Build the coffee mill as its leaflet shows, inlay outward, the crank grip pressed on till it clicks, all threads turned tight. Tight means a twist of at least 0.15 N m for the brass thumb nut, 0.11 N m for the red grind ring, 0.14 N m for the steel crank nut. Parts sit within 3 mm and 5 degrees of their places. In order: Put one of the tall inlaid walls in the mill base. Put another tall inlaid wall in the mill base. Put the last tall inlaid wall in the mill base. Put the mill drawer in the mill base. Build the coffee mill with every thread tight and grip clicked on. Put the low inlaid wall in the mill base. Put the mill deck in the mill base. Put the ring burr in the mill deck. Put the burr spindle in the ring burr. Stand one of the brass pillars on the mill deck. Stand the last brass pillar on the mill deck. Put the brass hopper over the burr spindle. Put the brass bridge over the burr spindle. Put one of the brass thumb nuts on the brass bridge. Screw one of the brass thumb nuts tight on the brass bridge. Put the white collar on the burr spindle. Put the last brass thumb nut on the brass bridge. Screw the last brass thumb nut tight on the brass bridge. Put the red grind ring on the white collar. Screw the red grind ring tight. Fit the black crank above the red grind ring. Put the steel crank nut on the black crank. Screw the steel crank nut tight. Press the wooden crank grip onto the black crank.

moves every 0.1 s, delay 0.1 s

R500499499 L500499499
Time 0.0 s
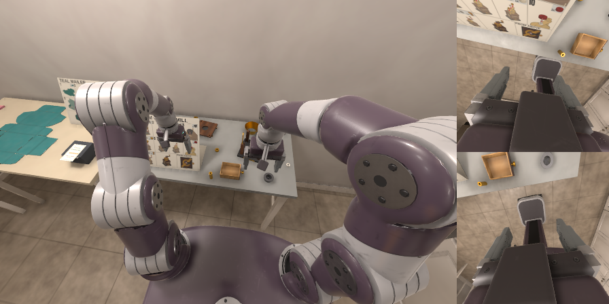C552 R526628331500600500599500487094e543537273 L442647367500600501599500488094e449549311

R500497499 L500497499
R501492499e500492500 L501491499e500492500
R501485498e500484500 L501484499e500484500
R501477498e500478500 L501477499e500478500
R500472498e500477498 L500473498e500477498
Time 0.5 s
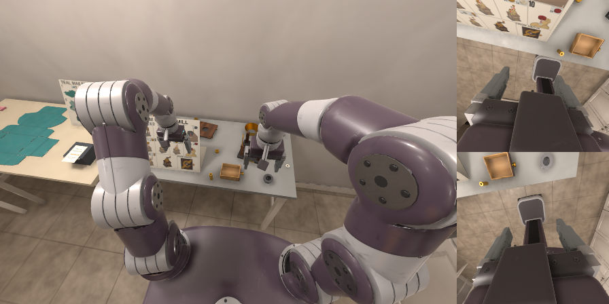C552 R526628331500600499599500487094e543538272 L442647367500600501599500488094e449550311

R500472499e500477499 L500472499e500476498
R500475499e500477500 L500474499e500477500
R501477499e500477501 L501476499e500477500
R501476499e500477501 L501476499e500477500
R500477499e500477500 L501477498e500477500
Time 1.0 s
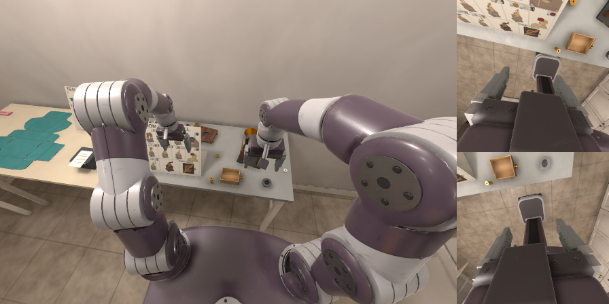C552 R526627331500600499599500487094e543538272 L442645367500600501599500488094e449550310

R500477499e500478500 L500477498e500477500
R500477498e500478500 L500477498e500478501
R501479498e500478501 L500479499e500478502
R501485499e499480503 L501484499e500481504
R501492499e499488503 L501492499e500489503
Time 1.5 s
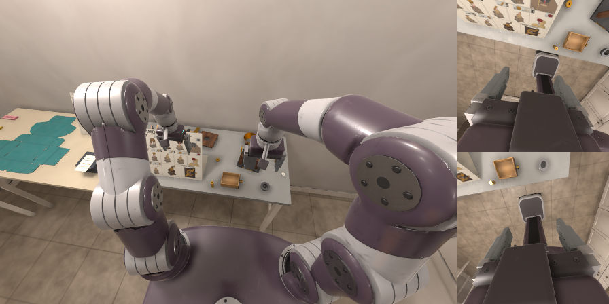C552 R526628331500600500599500487094e543537273 L442646367500600500599500488094e449549311

hold
hold
hold
hold
R511505498500501500460 L491500491
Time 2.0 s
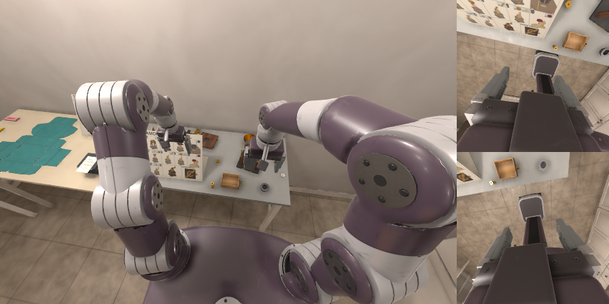C552 R526628331500600499599500487094e543537273 L442647366500600500599500488094e449549311

R525513498500502500460 L480502482500499500500
R540521497500506500460 L469504471500497500500
R550526496501511500476 L460506463500495500500
R557530495501517499500 L455507458500492500500
R559531495500522499500 L453507456499489501500
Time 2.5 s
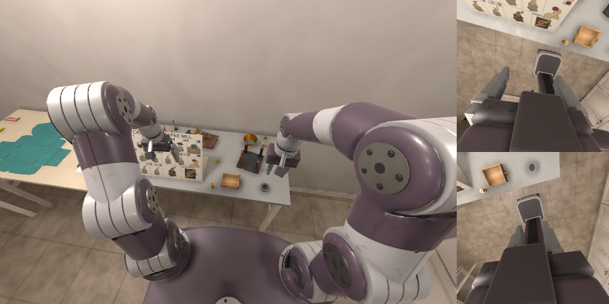C552 R547640330499600500596501472040e547538276 L425650352501600501600499495094e441546303

R560532496500524499500 L452507457499489501500
R560532496501524499500 L452507457499489501500
R560532496501523499500 L452508457499489501500
R558530496500520499500 L454507459499491501500
R552527496500514498500 L460506463499493501500
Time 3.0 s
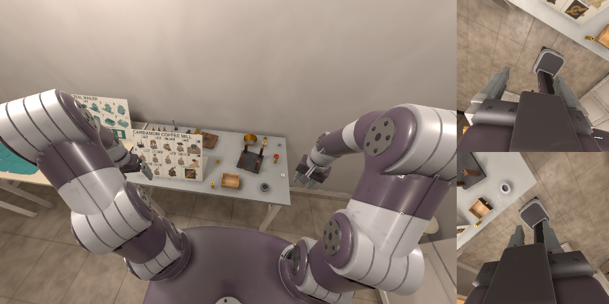C552 R574655328498600500579501439040e557543285 L403654333501600501599499512094e433546297

R543522497500509498500 L467505469
R531516497 L476504478499498501500
R521510498 L484502485
R511504499 L492500492
R504501499 L497500497500500501500
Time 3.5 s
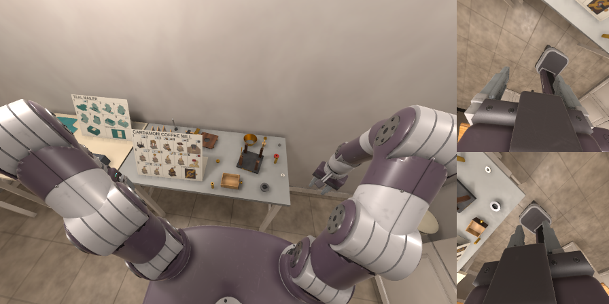C552 R591664327499600500572500431040e569550293 L389656321501600500598499517094e424547292

L499499499
L500499499
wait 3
R500499498 L501499498
hold
hold
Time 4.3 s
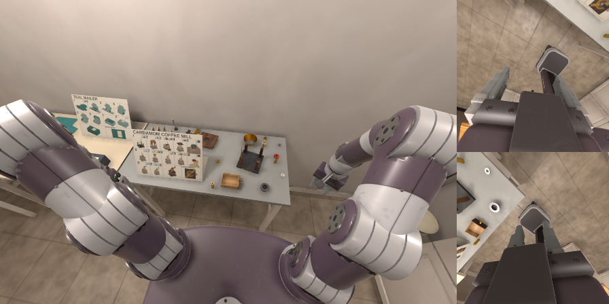C552 R591664327500600500572500431040e569550292 L389656321500600500598500517094e424547292

L500499499
hold
B502502498
B506507491
B513515482
R499499501500501500500 B521523472
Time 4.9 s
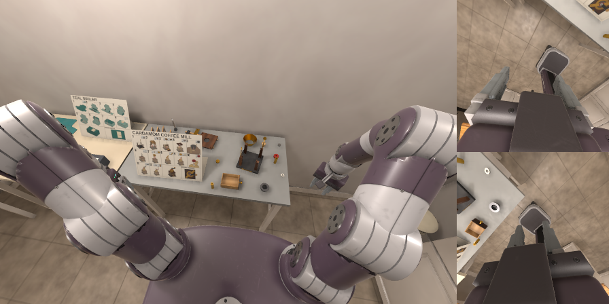C552 R591664327500600500572500431040e568550293 L389656321500600500598500517094e424547293

R497499503 B528531463
B534537455
B540543448
B544546443
B547549439
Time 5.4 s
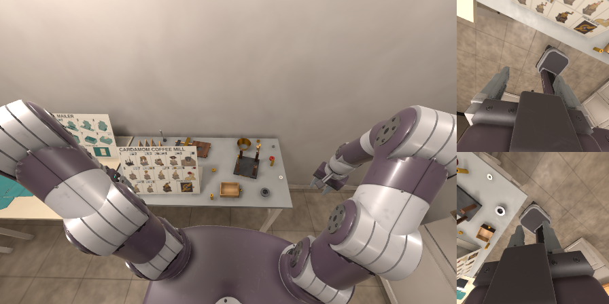C552 R591664327500600500572500430040e568549294 L389656321500600500598500517094e423547297

B549550437
B549550437
B548549438
B546548441
B542545445
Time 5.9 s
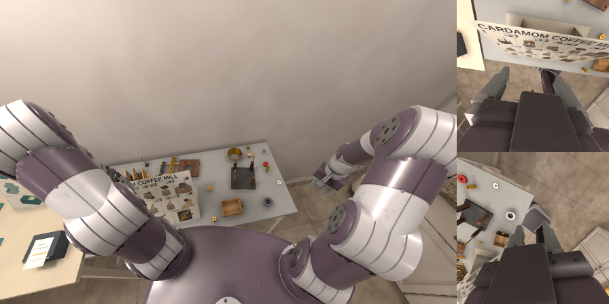C552 R591664327500600500572500430040e570550292 L389656321500600500598500517094e425547292

B536539451
B531534458
B525527467
B518520476
B510511486
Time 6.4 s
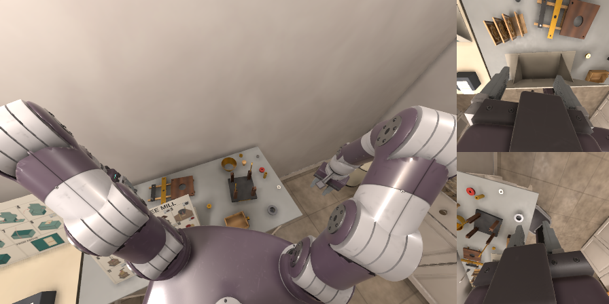C552 R592664326500600500572500430040e570549291 L389656320500600500598500517094e425547292

hold
hold
hold
hold
hold
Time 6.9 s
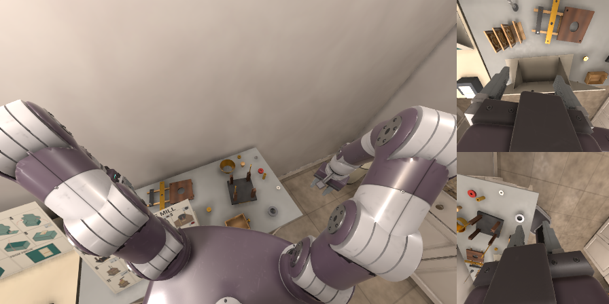C552 R591664326500600500572500430040e569549292 L389656321500600500598500517094e424547292

L487507498500499500460
L475513494500498500460
L460521489500495500460
L450526486500492500474
L444531484500487500500
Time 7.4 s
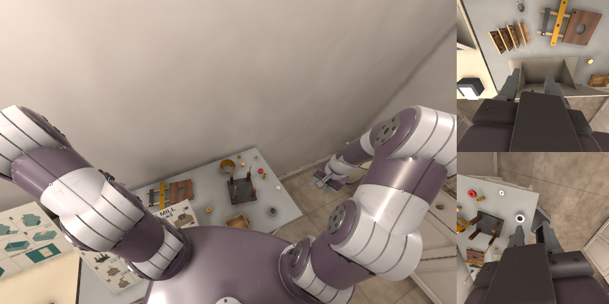C552 R591664327500600500572500430040e569550292 L377663318501600500597499522033e412555294

L442534484500484501500
L445539485500482501500
L451544487500481501500
L460551489500482502500
L469555490500485502500
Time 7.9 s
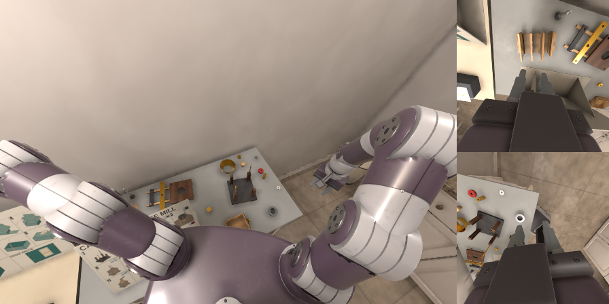C552 R591664327500600500572500430040e569550292 L352680312502600500588498547029e394572294

L480553493500489502500
L489546496500493502500
L495534498
L499522498500498501500
L500510499
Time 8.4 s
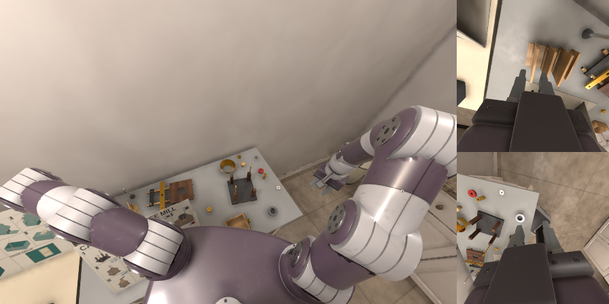C552 R591664327500600500572500430040e570550292 L342707309501600500579500561029e383597294

hold
L501499499
hold
L501501499
L503511499
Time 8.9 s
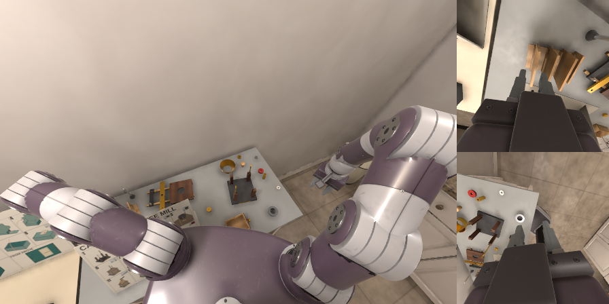C552 R591664327500600500572500430040e569550292 L342708309500600500579500562029e383597294

L504521500500500501500
L504523500
L502518500
L502510499
hold
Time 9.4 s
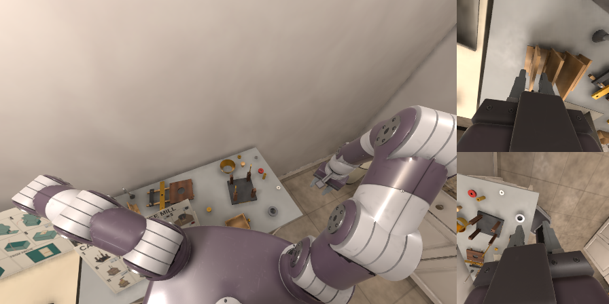C552 R591664327500600500572500430040e570549292 L343717309500600499579500562029e382604295

L501499499
hold
L501499499500500500470
L501499499
hold
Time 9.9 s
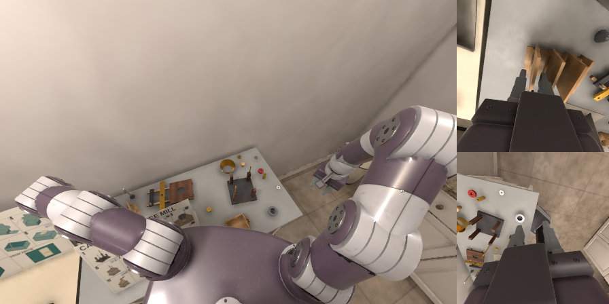C552 R591664327500600500572500430040e569550292 L342718309500600500579501562012e382605295

hold
hold
hold
L500496499
L500484499
L500470499
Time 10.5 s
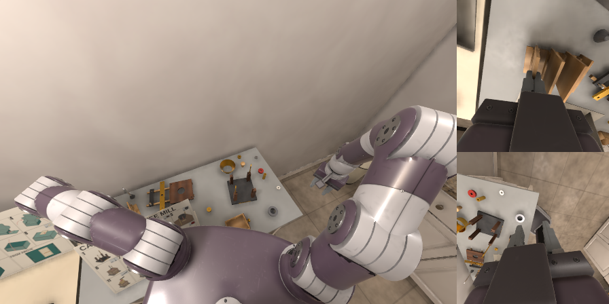C552 R591664327500600500572500430040e570550292 L343716309500600500579500562005e382603295

L500457499500499501500
L503452499
L513456501
L527463504
L546470508500498499500
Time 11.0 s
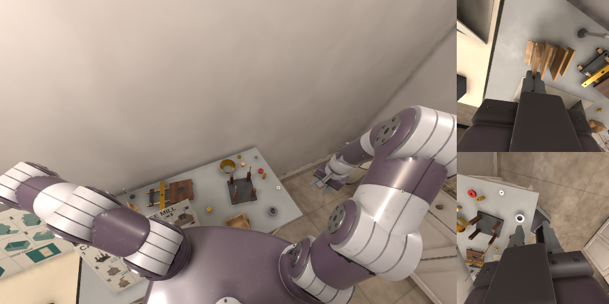C552 R591664327500600500572500430040e570550292 L346697310499600500578501562005e386588294

L561476511500495499500
L570482513500491499500
L572486513500489499500
L572488514500487499500
L572488516500485498500
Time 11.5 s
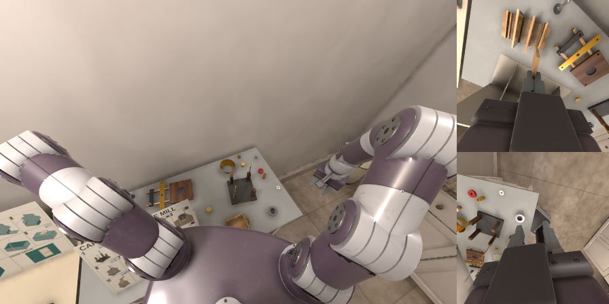C552 R591664327500600500572500430040e569549292 L381687317498600500567502574005e406566301

L572488518500485498500
L571488519500485499500
L570489519501485499500
L570488521501484498500
L570489522500484498500
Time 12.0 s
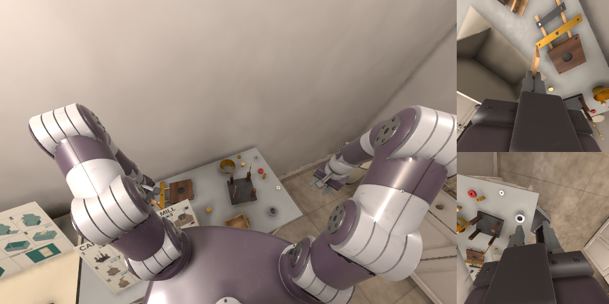C552 R591664327500600500572500430040e569549292 L416681327499600500545501589005e429558308

L569488524500485499500
L568489524501485499500
L568489525501485498500
L568489527500485498500
L567489529500485498500
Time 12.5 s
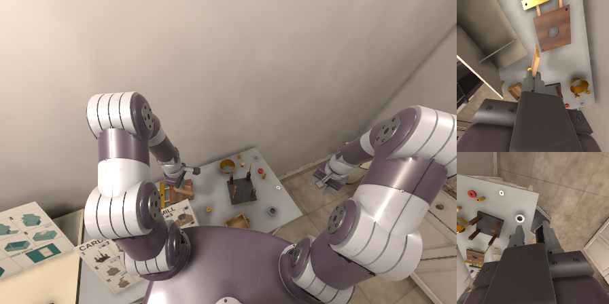C552 R591664327500600500572500430040e569549292 L451675340499600499519501598005e452554313

L567490530500484498500
L566490531501484498500
L565490532501485499500
L565490534501486499500
L565491535500488498500
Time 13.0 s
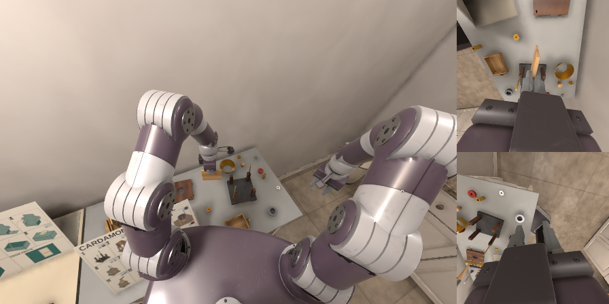C552 R591664327500600500572500430040e569549292 L481671355500600499495501600005e467557316

L562492535500491498500
L555494532501494499500
L546496527501497499500
L533499519
L521504512
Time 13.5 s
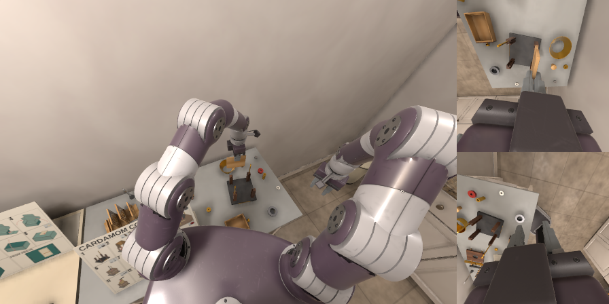C552 R591664326500600500572500430040e568549292 L509668371501600499483501599005e482567322

L509517506
L502531501
L499541499
R499499499 L499544499
L499536499
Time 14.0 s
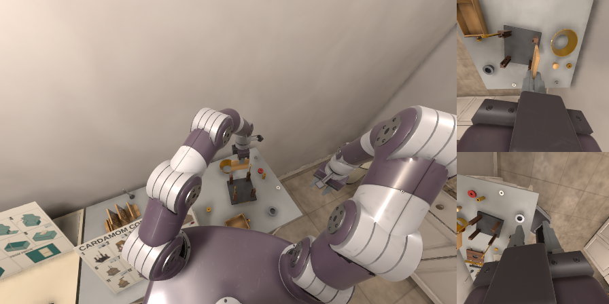C552 R591664326500600500572500430040e568549292 L513682373501600499483501599005e487577328

L499524498
L499512498
hold
hold
hold
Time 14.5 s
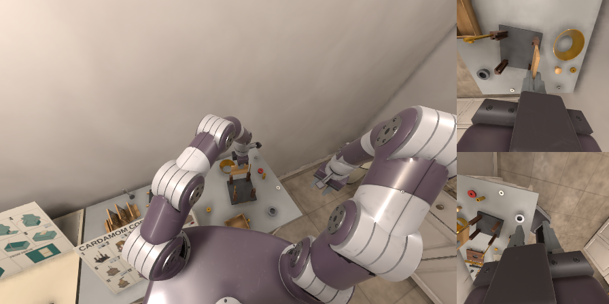C552 R591664326500600500572500430040e568549292 L513691373501600499483501599005e488585330

hold
hold
hold
L498498499
hold
L498499499
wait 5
L502500498501499500500
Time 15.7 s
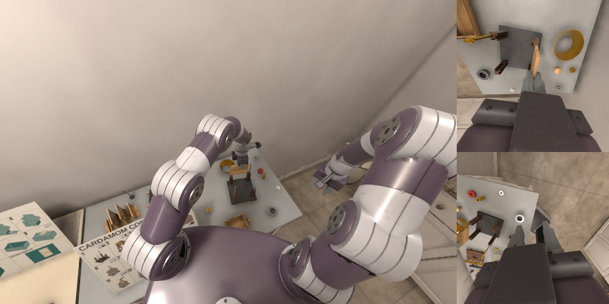C552 R591664326500600500572500430040e568549292 L513691373501600499483501599005e488585330

L504501497501498500500
L503502497
L501503498
L499504499
L499504499
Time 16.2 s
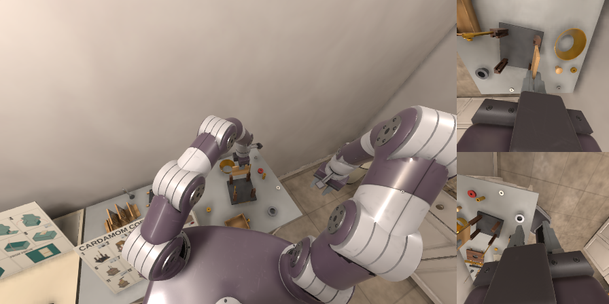C552 R591664326500600500572500430040e568549292 L515692373501600500481500598005e489585330

hold
L499500499
hold
hold
L499511499
L499523499
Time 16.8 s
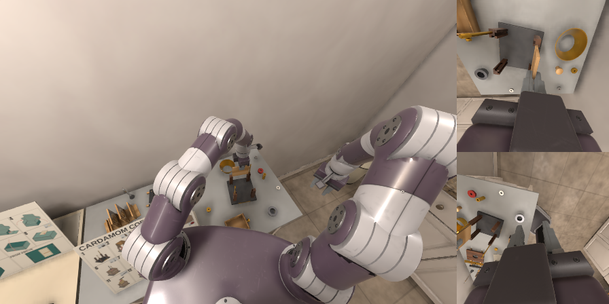C552 R591664326500600500572500430040e568549292 L515695373501600500481500598005e490588331

L499532499
L499534499
L499532499
L499527499
L499519499
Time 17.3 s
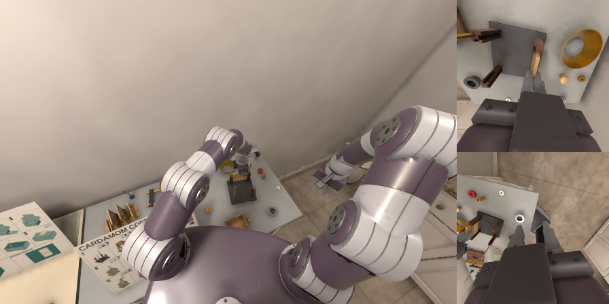C552 R591664326500600500572500430040e568549292 L515710373501600500481500598005e491599333

L499513499
L499506499
hold
hold
L499500499
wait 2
L499501499500500499519
hold
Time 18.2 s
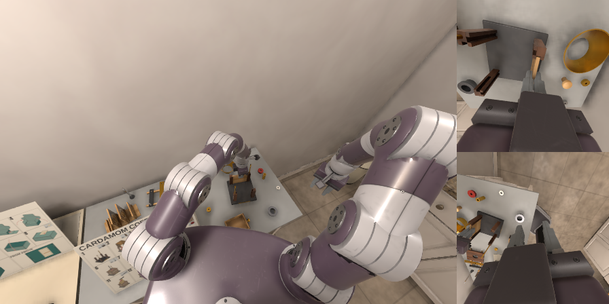C552 R591664326500600500572500430040e568549292 L515715373501600500481500598005e492604334

hold
L499499500500500500500
hold
hold
hold
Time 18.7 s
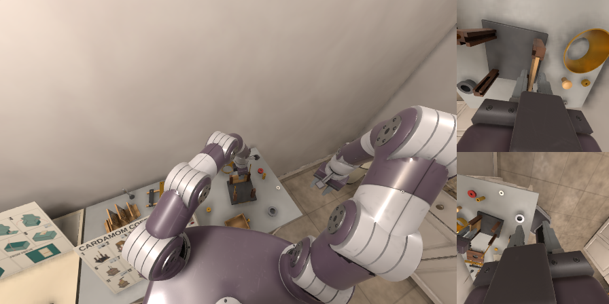C552 R591664326500600500572500430040e568549292 L515716373502600500481500598024e492605334

L499486499
L498475499
L497473499
L492480498
L478486496
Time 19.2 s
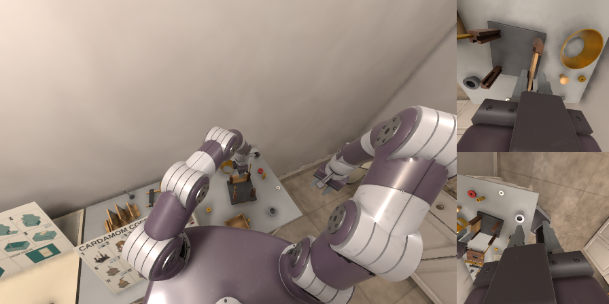C552 R591664326500600500572500430040e568549292 L514707373502600500481500598024e490596333

L461491494500501500506
L443495491500504500500
L433497488500507500500
L429498485500510500500
L428499483500513501500
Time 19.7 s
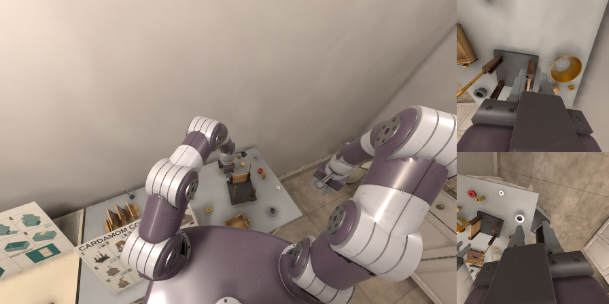C552 R591664326499600500572500430040e568549292 L493704370502600501487500599030e478588334

L428500482500515501500
L428500482499516501500
Re500500500 L429500480499516501500e452493502
L430501479500517501500
L430502477500516501500
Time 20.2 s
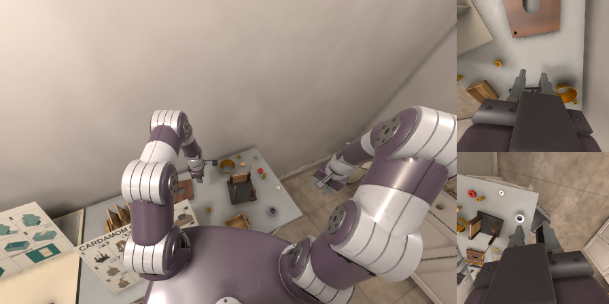C552 R591664326500600500572500430040e569550292 L456704361502600500512500599030e455582335

L430501476500516501500
L431501474500516501500
L432501473500517501500
L433502472500516501500
L432502471500516501500
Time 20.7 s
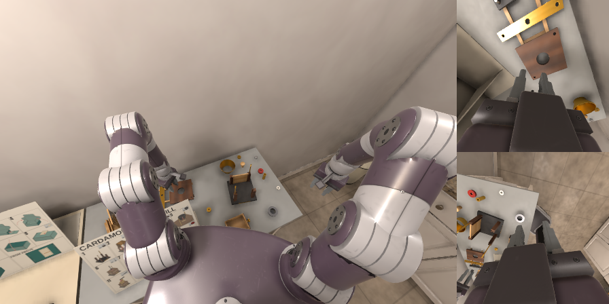C552 R591664326500600500572500430040e569550292 L421705349502600500541499591030e428582330

L433502469500516501500
L433501468500517501500
L434501467499516501500
L435501466499516501500
L436501464500514502500
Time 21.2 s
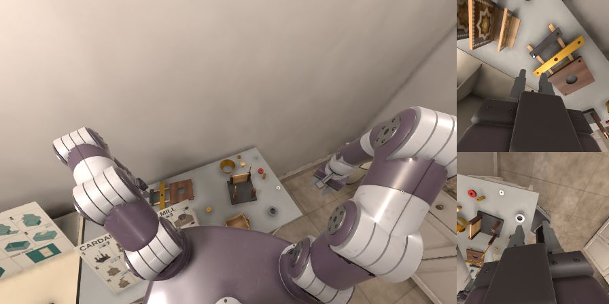C552 R591664326500600500572500430040e569550292 L384707332502600500567499574030e401586313

L438501464500511502500
L444501466500508501500
L453500471499505501500
L466500479
L478500485
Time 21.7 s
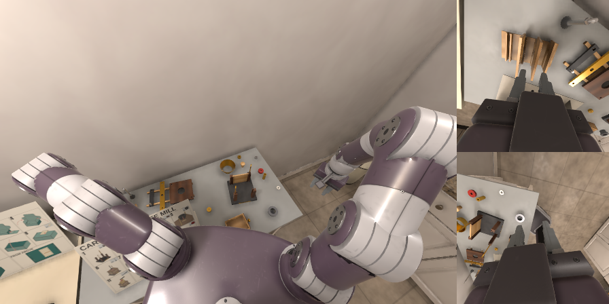C552 R591664327500600500572500430040e570550292 L356707316501600500578499563030e388592300

L490499492500500501500
L497499497
hold
hold
hold
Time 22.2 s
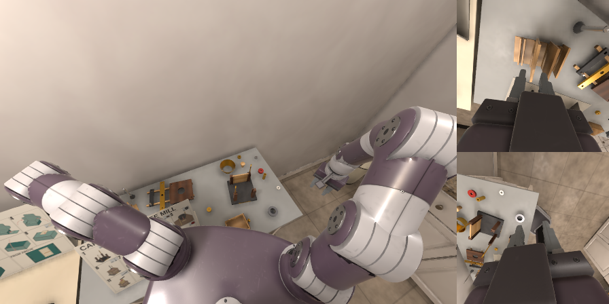C552 R591664327500600500572500430040e569550292 L352708313501600499578500563030e387593298

hold
L502499499
L503499499
hold
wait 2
L499511503500501501500
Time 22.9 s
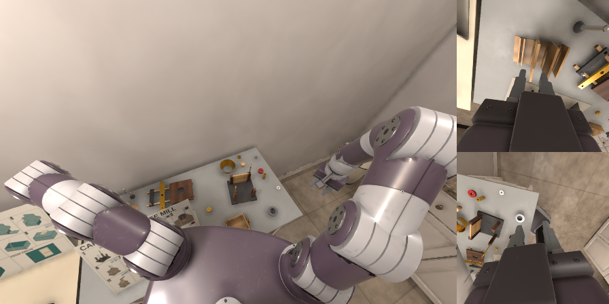C552 R591664327500600500572500430040e569550292 L352708313500600499578500563030e387592298

L497522506501502501500
L497525505
L499520502
L500511500
L501503499
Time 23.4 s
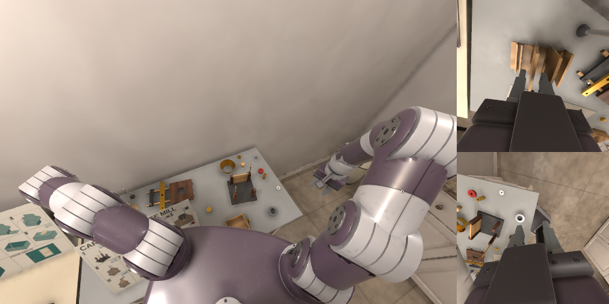C552 R591664327500600500572500430040e570550292 L351717315500600500579500561030e386601300

hold
hold
L501499499500500500470
hold
hold
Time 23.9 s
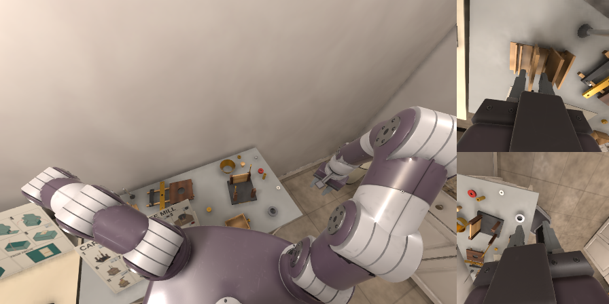C552 R591664327500600500572500430040e569550292 L351718315500600500579500562021e385602300

hold
hold
hold
L501496500
L501484500
L501469500
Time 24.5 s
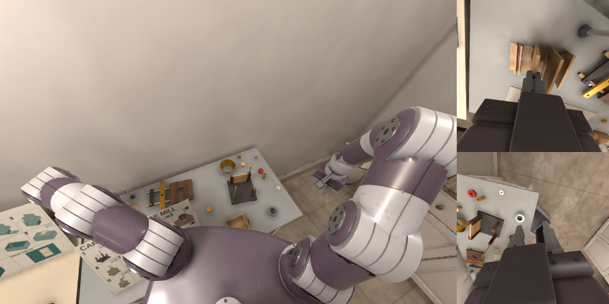C552 R591664327500600500572500430040e570550292 L351716315499600500579500562005e386600300

L504453500
L510442501
L522438505500501500500
L536443509499502499500
L550456513499503499500
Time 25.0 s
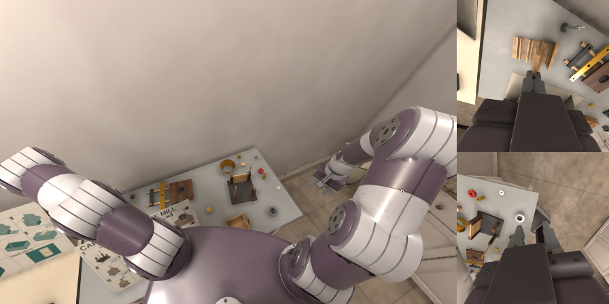C552 R591664327500600500572500430040e570550292 L357691317498600500579501561005e393580299

L560468516500504499500
L567480517500505499500
L569488517500505498500
L570492517500506498500
L570492518500506499500
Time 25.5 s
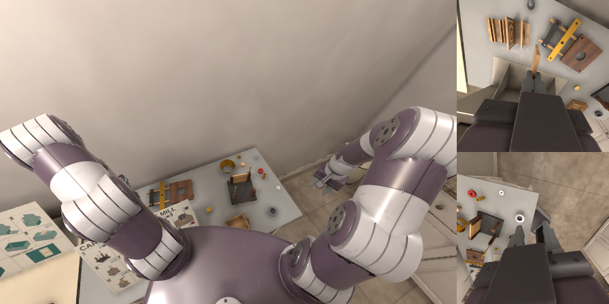C552 R591664327500600500572500430040e569550292 L392678327499600500585501553005e417560304

L570492518500507499500
L569492518500507498500
L570493517500507498500
L570493517500507498500
L569492517500507498500
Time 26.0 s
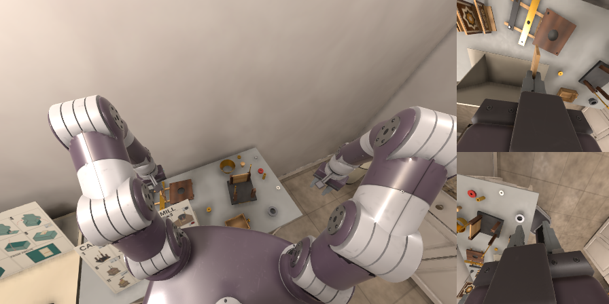C552 R591664327500600500572500430040e569550292 L424675336498600499590502544005e434555309

L569492518500507498500
L570492518500508499500
L570493518500508499500
L570493518500507498500
L569493518500507498500
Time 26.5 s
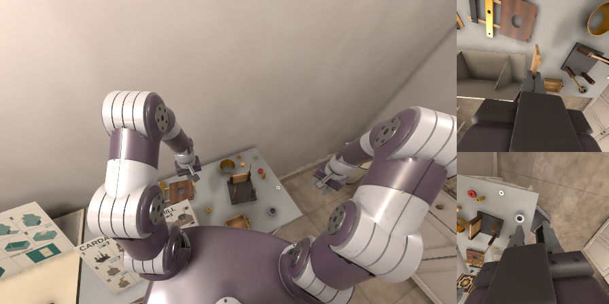C552 R591664326500600500572500430040e569550292 L459671345498600499595502532005e455554311

L569494519500506498500
L570494519500506498500
L570494519500505498500
L570494518500504499500
L568495518500503499500
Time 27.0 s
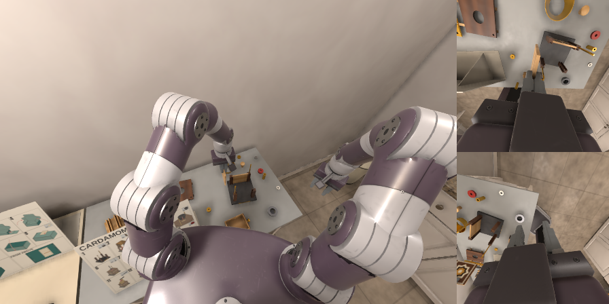C552 R591664326500600500572500430040e568550292 L495668355499600498598501522005e474558315

L567496517501503499500
L559497516
L549499513
L533503509
L520508505
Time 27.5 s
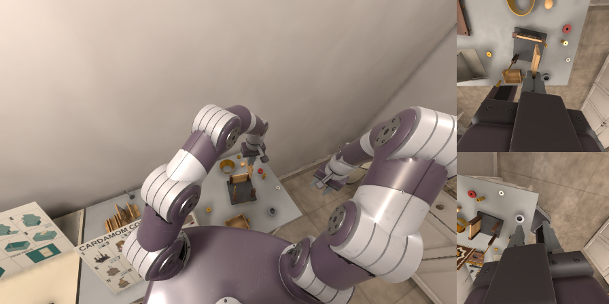C552 R591664326500600500572500430040e568550292 L525667363499600499598501519005e490568318

L509519502
L502532500500500499500
L499541498
L500543499
L500535499
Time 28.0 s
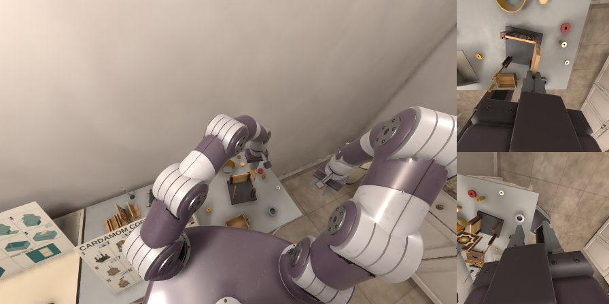C552 R591664326500600500572500430040e569550292 L529682364500600498598500519005e496578323

L500523500
L500511499
hold
L501499499
hold
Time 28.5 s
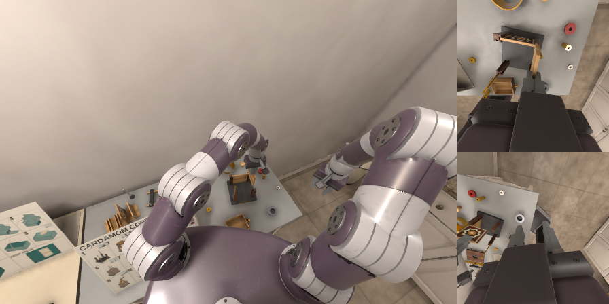C552 R591664326500600500572500430040e569550292 L528691364500600499598500519005e498586325

hold
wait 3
L503500493500501499500
L505501488
L505502490
L502502495500501499500
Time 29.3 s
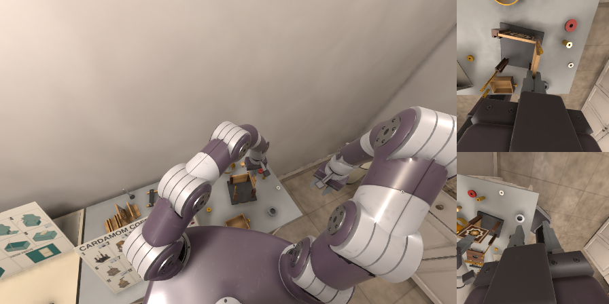C552 R591664326500600500572500430040e569550292 L530691361501600499598500519005e498585324

L499503498
L498503499
L498502499
hold
L498502499
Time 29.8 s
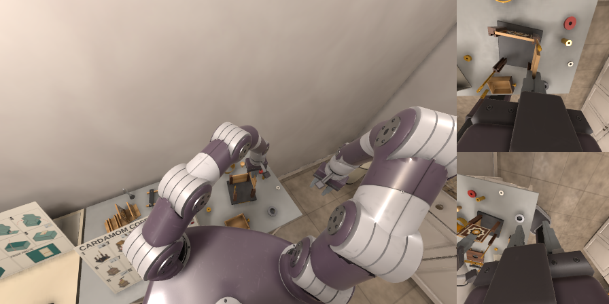C552 R591664327500600500572500430040e568550292 L530693361502600499598498518005e499586324

hold
hold
L496501499
L495500498
hold
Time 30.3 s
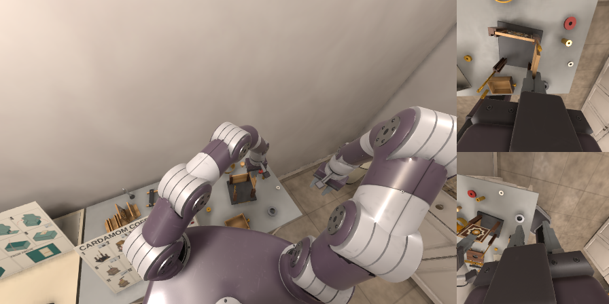C552 R591664327500600500572500430040e568550292 L529693361502600499598498518005e498586324

L498500497
L500499498
hold
L500499499
L500499500
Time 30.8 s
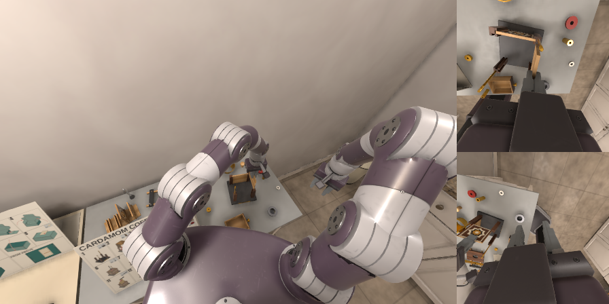C552 R591664326500600500572500430040e568550292 L530693361501600499598499518005e498586324

hold
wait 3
L499499499
L498499499
hold
hold
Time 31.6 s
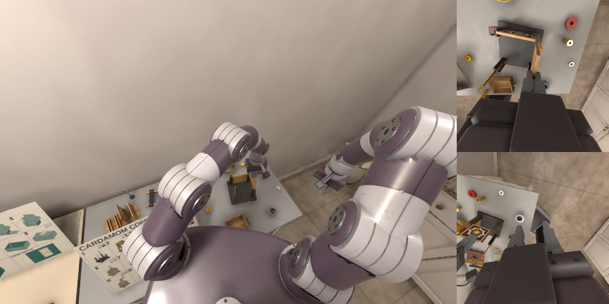C552 R591664326500600500572500430040e568550292 L530693361501600499598499518005e498586324

hold
L499501499
L499502499
hold
hold
hold
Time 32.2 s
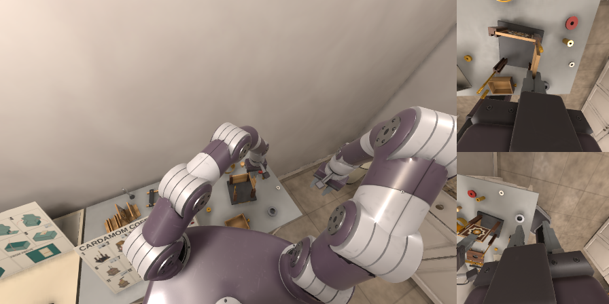C552 R591664326500600500572500430040e568550292 L530694361501600499598499518005e498586324

L499510499
L499522499
L499532499
L500534499
L500532499
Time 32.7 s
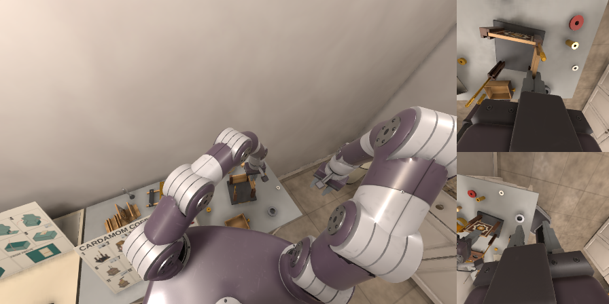C552 R591664326500600500572500430040e568550292 L530704361501600498598499518005e500593325

L500526499
L500519499
L500512499
L499506499
hold
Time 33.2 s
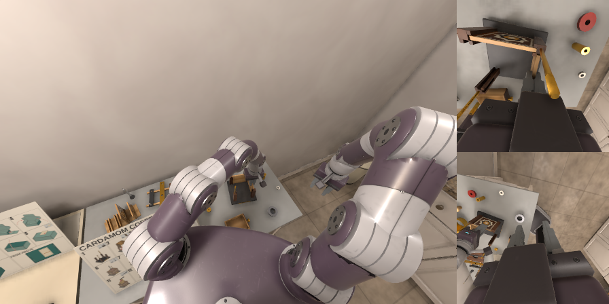C552 R591664326500600500572500430040e568550292 L530715361501600499598499518005e501603327

hold
hold
L500499499500500500519
hold
L499499499
hold
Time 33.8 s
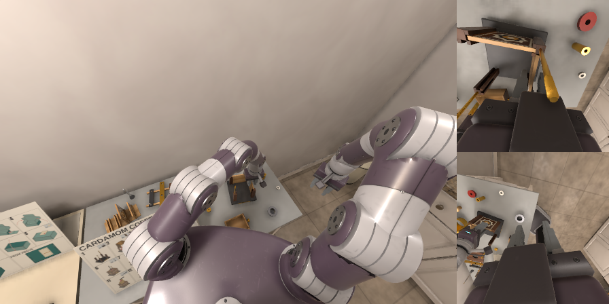C552 R591664326500600500572500430040e568550292 L530715361501600499598499518024e501604327

hold
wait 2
L499487499
L499475499
L498473500
L494479500
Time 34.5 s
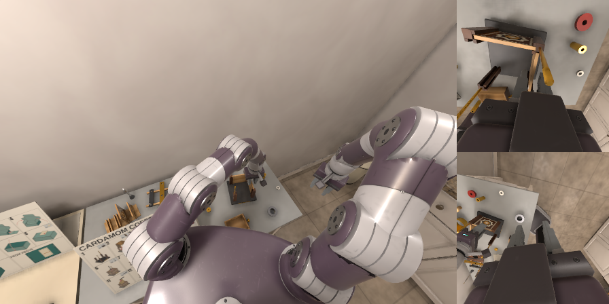C552 R591664326500600500572500430040e568550292 L530710361501600499598499518024e501600326

L482486502
L466491504500500500506
L449495506500499500500
L437497507500498500500
L431498505500497500500
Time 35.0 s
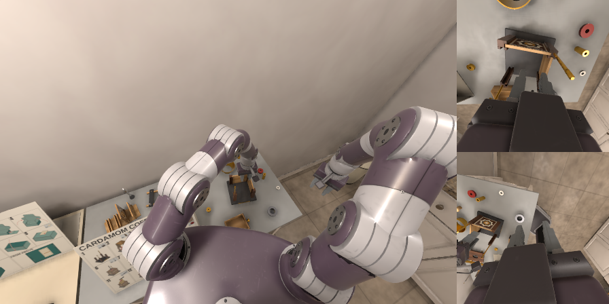C552 R590664326499600500572500430040e568550292 L517704363502600499598499519030e493591328

L429499503500497501500
L429500501500496501500
L429500499500494501500
L429500496500493501500
L430501494500493501500
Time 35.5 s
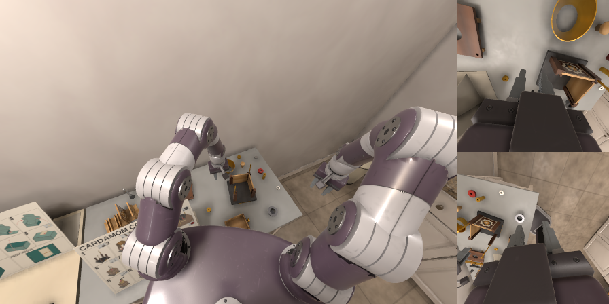C552 R591664326499600500572500430040e569550292 L478704365502600499596498527030e467584334

L430501491500492501500
L429501489500492501500
L430502486500492501500
L431502484500492501500
L432502481500492501500
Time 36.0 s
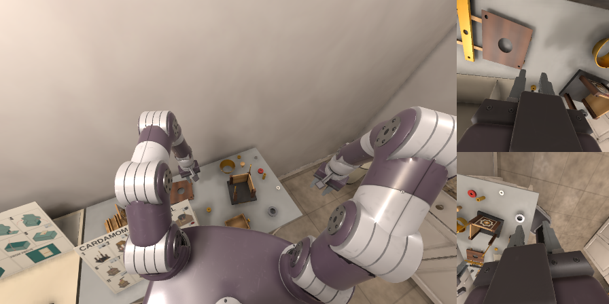C552 R591664326500600500572500430040e569550292 L446704361502600499592498539030e447583334

L433501479500493502500
L434502476500493502500
L434502474500492501500
L435502472500492501500
L436501470500493501500
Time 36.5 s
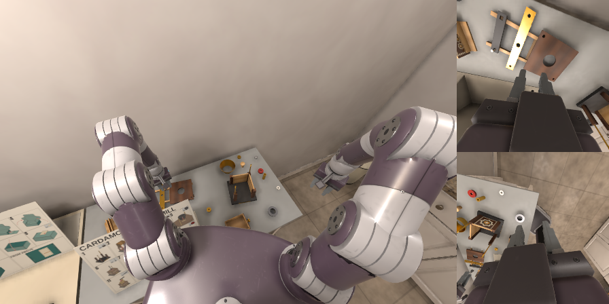C552 R591664326500600500572500430040e569550292 L412706350502600500586499551030e422584327

L437501467499494502500
L439501465499495502500
L441502463500495501500
L443501463500496501500
L450501465
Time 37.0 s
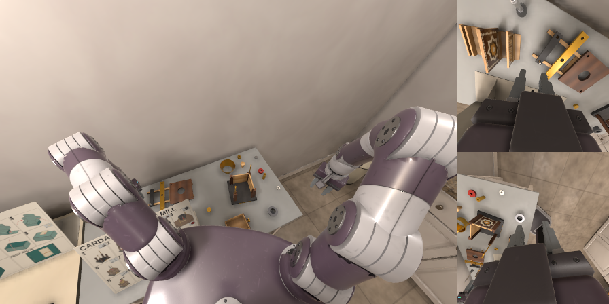C552 R591664326500600500572500430040e569550292 L377707331501600500580499560030e398588310

L459501470
L471500477
L480499485
L490499492
hold
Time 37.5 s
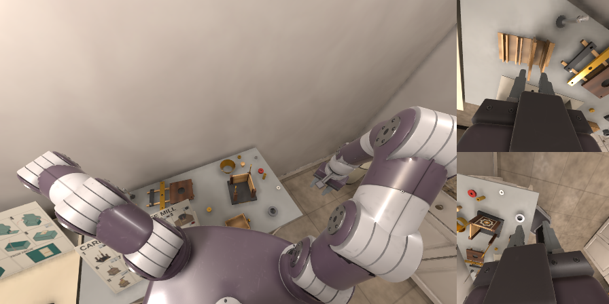C552 R591664327500600500572500430040e569550292 L360707320501600500579500561030e391591302

L501499499
hold
hold
hold
L501499499500499500500
L502499499
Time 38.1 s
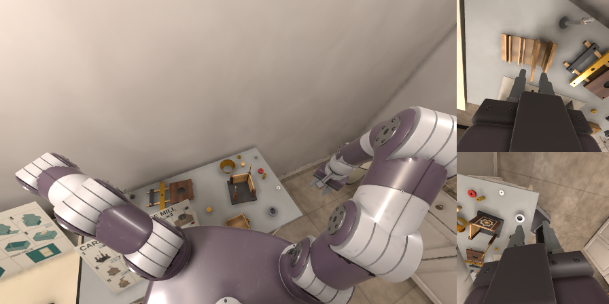C552 R591664327500600500572500430040e569550292 L360707319500600499579500561030e391590302

L502499499500500500500
hold
hold
L498511504
L496522507501499501500
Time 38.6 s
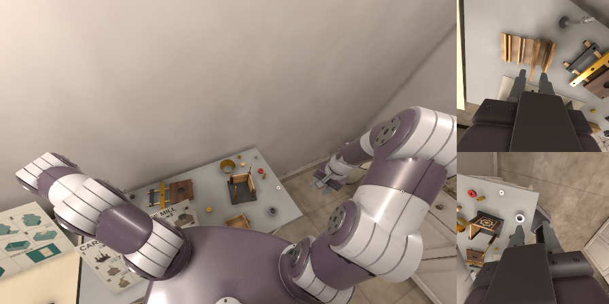C552 R591664327500600500572500430040e569550292 L360708319500600499579500561030e391590303

L497526506
L499521502
L501511500
hold
L501499499
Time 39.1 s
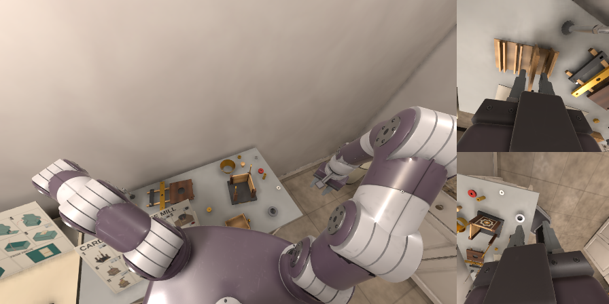C552 R591664327500600500572500430040e570550292 L359718322500600500578500562030e390600305

hold
L500499499500500500470
hold
hold
hold
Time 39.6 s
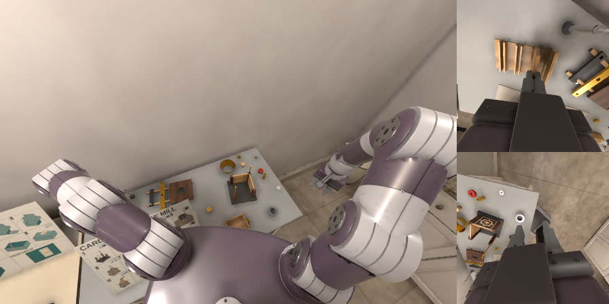C552 R591664327500600500572500430040e569550292 L359718322500600500578500562005e389600305

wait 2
L501497499
L501485499
L503471499
L510462501500503500500
L521461505500508500500
L538463510500524500500
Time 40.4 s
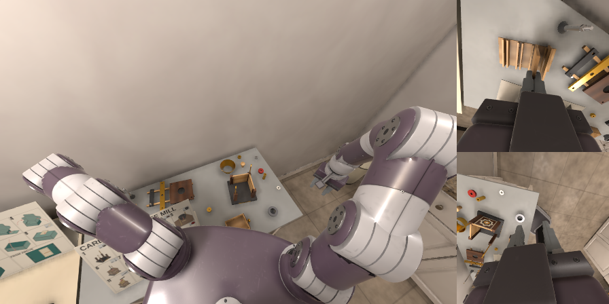C552 R591664327500600500572500430040e570550292 L360708322499600500579501561005e392591304

L554466514500540499500
Re500500499 L564470516499550499500e536462515
L568474517499552499500
L568477517500553499500
L569479518500554498500
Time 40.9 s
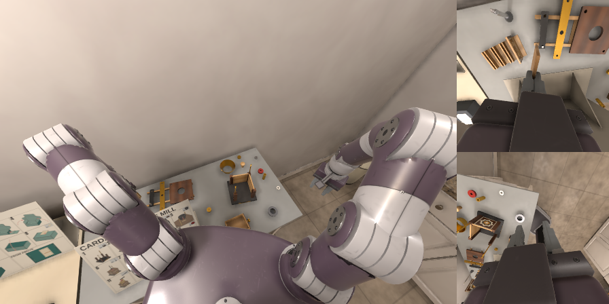C552 R591664327500600500572500430040e569550292 L386692329498600500600502499005e409572310

L569481517500553498500
L569482517500553499500
L569483518500553499500
L569483517499553498500
L569484517499553498500
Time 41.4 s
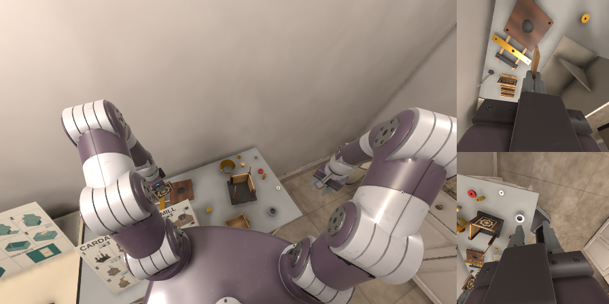C552 R591664327500600500572500430040e569550292 L425682340498600500550501413005e438560315

L570484518500554498500
L569485518500553498500
L569485518500553498500
L570486519500553498500
L570486518500553498500
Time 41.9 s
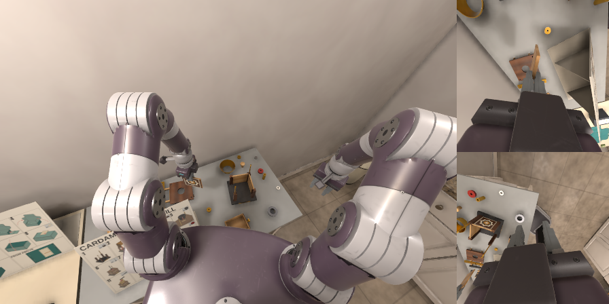C552 R591664326500600500572500430040e569550292 L460674349499600500459500409005e460556315

L570486518500553499500
L568487518500551499500
L562490516500543498500
L552493514500532498500
L538498510500518499500
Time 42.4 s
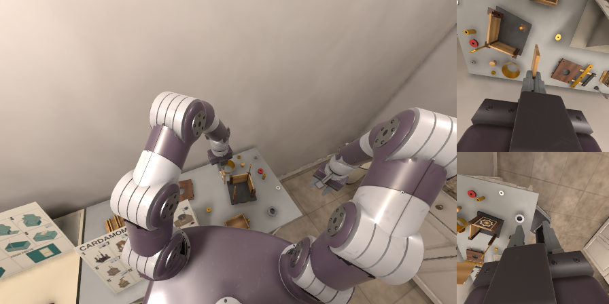C552 R591665326500600500572500430040e568550292 L491669358499600500406499466005e474559316

L524504506500508499500
L511518502
L503530500
L500541499
L499543499
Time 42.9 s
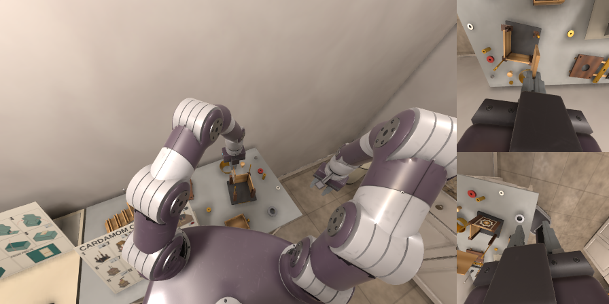C552 R591664326500600500572500430040e568550292 L503675361500600500402500482005e481566320

L499536498
L499525499
L499512499
hold
hold
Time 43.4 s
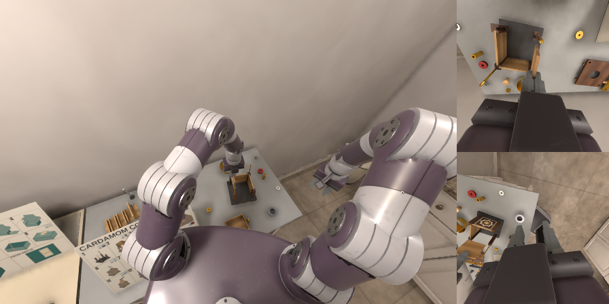C552 R591665326500600500572500430040e568550291 L503691361500600500402500482005e484576326

hold
hold
hold
L498499499
hold
L498499499
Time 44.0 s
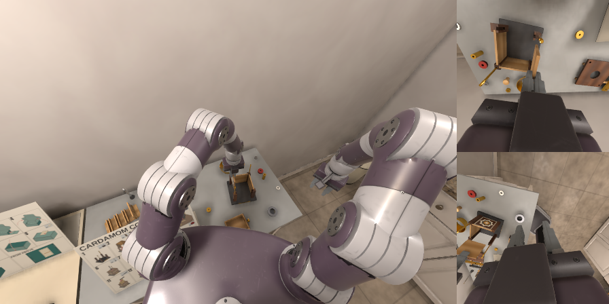C552 R591665326500600500572500430040e568550292 L503691361500600500402500482005e484576326

hold
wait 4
L501501494
L502503490
L502504491
L500503496
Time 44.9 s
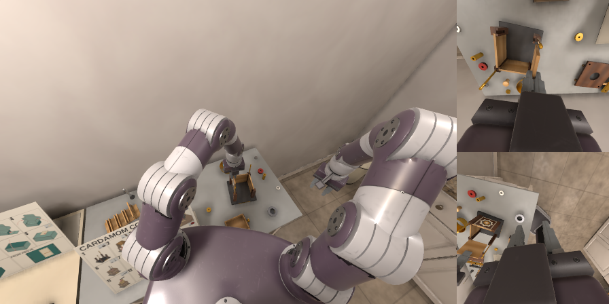C552 R591665326500600500572500430040e568550292 L503692359500600500402500482005e485576325

L499504499
L499504500
L499503499
hold
hold
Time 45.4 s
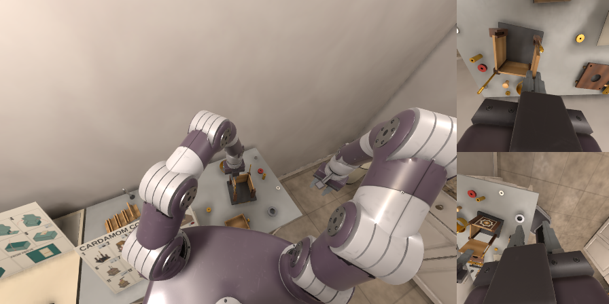C552 R591665326500600500572500430040e568550292 L504694358500600500402500482005e485578326

hold
hold
L498510499
L498522499
L499532499
L499535499
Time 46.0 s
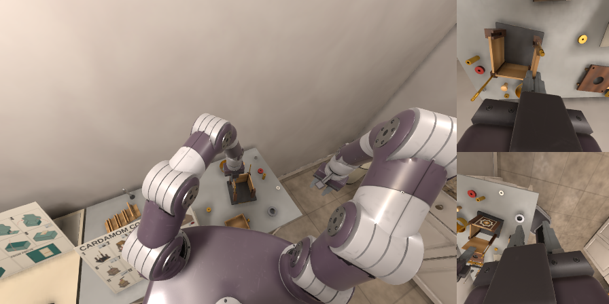C552 R591665326500600500572500430040e568550292 L503702358500600500402500482005e487584328

L499532499
L499526499
L499520499
L499513499
L499506499
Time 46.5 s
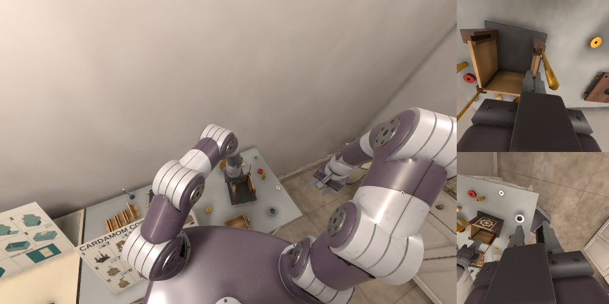C552 R591665326500600500572500430040e568550292 L503715358500600500402500482005e489595331

hold
hold
L499500499500500500519
hold
hold
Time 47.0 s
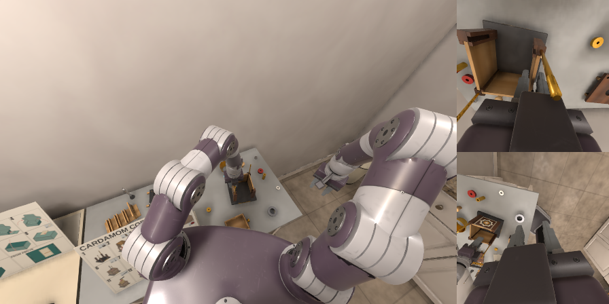C552 R591665326500600500572500430040e568550292 L503715358500600501402500482024e489595331

hold
hold
hold
L499486500
L499475500
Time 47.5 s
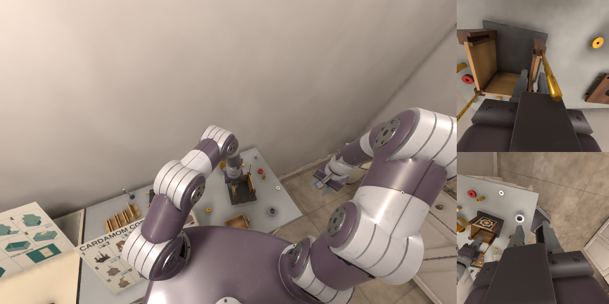C552 R591665326500600500572500430040e568550292 L503715358500600500402500482024e489596331

L502473500
L506480498500498500500
L518488498500491500500
L530494498500481500503
L540499497500465500500
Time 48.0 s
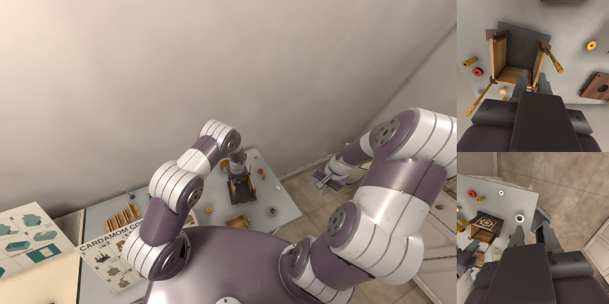C552 R591664326500600500572500430040e569550292 L509705358500600501404500473024e490587328

L545501495500453500500
L547502493500446499500
L547503489500443499500
L545505484500442499500
L542507478501443500500
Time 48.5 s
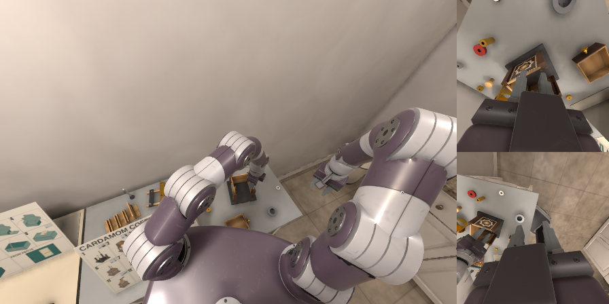C552 R591665326500600500572500430040e568550292 L535707354500600500469500405027e505596322

L532509469501443500500
L521511461500443499500
L504511456500443499500
L489510454500443499500
L477509456500443499500
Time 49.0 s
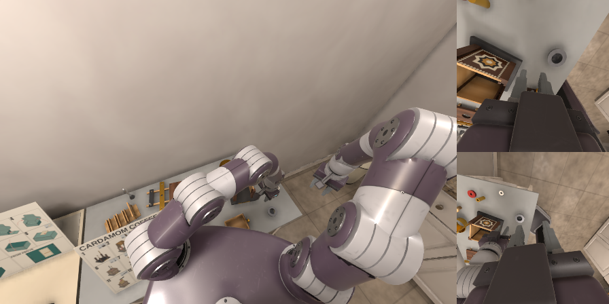C552 R590665326500600500572500430040e568550292 L544712337499600500556501417027e512598313

L471509458500443500500
L467508462500443500500
L466508465500444500500
L468508469499450500500
L471508473499458500500
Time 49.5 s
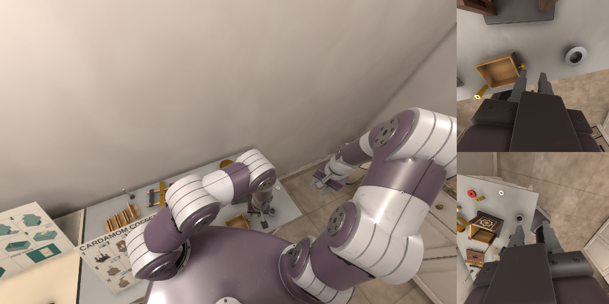C552 R591665327500600500572500430040e568550292 L527717316500600500599500512027e512593305

L478507480500472500500
L484507486500484500500
L491504492
L496501497500498500500
hold
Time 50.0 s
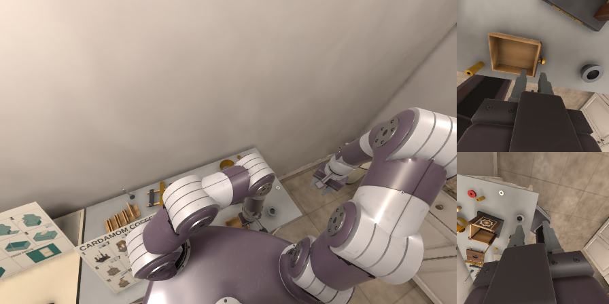C552 R591665327500600500572500430040e568550292 L521720310500600500592500539027e511594304

hold
L501512499
L503524500
L502526500
L501520500500500500500
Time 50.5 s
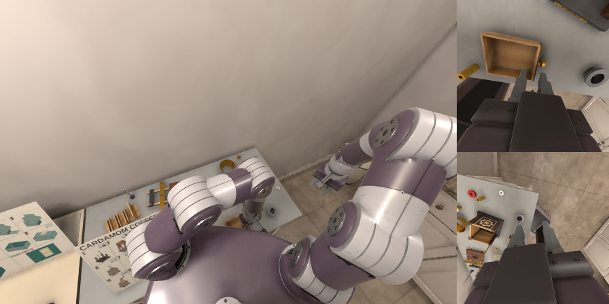C552 R591664327500600500572500430040e568550292 L522727310500600500592500540027e513599304

L499511499
hold
hold
hold
L500499500500500500473
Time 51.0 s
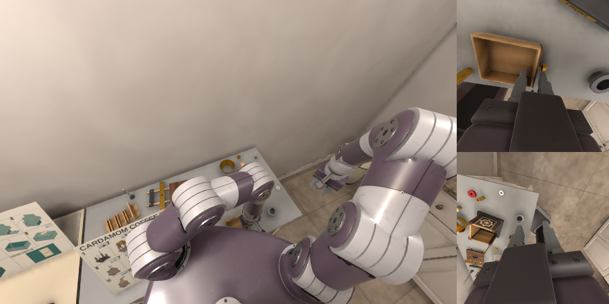C552 R591665327500600500572500430040e568550292 L522731310500600500592500540027e513605305

hold
hold
L498500499
hold
hold
L499497499
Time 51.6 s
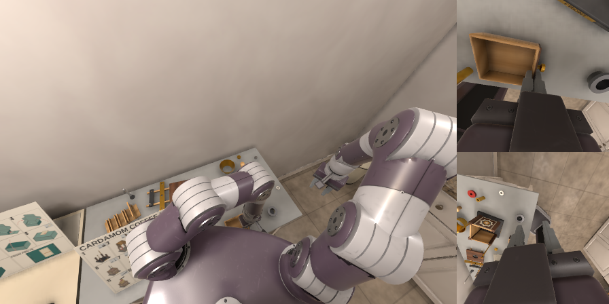C552 R591665327500600500572500430040e568550292 L522731310500600500592500540006e513605305

L500485500500501500500
L503470502500506500500
L510457507500522500500
L519451514500539500500
L529453525500550500500
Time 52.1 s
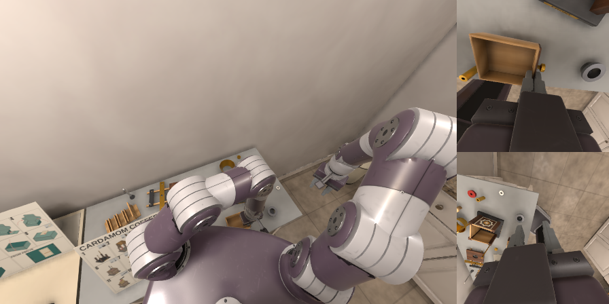C552 R591665326500600500572500430040e568550292 L525718312500600500598500520006e511590304

L533461534499554501500
L527473543499553501500
L514483547500549500500
L490491545500549499500
L471495544501552497500
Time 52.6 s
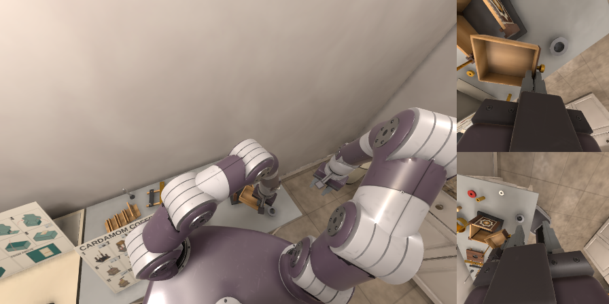C552 R591665327500600500572500430040e568550292 L536703329498600498582500442007e509586310

L459500535501548497500
L459501525501540498500
L465500513501526500500
L474498505501512500500
L484498499500504501500
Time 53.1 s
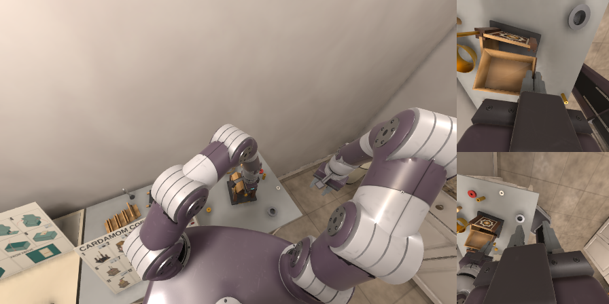C552 R591665326500600500572500430040e568550291 L520702344500600499522499402006e498583319

hold
L492500499
hold
hold
hold
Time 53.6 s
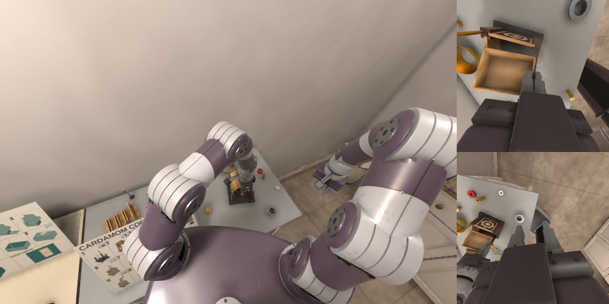C552 R590665327500600500572500430040e567550292 L516701345501600499517499401006e495582321

hold
hold
L501492499
L507481499
L509466499
L506457498
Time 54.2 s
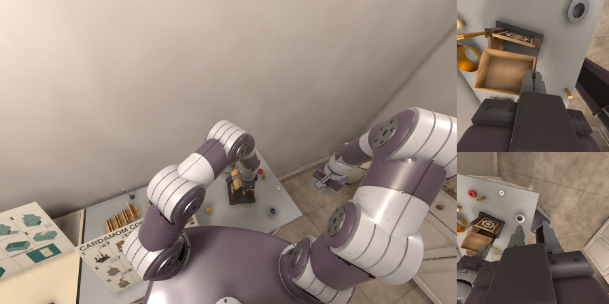C552 R591664326500600500572500430040e568550291 L519694345499600499518500402006e496577317

L503458497
L501467495501499499500
L502484490505498496500
L504501482508497492500
L507515471512495486500
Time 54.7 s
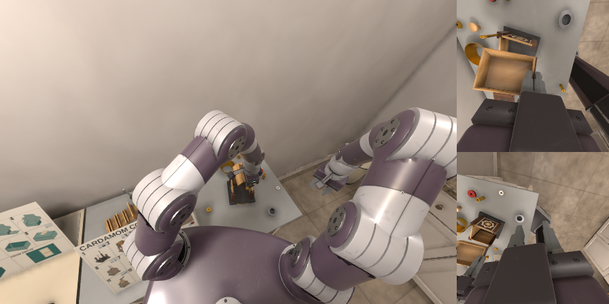C552 R591665326500600500572500430040e568550292 L521681342503600504520504402006e492567312

L511522461514493481500
Re499500500 L512524456514493477500e509515477
Re500500501 L512524454512495476500e513525478
L513523453505501474500
L512522456499507473500
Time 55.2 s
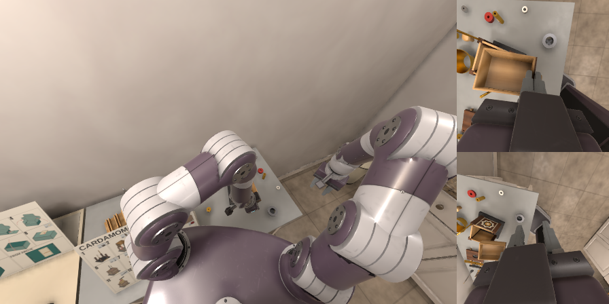C552 R591664327500600500572500430040e568549292 L527692323536589527533515407006e497571301

L509523464495507477500
L505526474495505484500
L502537486496503491500
L500547494
L498549498
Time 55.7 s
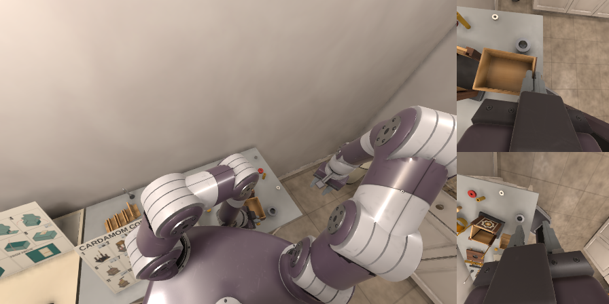C552 R591664327500600500572500430040e568549292 L532711309563576518527500404006e502599304

L497544499
L497533500
L497522500
L497511500
L498503499
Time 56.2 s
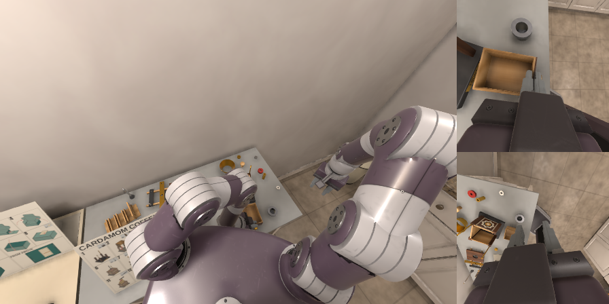C552 R591664327500600500572500430040e568549292 L531726309563576518527500404006e503614305

hold
hold
hold
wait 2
L501505499500500499500
L502511499500500498500
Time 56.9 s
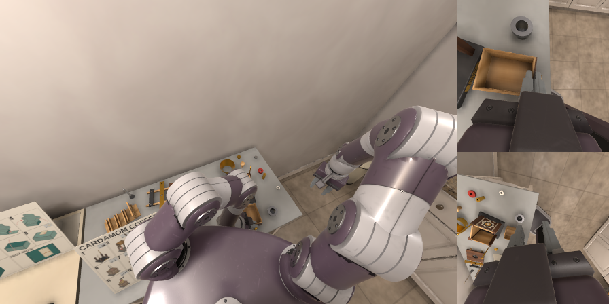C552 R591664327500600500572500430040e568550292 L531726309563576518527500404006e504615305

L502508499
hold
L499501498
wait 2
L498500499
L498500500500500500511
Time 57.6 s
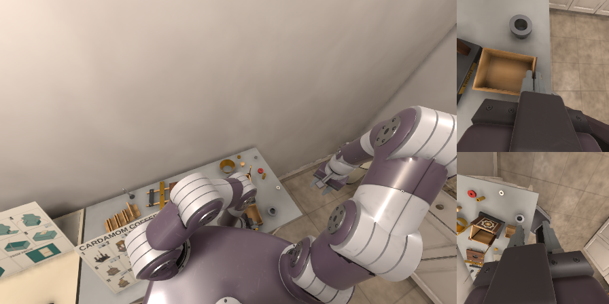C552 R591664327500600500572500430040e568550292 L532729309564575518527500404006e504618305

hold
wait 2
L499499499
hold
hold
L492491497
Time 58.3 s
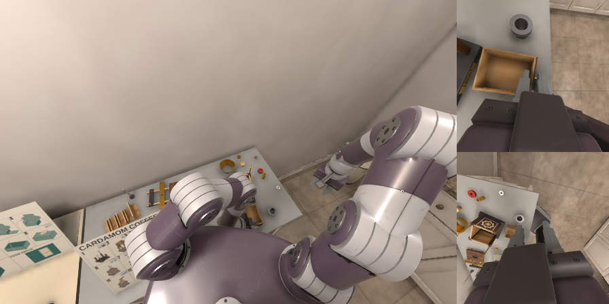C552 R591664327500600500572500430040e568550292 L532729309564575518527500404017e504619305

L485483495
L485481495500500500500
L489485496500500502500
L494491499501500510500
L498496501501499518509
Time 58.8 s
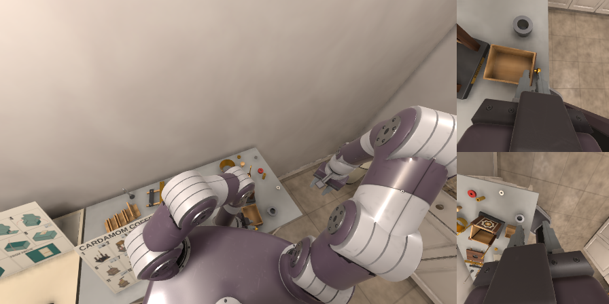C552 R591664327500600500572500430040e569549292 L527723308562576518527501404017e502612306

L501498502498498526500
L502497501493496531500
L502495499489498531500
L501494497487500529500
L500494498489501523500
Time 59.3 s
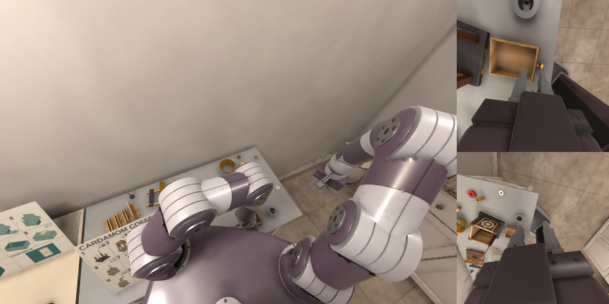C552 R591664327500600500572500430040e568550292 L527721308520598510528504404026e510597300

Re500500501 L499495498492501516500e503499500
L499497499496500508500
hold
hold
hold
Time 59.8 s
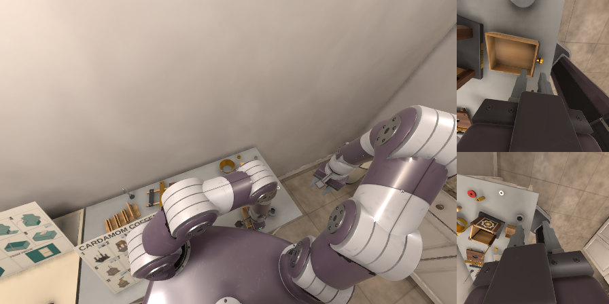C552 R591664327500600500572500430040e568549292 L527720308500600500527500404026e512595300

L499512499
L499524499
L498526498
L499519499500500500500
L499510499
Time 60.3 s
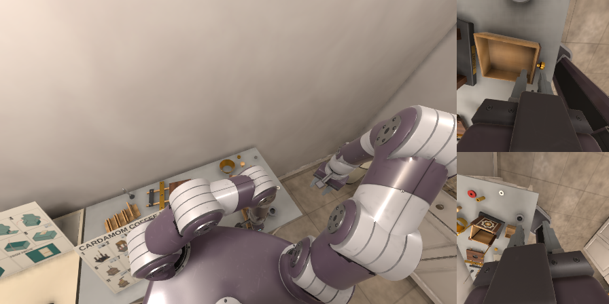C552 R591664327500600500572500430040e568549292 L527729308500600500527500404026e514602300

L499503499
hold
hold
L499499499500500500474
hold
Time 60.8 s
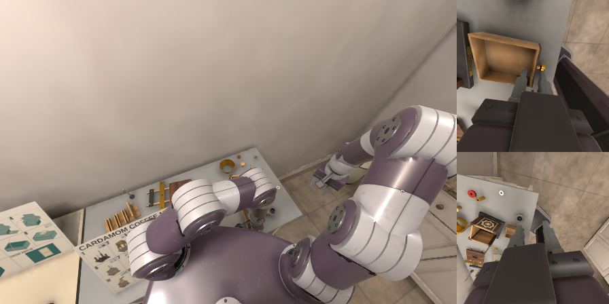C552 R591664327500600500572500430040e568549292 L527730308500600500527500404026e514605300

hold
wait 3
L499497500
L499486500
L499472500
L498455501500501500500
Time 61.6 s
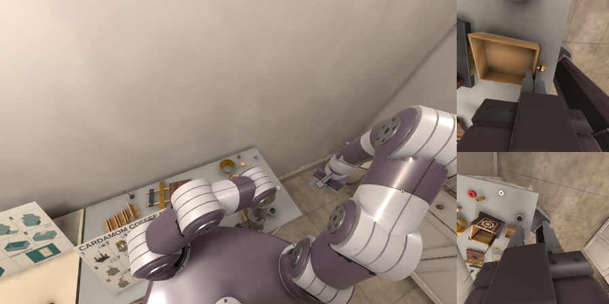C552 R591664327500600500572500430040e568549292 L527728308500600500527500404006e514603300

L497444503500503500500
L495447508500504500500
L493457513500505501500
L490473522500505501500
L486486531500505501500
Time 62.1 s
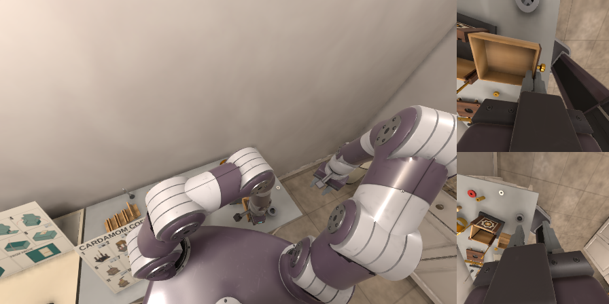C552 R591664327500600500572500430040e568549292 L526704311501600500522500402006e506581300

L481493544500505501500
L477494553500506501500
L476495551500505501500
L479495545501503500500
L485496532
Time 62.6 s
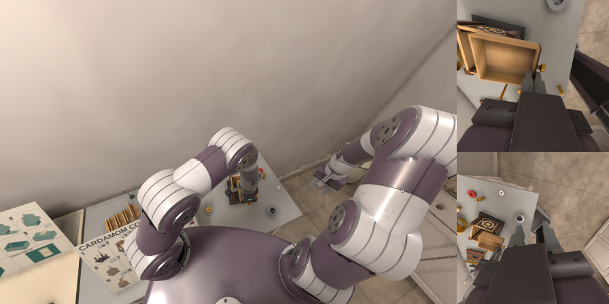C552 R591664326500600500572500430040e568549292 L517699333499600499512499401006e497579313

L490497521
L495498510
hold
hold
hold
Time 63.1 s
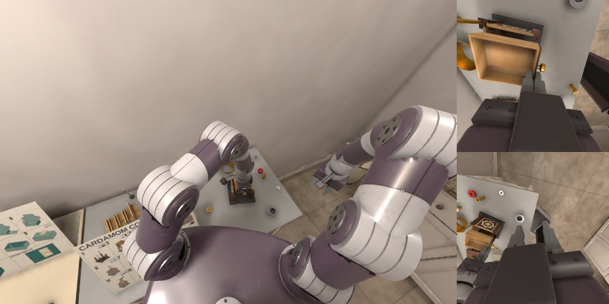C552 R591664326500600500572500430040e568549292 L512698343499600500512500401006e493580318

hold
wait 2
L498507499
L498513499501500500500
L498512499
L499506499
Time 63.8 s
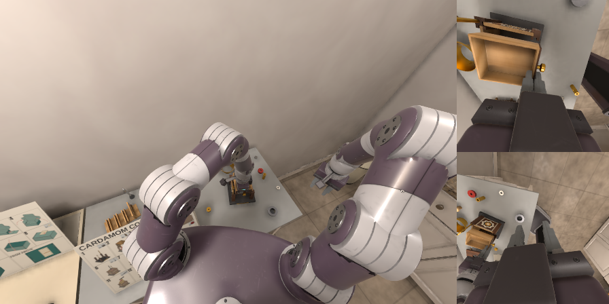C552 R591664326500600500572500430040e568549292 L512702343499600500512500401006e494583319

L499504499
L499504499
hold
hold
hold
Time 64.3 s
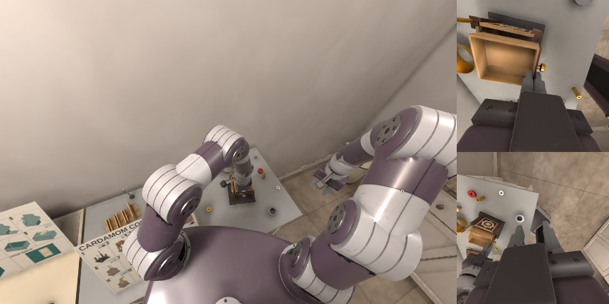C552 R591664326500600500572500430040e568549292 L512704343499600500512501401006e494584319

L499510499
L499522499
L499531499
L499534500
L499533499
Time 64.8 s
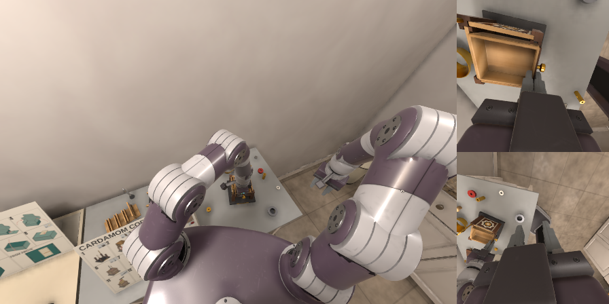C552 R591664326500600500572500430040e568549292 L512712343499600500512500401006e496591321

L499527499
L499518501
L499511502
L498505501
hold
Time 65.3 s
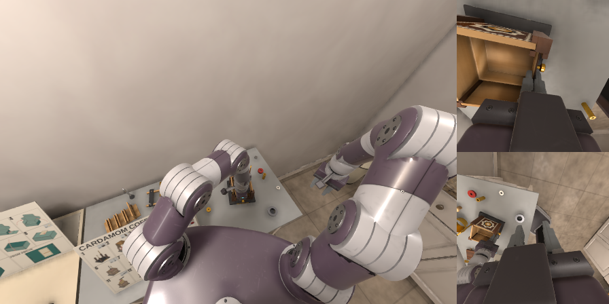C552 R591664326500600500572500430040e568549292 L512725344499600500512500401006e497603324

hold
hold
L499500499500500500516
hold
hold
hold
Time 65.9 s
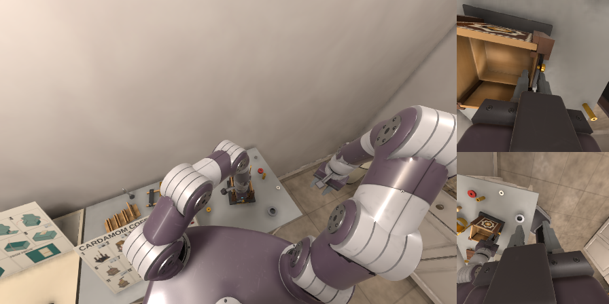C552 R591664326500600500572500430040e568549292 L512726344499600500511501401022e497604324

hold
hold
L499486500
L499470500
L498452500501497500500
L495441499500492500508
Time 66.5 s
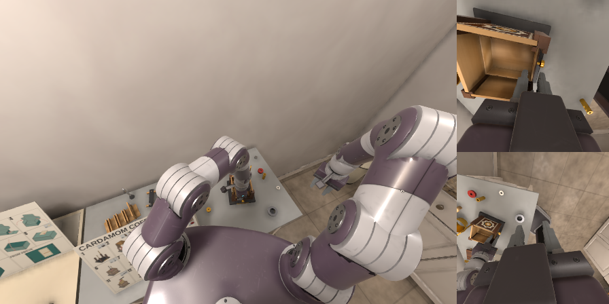C552 R591664326500600500572500430040e568549292 L512715344499600501513501401022e496594322

L490433500500485500500
L483433501500479500500
L472440503500476500500
L461451504499475500500
L449471504499475500500
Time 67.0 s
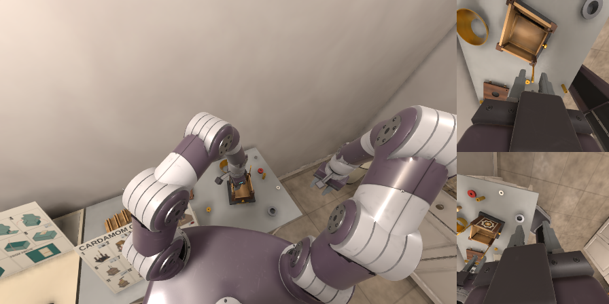C552 R591664326499600500572500430040e568549292 L501684346500600502546501411030e482567315

L439491504499475501500
L434506502499475501500
L432512501500474501500
L432514499500474500500
L431514497500474500500
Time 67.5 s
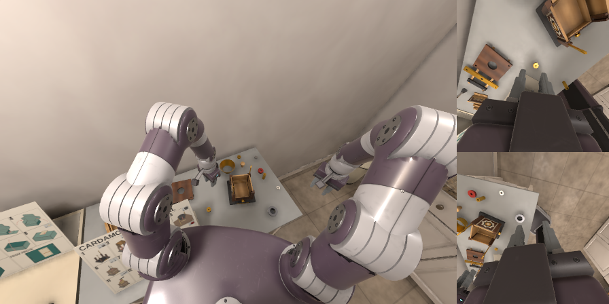C552 R591664326500600500572500430040e569549292 L469686347501600500580500440030e463565319

L431515495500474501500
L431515493500473501500
L431516492500473501500
L432516491500474501500
L433516489500474502500
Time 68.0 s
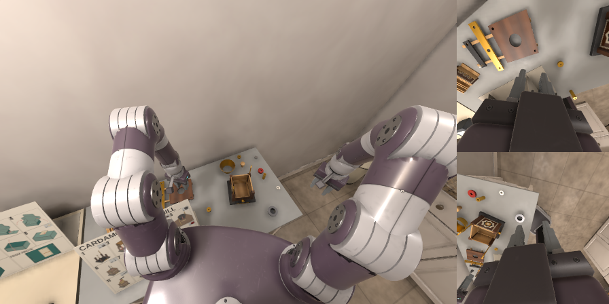C552 R591664326500600500572500430040e569549292 L438693345501600500598499478030e444570322

L433516487500474502500
L433516485500474501500
L434517483500474501500
L435518482500474501500
L435519481500474501500
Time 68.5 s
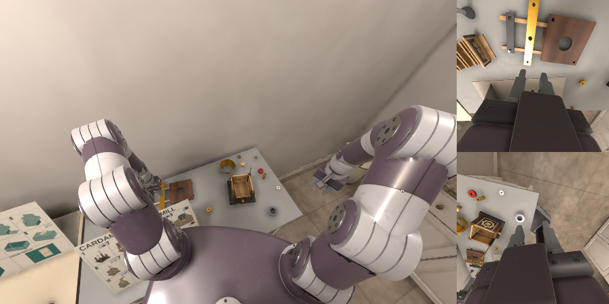C552 R591664326500600500572500430040e569549292 L404702338501600500597499524030e420579319

L436519479500474501500
L438520478499476502500
L447520480499482502500
L458519483500488501500
L471516488500493501500
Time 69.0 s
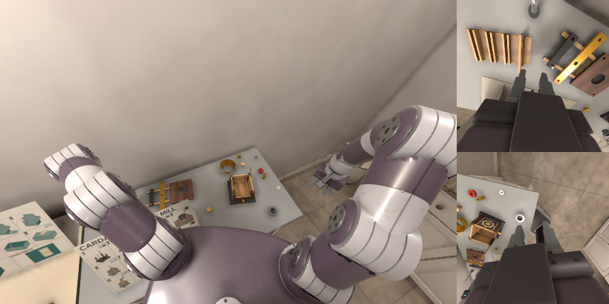C552 R591664327500600500572500430040e570549292 L372714328501600500580499560030e397594309

L483513492
L493507496
L498502497
hold
L501499499
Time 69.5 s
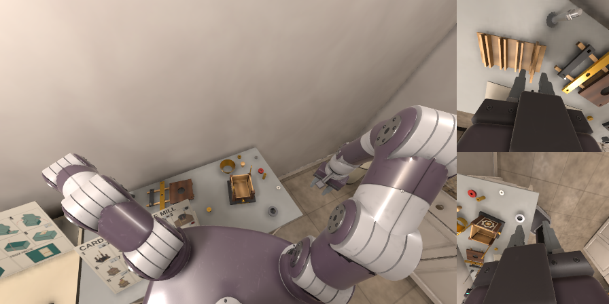C552 R591664327500600500572500430040e569549292 L367717326501600500579500562030e394599308

hold
hold
L501499499
L502499499
hold
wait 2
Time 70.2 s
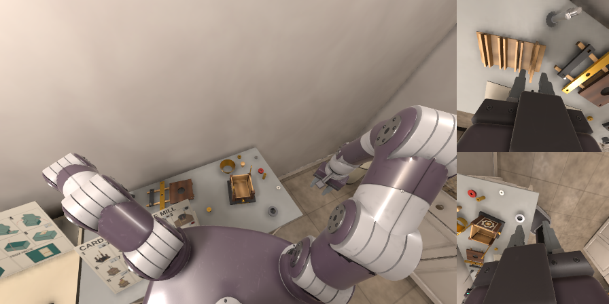C552 R591664327500600500572500430040e569549292 L368717326500600500579500562030e395599308

L499510502501500501500
L497521505
L498525504
L498520501
L500511499
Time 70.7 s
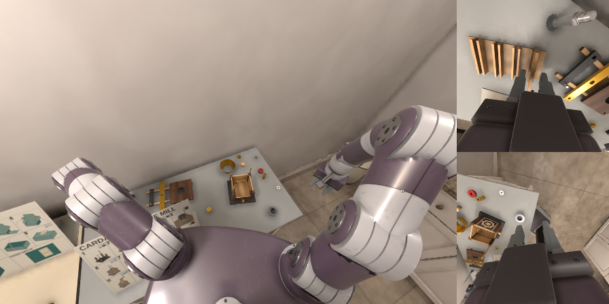C552 R591664327500600500572500430040e569549292 L367726328500600500579500562030e394606309

L501503499
hold
hold
L501499499500501500470
L500499499
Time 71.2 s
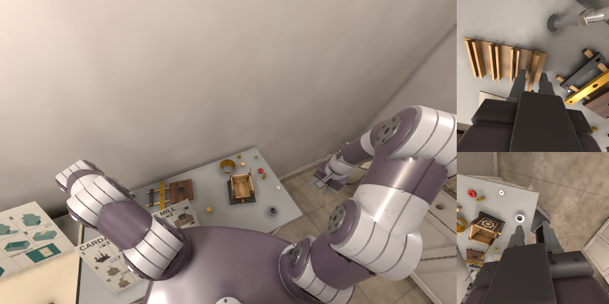C552 R591664327500600500572500430040e569549292 L367728328500600501579500561012e393609310

hold
hold
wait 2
L501497499
L501486499
L501475499
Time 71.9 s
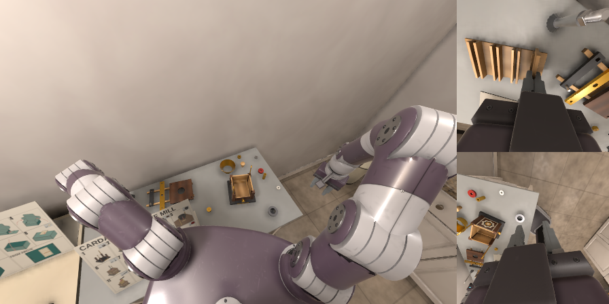C552 R591664327500600500572500430040e569549292 L367727328500600500579500561005e393608310

L505471500
L513472503500501500500
L529473510500506500500
L545473515500512500500
L557474518500520500500
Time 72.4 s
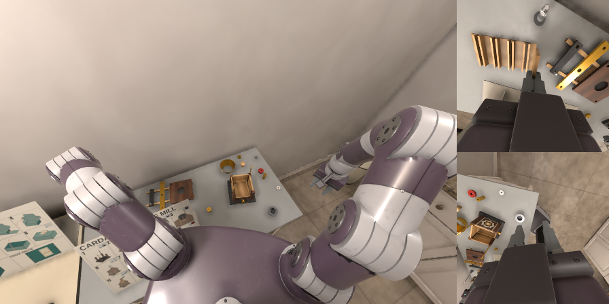C552 R591664327500600500572500430040e570549292 L378712332499600501584501554005e402591312

L563476519500527499500
L565478518499530499500
L566479516499531499500
L566479515500531499500
L567480514500531499500
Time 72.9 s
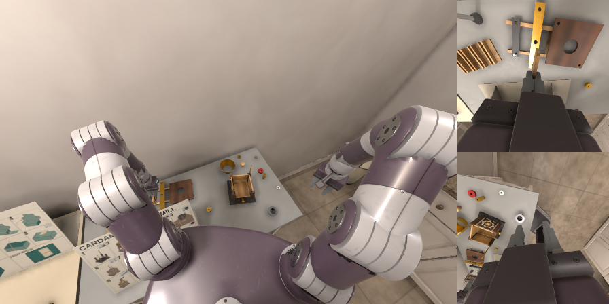C552 R591664326500600500572500430040e569549292 L407701340498600500599502512005e418580319

L567481512500531499500
L568482511499531499500
L568482509499531498500
L569482507499531498500
L569483506500531498500
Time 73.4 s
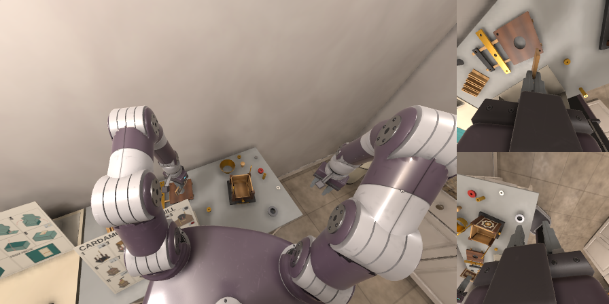C552 R591664326500600500572500430040e569549292 L445691347498600500588501453005e448569322

L569483505500532499500
L569483503500531499500
L569483501499531499500
L569484500499531498500
L569484498499531498500
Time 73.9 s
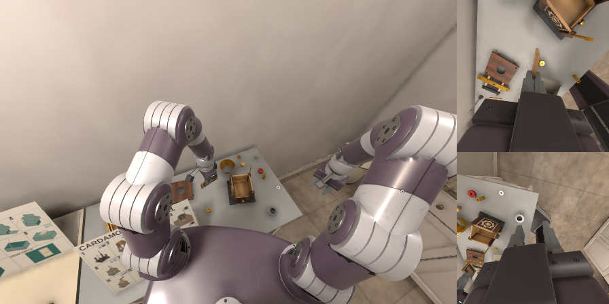C552 R591664326500600500572500430040e569549292 L480682349498600501551501414005e470564317

L568485496499530499500
L567486495500528499500
L559489495500520499500
L548493495500512499500
L533499496
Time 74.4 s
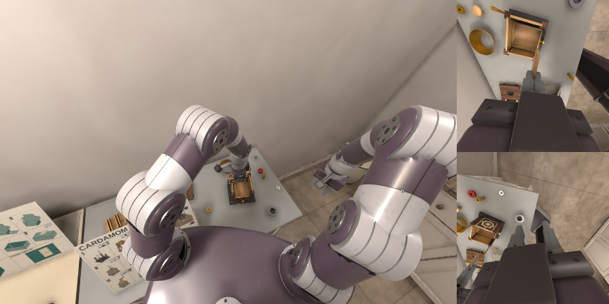C552 R591664326500600500572500430040e568549292 L509676347498600501514501401005e484564312

L520505497
L508518498
L502532499
L499541500500500499500
L499542500
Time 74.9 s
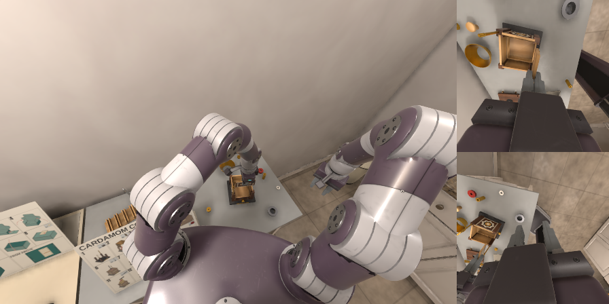C552 R591664326500600500572500430040e568549292 L517686346499600500511500401005e491570314

L498534499
L499523499
L499511499
hold
L498500499
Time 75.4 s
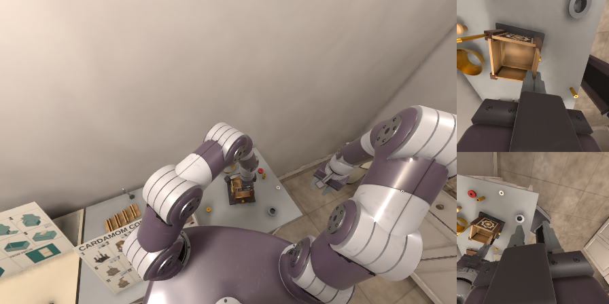C552 R591664326500600500572500430040e568549292 L517699346500600500511500401005e495581318

hold
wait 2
L498499499
L497499499
hold
hold
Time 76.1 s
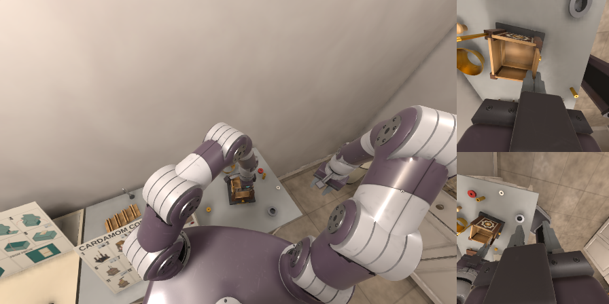C552 R591664326500600500572500430040e568549292 L516699346499600500511500401005e494581318

hold
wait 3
L498504498
L498508498500501499500
L498507498
L499504500
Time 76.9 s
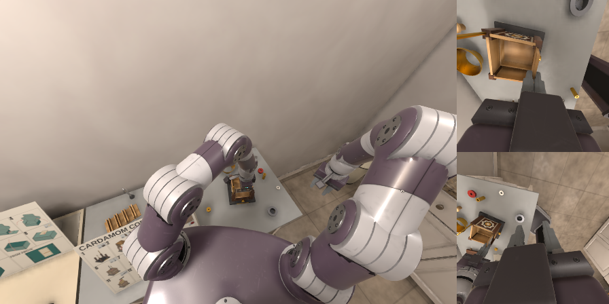C552 R591664326500600500572500430040e568549292 L516701345500600500511500401005e495583319

L499504499
L499504499
hold
hold
hold
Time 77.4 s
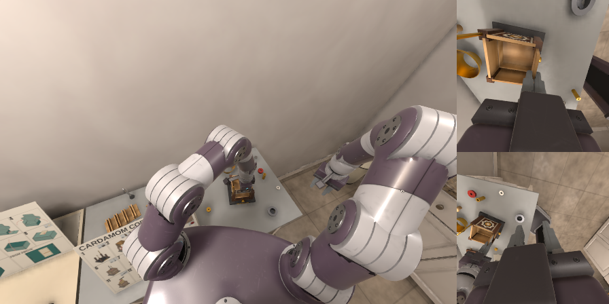C552 R591664326500600500572500430040e568549292 L516703345500600500511500401005e495585320

L499509499
L499519499
L499523499
L499521500
L499516499
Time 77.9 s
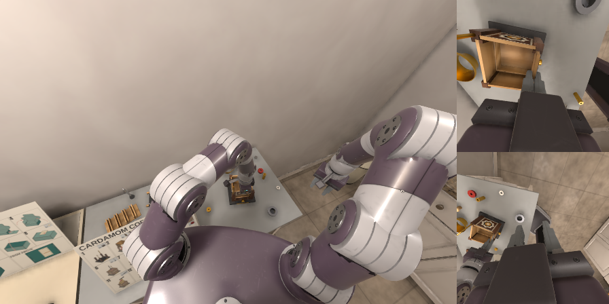C552 R591664326500600500572500430040e568549292 L516711345500600500511500401005e497592322

L499511499
L499505499
hold
hold
hold
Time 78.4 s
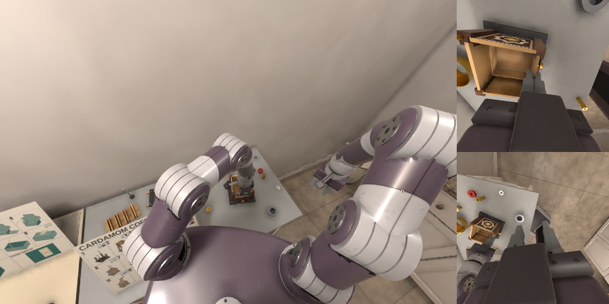C552 R591664326500600500572500430040e568549292 L516715346500600500511500401005e497595322

L499501499500500500519
hold
hold
hold
hold
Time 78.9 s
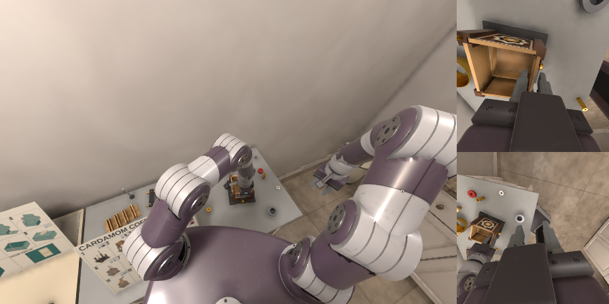C552 R591664326500600500572500430040e568549292 L516715345500600500510500401024e497595322

hold
L499486499
L499471500
L498455501501498500500
L495446502500495500540
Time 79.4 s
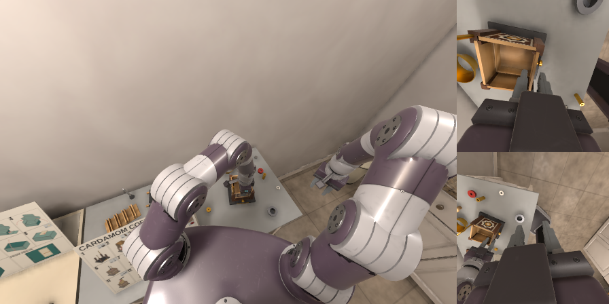C552 R591664326500600500572500430040e568549292 L516708345500600501511501401024e496590321

L486443505500488500500
L476448509499482500500
L463467515499477500500
L452487519499475500500
L443503520500473501500
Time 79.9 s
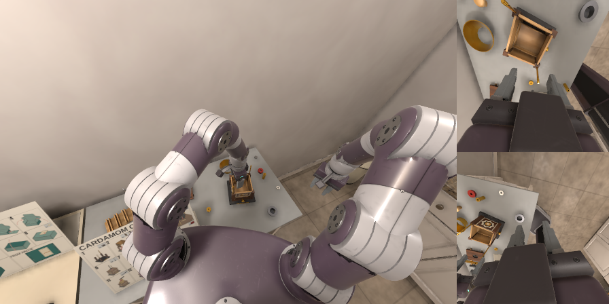C552 R591664327499600500572500430040e568549292 L505685351501600501538500407064e485570317

L438512519500472501500
L435515516500471501500
L434516512500470501500
L434516508500470501500
L433518506500470501500
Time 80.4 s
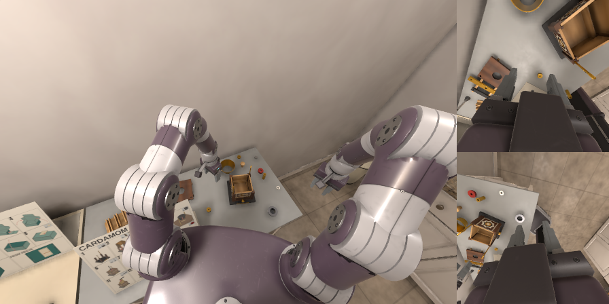C552 R591664326500600500572500430040e569549292 L474691360501600500578500437064e468572326

L433520502500471501500
L434521499501471501500
L435523495501470501500
L436526493500470501500
L440530490500471501500
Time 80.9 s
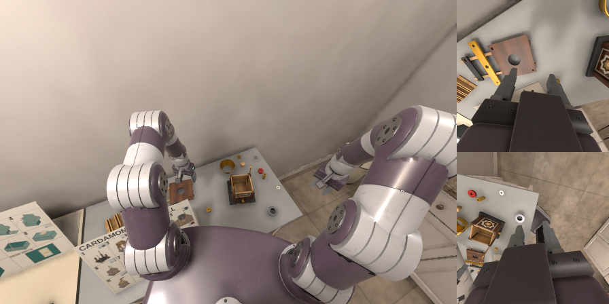C552 R591664326500600500572500430040e569549292 L437704360501600500600499490064e442583332

L445534489500473501500
L457536489500479501500
L469535491500486501500
L482528493501492501500
L492520496
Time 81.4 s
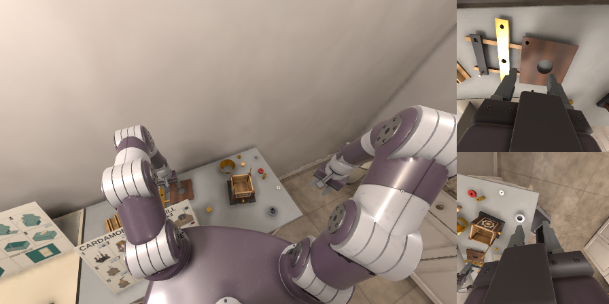C552 R591664326500600500572500430040e569549292 L417721356501600500597499523064e427598333

L498510498
L500504499500500501500
L500500499
hold
hold
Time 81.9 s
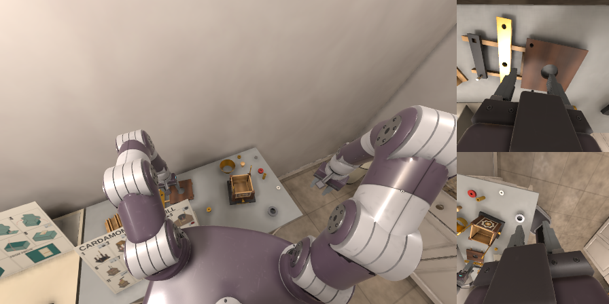C552 R591664326500600500572500430040e569549292 L417724356500600500597500523064e426601333

hold
L501499499
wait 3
L500511498
L499523498501500500500
L499525498
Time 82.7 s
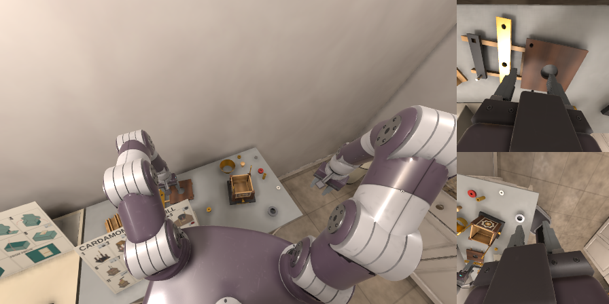C552 R591664326500600500572500430040e569549292 L417725356500600500597500523064e426602334

L499519499
L500510500
hold
hold
hold
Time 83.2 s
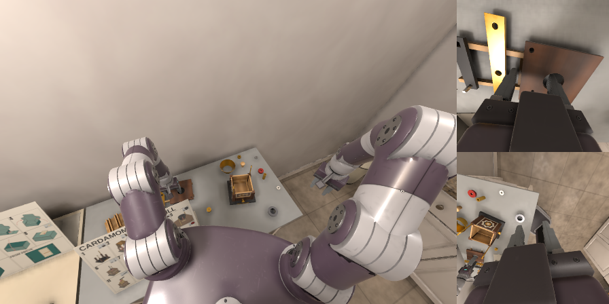C552 R591664326500600500572500430040e569549292 L417734356500600501597500523064e426610334

L500499499500500500460
L500499499500500500460
L500499499500500500460
hold
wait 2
L500500499500500500460
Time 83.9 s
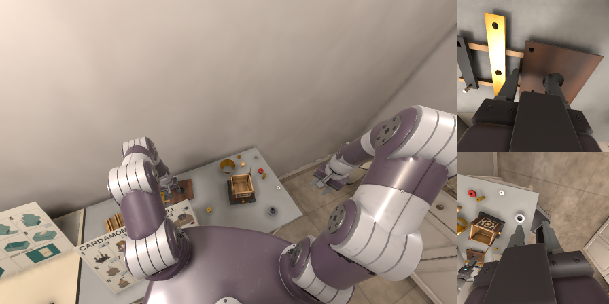C552 R591664326500600500572500430040e569549292 L417734356500600501597500523043e425610334

L500500499500500500490
L500500499500500500490
L500499499500500500490
L500498499
L500490499
L502480499
L511476501500499500500
L523475502500497500500
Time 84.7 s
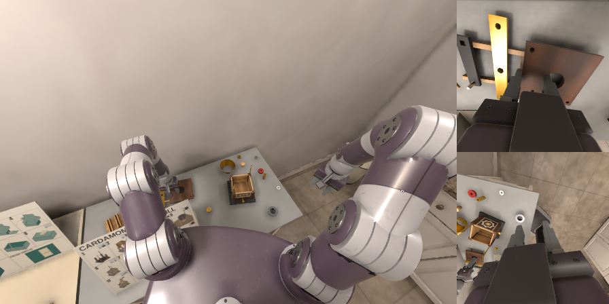C552 R591664326500600500572500430040e569549292 L417730355500600501597500523043e426607334

L540472505500490500500
L553468508500481500500
L561468508500474499500
L565468508500470499500
L565468508500468499500
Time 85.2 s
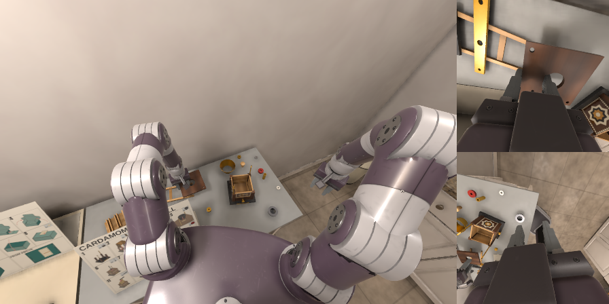C552 R591664326500600500572500430040e569549292 L438716359499600501589501546043e442593335

L565468509499468499500
L565469509500467499500
L565470510500467499500
L565471509500468498500
L566470510500468498500
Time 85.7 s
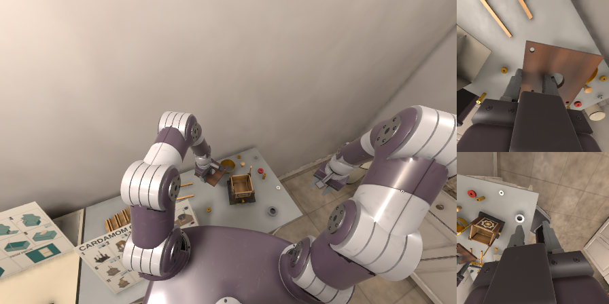C552 R591664326500600500572500430040e569549292 L471700364498600501549500587043e466581331

L565471510500468499500
L564472510500469499500
L559477508501475499500
L550482507501483499500
L536490505500491499500
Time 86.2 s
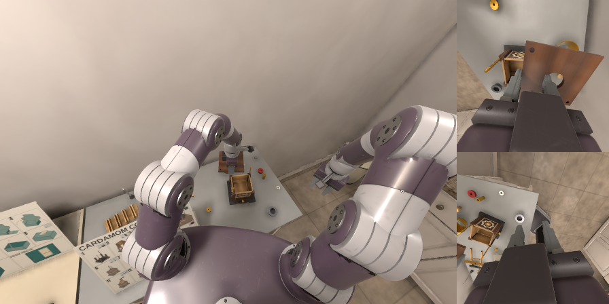C552 R591664326500600500572500430040e568549292 L504686368499600500498500600043e483578326

L522495503500496499500
L510499501
hold
L499499499
hold
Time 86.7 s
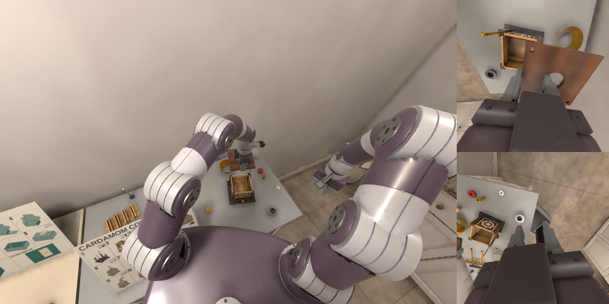C552 R591664326500600500572500430040e568549292 L515684370500600500489500599043e488580326

hold
hold
hold
L498499499
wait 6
L500501484
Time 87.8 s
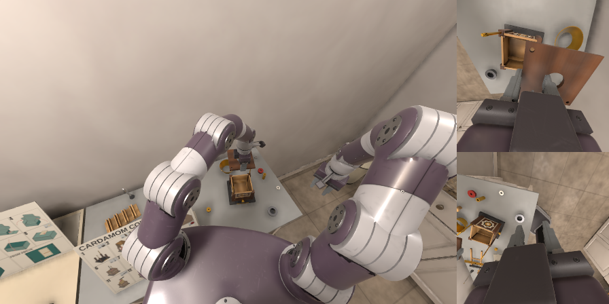C552 R591664326500600500572500430040e568549292 L515684370500600500489500599043e488580326

L501503468501500500500
L502504457
L502504454
L502504461500500499500
L501503473
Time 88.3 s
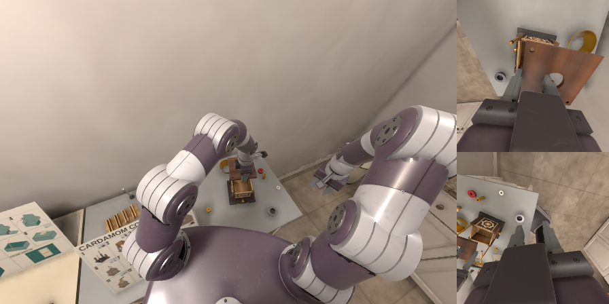C552 R591664326500600500572500430040e568549292 L516686353500600501489499599043e491574317

L500503486
L499503495
L499504499
L499504500
L499502499
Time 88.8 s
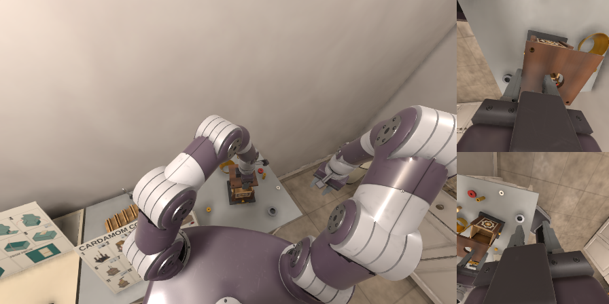C552 R591664326500600500572500430040e568549292 L517688347501600501489499599043e491574316

hold
hold
hold
L499510499
L499522499
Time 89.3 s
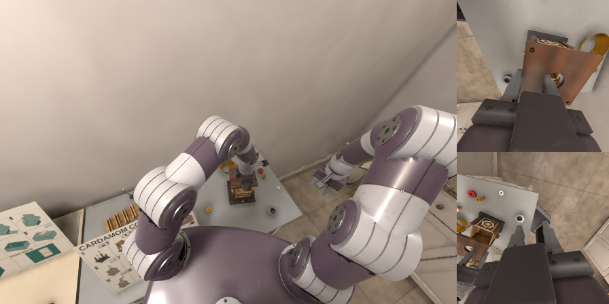C552 R591664326500600500572500430040e568549292 L517689348501600501489499599043e492575317

L499531499
L499533500
L499531499
L499526499
L499518499
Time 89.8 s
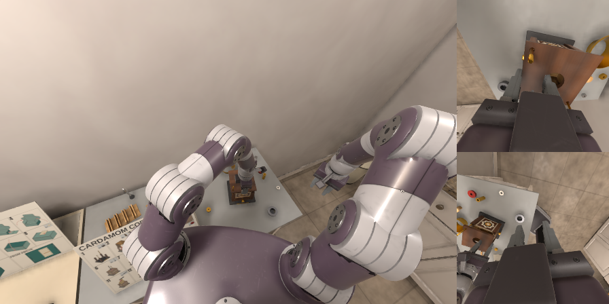C552 R591664326500600500572500430040e568549292 L517704348500600500489500599043e495586320

L498512499
L499505499
L499501499
hold
hold
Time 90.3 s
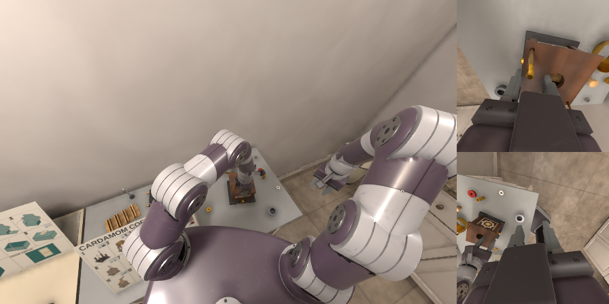C552 R591664326500600500572500430040e568549292 L517710348501600501489499599043e496591322

L499501499501500500512
hold
L498500499500500500500
hold
hold
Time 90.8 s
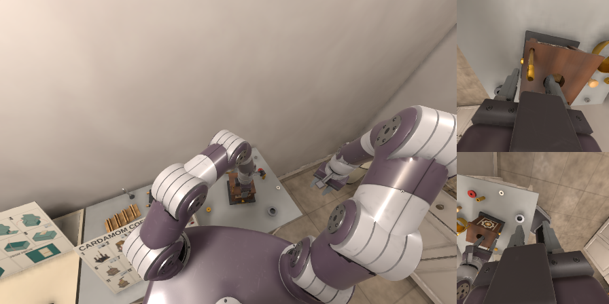C552 R591664326500600500572500430040e568549292 L517710348501600501489499599055e496591322

L499499499
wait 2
L499489499
L500479498
L505478496
L513485492500503500522
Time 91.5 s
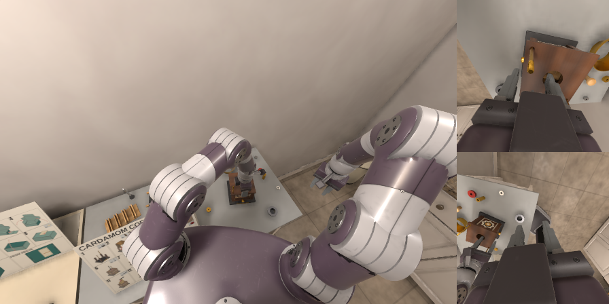C552 R591664326500600500572500430040e568549292 L517706347501600501489499599055e495588321

L528494486500514500500
L542501480500528500500
L550508474500541501500
L554512473499549501500
L552518473499551500500
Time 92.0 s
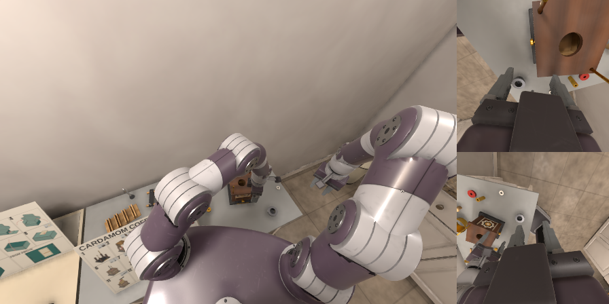C552 R591664326500600500572500430040e568549292 L533704340500600501525499597077e505588314

L548523475499550499500
L538529479499543499500
L527531485499533499500
L514527491500520499500
L506520496500510499500
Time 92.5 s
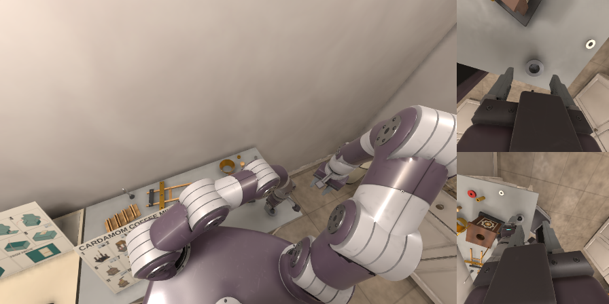C552 R590664327500600500572500430040e568549292 L555717329499600500586501550077e518606306

L501511498
hold
L499499500
hold
L499501499
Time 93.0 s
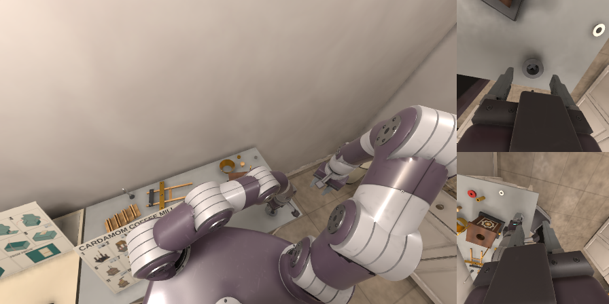C552 R590664326500600500572500430040e568549292 L557722328500600500591500542077e519611306

L500511498500500499500
L500522498
L499524498
L499518498
L499510499501500499500
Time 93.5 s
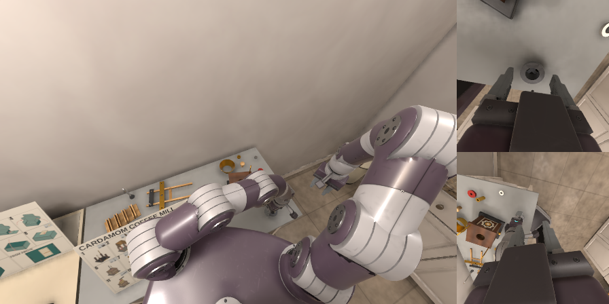C552 R590664326500600500572500430040e568549292 L558730327500600500591500542077e519620305

L499503499
hold
hold
L499499499500500500460
L499499500500500500460
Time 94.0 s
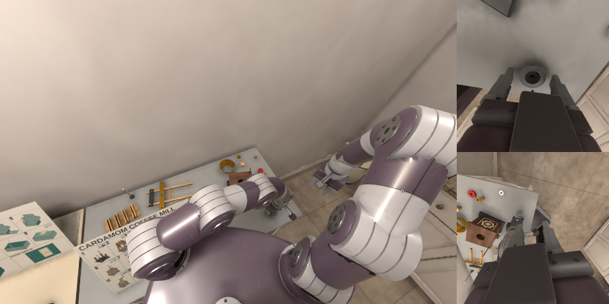C552 R590664326500600500572500430040e568549292 L558732327501600501591499542077e519621305

L499499500500500500460
L499499500500500500490
L499499499500500500490
L499499499500500500490
L499497499
L499486499
L498471500500501499500
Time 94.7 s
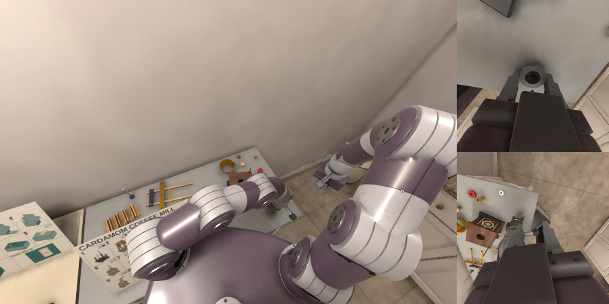C552 R590664326500600500572500430040e568549292 L557732327500600500591500542052e519621305

L494454503500505500500
L487443508500511500500
L476442516500520501500
L465449524500527501500
L455462532500531501500
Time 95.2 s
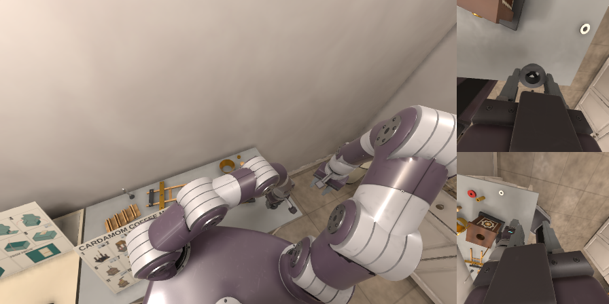C552 R590664326499600500572500430040e568549292 L553710331502600501596498528052e515598307

L449475536499532501500
L447484538500532502500
L447490538500530501500
L453495533500522501500
L460498527500514501500
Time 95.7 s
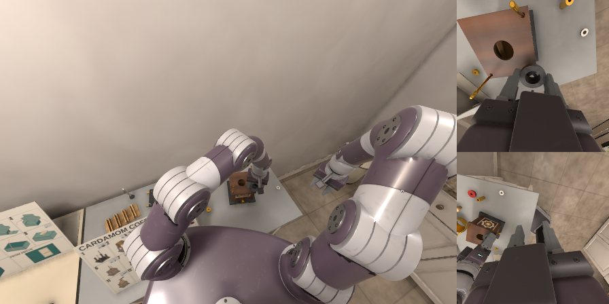C552 R591664326500600500572500430040e568549292 L528698349501600500596499473052e499585318

L471502519501508501500
L482504512
L491503505
hold
hold
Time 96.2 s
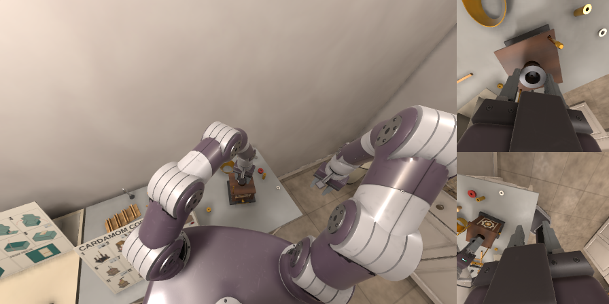C552 R591664326500600500572500430040e568549292 L516699358500600500592500460052e492586324

hold
hold
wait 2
L498504499
L498509498501500499500
L498509498
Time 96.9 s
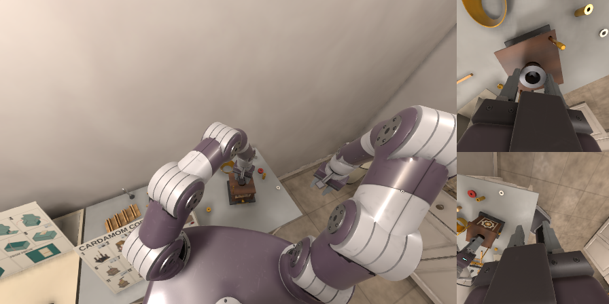C552 R591664326500600500572500430040e568549292 L515701359500600500592500460052e492586324

L498505498
L499503499
L499503499
L499502499
hold
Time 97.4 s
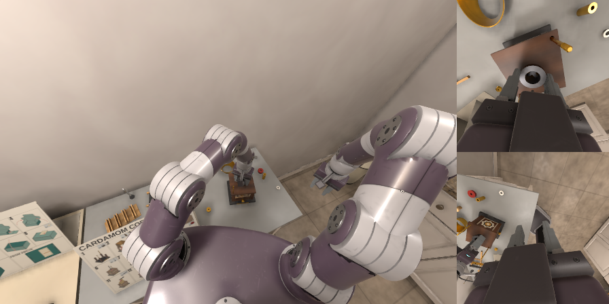C552 R591664326500600500572500430040e568549292 L515704358501600501592500460052e493589325

hold
hold
L499506499
L499512498
L499510498
hold
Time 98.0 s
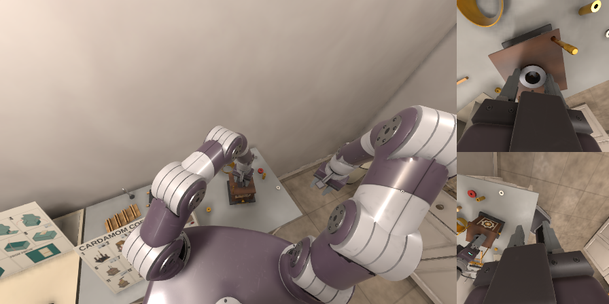C552 R591664326500600500572500430040e568549292 L515707358501600501592500460052e493592326

hold
hold
L499501499500500500514
hold
hold
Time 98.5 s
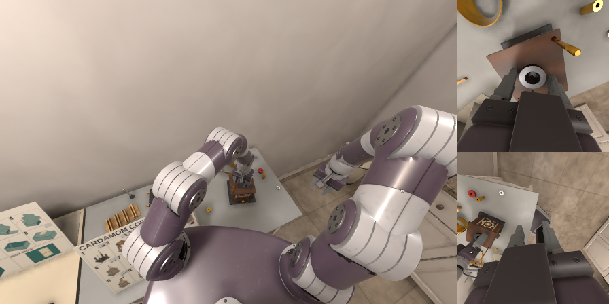C552 R591664326500600500572500430040e568549292 L516708358500600501592500460065e493592326

hold
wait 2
L498490499
L497481499
L492480499
L483486498500500500468
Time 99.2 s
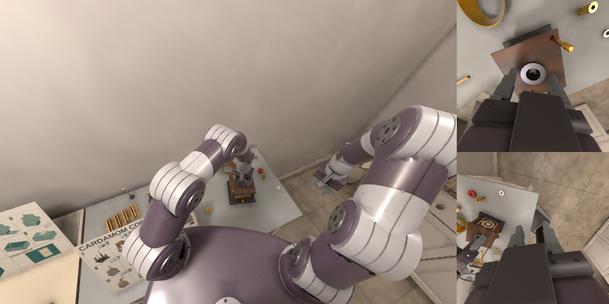C552 R591664326500600500572500430040e568549292 L514702358501600501592500460066e492587325

L466490497500499500500
L450492496500498500500
L437494495499496500500
L431496494499493500500
L429497494500490500500
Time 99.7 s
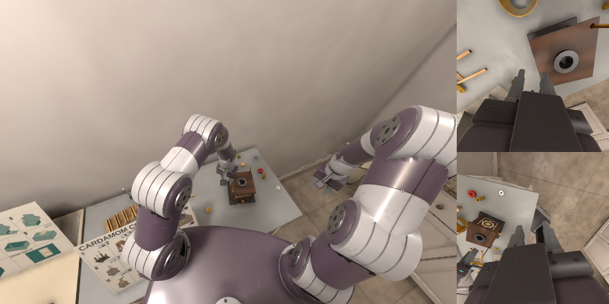C552 R591664326499600500572500430040e568549292 L489699357501600501594499465034e476579327

L429498493500488501500
L429498493500486501500
L429498494500486501500
L429498495500486501500
L430499494499485501500
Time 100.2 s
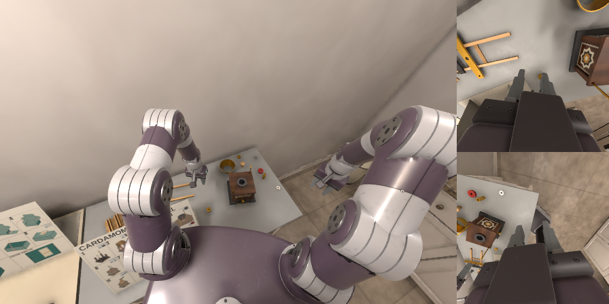C552 R591664326500600500572500430040e569549292 L453698354502600501599499488034e452576328

L429499494499485501500
L429499494500485501500
L429499495501485501500
L428500495502485502500
L429500495504486503500
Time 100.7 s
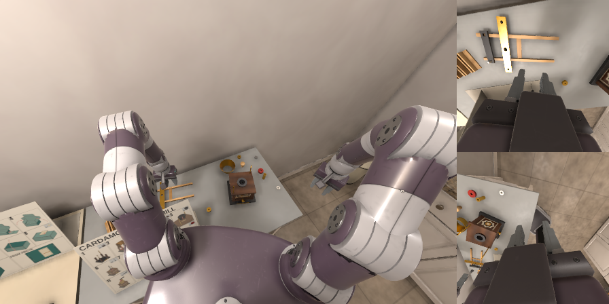C552 R591664326500600500572500430040e569549292 L420698352502600502599498512034e433577325

L428500496506486504500
L428500497508486504500
L428501497509486504500
L429501497509489504500
L431501497507491504500
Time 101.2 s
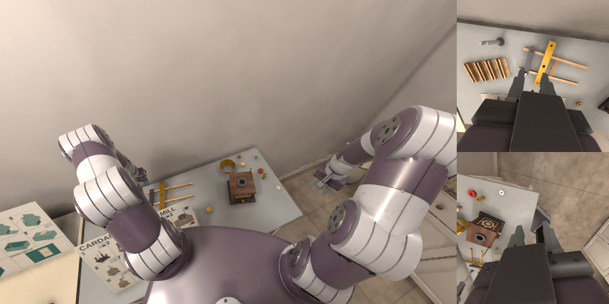C552 R591664326500600500572500430040e569549292 L380698351495599515593499537034e409583315

L438502497505494503500
L449504497504496502500
L463505497
L477505498
L489502498
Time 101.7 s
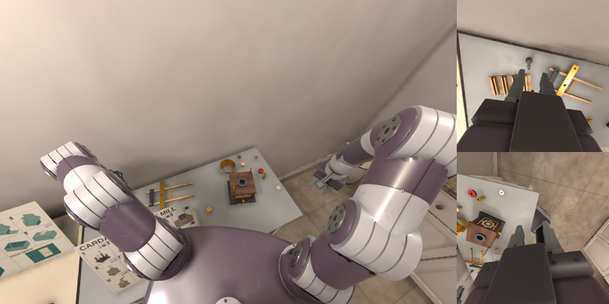C552 R591664327500600500572500430040e570549292 L358700350492598520591499542034e399590311

hold
L501499499
hold
L501501499
L499510501501500501500
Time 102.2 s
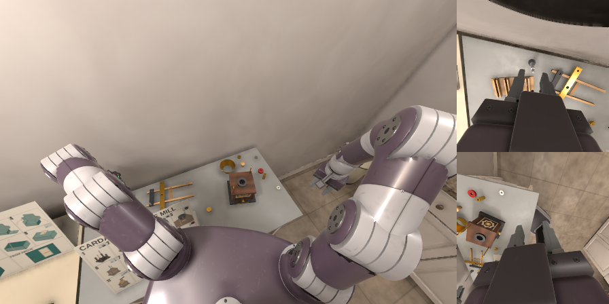C552 R591664327500600500572500430040e569549292 L356701350491598520591500542034e397592311

L498520502
L498527502501500501500
L499529501
L501524499
L501516499
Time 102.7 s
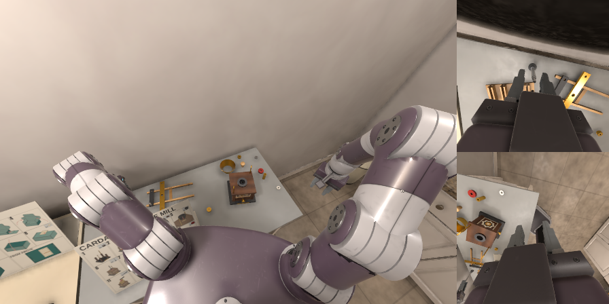C552 R591664326500600500572500430040e570549292 L355714351490597521591500542034e395604312

L501507499
hold
hold
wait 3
L502498499
hold
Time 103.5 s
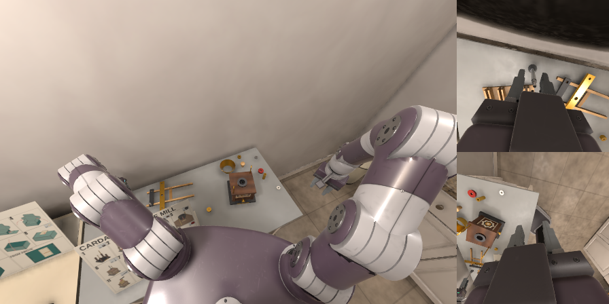C552 R591664327500600500572500430040e569549292 L355716351490597521591500542034e395606313

hold
hold
L501499499500500500466
hold
hold
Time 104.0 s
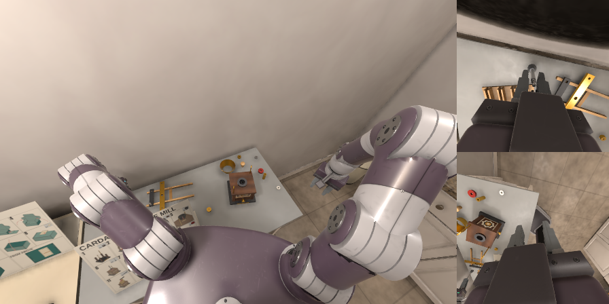C552 R591664327500600500572500430040e569549292 L355716351490597521591500542009e395606313

hold
hold
hold
L501491498
L504484499
L514481500
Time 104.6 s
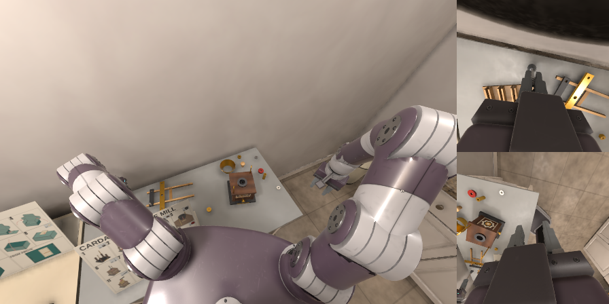C552 R591664326500600500572500430040e570549292 L356714351490597521590500543009e396603312

L528483502499500500500
L545482503497500499500
L559482504494500497500
L566483504491501495500
L568483505490501494500
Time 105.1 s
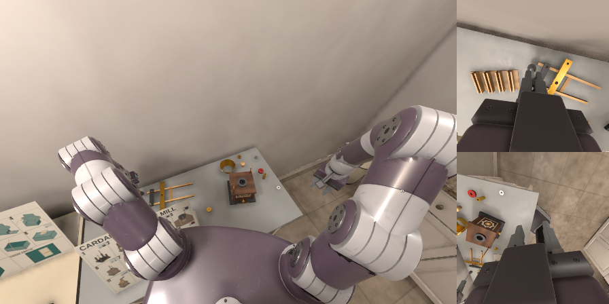C552 R591664327500600500572500430040e569549292 L376706352492598516590501543009e404592317

L568483504490501495500
L568484504491501495500
L567485504494501496500
L568485505496501498500
L568485506498501499500
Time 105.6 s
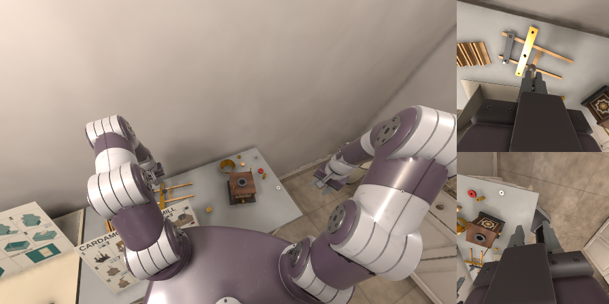C552 R591664326500600500572500430040e569549292 L411698355499600501591500541009e423580325

L568485507499501499500
L568485507500501499500
L567485507500502499500
L567486506
L567486507500501499500
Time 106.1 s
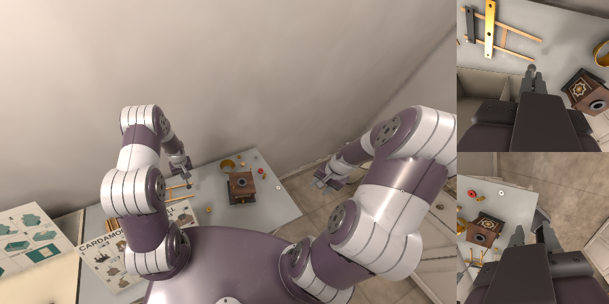C552 R591664326500600500572500430040e569549292 L449691359499600500592501538009e451572327

L567486508502501500500
L567487508505501501500
L566487509508501502500
L567487510510501502500
L566487510510501503500
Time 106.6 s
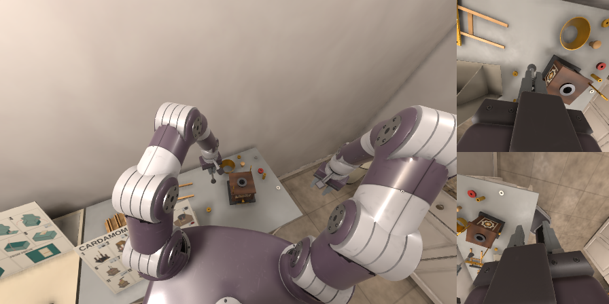C552 R591664326500600500572500430040e569549292 L483684364495599510593501537009e473569322

L564488510509501503500
L557491509507501502500
L548494507505501501500
L534498504503500500500
L522500502
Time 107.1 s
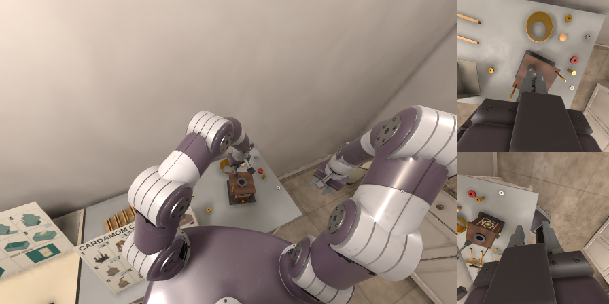C552 R591664326500600500572500430040e568549292 L508681368491598520593501536009e486572318

L510501501501500499500
hold
hold
hold
hold
hold
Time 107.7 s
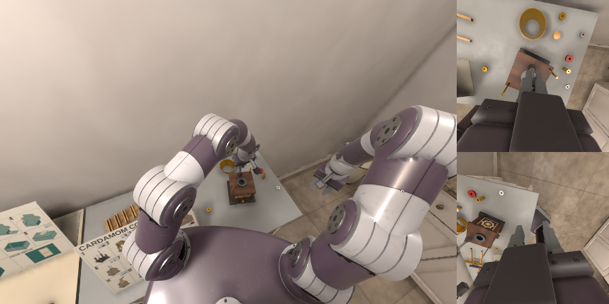C552 R591664326500600500572500430040e568549292 L513681368492597521593500536009e490574318

L498499499
L497499499
hold
hold
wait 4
L503502487
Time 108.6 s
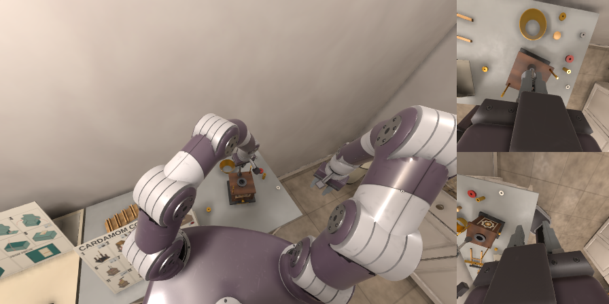C552 R591664326500600500572500430040e568549292 L512681368492597521593500536009e489574318

L506505476
L507505474
L505503480500500499500
L503503488
L500504495
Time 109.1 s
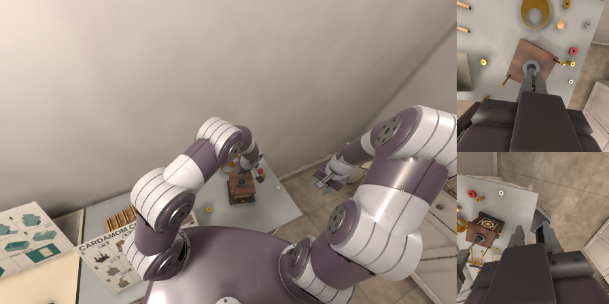C552 R591664326500600500572500430040e568549292 L515684359493597521593499536009e492573314

L499504499
L499504500
hold
hold
hold
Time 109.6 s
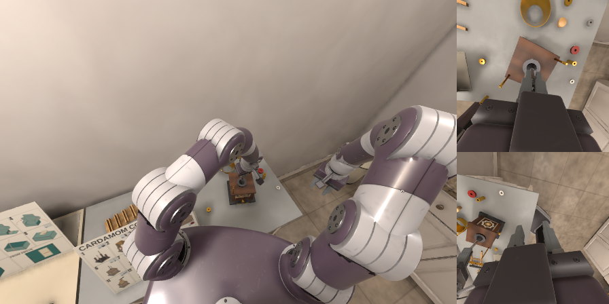C552 R591664326500600500572500430040e568549292 L516686359493597521593499536009e492575314

hold
L499504499
L498510499
L498511499
L499508499
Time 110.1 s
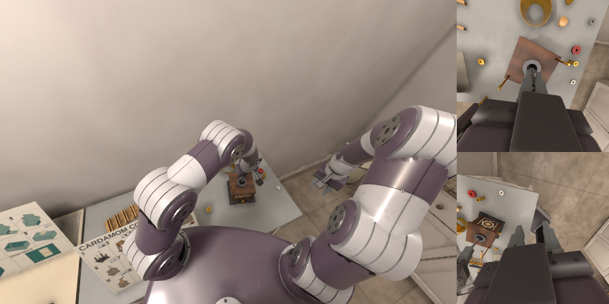C552 R591664326500600500572500430040e568549292 L515690359493598521593499536009e493577315

L499504499
hold
hold
hold
L498501498500500500517
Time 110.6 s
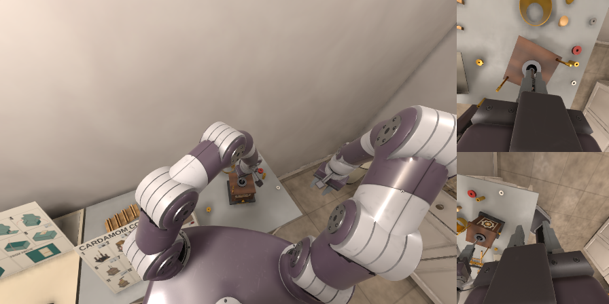C552 R591664326500600500572500430040e568549292 L516690359493597521593499536009e493578316

hold
hold
hold
hold
hold
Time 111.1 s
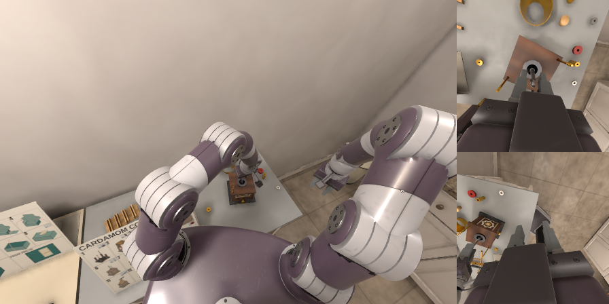C552 R591664326500600500572500430040e568549292 L515691358493597521593499536026e494578315

L499499500
hold
L499499499
hold
hold
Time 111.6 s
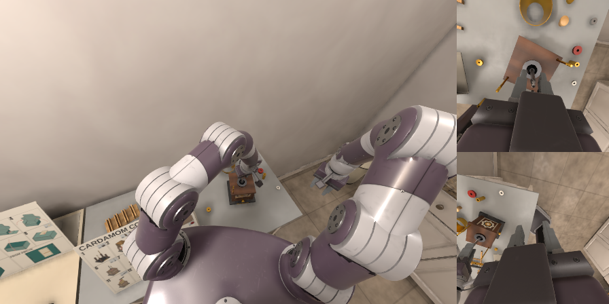C552 R591664326500600500572500430040e568549292 L515691359493597521593499536026e494578315

hold
hold
hold
L499486499
L499473499
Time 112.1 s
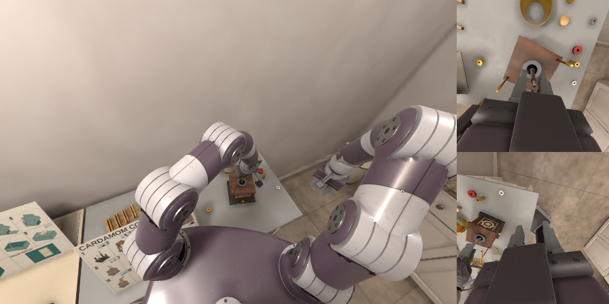C552 R591664326500600500572500430040e568549292 L515691358493597521593499536026e494578315

L499467499
L497470499
L492479499
L484490497499500501514
L468501493495502503500
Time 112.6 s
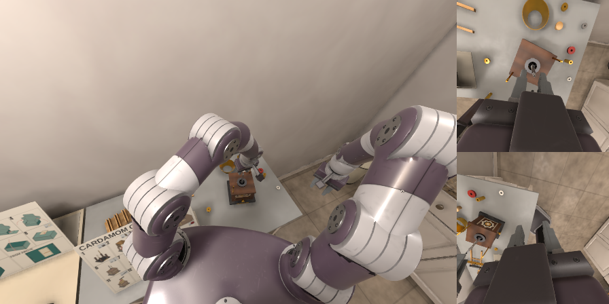C552 R591664326500600500572500430040e568549292 L513677358493597521593499536031e489568311

L452508488490506506500
L440515480481513510500
L435518474473520513500
L437522467469525512500
L442524462469526509500
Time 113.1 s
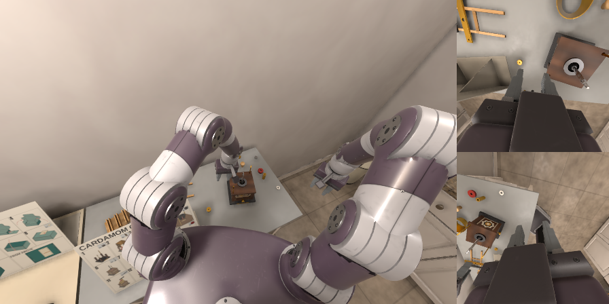C552 R591664326500600500572500430040e569549292 L487684350480598495597521511040e482569318

L452528456475526504500
L462531450482525500500
L479533444488524497500
L494533441491524495500
L510530440493523494500
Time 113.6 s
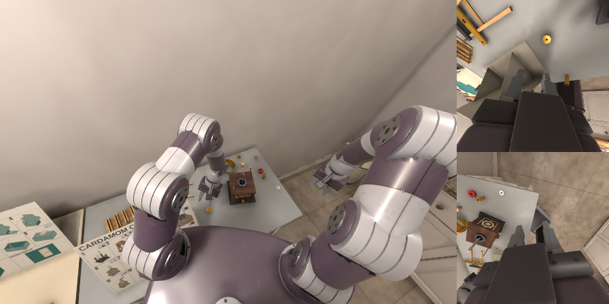C552 R591664326500600500572500430040e569549292 L469700325469591473590519460040e479579325

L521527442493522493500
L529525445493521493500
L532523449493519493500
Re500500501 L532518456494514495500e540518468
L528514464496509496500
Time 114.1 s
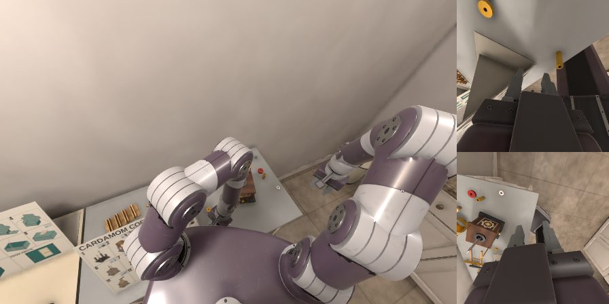C552 R591664326500600500572500430040e568549292 L483714295467591475568504427040e503593311

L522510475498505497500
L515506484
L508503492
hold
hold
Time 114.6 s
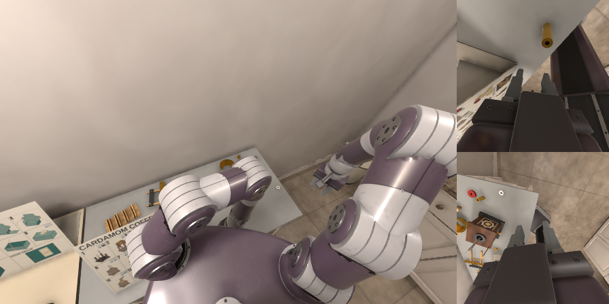C552 R591664327500600500572500430040e568549293 L489717287468591475564501423040e509596303

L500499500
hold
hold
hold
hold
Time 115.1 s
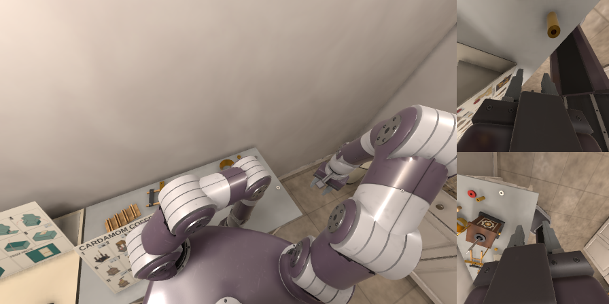C552 R591664327500600500572500430040e568549292 L490717288469591474565501424040e509596303

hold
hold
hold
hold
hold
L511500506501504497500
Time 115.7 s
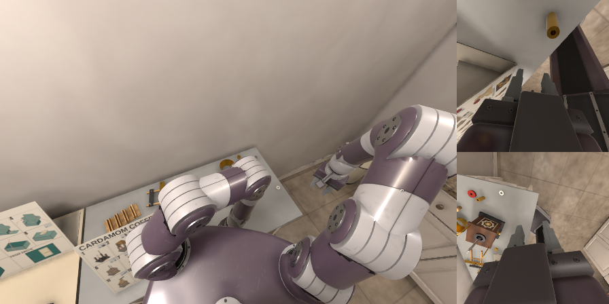C552 R591664327500600500572500430040e568549292 L490717288469591474565501424040e509596303

L523500513503509494500
L532501519506515490500
L535501521508519488500
L529500517506515491500
L520499511503507495500
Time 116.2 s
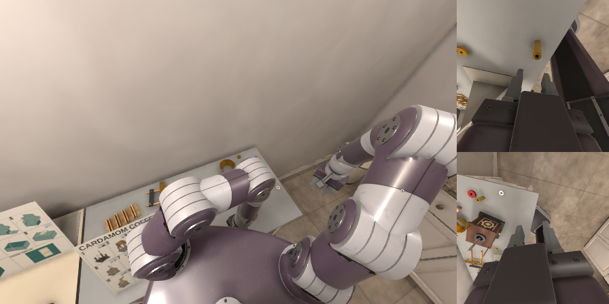C552 R591664327500600500572500430040e568549292 L502718295476596486549500413040e511593300

L509500505501502498500
L502500501
hold
hold
L499512499
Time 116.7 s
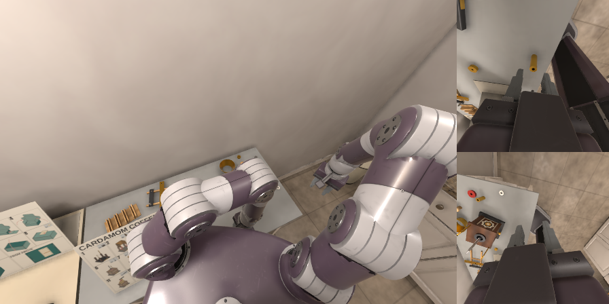C552 R591664327500600500572500430040e568549292 L508718298480597490543500410040e512593299

L499523499501500499500
L499526500
L500519500
L499511499
L499503499
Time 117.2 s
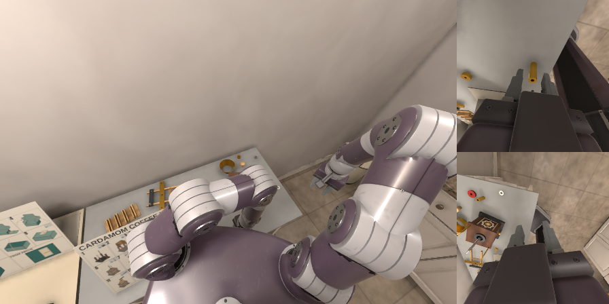C552 R591664327500600500572500430040e568549292 L508727298480598491543500410040e514602300

hold
hold
L499499499500500500460
hold
hold
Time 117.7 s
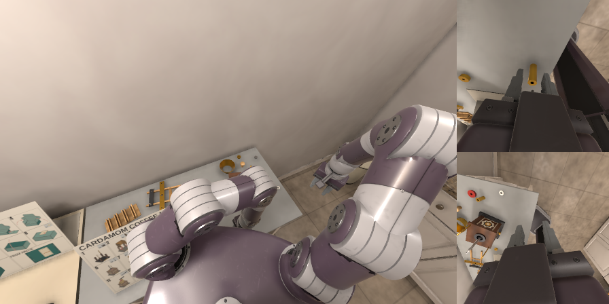C552 R591664327500600500572500430040e568549292 L508728298480598491543500410025e514603300

L499500499
hold
hold
L499498499
L499490500
L499480502
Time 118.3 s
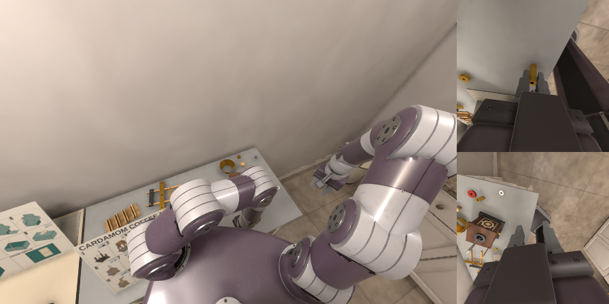C552 R591664327500600500572500430040e568549292 L508727298480598491543500410016e514602300

L500470511
L501464522
L502457535500501500500
L502452543500502501500
L502450547500503501500
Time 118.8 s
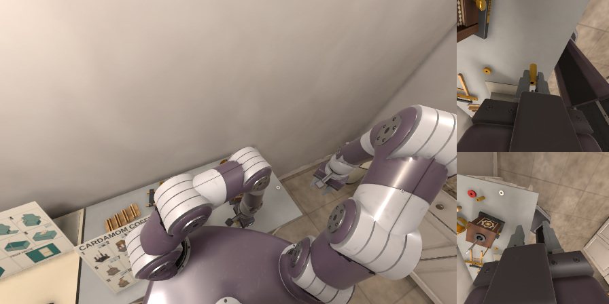C552 R591664327500600500572500430040e568549292 L509710309481598491542500409016e508588304

L502451548500503501500
L502451548500503501500
L503452547500503501500
L502458542501503501500
L501465536
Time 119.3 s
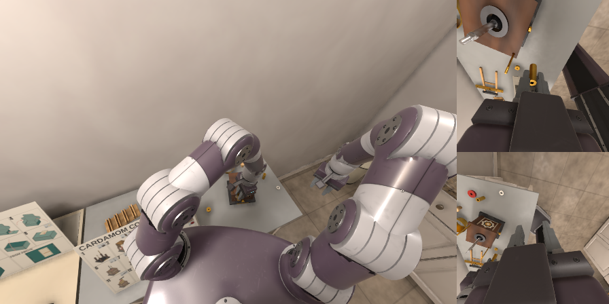C552 R591664326500600500572500430040e568549292 L510683335480598492537500407016e495570312

L501475525
L500483516
L500491508
L499496502500500500500
hold
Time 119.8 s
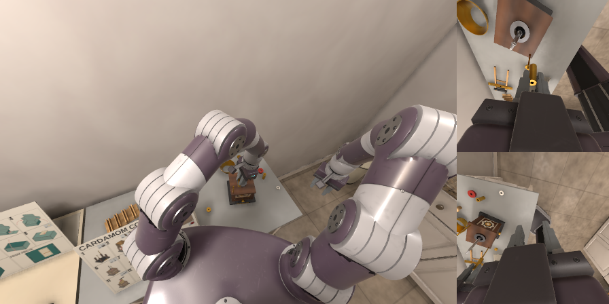C552 R591664326500600500572500430040e568549292 L511676343479597492536500407016e493568313

hold
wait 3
L491502499
L483505500
L481505500
L484504499
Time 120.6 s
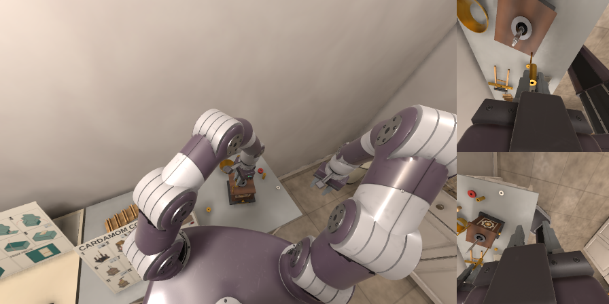C552 R591664326500600500572500430040e568549292 L506677343479597492536500407016e490568314

L491503499
L496503499
L499504499
L499504499
L499502499500500499500
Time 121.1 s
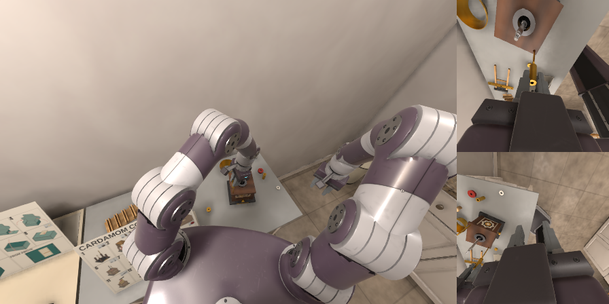C552 R591664326500600500572500430040e568549292 L504680343479597492536500407016e490568315

hold
hold
hold
hold
L499514499
L499529499
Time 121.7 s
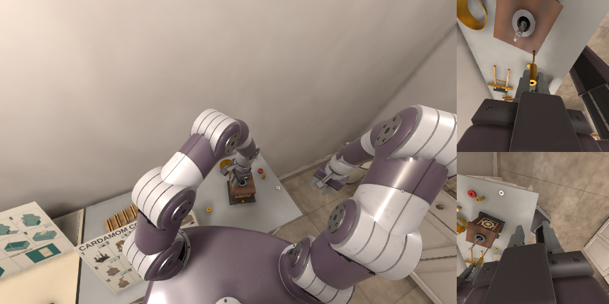C552 R591664326500600500572500430040e569549292 L504680344480598492536500407016e491570316

L499537499
L499536500
L499528499
L499518498
L499508498
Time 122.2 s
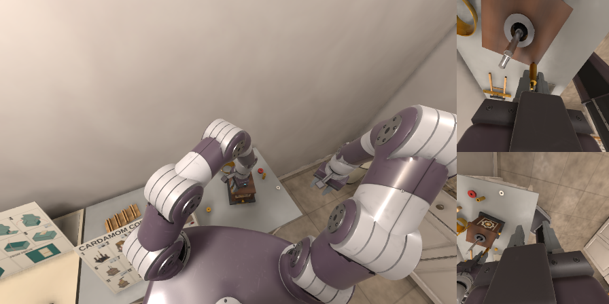C552 R591664326500600500572500430040e568549292 L504697343479598492536500407016e494582320

hold
hold
hold
L499501499500500500516
hold
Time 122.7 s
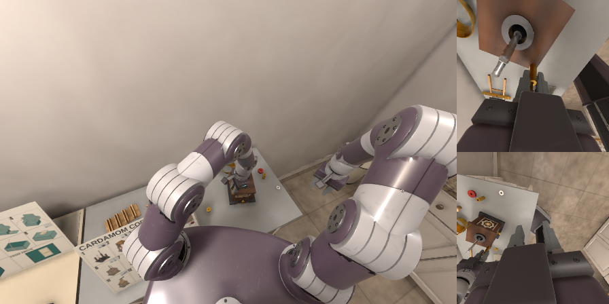C552 R591664326500600500572500430040e569549292 L504698344480598492536500407016e495582321

hold
hold
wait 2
R493507507 L499486499
R487516517 L499473499
R479527527500499500500 L499466500
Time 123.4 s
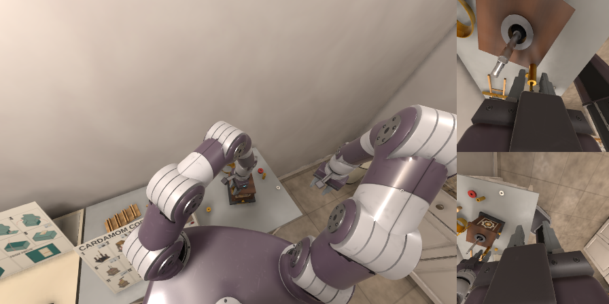C552 R590665328500600500572500430040e568550293 L504697343479598492536500407032e494581320

R474534535500498500500 L498468501
R470539540501496500500 L495477508
R469540542501495500500 L490489516500497499497
R468541542501495500500 L483501531503487495500
R468541542501495500500 L477510544506476491500
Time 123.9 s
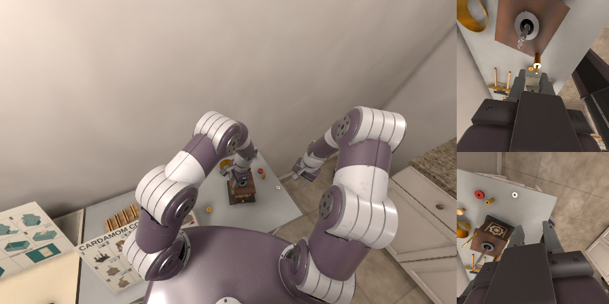C552 R576685348500600499575499434040e564569316 L502684348481598492539500408029e488573320

R468541542501495500500 L473516553507465486500
R468541542501495500500 L472519556507458482500
R469540541502495500500 L472523557505455480500
R470538539502496500500 L474526556502455479500
R474534534502497500500 L476533551498456478500
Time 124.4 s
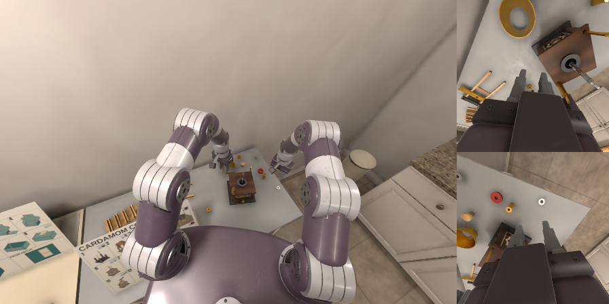C552 R563704367500600499580499440040e556589328 L490693373509600497583491446029e473581332

R479528529 L480538545496458479500
R485520521501499501500 L486541533495464482500
R490513513 L491539521495473486500
R495506506 L496531510497484491500
L499521503499492496500
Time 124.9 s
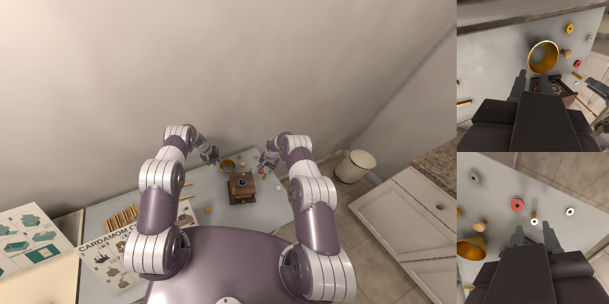C553 R554718381500600499582499443040e550609334 L481714394541591506590458512029e455611343

L501511500
hold
hold
hold
hold
hold
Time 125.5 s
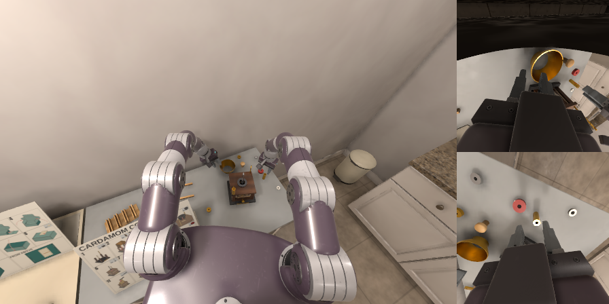C552 R553718381500600500582500443040e550609334 L481718395543590508589456516029e455614344

L501499498
hold
L501498498
hold
hold
R503513495
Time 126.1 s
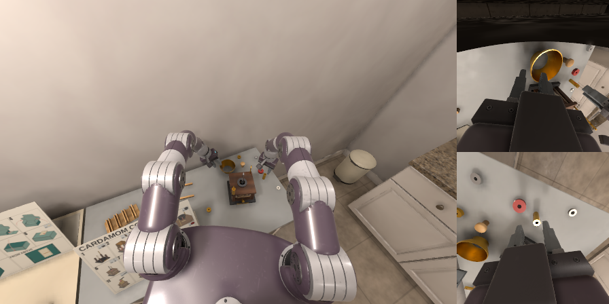C552 R553718381500600500582500443040e550609334 L481718395543590508589456516029e455614344

R505527492
R505530493
R502523497
R500513498500500499500
R500504498
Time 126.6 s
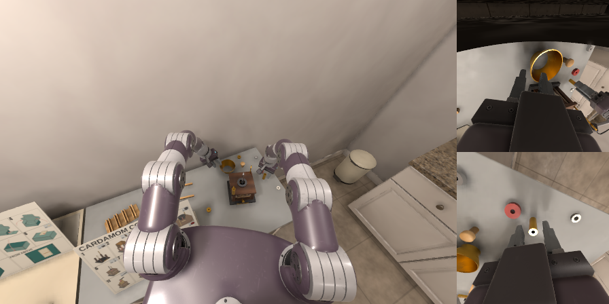C552 R555729379500600499582500443040e551618334 L481718395543590508589456516029e455614344

hold
hold
R500499499500500500460
hold
hold
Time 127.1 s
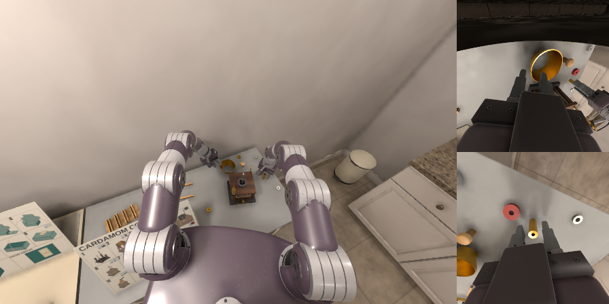C552 R555730379501600499582499443017e551619334 L481718395543590508589456516029e455614344

hold
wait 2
R500497499 L500500498
R500485499 L502503496
R499468499500499500500 L504506493
R496449498500497500500
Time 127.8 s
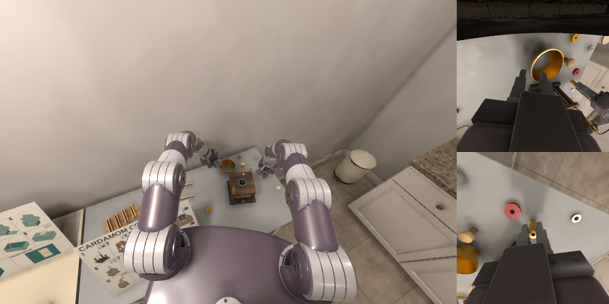C553 R555727379501600499582499443017e551617334 L482719394543590508589456516029e455614344

R492436497500495500500
R485429496500493500500 L500499498
R477430495499491500500
R468436494499490501500
R462444493499491501500
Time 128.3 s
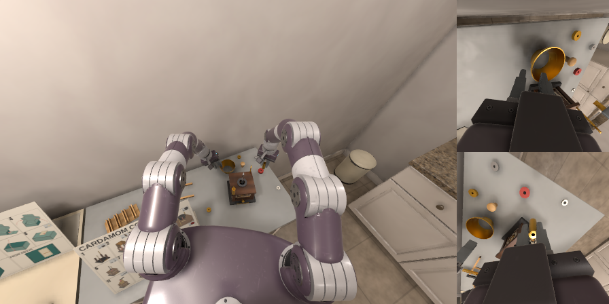C552 R547695378501600500588499453017e547589330 L482720393543590508589456516029e456615344

R464456493499494500500
R469468494
R479484496500499501500
R488496497
hold
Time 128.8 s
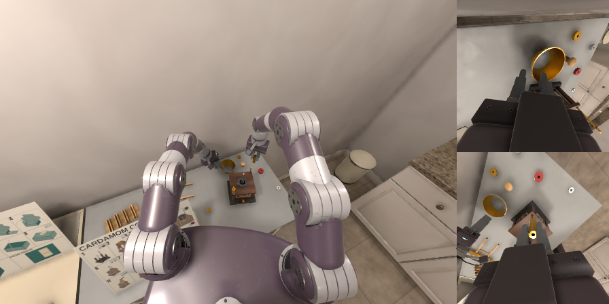C552 R533678377500600500591500459017e539575324 L483720393543590508589456516029e456615344

R499501498500500500500
hold
R500499498
hold
hold
hold
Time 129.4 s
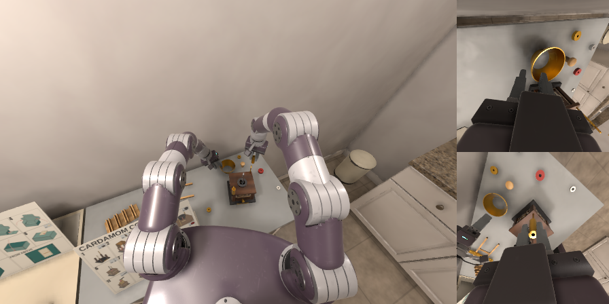C552 R531679376500600500591500459017e537575323 L482720393543590508589456516029e456615344

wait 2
R496501491
R492503485
R493503488500500500500
R497503494
R500504498
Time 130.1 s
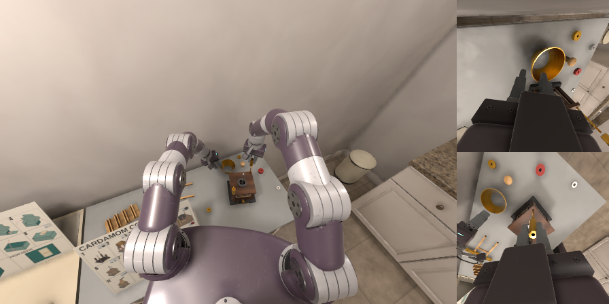C552 R529680373500600500591500459017e536574322 L482720393543590508589456516029e456615344

R501504500
R501502499
R501502499500500500500
hold
hold
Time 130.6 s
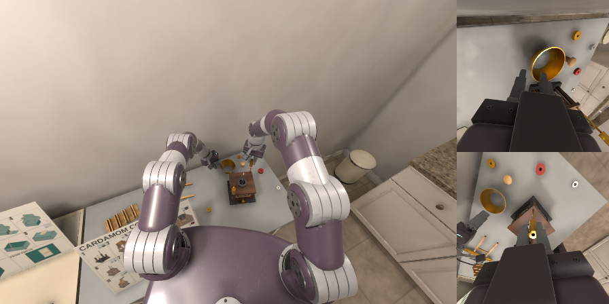C552 R529681373500600499591499459017e536575323 L482720393543590508589456516029e456615344

R502501498
R503501498
hold
R501499500
hold
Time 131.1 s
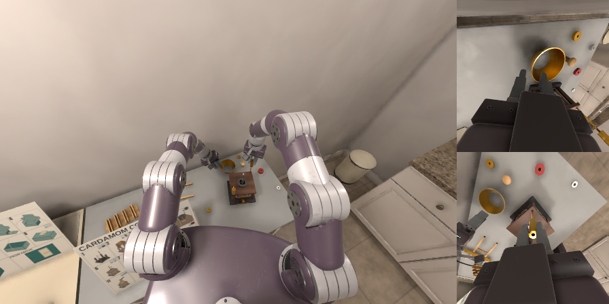C552 R530682372500600499591499459017e536575323 L482720393543590508589456516029e456615344

R499498499
hold
R499499499
hold
hold
R500501499
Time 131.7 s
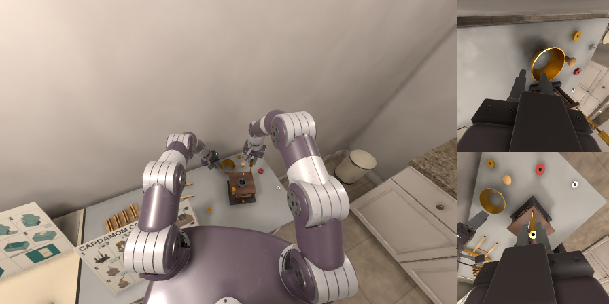C552 R529682373501600499591499459017e536576323 L482720393543590508589456516029e456615344

R500502500
R499502500
hold
hold
hold
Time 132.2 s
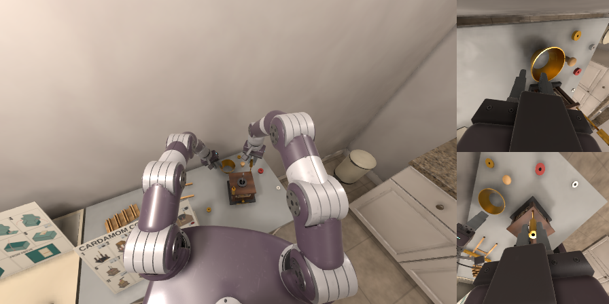C552 R529683373501600499591499459017e535576324 L482720393543590508589456516029e456615344

R500513499
R500527499
R500536499
R500534500
R499526499
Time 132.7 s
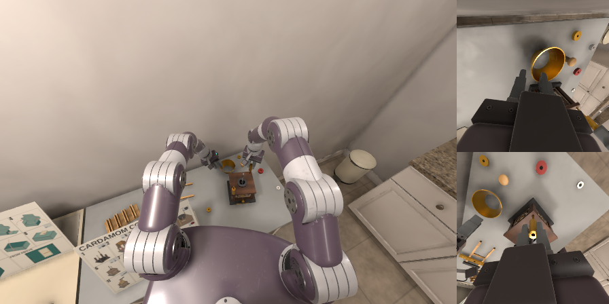C552 R529694373500600499591499459016e535583326 L482720393543590508589456516029e456615344

R499516499
R499508499
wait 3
R499500499
hold
hold
R499501499500500500516
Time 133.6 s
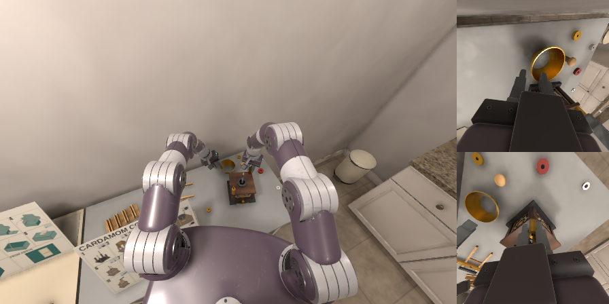C552 R529701373500600499591499459016e535589329 L482720393543590508589456516029e456615344

hold
R500500499
hold
hold
hold
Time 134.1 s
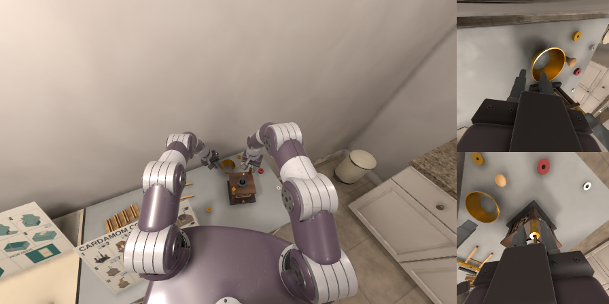C552 R529701373501600499591499459032e535589328 L482720393543590508589456516029e456615344

hold
hold
R500484499 L504511503
R500469499 L508522507501500499500
R500460499 L510525505
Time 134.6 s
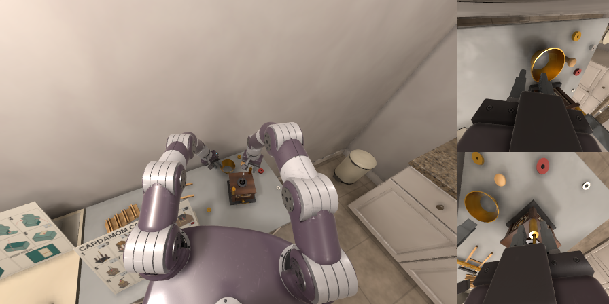C552 R529697373500600500591499459032e535585327 L483723394543590507589456516029e457621344

R501460497 L509519502
R505464489 L506511500
R511470478499501500514 L503503500
R519472461500504500500
R526472446500507500500
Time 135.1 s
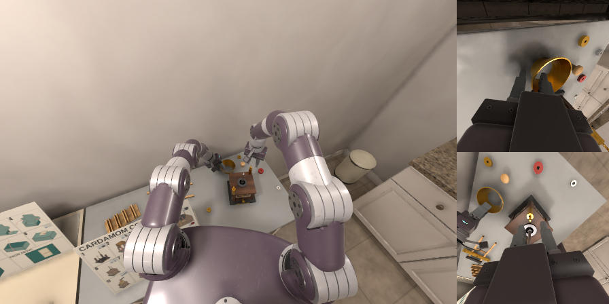C552 R531681369500600500591500459040e537572320 L486730396544590508588456515029e458628343

R531472437500509500500
R531473437499510500500
R528477442499509500500
R524481451499507500500 L500499499
R517486464
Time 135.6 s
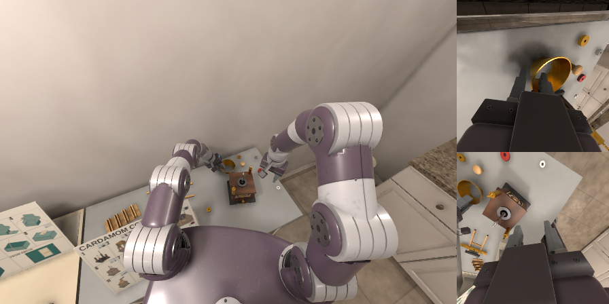C552 R544667341500600501584501446046e545552300 L486730396544590508588455515029e458628344

R511491476498502499500
R506495487
hold
hold
R500500499500500500500
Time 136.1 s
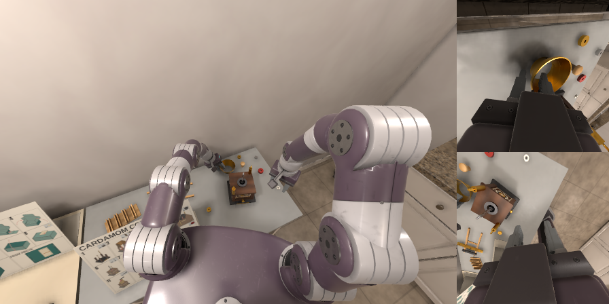C552 R550663330500600500582500443046e548547291 L486730396544590508588455515029e458628344

hold
R500499498
L500499499500500500471
hold
hold
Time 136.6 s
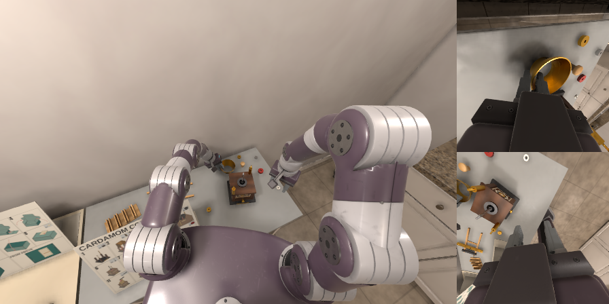C552 R550663330500600500582500443046e548547291 L486730396544590508588456515007e458628344

hold
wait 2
L500496499
L500485499
L500469499
L501451498500502500500
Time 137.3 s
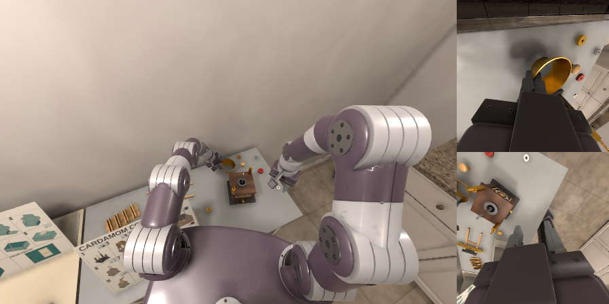C552 R550663329500600500582500443046e548547291 L486725396543590509588456515007e458622344

L502437496500504500500
L503428493500507501500
L505427490499511501500
L508429485499514501500
L511431480499516500500
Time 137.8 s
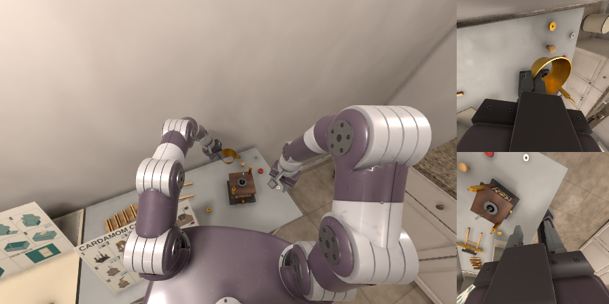C552 R550663330500600500582500443046e548547291 L488694393543590504590457504007e459597342

L517437471499517500500
L522446462498517500500
L526463454498517500500
L528480452499515499500
L525494458499512499500
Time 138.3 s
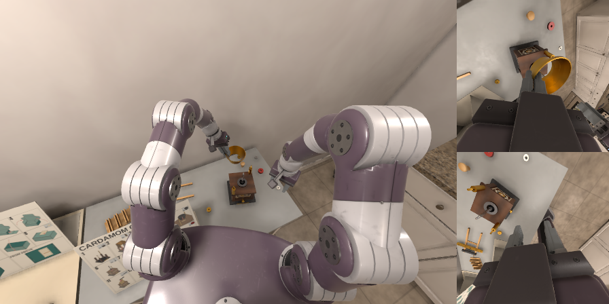C552 R550663330500600500582500443046e548547292 L499669373541591490588458476007e465570329

L519504467499509499500
L513523477498508499500
L509540484499508498500
L505548490499506498500
L502545494500504499500
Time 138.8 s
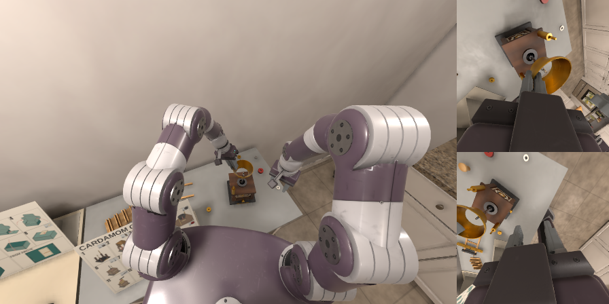C552 R550663330500600500582500443046e548547292 L506680363540590483583456465007e470574329

L500535496
L499523497501501500500
L499511498
hold
hold
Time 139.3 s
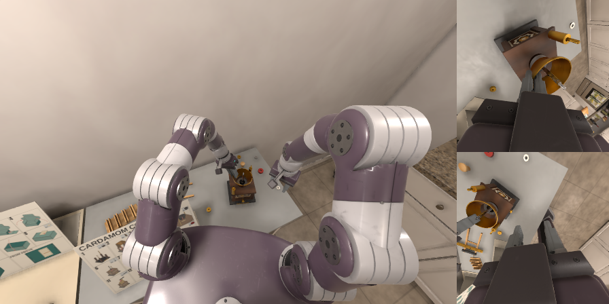C552 R550663330500600500582500443046e548547291 L506694362539590482582457463007e472586333

hold
hold
L500498500500500499500
L499498500
hold
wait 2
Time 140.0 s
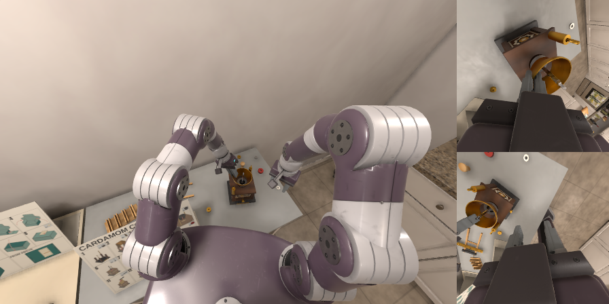C552 R550663330500600500582500443046e548547291 L506694362540590482582456463007e472586333

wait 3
L501507500
L502514500
L502512500
L500506500500500500500
L500503499
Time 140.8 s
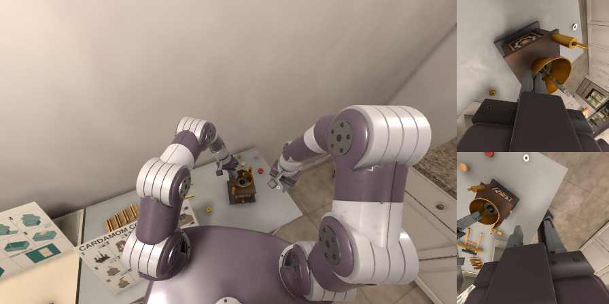C552 R550663330500600500582500443046e548547291 L507699362540590482582456463007e473590335

L499503498
hold
hold
hold
L500501499
L499503499
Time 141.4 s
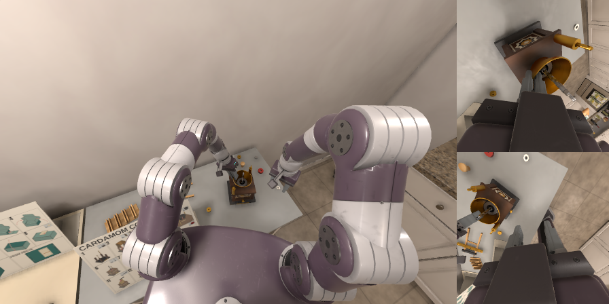C552 R550663330500600500582500443046e548547291 L507700362539590482582457463007e473591335

L499502499
hold
hold
L500500499500500500515
hold
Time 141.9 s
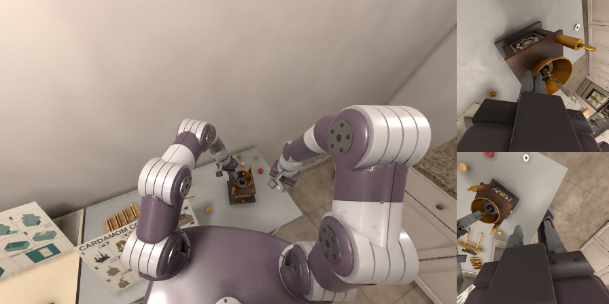C552 R550663330500600500582500443046e548547292 L506701362540590482582456463007e473592336

hold
hold
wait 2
L495488501
L490479503
L489477503
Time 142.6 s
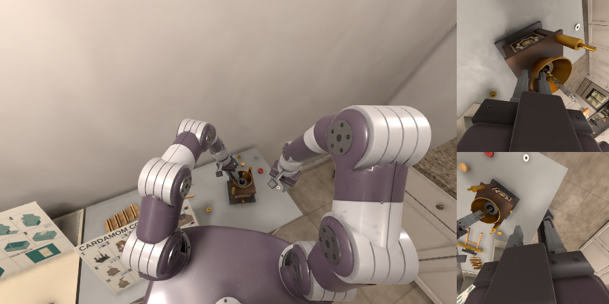C552 R550663330500600500582500443046e548547291 L506700363540590481582456463022e472591335

L489483501500499501500
L481492498498494502500
L472501495495487504522
L464506494490474508500
L460509494486462511500
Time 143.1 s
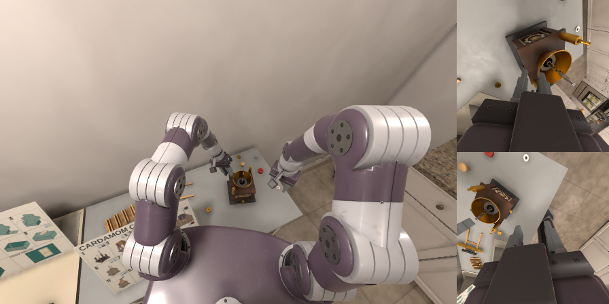C552 R549663330500600500582500443046e548547292 L495694363538591483588458476039e464584335

L458511493485456513500
L457513492485453514500
L456513492486453514500
L455514492487453513500
L455514492488453513500
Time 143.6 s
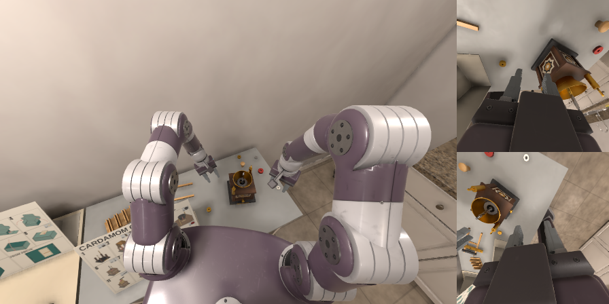C552 R550663330500600500582500443046e548547291 L475700360531594486584479550044e456584336

L455515492489452513500
L455515493490452512500
L455515493491450512500
L455515493492449512500
L455515492493448512500
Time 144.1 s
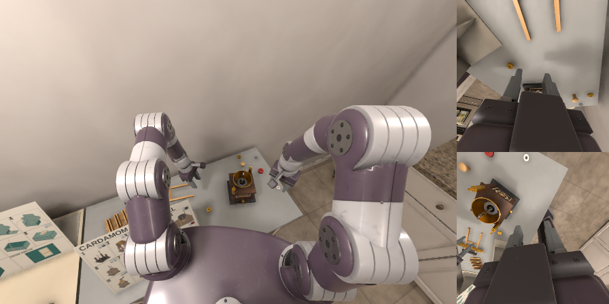C552 R550663330500600500582500443046e548547291 L450708357521597491507508599044e440588337

L454515492494447511500
L454515492495446510500
L453515492496446510500
L454515493497447510500
L454515493498447509500
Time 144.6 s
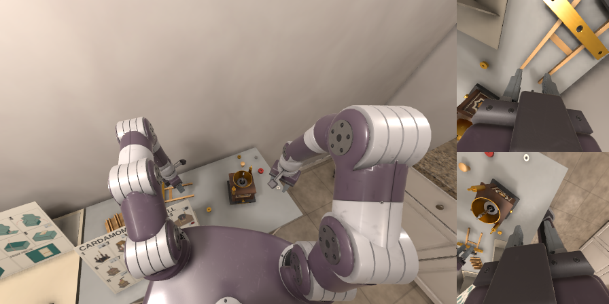C552 R550663330500600500582500443046e548547291 L428715354512599495428512569044e428592337

L455515493499447508500
L460513493500453507500
L465511494501461506500
L472509495501473505500
L480506496500485503500
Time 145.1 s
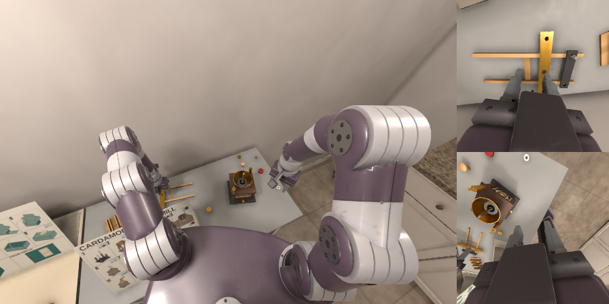C552 R550663330500600500582500443046e548547292 L406723351502600500401502490044e415599334

L490503498
L497500499
hold
hold
hold
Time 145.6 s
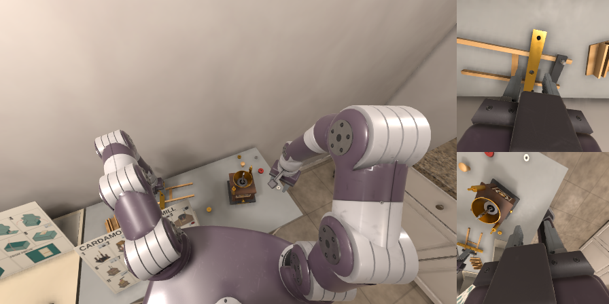C552 R550663330500600500582500443046e548547292 L401725350500600500403500477044e412601332

hold
hold
L502499499
hold
hold
hold
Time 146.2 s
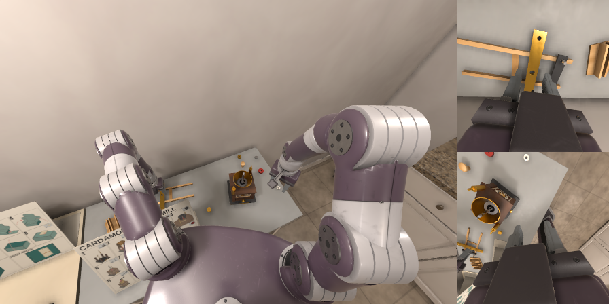C552 R550663330500600500582500443046e548547292 L401725350500600500403500477044e412601333

L502511498
L502523497
L502525498
L501518499
L501510499
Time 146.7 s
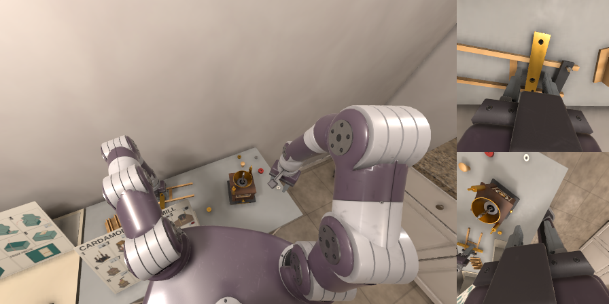C552 R550663330500600500582500443046e548547291 L401734349500600499403500477044e412610333

hold
hold
hold
L501499499501500500460
L501499499501500500460
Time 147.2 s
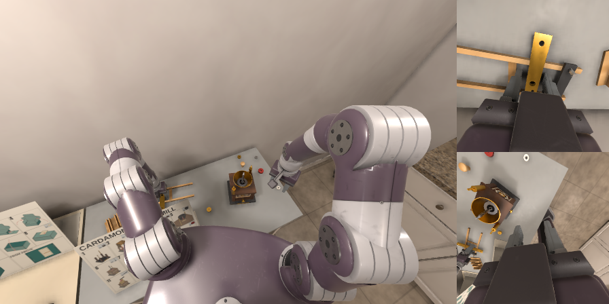C552 R550663330500600500582500443046e548547292 L401735349500600500403500477044e412611334

L500499499500500500460
L500499499500500500490
L501499499500500500490
L501498499500500500490
L501496499
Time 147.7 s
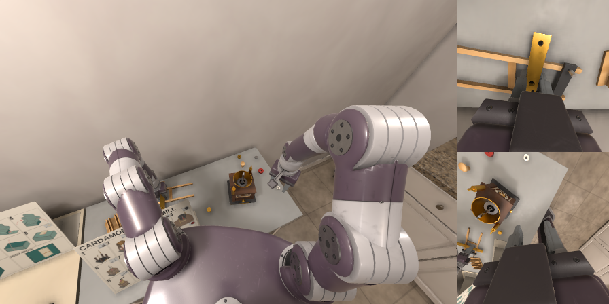C552 R550663330500600500582500443046e548547292 L401735349500600500403500477025e412611333

L501486499
L503473500500501500500
L512465501500510500500
L523463502500522500500
L533464504500536500500
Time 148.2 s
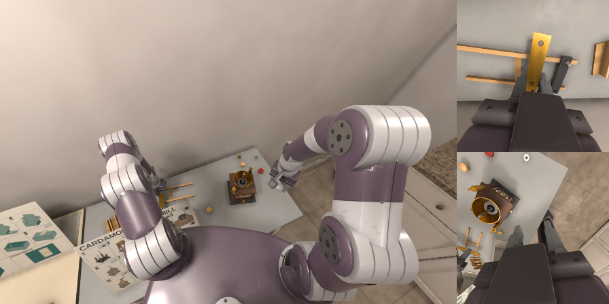C552 R550663330500600500582500443046e549547291 L405725350500600500401500486026e414602333

L539467505500546500500
L543470506500551499500
L545473505500553499500
L546475505500553499500
L547476506500554499500
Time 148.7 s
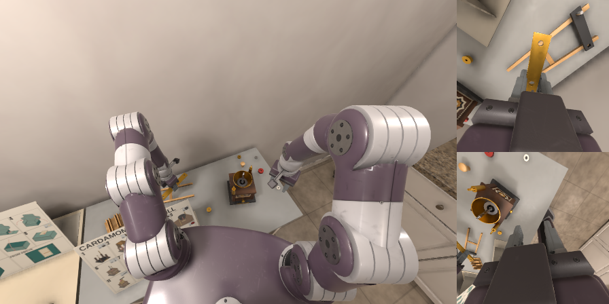C552 R550663330500600500582500443046e548547291 L427708353500600501431499572026e433584336

L548476506500554499500
L549477506500554499500
L549478506500554499500
L549479507500554499500
L549479507500554499500
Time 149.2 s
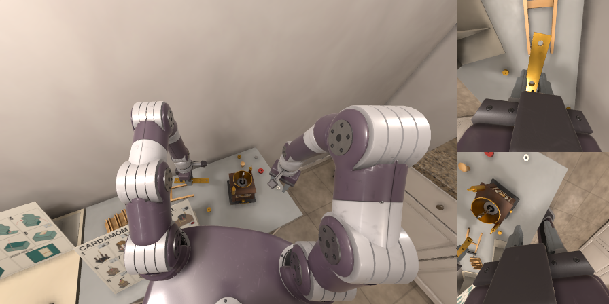C552 R550663330500600500582500443046e548547291 L449698356500600500510500599026e449576335

L549479507501554499500
L548479507501553499500
L549480507500553500500
L549480507500554500500
L550480507500554499500
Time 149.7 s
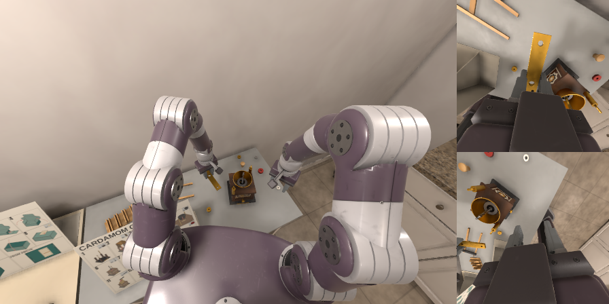C552 R550663330500600500582500443046e548547291 L475688360500600501588500548026e466569330

L549481507500553499500
L549482507500553500500
L547483506501551500500
L543484506501545499500
L538488505500532499500
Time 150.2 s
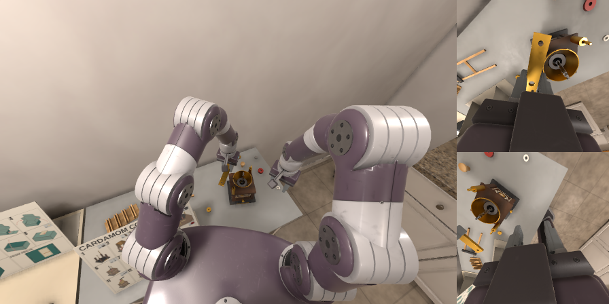C552 R549663330500600500582500443046e548547291 L499679363500600501591500458026e480567325

L532492504500519500500
L521499503500509500500
L510504501
hold
L499500499
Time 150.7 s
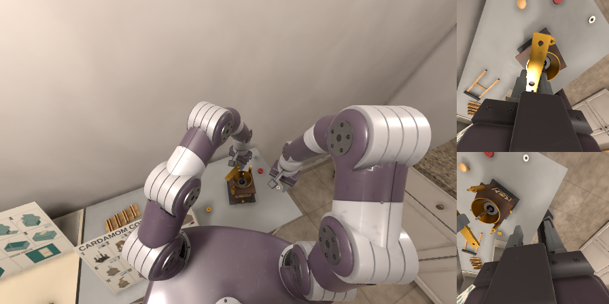C552 R549663330500600500582500443046e547547291 L511679365500600501578500437026e486570324

hold
hold
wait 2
L499499499
L498499499
hold
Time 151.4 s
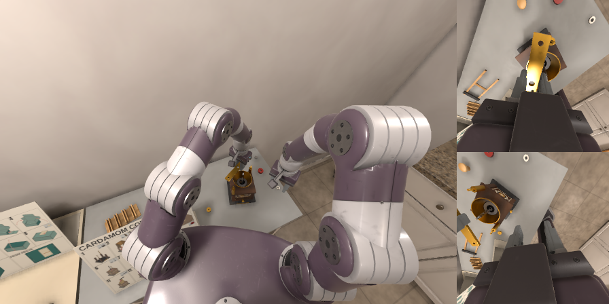C552 R549663330500600500582500443046e548547291 L511679365501600501578500437026e487570324

hold
hold
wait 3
L508500492
L515503485
L517504484
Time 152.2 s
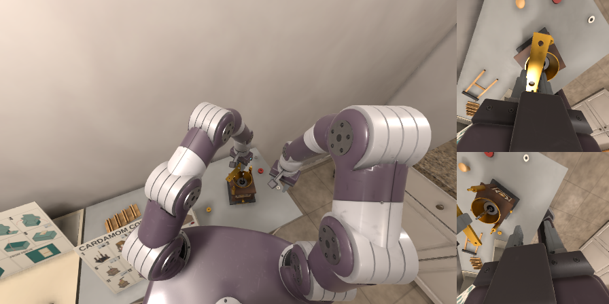C552 R550663330500600500582500443046e548547291 L513680364500600501578500437026e488571324

L513503487
L507503492
L502503497
L499506499
L499509499
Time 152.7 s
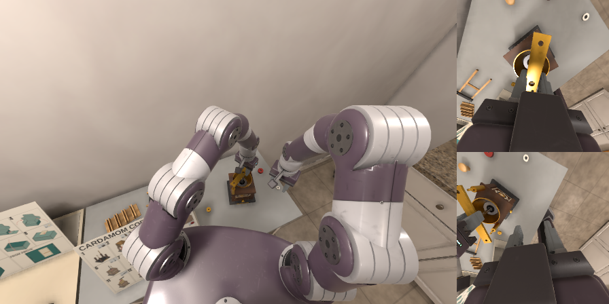C552 R549663330500600500582500443046e547547291 L518683360501600501578500437026e492572322

L499507499
L499503499
L499502499
L499503498
hold
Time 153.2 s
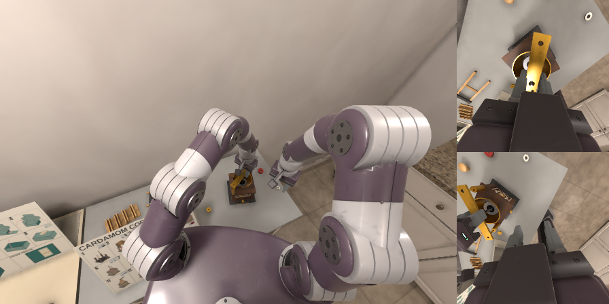C552 R549663330500600500582500443046e547547291 L517686360500600501578500437026e492574323

hold
hold
L499501499
L498504499
L498505499
L498503499
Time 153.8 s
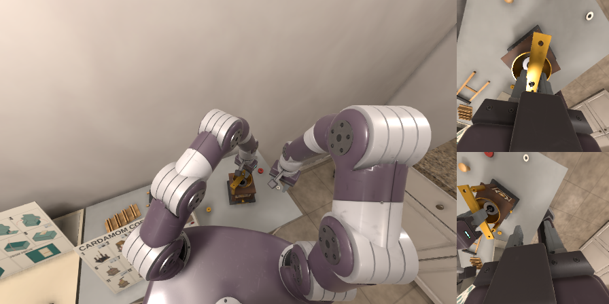C552 R549663330500600500582500443046e547547291 L517688360501600501578500437026e492576324

L499503499
L499503499
hold
L499499499
hold
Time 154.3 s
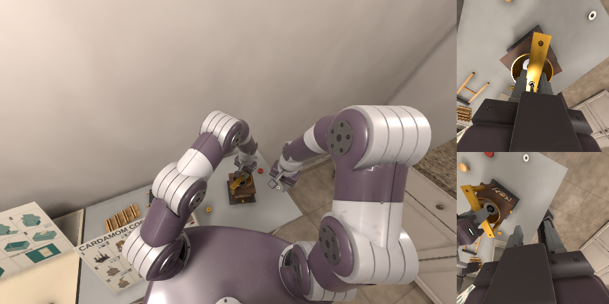C552 R549663330500600500582500443046e547547291 L517690360501600501578500437026e493577325

hold
L499505499
L499512499
L498513499
L499509499
L499506498
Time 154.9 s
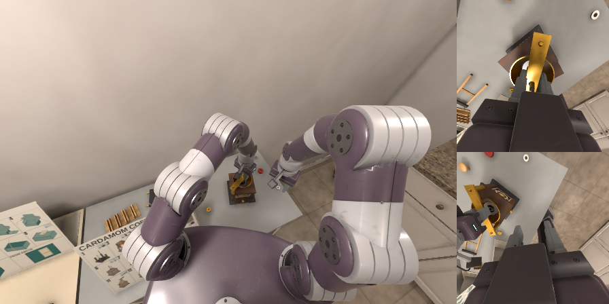C552 R549663330500600500582500443046e547547292 L517694360501600501578500437026e493580326

hold
hold
L499500499500500499512
hold
hold
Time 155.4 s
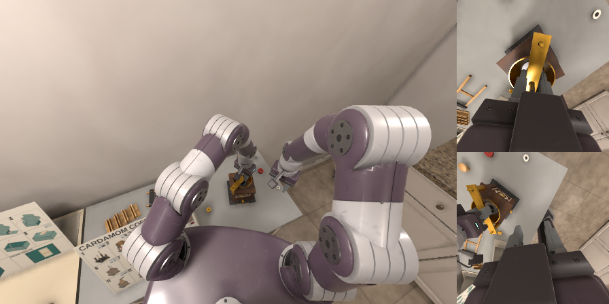C552 R549663330500600500582500443046e547547292 L517696360501600501578499437026e494582326

hold
hold
hold
hold
L499499499
hold
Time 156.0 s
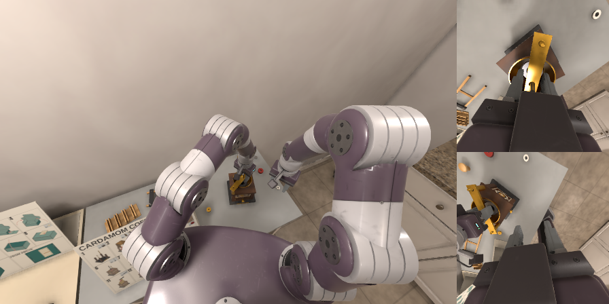C552 R549663330500600500582500443046e548547291 L517696360501600501578499437038e494582326

hold
L499484499
L499469499
L499462498
L496467493
Re500500500 L489480478500499501500e495475489
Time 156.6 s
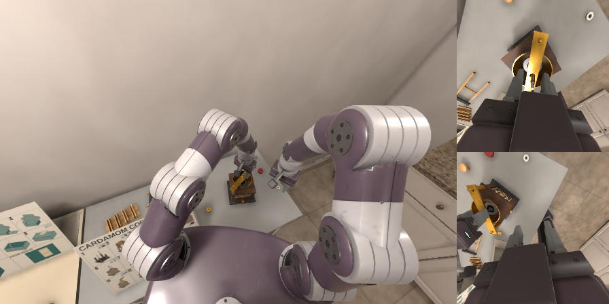C552 R549663330500600500582500443046e547547291 L517686360502600501578499437038e491574323

L480495463500496501508
L468511453500489500500
L457523450499483500500
L449529457499478500500
L444533465499476501500
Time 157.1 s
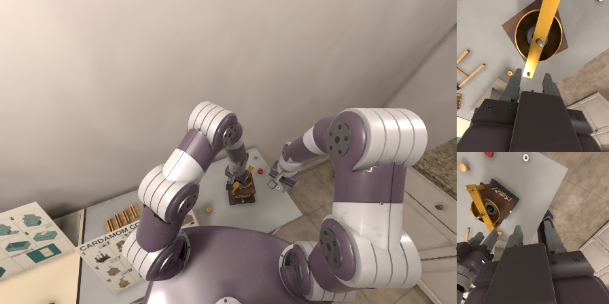C552 R549664330500600500582500443046e547548292 L502689340501600501588500452046e486567319

L441536476499476501500
L442539484499477500500
L451540492499482500500
L462539496500489501500
L478531499501495501500
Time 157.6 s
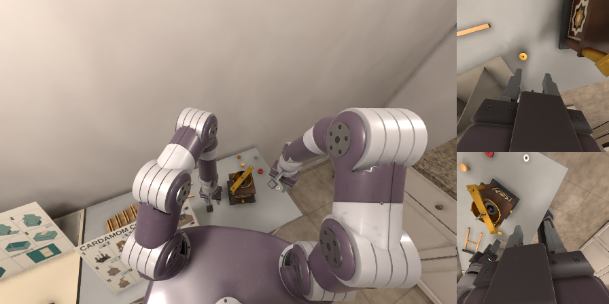C552 R550664330500600500582500443046e548548292 L476707331501600499599499487046e476580331

L490522500501498501500
L497512500
hold
L500500500500500500500
hold
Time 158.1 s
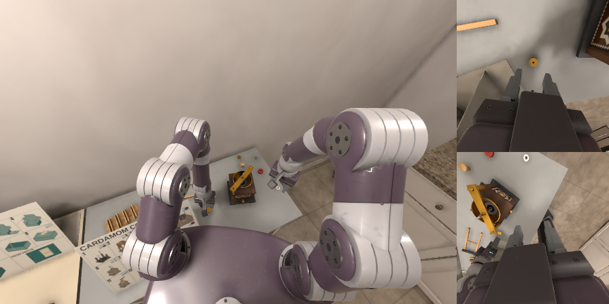C552 R550664330500600500582500443046e548548292 L470717331500600500600500492046e471590336

hold
R500500499 L500500499
R500505499e500506501 L500504499e500505500
R500513499e500514500 L500512499e500513500
R500519499e500520500 L500519499e500520500
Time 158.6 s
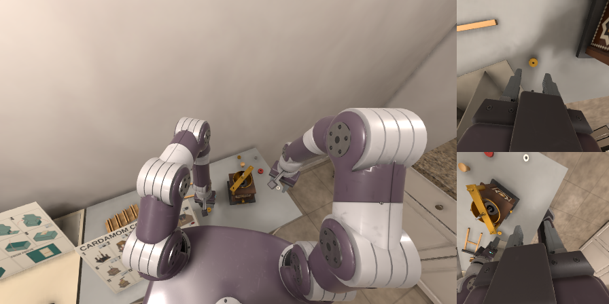C552 R550664330500600500582500443046e548548292 L470717331500600500600500492046e471591336

R500521499e500522500 L500522499e500522500
R500518499e500520499 L500519499e500520499
R499511499e500513499 L500511499
L500503499
hold
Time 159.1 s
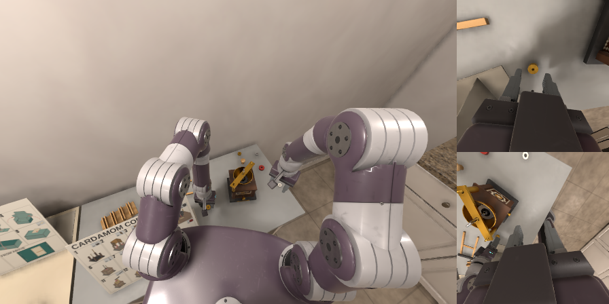C552 R550664330500600500582500443046e548548291 L470717331500600500600500492046e471590336

R500500498
hold
hold
L500512500
L500524500
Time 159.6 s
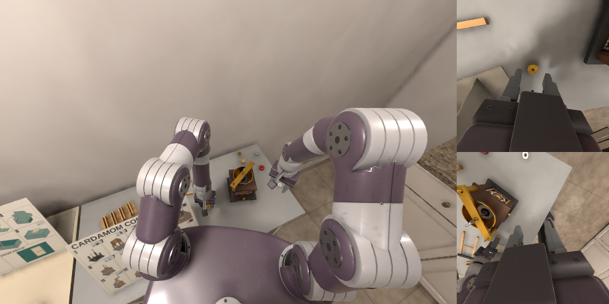C552 R550664330500600500582500443046e548548292 L470717331500600500600500492046e472592336

L500526499
L500520499
L500510499
L500503499
hold
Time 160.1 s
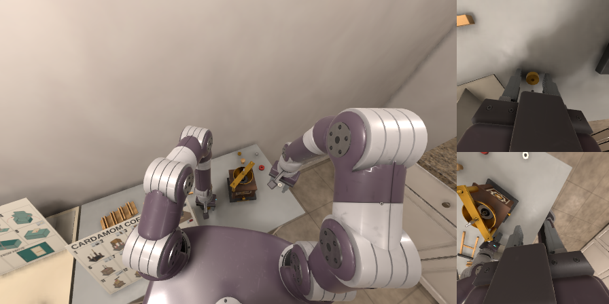C552 R550664330500600500582500443046e548548291 L470728331500600500600500492046e472601338

hold
L500499500501500500460
L500499500501500500460
L499499499500500500469
hold
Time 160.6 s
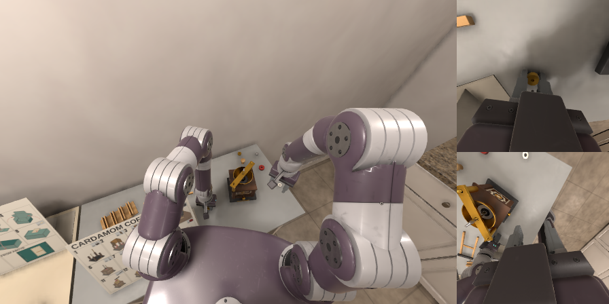C552 R550664330500600500582500443046e548548292 L470728331500600501600500492023e472601338

hold
hold
R501501501500500500496 L500497499
R506510508 L500485499
R512521518 L500470500500498500500
R520534530 L501453500500486500500
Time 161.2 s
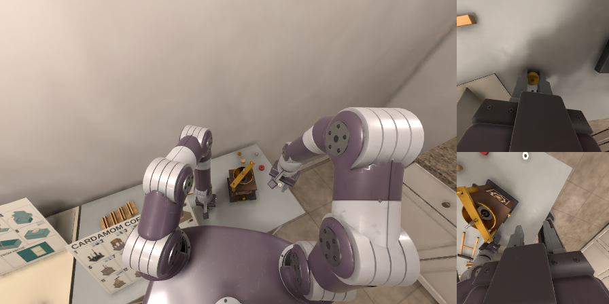C552 R551667332500600499582500443042e549551297 L470724331500600500600500492023e472595337

R526544538 L502440500500473500500
R529550542 L503431500500462500500
R530552543 L503429500499455500500
R528553541 L504429500499452500500
R525555538 L507430500499452500500e490441450
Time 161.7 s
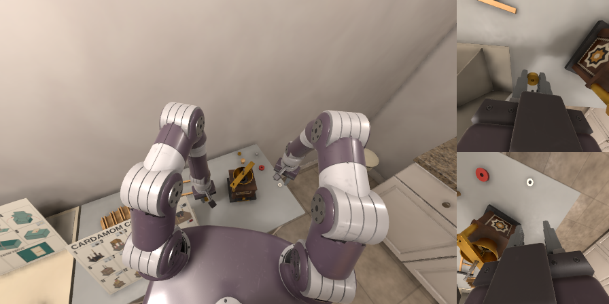C552 R563689350499600498582499443042e557570316 L471695331500600501591499541023e469568325

R520553530 L510430502499451500500e490449445
R515548522 L513431504499451500500
R509536512 L520435506499453500500
R504525505 L527446507499456500500
R501512502 L537466510500459500500
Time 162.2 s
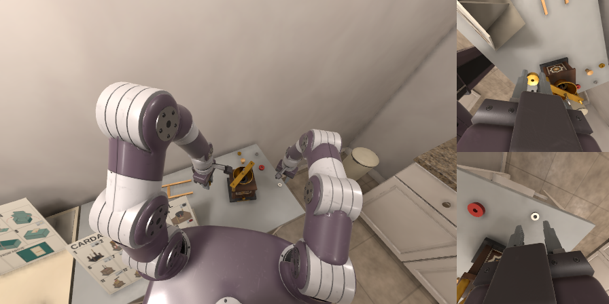C552 R573714364499600498582500443042e563597328 L477659333500600501529499596023e464543298

R500504500 L543489512500462499500
L542517513500461499500
L536538511500460499500
L524548507500463499500
R499499499 L513546503501470499500
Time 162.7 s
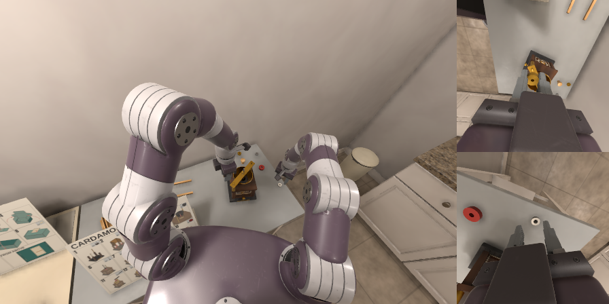C552 R573717364500600500582500443042e563600329 L498661340500600500454500589023e477550305

L505536500501481499500
L501524498501491499500
L499511498
L499504498
hold
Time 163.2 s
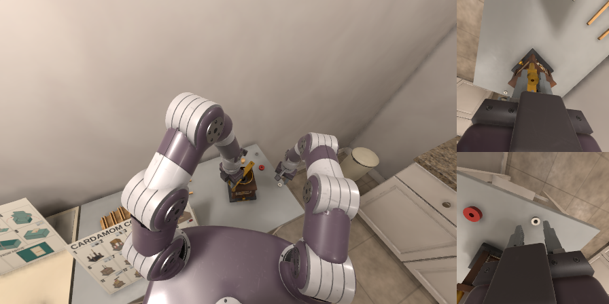C552 R573717364500600500582500443042e564600329 L500675340501600501434500575023e482557311

hold
hold
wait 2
L503502503
L507504507
L509505508501500500500
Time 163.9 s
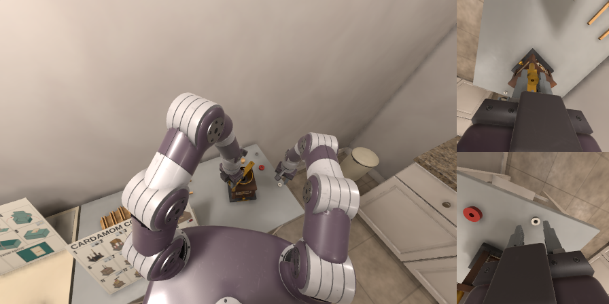C552 R573717364500600500582500443042e564600329 L501676341501600501434500575023e483558313

L507504505
L503502502501500499500
hold
L499500499
L499502499
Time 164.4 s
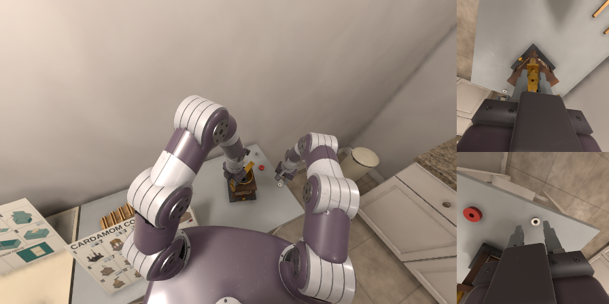C552 R573717364500600500582500443042e563600329 L504677343501600502434500575023e484559314

L499504499
L499504499
hold
hold
L500499500
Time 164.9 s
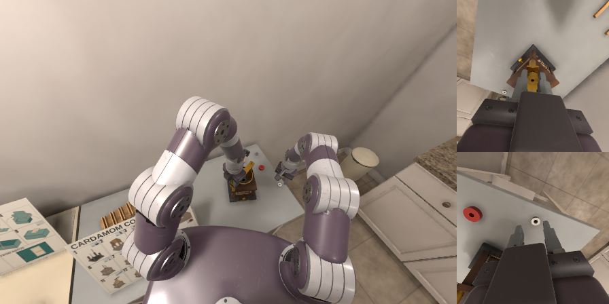C552 R573717364500600500582500443042e564600329 L504679343501600501434500575023e484561315

hold
L500500500
L500505500
L500510500
L500508500
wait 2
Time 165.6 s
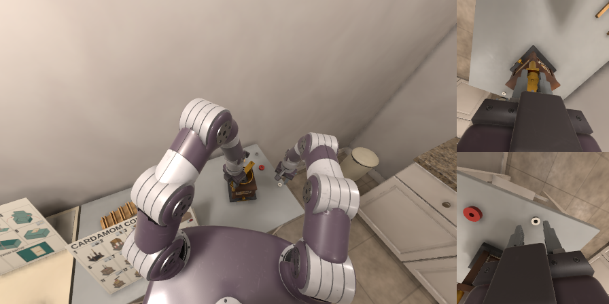C552 R573717364500600500582500443042e564600329 L504682343501600501434500575023e485563316

L500500500501523500500
L500501500501546500500
L500501500501557500500
L500501500501558501500
L500501500501558501500
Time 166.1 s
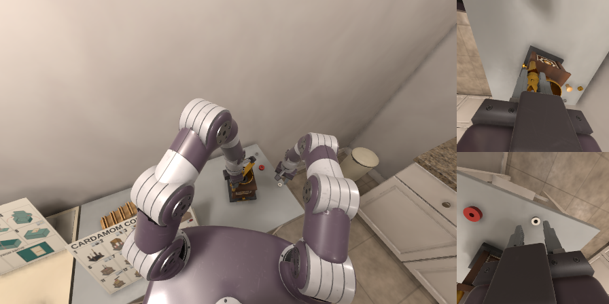C552 R573717364500600500582500443042e564600329 L504682343502600501490499599023e486563316

L500501500501558500500
L500501500501558500500
L500501499501558500500
L500501499501558500500
L500501499501559500500
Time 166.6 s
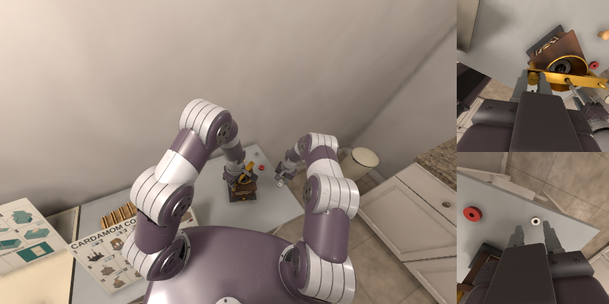C552 R573717364500600500582500443042e564600329 L504682343501600501580498560023e485563316

L500501499501558500500
L500501499501559500500
L500501499501558500500
L500501499501558501500
L500501499501559501500
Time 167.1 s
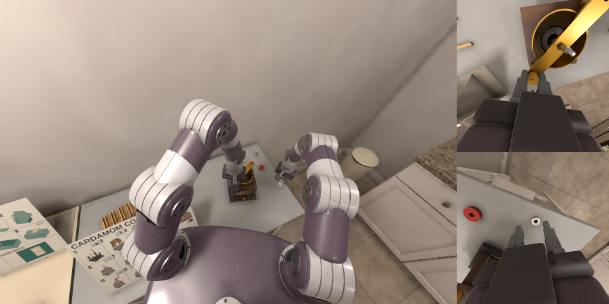C552 R573717364500600500582500443042e564600329 L504682343502600501592499462023e485563316

L500501500501559500500
L499501500501558500500
L499501500502558500500
L499501500502559500500
L499501500502559501500
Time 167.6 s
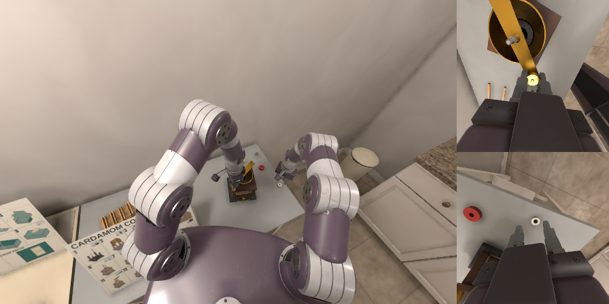C552 R573717364500600500582500443042e564600329 L504682344502600501524501403023e485563316

L499501500501558501500
L499501500501558501500
L500501500501558500500
L500501500502559500500
L500501500502559500500
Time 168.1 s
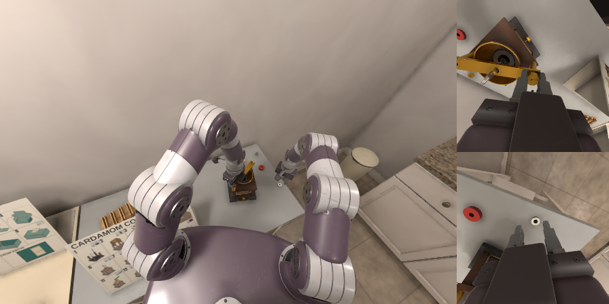C552 R573717364500600500582500443042e564600329 L504682344501600501422502437023e485563316

L500501500502559500500
L500501500501558500500
L500501500501554500500
L500501500501536500500
hold
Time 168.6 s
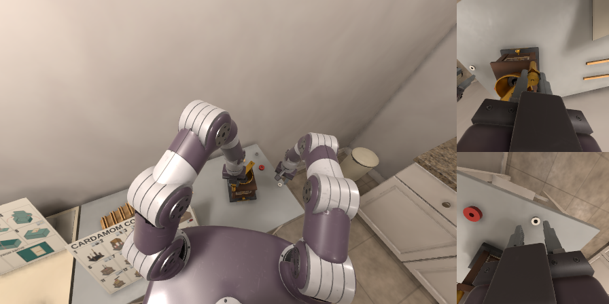C552 R573717364500600500582500443042e564600329 L504682343502600501405501530023e485563316

L500501500501503500500
hold
hold
L500500500501500500510
L500499500501495500509
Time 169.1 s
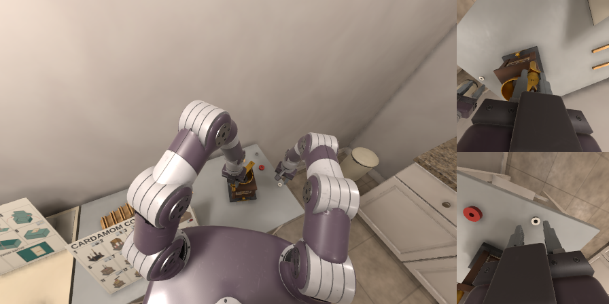C552 R573717364500600500582500443042e564600329 L504682344502600501407501536025e485563316

L499498499500477500500
L499498498499458500500
L499498498499447499500
L499498498500444499500
L499498499500445500500
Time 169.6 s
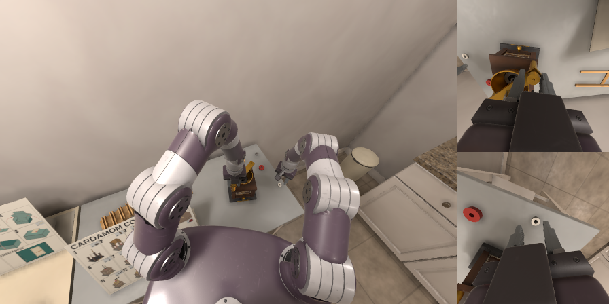C552 R573717364500600500582500443042e564600329 L504682343502600501403502476032e485563315

Re500501499 L499499499499445500500e502498503
L499499499499445499500
L499498499500444499500
L499498499500444500500
L499498499499445500500
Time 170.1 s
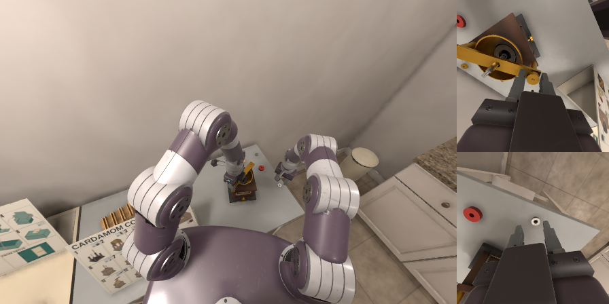C552 R573718364500600500582500443042e563601328 L504682343501600502467502405032e485563315

L499499499499445499500
L499499499500445499500
L500499499500444499500
L500499499499445499500
L499500499499445499500
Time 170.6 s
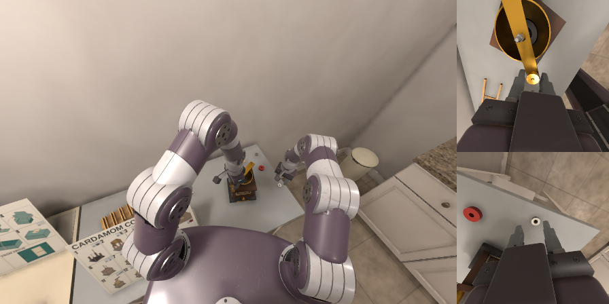C552 R573718364500600500582500443042e563601329 L504682343501600502553501415032e485563315

L499500499499445500500
L499499499500444500500
L499499499500444499500
L499499498500445499500
L499499499499445499500
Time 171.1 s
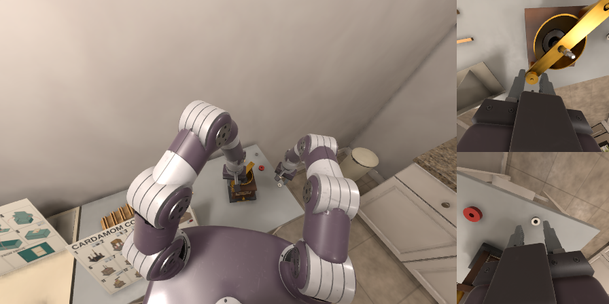C552 R573718364500600500582500443042e563601329 L504682343501600502600499499032e485563315

L499499499499445499500
L499500499499445499500
L499500499500444499500
L499499499500444500500
L499499498500445500500
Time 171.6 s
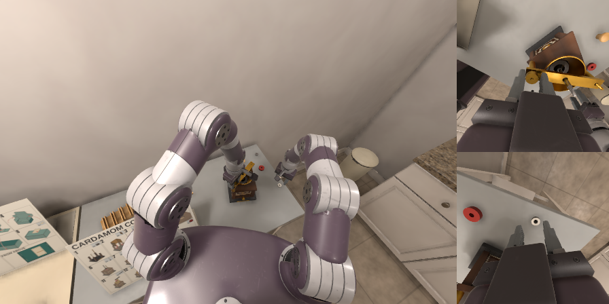C552 R573718364500600500582500443042e563601329 L504682343502600501555498583032e485563315

L500499499500445499500
L499499499500445499500
L499499499499448499485
L499499499500467499500
L499500500500491500500
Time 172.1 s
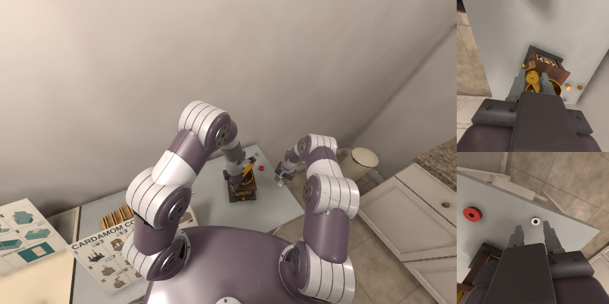C552 R573718364500600500582500443042e563601329 L504682343501600501462499593023e485563315

L499500499500521500500
L499500499501543500491
L499500500501554501500
L499500500501555501500
L499500500501556500500
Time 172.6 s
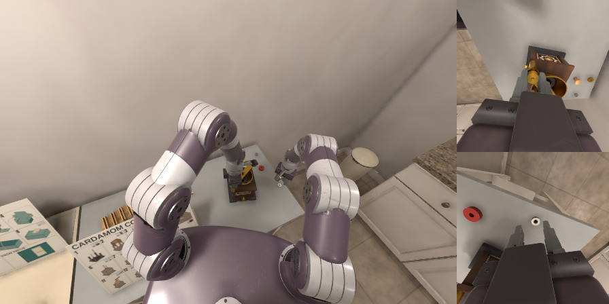C552 R573718364500600500582500443042e563601329 L504682343501600501510499599023e485564315

L499500500501555500500
L499500500501555500500
L499500500501556500500
L500500500502555500500
L500500500502555500500
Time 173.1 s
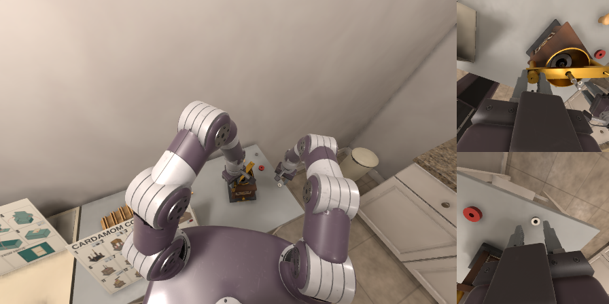C552 R573718364500600500582500443042e563601329 L504682343502600501584498554023e485564315

L500500500501556500500
L500500500501555501500
L500500500501556501500
L500500500501556501500
L500500500501555500500
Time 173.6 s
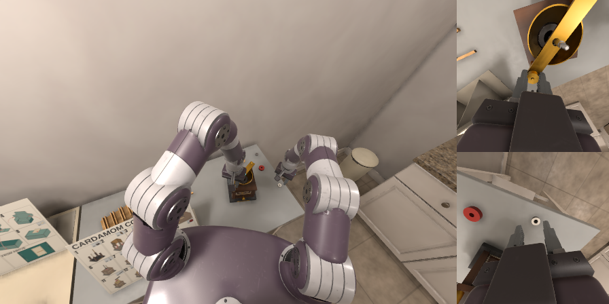C552 R573718364500600500582500443042e564601329 L504682343501600501587499450023e485564315

L500500500501555500500
L500500500501555500500
L500500500502556500500
L500500500502555500500
L500500500502555500500
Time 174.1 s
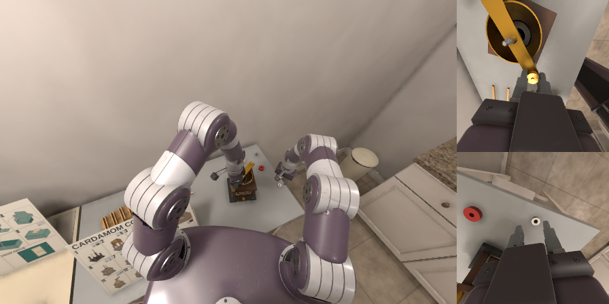C552 R573718364500600500582500443042e564601329 L504682343502600501506501400023e485564315

L500500500502555501500
L500500500502556501500
L500500500501556500500
L500500499501555500500
L500500499501555500500
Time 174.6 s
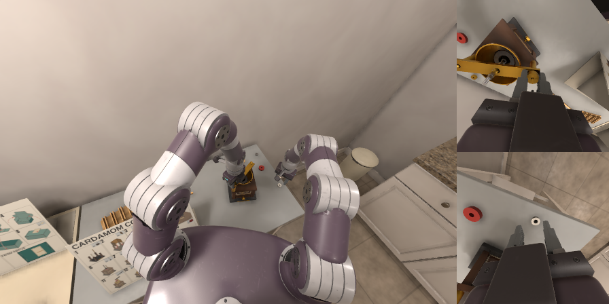C552 R573718364500600500582500443042e564601329 L504682343501600501420502441023e485564315

L500500499501555500500
L500500499501556500500
L500500499501552500500
L500500499501533500500
L500500499501513500500
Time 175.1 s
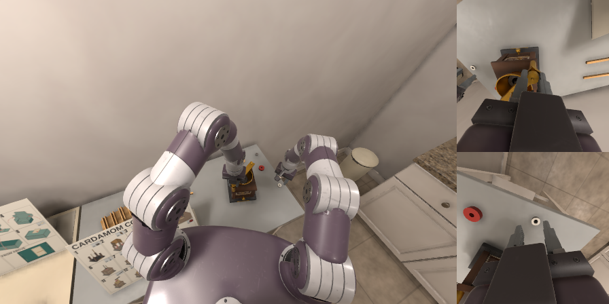C552 R573718364500600500582500443042e564601329 L504682343502600501403501524023e484564315

hold
hold
L500500499500499500510
L500500499500495500509
L500500499500477500500
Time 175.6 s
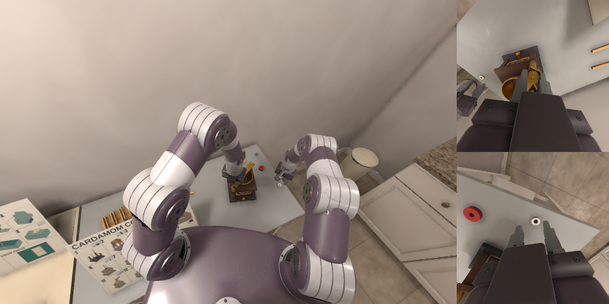C552 R573718364500600500582500443042e564601329 L504682343502600501406501535032e485564315

L499499499500457500500
L499499499500447499500
L499499499500445499500
L499499499499444499500
L499499499499444499500
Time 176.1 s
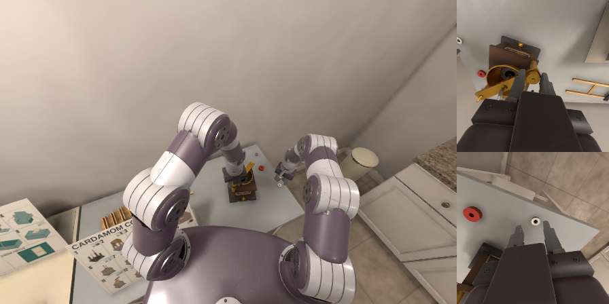C552 R573718364500600500582500443042e563601329 L504683343502600502406502466032e484564314

L499499500499445500500
L499499499500445500500
L499499499500445500500
L499499499500444499500
L499499499499444499500
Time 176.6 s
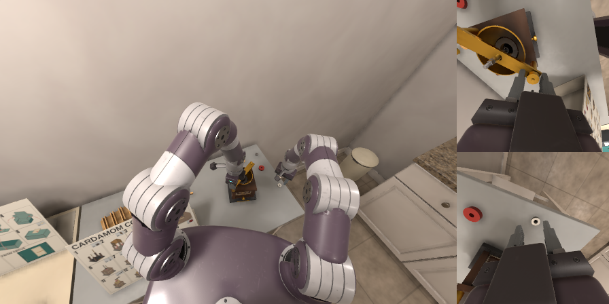C552 R573718364500600500582500443042e563601329 L504682343501600502487502401032e484564314

L499500499499444499500
L500500499499445499500
L500499499500445499500
L499499499500445500500
L499499499499445500500
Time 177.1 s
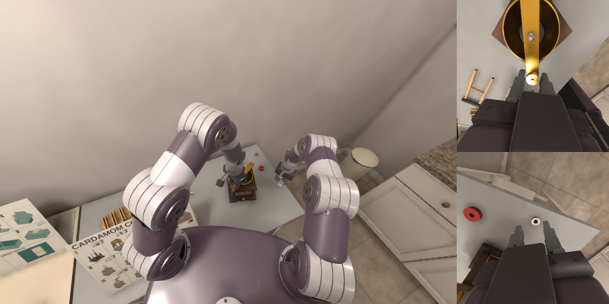C552 R573718364500600500582500443042e563601329 L504683343502600502577500436032e484564314

L499499499499445499500
L499499499500444499500
L499499499500444499500
L500499499500444499500
L499500499499445499500
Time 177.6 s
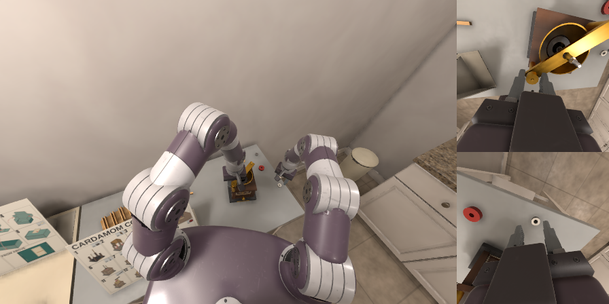C552 R573718364500600500582500443042e563601329 L504682343501600502598498520032e484564314

L499500499499445499500
L499499499500445499500
L500499499500445500500
L499499499499445500500
L499499499499445499500
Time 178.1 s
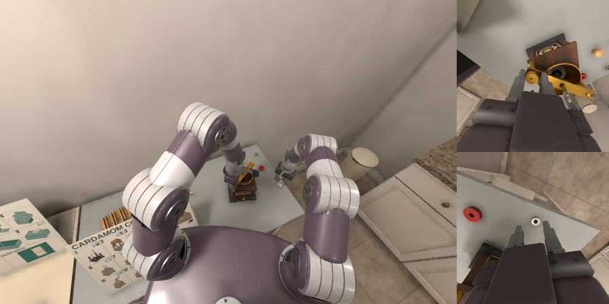C552 R573718364500600500582500443042e564601329 L504683343501600502537498593032e484564314

L499499499500445499500
L499499498500448499485
L499499499500467500500
L500499500500491500500
L500500500501521500500
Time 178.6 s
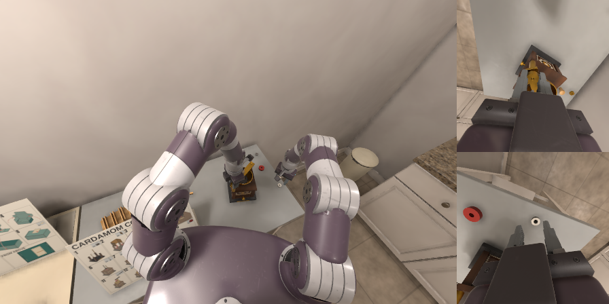C552 R573718364500600500582500443042e563601329 L504682343501600501451500587023e484564315

L500500500501543500491
L500500500501554500500
L499500500501556501500
L499500500501556501500
L499500500501556501500
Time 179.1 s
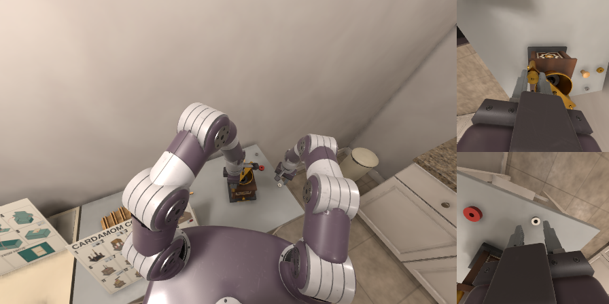C552 R573718364500600500582500443042e564601329 L504683343502600501518499598023e484564315

L500500500501556500500
L500500500501557500500
L500500500501557500500
L500500500501556500500
L500500500502556500500
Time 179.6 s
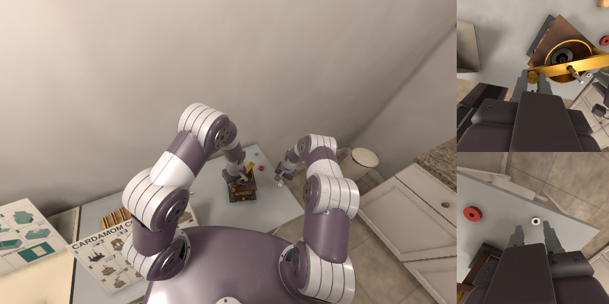C552 R573718364500600500582500443042e564601329 L504683343501600501593498538023e485564315

L500500500502556500500
L500500500501557500500
L500500500501557501500
L500500500501556501500
L500500500501556501500
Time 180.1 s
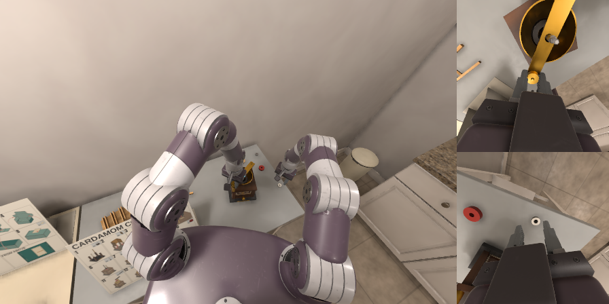C552 R573718364500600500582500443042e564601329 L504683343502600501582499443023e484564315

L500500500501556500500
L500500500502556500500
L500500500502556500500
L500500500502557500500
L500500500501557501500
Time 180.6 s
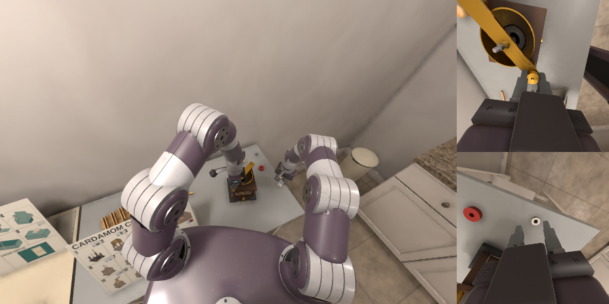C552 R573718364500600500582500443042e564601329 L504683343502600501486501401023e484565314

L500500500502556501500
L500500500502556500500
L500500500501555500500
L500500499501555500500
L500500499501555500500
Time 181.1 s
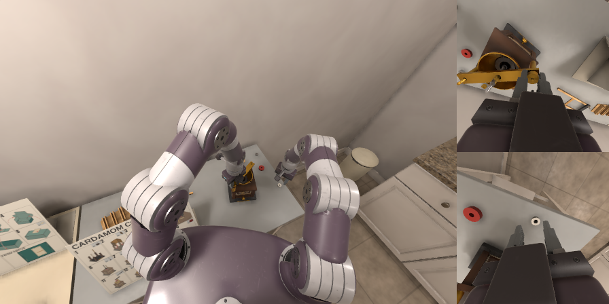C552 R573718364500600500582500443042e564601329 L504683343501600501414502450023e484565314

L500500499501555500500
L500500499501552500500
L500500499501533500500
L500500499501513500500
hold
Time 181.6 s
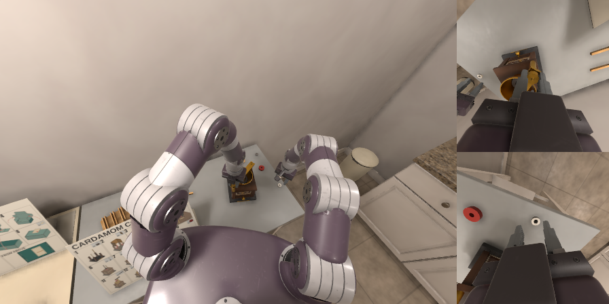C552 R573718364500600500582500443042e564601329 L504683343501600501406501534023e484565314

hold
L500500499500499500510
L500500499500495500509
L500499499500477500500
L499498499500457499500
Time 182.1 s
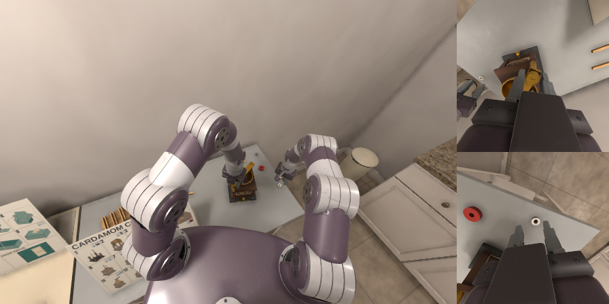C552 R573718364500600500582500443042e563601329 L504683343501600501405501530032e484565314

L499499499500446499500
L498499499500444499500
L499499499499444500500
L499499499499444500500
L500500500500445500500
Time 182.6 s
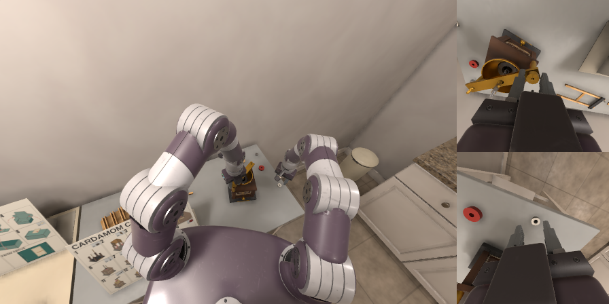C552 R573718364500600500582500443042e564601329 L504683343502600501415502448032e484565314

L499500499500444499500
L499499499500444499500
L499499499499444499500
L500499499499445499500
L499499499499444499500
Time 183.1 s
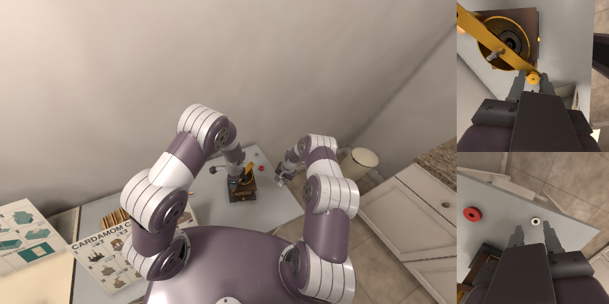C552 R573718364500600500582500443042e564601329 L504683343502600502508501400032e484565314

L499499499500445500500
L499499499500444500500
L500499499499444499500
L499499499499444499500
L499500499500445499500
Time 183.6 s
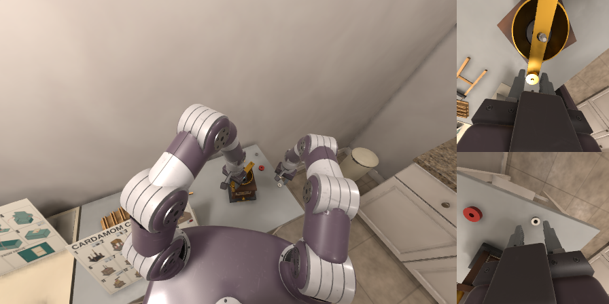C552 R573718364500600500582500443042e563601329 L504683343501600501588499453032e484565314

L499500499500445499500
L499499499499445499500
L499499499499448499485
L499499499500467500500
L499499499500491500500
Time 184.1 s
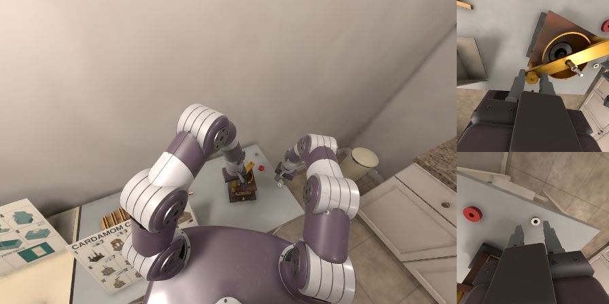C552 R573718364500600500582500443042e564601329 L503683343501600501590498544023e484565314

L500499499500520500500
L500499499501541500500
L500499499501552500492
L500499499501553500500
L500499499501553501500
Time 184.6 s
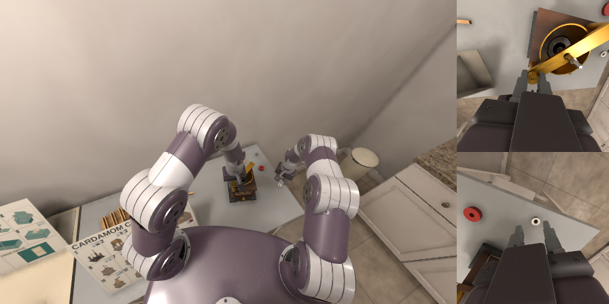C552 R573718364500600500582500443042e564601329 L504683343502600501600498492023e484565314

L500499499501553501500
L500499499501553501500
L500499499501553501500
L499499499501554501500
L499499499501554501500
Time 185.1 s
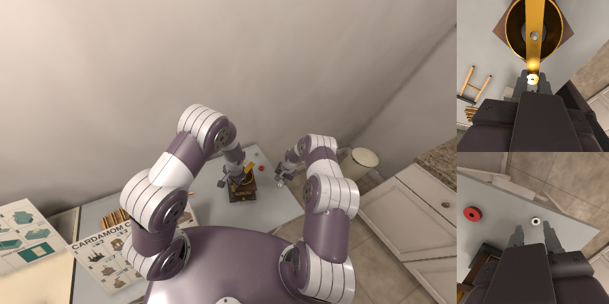C552 R573718364500600500582500443042e564601329 L504683343502600501560500420023e484565314

L499499499501553501500
L499499500501553500500
L499499500501553500500
L499500500501551500500
L499500500502537500500
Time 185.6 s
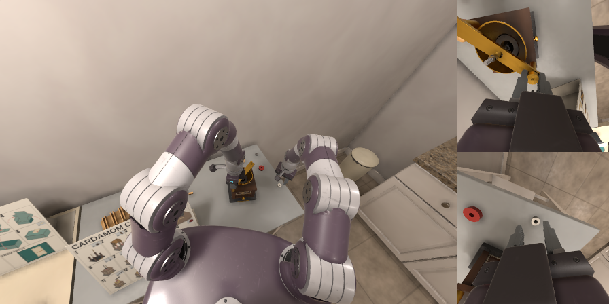C552 R573718364500600500582500443042e563601329 L504683343502600501460501408023e484565314

L499499500502520500500
L500499500501509500500
hold
hold
L500499500500500500512
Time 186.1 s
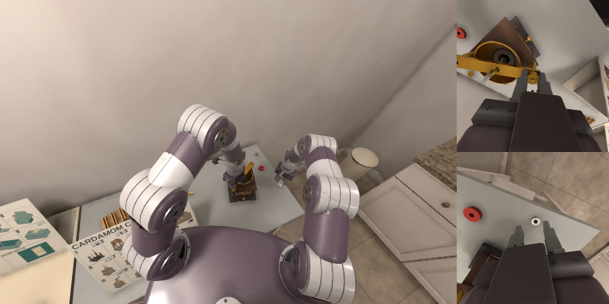C552 R573718364500600500582500443042e564601329 L504683343501600501438502422023e484565314

hold
hold
hold
hold
L499500499
hold
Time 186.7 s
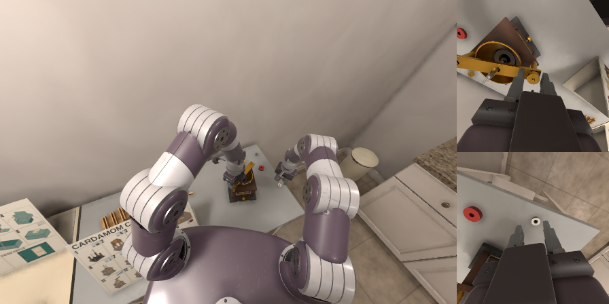C552 R573718364500600500582500443042e563601329 L504683343501600501438502422035e484565314

hold
hold
hold
R501512496 L499489499
R502525493 L497480499
R501528493 L487475499501497500500
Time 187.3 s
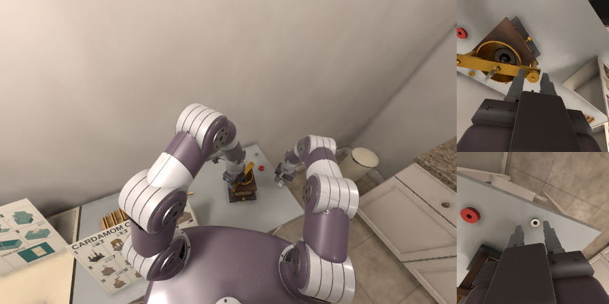C552 R574723363500600499582500443042e564605329 L503679343501600501438502422035e483562312

R500521497 L475476498500491500504
R499511498 L460478497499476500500
L450478496499460500500
L444479496499450500500
L441480496499447501500
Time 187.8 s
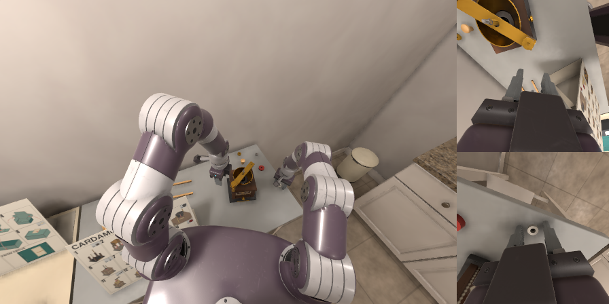C552 R574730362500600499582500443042e564611329 L486669342502600502474502403039e472554307

R500499500 L441481496498446501500
L442481496499447501500
L448483496499453502500
L455485496499462502500
L466489497499476501500
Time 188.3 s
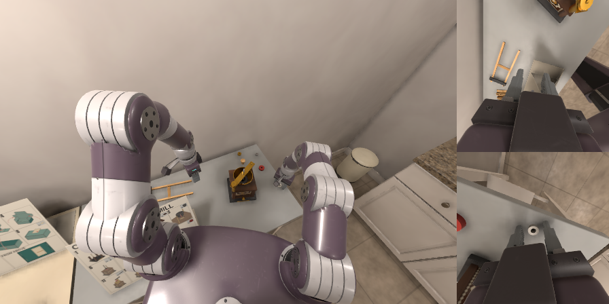C552 R574729362500600500582500443042e565611330 L458659341501600501559500419039e456546300

L477493498499489501500
L488496498
L495498499500499501500
L499499499
hold
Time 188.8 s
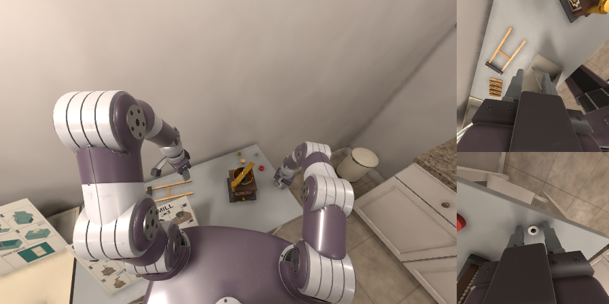C552 R574729362500600500582500443042e565611330 L450657341501600500571500429039e452545298

hold
hold
R500499499500500500460
R500499499500500500460
R500499499500500500475
hold
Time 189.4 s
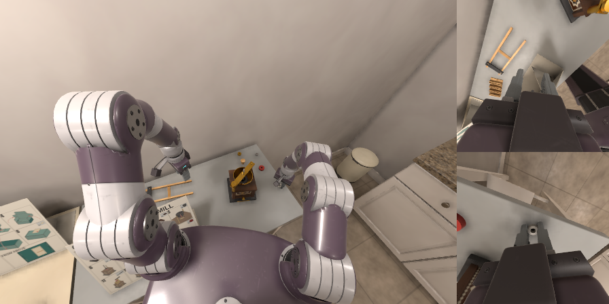C552 R574729362500600500582500443021e565611330 L450657341500600500571500429039e452545298

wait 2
R499492499
R499479499
R494463499
R485449498500499500500e496477496 Le500497505
R474443497500497500500
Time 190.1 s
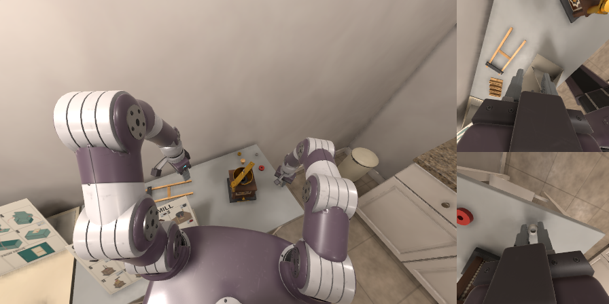C552 R572719362500600500582500443021e562599327 L450657341500600500571500429039e452545298

R464442497500495500500
R456447496500494500500
R451450497499493501500
R448454496499492501500
R445456496499492501500
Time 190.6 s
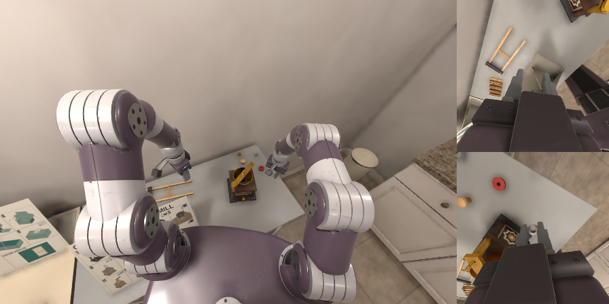C552 R555695362501600501587500450021e551581320 L450658341500600500571500429039e452545299

R445459496499493501500
R446462496499495501500
R451467497500497501500
R459475497
R470485498
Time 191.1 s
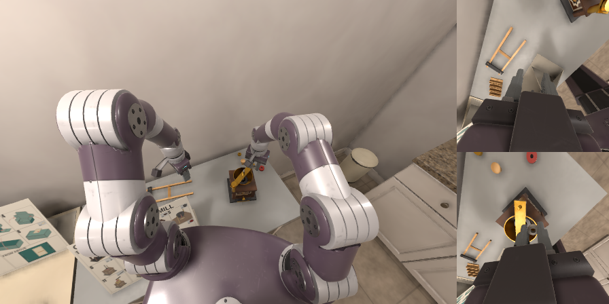C552 R526674361500600501591500459021e535567311 L450658341500600500571500429039e452545299

R482496498
R492501499500499500500
R498501499
hold
hold
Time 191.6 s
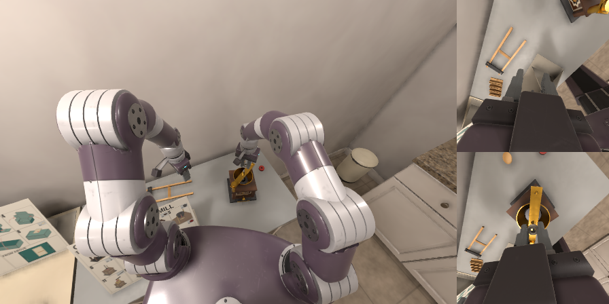C552 R519672361500600501592500460021e532567311 L450658341500600500571500429039e452545299

hold
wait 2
R497502492e499503496 Le501505495
R494505487499500500500
R496505488
R499504495
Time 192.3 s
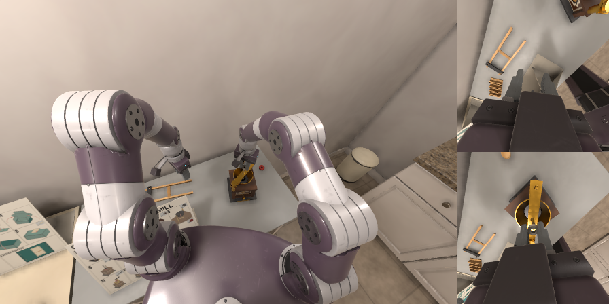C552 R517672358500600500592500460021e531565309 L450656341500600500571500429039e452544297

R501507498
R501510499
R501511499
R500510499
R500506499
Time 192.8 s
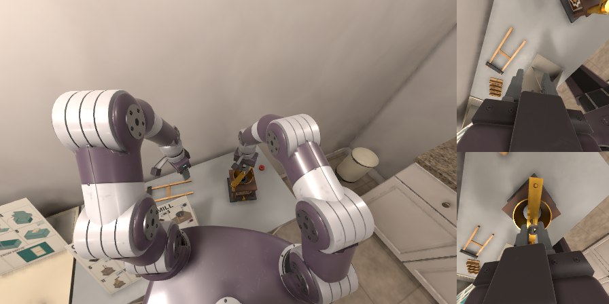C552 R517676357500600499592499460021e530568311 L450656341500600500571500429039e452545297

R500504499
R501504499
R501504499
hold
hold
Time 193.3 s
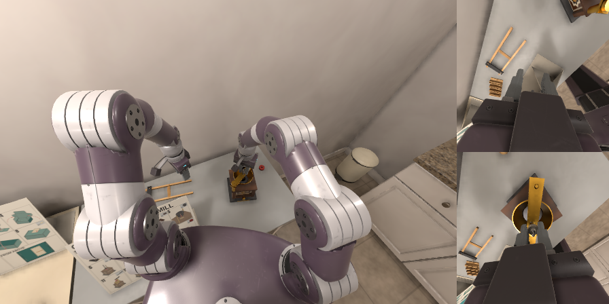C552 R517679358500600500592500460021e530570312 L450656341500600500571500429039e452544297

hold
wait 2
R500506499
R500512499
R500513499
R500509499
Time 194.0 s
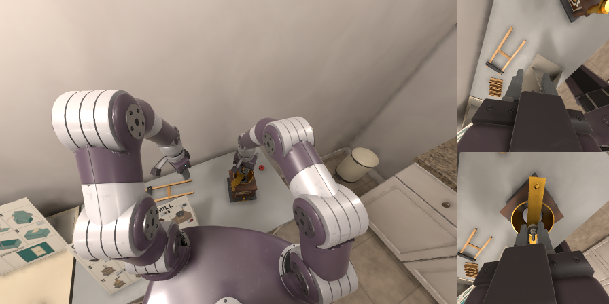C552 R517682358500600499592499460021e530572313 L450656341500600500571500429039e452544297

R500505499
hold
hold
hold
R500500499500500500515
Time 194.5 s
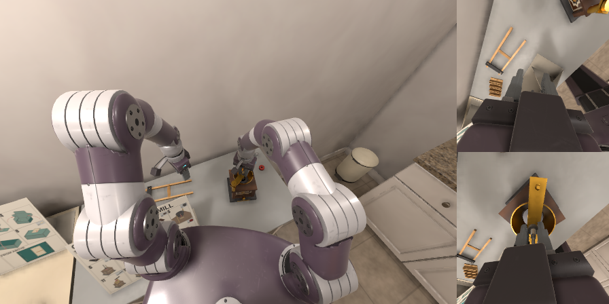C552 R517684358500600500592500460021e529573314 L450656341500600500571500429039e452544298

hold
hold
R501499498
hold
hold
hold
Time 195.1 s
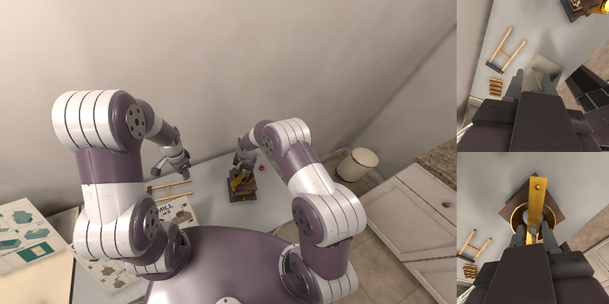C552 R517684358500600500592499460036e529573314 L450656341500600500571500429039e452544297

R500488499
R501476499
R501469499
R502470500
R508476509500499500500
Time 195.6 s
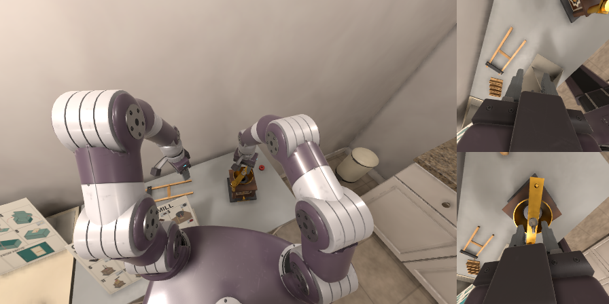C552 R517675358500600500592500460036e530568311 L450656341500600500571500429039e452544297

R516484519501496500500
R526493532504489499500
R533498540507483498500
R532502539508482498500
R527505533507485498500
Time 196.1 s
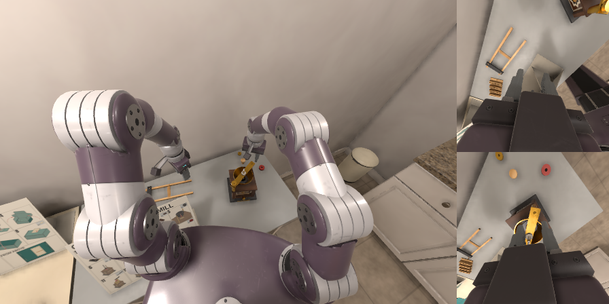C552 R529670372501600506597501476036e536568314 L450656341500600500571500429039e452545297

R518508521504491499500
R510509512502496499500
hold
R501502500
R500499499501500500500
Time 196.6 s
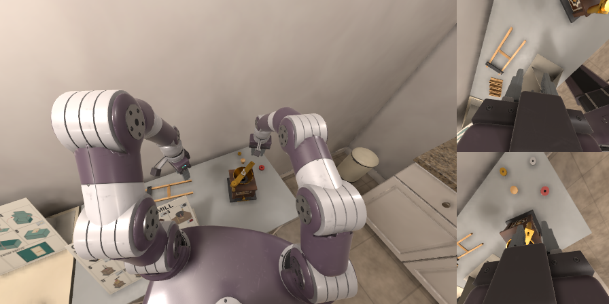C552 R535673380502599511599500488036e540573319 L450656341500600500571500429039e452544297

hold
B500500501
B503498510
B507494527
B513491545
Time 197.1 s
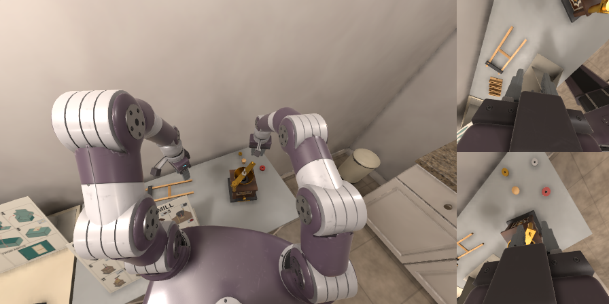C552 R535673381502599511599500488036e540573319 L450656341500600500571500429039e452544298

B516489557
B518488562
B517488561
R500499498 B515490552
B510493537
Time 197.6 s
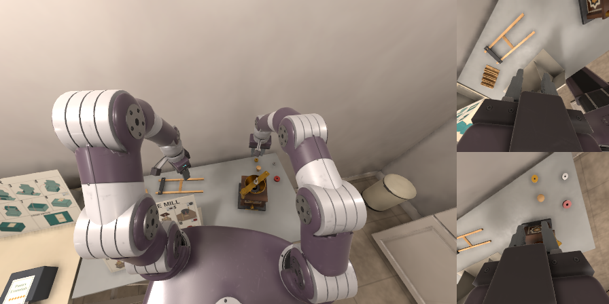C552 R535674380501599511599500488036e540573317 L450656341500600500571500429039e452545297

B505497517
hold
hold
hold
hold
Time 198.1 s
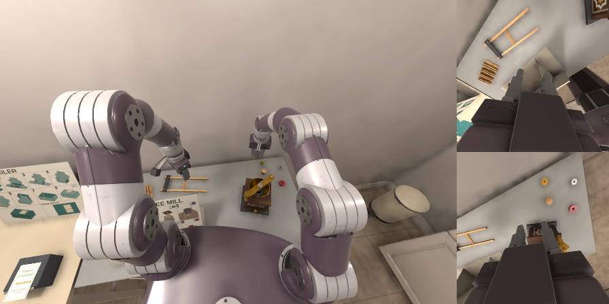C552 R535673380502599511599500488036e540573319 L450656341501600500571500429039e452544297

hold
R508510508500499500510
R516521517501497500500
R525535529503493500500
R531545537505489501500
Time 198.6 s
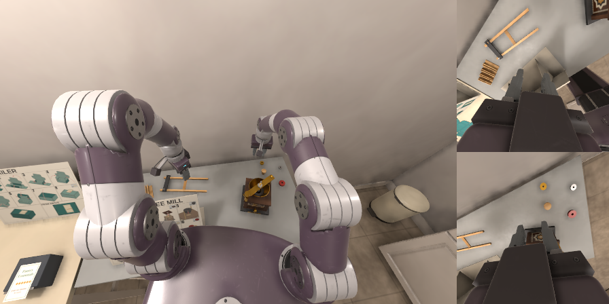C552 R539679385501599512600500491036e541578322 L450656341500600500571500429039e452544297

R532554537506486501500
R528558532507485500500
R520558522507487500500
R512552513506491500500
R506539506504495500500
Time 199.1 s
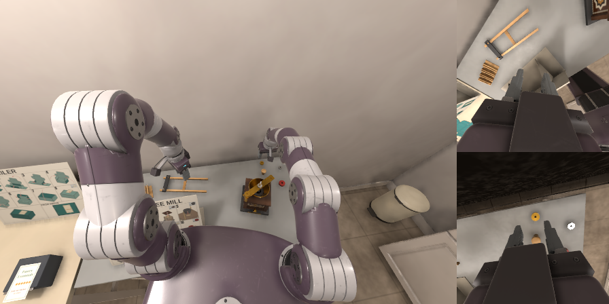C552 R553710401496598520599501515046e551612333 L450656341500600500571500429039e452544297

R503526502
R501513501502499499500
hold
hold
hold
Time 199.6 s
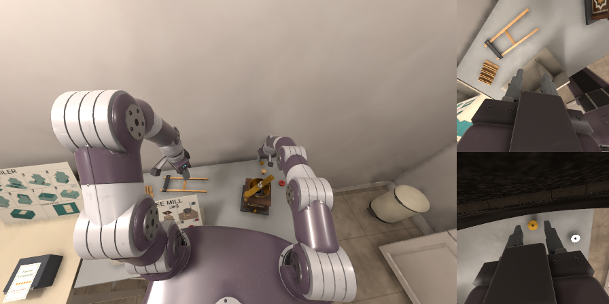C552 R553718402496597522599500517046e551619333 L450656341500600500571500429039e452544297

R499512498500500501500
R499524498499500501500
R500527498
R500520499
R500511499
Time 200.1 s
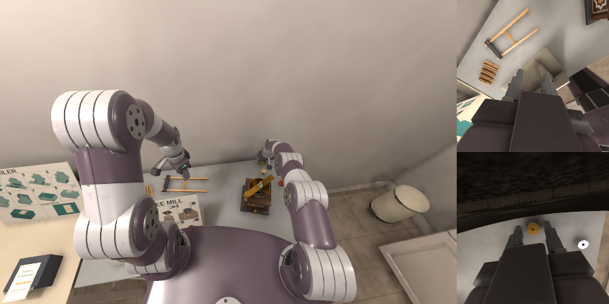C552 R553727401496598521599501517046e551628333 L450656341500600500571500429039e452544297

hold
hold
hold
R500499499500500500460
R500500499500500500460
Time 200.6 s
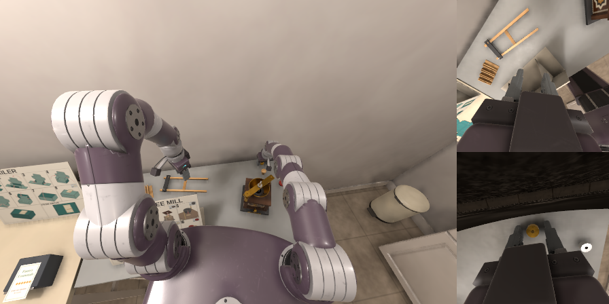C552 R553728402496598521599500517032e551631333 L450656341500600500571500429039e452544297

R500500499500500500468
hold
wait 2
R500497499
R500485497
R500471495500498500500
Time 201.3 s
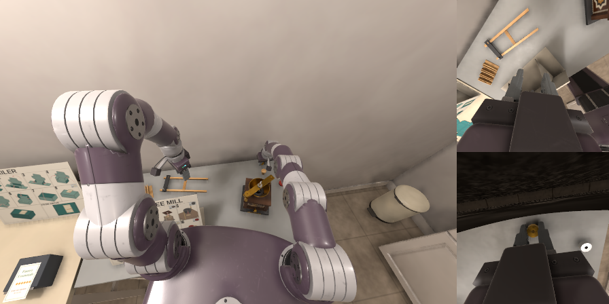C552 R553726401496598521599500517023e551629333 L450656341500600500571500429039e452544297

R499462486498486498500
R499459476497472495500
R498457467495458493500
R498457462493448493500
R498458460493443494500
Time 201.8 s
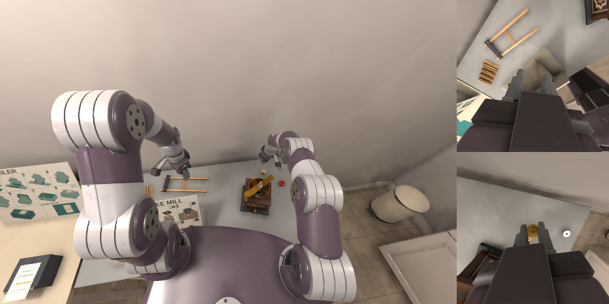C552 R552708391495599515581495558023e551607332 L450656341500600500571500429039e452544297

R498458459493442496500
R497459458493443498500
R497459457493442500500
R498460456494442502500
R498461456494442504500
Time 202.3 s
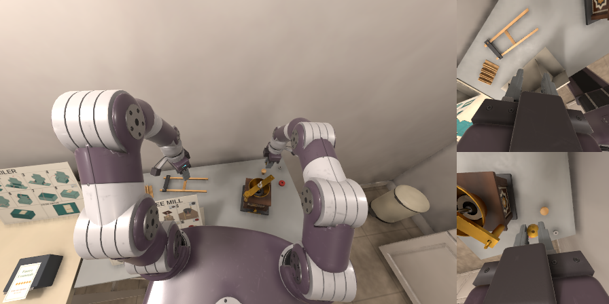C552 R551688371492600498492501600023e551583323 L450656341500600500571500429039e452544297

R497464455494443506500
R497468456495447507500
R498477459496456507500
R498488465496465506500
R499501477497478504500
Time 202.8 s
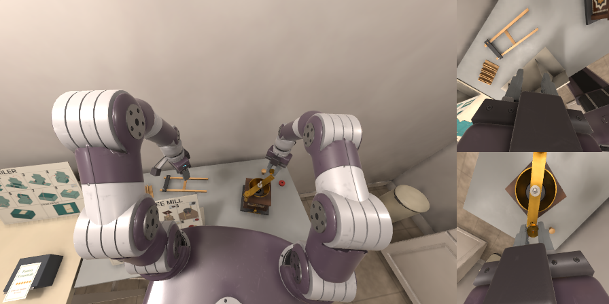C552 R549673351490598483417501556023e551567312 L450656341500600500571500429039e452545298

R500510487498488502500
R500509494499495501500
hold
hold
hold
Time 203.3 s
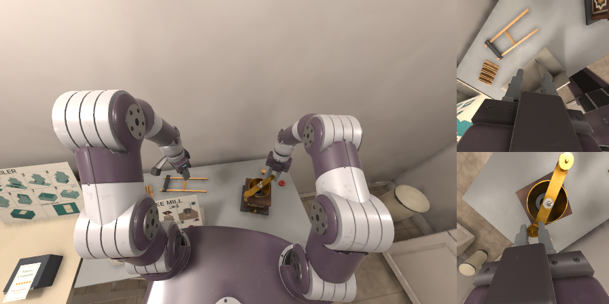C552 R549676346490597479409500542023e550567311 L450656341500600500571500429039e452545297

hold
hold
hold
hold
hold
hold
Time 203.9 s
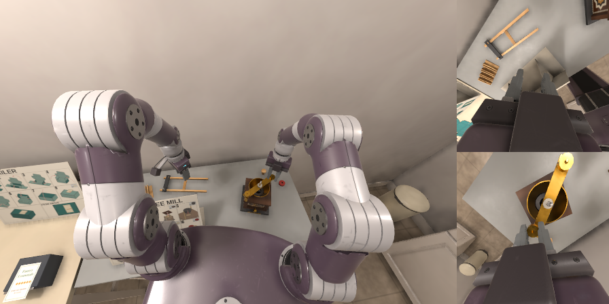C552 R549675346490597479409500542023e550567311 L450656341500600500571500429039e452545297

R502503506
R505506513
R505507515
R504505512
R502503505
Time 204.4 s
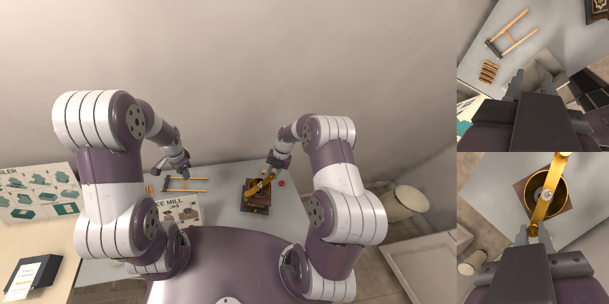C552 R551678351490597479409500542023e551572315 L450656341500600500571500429039e452544297

hold
R500500498
R500501499
R500503500
R500504500
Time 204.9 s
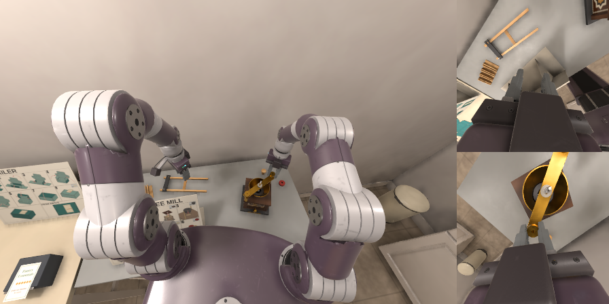C552 R551679352490597479409500542023e552572316 L450656341500600500571500429039e452544297

R500503499
hold
hold
hold
R500505499
R500510499
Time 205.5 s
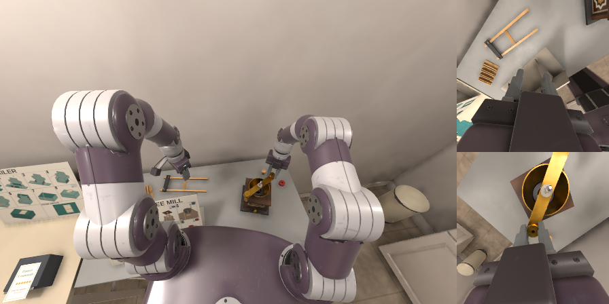C552 R551681352490597479409500542023e552573317 L450656341500600500571500429039e452544297

R500508499
hold
hold
R501501500500500500512
hold
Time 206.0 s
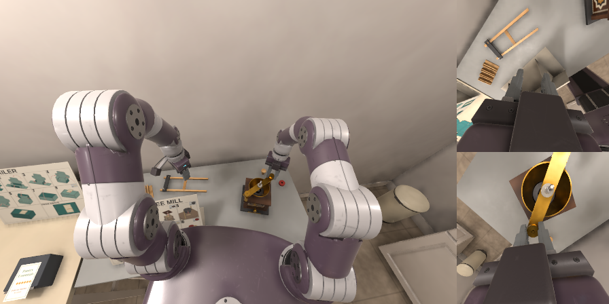C552 R551683352490597479409500542023e552575318 L450656341500600500571500429039e452545298

hold
hold
R500498498504500498500
R499498498510500496500
R499498498514500494500
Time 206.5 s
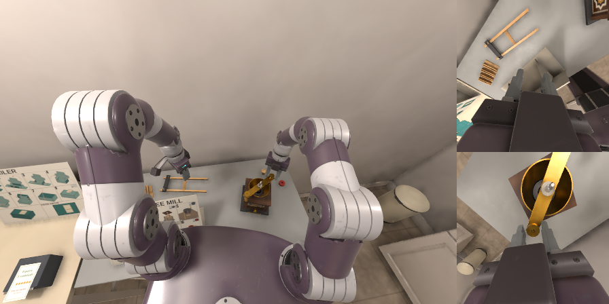C552 R551683352493599485409500542035e551573315 L450656341500600500571500429039e452544297

R500498499514500494500
R500498499511500496500
hold
hold
hold
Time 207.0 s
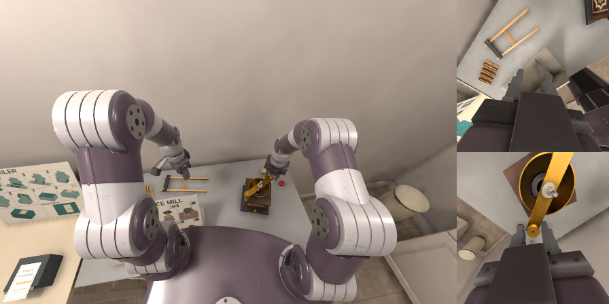C552 R551683352499600500409499542035e549569311 L450656341500600500571500429039e452545298

hold
R500499499500491499500
R500499499500483499465
R500499499500487500500
hold
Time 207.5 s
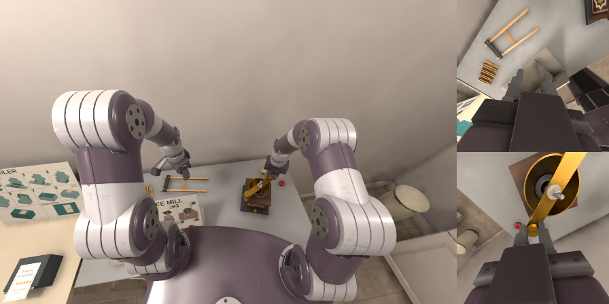C552 R551683352500600500404500528024e549569311 L450656341500600500571500429039e452544298

hold
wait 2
R500500500500504500500
R500501500500523500500
R500501499500544500500
R500501499500556500500
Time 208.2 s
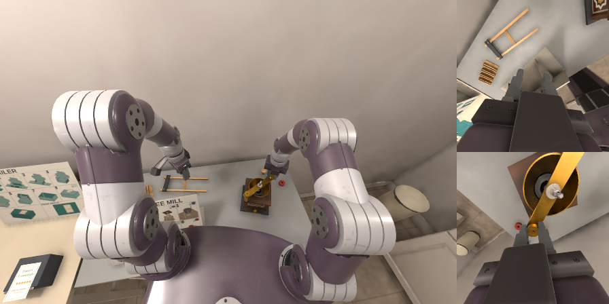C552 R551683352500600499408500540023e549569311 L450656341500600500571500429039e452545298

R500501499500558500500
R500501499500558500500
R500501499500559500500
R500501499500559500500
R500501499500559500500
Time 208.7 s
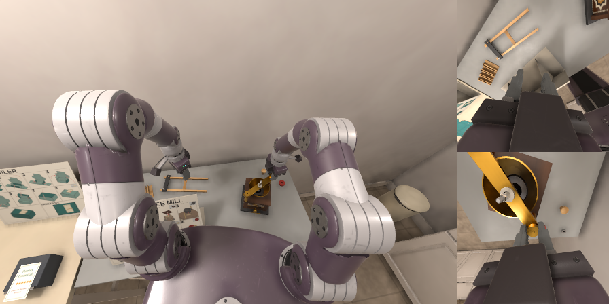C552 R551683352500600500485500599023e549569311 L450656341500600500571500429039e452545298

R500501498500559500500
R500501498500559501500
R500501498500559501500
R500501498500558500500
R500501498500558500500
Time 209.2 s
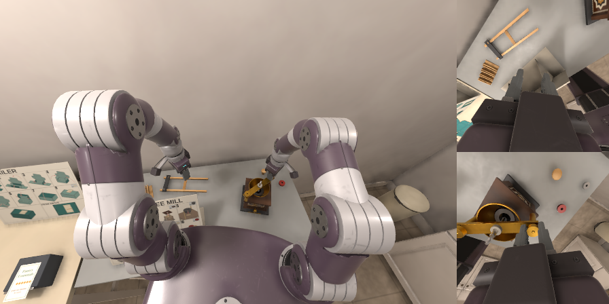C552 R551683352500600500579500562023e549569311 L450656341500600500571500429039e452545298

R500501498500559500500
R500501498500559501500
R500501498500559501500
R500501498499559501500
R500501498499559501500
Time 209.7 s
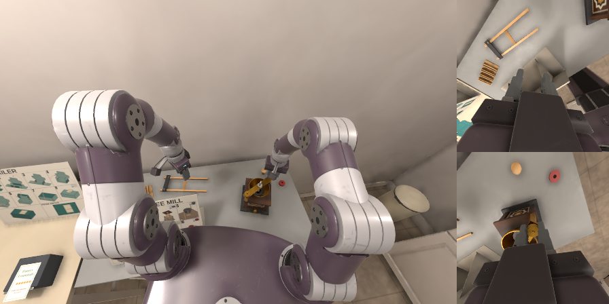C552 R551683352500600500593500464023e549569311 L450656341500600500571500429039e452545298

R500501498500559501500
R500501498500559500500
R500501498500559500500
R500501498500559501500
R500501498500559501500e500503498 Le500500501
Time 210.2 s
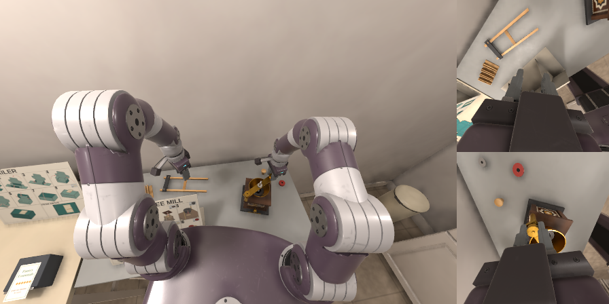C552 R551683352500600500505500400023e549569311 L450656341500600500571500429039e452545298

R500501499500559500500
R500501499500559500500
R500501499500559500500
R500501499500559501500
R500501499500555501500
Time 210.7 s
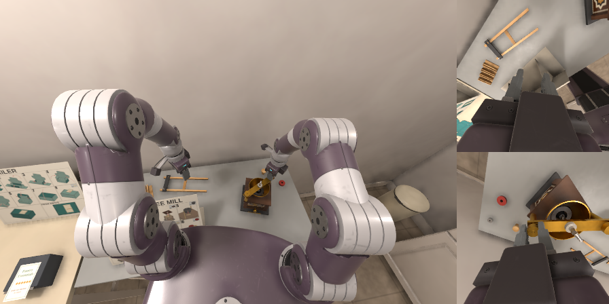C552 R551683352500600500416500446023e549569311 L450656341500600500571500429039e452544298

R500501499500536500500
hold
hold
hold
R500500499500500500510
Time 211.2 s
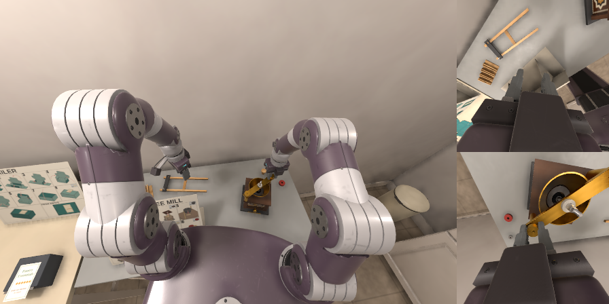C552 R551683352500600500401500485023e549569311 L450656341500600500571500429039e452544298

R500500499500496500509
R500499499500477500500
R500498498500457500500
R500498498500447500500
R500498498500445500500
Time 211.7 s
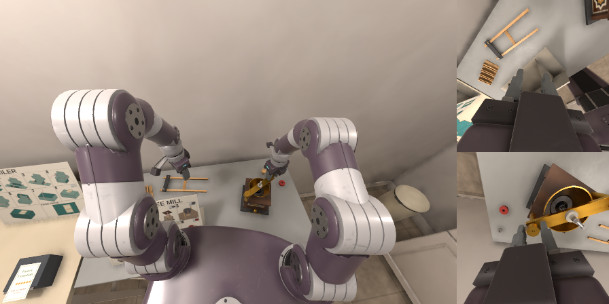C552 R551683352500600500421500439032e549569311 L450656341500600500571500429039e452544297

R500498499500444500500
R500499499500444500500
R500499499500445500500
R500499499500445500500
R500499499501445500500
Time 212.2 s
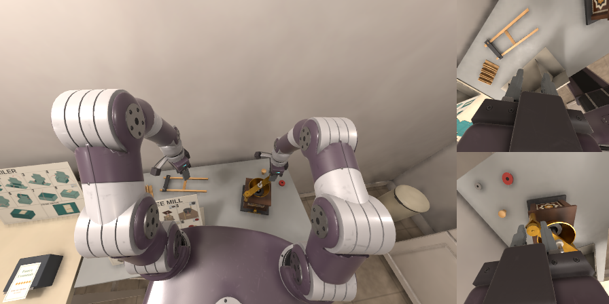C552 R551682352500600500498500400032e549568311 L450656341500600500571500429039e452544297

R500500498501444500500
R501499499500445500500
R501499499500445500500
R500499499500445500500
R500500499500444500500
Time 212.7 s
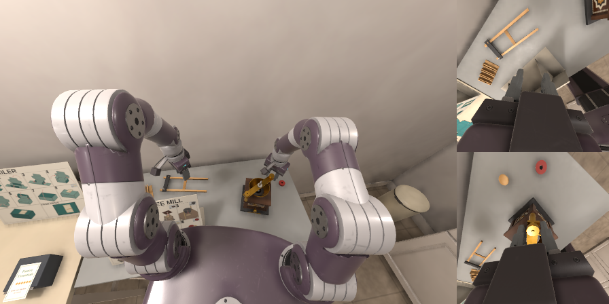C552 R551682352499600500588501452032e549568311 L450656341500600500571500429039e452544298

R500499499500444500500
R500499499501444500500
R500499499501445500500
R500499499500444499500
R500499499500445499500
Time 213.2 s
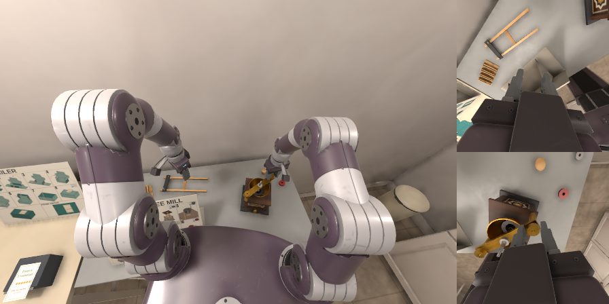C552 R551682352499600500588501548032e549568311 L450656341500600500571500429039e452544298

R500499499501445500500
R500500499501445500500
R501499499500444500500
R500499499500444500500
R500499499501444500500
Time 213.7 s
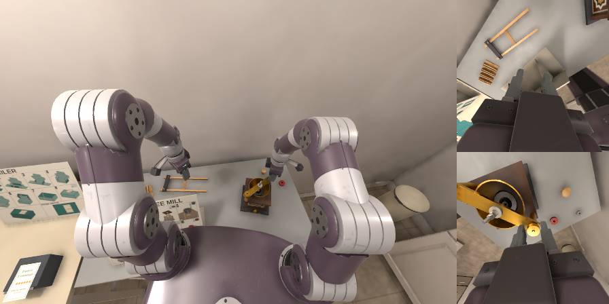C552 R551682352499600500507501600032e549568311 L450656341500600500571500429039e452544298

R500500499501445500500
R500499499500445499500
R500499499500445499500
R500499499501448500485
R500499499501467500500
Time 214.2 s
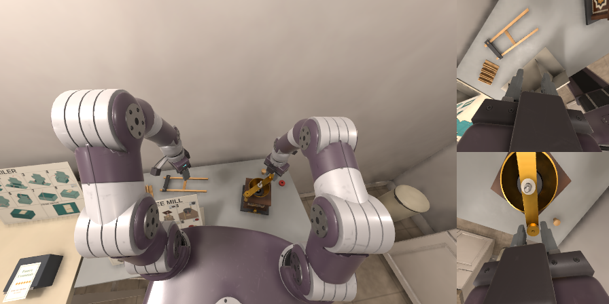C552 R551682352500600500427500568032e549568311 L450656341500600500571500429039e452544298

R501499499500492500500
R500499499500521500500
R500499499500543500500
R500499499500553500492
R500499499500555500500
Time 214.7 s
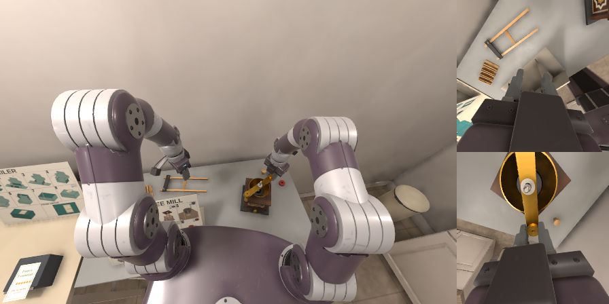C552 R551683352500600500443500582023e549568311 L450656341500600500571500429039e452544297

R500499499500555501500e501503497 Le500500501
R501499499500555501500
R501499499500555500500
R501499498500556500500
R500499498500555500500
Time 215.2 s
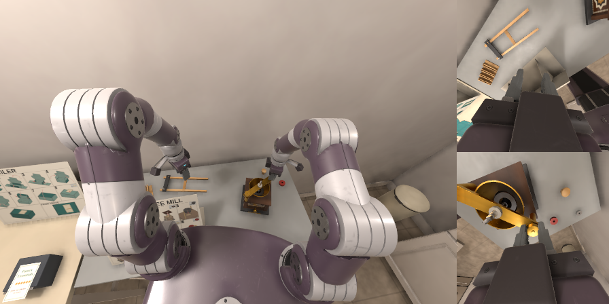C552 R551682352500600500537500593023e549569310 L450655341500600500571500429039e452544298

R500499498500555500500
R500499498500555500500
R500499498500556501500
R500500498500555501500
R500500498499555501500
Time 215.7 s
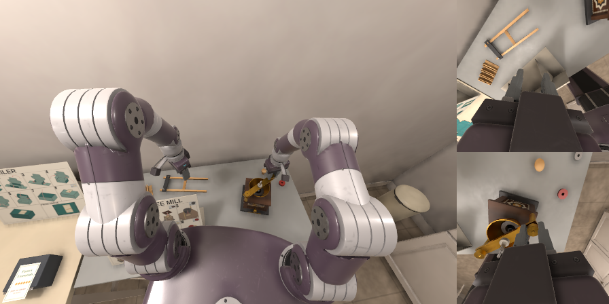C552 R551682352500600500598500520023e549568310 L450655341500600500571500429039e452544297

R500500498499555501500
R500500498500556501500
R500500498500556501500
R500500498500555501500
R500500498500555501500
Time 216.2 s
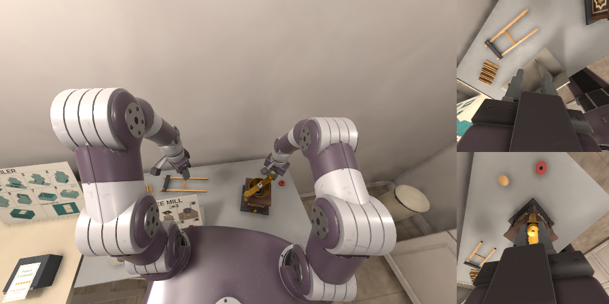C552 R551682352500600500562500422023e549568310 L450656341500600500571500429039e452544298

R500500498500555501500
R499500498500556501500
R499500498500555501500
R499500498500555501500
R499500499500555501500
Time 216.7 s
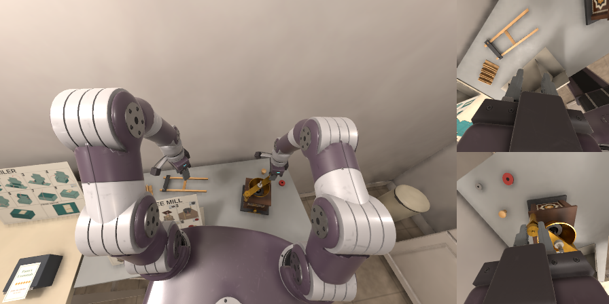C552 R551682352500600500479500402023e549568311 L450655341500600500571500429039e452544297

R499500499499556500500
R500500499499555500500
R500500499500555501500
R500500499500552501500
R500500499500534500500
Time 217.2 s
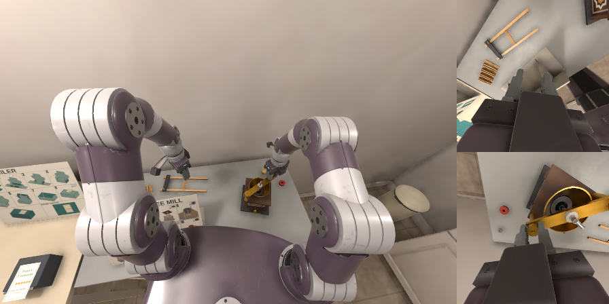C552 R551682352500600500404500473023e549568311 L450655341500600500571500429039e452544298

R500500499500513500500
hold
hold
R500500499500499500510
R500500499500495500509
R500499499500476500500
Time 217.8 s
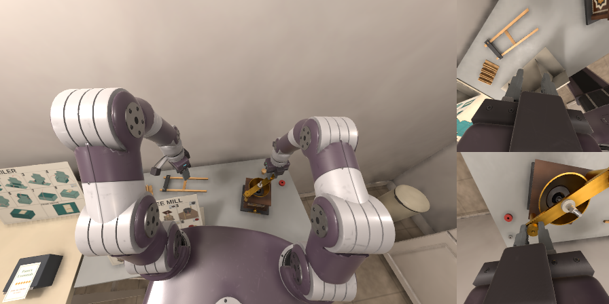C552 R551682352500600500401500484025e549568311 L450655341500600500571500429039e452544298

R500498500500457500500
R500498499500447500500
R500499499501445500500
R500499499501444500500
R500499499500444500500
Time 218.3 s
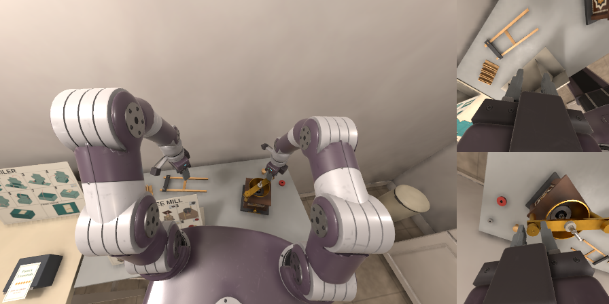C552 R551682352500600500435500424032e549568311 L450655341500600500571500429039e452544298

R500499499500444500500
R500500499500445500500
R500500499500445500500
R500499499500444500500
R500499499500445500500
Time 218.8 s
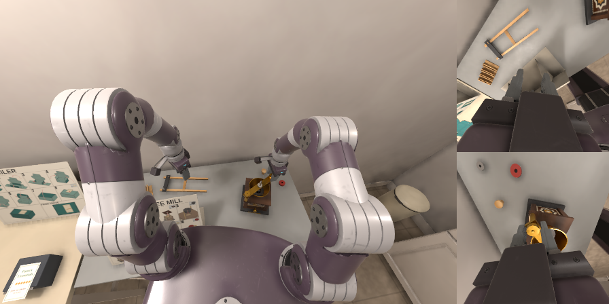C552 R551682352500600500539500408032e549568311 L450655341500600500571500429039e452544298

R501499499500445500500
R501500499501444500500
R500499499501445500500
R500499498500445500500
R500499498500444499500
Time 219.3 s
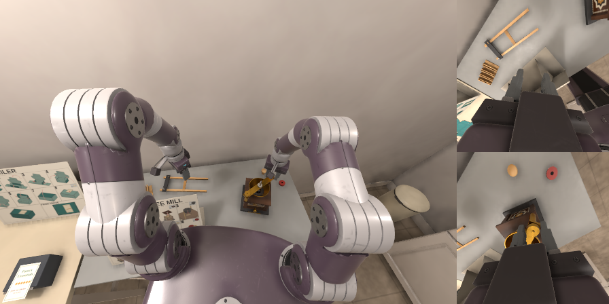C552 R551682352499600500598501482032e549568311 L450655341500600500571500429039e452544298

R500500499500445499500
R500499499500445500500e500503498 Le500500502
R500499499500445500500
R500499499501444500500
R500499499501444500500
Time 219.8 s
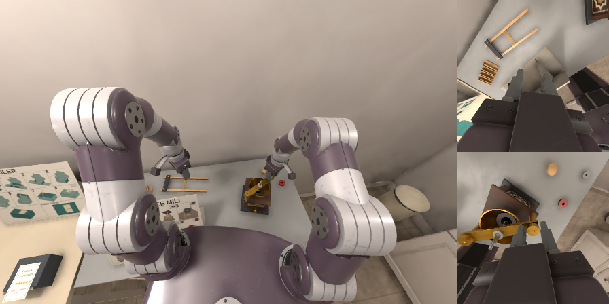C552 R551682352500600500569500573032e549568310 L450655341500600500571500429039e452544298

R500499499500445500500
R500499499500445500500
R500499499500444500500
R501499499501444500500
R501499499501445500500
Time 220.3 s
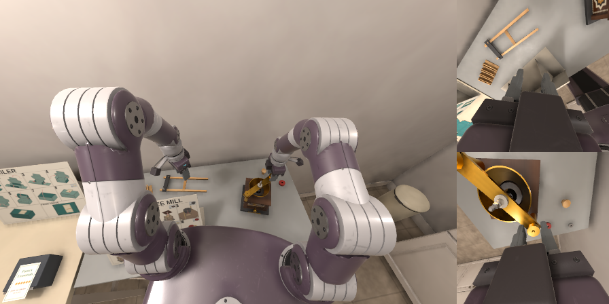C552 R551682352499600499486501599032e549568311 L450655341500600500571500429039e452544298

R500500499501445500500
R500500499500449500485
R500499499500467500500
R500499499501491500500
R500499499501521500500
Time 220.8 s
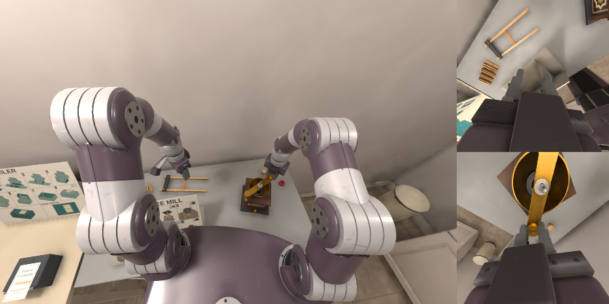C552 R551683352499600499415500553024e549569311 L450655341500600500571500429039e452544298

R500499499500543500491
R500499499500553500500
R500499499500555500500
R500499499500556500500
R500499499499556500500
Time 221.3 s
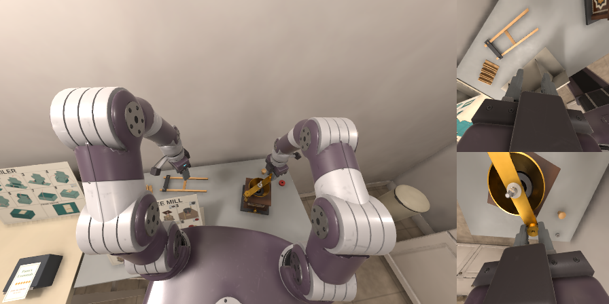C552 R551683352500600500468500595023e549568311 L450655341500600500571500429039e452544298

R500499499499556501500
R500499498500555501500
R500499498500555500500
R500499498499556500500
R500499498499556500500
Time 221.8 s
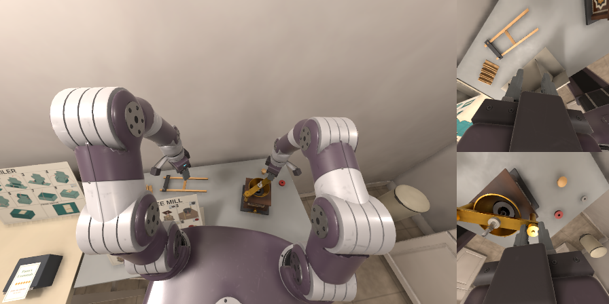C552 R551683352500600500562500578023e549568310 L450655341500600500571500429039e452544298

R500499498500555501500
R500499498500555501500
R500499498500555501500
R500499498499555501500
R500499498499556501500
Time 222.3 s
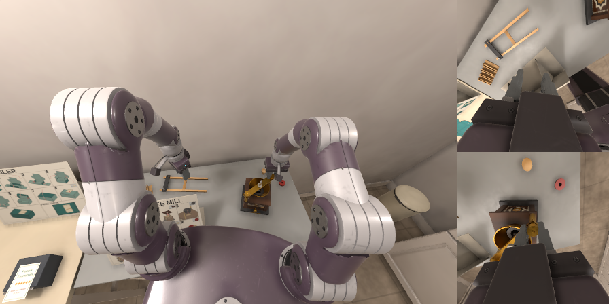C552 R551683352500600500600500491023e549568311 L450655341500600500571500429039e452544298

R500499498500556501500
R500499498500555500500
R500499498500555501500
R500499498500556501500
R500499498500555500500
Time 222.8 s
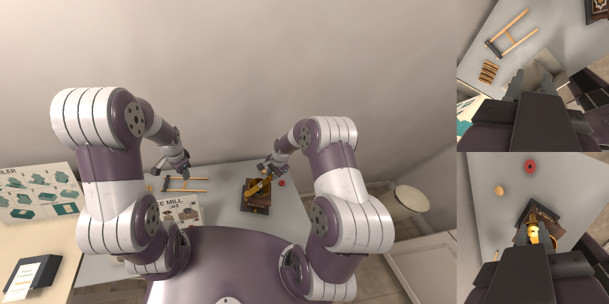C552 R551683352500600500546500411023e549568311 L450655341500600500571500429039e452544298

R500499498500555500500
R500499498500556500500
R500499499500555501500
R500499499500555501500
R500499499500556500500
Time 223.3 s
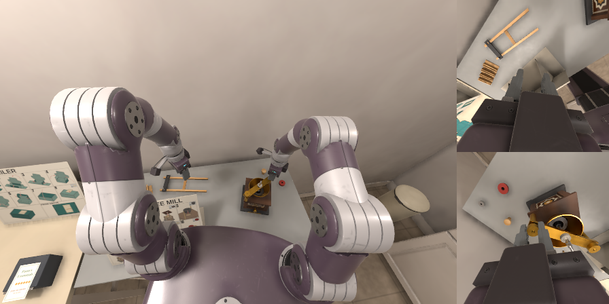C552 R551683352500600500442500418023e549568311 L450655341500600500571500429039e452544298

R500499499500556500500
R500499499500552500500
R500499499500533500500
hold
hold
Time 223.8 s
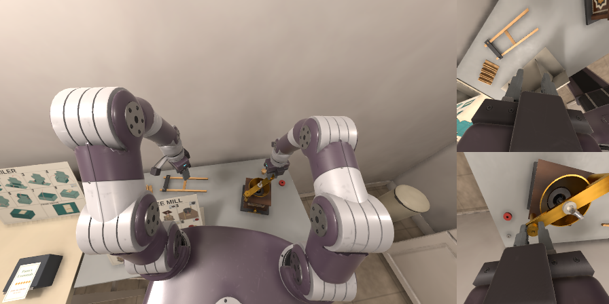C552 R551683352500600500401500484023e549568311 L450655341500600500571500429039e452544298

hold
R500499499500499501510
R500499499500495501509
R500499499500477500500
R500499499500457499500e499503497 Le500500501
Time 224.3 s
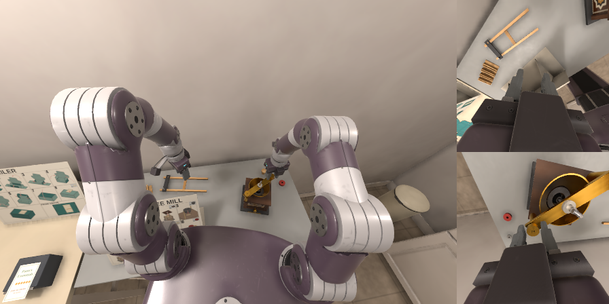C552 R551683352499600500402499478032e549568311 L450655341500600500571500429039e452544298

R500498499500447500500
R500498499500445500500
R500499499500444500500
R500500498500444500500
R500499499500444500500
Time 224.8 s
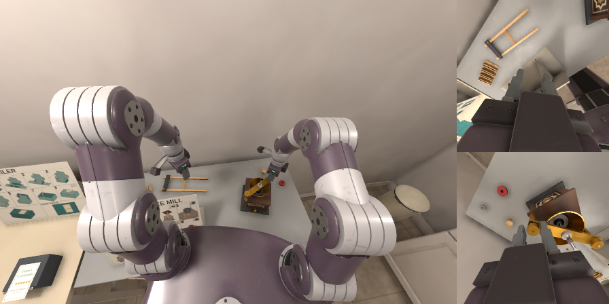C552 R551682352500600500461500408032e549568311 L450655341500600500571500429039e452543298

R500499499501445500500
R500499499500445500500
R500499498500444500500
R500499499500444500500
R501500499500444500500
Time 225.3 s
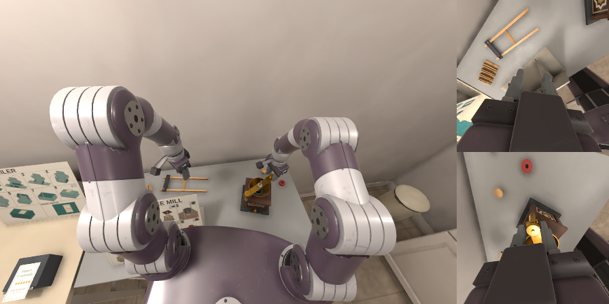C552 R551682352500600500565500424032e549568311 L450655341500600500571500429039e452543298

R501500499500445500500
R500499499501445500500
R500499499501444500500
R500499499500444500500
R500499499500444500500
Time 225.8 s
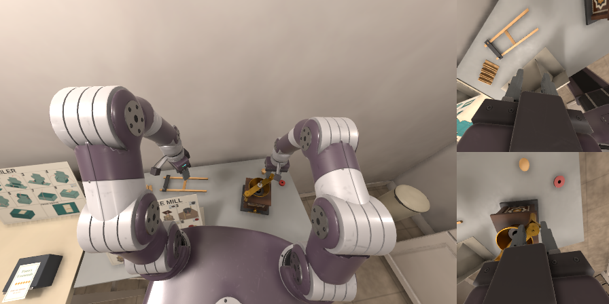C552 R551682352499600500599501513032e549568311 L450655341500600500571500429039e452543298

R500499499500444500500
R500499499501444499500
R500499499501448499485
R500499499500467500500
R500499498500492500500
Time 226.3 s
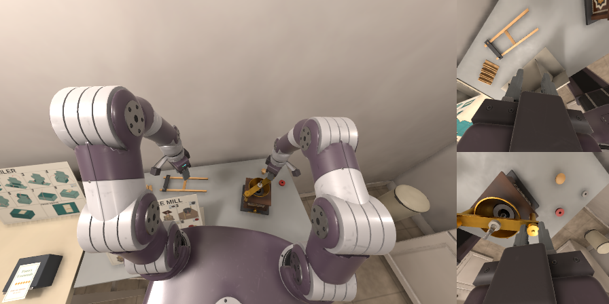C552 R551682352500600500555500583024e549568310 L450655341500600500571500429039e452543298

R500499498500520500500
R500499498500542500491
R500499498500553500500
R500499498500554501500
R500499499500553501500
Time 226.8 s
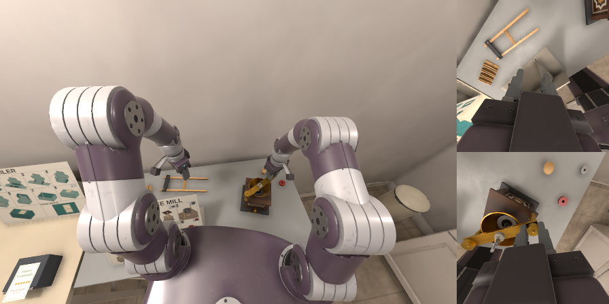C552 R551682352500600500591500542023e549568310 L450655341500600500571500429039e452543298

R500499498499554501500
R500499498499555501500
R500499498500555501500
R500500499500554500500
R500500499500553500500
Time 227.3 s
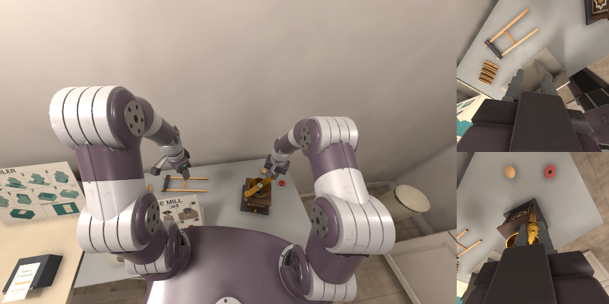C552 R551682352500600500581500441023e549568311 L450655341500600500571500429039e452543298

R500500499500554501500
R500500498500554501500
R500500498500554501500
R500500498500551500500
R500500498500537500500
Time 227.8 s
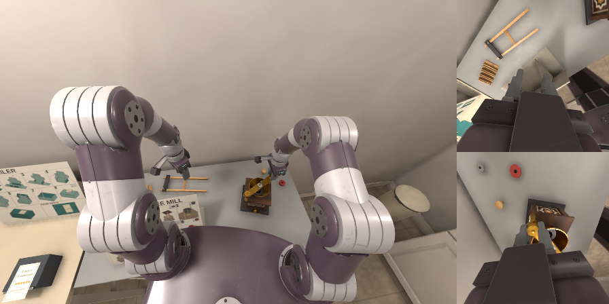C552 R551682352500600500499500400023e549568311 L450655341500600500571500429039e452543298

R500500498500520500500
R500500499500509500500
hold
hold
R500500498500501500513
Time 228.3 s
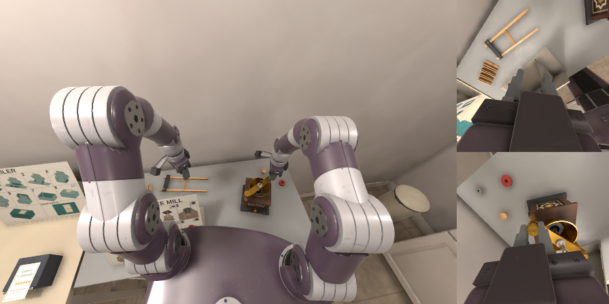C552 R551682352500600500481500402023e549568311 L450655341500600500571500429039e452543298

hold
R500499499
hold
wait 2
R500488499
R502479500500499500500
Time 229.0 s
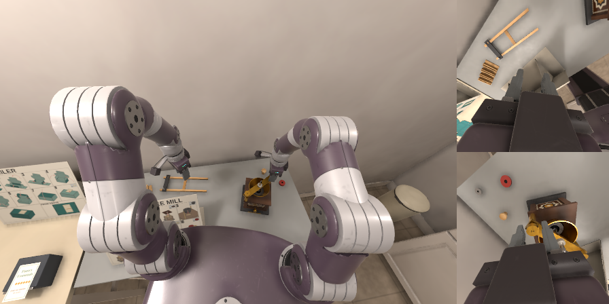C552 R551682352500600500480500402036e549568311 L450655341500600500571500429039e452543298

R511481505500496500500
R521490510500491500520
R531500516500477500500
R537509520500462500500
R538520520500451500500
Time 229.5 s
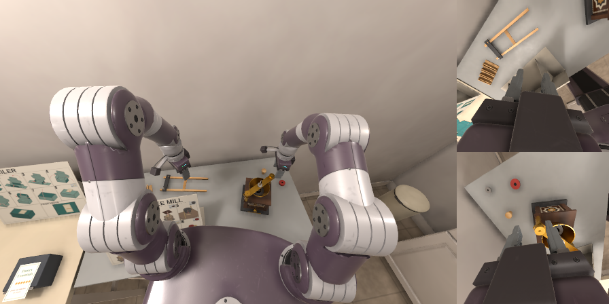C552 R561677357500600500504500400056e555568313 L450655341500600500571500429039e452543298

R536529519501446500500
R529537514501444499500
R522544510501444499500
R515549507501444499500
R510550505501445499500
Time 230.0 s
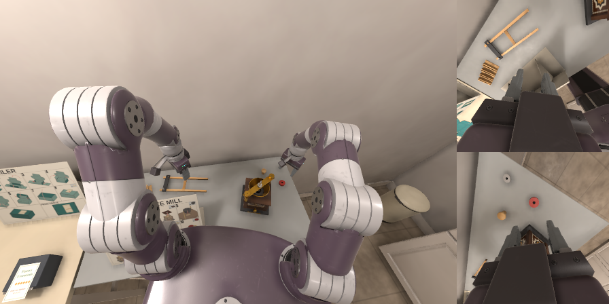C552 R575692364499600499579500438056e563582321 L450655341500600500571500429039e452543298

R505546503501451499500
R503541501501459499500
R501532499501473500500
R500523499501485500500
R499512499
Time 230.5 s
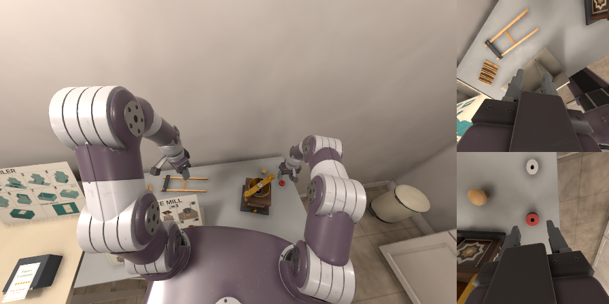C552 R578715366499600499599501512056e566601326 L450655341500600500571500429039e452543297

hold
hold
hold
R500499499
R500501499
R500511497
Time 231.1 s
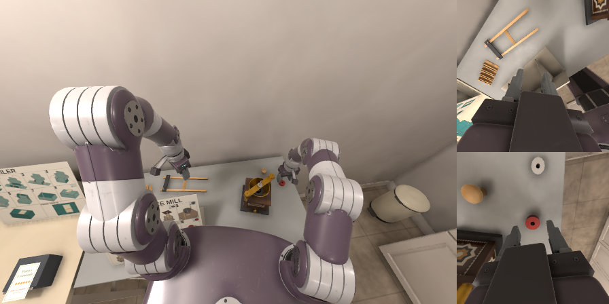C552 R578718366500600500599500516056e566604327 L450655341500600500571500429039e452543298

R500521496
R500523497
R500518498e499520499 Le500500502
R500510499
hold
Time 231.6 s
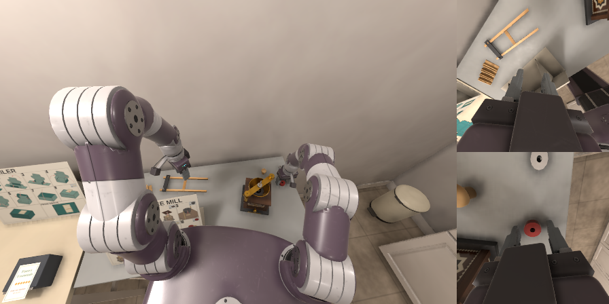C552 R578728365500600499599501516056e566613327 L450655341500600500571500429039e452543298

hold
hold
R499499499500500500460
R499499499500500500460
R500499499500500500464
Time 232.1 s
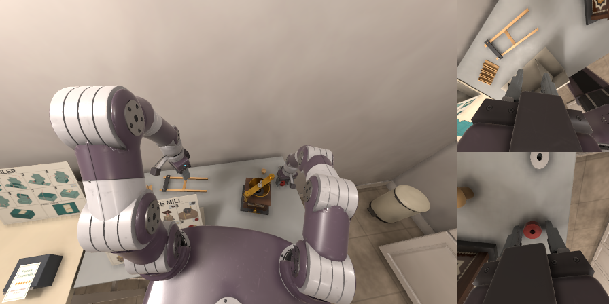C552 R578728365500600500599500516035e566613327 L450655341500600500571500429039e452543298

hold
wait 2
R500497499 L498501500
R499485499500499500500 L491509504500499500500
R499470499500496500500 L482520510500497500500
R498457498500481500500 L471532516500492500500
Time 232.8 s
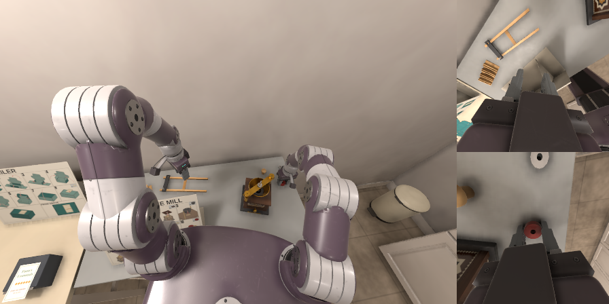C552 R578726365500600500599500517035e566611327 L448657342500600500571500430039e451544300

R496449497500464500500 L461542522500487500500
R494446496499452500500 L456547525500480500500
R492446494499447500500 L456549525501476501500
R489447491499445500500 L456550525501473502500
R485449488500445500500 L458551524501473502500
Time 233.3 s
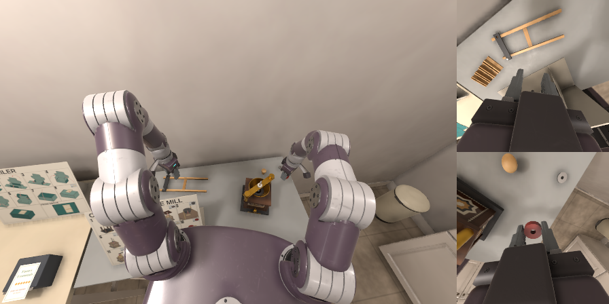C552 R576702363500600500570500572035e564589322 L430678353501600499587498451039e439561320

R480452484500445500500 L460552523501475501500
R476456481499444500500 L463553521501477501500
R471462478499444500500 L471550516501482501500
R466468474499445500500 L479545511501489502500
R463475471499445500500 L488534507501495502500
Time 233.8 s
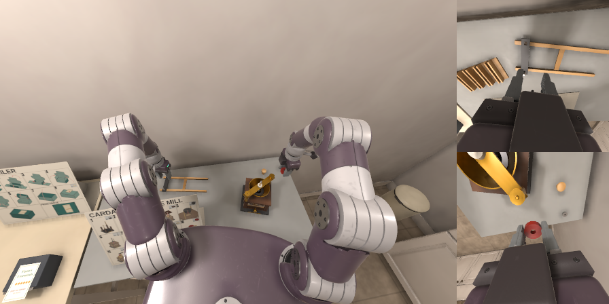C552 R563677355501600500469500595035e554565307 L410708365501600499600499492039e423592334

R461481469499445501500 L495523503501498501500
R460485469499446501500 L499511500
R461488470500449501500
R465492473500458501500
R470495476499470501500
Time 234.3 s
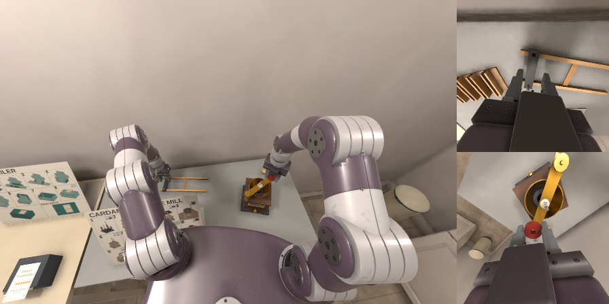C552 R545669342501600500408501539035e546557297 L407716367500600499600500495039e422598336

R479501483499484501500
R487505489
R495505495
R499501498500499500500
hold
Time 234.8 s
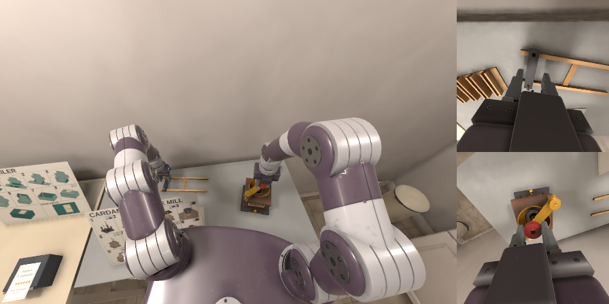C552 R535670335500600500401500513035e541555294 L408716367500600499600500495039e422598336

hold
hold
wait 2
L502498499
hold
hold
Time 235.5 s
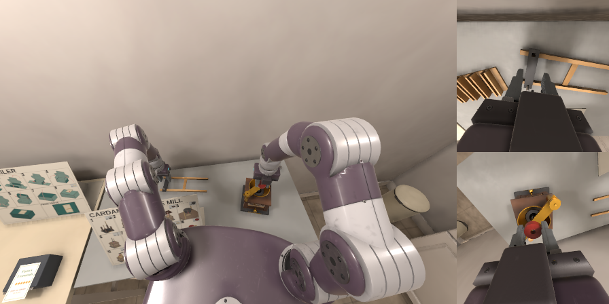C552 R535670335500600500401500512035e541555294 L408716367500600499600500495039e422598336

hold
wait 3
R502501506
R502503513
R503504514
R503503510
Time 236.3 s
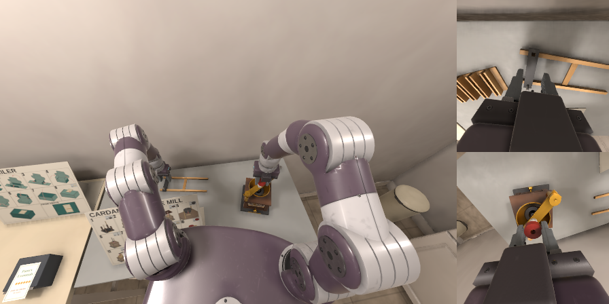C552 R535671339500600499401500512035e541557298 L408716367500600499600500495039e422598336

R502503505
R501504501
R501506498
R501508498
R501510499
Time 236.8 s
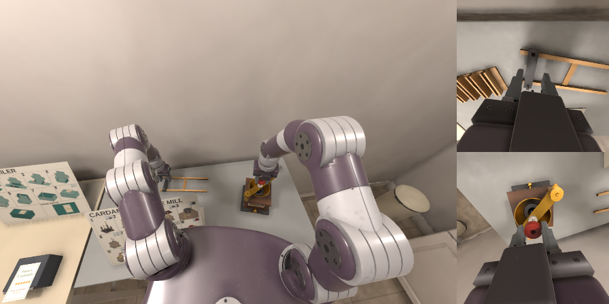C552 R536674341500600499401500512035e541559300 L408716367500600499600500495039e422598336

R500511499
R500507499
R501503499
R501503499
R501504499
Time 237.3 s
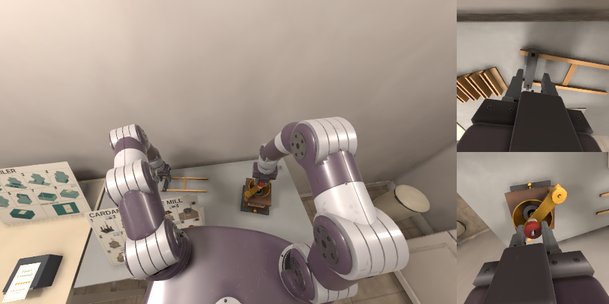C552 R536678341500600500401500512035e541562302 L408716367500600499600500495039e422598336

hold
hold
R501499498
hold
hold
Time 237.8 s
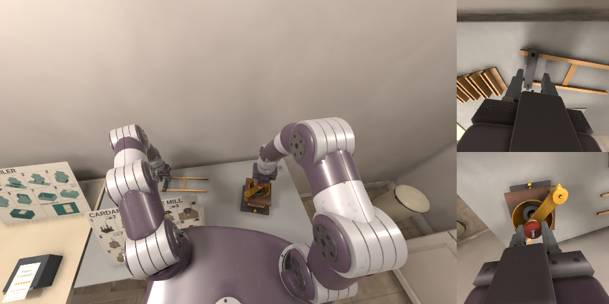C552 R536679341500600500401500512035e540563303 L408716367500600499600500495039e422598336

hold
R501504499
R501508499
R501506499
hold
hold
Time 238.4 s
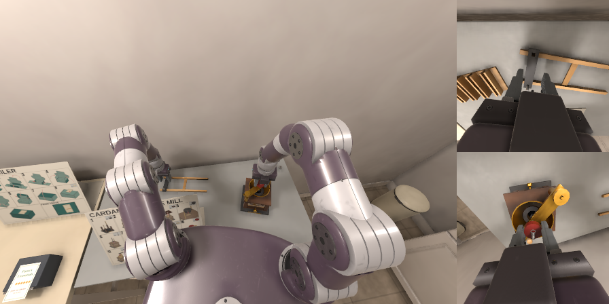C552 R536681341500600500401500512035e540564304 L408716367500600499600500495039e423598336

hold
R501503499500523500500
R501503499500546500500
R501503498500558500500
R501503498500558500500
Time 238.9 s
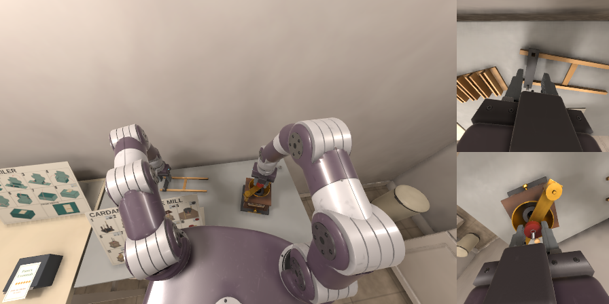C552 R536681341500600500409501542035e540564304 L408716367500600499600500495039e423598336

R501503498500559500500
R501503498500558500500
R501503498500558500500
R501503498500558501500
R501503498500558501500
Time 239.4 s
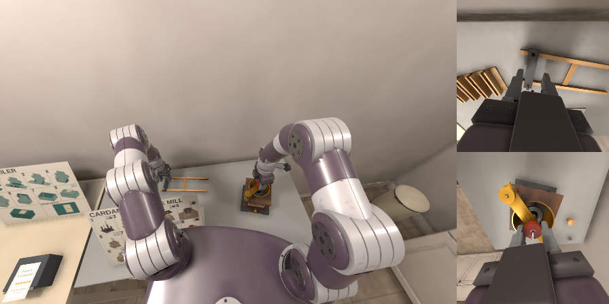C552 R536681341501600500489501599035e540564304 L408716367500600499600500495039e423598336

R500503498500559500500
R500503498500559500500
R500503498500559500500
R501503498500558501500
R500503498500558501500
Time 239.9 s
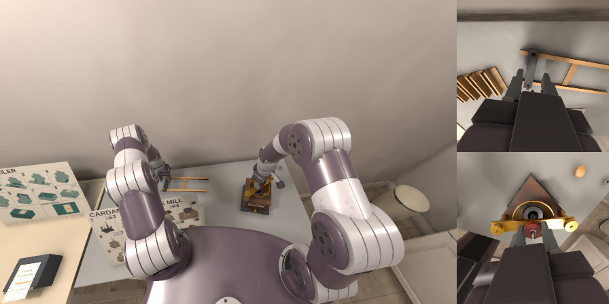C552 R535681341501600500580500560035e540564304 L408716367500600499600500495039e423598336

R500503498500559501500
R500503499499559500500
R500503499499558501500
R500503499500558501500
R501503499500558500500
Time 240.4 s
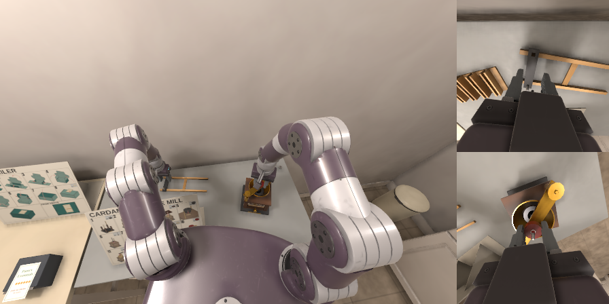C552 R535681341501600499592499461035e540564305 L408716367500600499600500495039e422598336

R501503499500559500500
R501503499500559500500
R501503499501559500500
R501503499501558500500
R501503499500559500500
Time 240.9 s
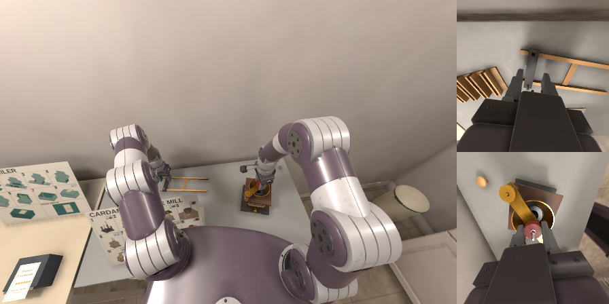C552 R535681341501600499514499401035e540564305 L408716367500600499600500495039e423598336

R501503499500559501500
R501503499500559500500
R501503499500558500500
R502503498500554500500
R502503498500536500500
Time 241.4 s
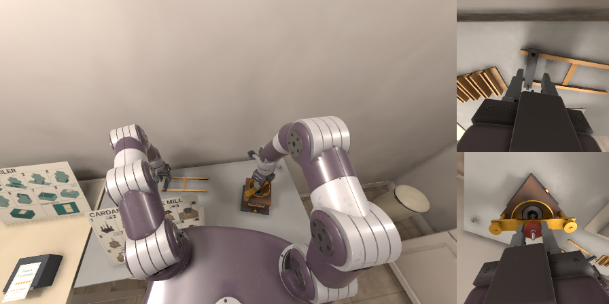C552 R535681341500600499416500446035e540564305 L408716367500600499600500495039e423598336

hold
R501503499500503500500
hold
R501502499
R501501499
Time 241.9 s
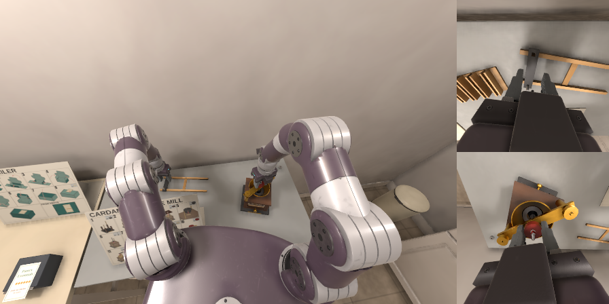C552 R536681341500600499406500466035e540564305 L408716367500600499600500495039e423598336

R501500499500500500510
R501500498500499500500
R501499498
R501492498
R501486498500496500500
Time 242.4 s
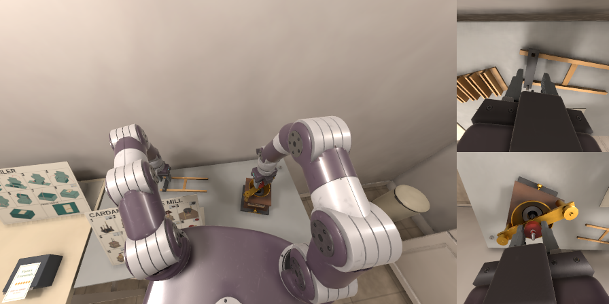C552 R535681341500600499406500465038e540563305 L408716367500600499600500495039e423598336

R501487499500476500500
R500495499500455500500
R500499499500444500500
R501500499500445500470
R501499499500457500500
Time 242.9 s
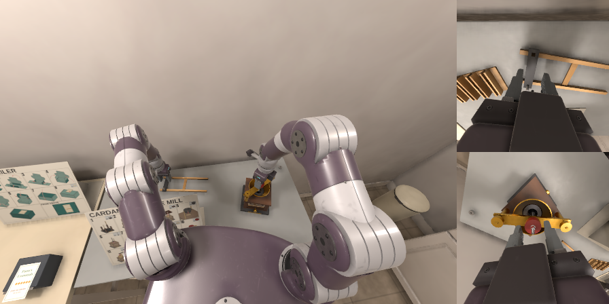C552 R535677341500600499445500416040e540561303 L408716367500600499600500495039e422598336

R501499498500468501500
R501500498500463501500
R501500498500452500500
R501500499500446500500
R501499499500444500500
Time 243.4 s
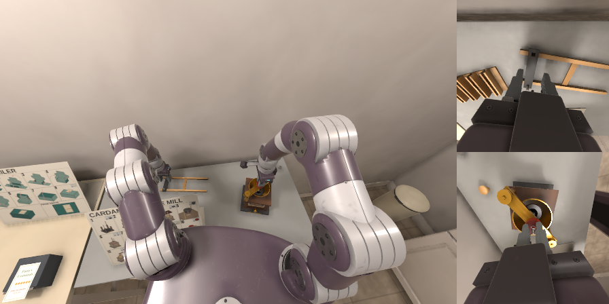C552 R535677341500600500519499402015e540561303 L408716367500600499600500495039e422598336

R501499499500444500500
R501499499500444500500
R501500499500443500500
R501500498500443500500
R501499498500443500500
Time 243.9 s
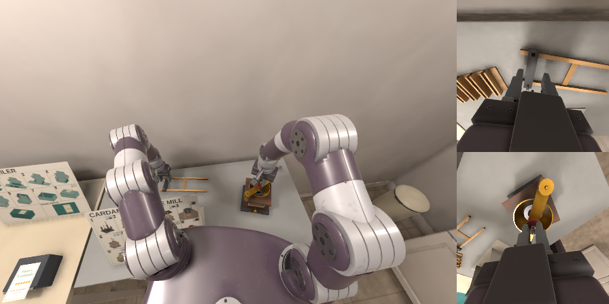C552 R535677341500600500593500464015e540561303 L408716367500600499600500495039e422598336

R501499499500444500500
R501499499500444500500
R501500499500444500500
R501500499500444500500
R501499499500444500500
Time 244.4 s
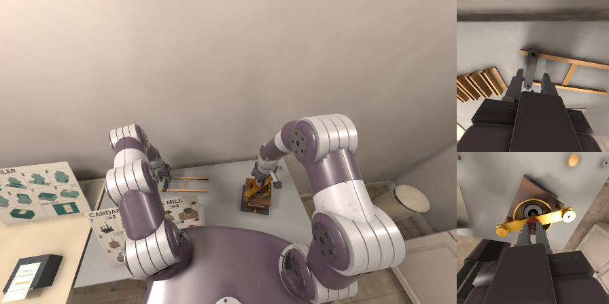C552 R535677341500600500580500560015e540561303 L408716367500600499600500495039e422598336

R501499499500444500500
R501499498500444500500
R501500498500444500500
R501499499500443500500
R501499499500444500500
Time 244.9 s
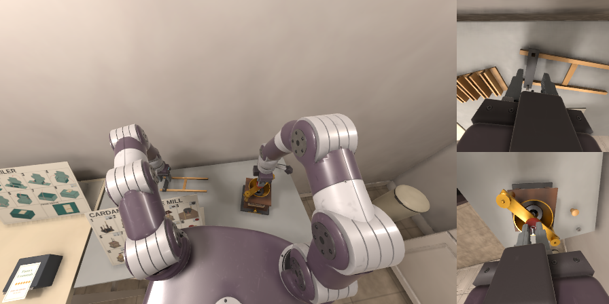C552 R535677340500600499492501600015e540560303 L408716367500600499600500495039e422598336

R501499499500444500500
R501500498500444500500
R501500499500443501500
R501499499500444501500
R501500499500447500500
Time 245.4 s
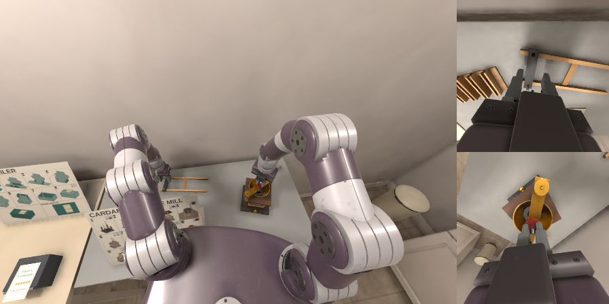C552 R535677341500600499411500546015e540561303 L408716367500600499600500495039e422598336

R501504499500466500500
R501508499500490500500
R501507499501521500500
R501507498500545500500
R501507499500557500500
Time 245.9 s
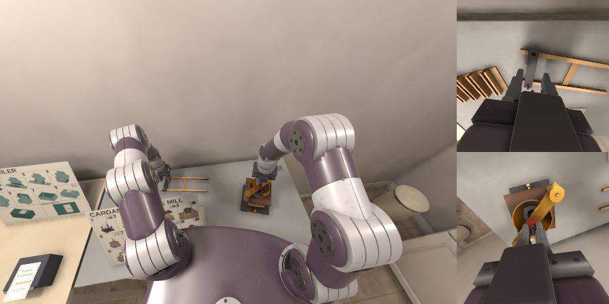C552 R536678342501600500407501537015e540561305 L408716368500600500600500495039e423598337

R501507499500559500500
R501507498500560501500
R501507498500560501500
R501507498500560500500
R500507499500560500500
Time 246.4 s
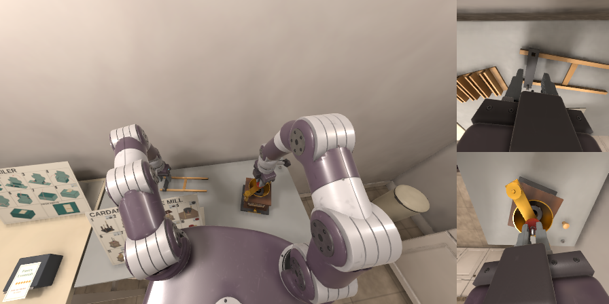C552 R536678341500600500475501597015e540561305 L408716368500600499600500495039e423598337

R501507499500559501500
R501507499500559501500
R501507499500559500500
R500507499500560500500
R500507499500560501500
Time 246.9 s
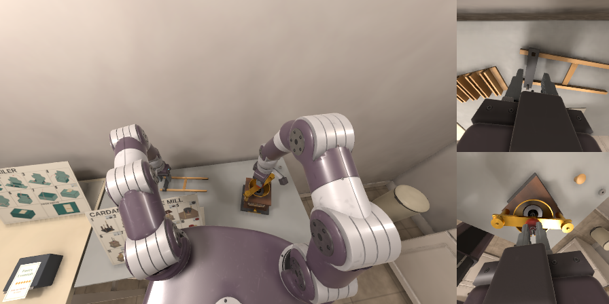C552 R536678341501600499571500570015e540561305 L408716368500600500600500495039e423598337

R501507499500559501500
R501507499500559501500
R501507499500560500500
R501507499500560500500
R501507499500559500500
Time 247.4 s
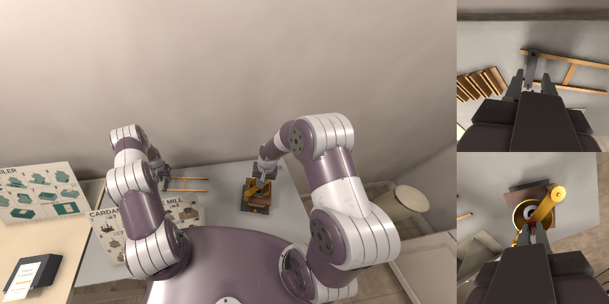C552 R536678341501600499596499473015e540561305 L408716368500600500600500495039e423598337

R501507499501559501500
R501507499501560501500
R501507499500560500500
R501507499500560500500
R501507499500560500500
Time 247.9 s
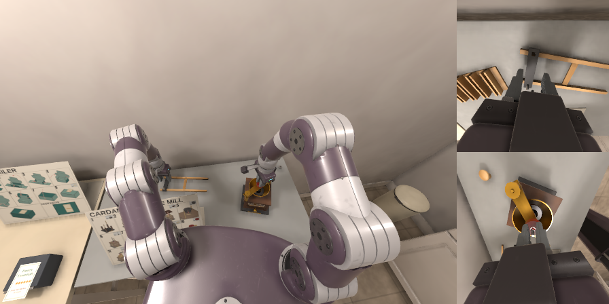C552 R536678341501600499514499401016e540561305 L408716368500600499600500495039e423598337

R501507499501559500500
R501507499500559500500
R501507499500560501500
R501507499500560500500
R501507499500556500500
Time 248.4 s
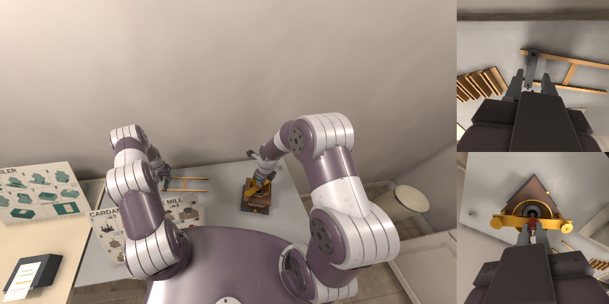C552 R535678341500600499422500438015e540561305 L408716368500600499600500495039e423598337

R501507499500536500500
R501507499500515500500
Re500508494
Re501508494
hold
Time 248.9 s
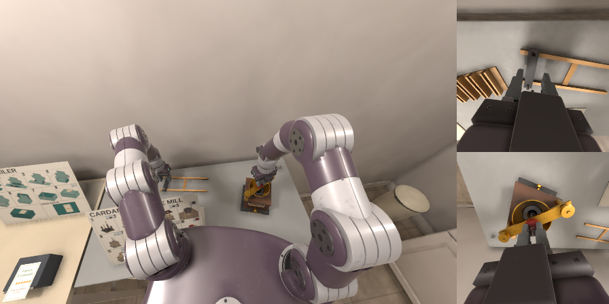C552 R535678341501600499406500465015e540562305 L408716368500600499600500495039e423598337

hold
R502501499
R502497499500498501500
R501496499501479501500
R501497498501459500500
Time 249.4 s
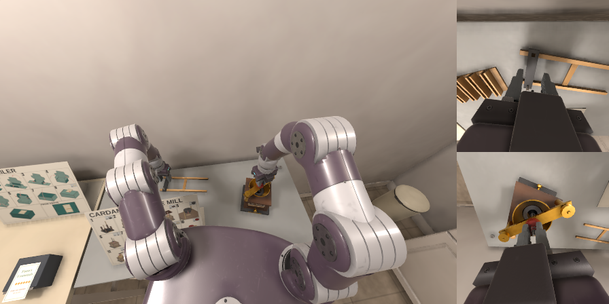C552 R536678341500600499408500462015e540562303 L408716367500600499600500495039e423598336

R501498497500448500500
R500499498500446500500
R501500499500445500500
R501500499500445500500
R501500499500446500500
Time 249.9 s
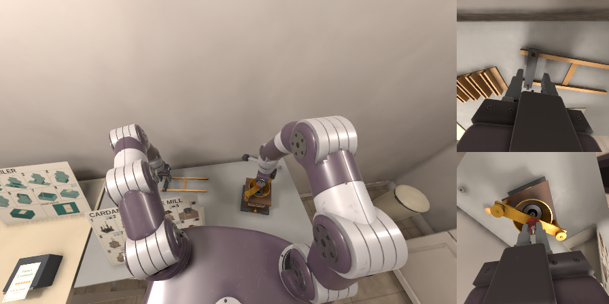C552 R535677341501600500485500401015e540561302 L408716367500600499600500495039e423598336

R501499499500445501500
R501499498500446501500
R501500498500446500500
R501500499500446500500
R501500499500445500500
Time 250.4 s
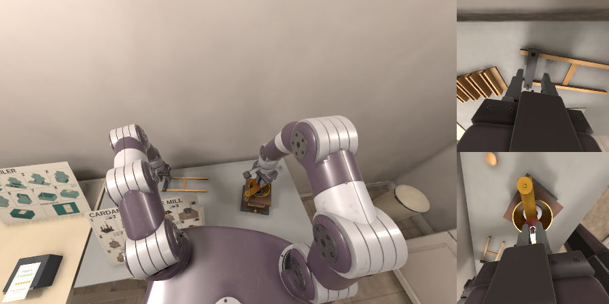C552 R535677340500600500567500426015e540561302 L408716367500600499600500495039e422598336

R501499499500445500500
R501499499500445500500
R501499499500446500500
R501500499500446500500
R501500499500446500500
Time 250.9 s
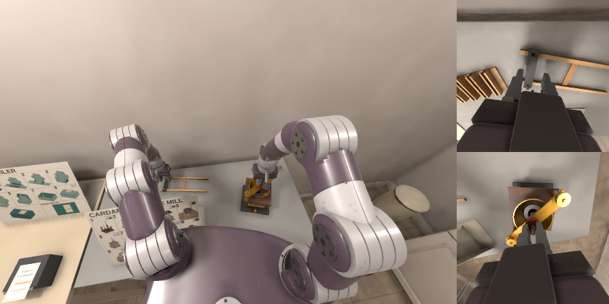C552 R535677340500600499599500514015e540561302 L408716367500600499600500495039e422598336

R501499499500445500500
R501499499500445500500
R501499499500446500500
R501500499500446500500
R501500498500446501500
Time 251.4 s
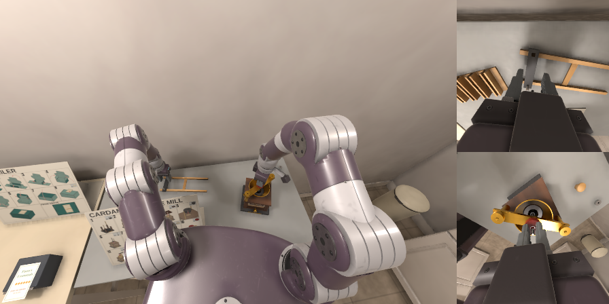C552 R535677341500600499544501590015e540561303 L408716367500600499600500495039e422598336

R501500498500445501500
R501499499500445500500
R501499499501445500500
R500499499501446500500
R501500499500446500500
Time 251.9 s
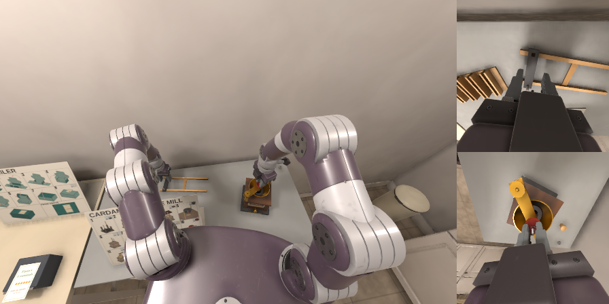C552 R535677340500600500441500581015e540561303 L408716367500600499600500495039e422598336

R501500499500445500500
R501499499500446500500
R501500498500450500500
R501504498500467501500
R501509499500490501500
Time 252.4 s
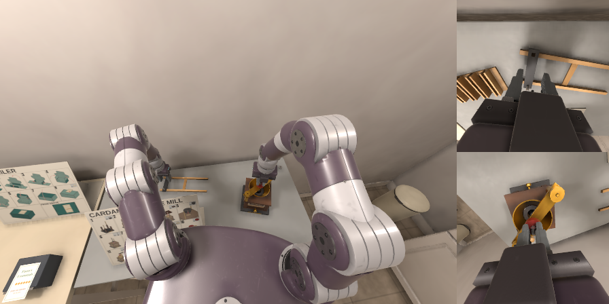C552 R535678340501600499401501511015e540561303 L408716367500600499600500495039e422598336

R501507499500521500500
R501506499500545500500
R501506499500557500500
R501507499500560500500
R501507499500560500500 L501499500
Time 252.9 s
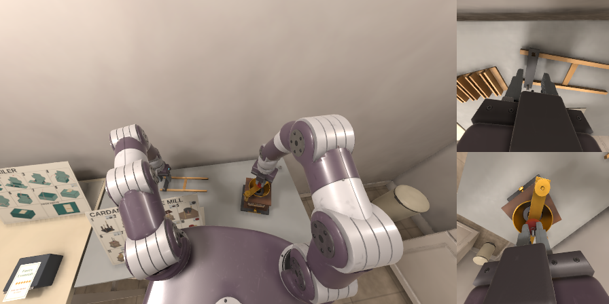C552 R535678341500600499429501570015e540562304 L408716368500600499600500495039e423598337

R501506499500560500500
R501506499500560500500
R502507499500560500500
R502507499500560500500
R501506499500560500500
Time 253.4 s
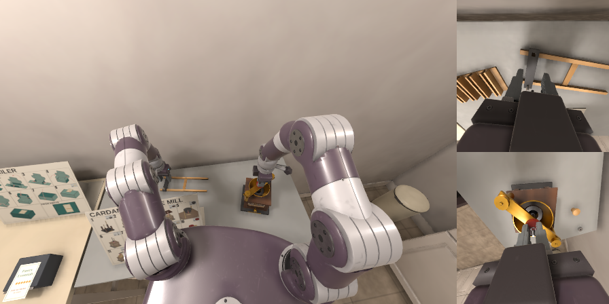C552 R536678341500600499525501597015e540562305 L408716368500600499600500495039e423598337

R501506498500560500500
R501507498500559500500
R501507498500559500500
R501506498500560500500
R501506498500560501500
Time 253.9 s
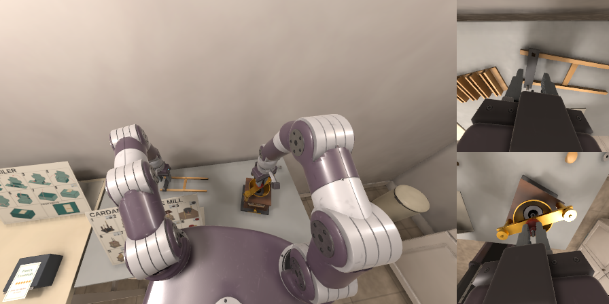C552 R535678341501600500593500536015e540562305 L408716368500600499600500495039e423598337

R501507499500560501500
R501507498500560500500
R501506498500559500500
R501507498500559501500
R501507499500560501500
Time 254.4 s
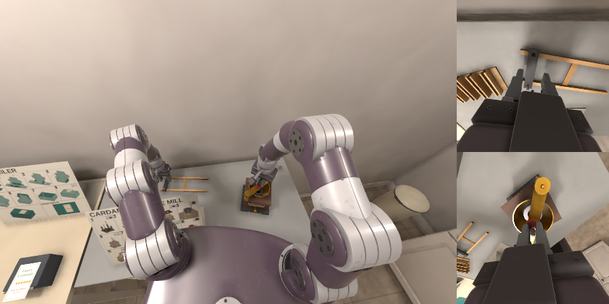C552 R536678341501600500571499430015e540562305 L408716368500600499600500495039e423598337

R501507498500560500500
R501507498500559500500
R501507498500559501500
R501507499500560501500
R501507499500560500500
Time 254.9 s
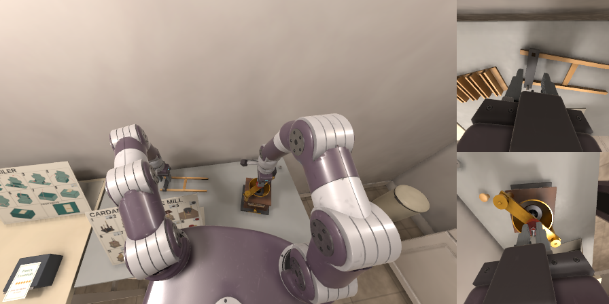C552 R536678341500600499485499401015e540562305 L408716368500600499600500495039e423598337

R501507499500560500500
R501507499500560500500
R501507499500556500500
R501506499500536500500
R501506499501515500500
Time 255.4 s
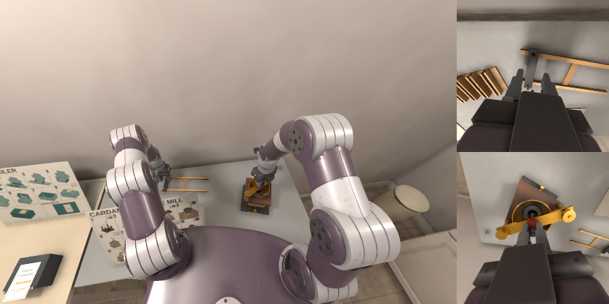C552 R536678341500600499408500462015e540562305 L408716368500600500600500495039e423598337

hold
hold
R501501499
R501497499500497501500
R501496499500479501500
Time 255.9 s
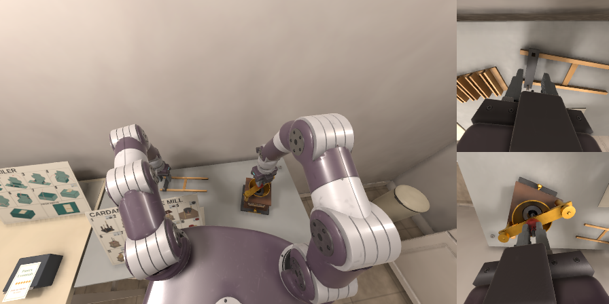C552 R535678341500600499407500463015e540561304 L408716367500600499600500495039e423598336

R501496498500460500500
R501498498500450500500
R501499498500448500500
R501500499500447501500
R501500499500446501500
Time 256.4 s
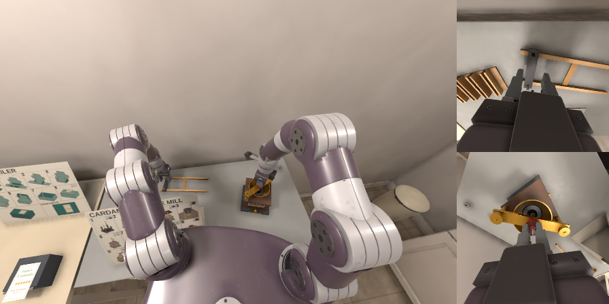C552 R535677340501600499456499410015e540561304 L408716367500600499600500495039e422598336

R501499500500446500500
R501499499500447500500
R500499499500447501500
R501500498500447501500
R501500499500447500500
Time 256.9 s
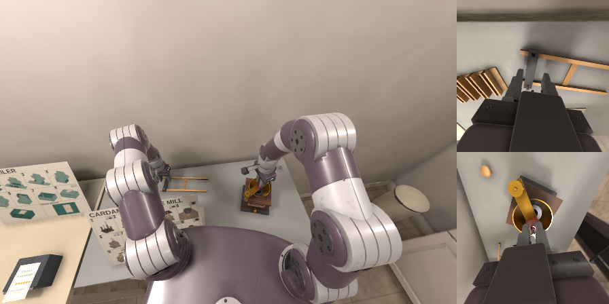C552 R535677341500600499557499418015e540561304 L408716367500600499600500495039e422598336

R501500499500447500500
R501499499500447500500
R501499499500447500500
R501499499500447501500
R501501498500450501500
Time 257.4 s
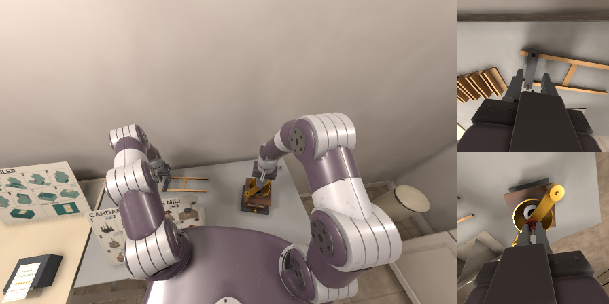C552 R535677341500600499600500499015e540561304 L408716367500600499600500495039e422598336

R501505498500468500500
R501509499
R501510499
R501513499500504500500
R501514499500522500500
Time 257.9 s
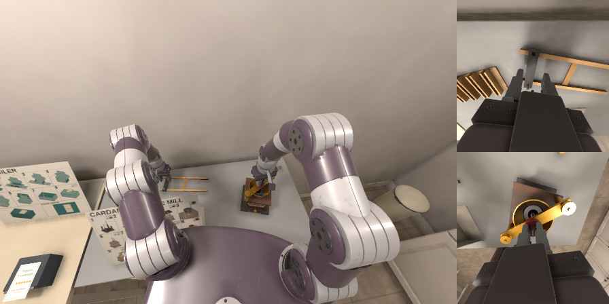C552 R536679342501600500596500527015e540562306 L408716368500600500600500495039e423598337

R501514499500541501500
R501514499500552501500
R501514499500554501500
R501514499500554500500
R502514499500554500500
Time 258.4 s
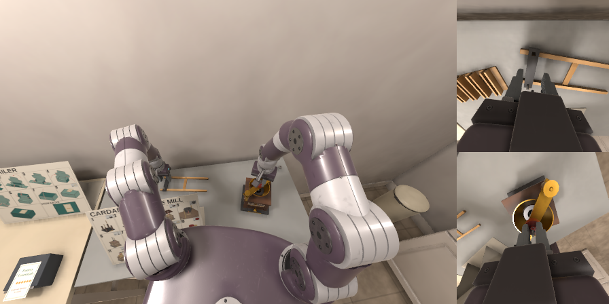C552 R536679342501600500584499446015e540562306 L408716368500600500600500495039e423599338

R502514499500554501500
R502514499500554501500
R502514499500555500500
R501514498500555500500
R501514498500555500500
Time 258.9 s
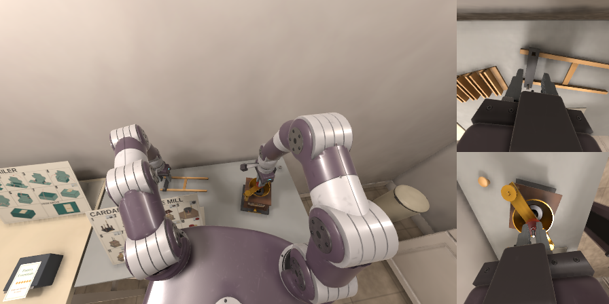C552 R536679342501600500505500400016e540562306 L408716368500600500600500495039e423598337

R501514498500552501500
R502514497500538501500
R501514497500521500500
R501514497499509500500
hold
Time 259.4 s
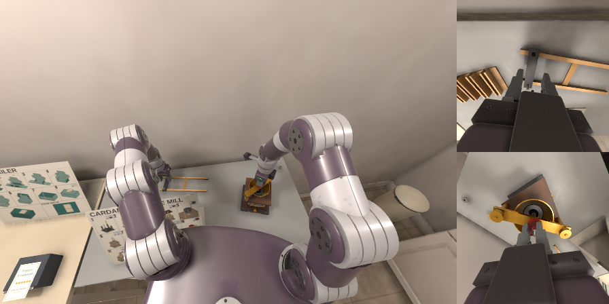C552 R536679342501600500452501412015e540562306 L408716368500600500600500495039e423598337

hold
R501514496
R501514496500502501500
R501514496499505501500
R501514497499507501500
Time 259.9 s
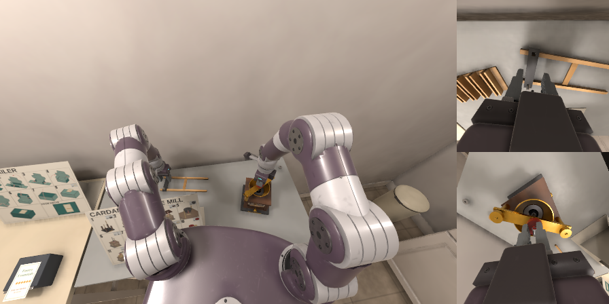C552 R536679342501600500451501413015e540562306 L408716368500600500600500495039e423598337

R501514497499506501500
hold
hold
R501500496 L499510498501499500500
R501486496 L496520497501498501500
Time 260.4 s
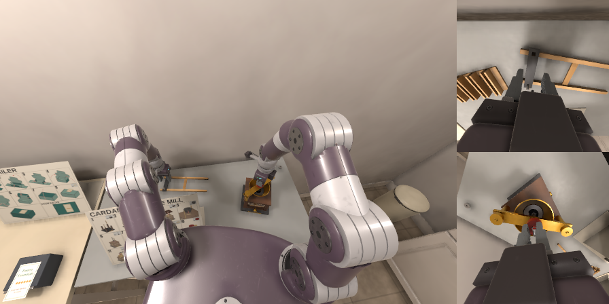C552 R536679342500600500446500416016e540562306 L408716368500600500600500495039e423598337

R500471498 L497521497
R502464497 L499515497
R510469496 L501508497501500500500
R522477496500501500527
R540482496500506500500 L501500499
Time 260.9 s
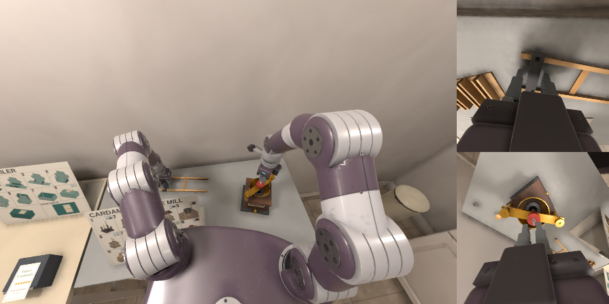C552 R538665340500600500446500416015e542554297 L407725366500600501600500497039e421605337

R556484495500511500500
R566486494500517499500
R570487492500522499500
R571487492500524499500
R570488492500523499500
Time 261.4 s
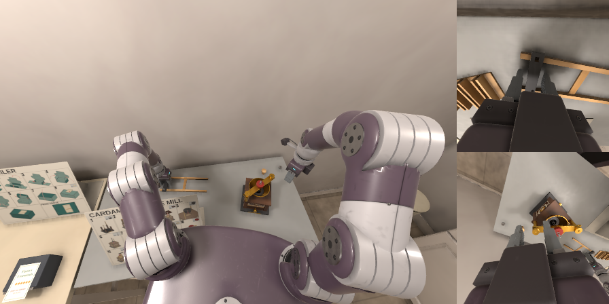C552 R567657337499600500425499434042e554549291 L406725366500600501600500497039e421606336

R563490493499518499500
R553492494499512499500
R539494496500506498500
R526496497500503498500
R513497498
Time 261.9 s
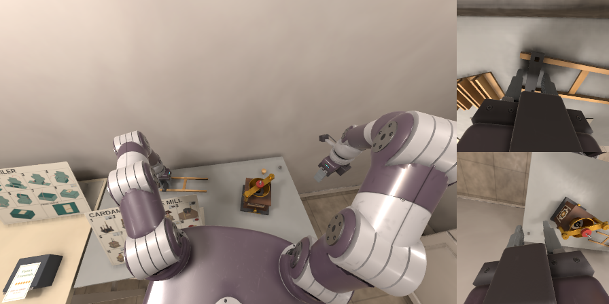C552 R594653334499600500412499453042e566550289 L406725366499600501600501497039e420606336

hold
hold
hold
hold
L501499499500500500460
hold
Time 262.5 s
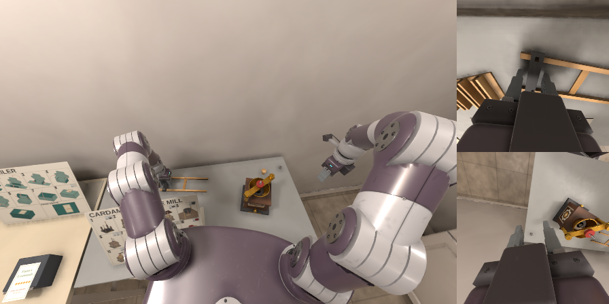C552 R596652334500600500412500453042e567550289 L406725366499600501600501497039e421606337

hold
hold
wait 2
L500497500
L500486500
L502472499
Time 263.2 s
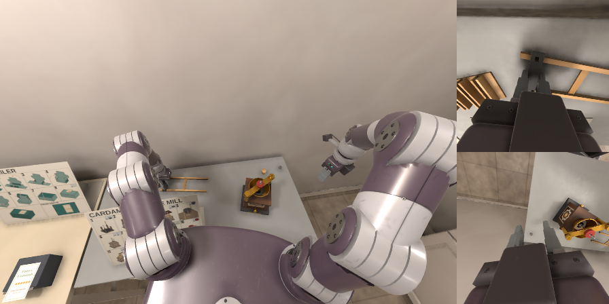C552 R596653334500600500412500453042e567550289 L406723366500600501600501497021e421604336

L512458496
L525451492500498500500
L539453487500496500500
L550458484499494499500
L557465483499492499500
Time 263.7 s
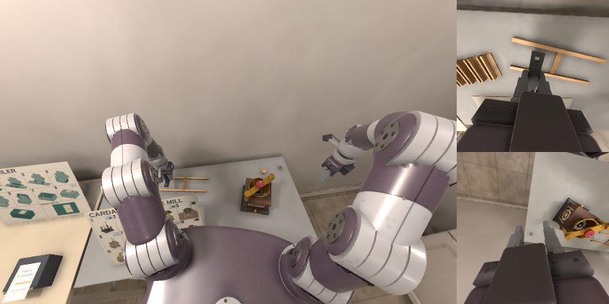C552 R596653334500600500412500453042e567550289 L418703363499600502600501501021e428585333

L560470482499489499500
L562474481499487499500
L562475481499485499500
L563477480499485499500
L564479480499485499500
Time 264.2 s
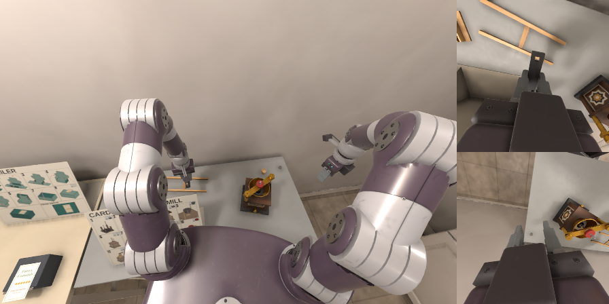C552 R596653334500600500412500453042e567550289 L449688354499600501597501523021e449568327

L564481480500485499500
L564481480500485499500
L564482480499485499500
L564482481499485499500
L564483481500485498500
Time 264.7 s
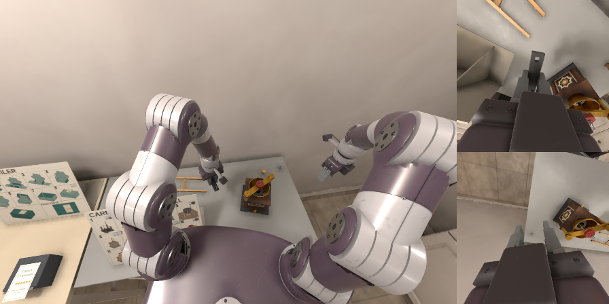C552 R596653335500600500412500453042e567550289 L485678343498600501587501550021e473558314

L564483480500486498500
L564483480499487499500
L565483481499489499500
L563485482500491499500
L559487482500494499500
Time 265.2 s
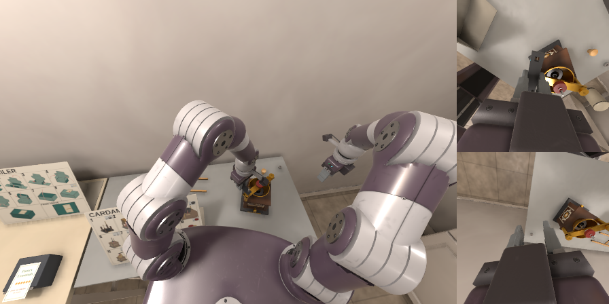C552 R596653335500600500412500453042e567550290 L515670335499600500575501566021e486557306

L550491484499496499500
L540494487
L526499492
L514503495
hold
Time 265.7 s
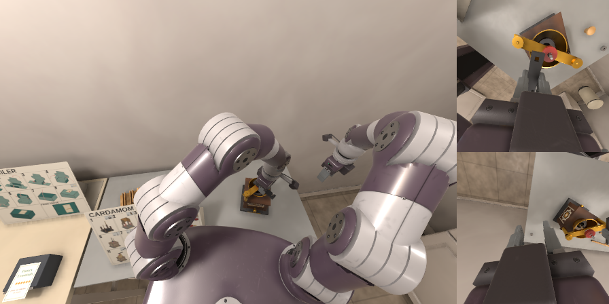C552 R595653335500600500412500453042e566550290 L536668328499600499572501569021e497560300

L500501499
hold
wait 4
L498499499
hold
L498499499
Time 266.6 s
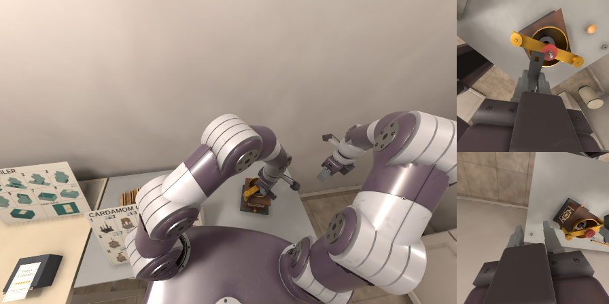C552 R596653335500600500412500453042e567550290 L536668328500600499572501569021e498561301

hold
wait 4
L505502506500499499500
L511506513500498499500
L512507514500497499500
L509505511
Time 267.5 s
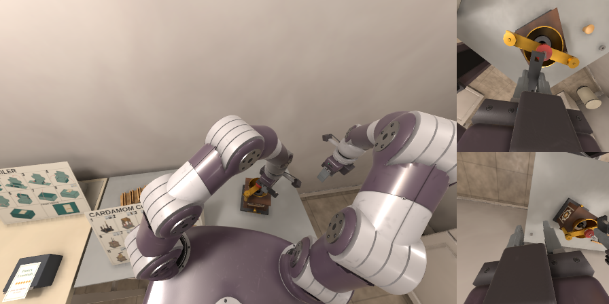C552 R596653335500600500412500453042e567550290 L539670332500600499571501571021e499563303

L504503505
L501503501
L499507498
L499510499
L499508499
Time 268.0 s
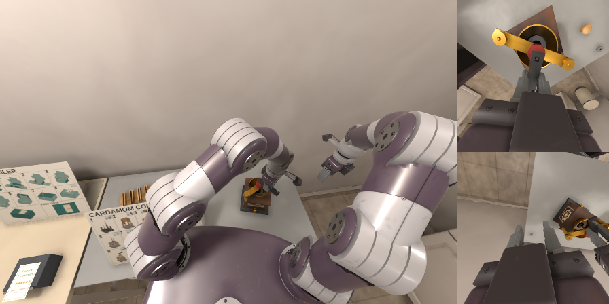C552 R596653335500600500412500453042e567550290 L541674334501600499570500571021e502567305

L499504500
R499499499 L499503499
L498504499
hold
L499500499
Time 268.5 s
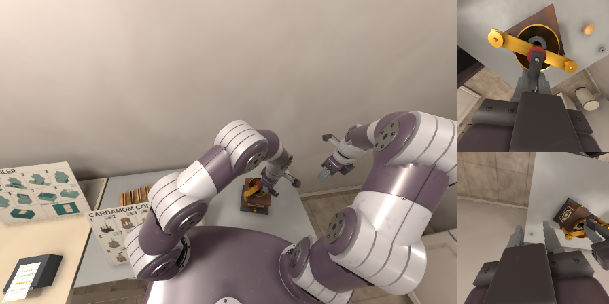C552 R596653335500600500412500453042e567550290 L541676334501600499570500571021e503569306

hold
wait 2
L499501499
L499504499
hold
hold
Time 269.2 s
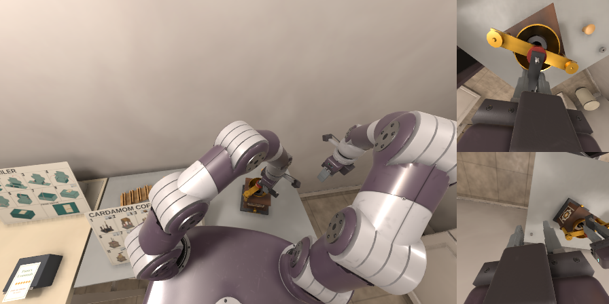C552 R596653335500600500412500453042e567550290 L541677334500600500570500571021e503569306

hold
L498501499499500500515
hold
hold
hold
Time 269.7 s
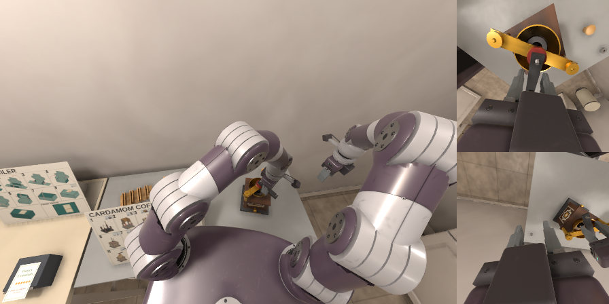C552 R596653335500600500412500453042e567550290 L541678334500600499570501571036e503570306

hold
hold
R508508498500496500500 L499487499
R520520497500489500500 L498476500
R533532496500475500500 L490472503501499500500
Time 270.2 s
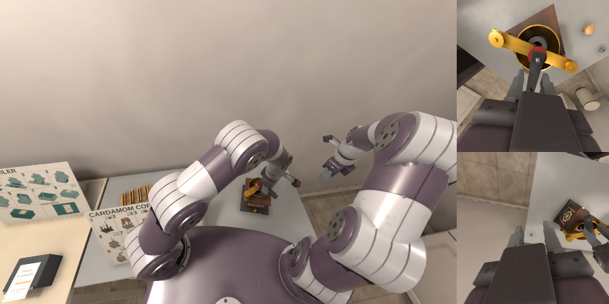C552 R598655334500600500413500450042e568551290 L541675334501600499570500571036e503569306

R542540495500460500500 L479475507500497500500
R547546494500451499500 L460476513500491500500
R548547494501448499500 L444476519500484500500
R548547494501448499500 L434477522500478501500
R549547493501448499500 L432478522500475501500
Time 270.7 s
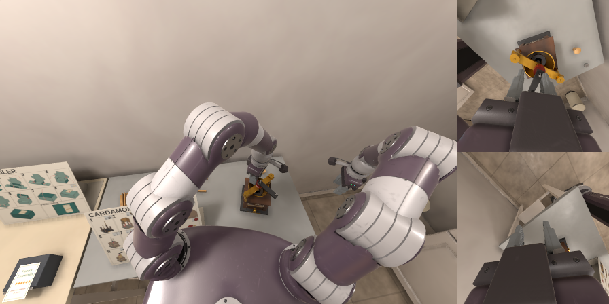C552 R620677332498600500471499404042e585566298 L523662341501600500557499582036e490557305

R550548493501447498500 L438481520500478502500
R550548493501447498500 L447484517500484502500
R550547494501448498500 L461488512500491502500
R548546494500450498500 L474492508500496501500
R542541494500456498500 L486496504
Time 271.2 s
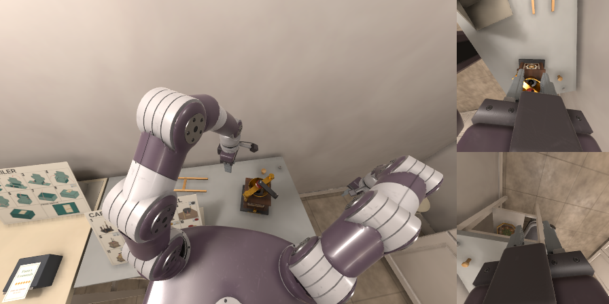C552 R646702328499600500559501419042e604592300 L498654350501600500532500595036e473550305

R535534495501466498500
R526524497501480499500
R517515497500491499500
R508507498500497498500
hold
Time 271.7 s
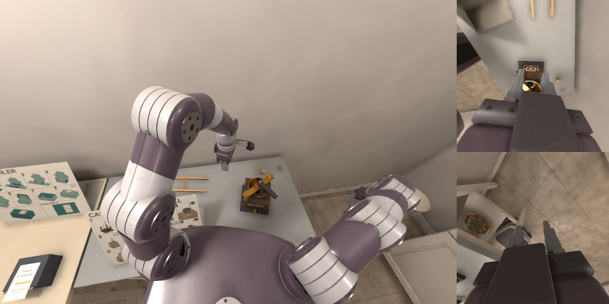C552 R660716326499600499587501451042e612616298 L495653351500600500531500595036e471549305

hold
R499498500
hold
hold
hold
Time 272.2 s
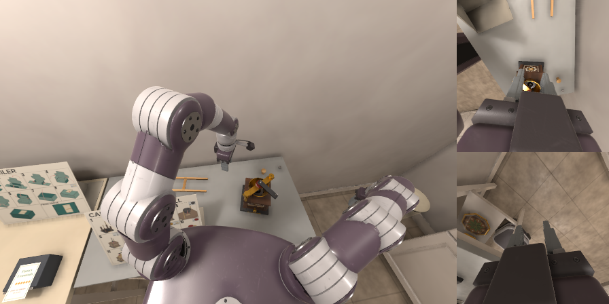C552 R661717326500600500587500451042e612617298 L495653351500600500531500595036e472549305

R498498500
hold
hold
hold
B499499502
B497498509
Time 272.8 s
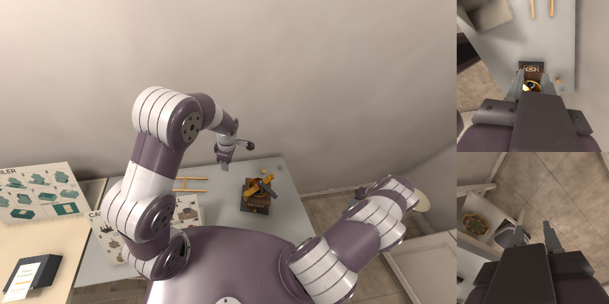C552 R661717327500600500587500451042e612617298 L495653351500600500531500595036e472549305

B494495519
B490492530
B486489540
B483487549
B481484558
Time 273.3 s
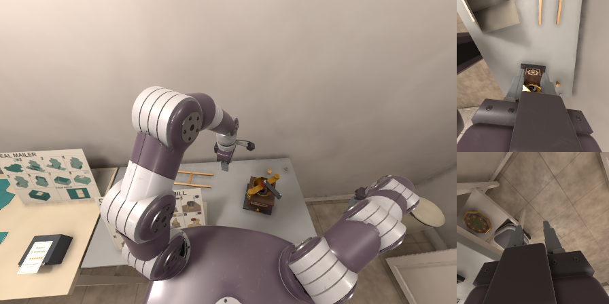C552 R661717326500600500587500451042e613617296 L495653350500600500531500595036e472549306

B479482565
B477480571
B475478576
B474477580
B473477583
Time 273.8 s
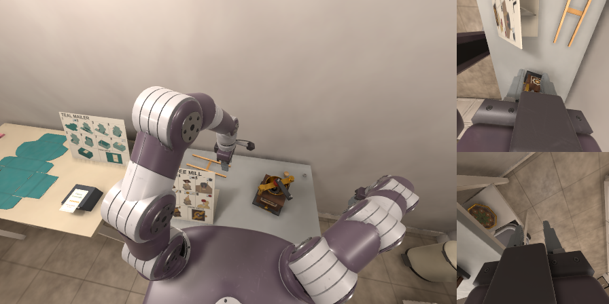C552 R661717326500600500587500451042e613617298 L495653351500600500531500595036e472549305

B473476584
B473476584
B474477582
B474478579
B476479575
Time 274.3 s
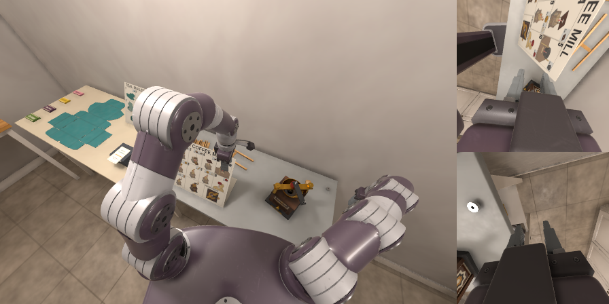C552 R660717327500600500587500451042e613617297 L495653351500600500531500595036e473549308

B477480570
B480482563
B482485555
B485488547
B487490537
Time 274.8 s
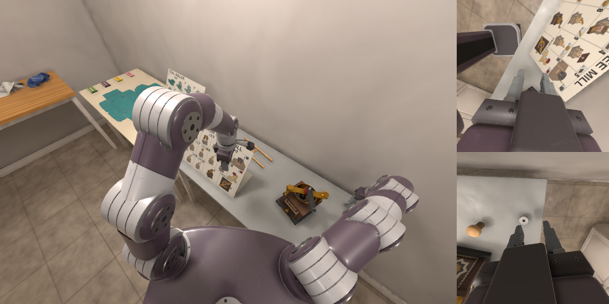C552 R660717327500600500587500451042e612617298 L495653351500600500531500595036e472549307

B491493527
B494495517
hold
hold
hold
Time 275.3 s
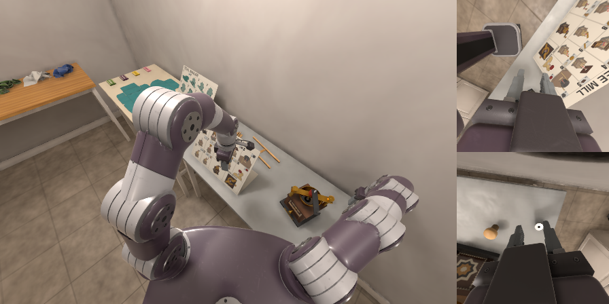C552 R660717327500600500587500451042e612617299 L495653351500600500531500595036e471549306

hold
hold
hold
hold
hold
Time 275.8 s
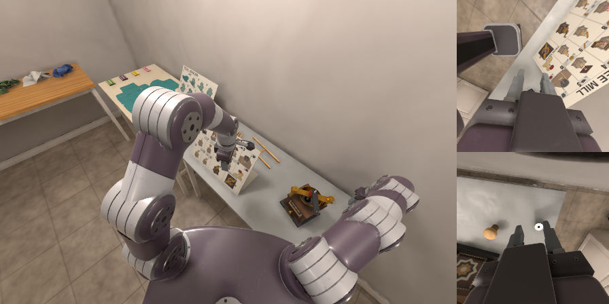C552 R660717327500600500587500451042e612617298 L495653351500600500531500595036e472549305

hold
R501500491
R504501485500499500500
R503501487
hold
hold
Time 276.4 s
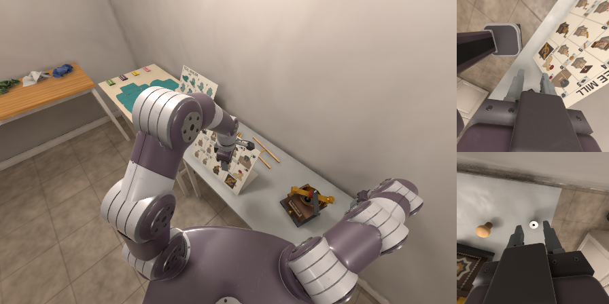C552 R662718323500600500588500452042e613617296 L495653351500600500531500595036e472549305

hold
hold
hold
R497510495
R495521493
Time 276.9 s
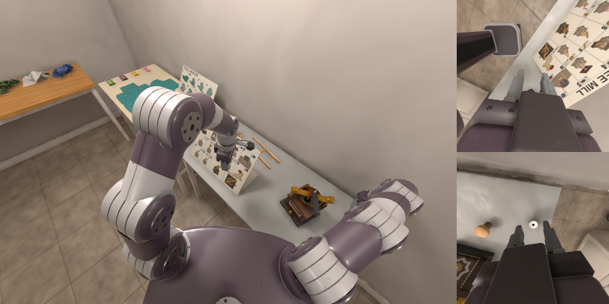C552 R662718323500600500588500452042e613617296 L495653351500600500531500595036e472549305

R495525495
R498519498
R499510499
hold
hold
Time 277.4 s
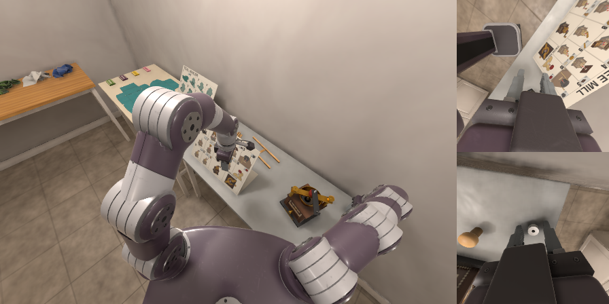C552 R661728321500600500588500452042e613626295 L495653351500600500531500595036e472549305

hold
hold
R499499499500500500460
R499499499500500500460
R499499499500500500463
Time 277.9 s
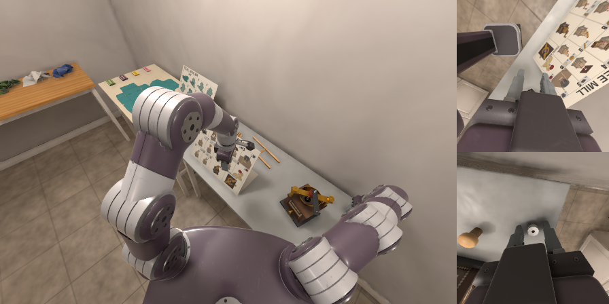C552 R661728321500600500588500452023e613626295 L495653351500600500531500595036e472549305

hold
hold
hold
R498496499
R498484499
R498469499500497500500
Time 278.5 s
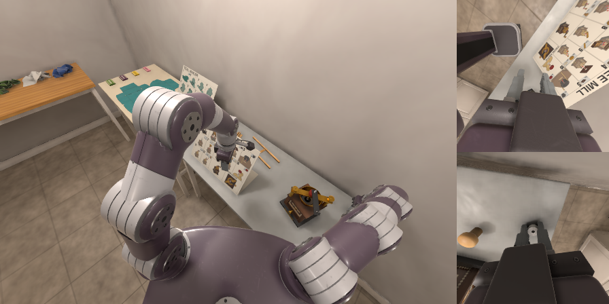C552 R660727321500600499588500452020e613625295 L495653351500600500531500595036e472549305

R495455500500483500500
R490447500500467500500
R482444500500454500500
R475443500500447501500
R467447500499445501500
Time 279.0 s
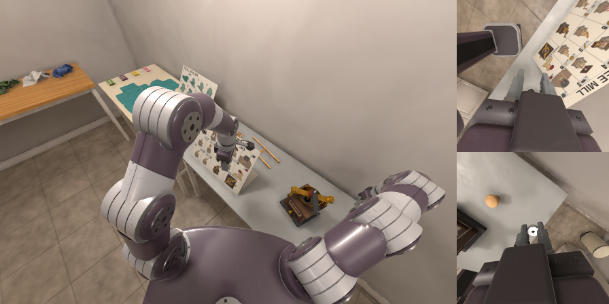C552 R656703321501600500600499500020e611602296 L495653351500600500531500595036e472549305

R461452501499445501500
R454458501499444500500
R449463501499444501500
R445469502499444501500
R443473502500444501500
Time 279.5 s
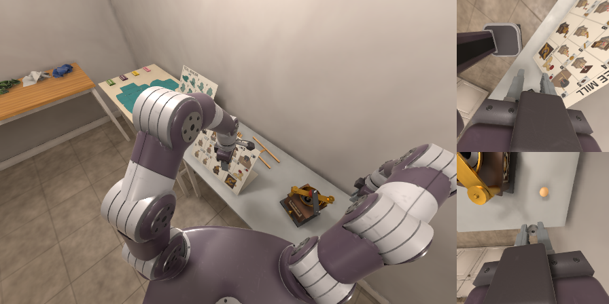C552 R635681323501600500555500583020e597575295 L495653351500600500531500595036e472549305

R442477502500444501500
R442479502499444501500
R442482502499446501500
R444483501500449501500
R449487501500459501500
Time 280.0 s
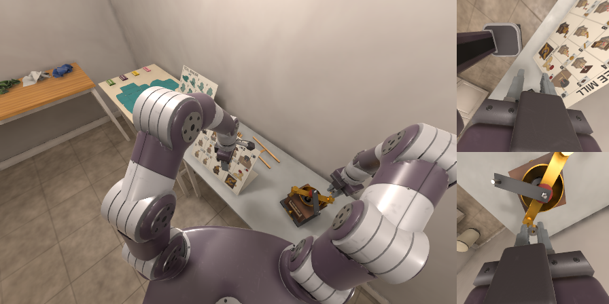C552 R606671325501600500462501593020e579559293 L496653351500600500531500595036e472549305

R457491501500472501500
R470498500500485501500
R483503500
R492504500
hold
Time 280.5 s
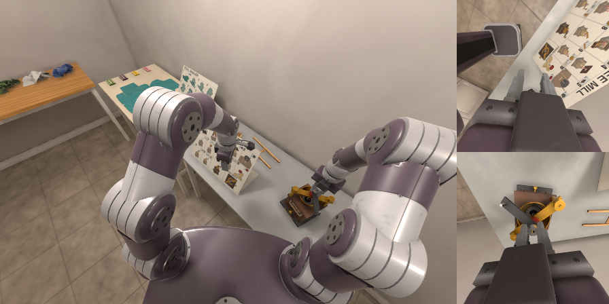C552 R590669326500600500433500574020e568554292 L496653351500600500531500595036e473549305

hold
hold
hold
hold
hold
R505501504
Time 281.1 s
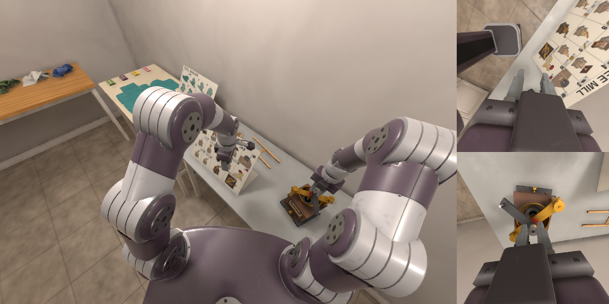C552 R590669326500600500433500574020e568554292 L496653351500600500531500595036e472549305

R509502507
R507502505
R503501501500500500500
R500501499
R499502499
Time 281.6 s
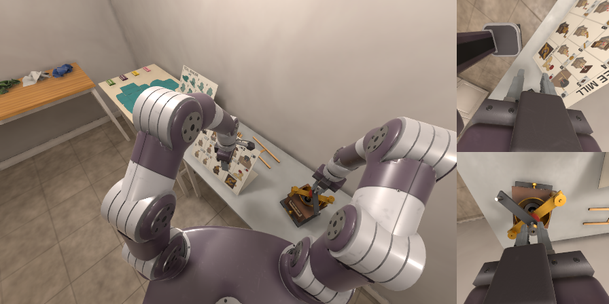C552 R593671328500600500433500574020e570556293 L496653351500600500531500595036e472549305

R498503499
R498504499
R499502499
hold
hold
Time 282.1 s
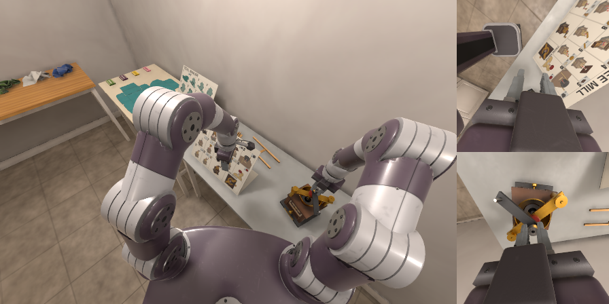C552 R593672328500600500433500574020e571557295 L496653351500600500531500595036e472549305

hold
hold
R499504499
R499508499
R499506499
R499502499
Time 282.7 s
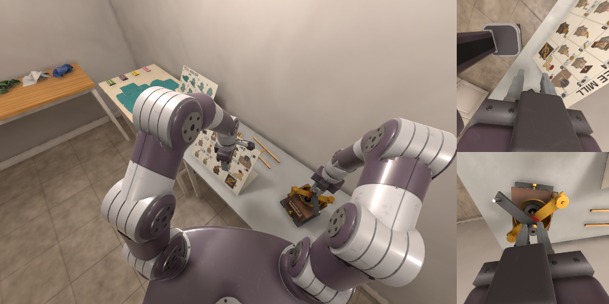C552 R593674328500600500433500574020e571558296 L496653351500600500531500595036e472549305

hold
hold
R499502499500522500500 L507501496503507499500
R499502499500544500500 L514503492505514498500
R499502498500555500500 L518503490506517497500
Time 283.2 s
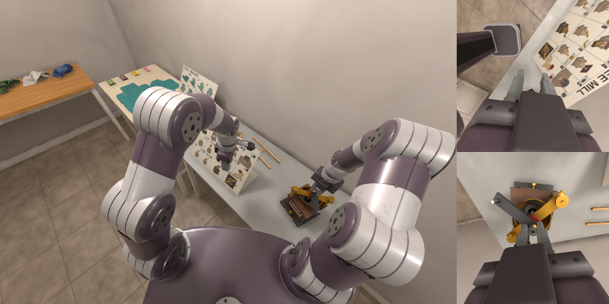C552 R593674328500600500441500581020e572558296 L497654351500600501535499594036e473549305

R499502498500556500500 L518503490506517497500
R499502498500557500500 L518503491507518497500
R499502499500556500500 L518504491507518497500
R499502498500556500500 L518503491506517497500
R499502498500556501500 L518503490506517497500
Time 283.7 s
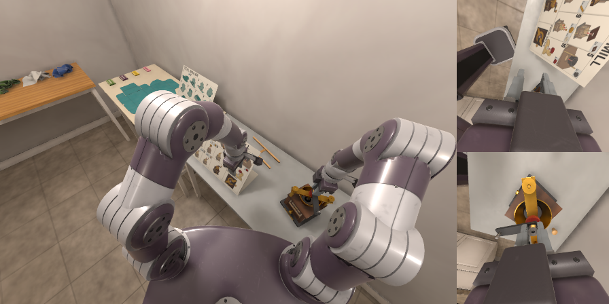C552 R593674329500600500544500590020e571558296 L507656346508599513564485575036e476549300

R499502498500556501500 L518503490507517497500
R498502499499556500500 L519504490507517497500
R498502499499556500500 L519503490507517497500
R498502498500557501500 L518503490507517497500
R499502498500557501500 L518503490507517497500
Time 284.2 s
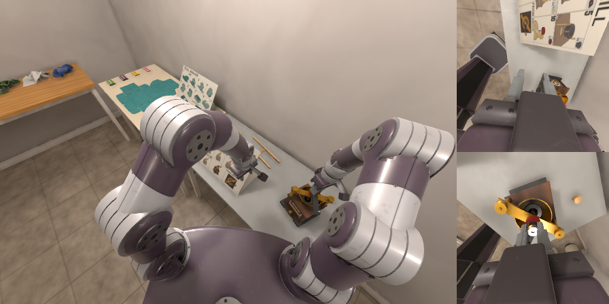C552 R593674329500600500599500512020e571558296 L517658341517596521583474550036e479549296

R499502498500557501500 L519504489507517498496
R498502499500556500500 L519503489507517498500
R498502498500556500500 L519503489507517497483
R498502498500556501500 L519503490508517497500
R499502498500553501500 L518503490508515498500
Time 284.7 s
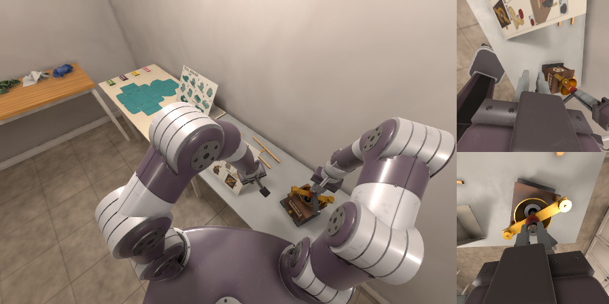C552 R593674329500600500564500423020e571558296 L527660336528592526592466519015e482550294

R499502499500534501500 L512502492505510499500
R498502499500514500500
hold
hold
hold
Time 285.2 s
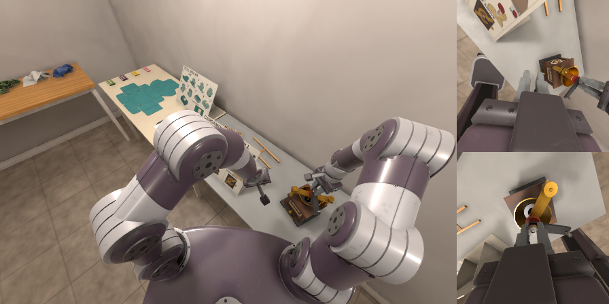C552 R593674329500600500529500404020e571558297 L531661334533590528593464505015e482552293

hold
R499502498500502501500 L500499499501500500485
R499502498500518501500 L506501496503505499500
R498502498500539500500 L513502492506511498500
R498502499500552500500 L518503489509515498500
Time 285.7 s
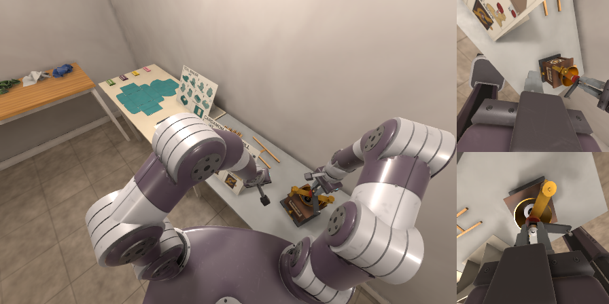C552 R593674329500600500512500401020e572558296 L533662333535589529593463500000e482554291

R498502498500556500500 L520503488510516498500
R498502498500556500500e501501502 L520503488510516497500e486528482
R499502498500556500500 L520503488509516497500
R499502499500556501500 L521504488509516497500e505508497
R499502499500556501500 L521503488510516497500e511503500
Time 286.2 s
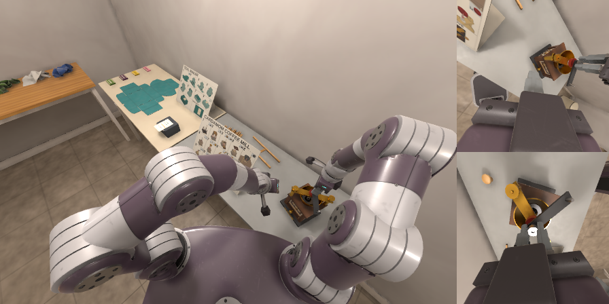C552 R593673329500600500424500435020e572557297 L544662328547582531587462468000e478565284

R499502499500556501500e500502500 L521504488511515497500e515501501
R498502499500555500500 L521504487511515497500e516502501
R498502499500539500500 L520503487511515497500e513504500
R498502499500518500500 L519502488511516497500e513505502
Re500503500 L518503489510515497500e514505502
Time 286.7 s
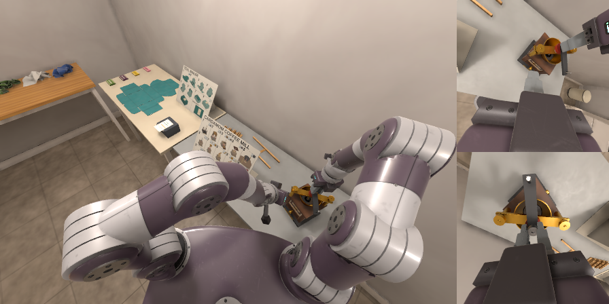C552 R593674329500600500400500510020e572558297 L554665323558575532574467441000e484567285

L519502489510515497500e512507501
Re499504499 L518503489510515497500e508511500
L517502489511516496500
L517502489511516496500
L516502489510515496500
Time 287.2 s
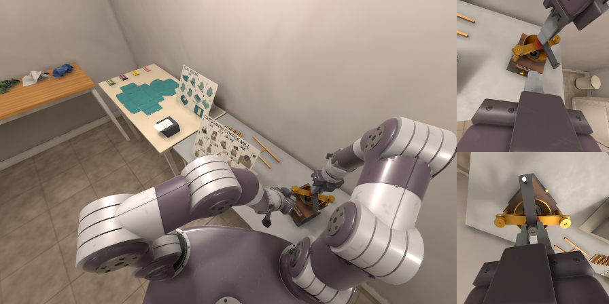C552 R593674329500600500401500513020e571558296 L565666317572564527551479416000e490571285

L517502489510514496500
L517502489511515495500
L517502489511515494500
L516502489510514494500
L513501490508511495500
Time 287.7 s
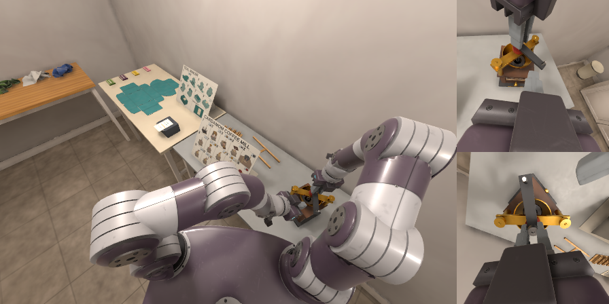C552 R593674329500600500401500513020e571558296 L573667312581555519528492404000e494577286

L509501493506508496500
L504500496504505497500
hold
L499499500500500500500
hold
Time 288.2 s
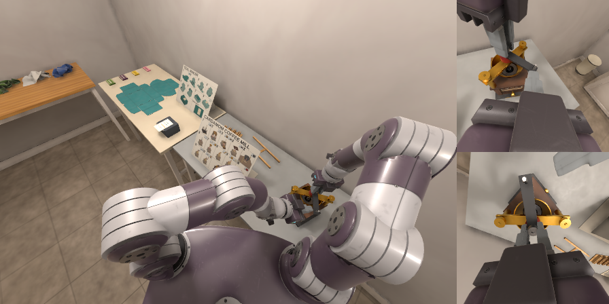C552 R593674329500600500401500513020e571558296 L578668308587548514515501401000e496581287

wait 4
L499499501
hold
hold
L499500500
hold
R499502499500500500512 L502501501
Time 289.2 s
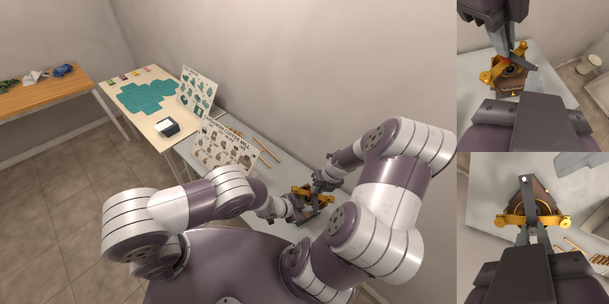C552 R593674329500600500401500513019e571558296 L578668309586549514516500401000e496581287

R499500499 L510505505
R499499499500491500500 L516510507
R499497499500470500500 L516511505
R498497499500453500500 L511509502
R498497499500446500500 L505504500
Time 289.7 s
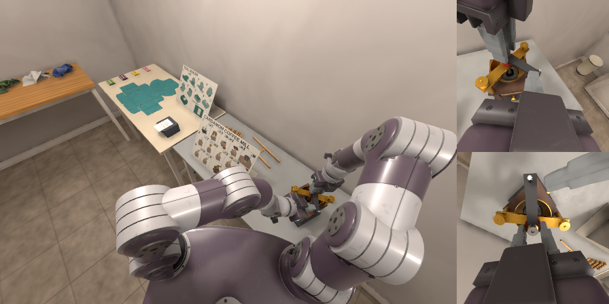C552 R593674328500600500401500486032e571557296 L584672311586549514516500401000e500586289

R498497499500445500500
R498498499500444500500
R499499499500445500500
R499499499500445500500
R499499499500444500500
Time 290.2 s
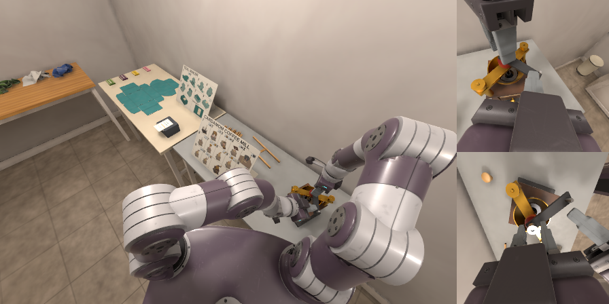C552 R593673328500600500448500414032e571557296 L585673311586549514516500401000e501587289

R499499499500444500500
R499499499500445500500
R499499499500445500500
R499499499500445500500
R499499499500445500500
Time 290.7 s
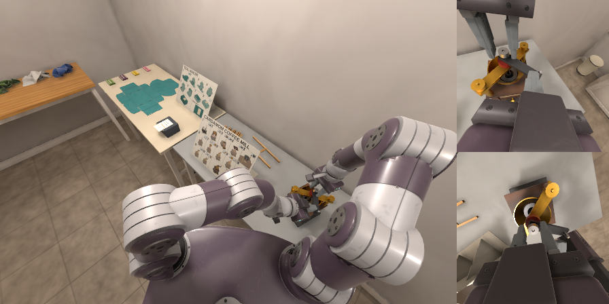C552 R593673328499600500544500410032e571557296 L585673311586549514516500401000e501587289

R499499499500444500500
R498499499500445500500
R498499499501444500500
R499499499501445499500
R499499499500444499500
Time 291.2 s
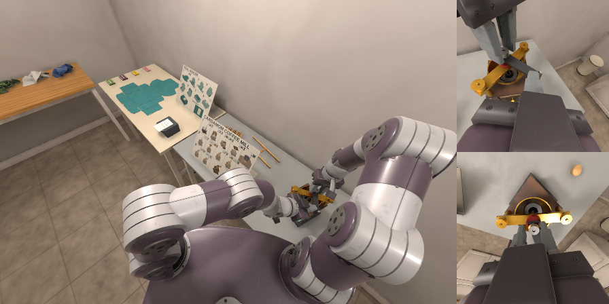C552 R592673328499600500600501498032e571557295 L585673311586549514516500401000e501587289

R499499499500445500500
R499499499500445500500
R499499499500445500500
R499499499500445499500
R499499499501444500500
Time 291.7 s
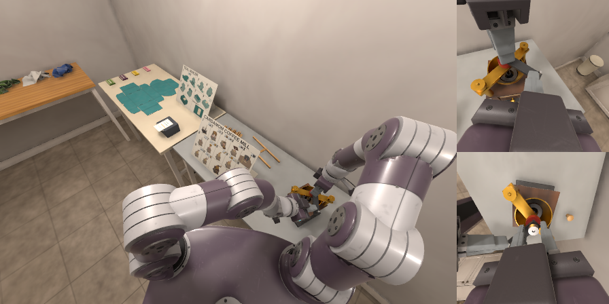C552 R593673328499600499564501577032e571557296 L585673311586549514516500401000e501587289

R498499499500444500500
R499499499500445500500
R499499500500445500500
R499499499501445500500
R498499499501453500482
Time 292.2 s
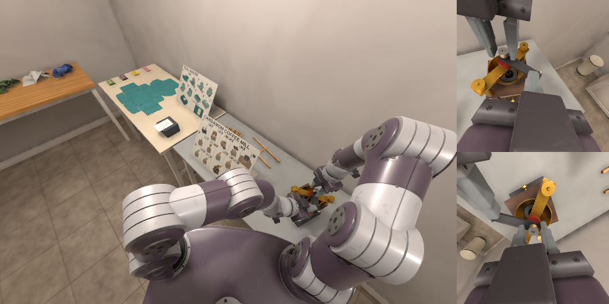C552 R593673328499600499470500595032e571557296 L585673311586549514516500401000e501587289

R499498499500474500500
R499498499500501499500
R499499499500530499500
R499499499500549500500
R499499499500557500492 L499498499
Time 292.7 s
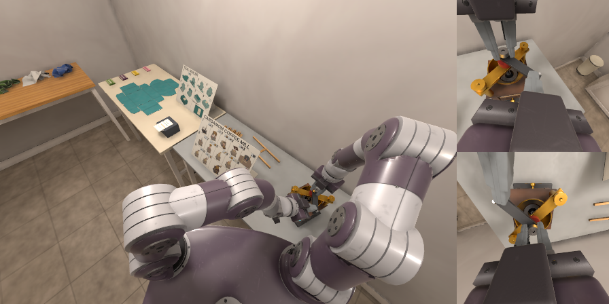C552 R592673328500600500447500585020e571557296 L585673311586549514516500401000e501587289

R499499499500558500500
R499499499500558500500
R499499499500557500500
R499499499500557500500 L499498499
R499499498499557500500
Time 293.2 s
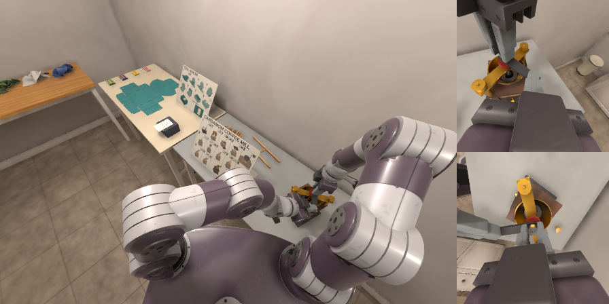C552 R593673328500600500546500589020e571557296 L585673311586549514516500401000e501586289

R499499498499558500500
R499499499500558500500
R498499499500558500500
R498499498500558500500 L499498499
R498499498500557500500
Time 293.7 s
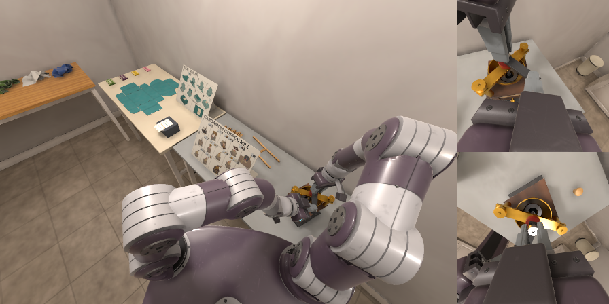C552 R593673328500600500600500495020e571557296 L585673311586549514516500401000e501586289

R498499498500557501500
R498499498500558501500
R498499498500558501500
R498499499500558501500 L498498499
R498499499500558501500
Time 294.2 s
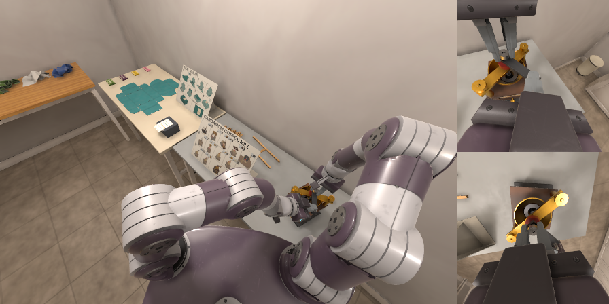C552 R593673328500600500556500417020e571557296 L585672311586549514516500401000e501586289

R498499499500558500500 L499498499
R499499499500557500500
R499499499500557500500
R499499499500558501500
R499499499500558500500
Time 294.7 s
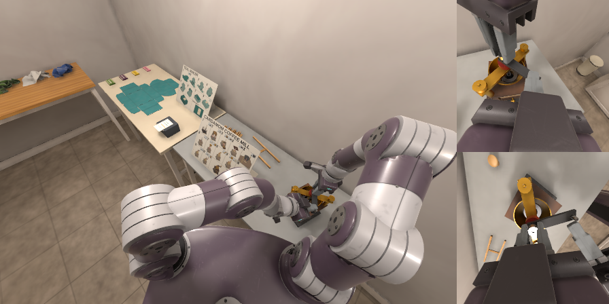C552 R593673328500600500448500414020e571557296 L585672311586549514516500401000e501586289

R499499499500558500500 L498498498
R498499499499557500500
R498499499500558500500 L499498499
R498499499500558500500
R499499499500549500500
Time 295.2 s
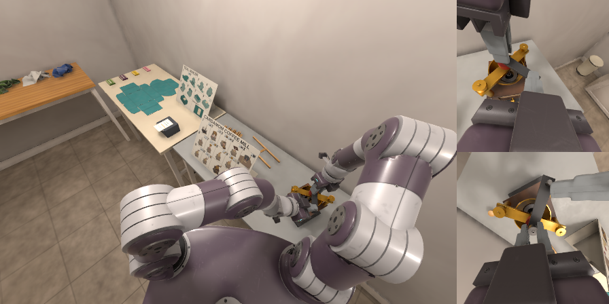C552 R592673328500600500400500501020e571557296 L585672311586549514516500401000e501586289

R499499499500527500500
R499499499500509500500
hold
hold
R499499499500500500500
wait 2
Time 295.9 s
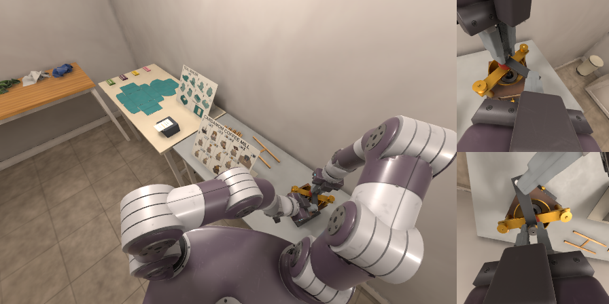C552 R593673328500600500406500535020e571557296 L585672311586549514516500401000e501586289

L499499498
hold
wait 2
R499499499500500500511
R499499499500496500500
R499499499500477500500
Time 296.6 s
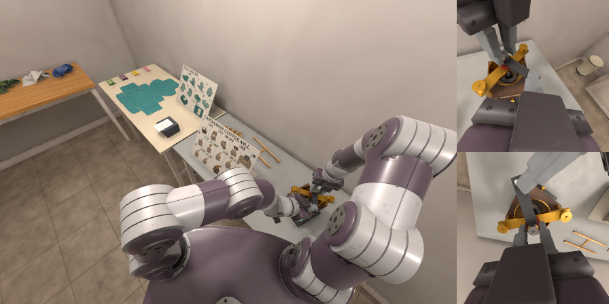C552 R593673328500600500406500535031e571557296 L585672311586549514516500401000e501585288

R498499499500457500500
R498499500500447500500
R499499499500445499500
R499498499500445499500
R499498499500445500500
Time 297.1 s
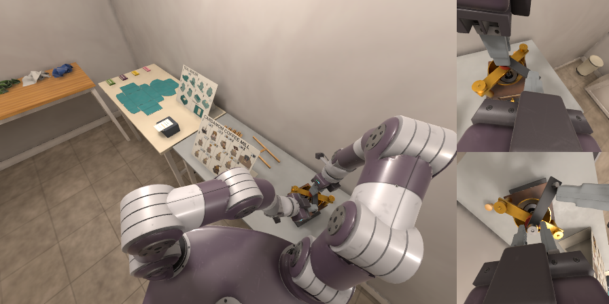C552 R593673328500600500414500448031e571557296 L585672311586549514516500401000e501585288

R499499499500444500500
R499499499500445500500
R499499499500445500500
R499499499500445500500
R499499499500444500500
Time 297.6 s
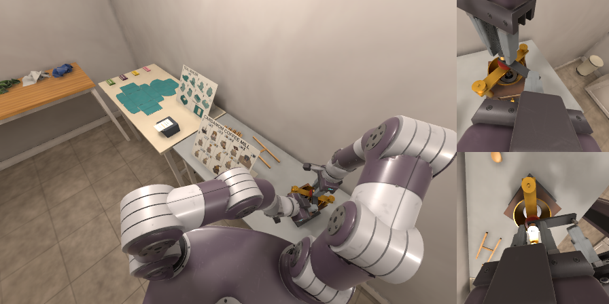C552 R593673328500600500497500400031e571557296 L585672311586549514516500401000e501585288

R498499499500444500500
R498499499500445500500
R499499499500445500500
R499499499500444500500
R499499499500444500500
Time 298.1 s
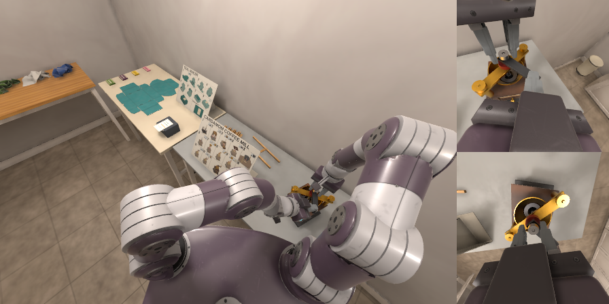C552 R593673328500600500576500435031e571557296 L585672311586549514516500401000e501585288

R499499499500445500500
R499499500500445500500
R499499500500444500500
R499499499501444499500
R499499499501445499500
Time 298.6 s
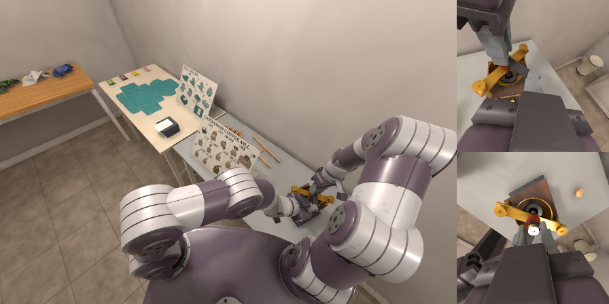C552 R593673328500600500592501539031e571557296 L585672311586549514516500401000e501585288

R498499499500445500500
R498499499500445500500
R499499499500445500500
R499499499500445499500
R499498499500445499500
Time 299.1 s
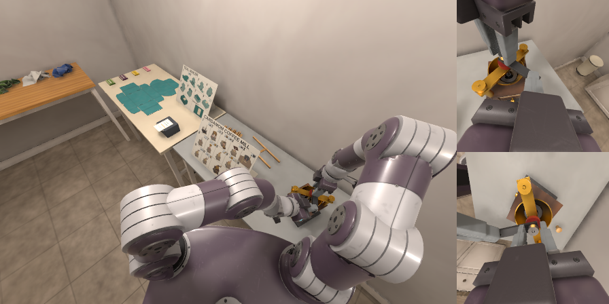C552 R593673328499600500528501596031e571557296 L585672311586549514516500401000e501585288

R499498499500444500500
R499499499500448500483
R499499499501467500500
R499499499501492500500
R499499499500521500500 L498498499
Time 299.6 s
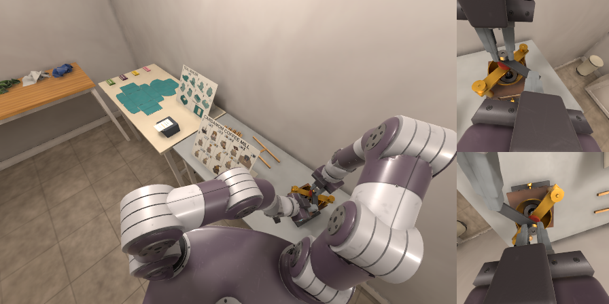C552 R593673328500600500452500588020e571557296 L585672311586549514516500401000e501585288

R499499499500543500500
R498499499500554500492
R498499499500556500500 L499499499
R499499499500555500500
R499499499500556501500
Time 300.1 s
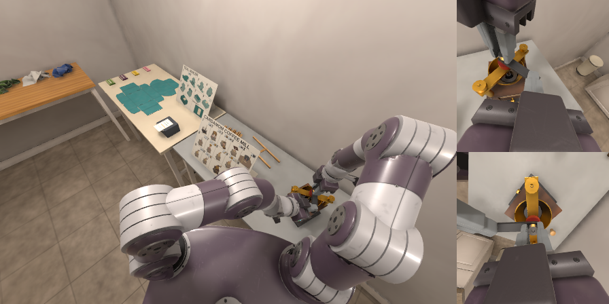C552 R593673328500600500529500596020e571557296 L585671311586549514516500401000e500585288

R499499499500556501500
R498499499499555500500 L499498500
R498499499499555500500
R498499499500555500500
R499499498500556500500
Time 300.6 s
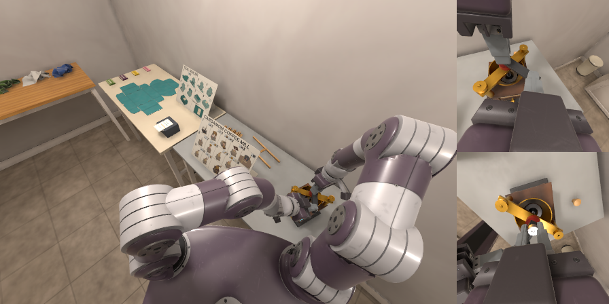C552 R593673328500600500598500518020e571557296 L585671311586549514516500401000e500585288

R499499499500556501500
R499499499500556501500 L499498499
R498499499500556500500
R498499499500555500500
R498499499500555500500
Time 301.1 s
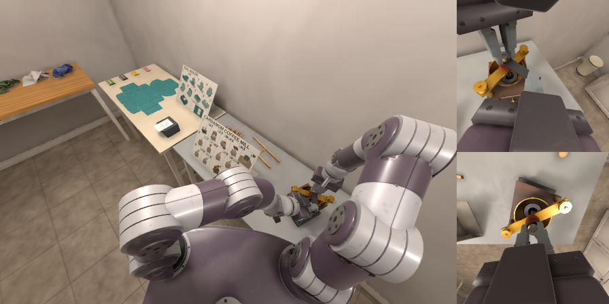C552 R593673328500600500568500427020e571557296 L585671311586549514516500401000e500585288

R499499499500556501500
R499499499500556500500 L499498498
R499499499500556500500
R498499499500555500500
R498499499500555500500
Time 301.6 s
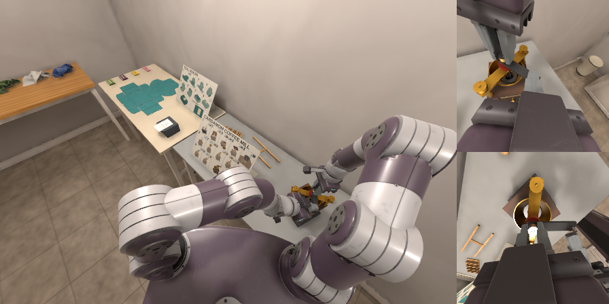C552 R593673328500600500485499401020e571557296 L585670311586549514516500401000e500585288

R498499499500556500500
R499500499500556500500 L499498500
R499500499500555500500
R499499499500555500500
R498499499500556500500 L499499499
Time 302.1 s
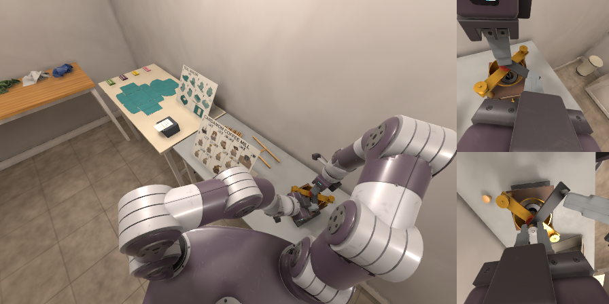C552 R593673328500600500409500458020e571557296 L585670311586549514516500401000e500584288

R498500499500556500500
R499500499500552500500
R499499499500534500500
hold
R499499499500502500500 L499498499
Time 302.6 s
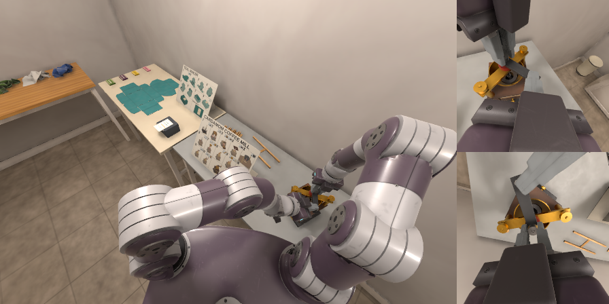C552 R593673328500600500407500536020e571557296 L585670311586549514516500401000e500584288

hold
hold
R498499499500499500511
R498499499500495500500
R499499499499477500500
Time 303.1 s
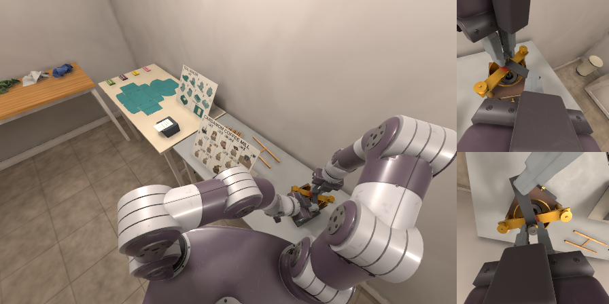C552 R592673328500600500406500534031e571557296 L585670311586549514516500401000e500584288

R499499499500458500500
R499499499500447500500
R499499499500445500500
R499499499500444500500
R499499499500445500500
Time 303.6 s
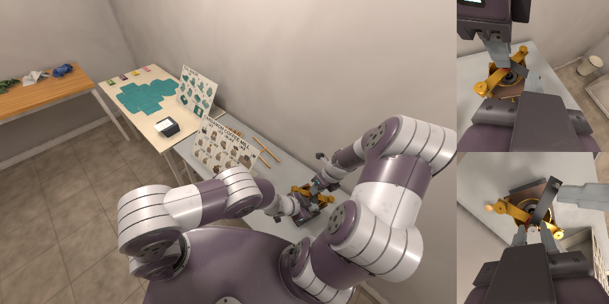C552 R593673328500600500409500458031e571557296 L585670311586549514516500401000e500584288

R498499499500444500500
R498499499500445500500
R499499499500445500500
R499499499500445500500
R499499499500444500500
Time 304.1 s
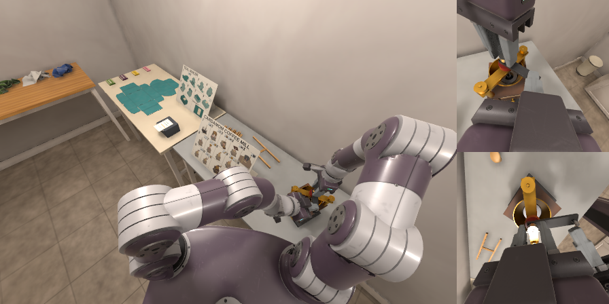C552 R593673328500600499486499401031e571557296 L585670311586549514516500401000e500584288

R499499499500445500500
R499499499500445500500
R499499499500445500500
R499499499500444500500
R499499499500445500500
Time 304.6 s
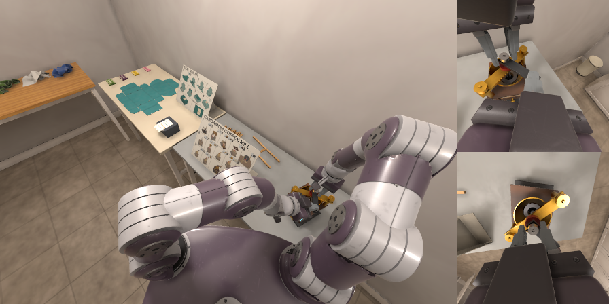C552 R593673328500600499575500434031e571557296 L585670311586549514516500401000e500584288

R498499499500445500500
R498499499500445500500
R499499499500444500500
R499499499500444500500
R499499499501445500500
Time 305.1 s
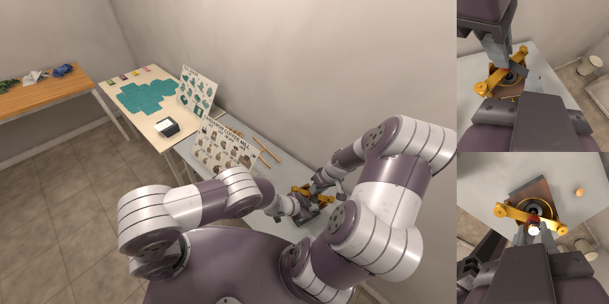C552 R593674328500600499596501528031e571557296 L585670311586549514516500401000e500584288

R499499500501445500500
R499499499500445500500
R499499499500444499500
R499499499500444499500
R498499499500445500500
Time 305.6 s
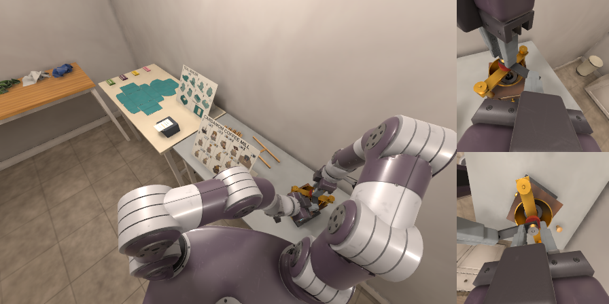C552 R593674328500600500529500596031e571557296 L585670311586549514516500401000e500584288

R498498499500445500500
R499498499501448500483
R499499499501467500500
R499500499500492500500
R499500499500520500500
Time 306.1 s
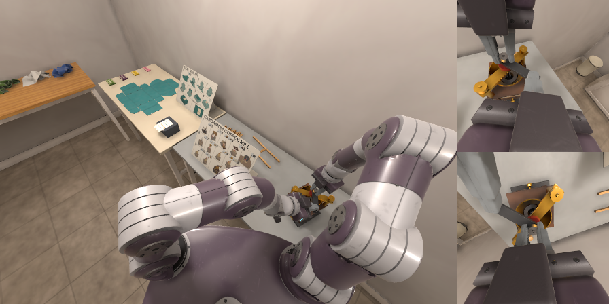C552 R593673328500600500454500589020e571557296 L585670311586549514516500401000e500584288

R499500499500542500492
R499500499500553500500
R499500499499555500500
R499500499499554500500
R499500499500554500500
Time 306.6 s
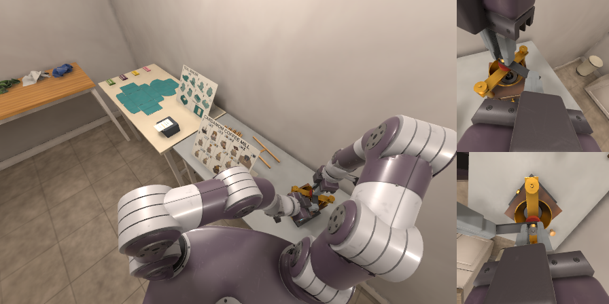C552 R593673328500600500528500596020e571557296 L585670311586549514516500401000e500584288

R499500499500554500500
R499500499500555500500
R499500499500554500500
R499500498500554500500
R498500498500554500500 L499498500
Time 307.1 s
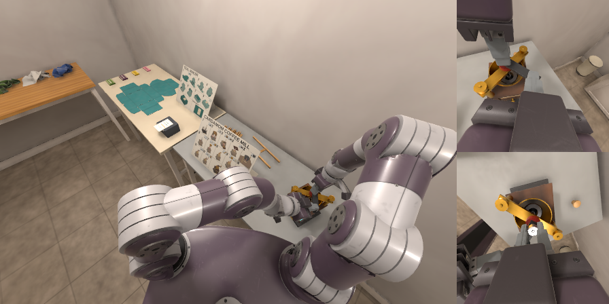C552 R593673328500600500598500522020e571557296 L585670311586549514516500401000e500584288

R498500499499554501500
R498500499499554501500
R498500498500555500500 L499499499
R498500498500556500500
R498500499500555500490
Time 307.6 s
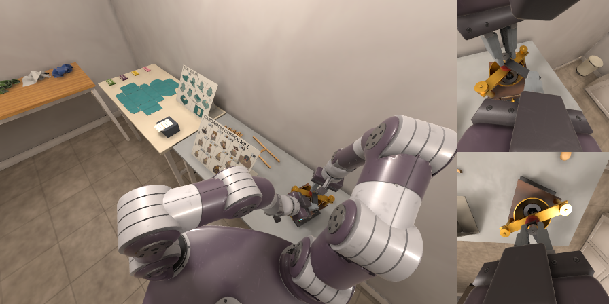C552 R593674328500600499573500432021e571557296 L585670311586549514516500401000e500584288

R498500500500555500490
R498499500501555500490
R499499499501554500490 L499498499
R499499499500554500500
R499499499500554500500
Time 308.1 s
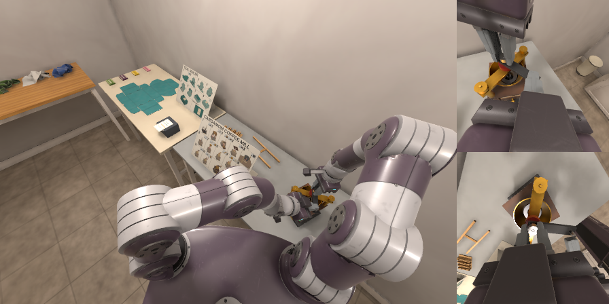C552 R593674328500600500494500400020e571557297 L585669311586549514516500401000e500584288

R499499499500554500500
R499499499500555500500
R499499499500552500500
R498499499500536500500
R498499499500520500500
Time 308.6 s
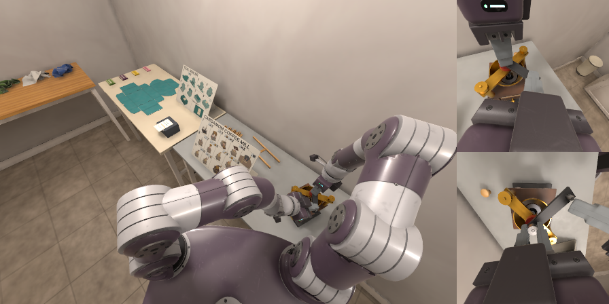C552 R593674328500600499415499448020e571557297 L585669311586549514516500401000e500584288

R498499499500508500500
hold
hold
R498499499500519500500
R498499499500535500500
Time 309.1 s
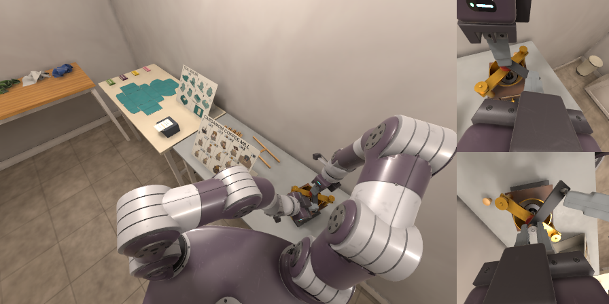C552 R593674328500600499410499456020e571557297 L585669311586549514516500401000e500584288

R499499499500531500500
R498499499500518500500
R498499499500508500500
hold
hold
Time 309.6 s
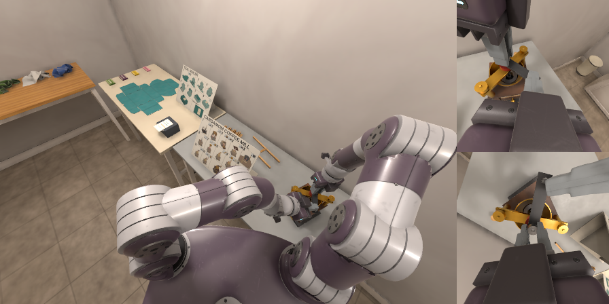C552 R593674328500600500400500492020e571557297 L585669311586549514516500401000e500584288

R498499499500501500514
hold
hold
R499499499
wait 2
R499489499
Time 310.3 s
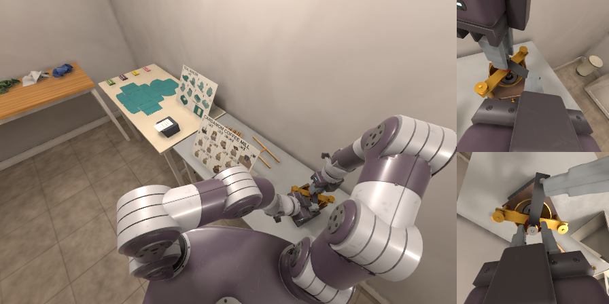C552 R593674328500600499400500493034e571557297 L585669311586549514516500401000e500584288

R500479499
R508480501
R519488504500500500518
R536499508500499500500
R551507513500497500500 L500499500
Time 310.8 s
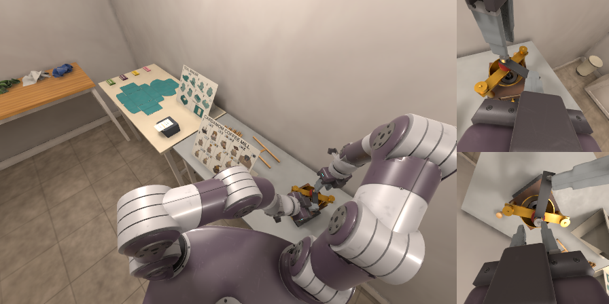C552 R598667330499600500400499493034e572555294 L585669311586549514516500401000e500584288

R559515515500495500500
R561521515501493499500
R555533513501492498500
R547545510501492498500
R535555508500492498500
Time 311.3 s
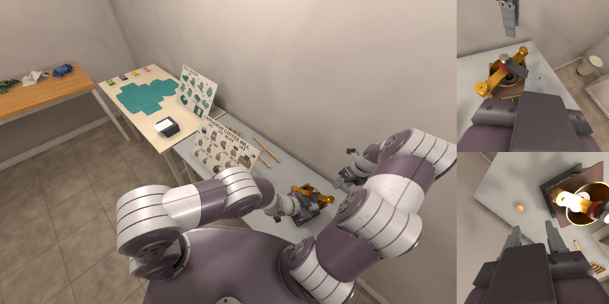C552 R629682337499600500402499481052e593575303 L585669311586549514516500401000e500584288

R524560506501493498500
R513557503501495499500
R506548501501497499500
R502535500501498498500
R500523500
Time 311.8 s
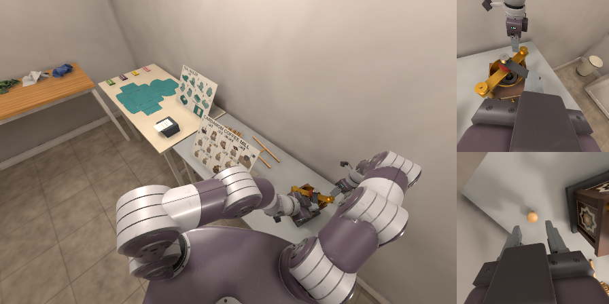C552 R637709338499600499404499473052e601599307 L585669311586549514516500401000e499584288

R499511500
hold
hold
hold
R499502500500490500500
R499506500500479500500
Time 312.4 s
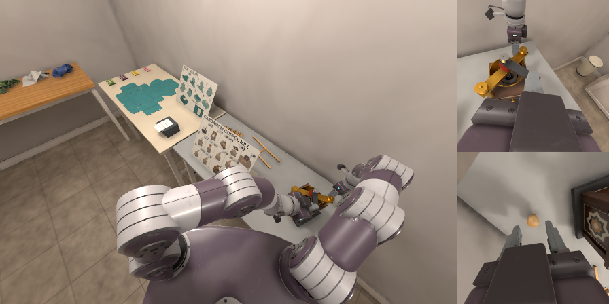C552 R637712338500600500404500473052e602601308 L585669311586549514516500401000e499584288

R498508500500471500500
R498510500500469500500
R499513500500475500500
R499516500500483500500
R499517499500492500500
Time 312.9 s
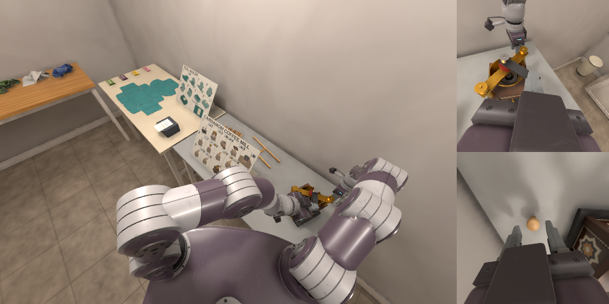C552 R637717339500600500425500434052e602606309 L585669311586549514516500401000e500584288

R498515499
R499509499
hold
hold
hold
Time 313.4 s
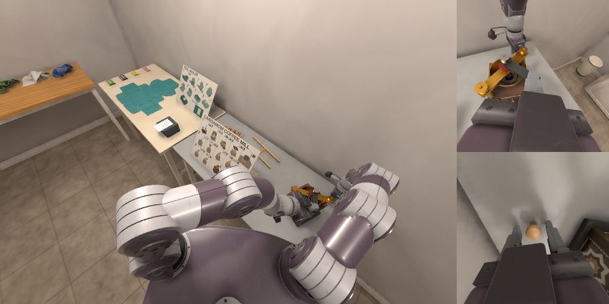C552 R637724339499600500430499429052e602613309 L585669311586549514516500401000e499584288

hold
R499498499500499500460
R499499499500499500460
R499499499500500500469
hold
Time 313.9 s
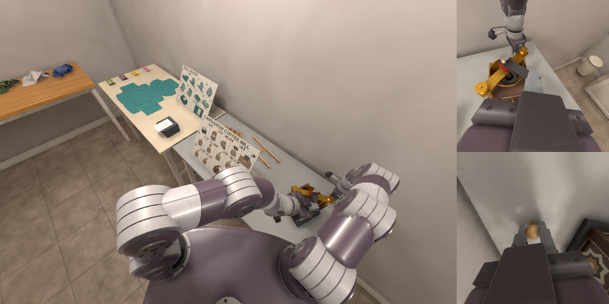C552 R637723339499600500430499428028e603613309 L585669311586549514516500401000e500584288

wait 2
R499496500 L497497499
R498484500 L489490498
R497470499501497500500 L481483497
R493459499500485500500 L478483497500499500500
R488454501500470500500 L479486500499498502500
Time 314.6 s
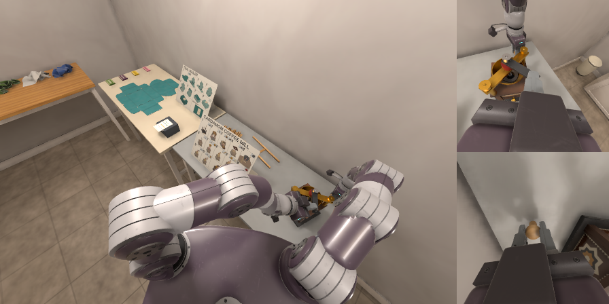C552 R636718339500600500431500427028e601607308 L581666310586549514516500401000e496580287

R481451503500457500500 L474491509497491507500
R476450505499449500500 L465495519495484512500
R471450506499444500500 L453496526492478516500
R466452507499443500500e487475499 L445495529490475517500e480470497
R462454508499444501500e485483497 L442494529489477518500e485467503
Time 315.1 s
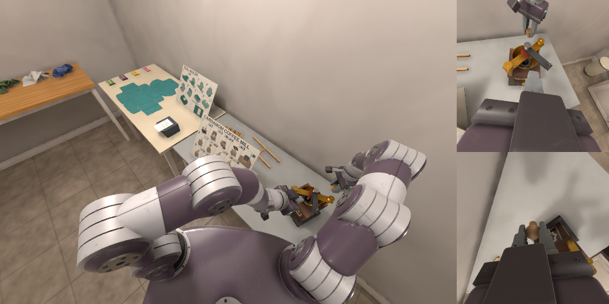C552 R626691342501600500510500401028e591580307 L563661319571565528539496408000e485566285

R460456509500444500500e483488496 L441494529489481519500e489467509
R459457509501443500500 L441494529488483519500
R459459508500445499500 L441494528488484518500
R462463507500451500500 L439493529487484517500
R467468506499459501500 L437493530486483517500
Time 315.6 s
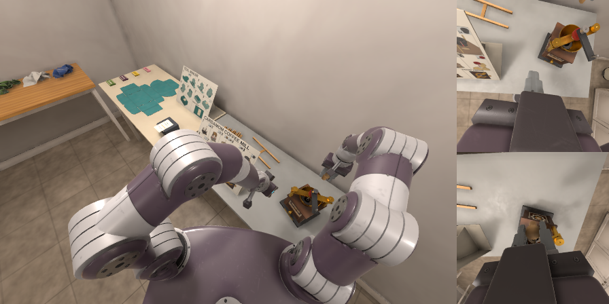C552 R607671347501600501588499453028e575567302 L534660333537588530567496426000e477555289

R475475505499473501500 L438493529485482516500
R482482504500486500500 L440492527484481515500
R491490502 L445492524484482513500
Re502490507 L451492520485484512500e498493530
L462494515489487509500
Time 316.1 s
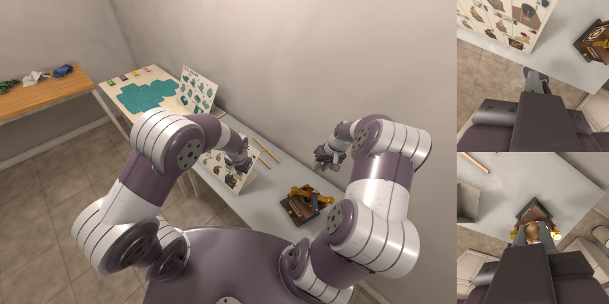C552 R598662350500600501599500485028e570563300 L507657346510599512586497449000e473553297

L474497510492491506500
Re504494507 L487498504
Re503494507 L494498500499499502500
R499498498500500500500
R499499499
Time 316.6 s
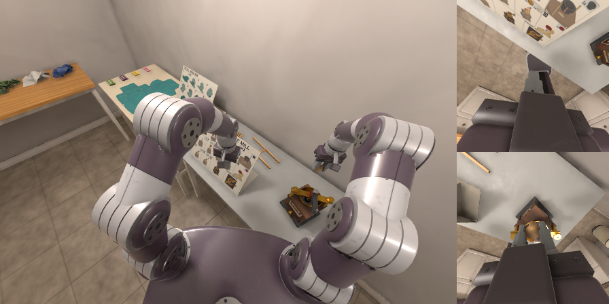C552 R598662349500600500599500485028e570561301 L496655350501600500592500461000e472552304

B499501499
B493506493
B481514483
B469524472
B461531465
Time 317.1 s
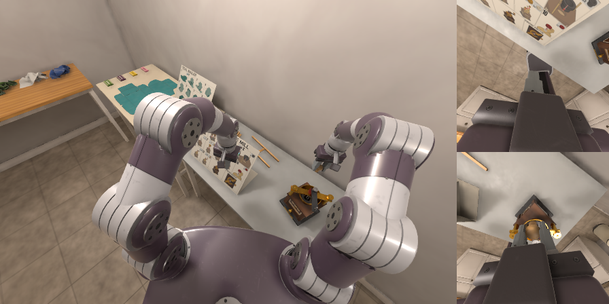C553 R597663348500600499599500485028e568561298 L495656349500600500592500461000e470552302

B458534463
B461530466
B471523474
B484512485
hold
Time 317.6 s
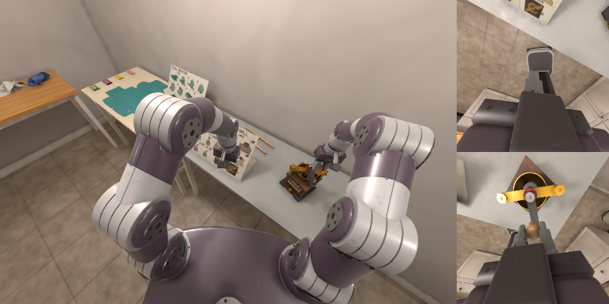C552 R599661351500600501599500485028e573562304 L497654352500600501592500461000e474552308

hold
hold
hold
hold
hold
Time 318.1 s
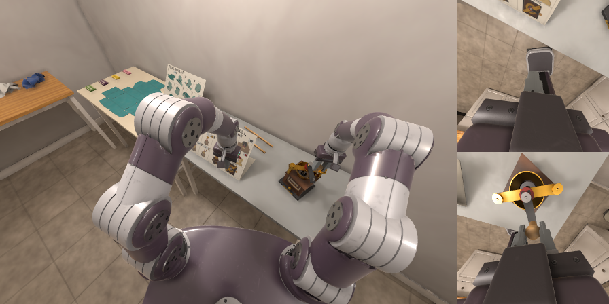C553 R597662349500600500599500485028e570561300 L495655350500600500592500461000e471552303

hold
hold
hold
L500500499
R499500498 L499499498
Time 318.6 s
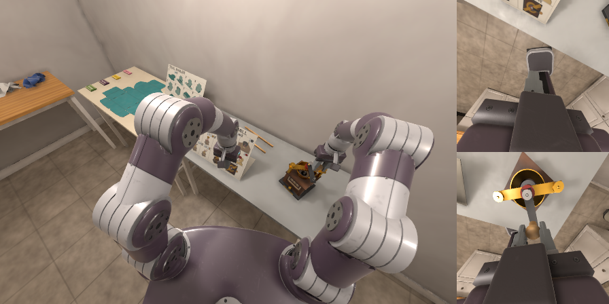C552 R598662349500600500599500485028e570562301 L496655351500600500592500461000e472552304

R498505496500499500500
R498510496500498500500
R498508498
hold
R499499499
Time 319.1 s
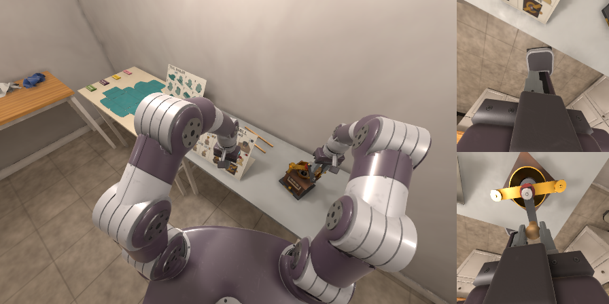C552 R597665349500600500599500487028e571563302 L496655351500600500592500461000e472552305

hold
hold
hold
R499499499
hold
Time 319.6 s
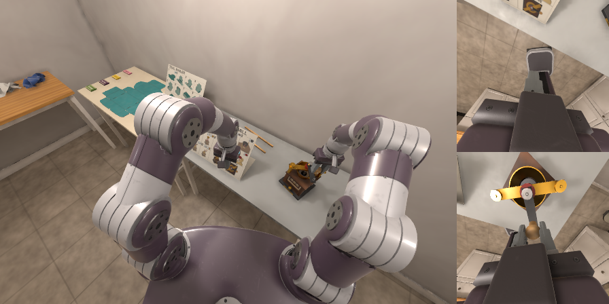C552 R597665349500600500599500487028e571563302 L496655351500600500592500461000e472552304

hold
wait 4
R498501491
R497503485
R497503484499500500500
R497502487
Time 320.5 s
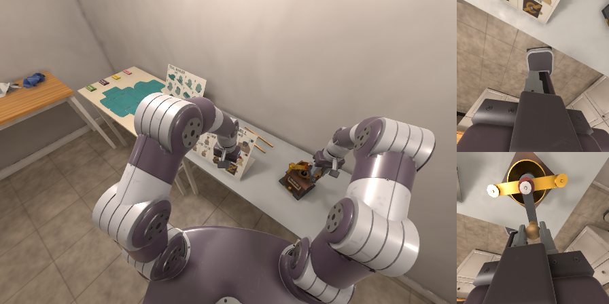C552 R597666345500600500599500487028e571562300 L496655351500600500592500461000e472552304

R498503492
R499503497
R499503500
R499503500
R499502499
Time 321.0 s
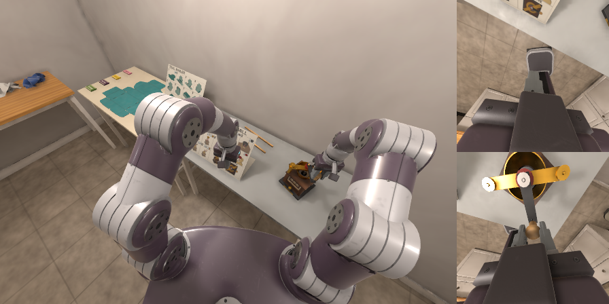C552 R596668343500600499599500487028e571562300 L496655351500600500592500461000e472552305

hold
hold
hold
R499504499
R499510499
R499511497
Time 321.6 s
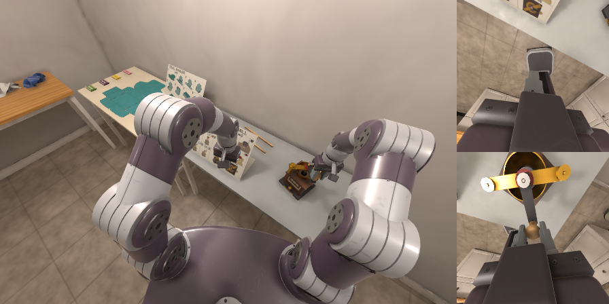C552 R596669343500600499599500487028e571563300 L496655351500600500592500461000e472552305

R499510496
R499509495
R499510496
R498510496
R499511497
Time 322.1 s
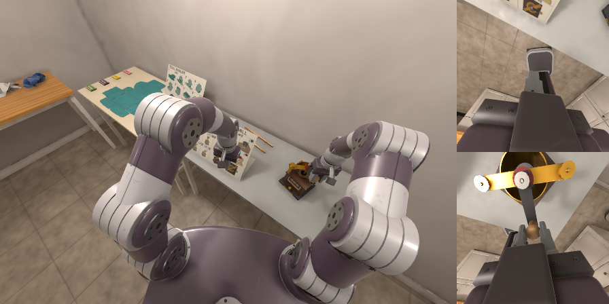C552 R597674342500600500599500487028e573565302 L496655351500600500592500461000e472552305

R499511498
R499509498
R499502498
R499496498
R499495497
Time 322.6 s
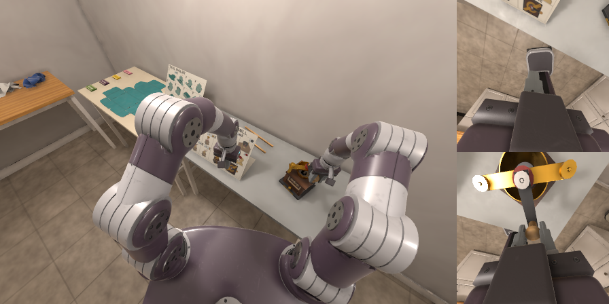C552 R597675342500600499599500487028e572565302 L496655351500600500592500461000e472552305

R499495497
hold
hold
hold
hold
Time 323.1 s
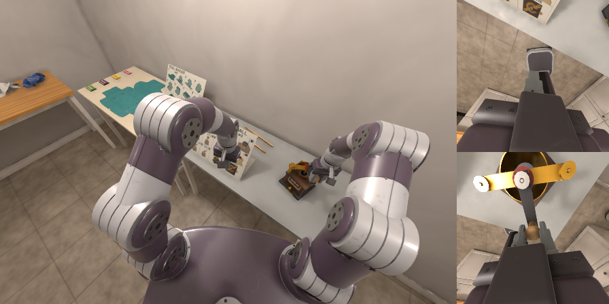C552 R596674341500600499599500487028e572565300 L496655350500600500592500460000e472552304

R499496500500500500508
R500495502500499500500
R502495502500496500500
R505496500500492500500
R511498499500485499500
R516498500500478499500
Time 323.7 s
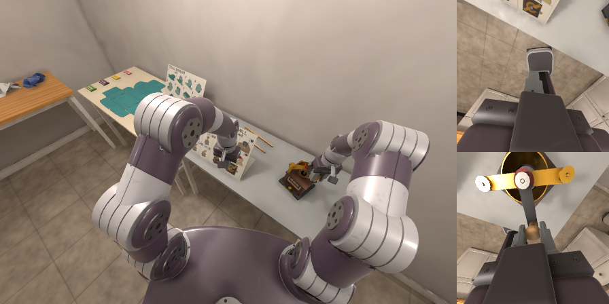C552 R598673343499600499600500495029e573565302 L496655351500600500592500460000e472552304

R519498502500473499500
R521499504500471500500
R519499505501472500500
R517499506501475499500
R512498505500481499500
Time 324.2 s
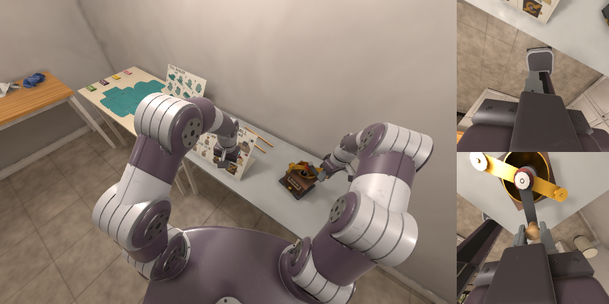C552 R608673345499600499591501542029e579569303 L496655351500600500592500461000e472552304

R507498504500488499500
R502498501501494499500
hold
R499498499500500500500
hold
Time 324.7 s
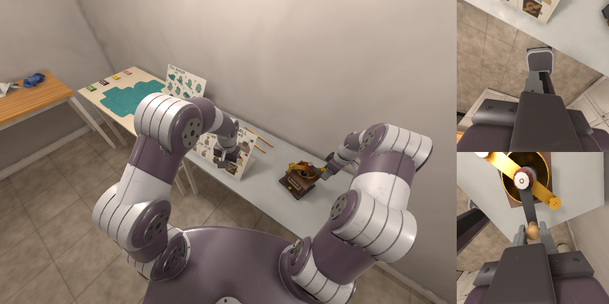C552 R611673346501600500583500556029e580569304 L496655351500600500592500461000e472552304

hold
hold
R499499498500500500517
hold
hold
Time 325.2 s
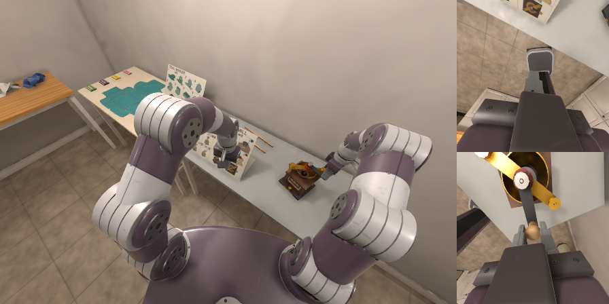C552 R611673346500600499583500556046e580570304 L496655351500600500592500461000e472552304

hold
hold
hold
R499487499
R498475498
R496470496
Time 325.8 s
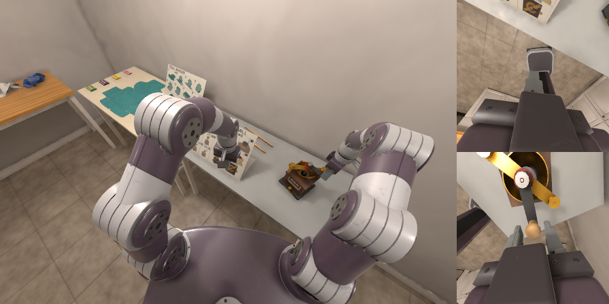C552 R611668346500600499583500556046e579567302 L496655351500600500592500461000e472552304

R492473490500500500507
R485476479
R478479469500500500505
R475481465
R477483467
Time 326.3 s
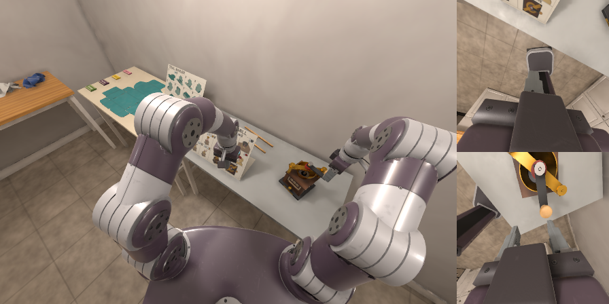C552 R604657336501600500583499556058e571555291 L496655351500600500592500461000e472552304

R482488474
R488492483
R494496492
R498498497499500500503
hold
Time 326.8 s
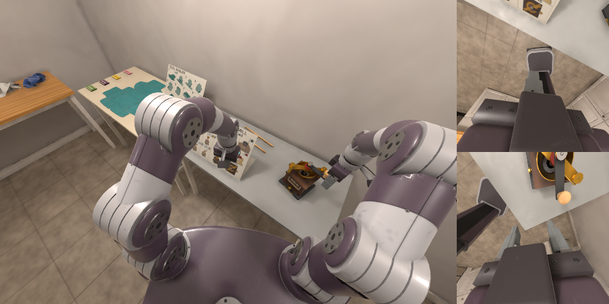C552 R598653328501600500583500556058e567551285 L496655351500600500592500461000e472552305

hold
hold
hold
hold
hold
L499499499500500500540
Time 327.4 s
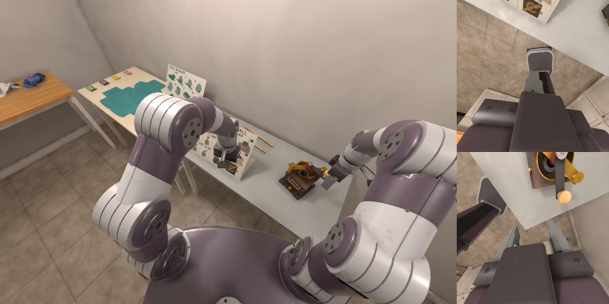C552 R598653328501600499583500556061e566551285 L496655351500600500592500461000e472552305

L499499499500500500540
L499499499500500500540
L499499499500500500529
hold
hold
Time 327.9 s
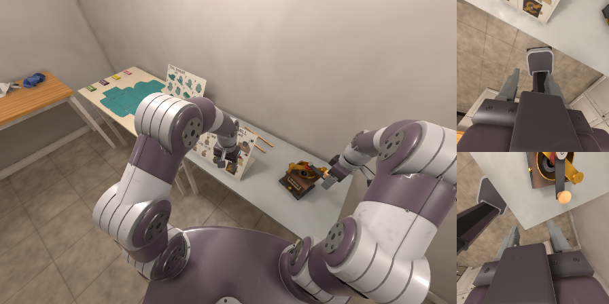C552 R598653328501600499583500556061e566551285 L496655351500600500592500461059e472552305

hold
hold
hold
hold
hold
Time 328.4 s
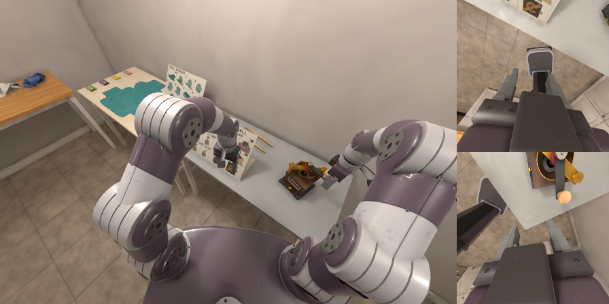C552 R598653328501600499583500556061e566551285 L496655351500600500592500461059e472552305

hold
hold
hold
hold
hold
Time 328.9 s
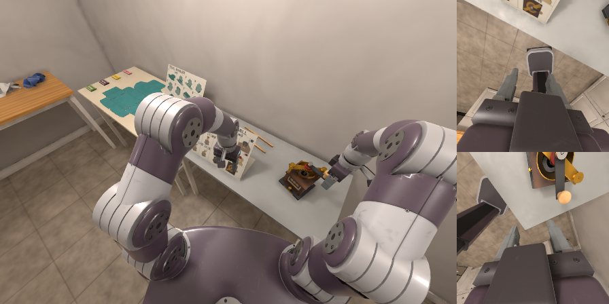C552 R598653328501600499583500556061e566551285 L496655351500600500592500461059e472552305

done
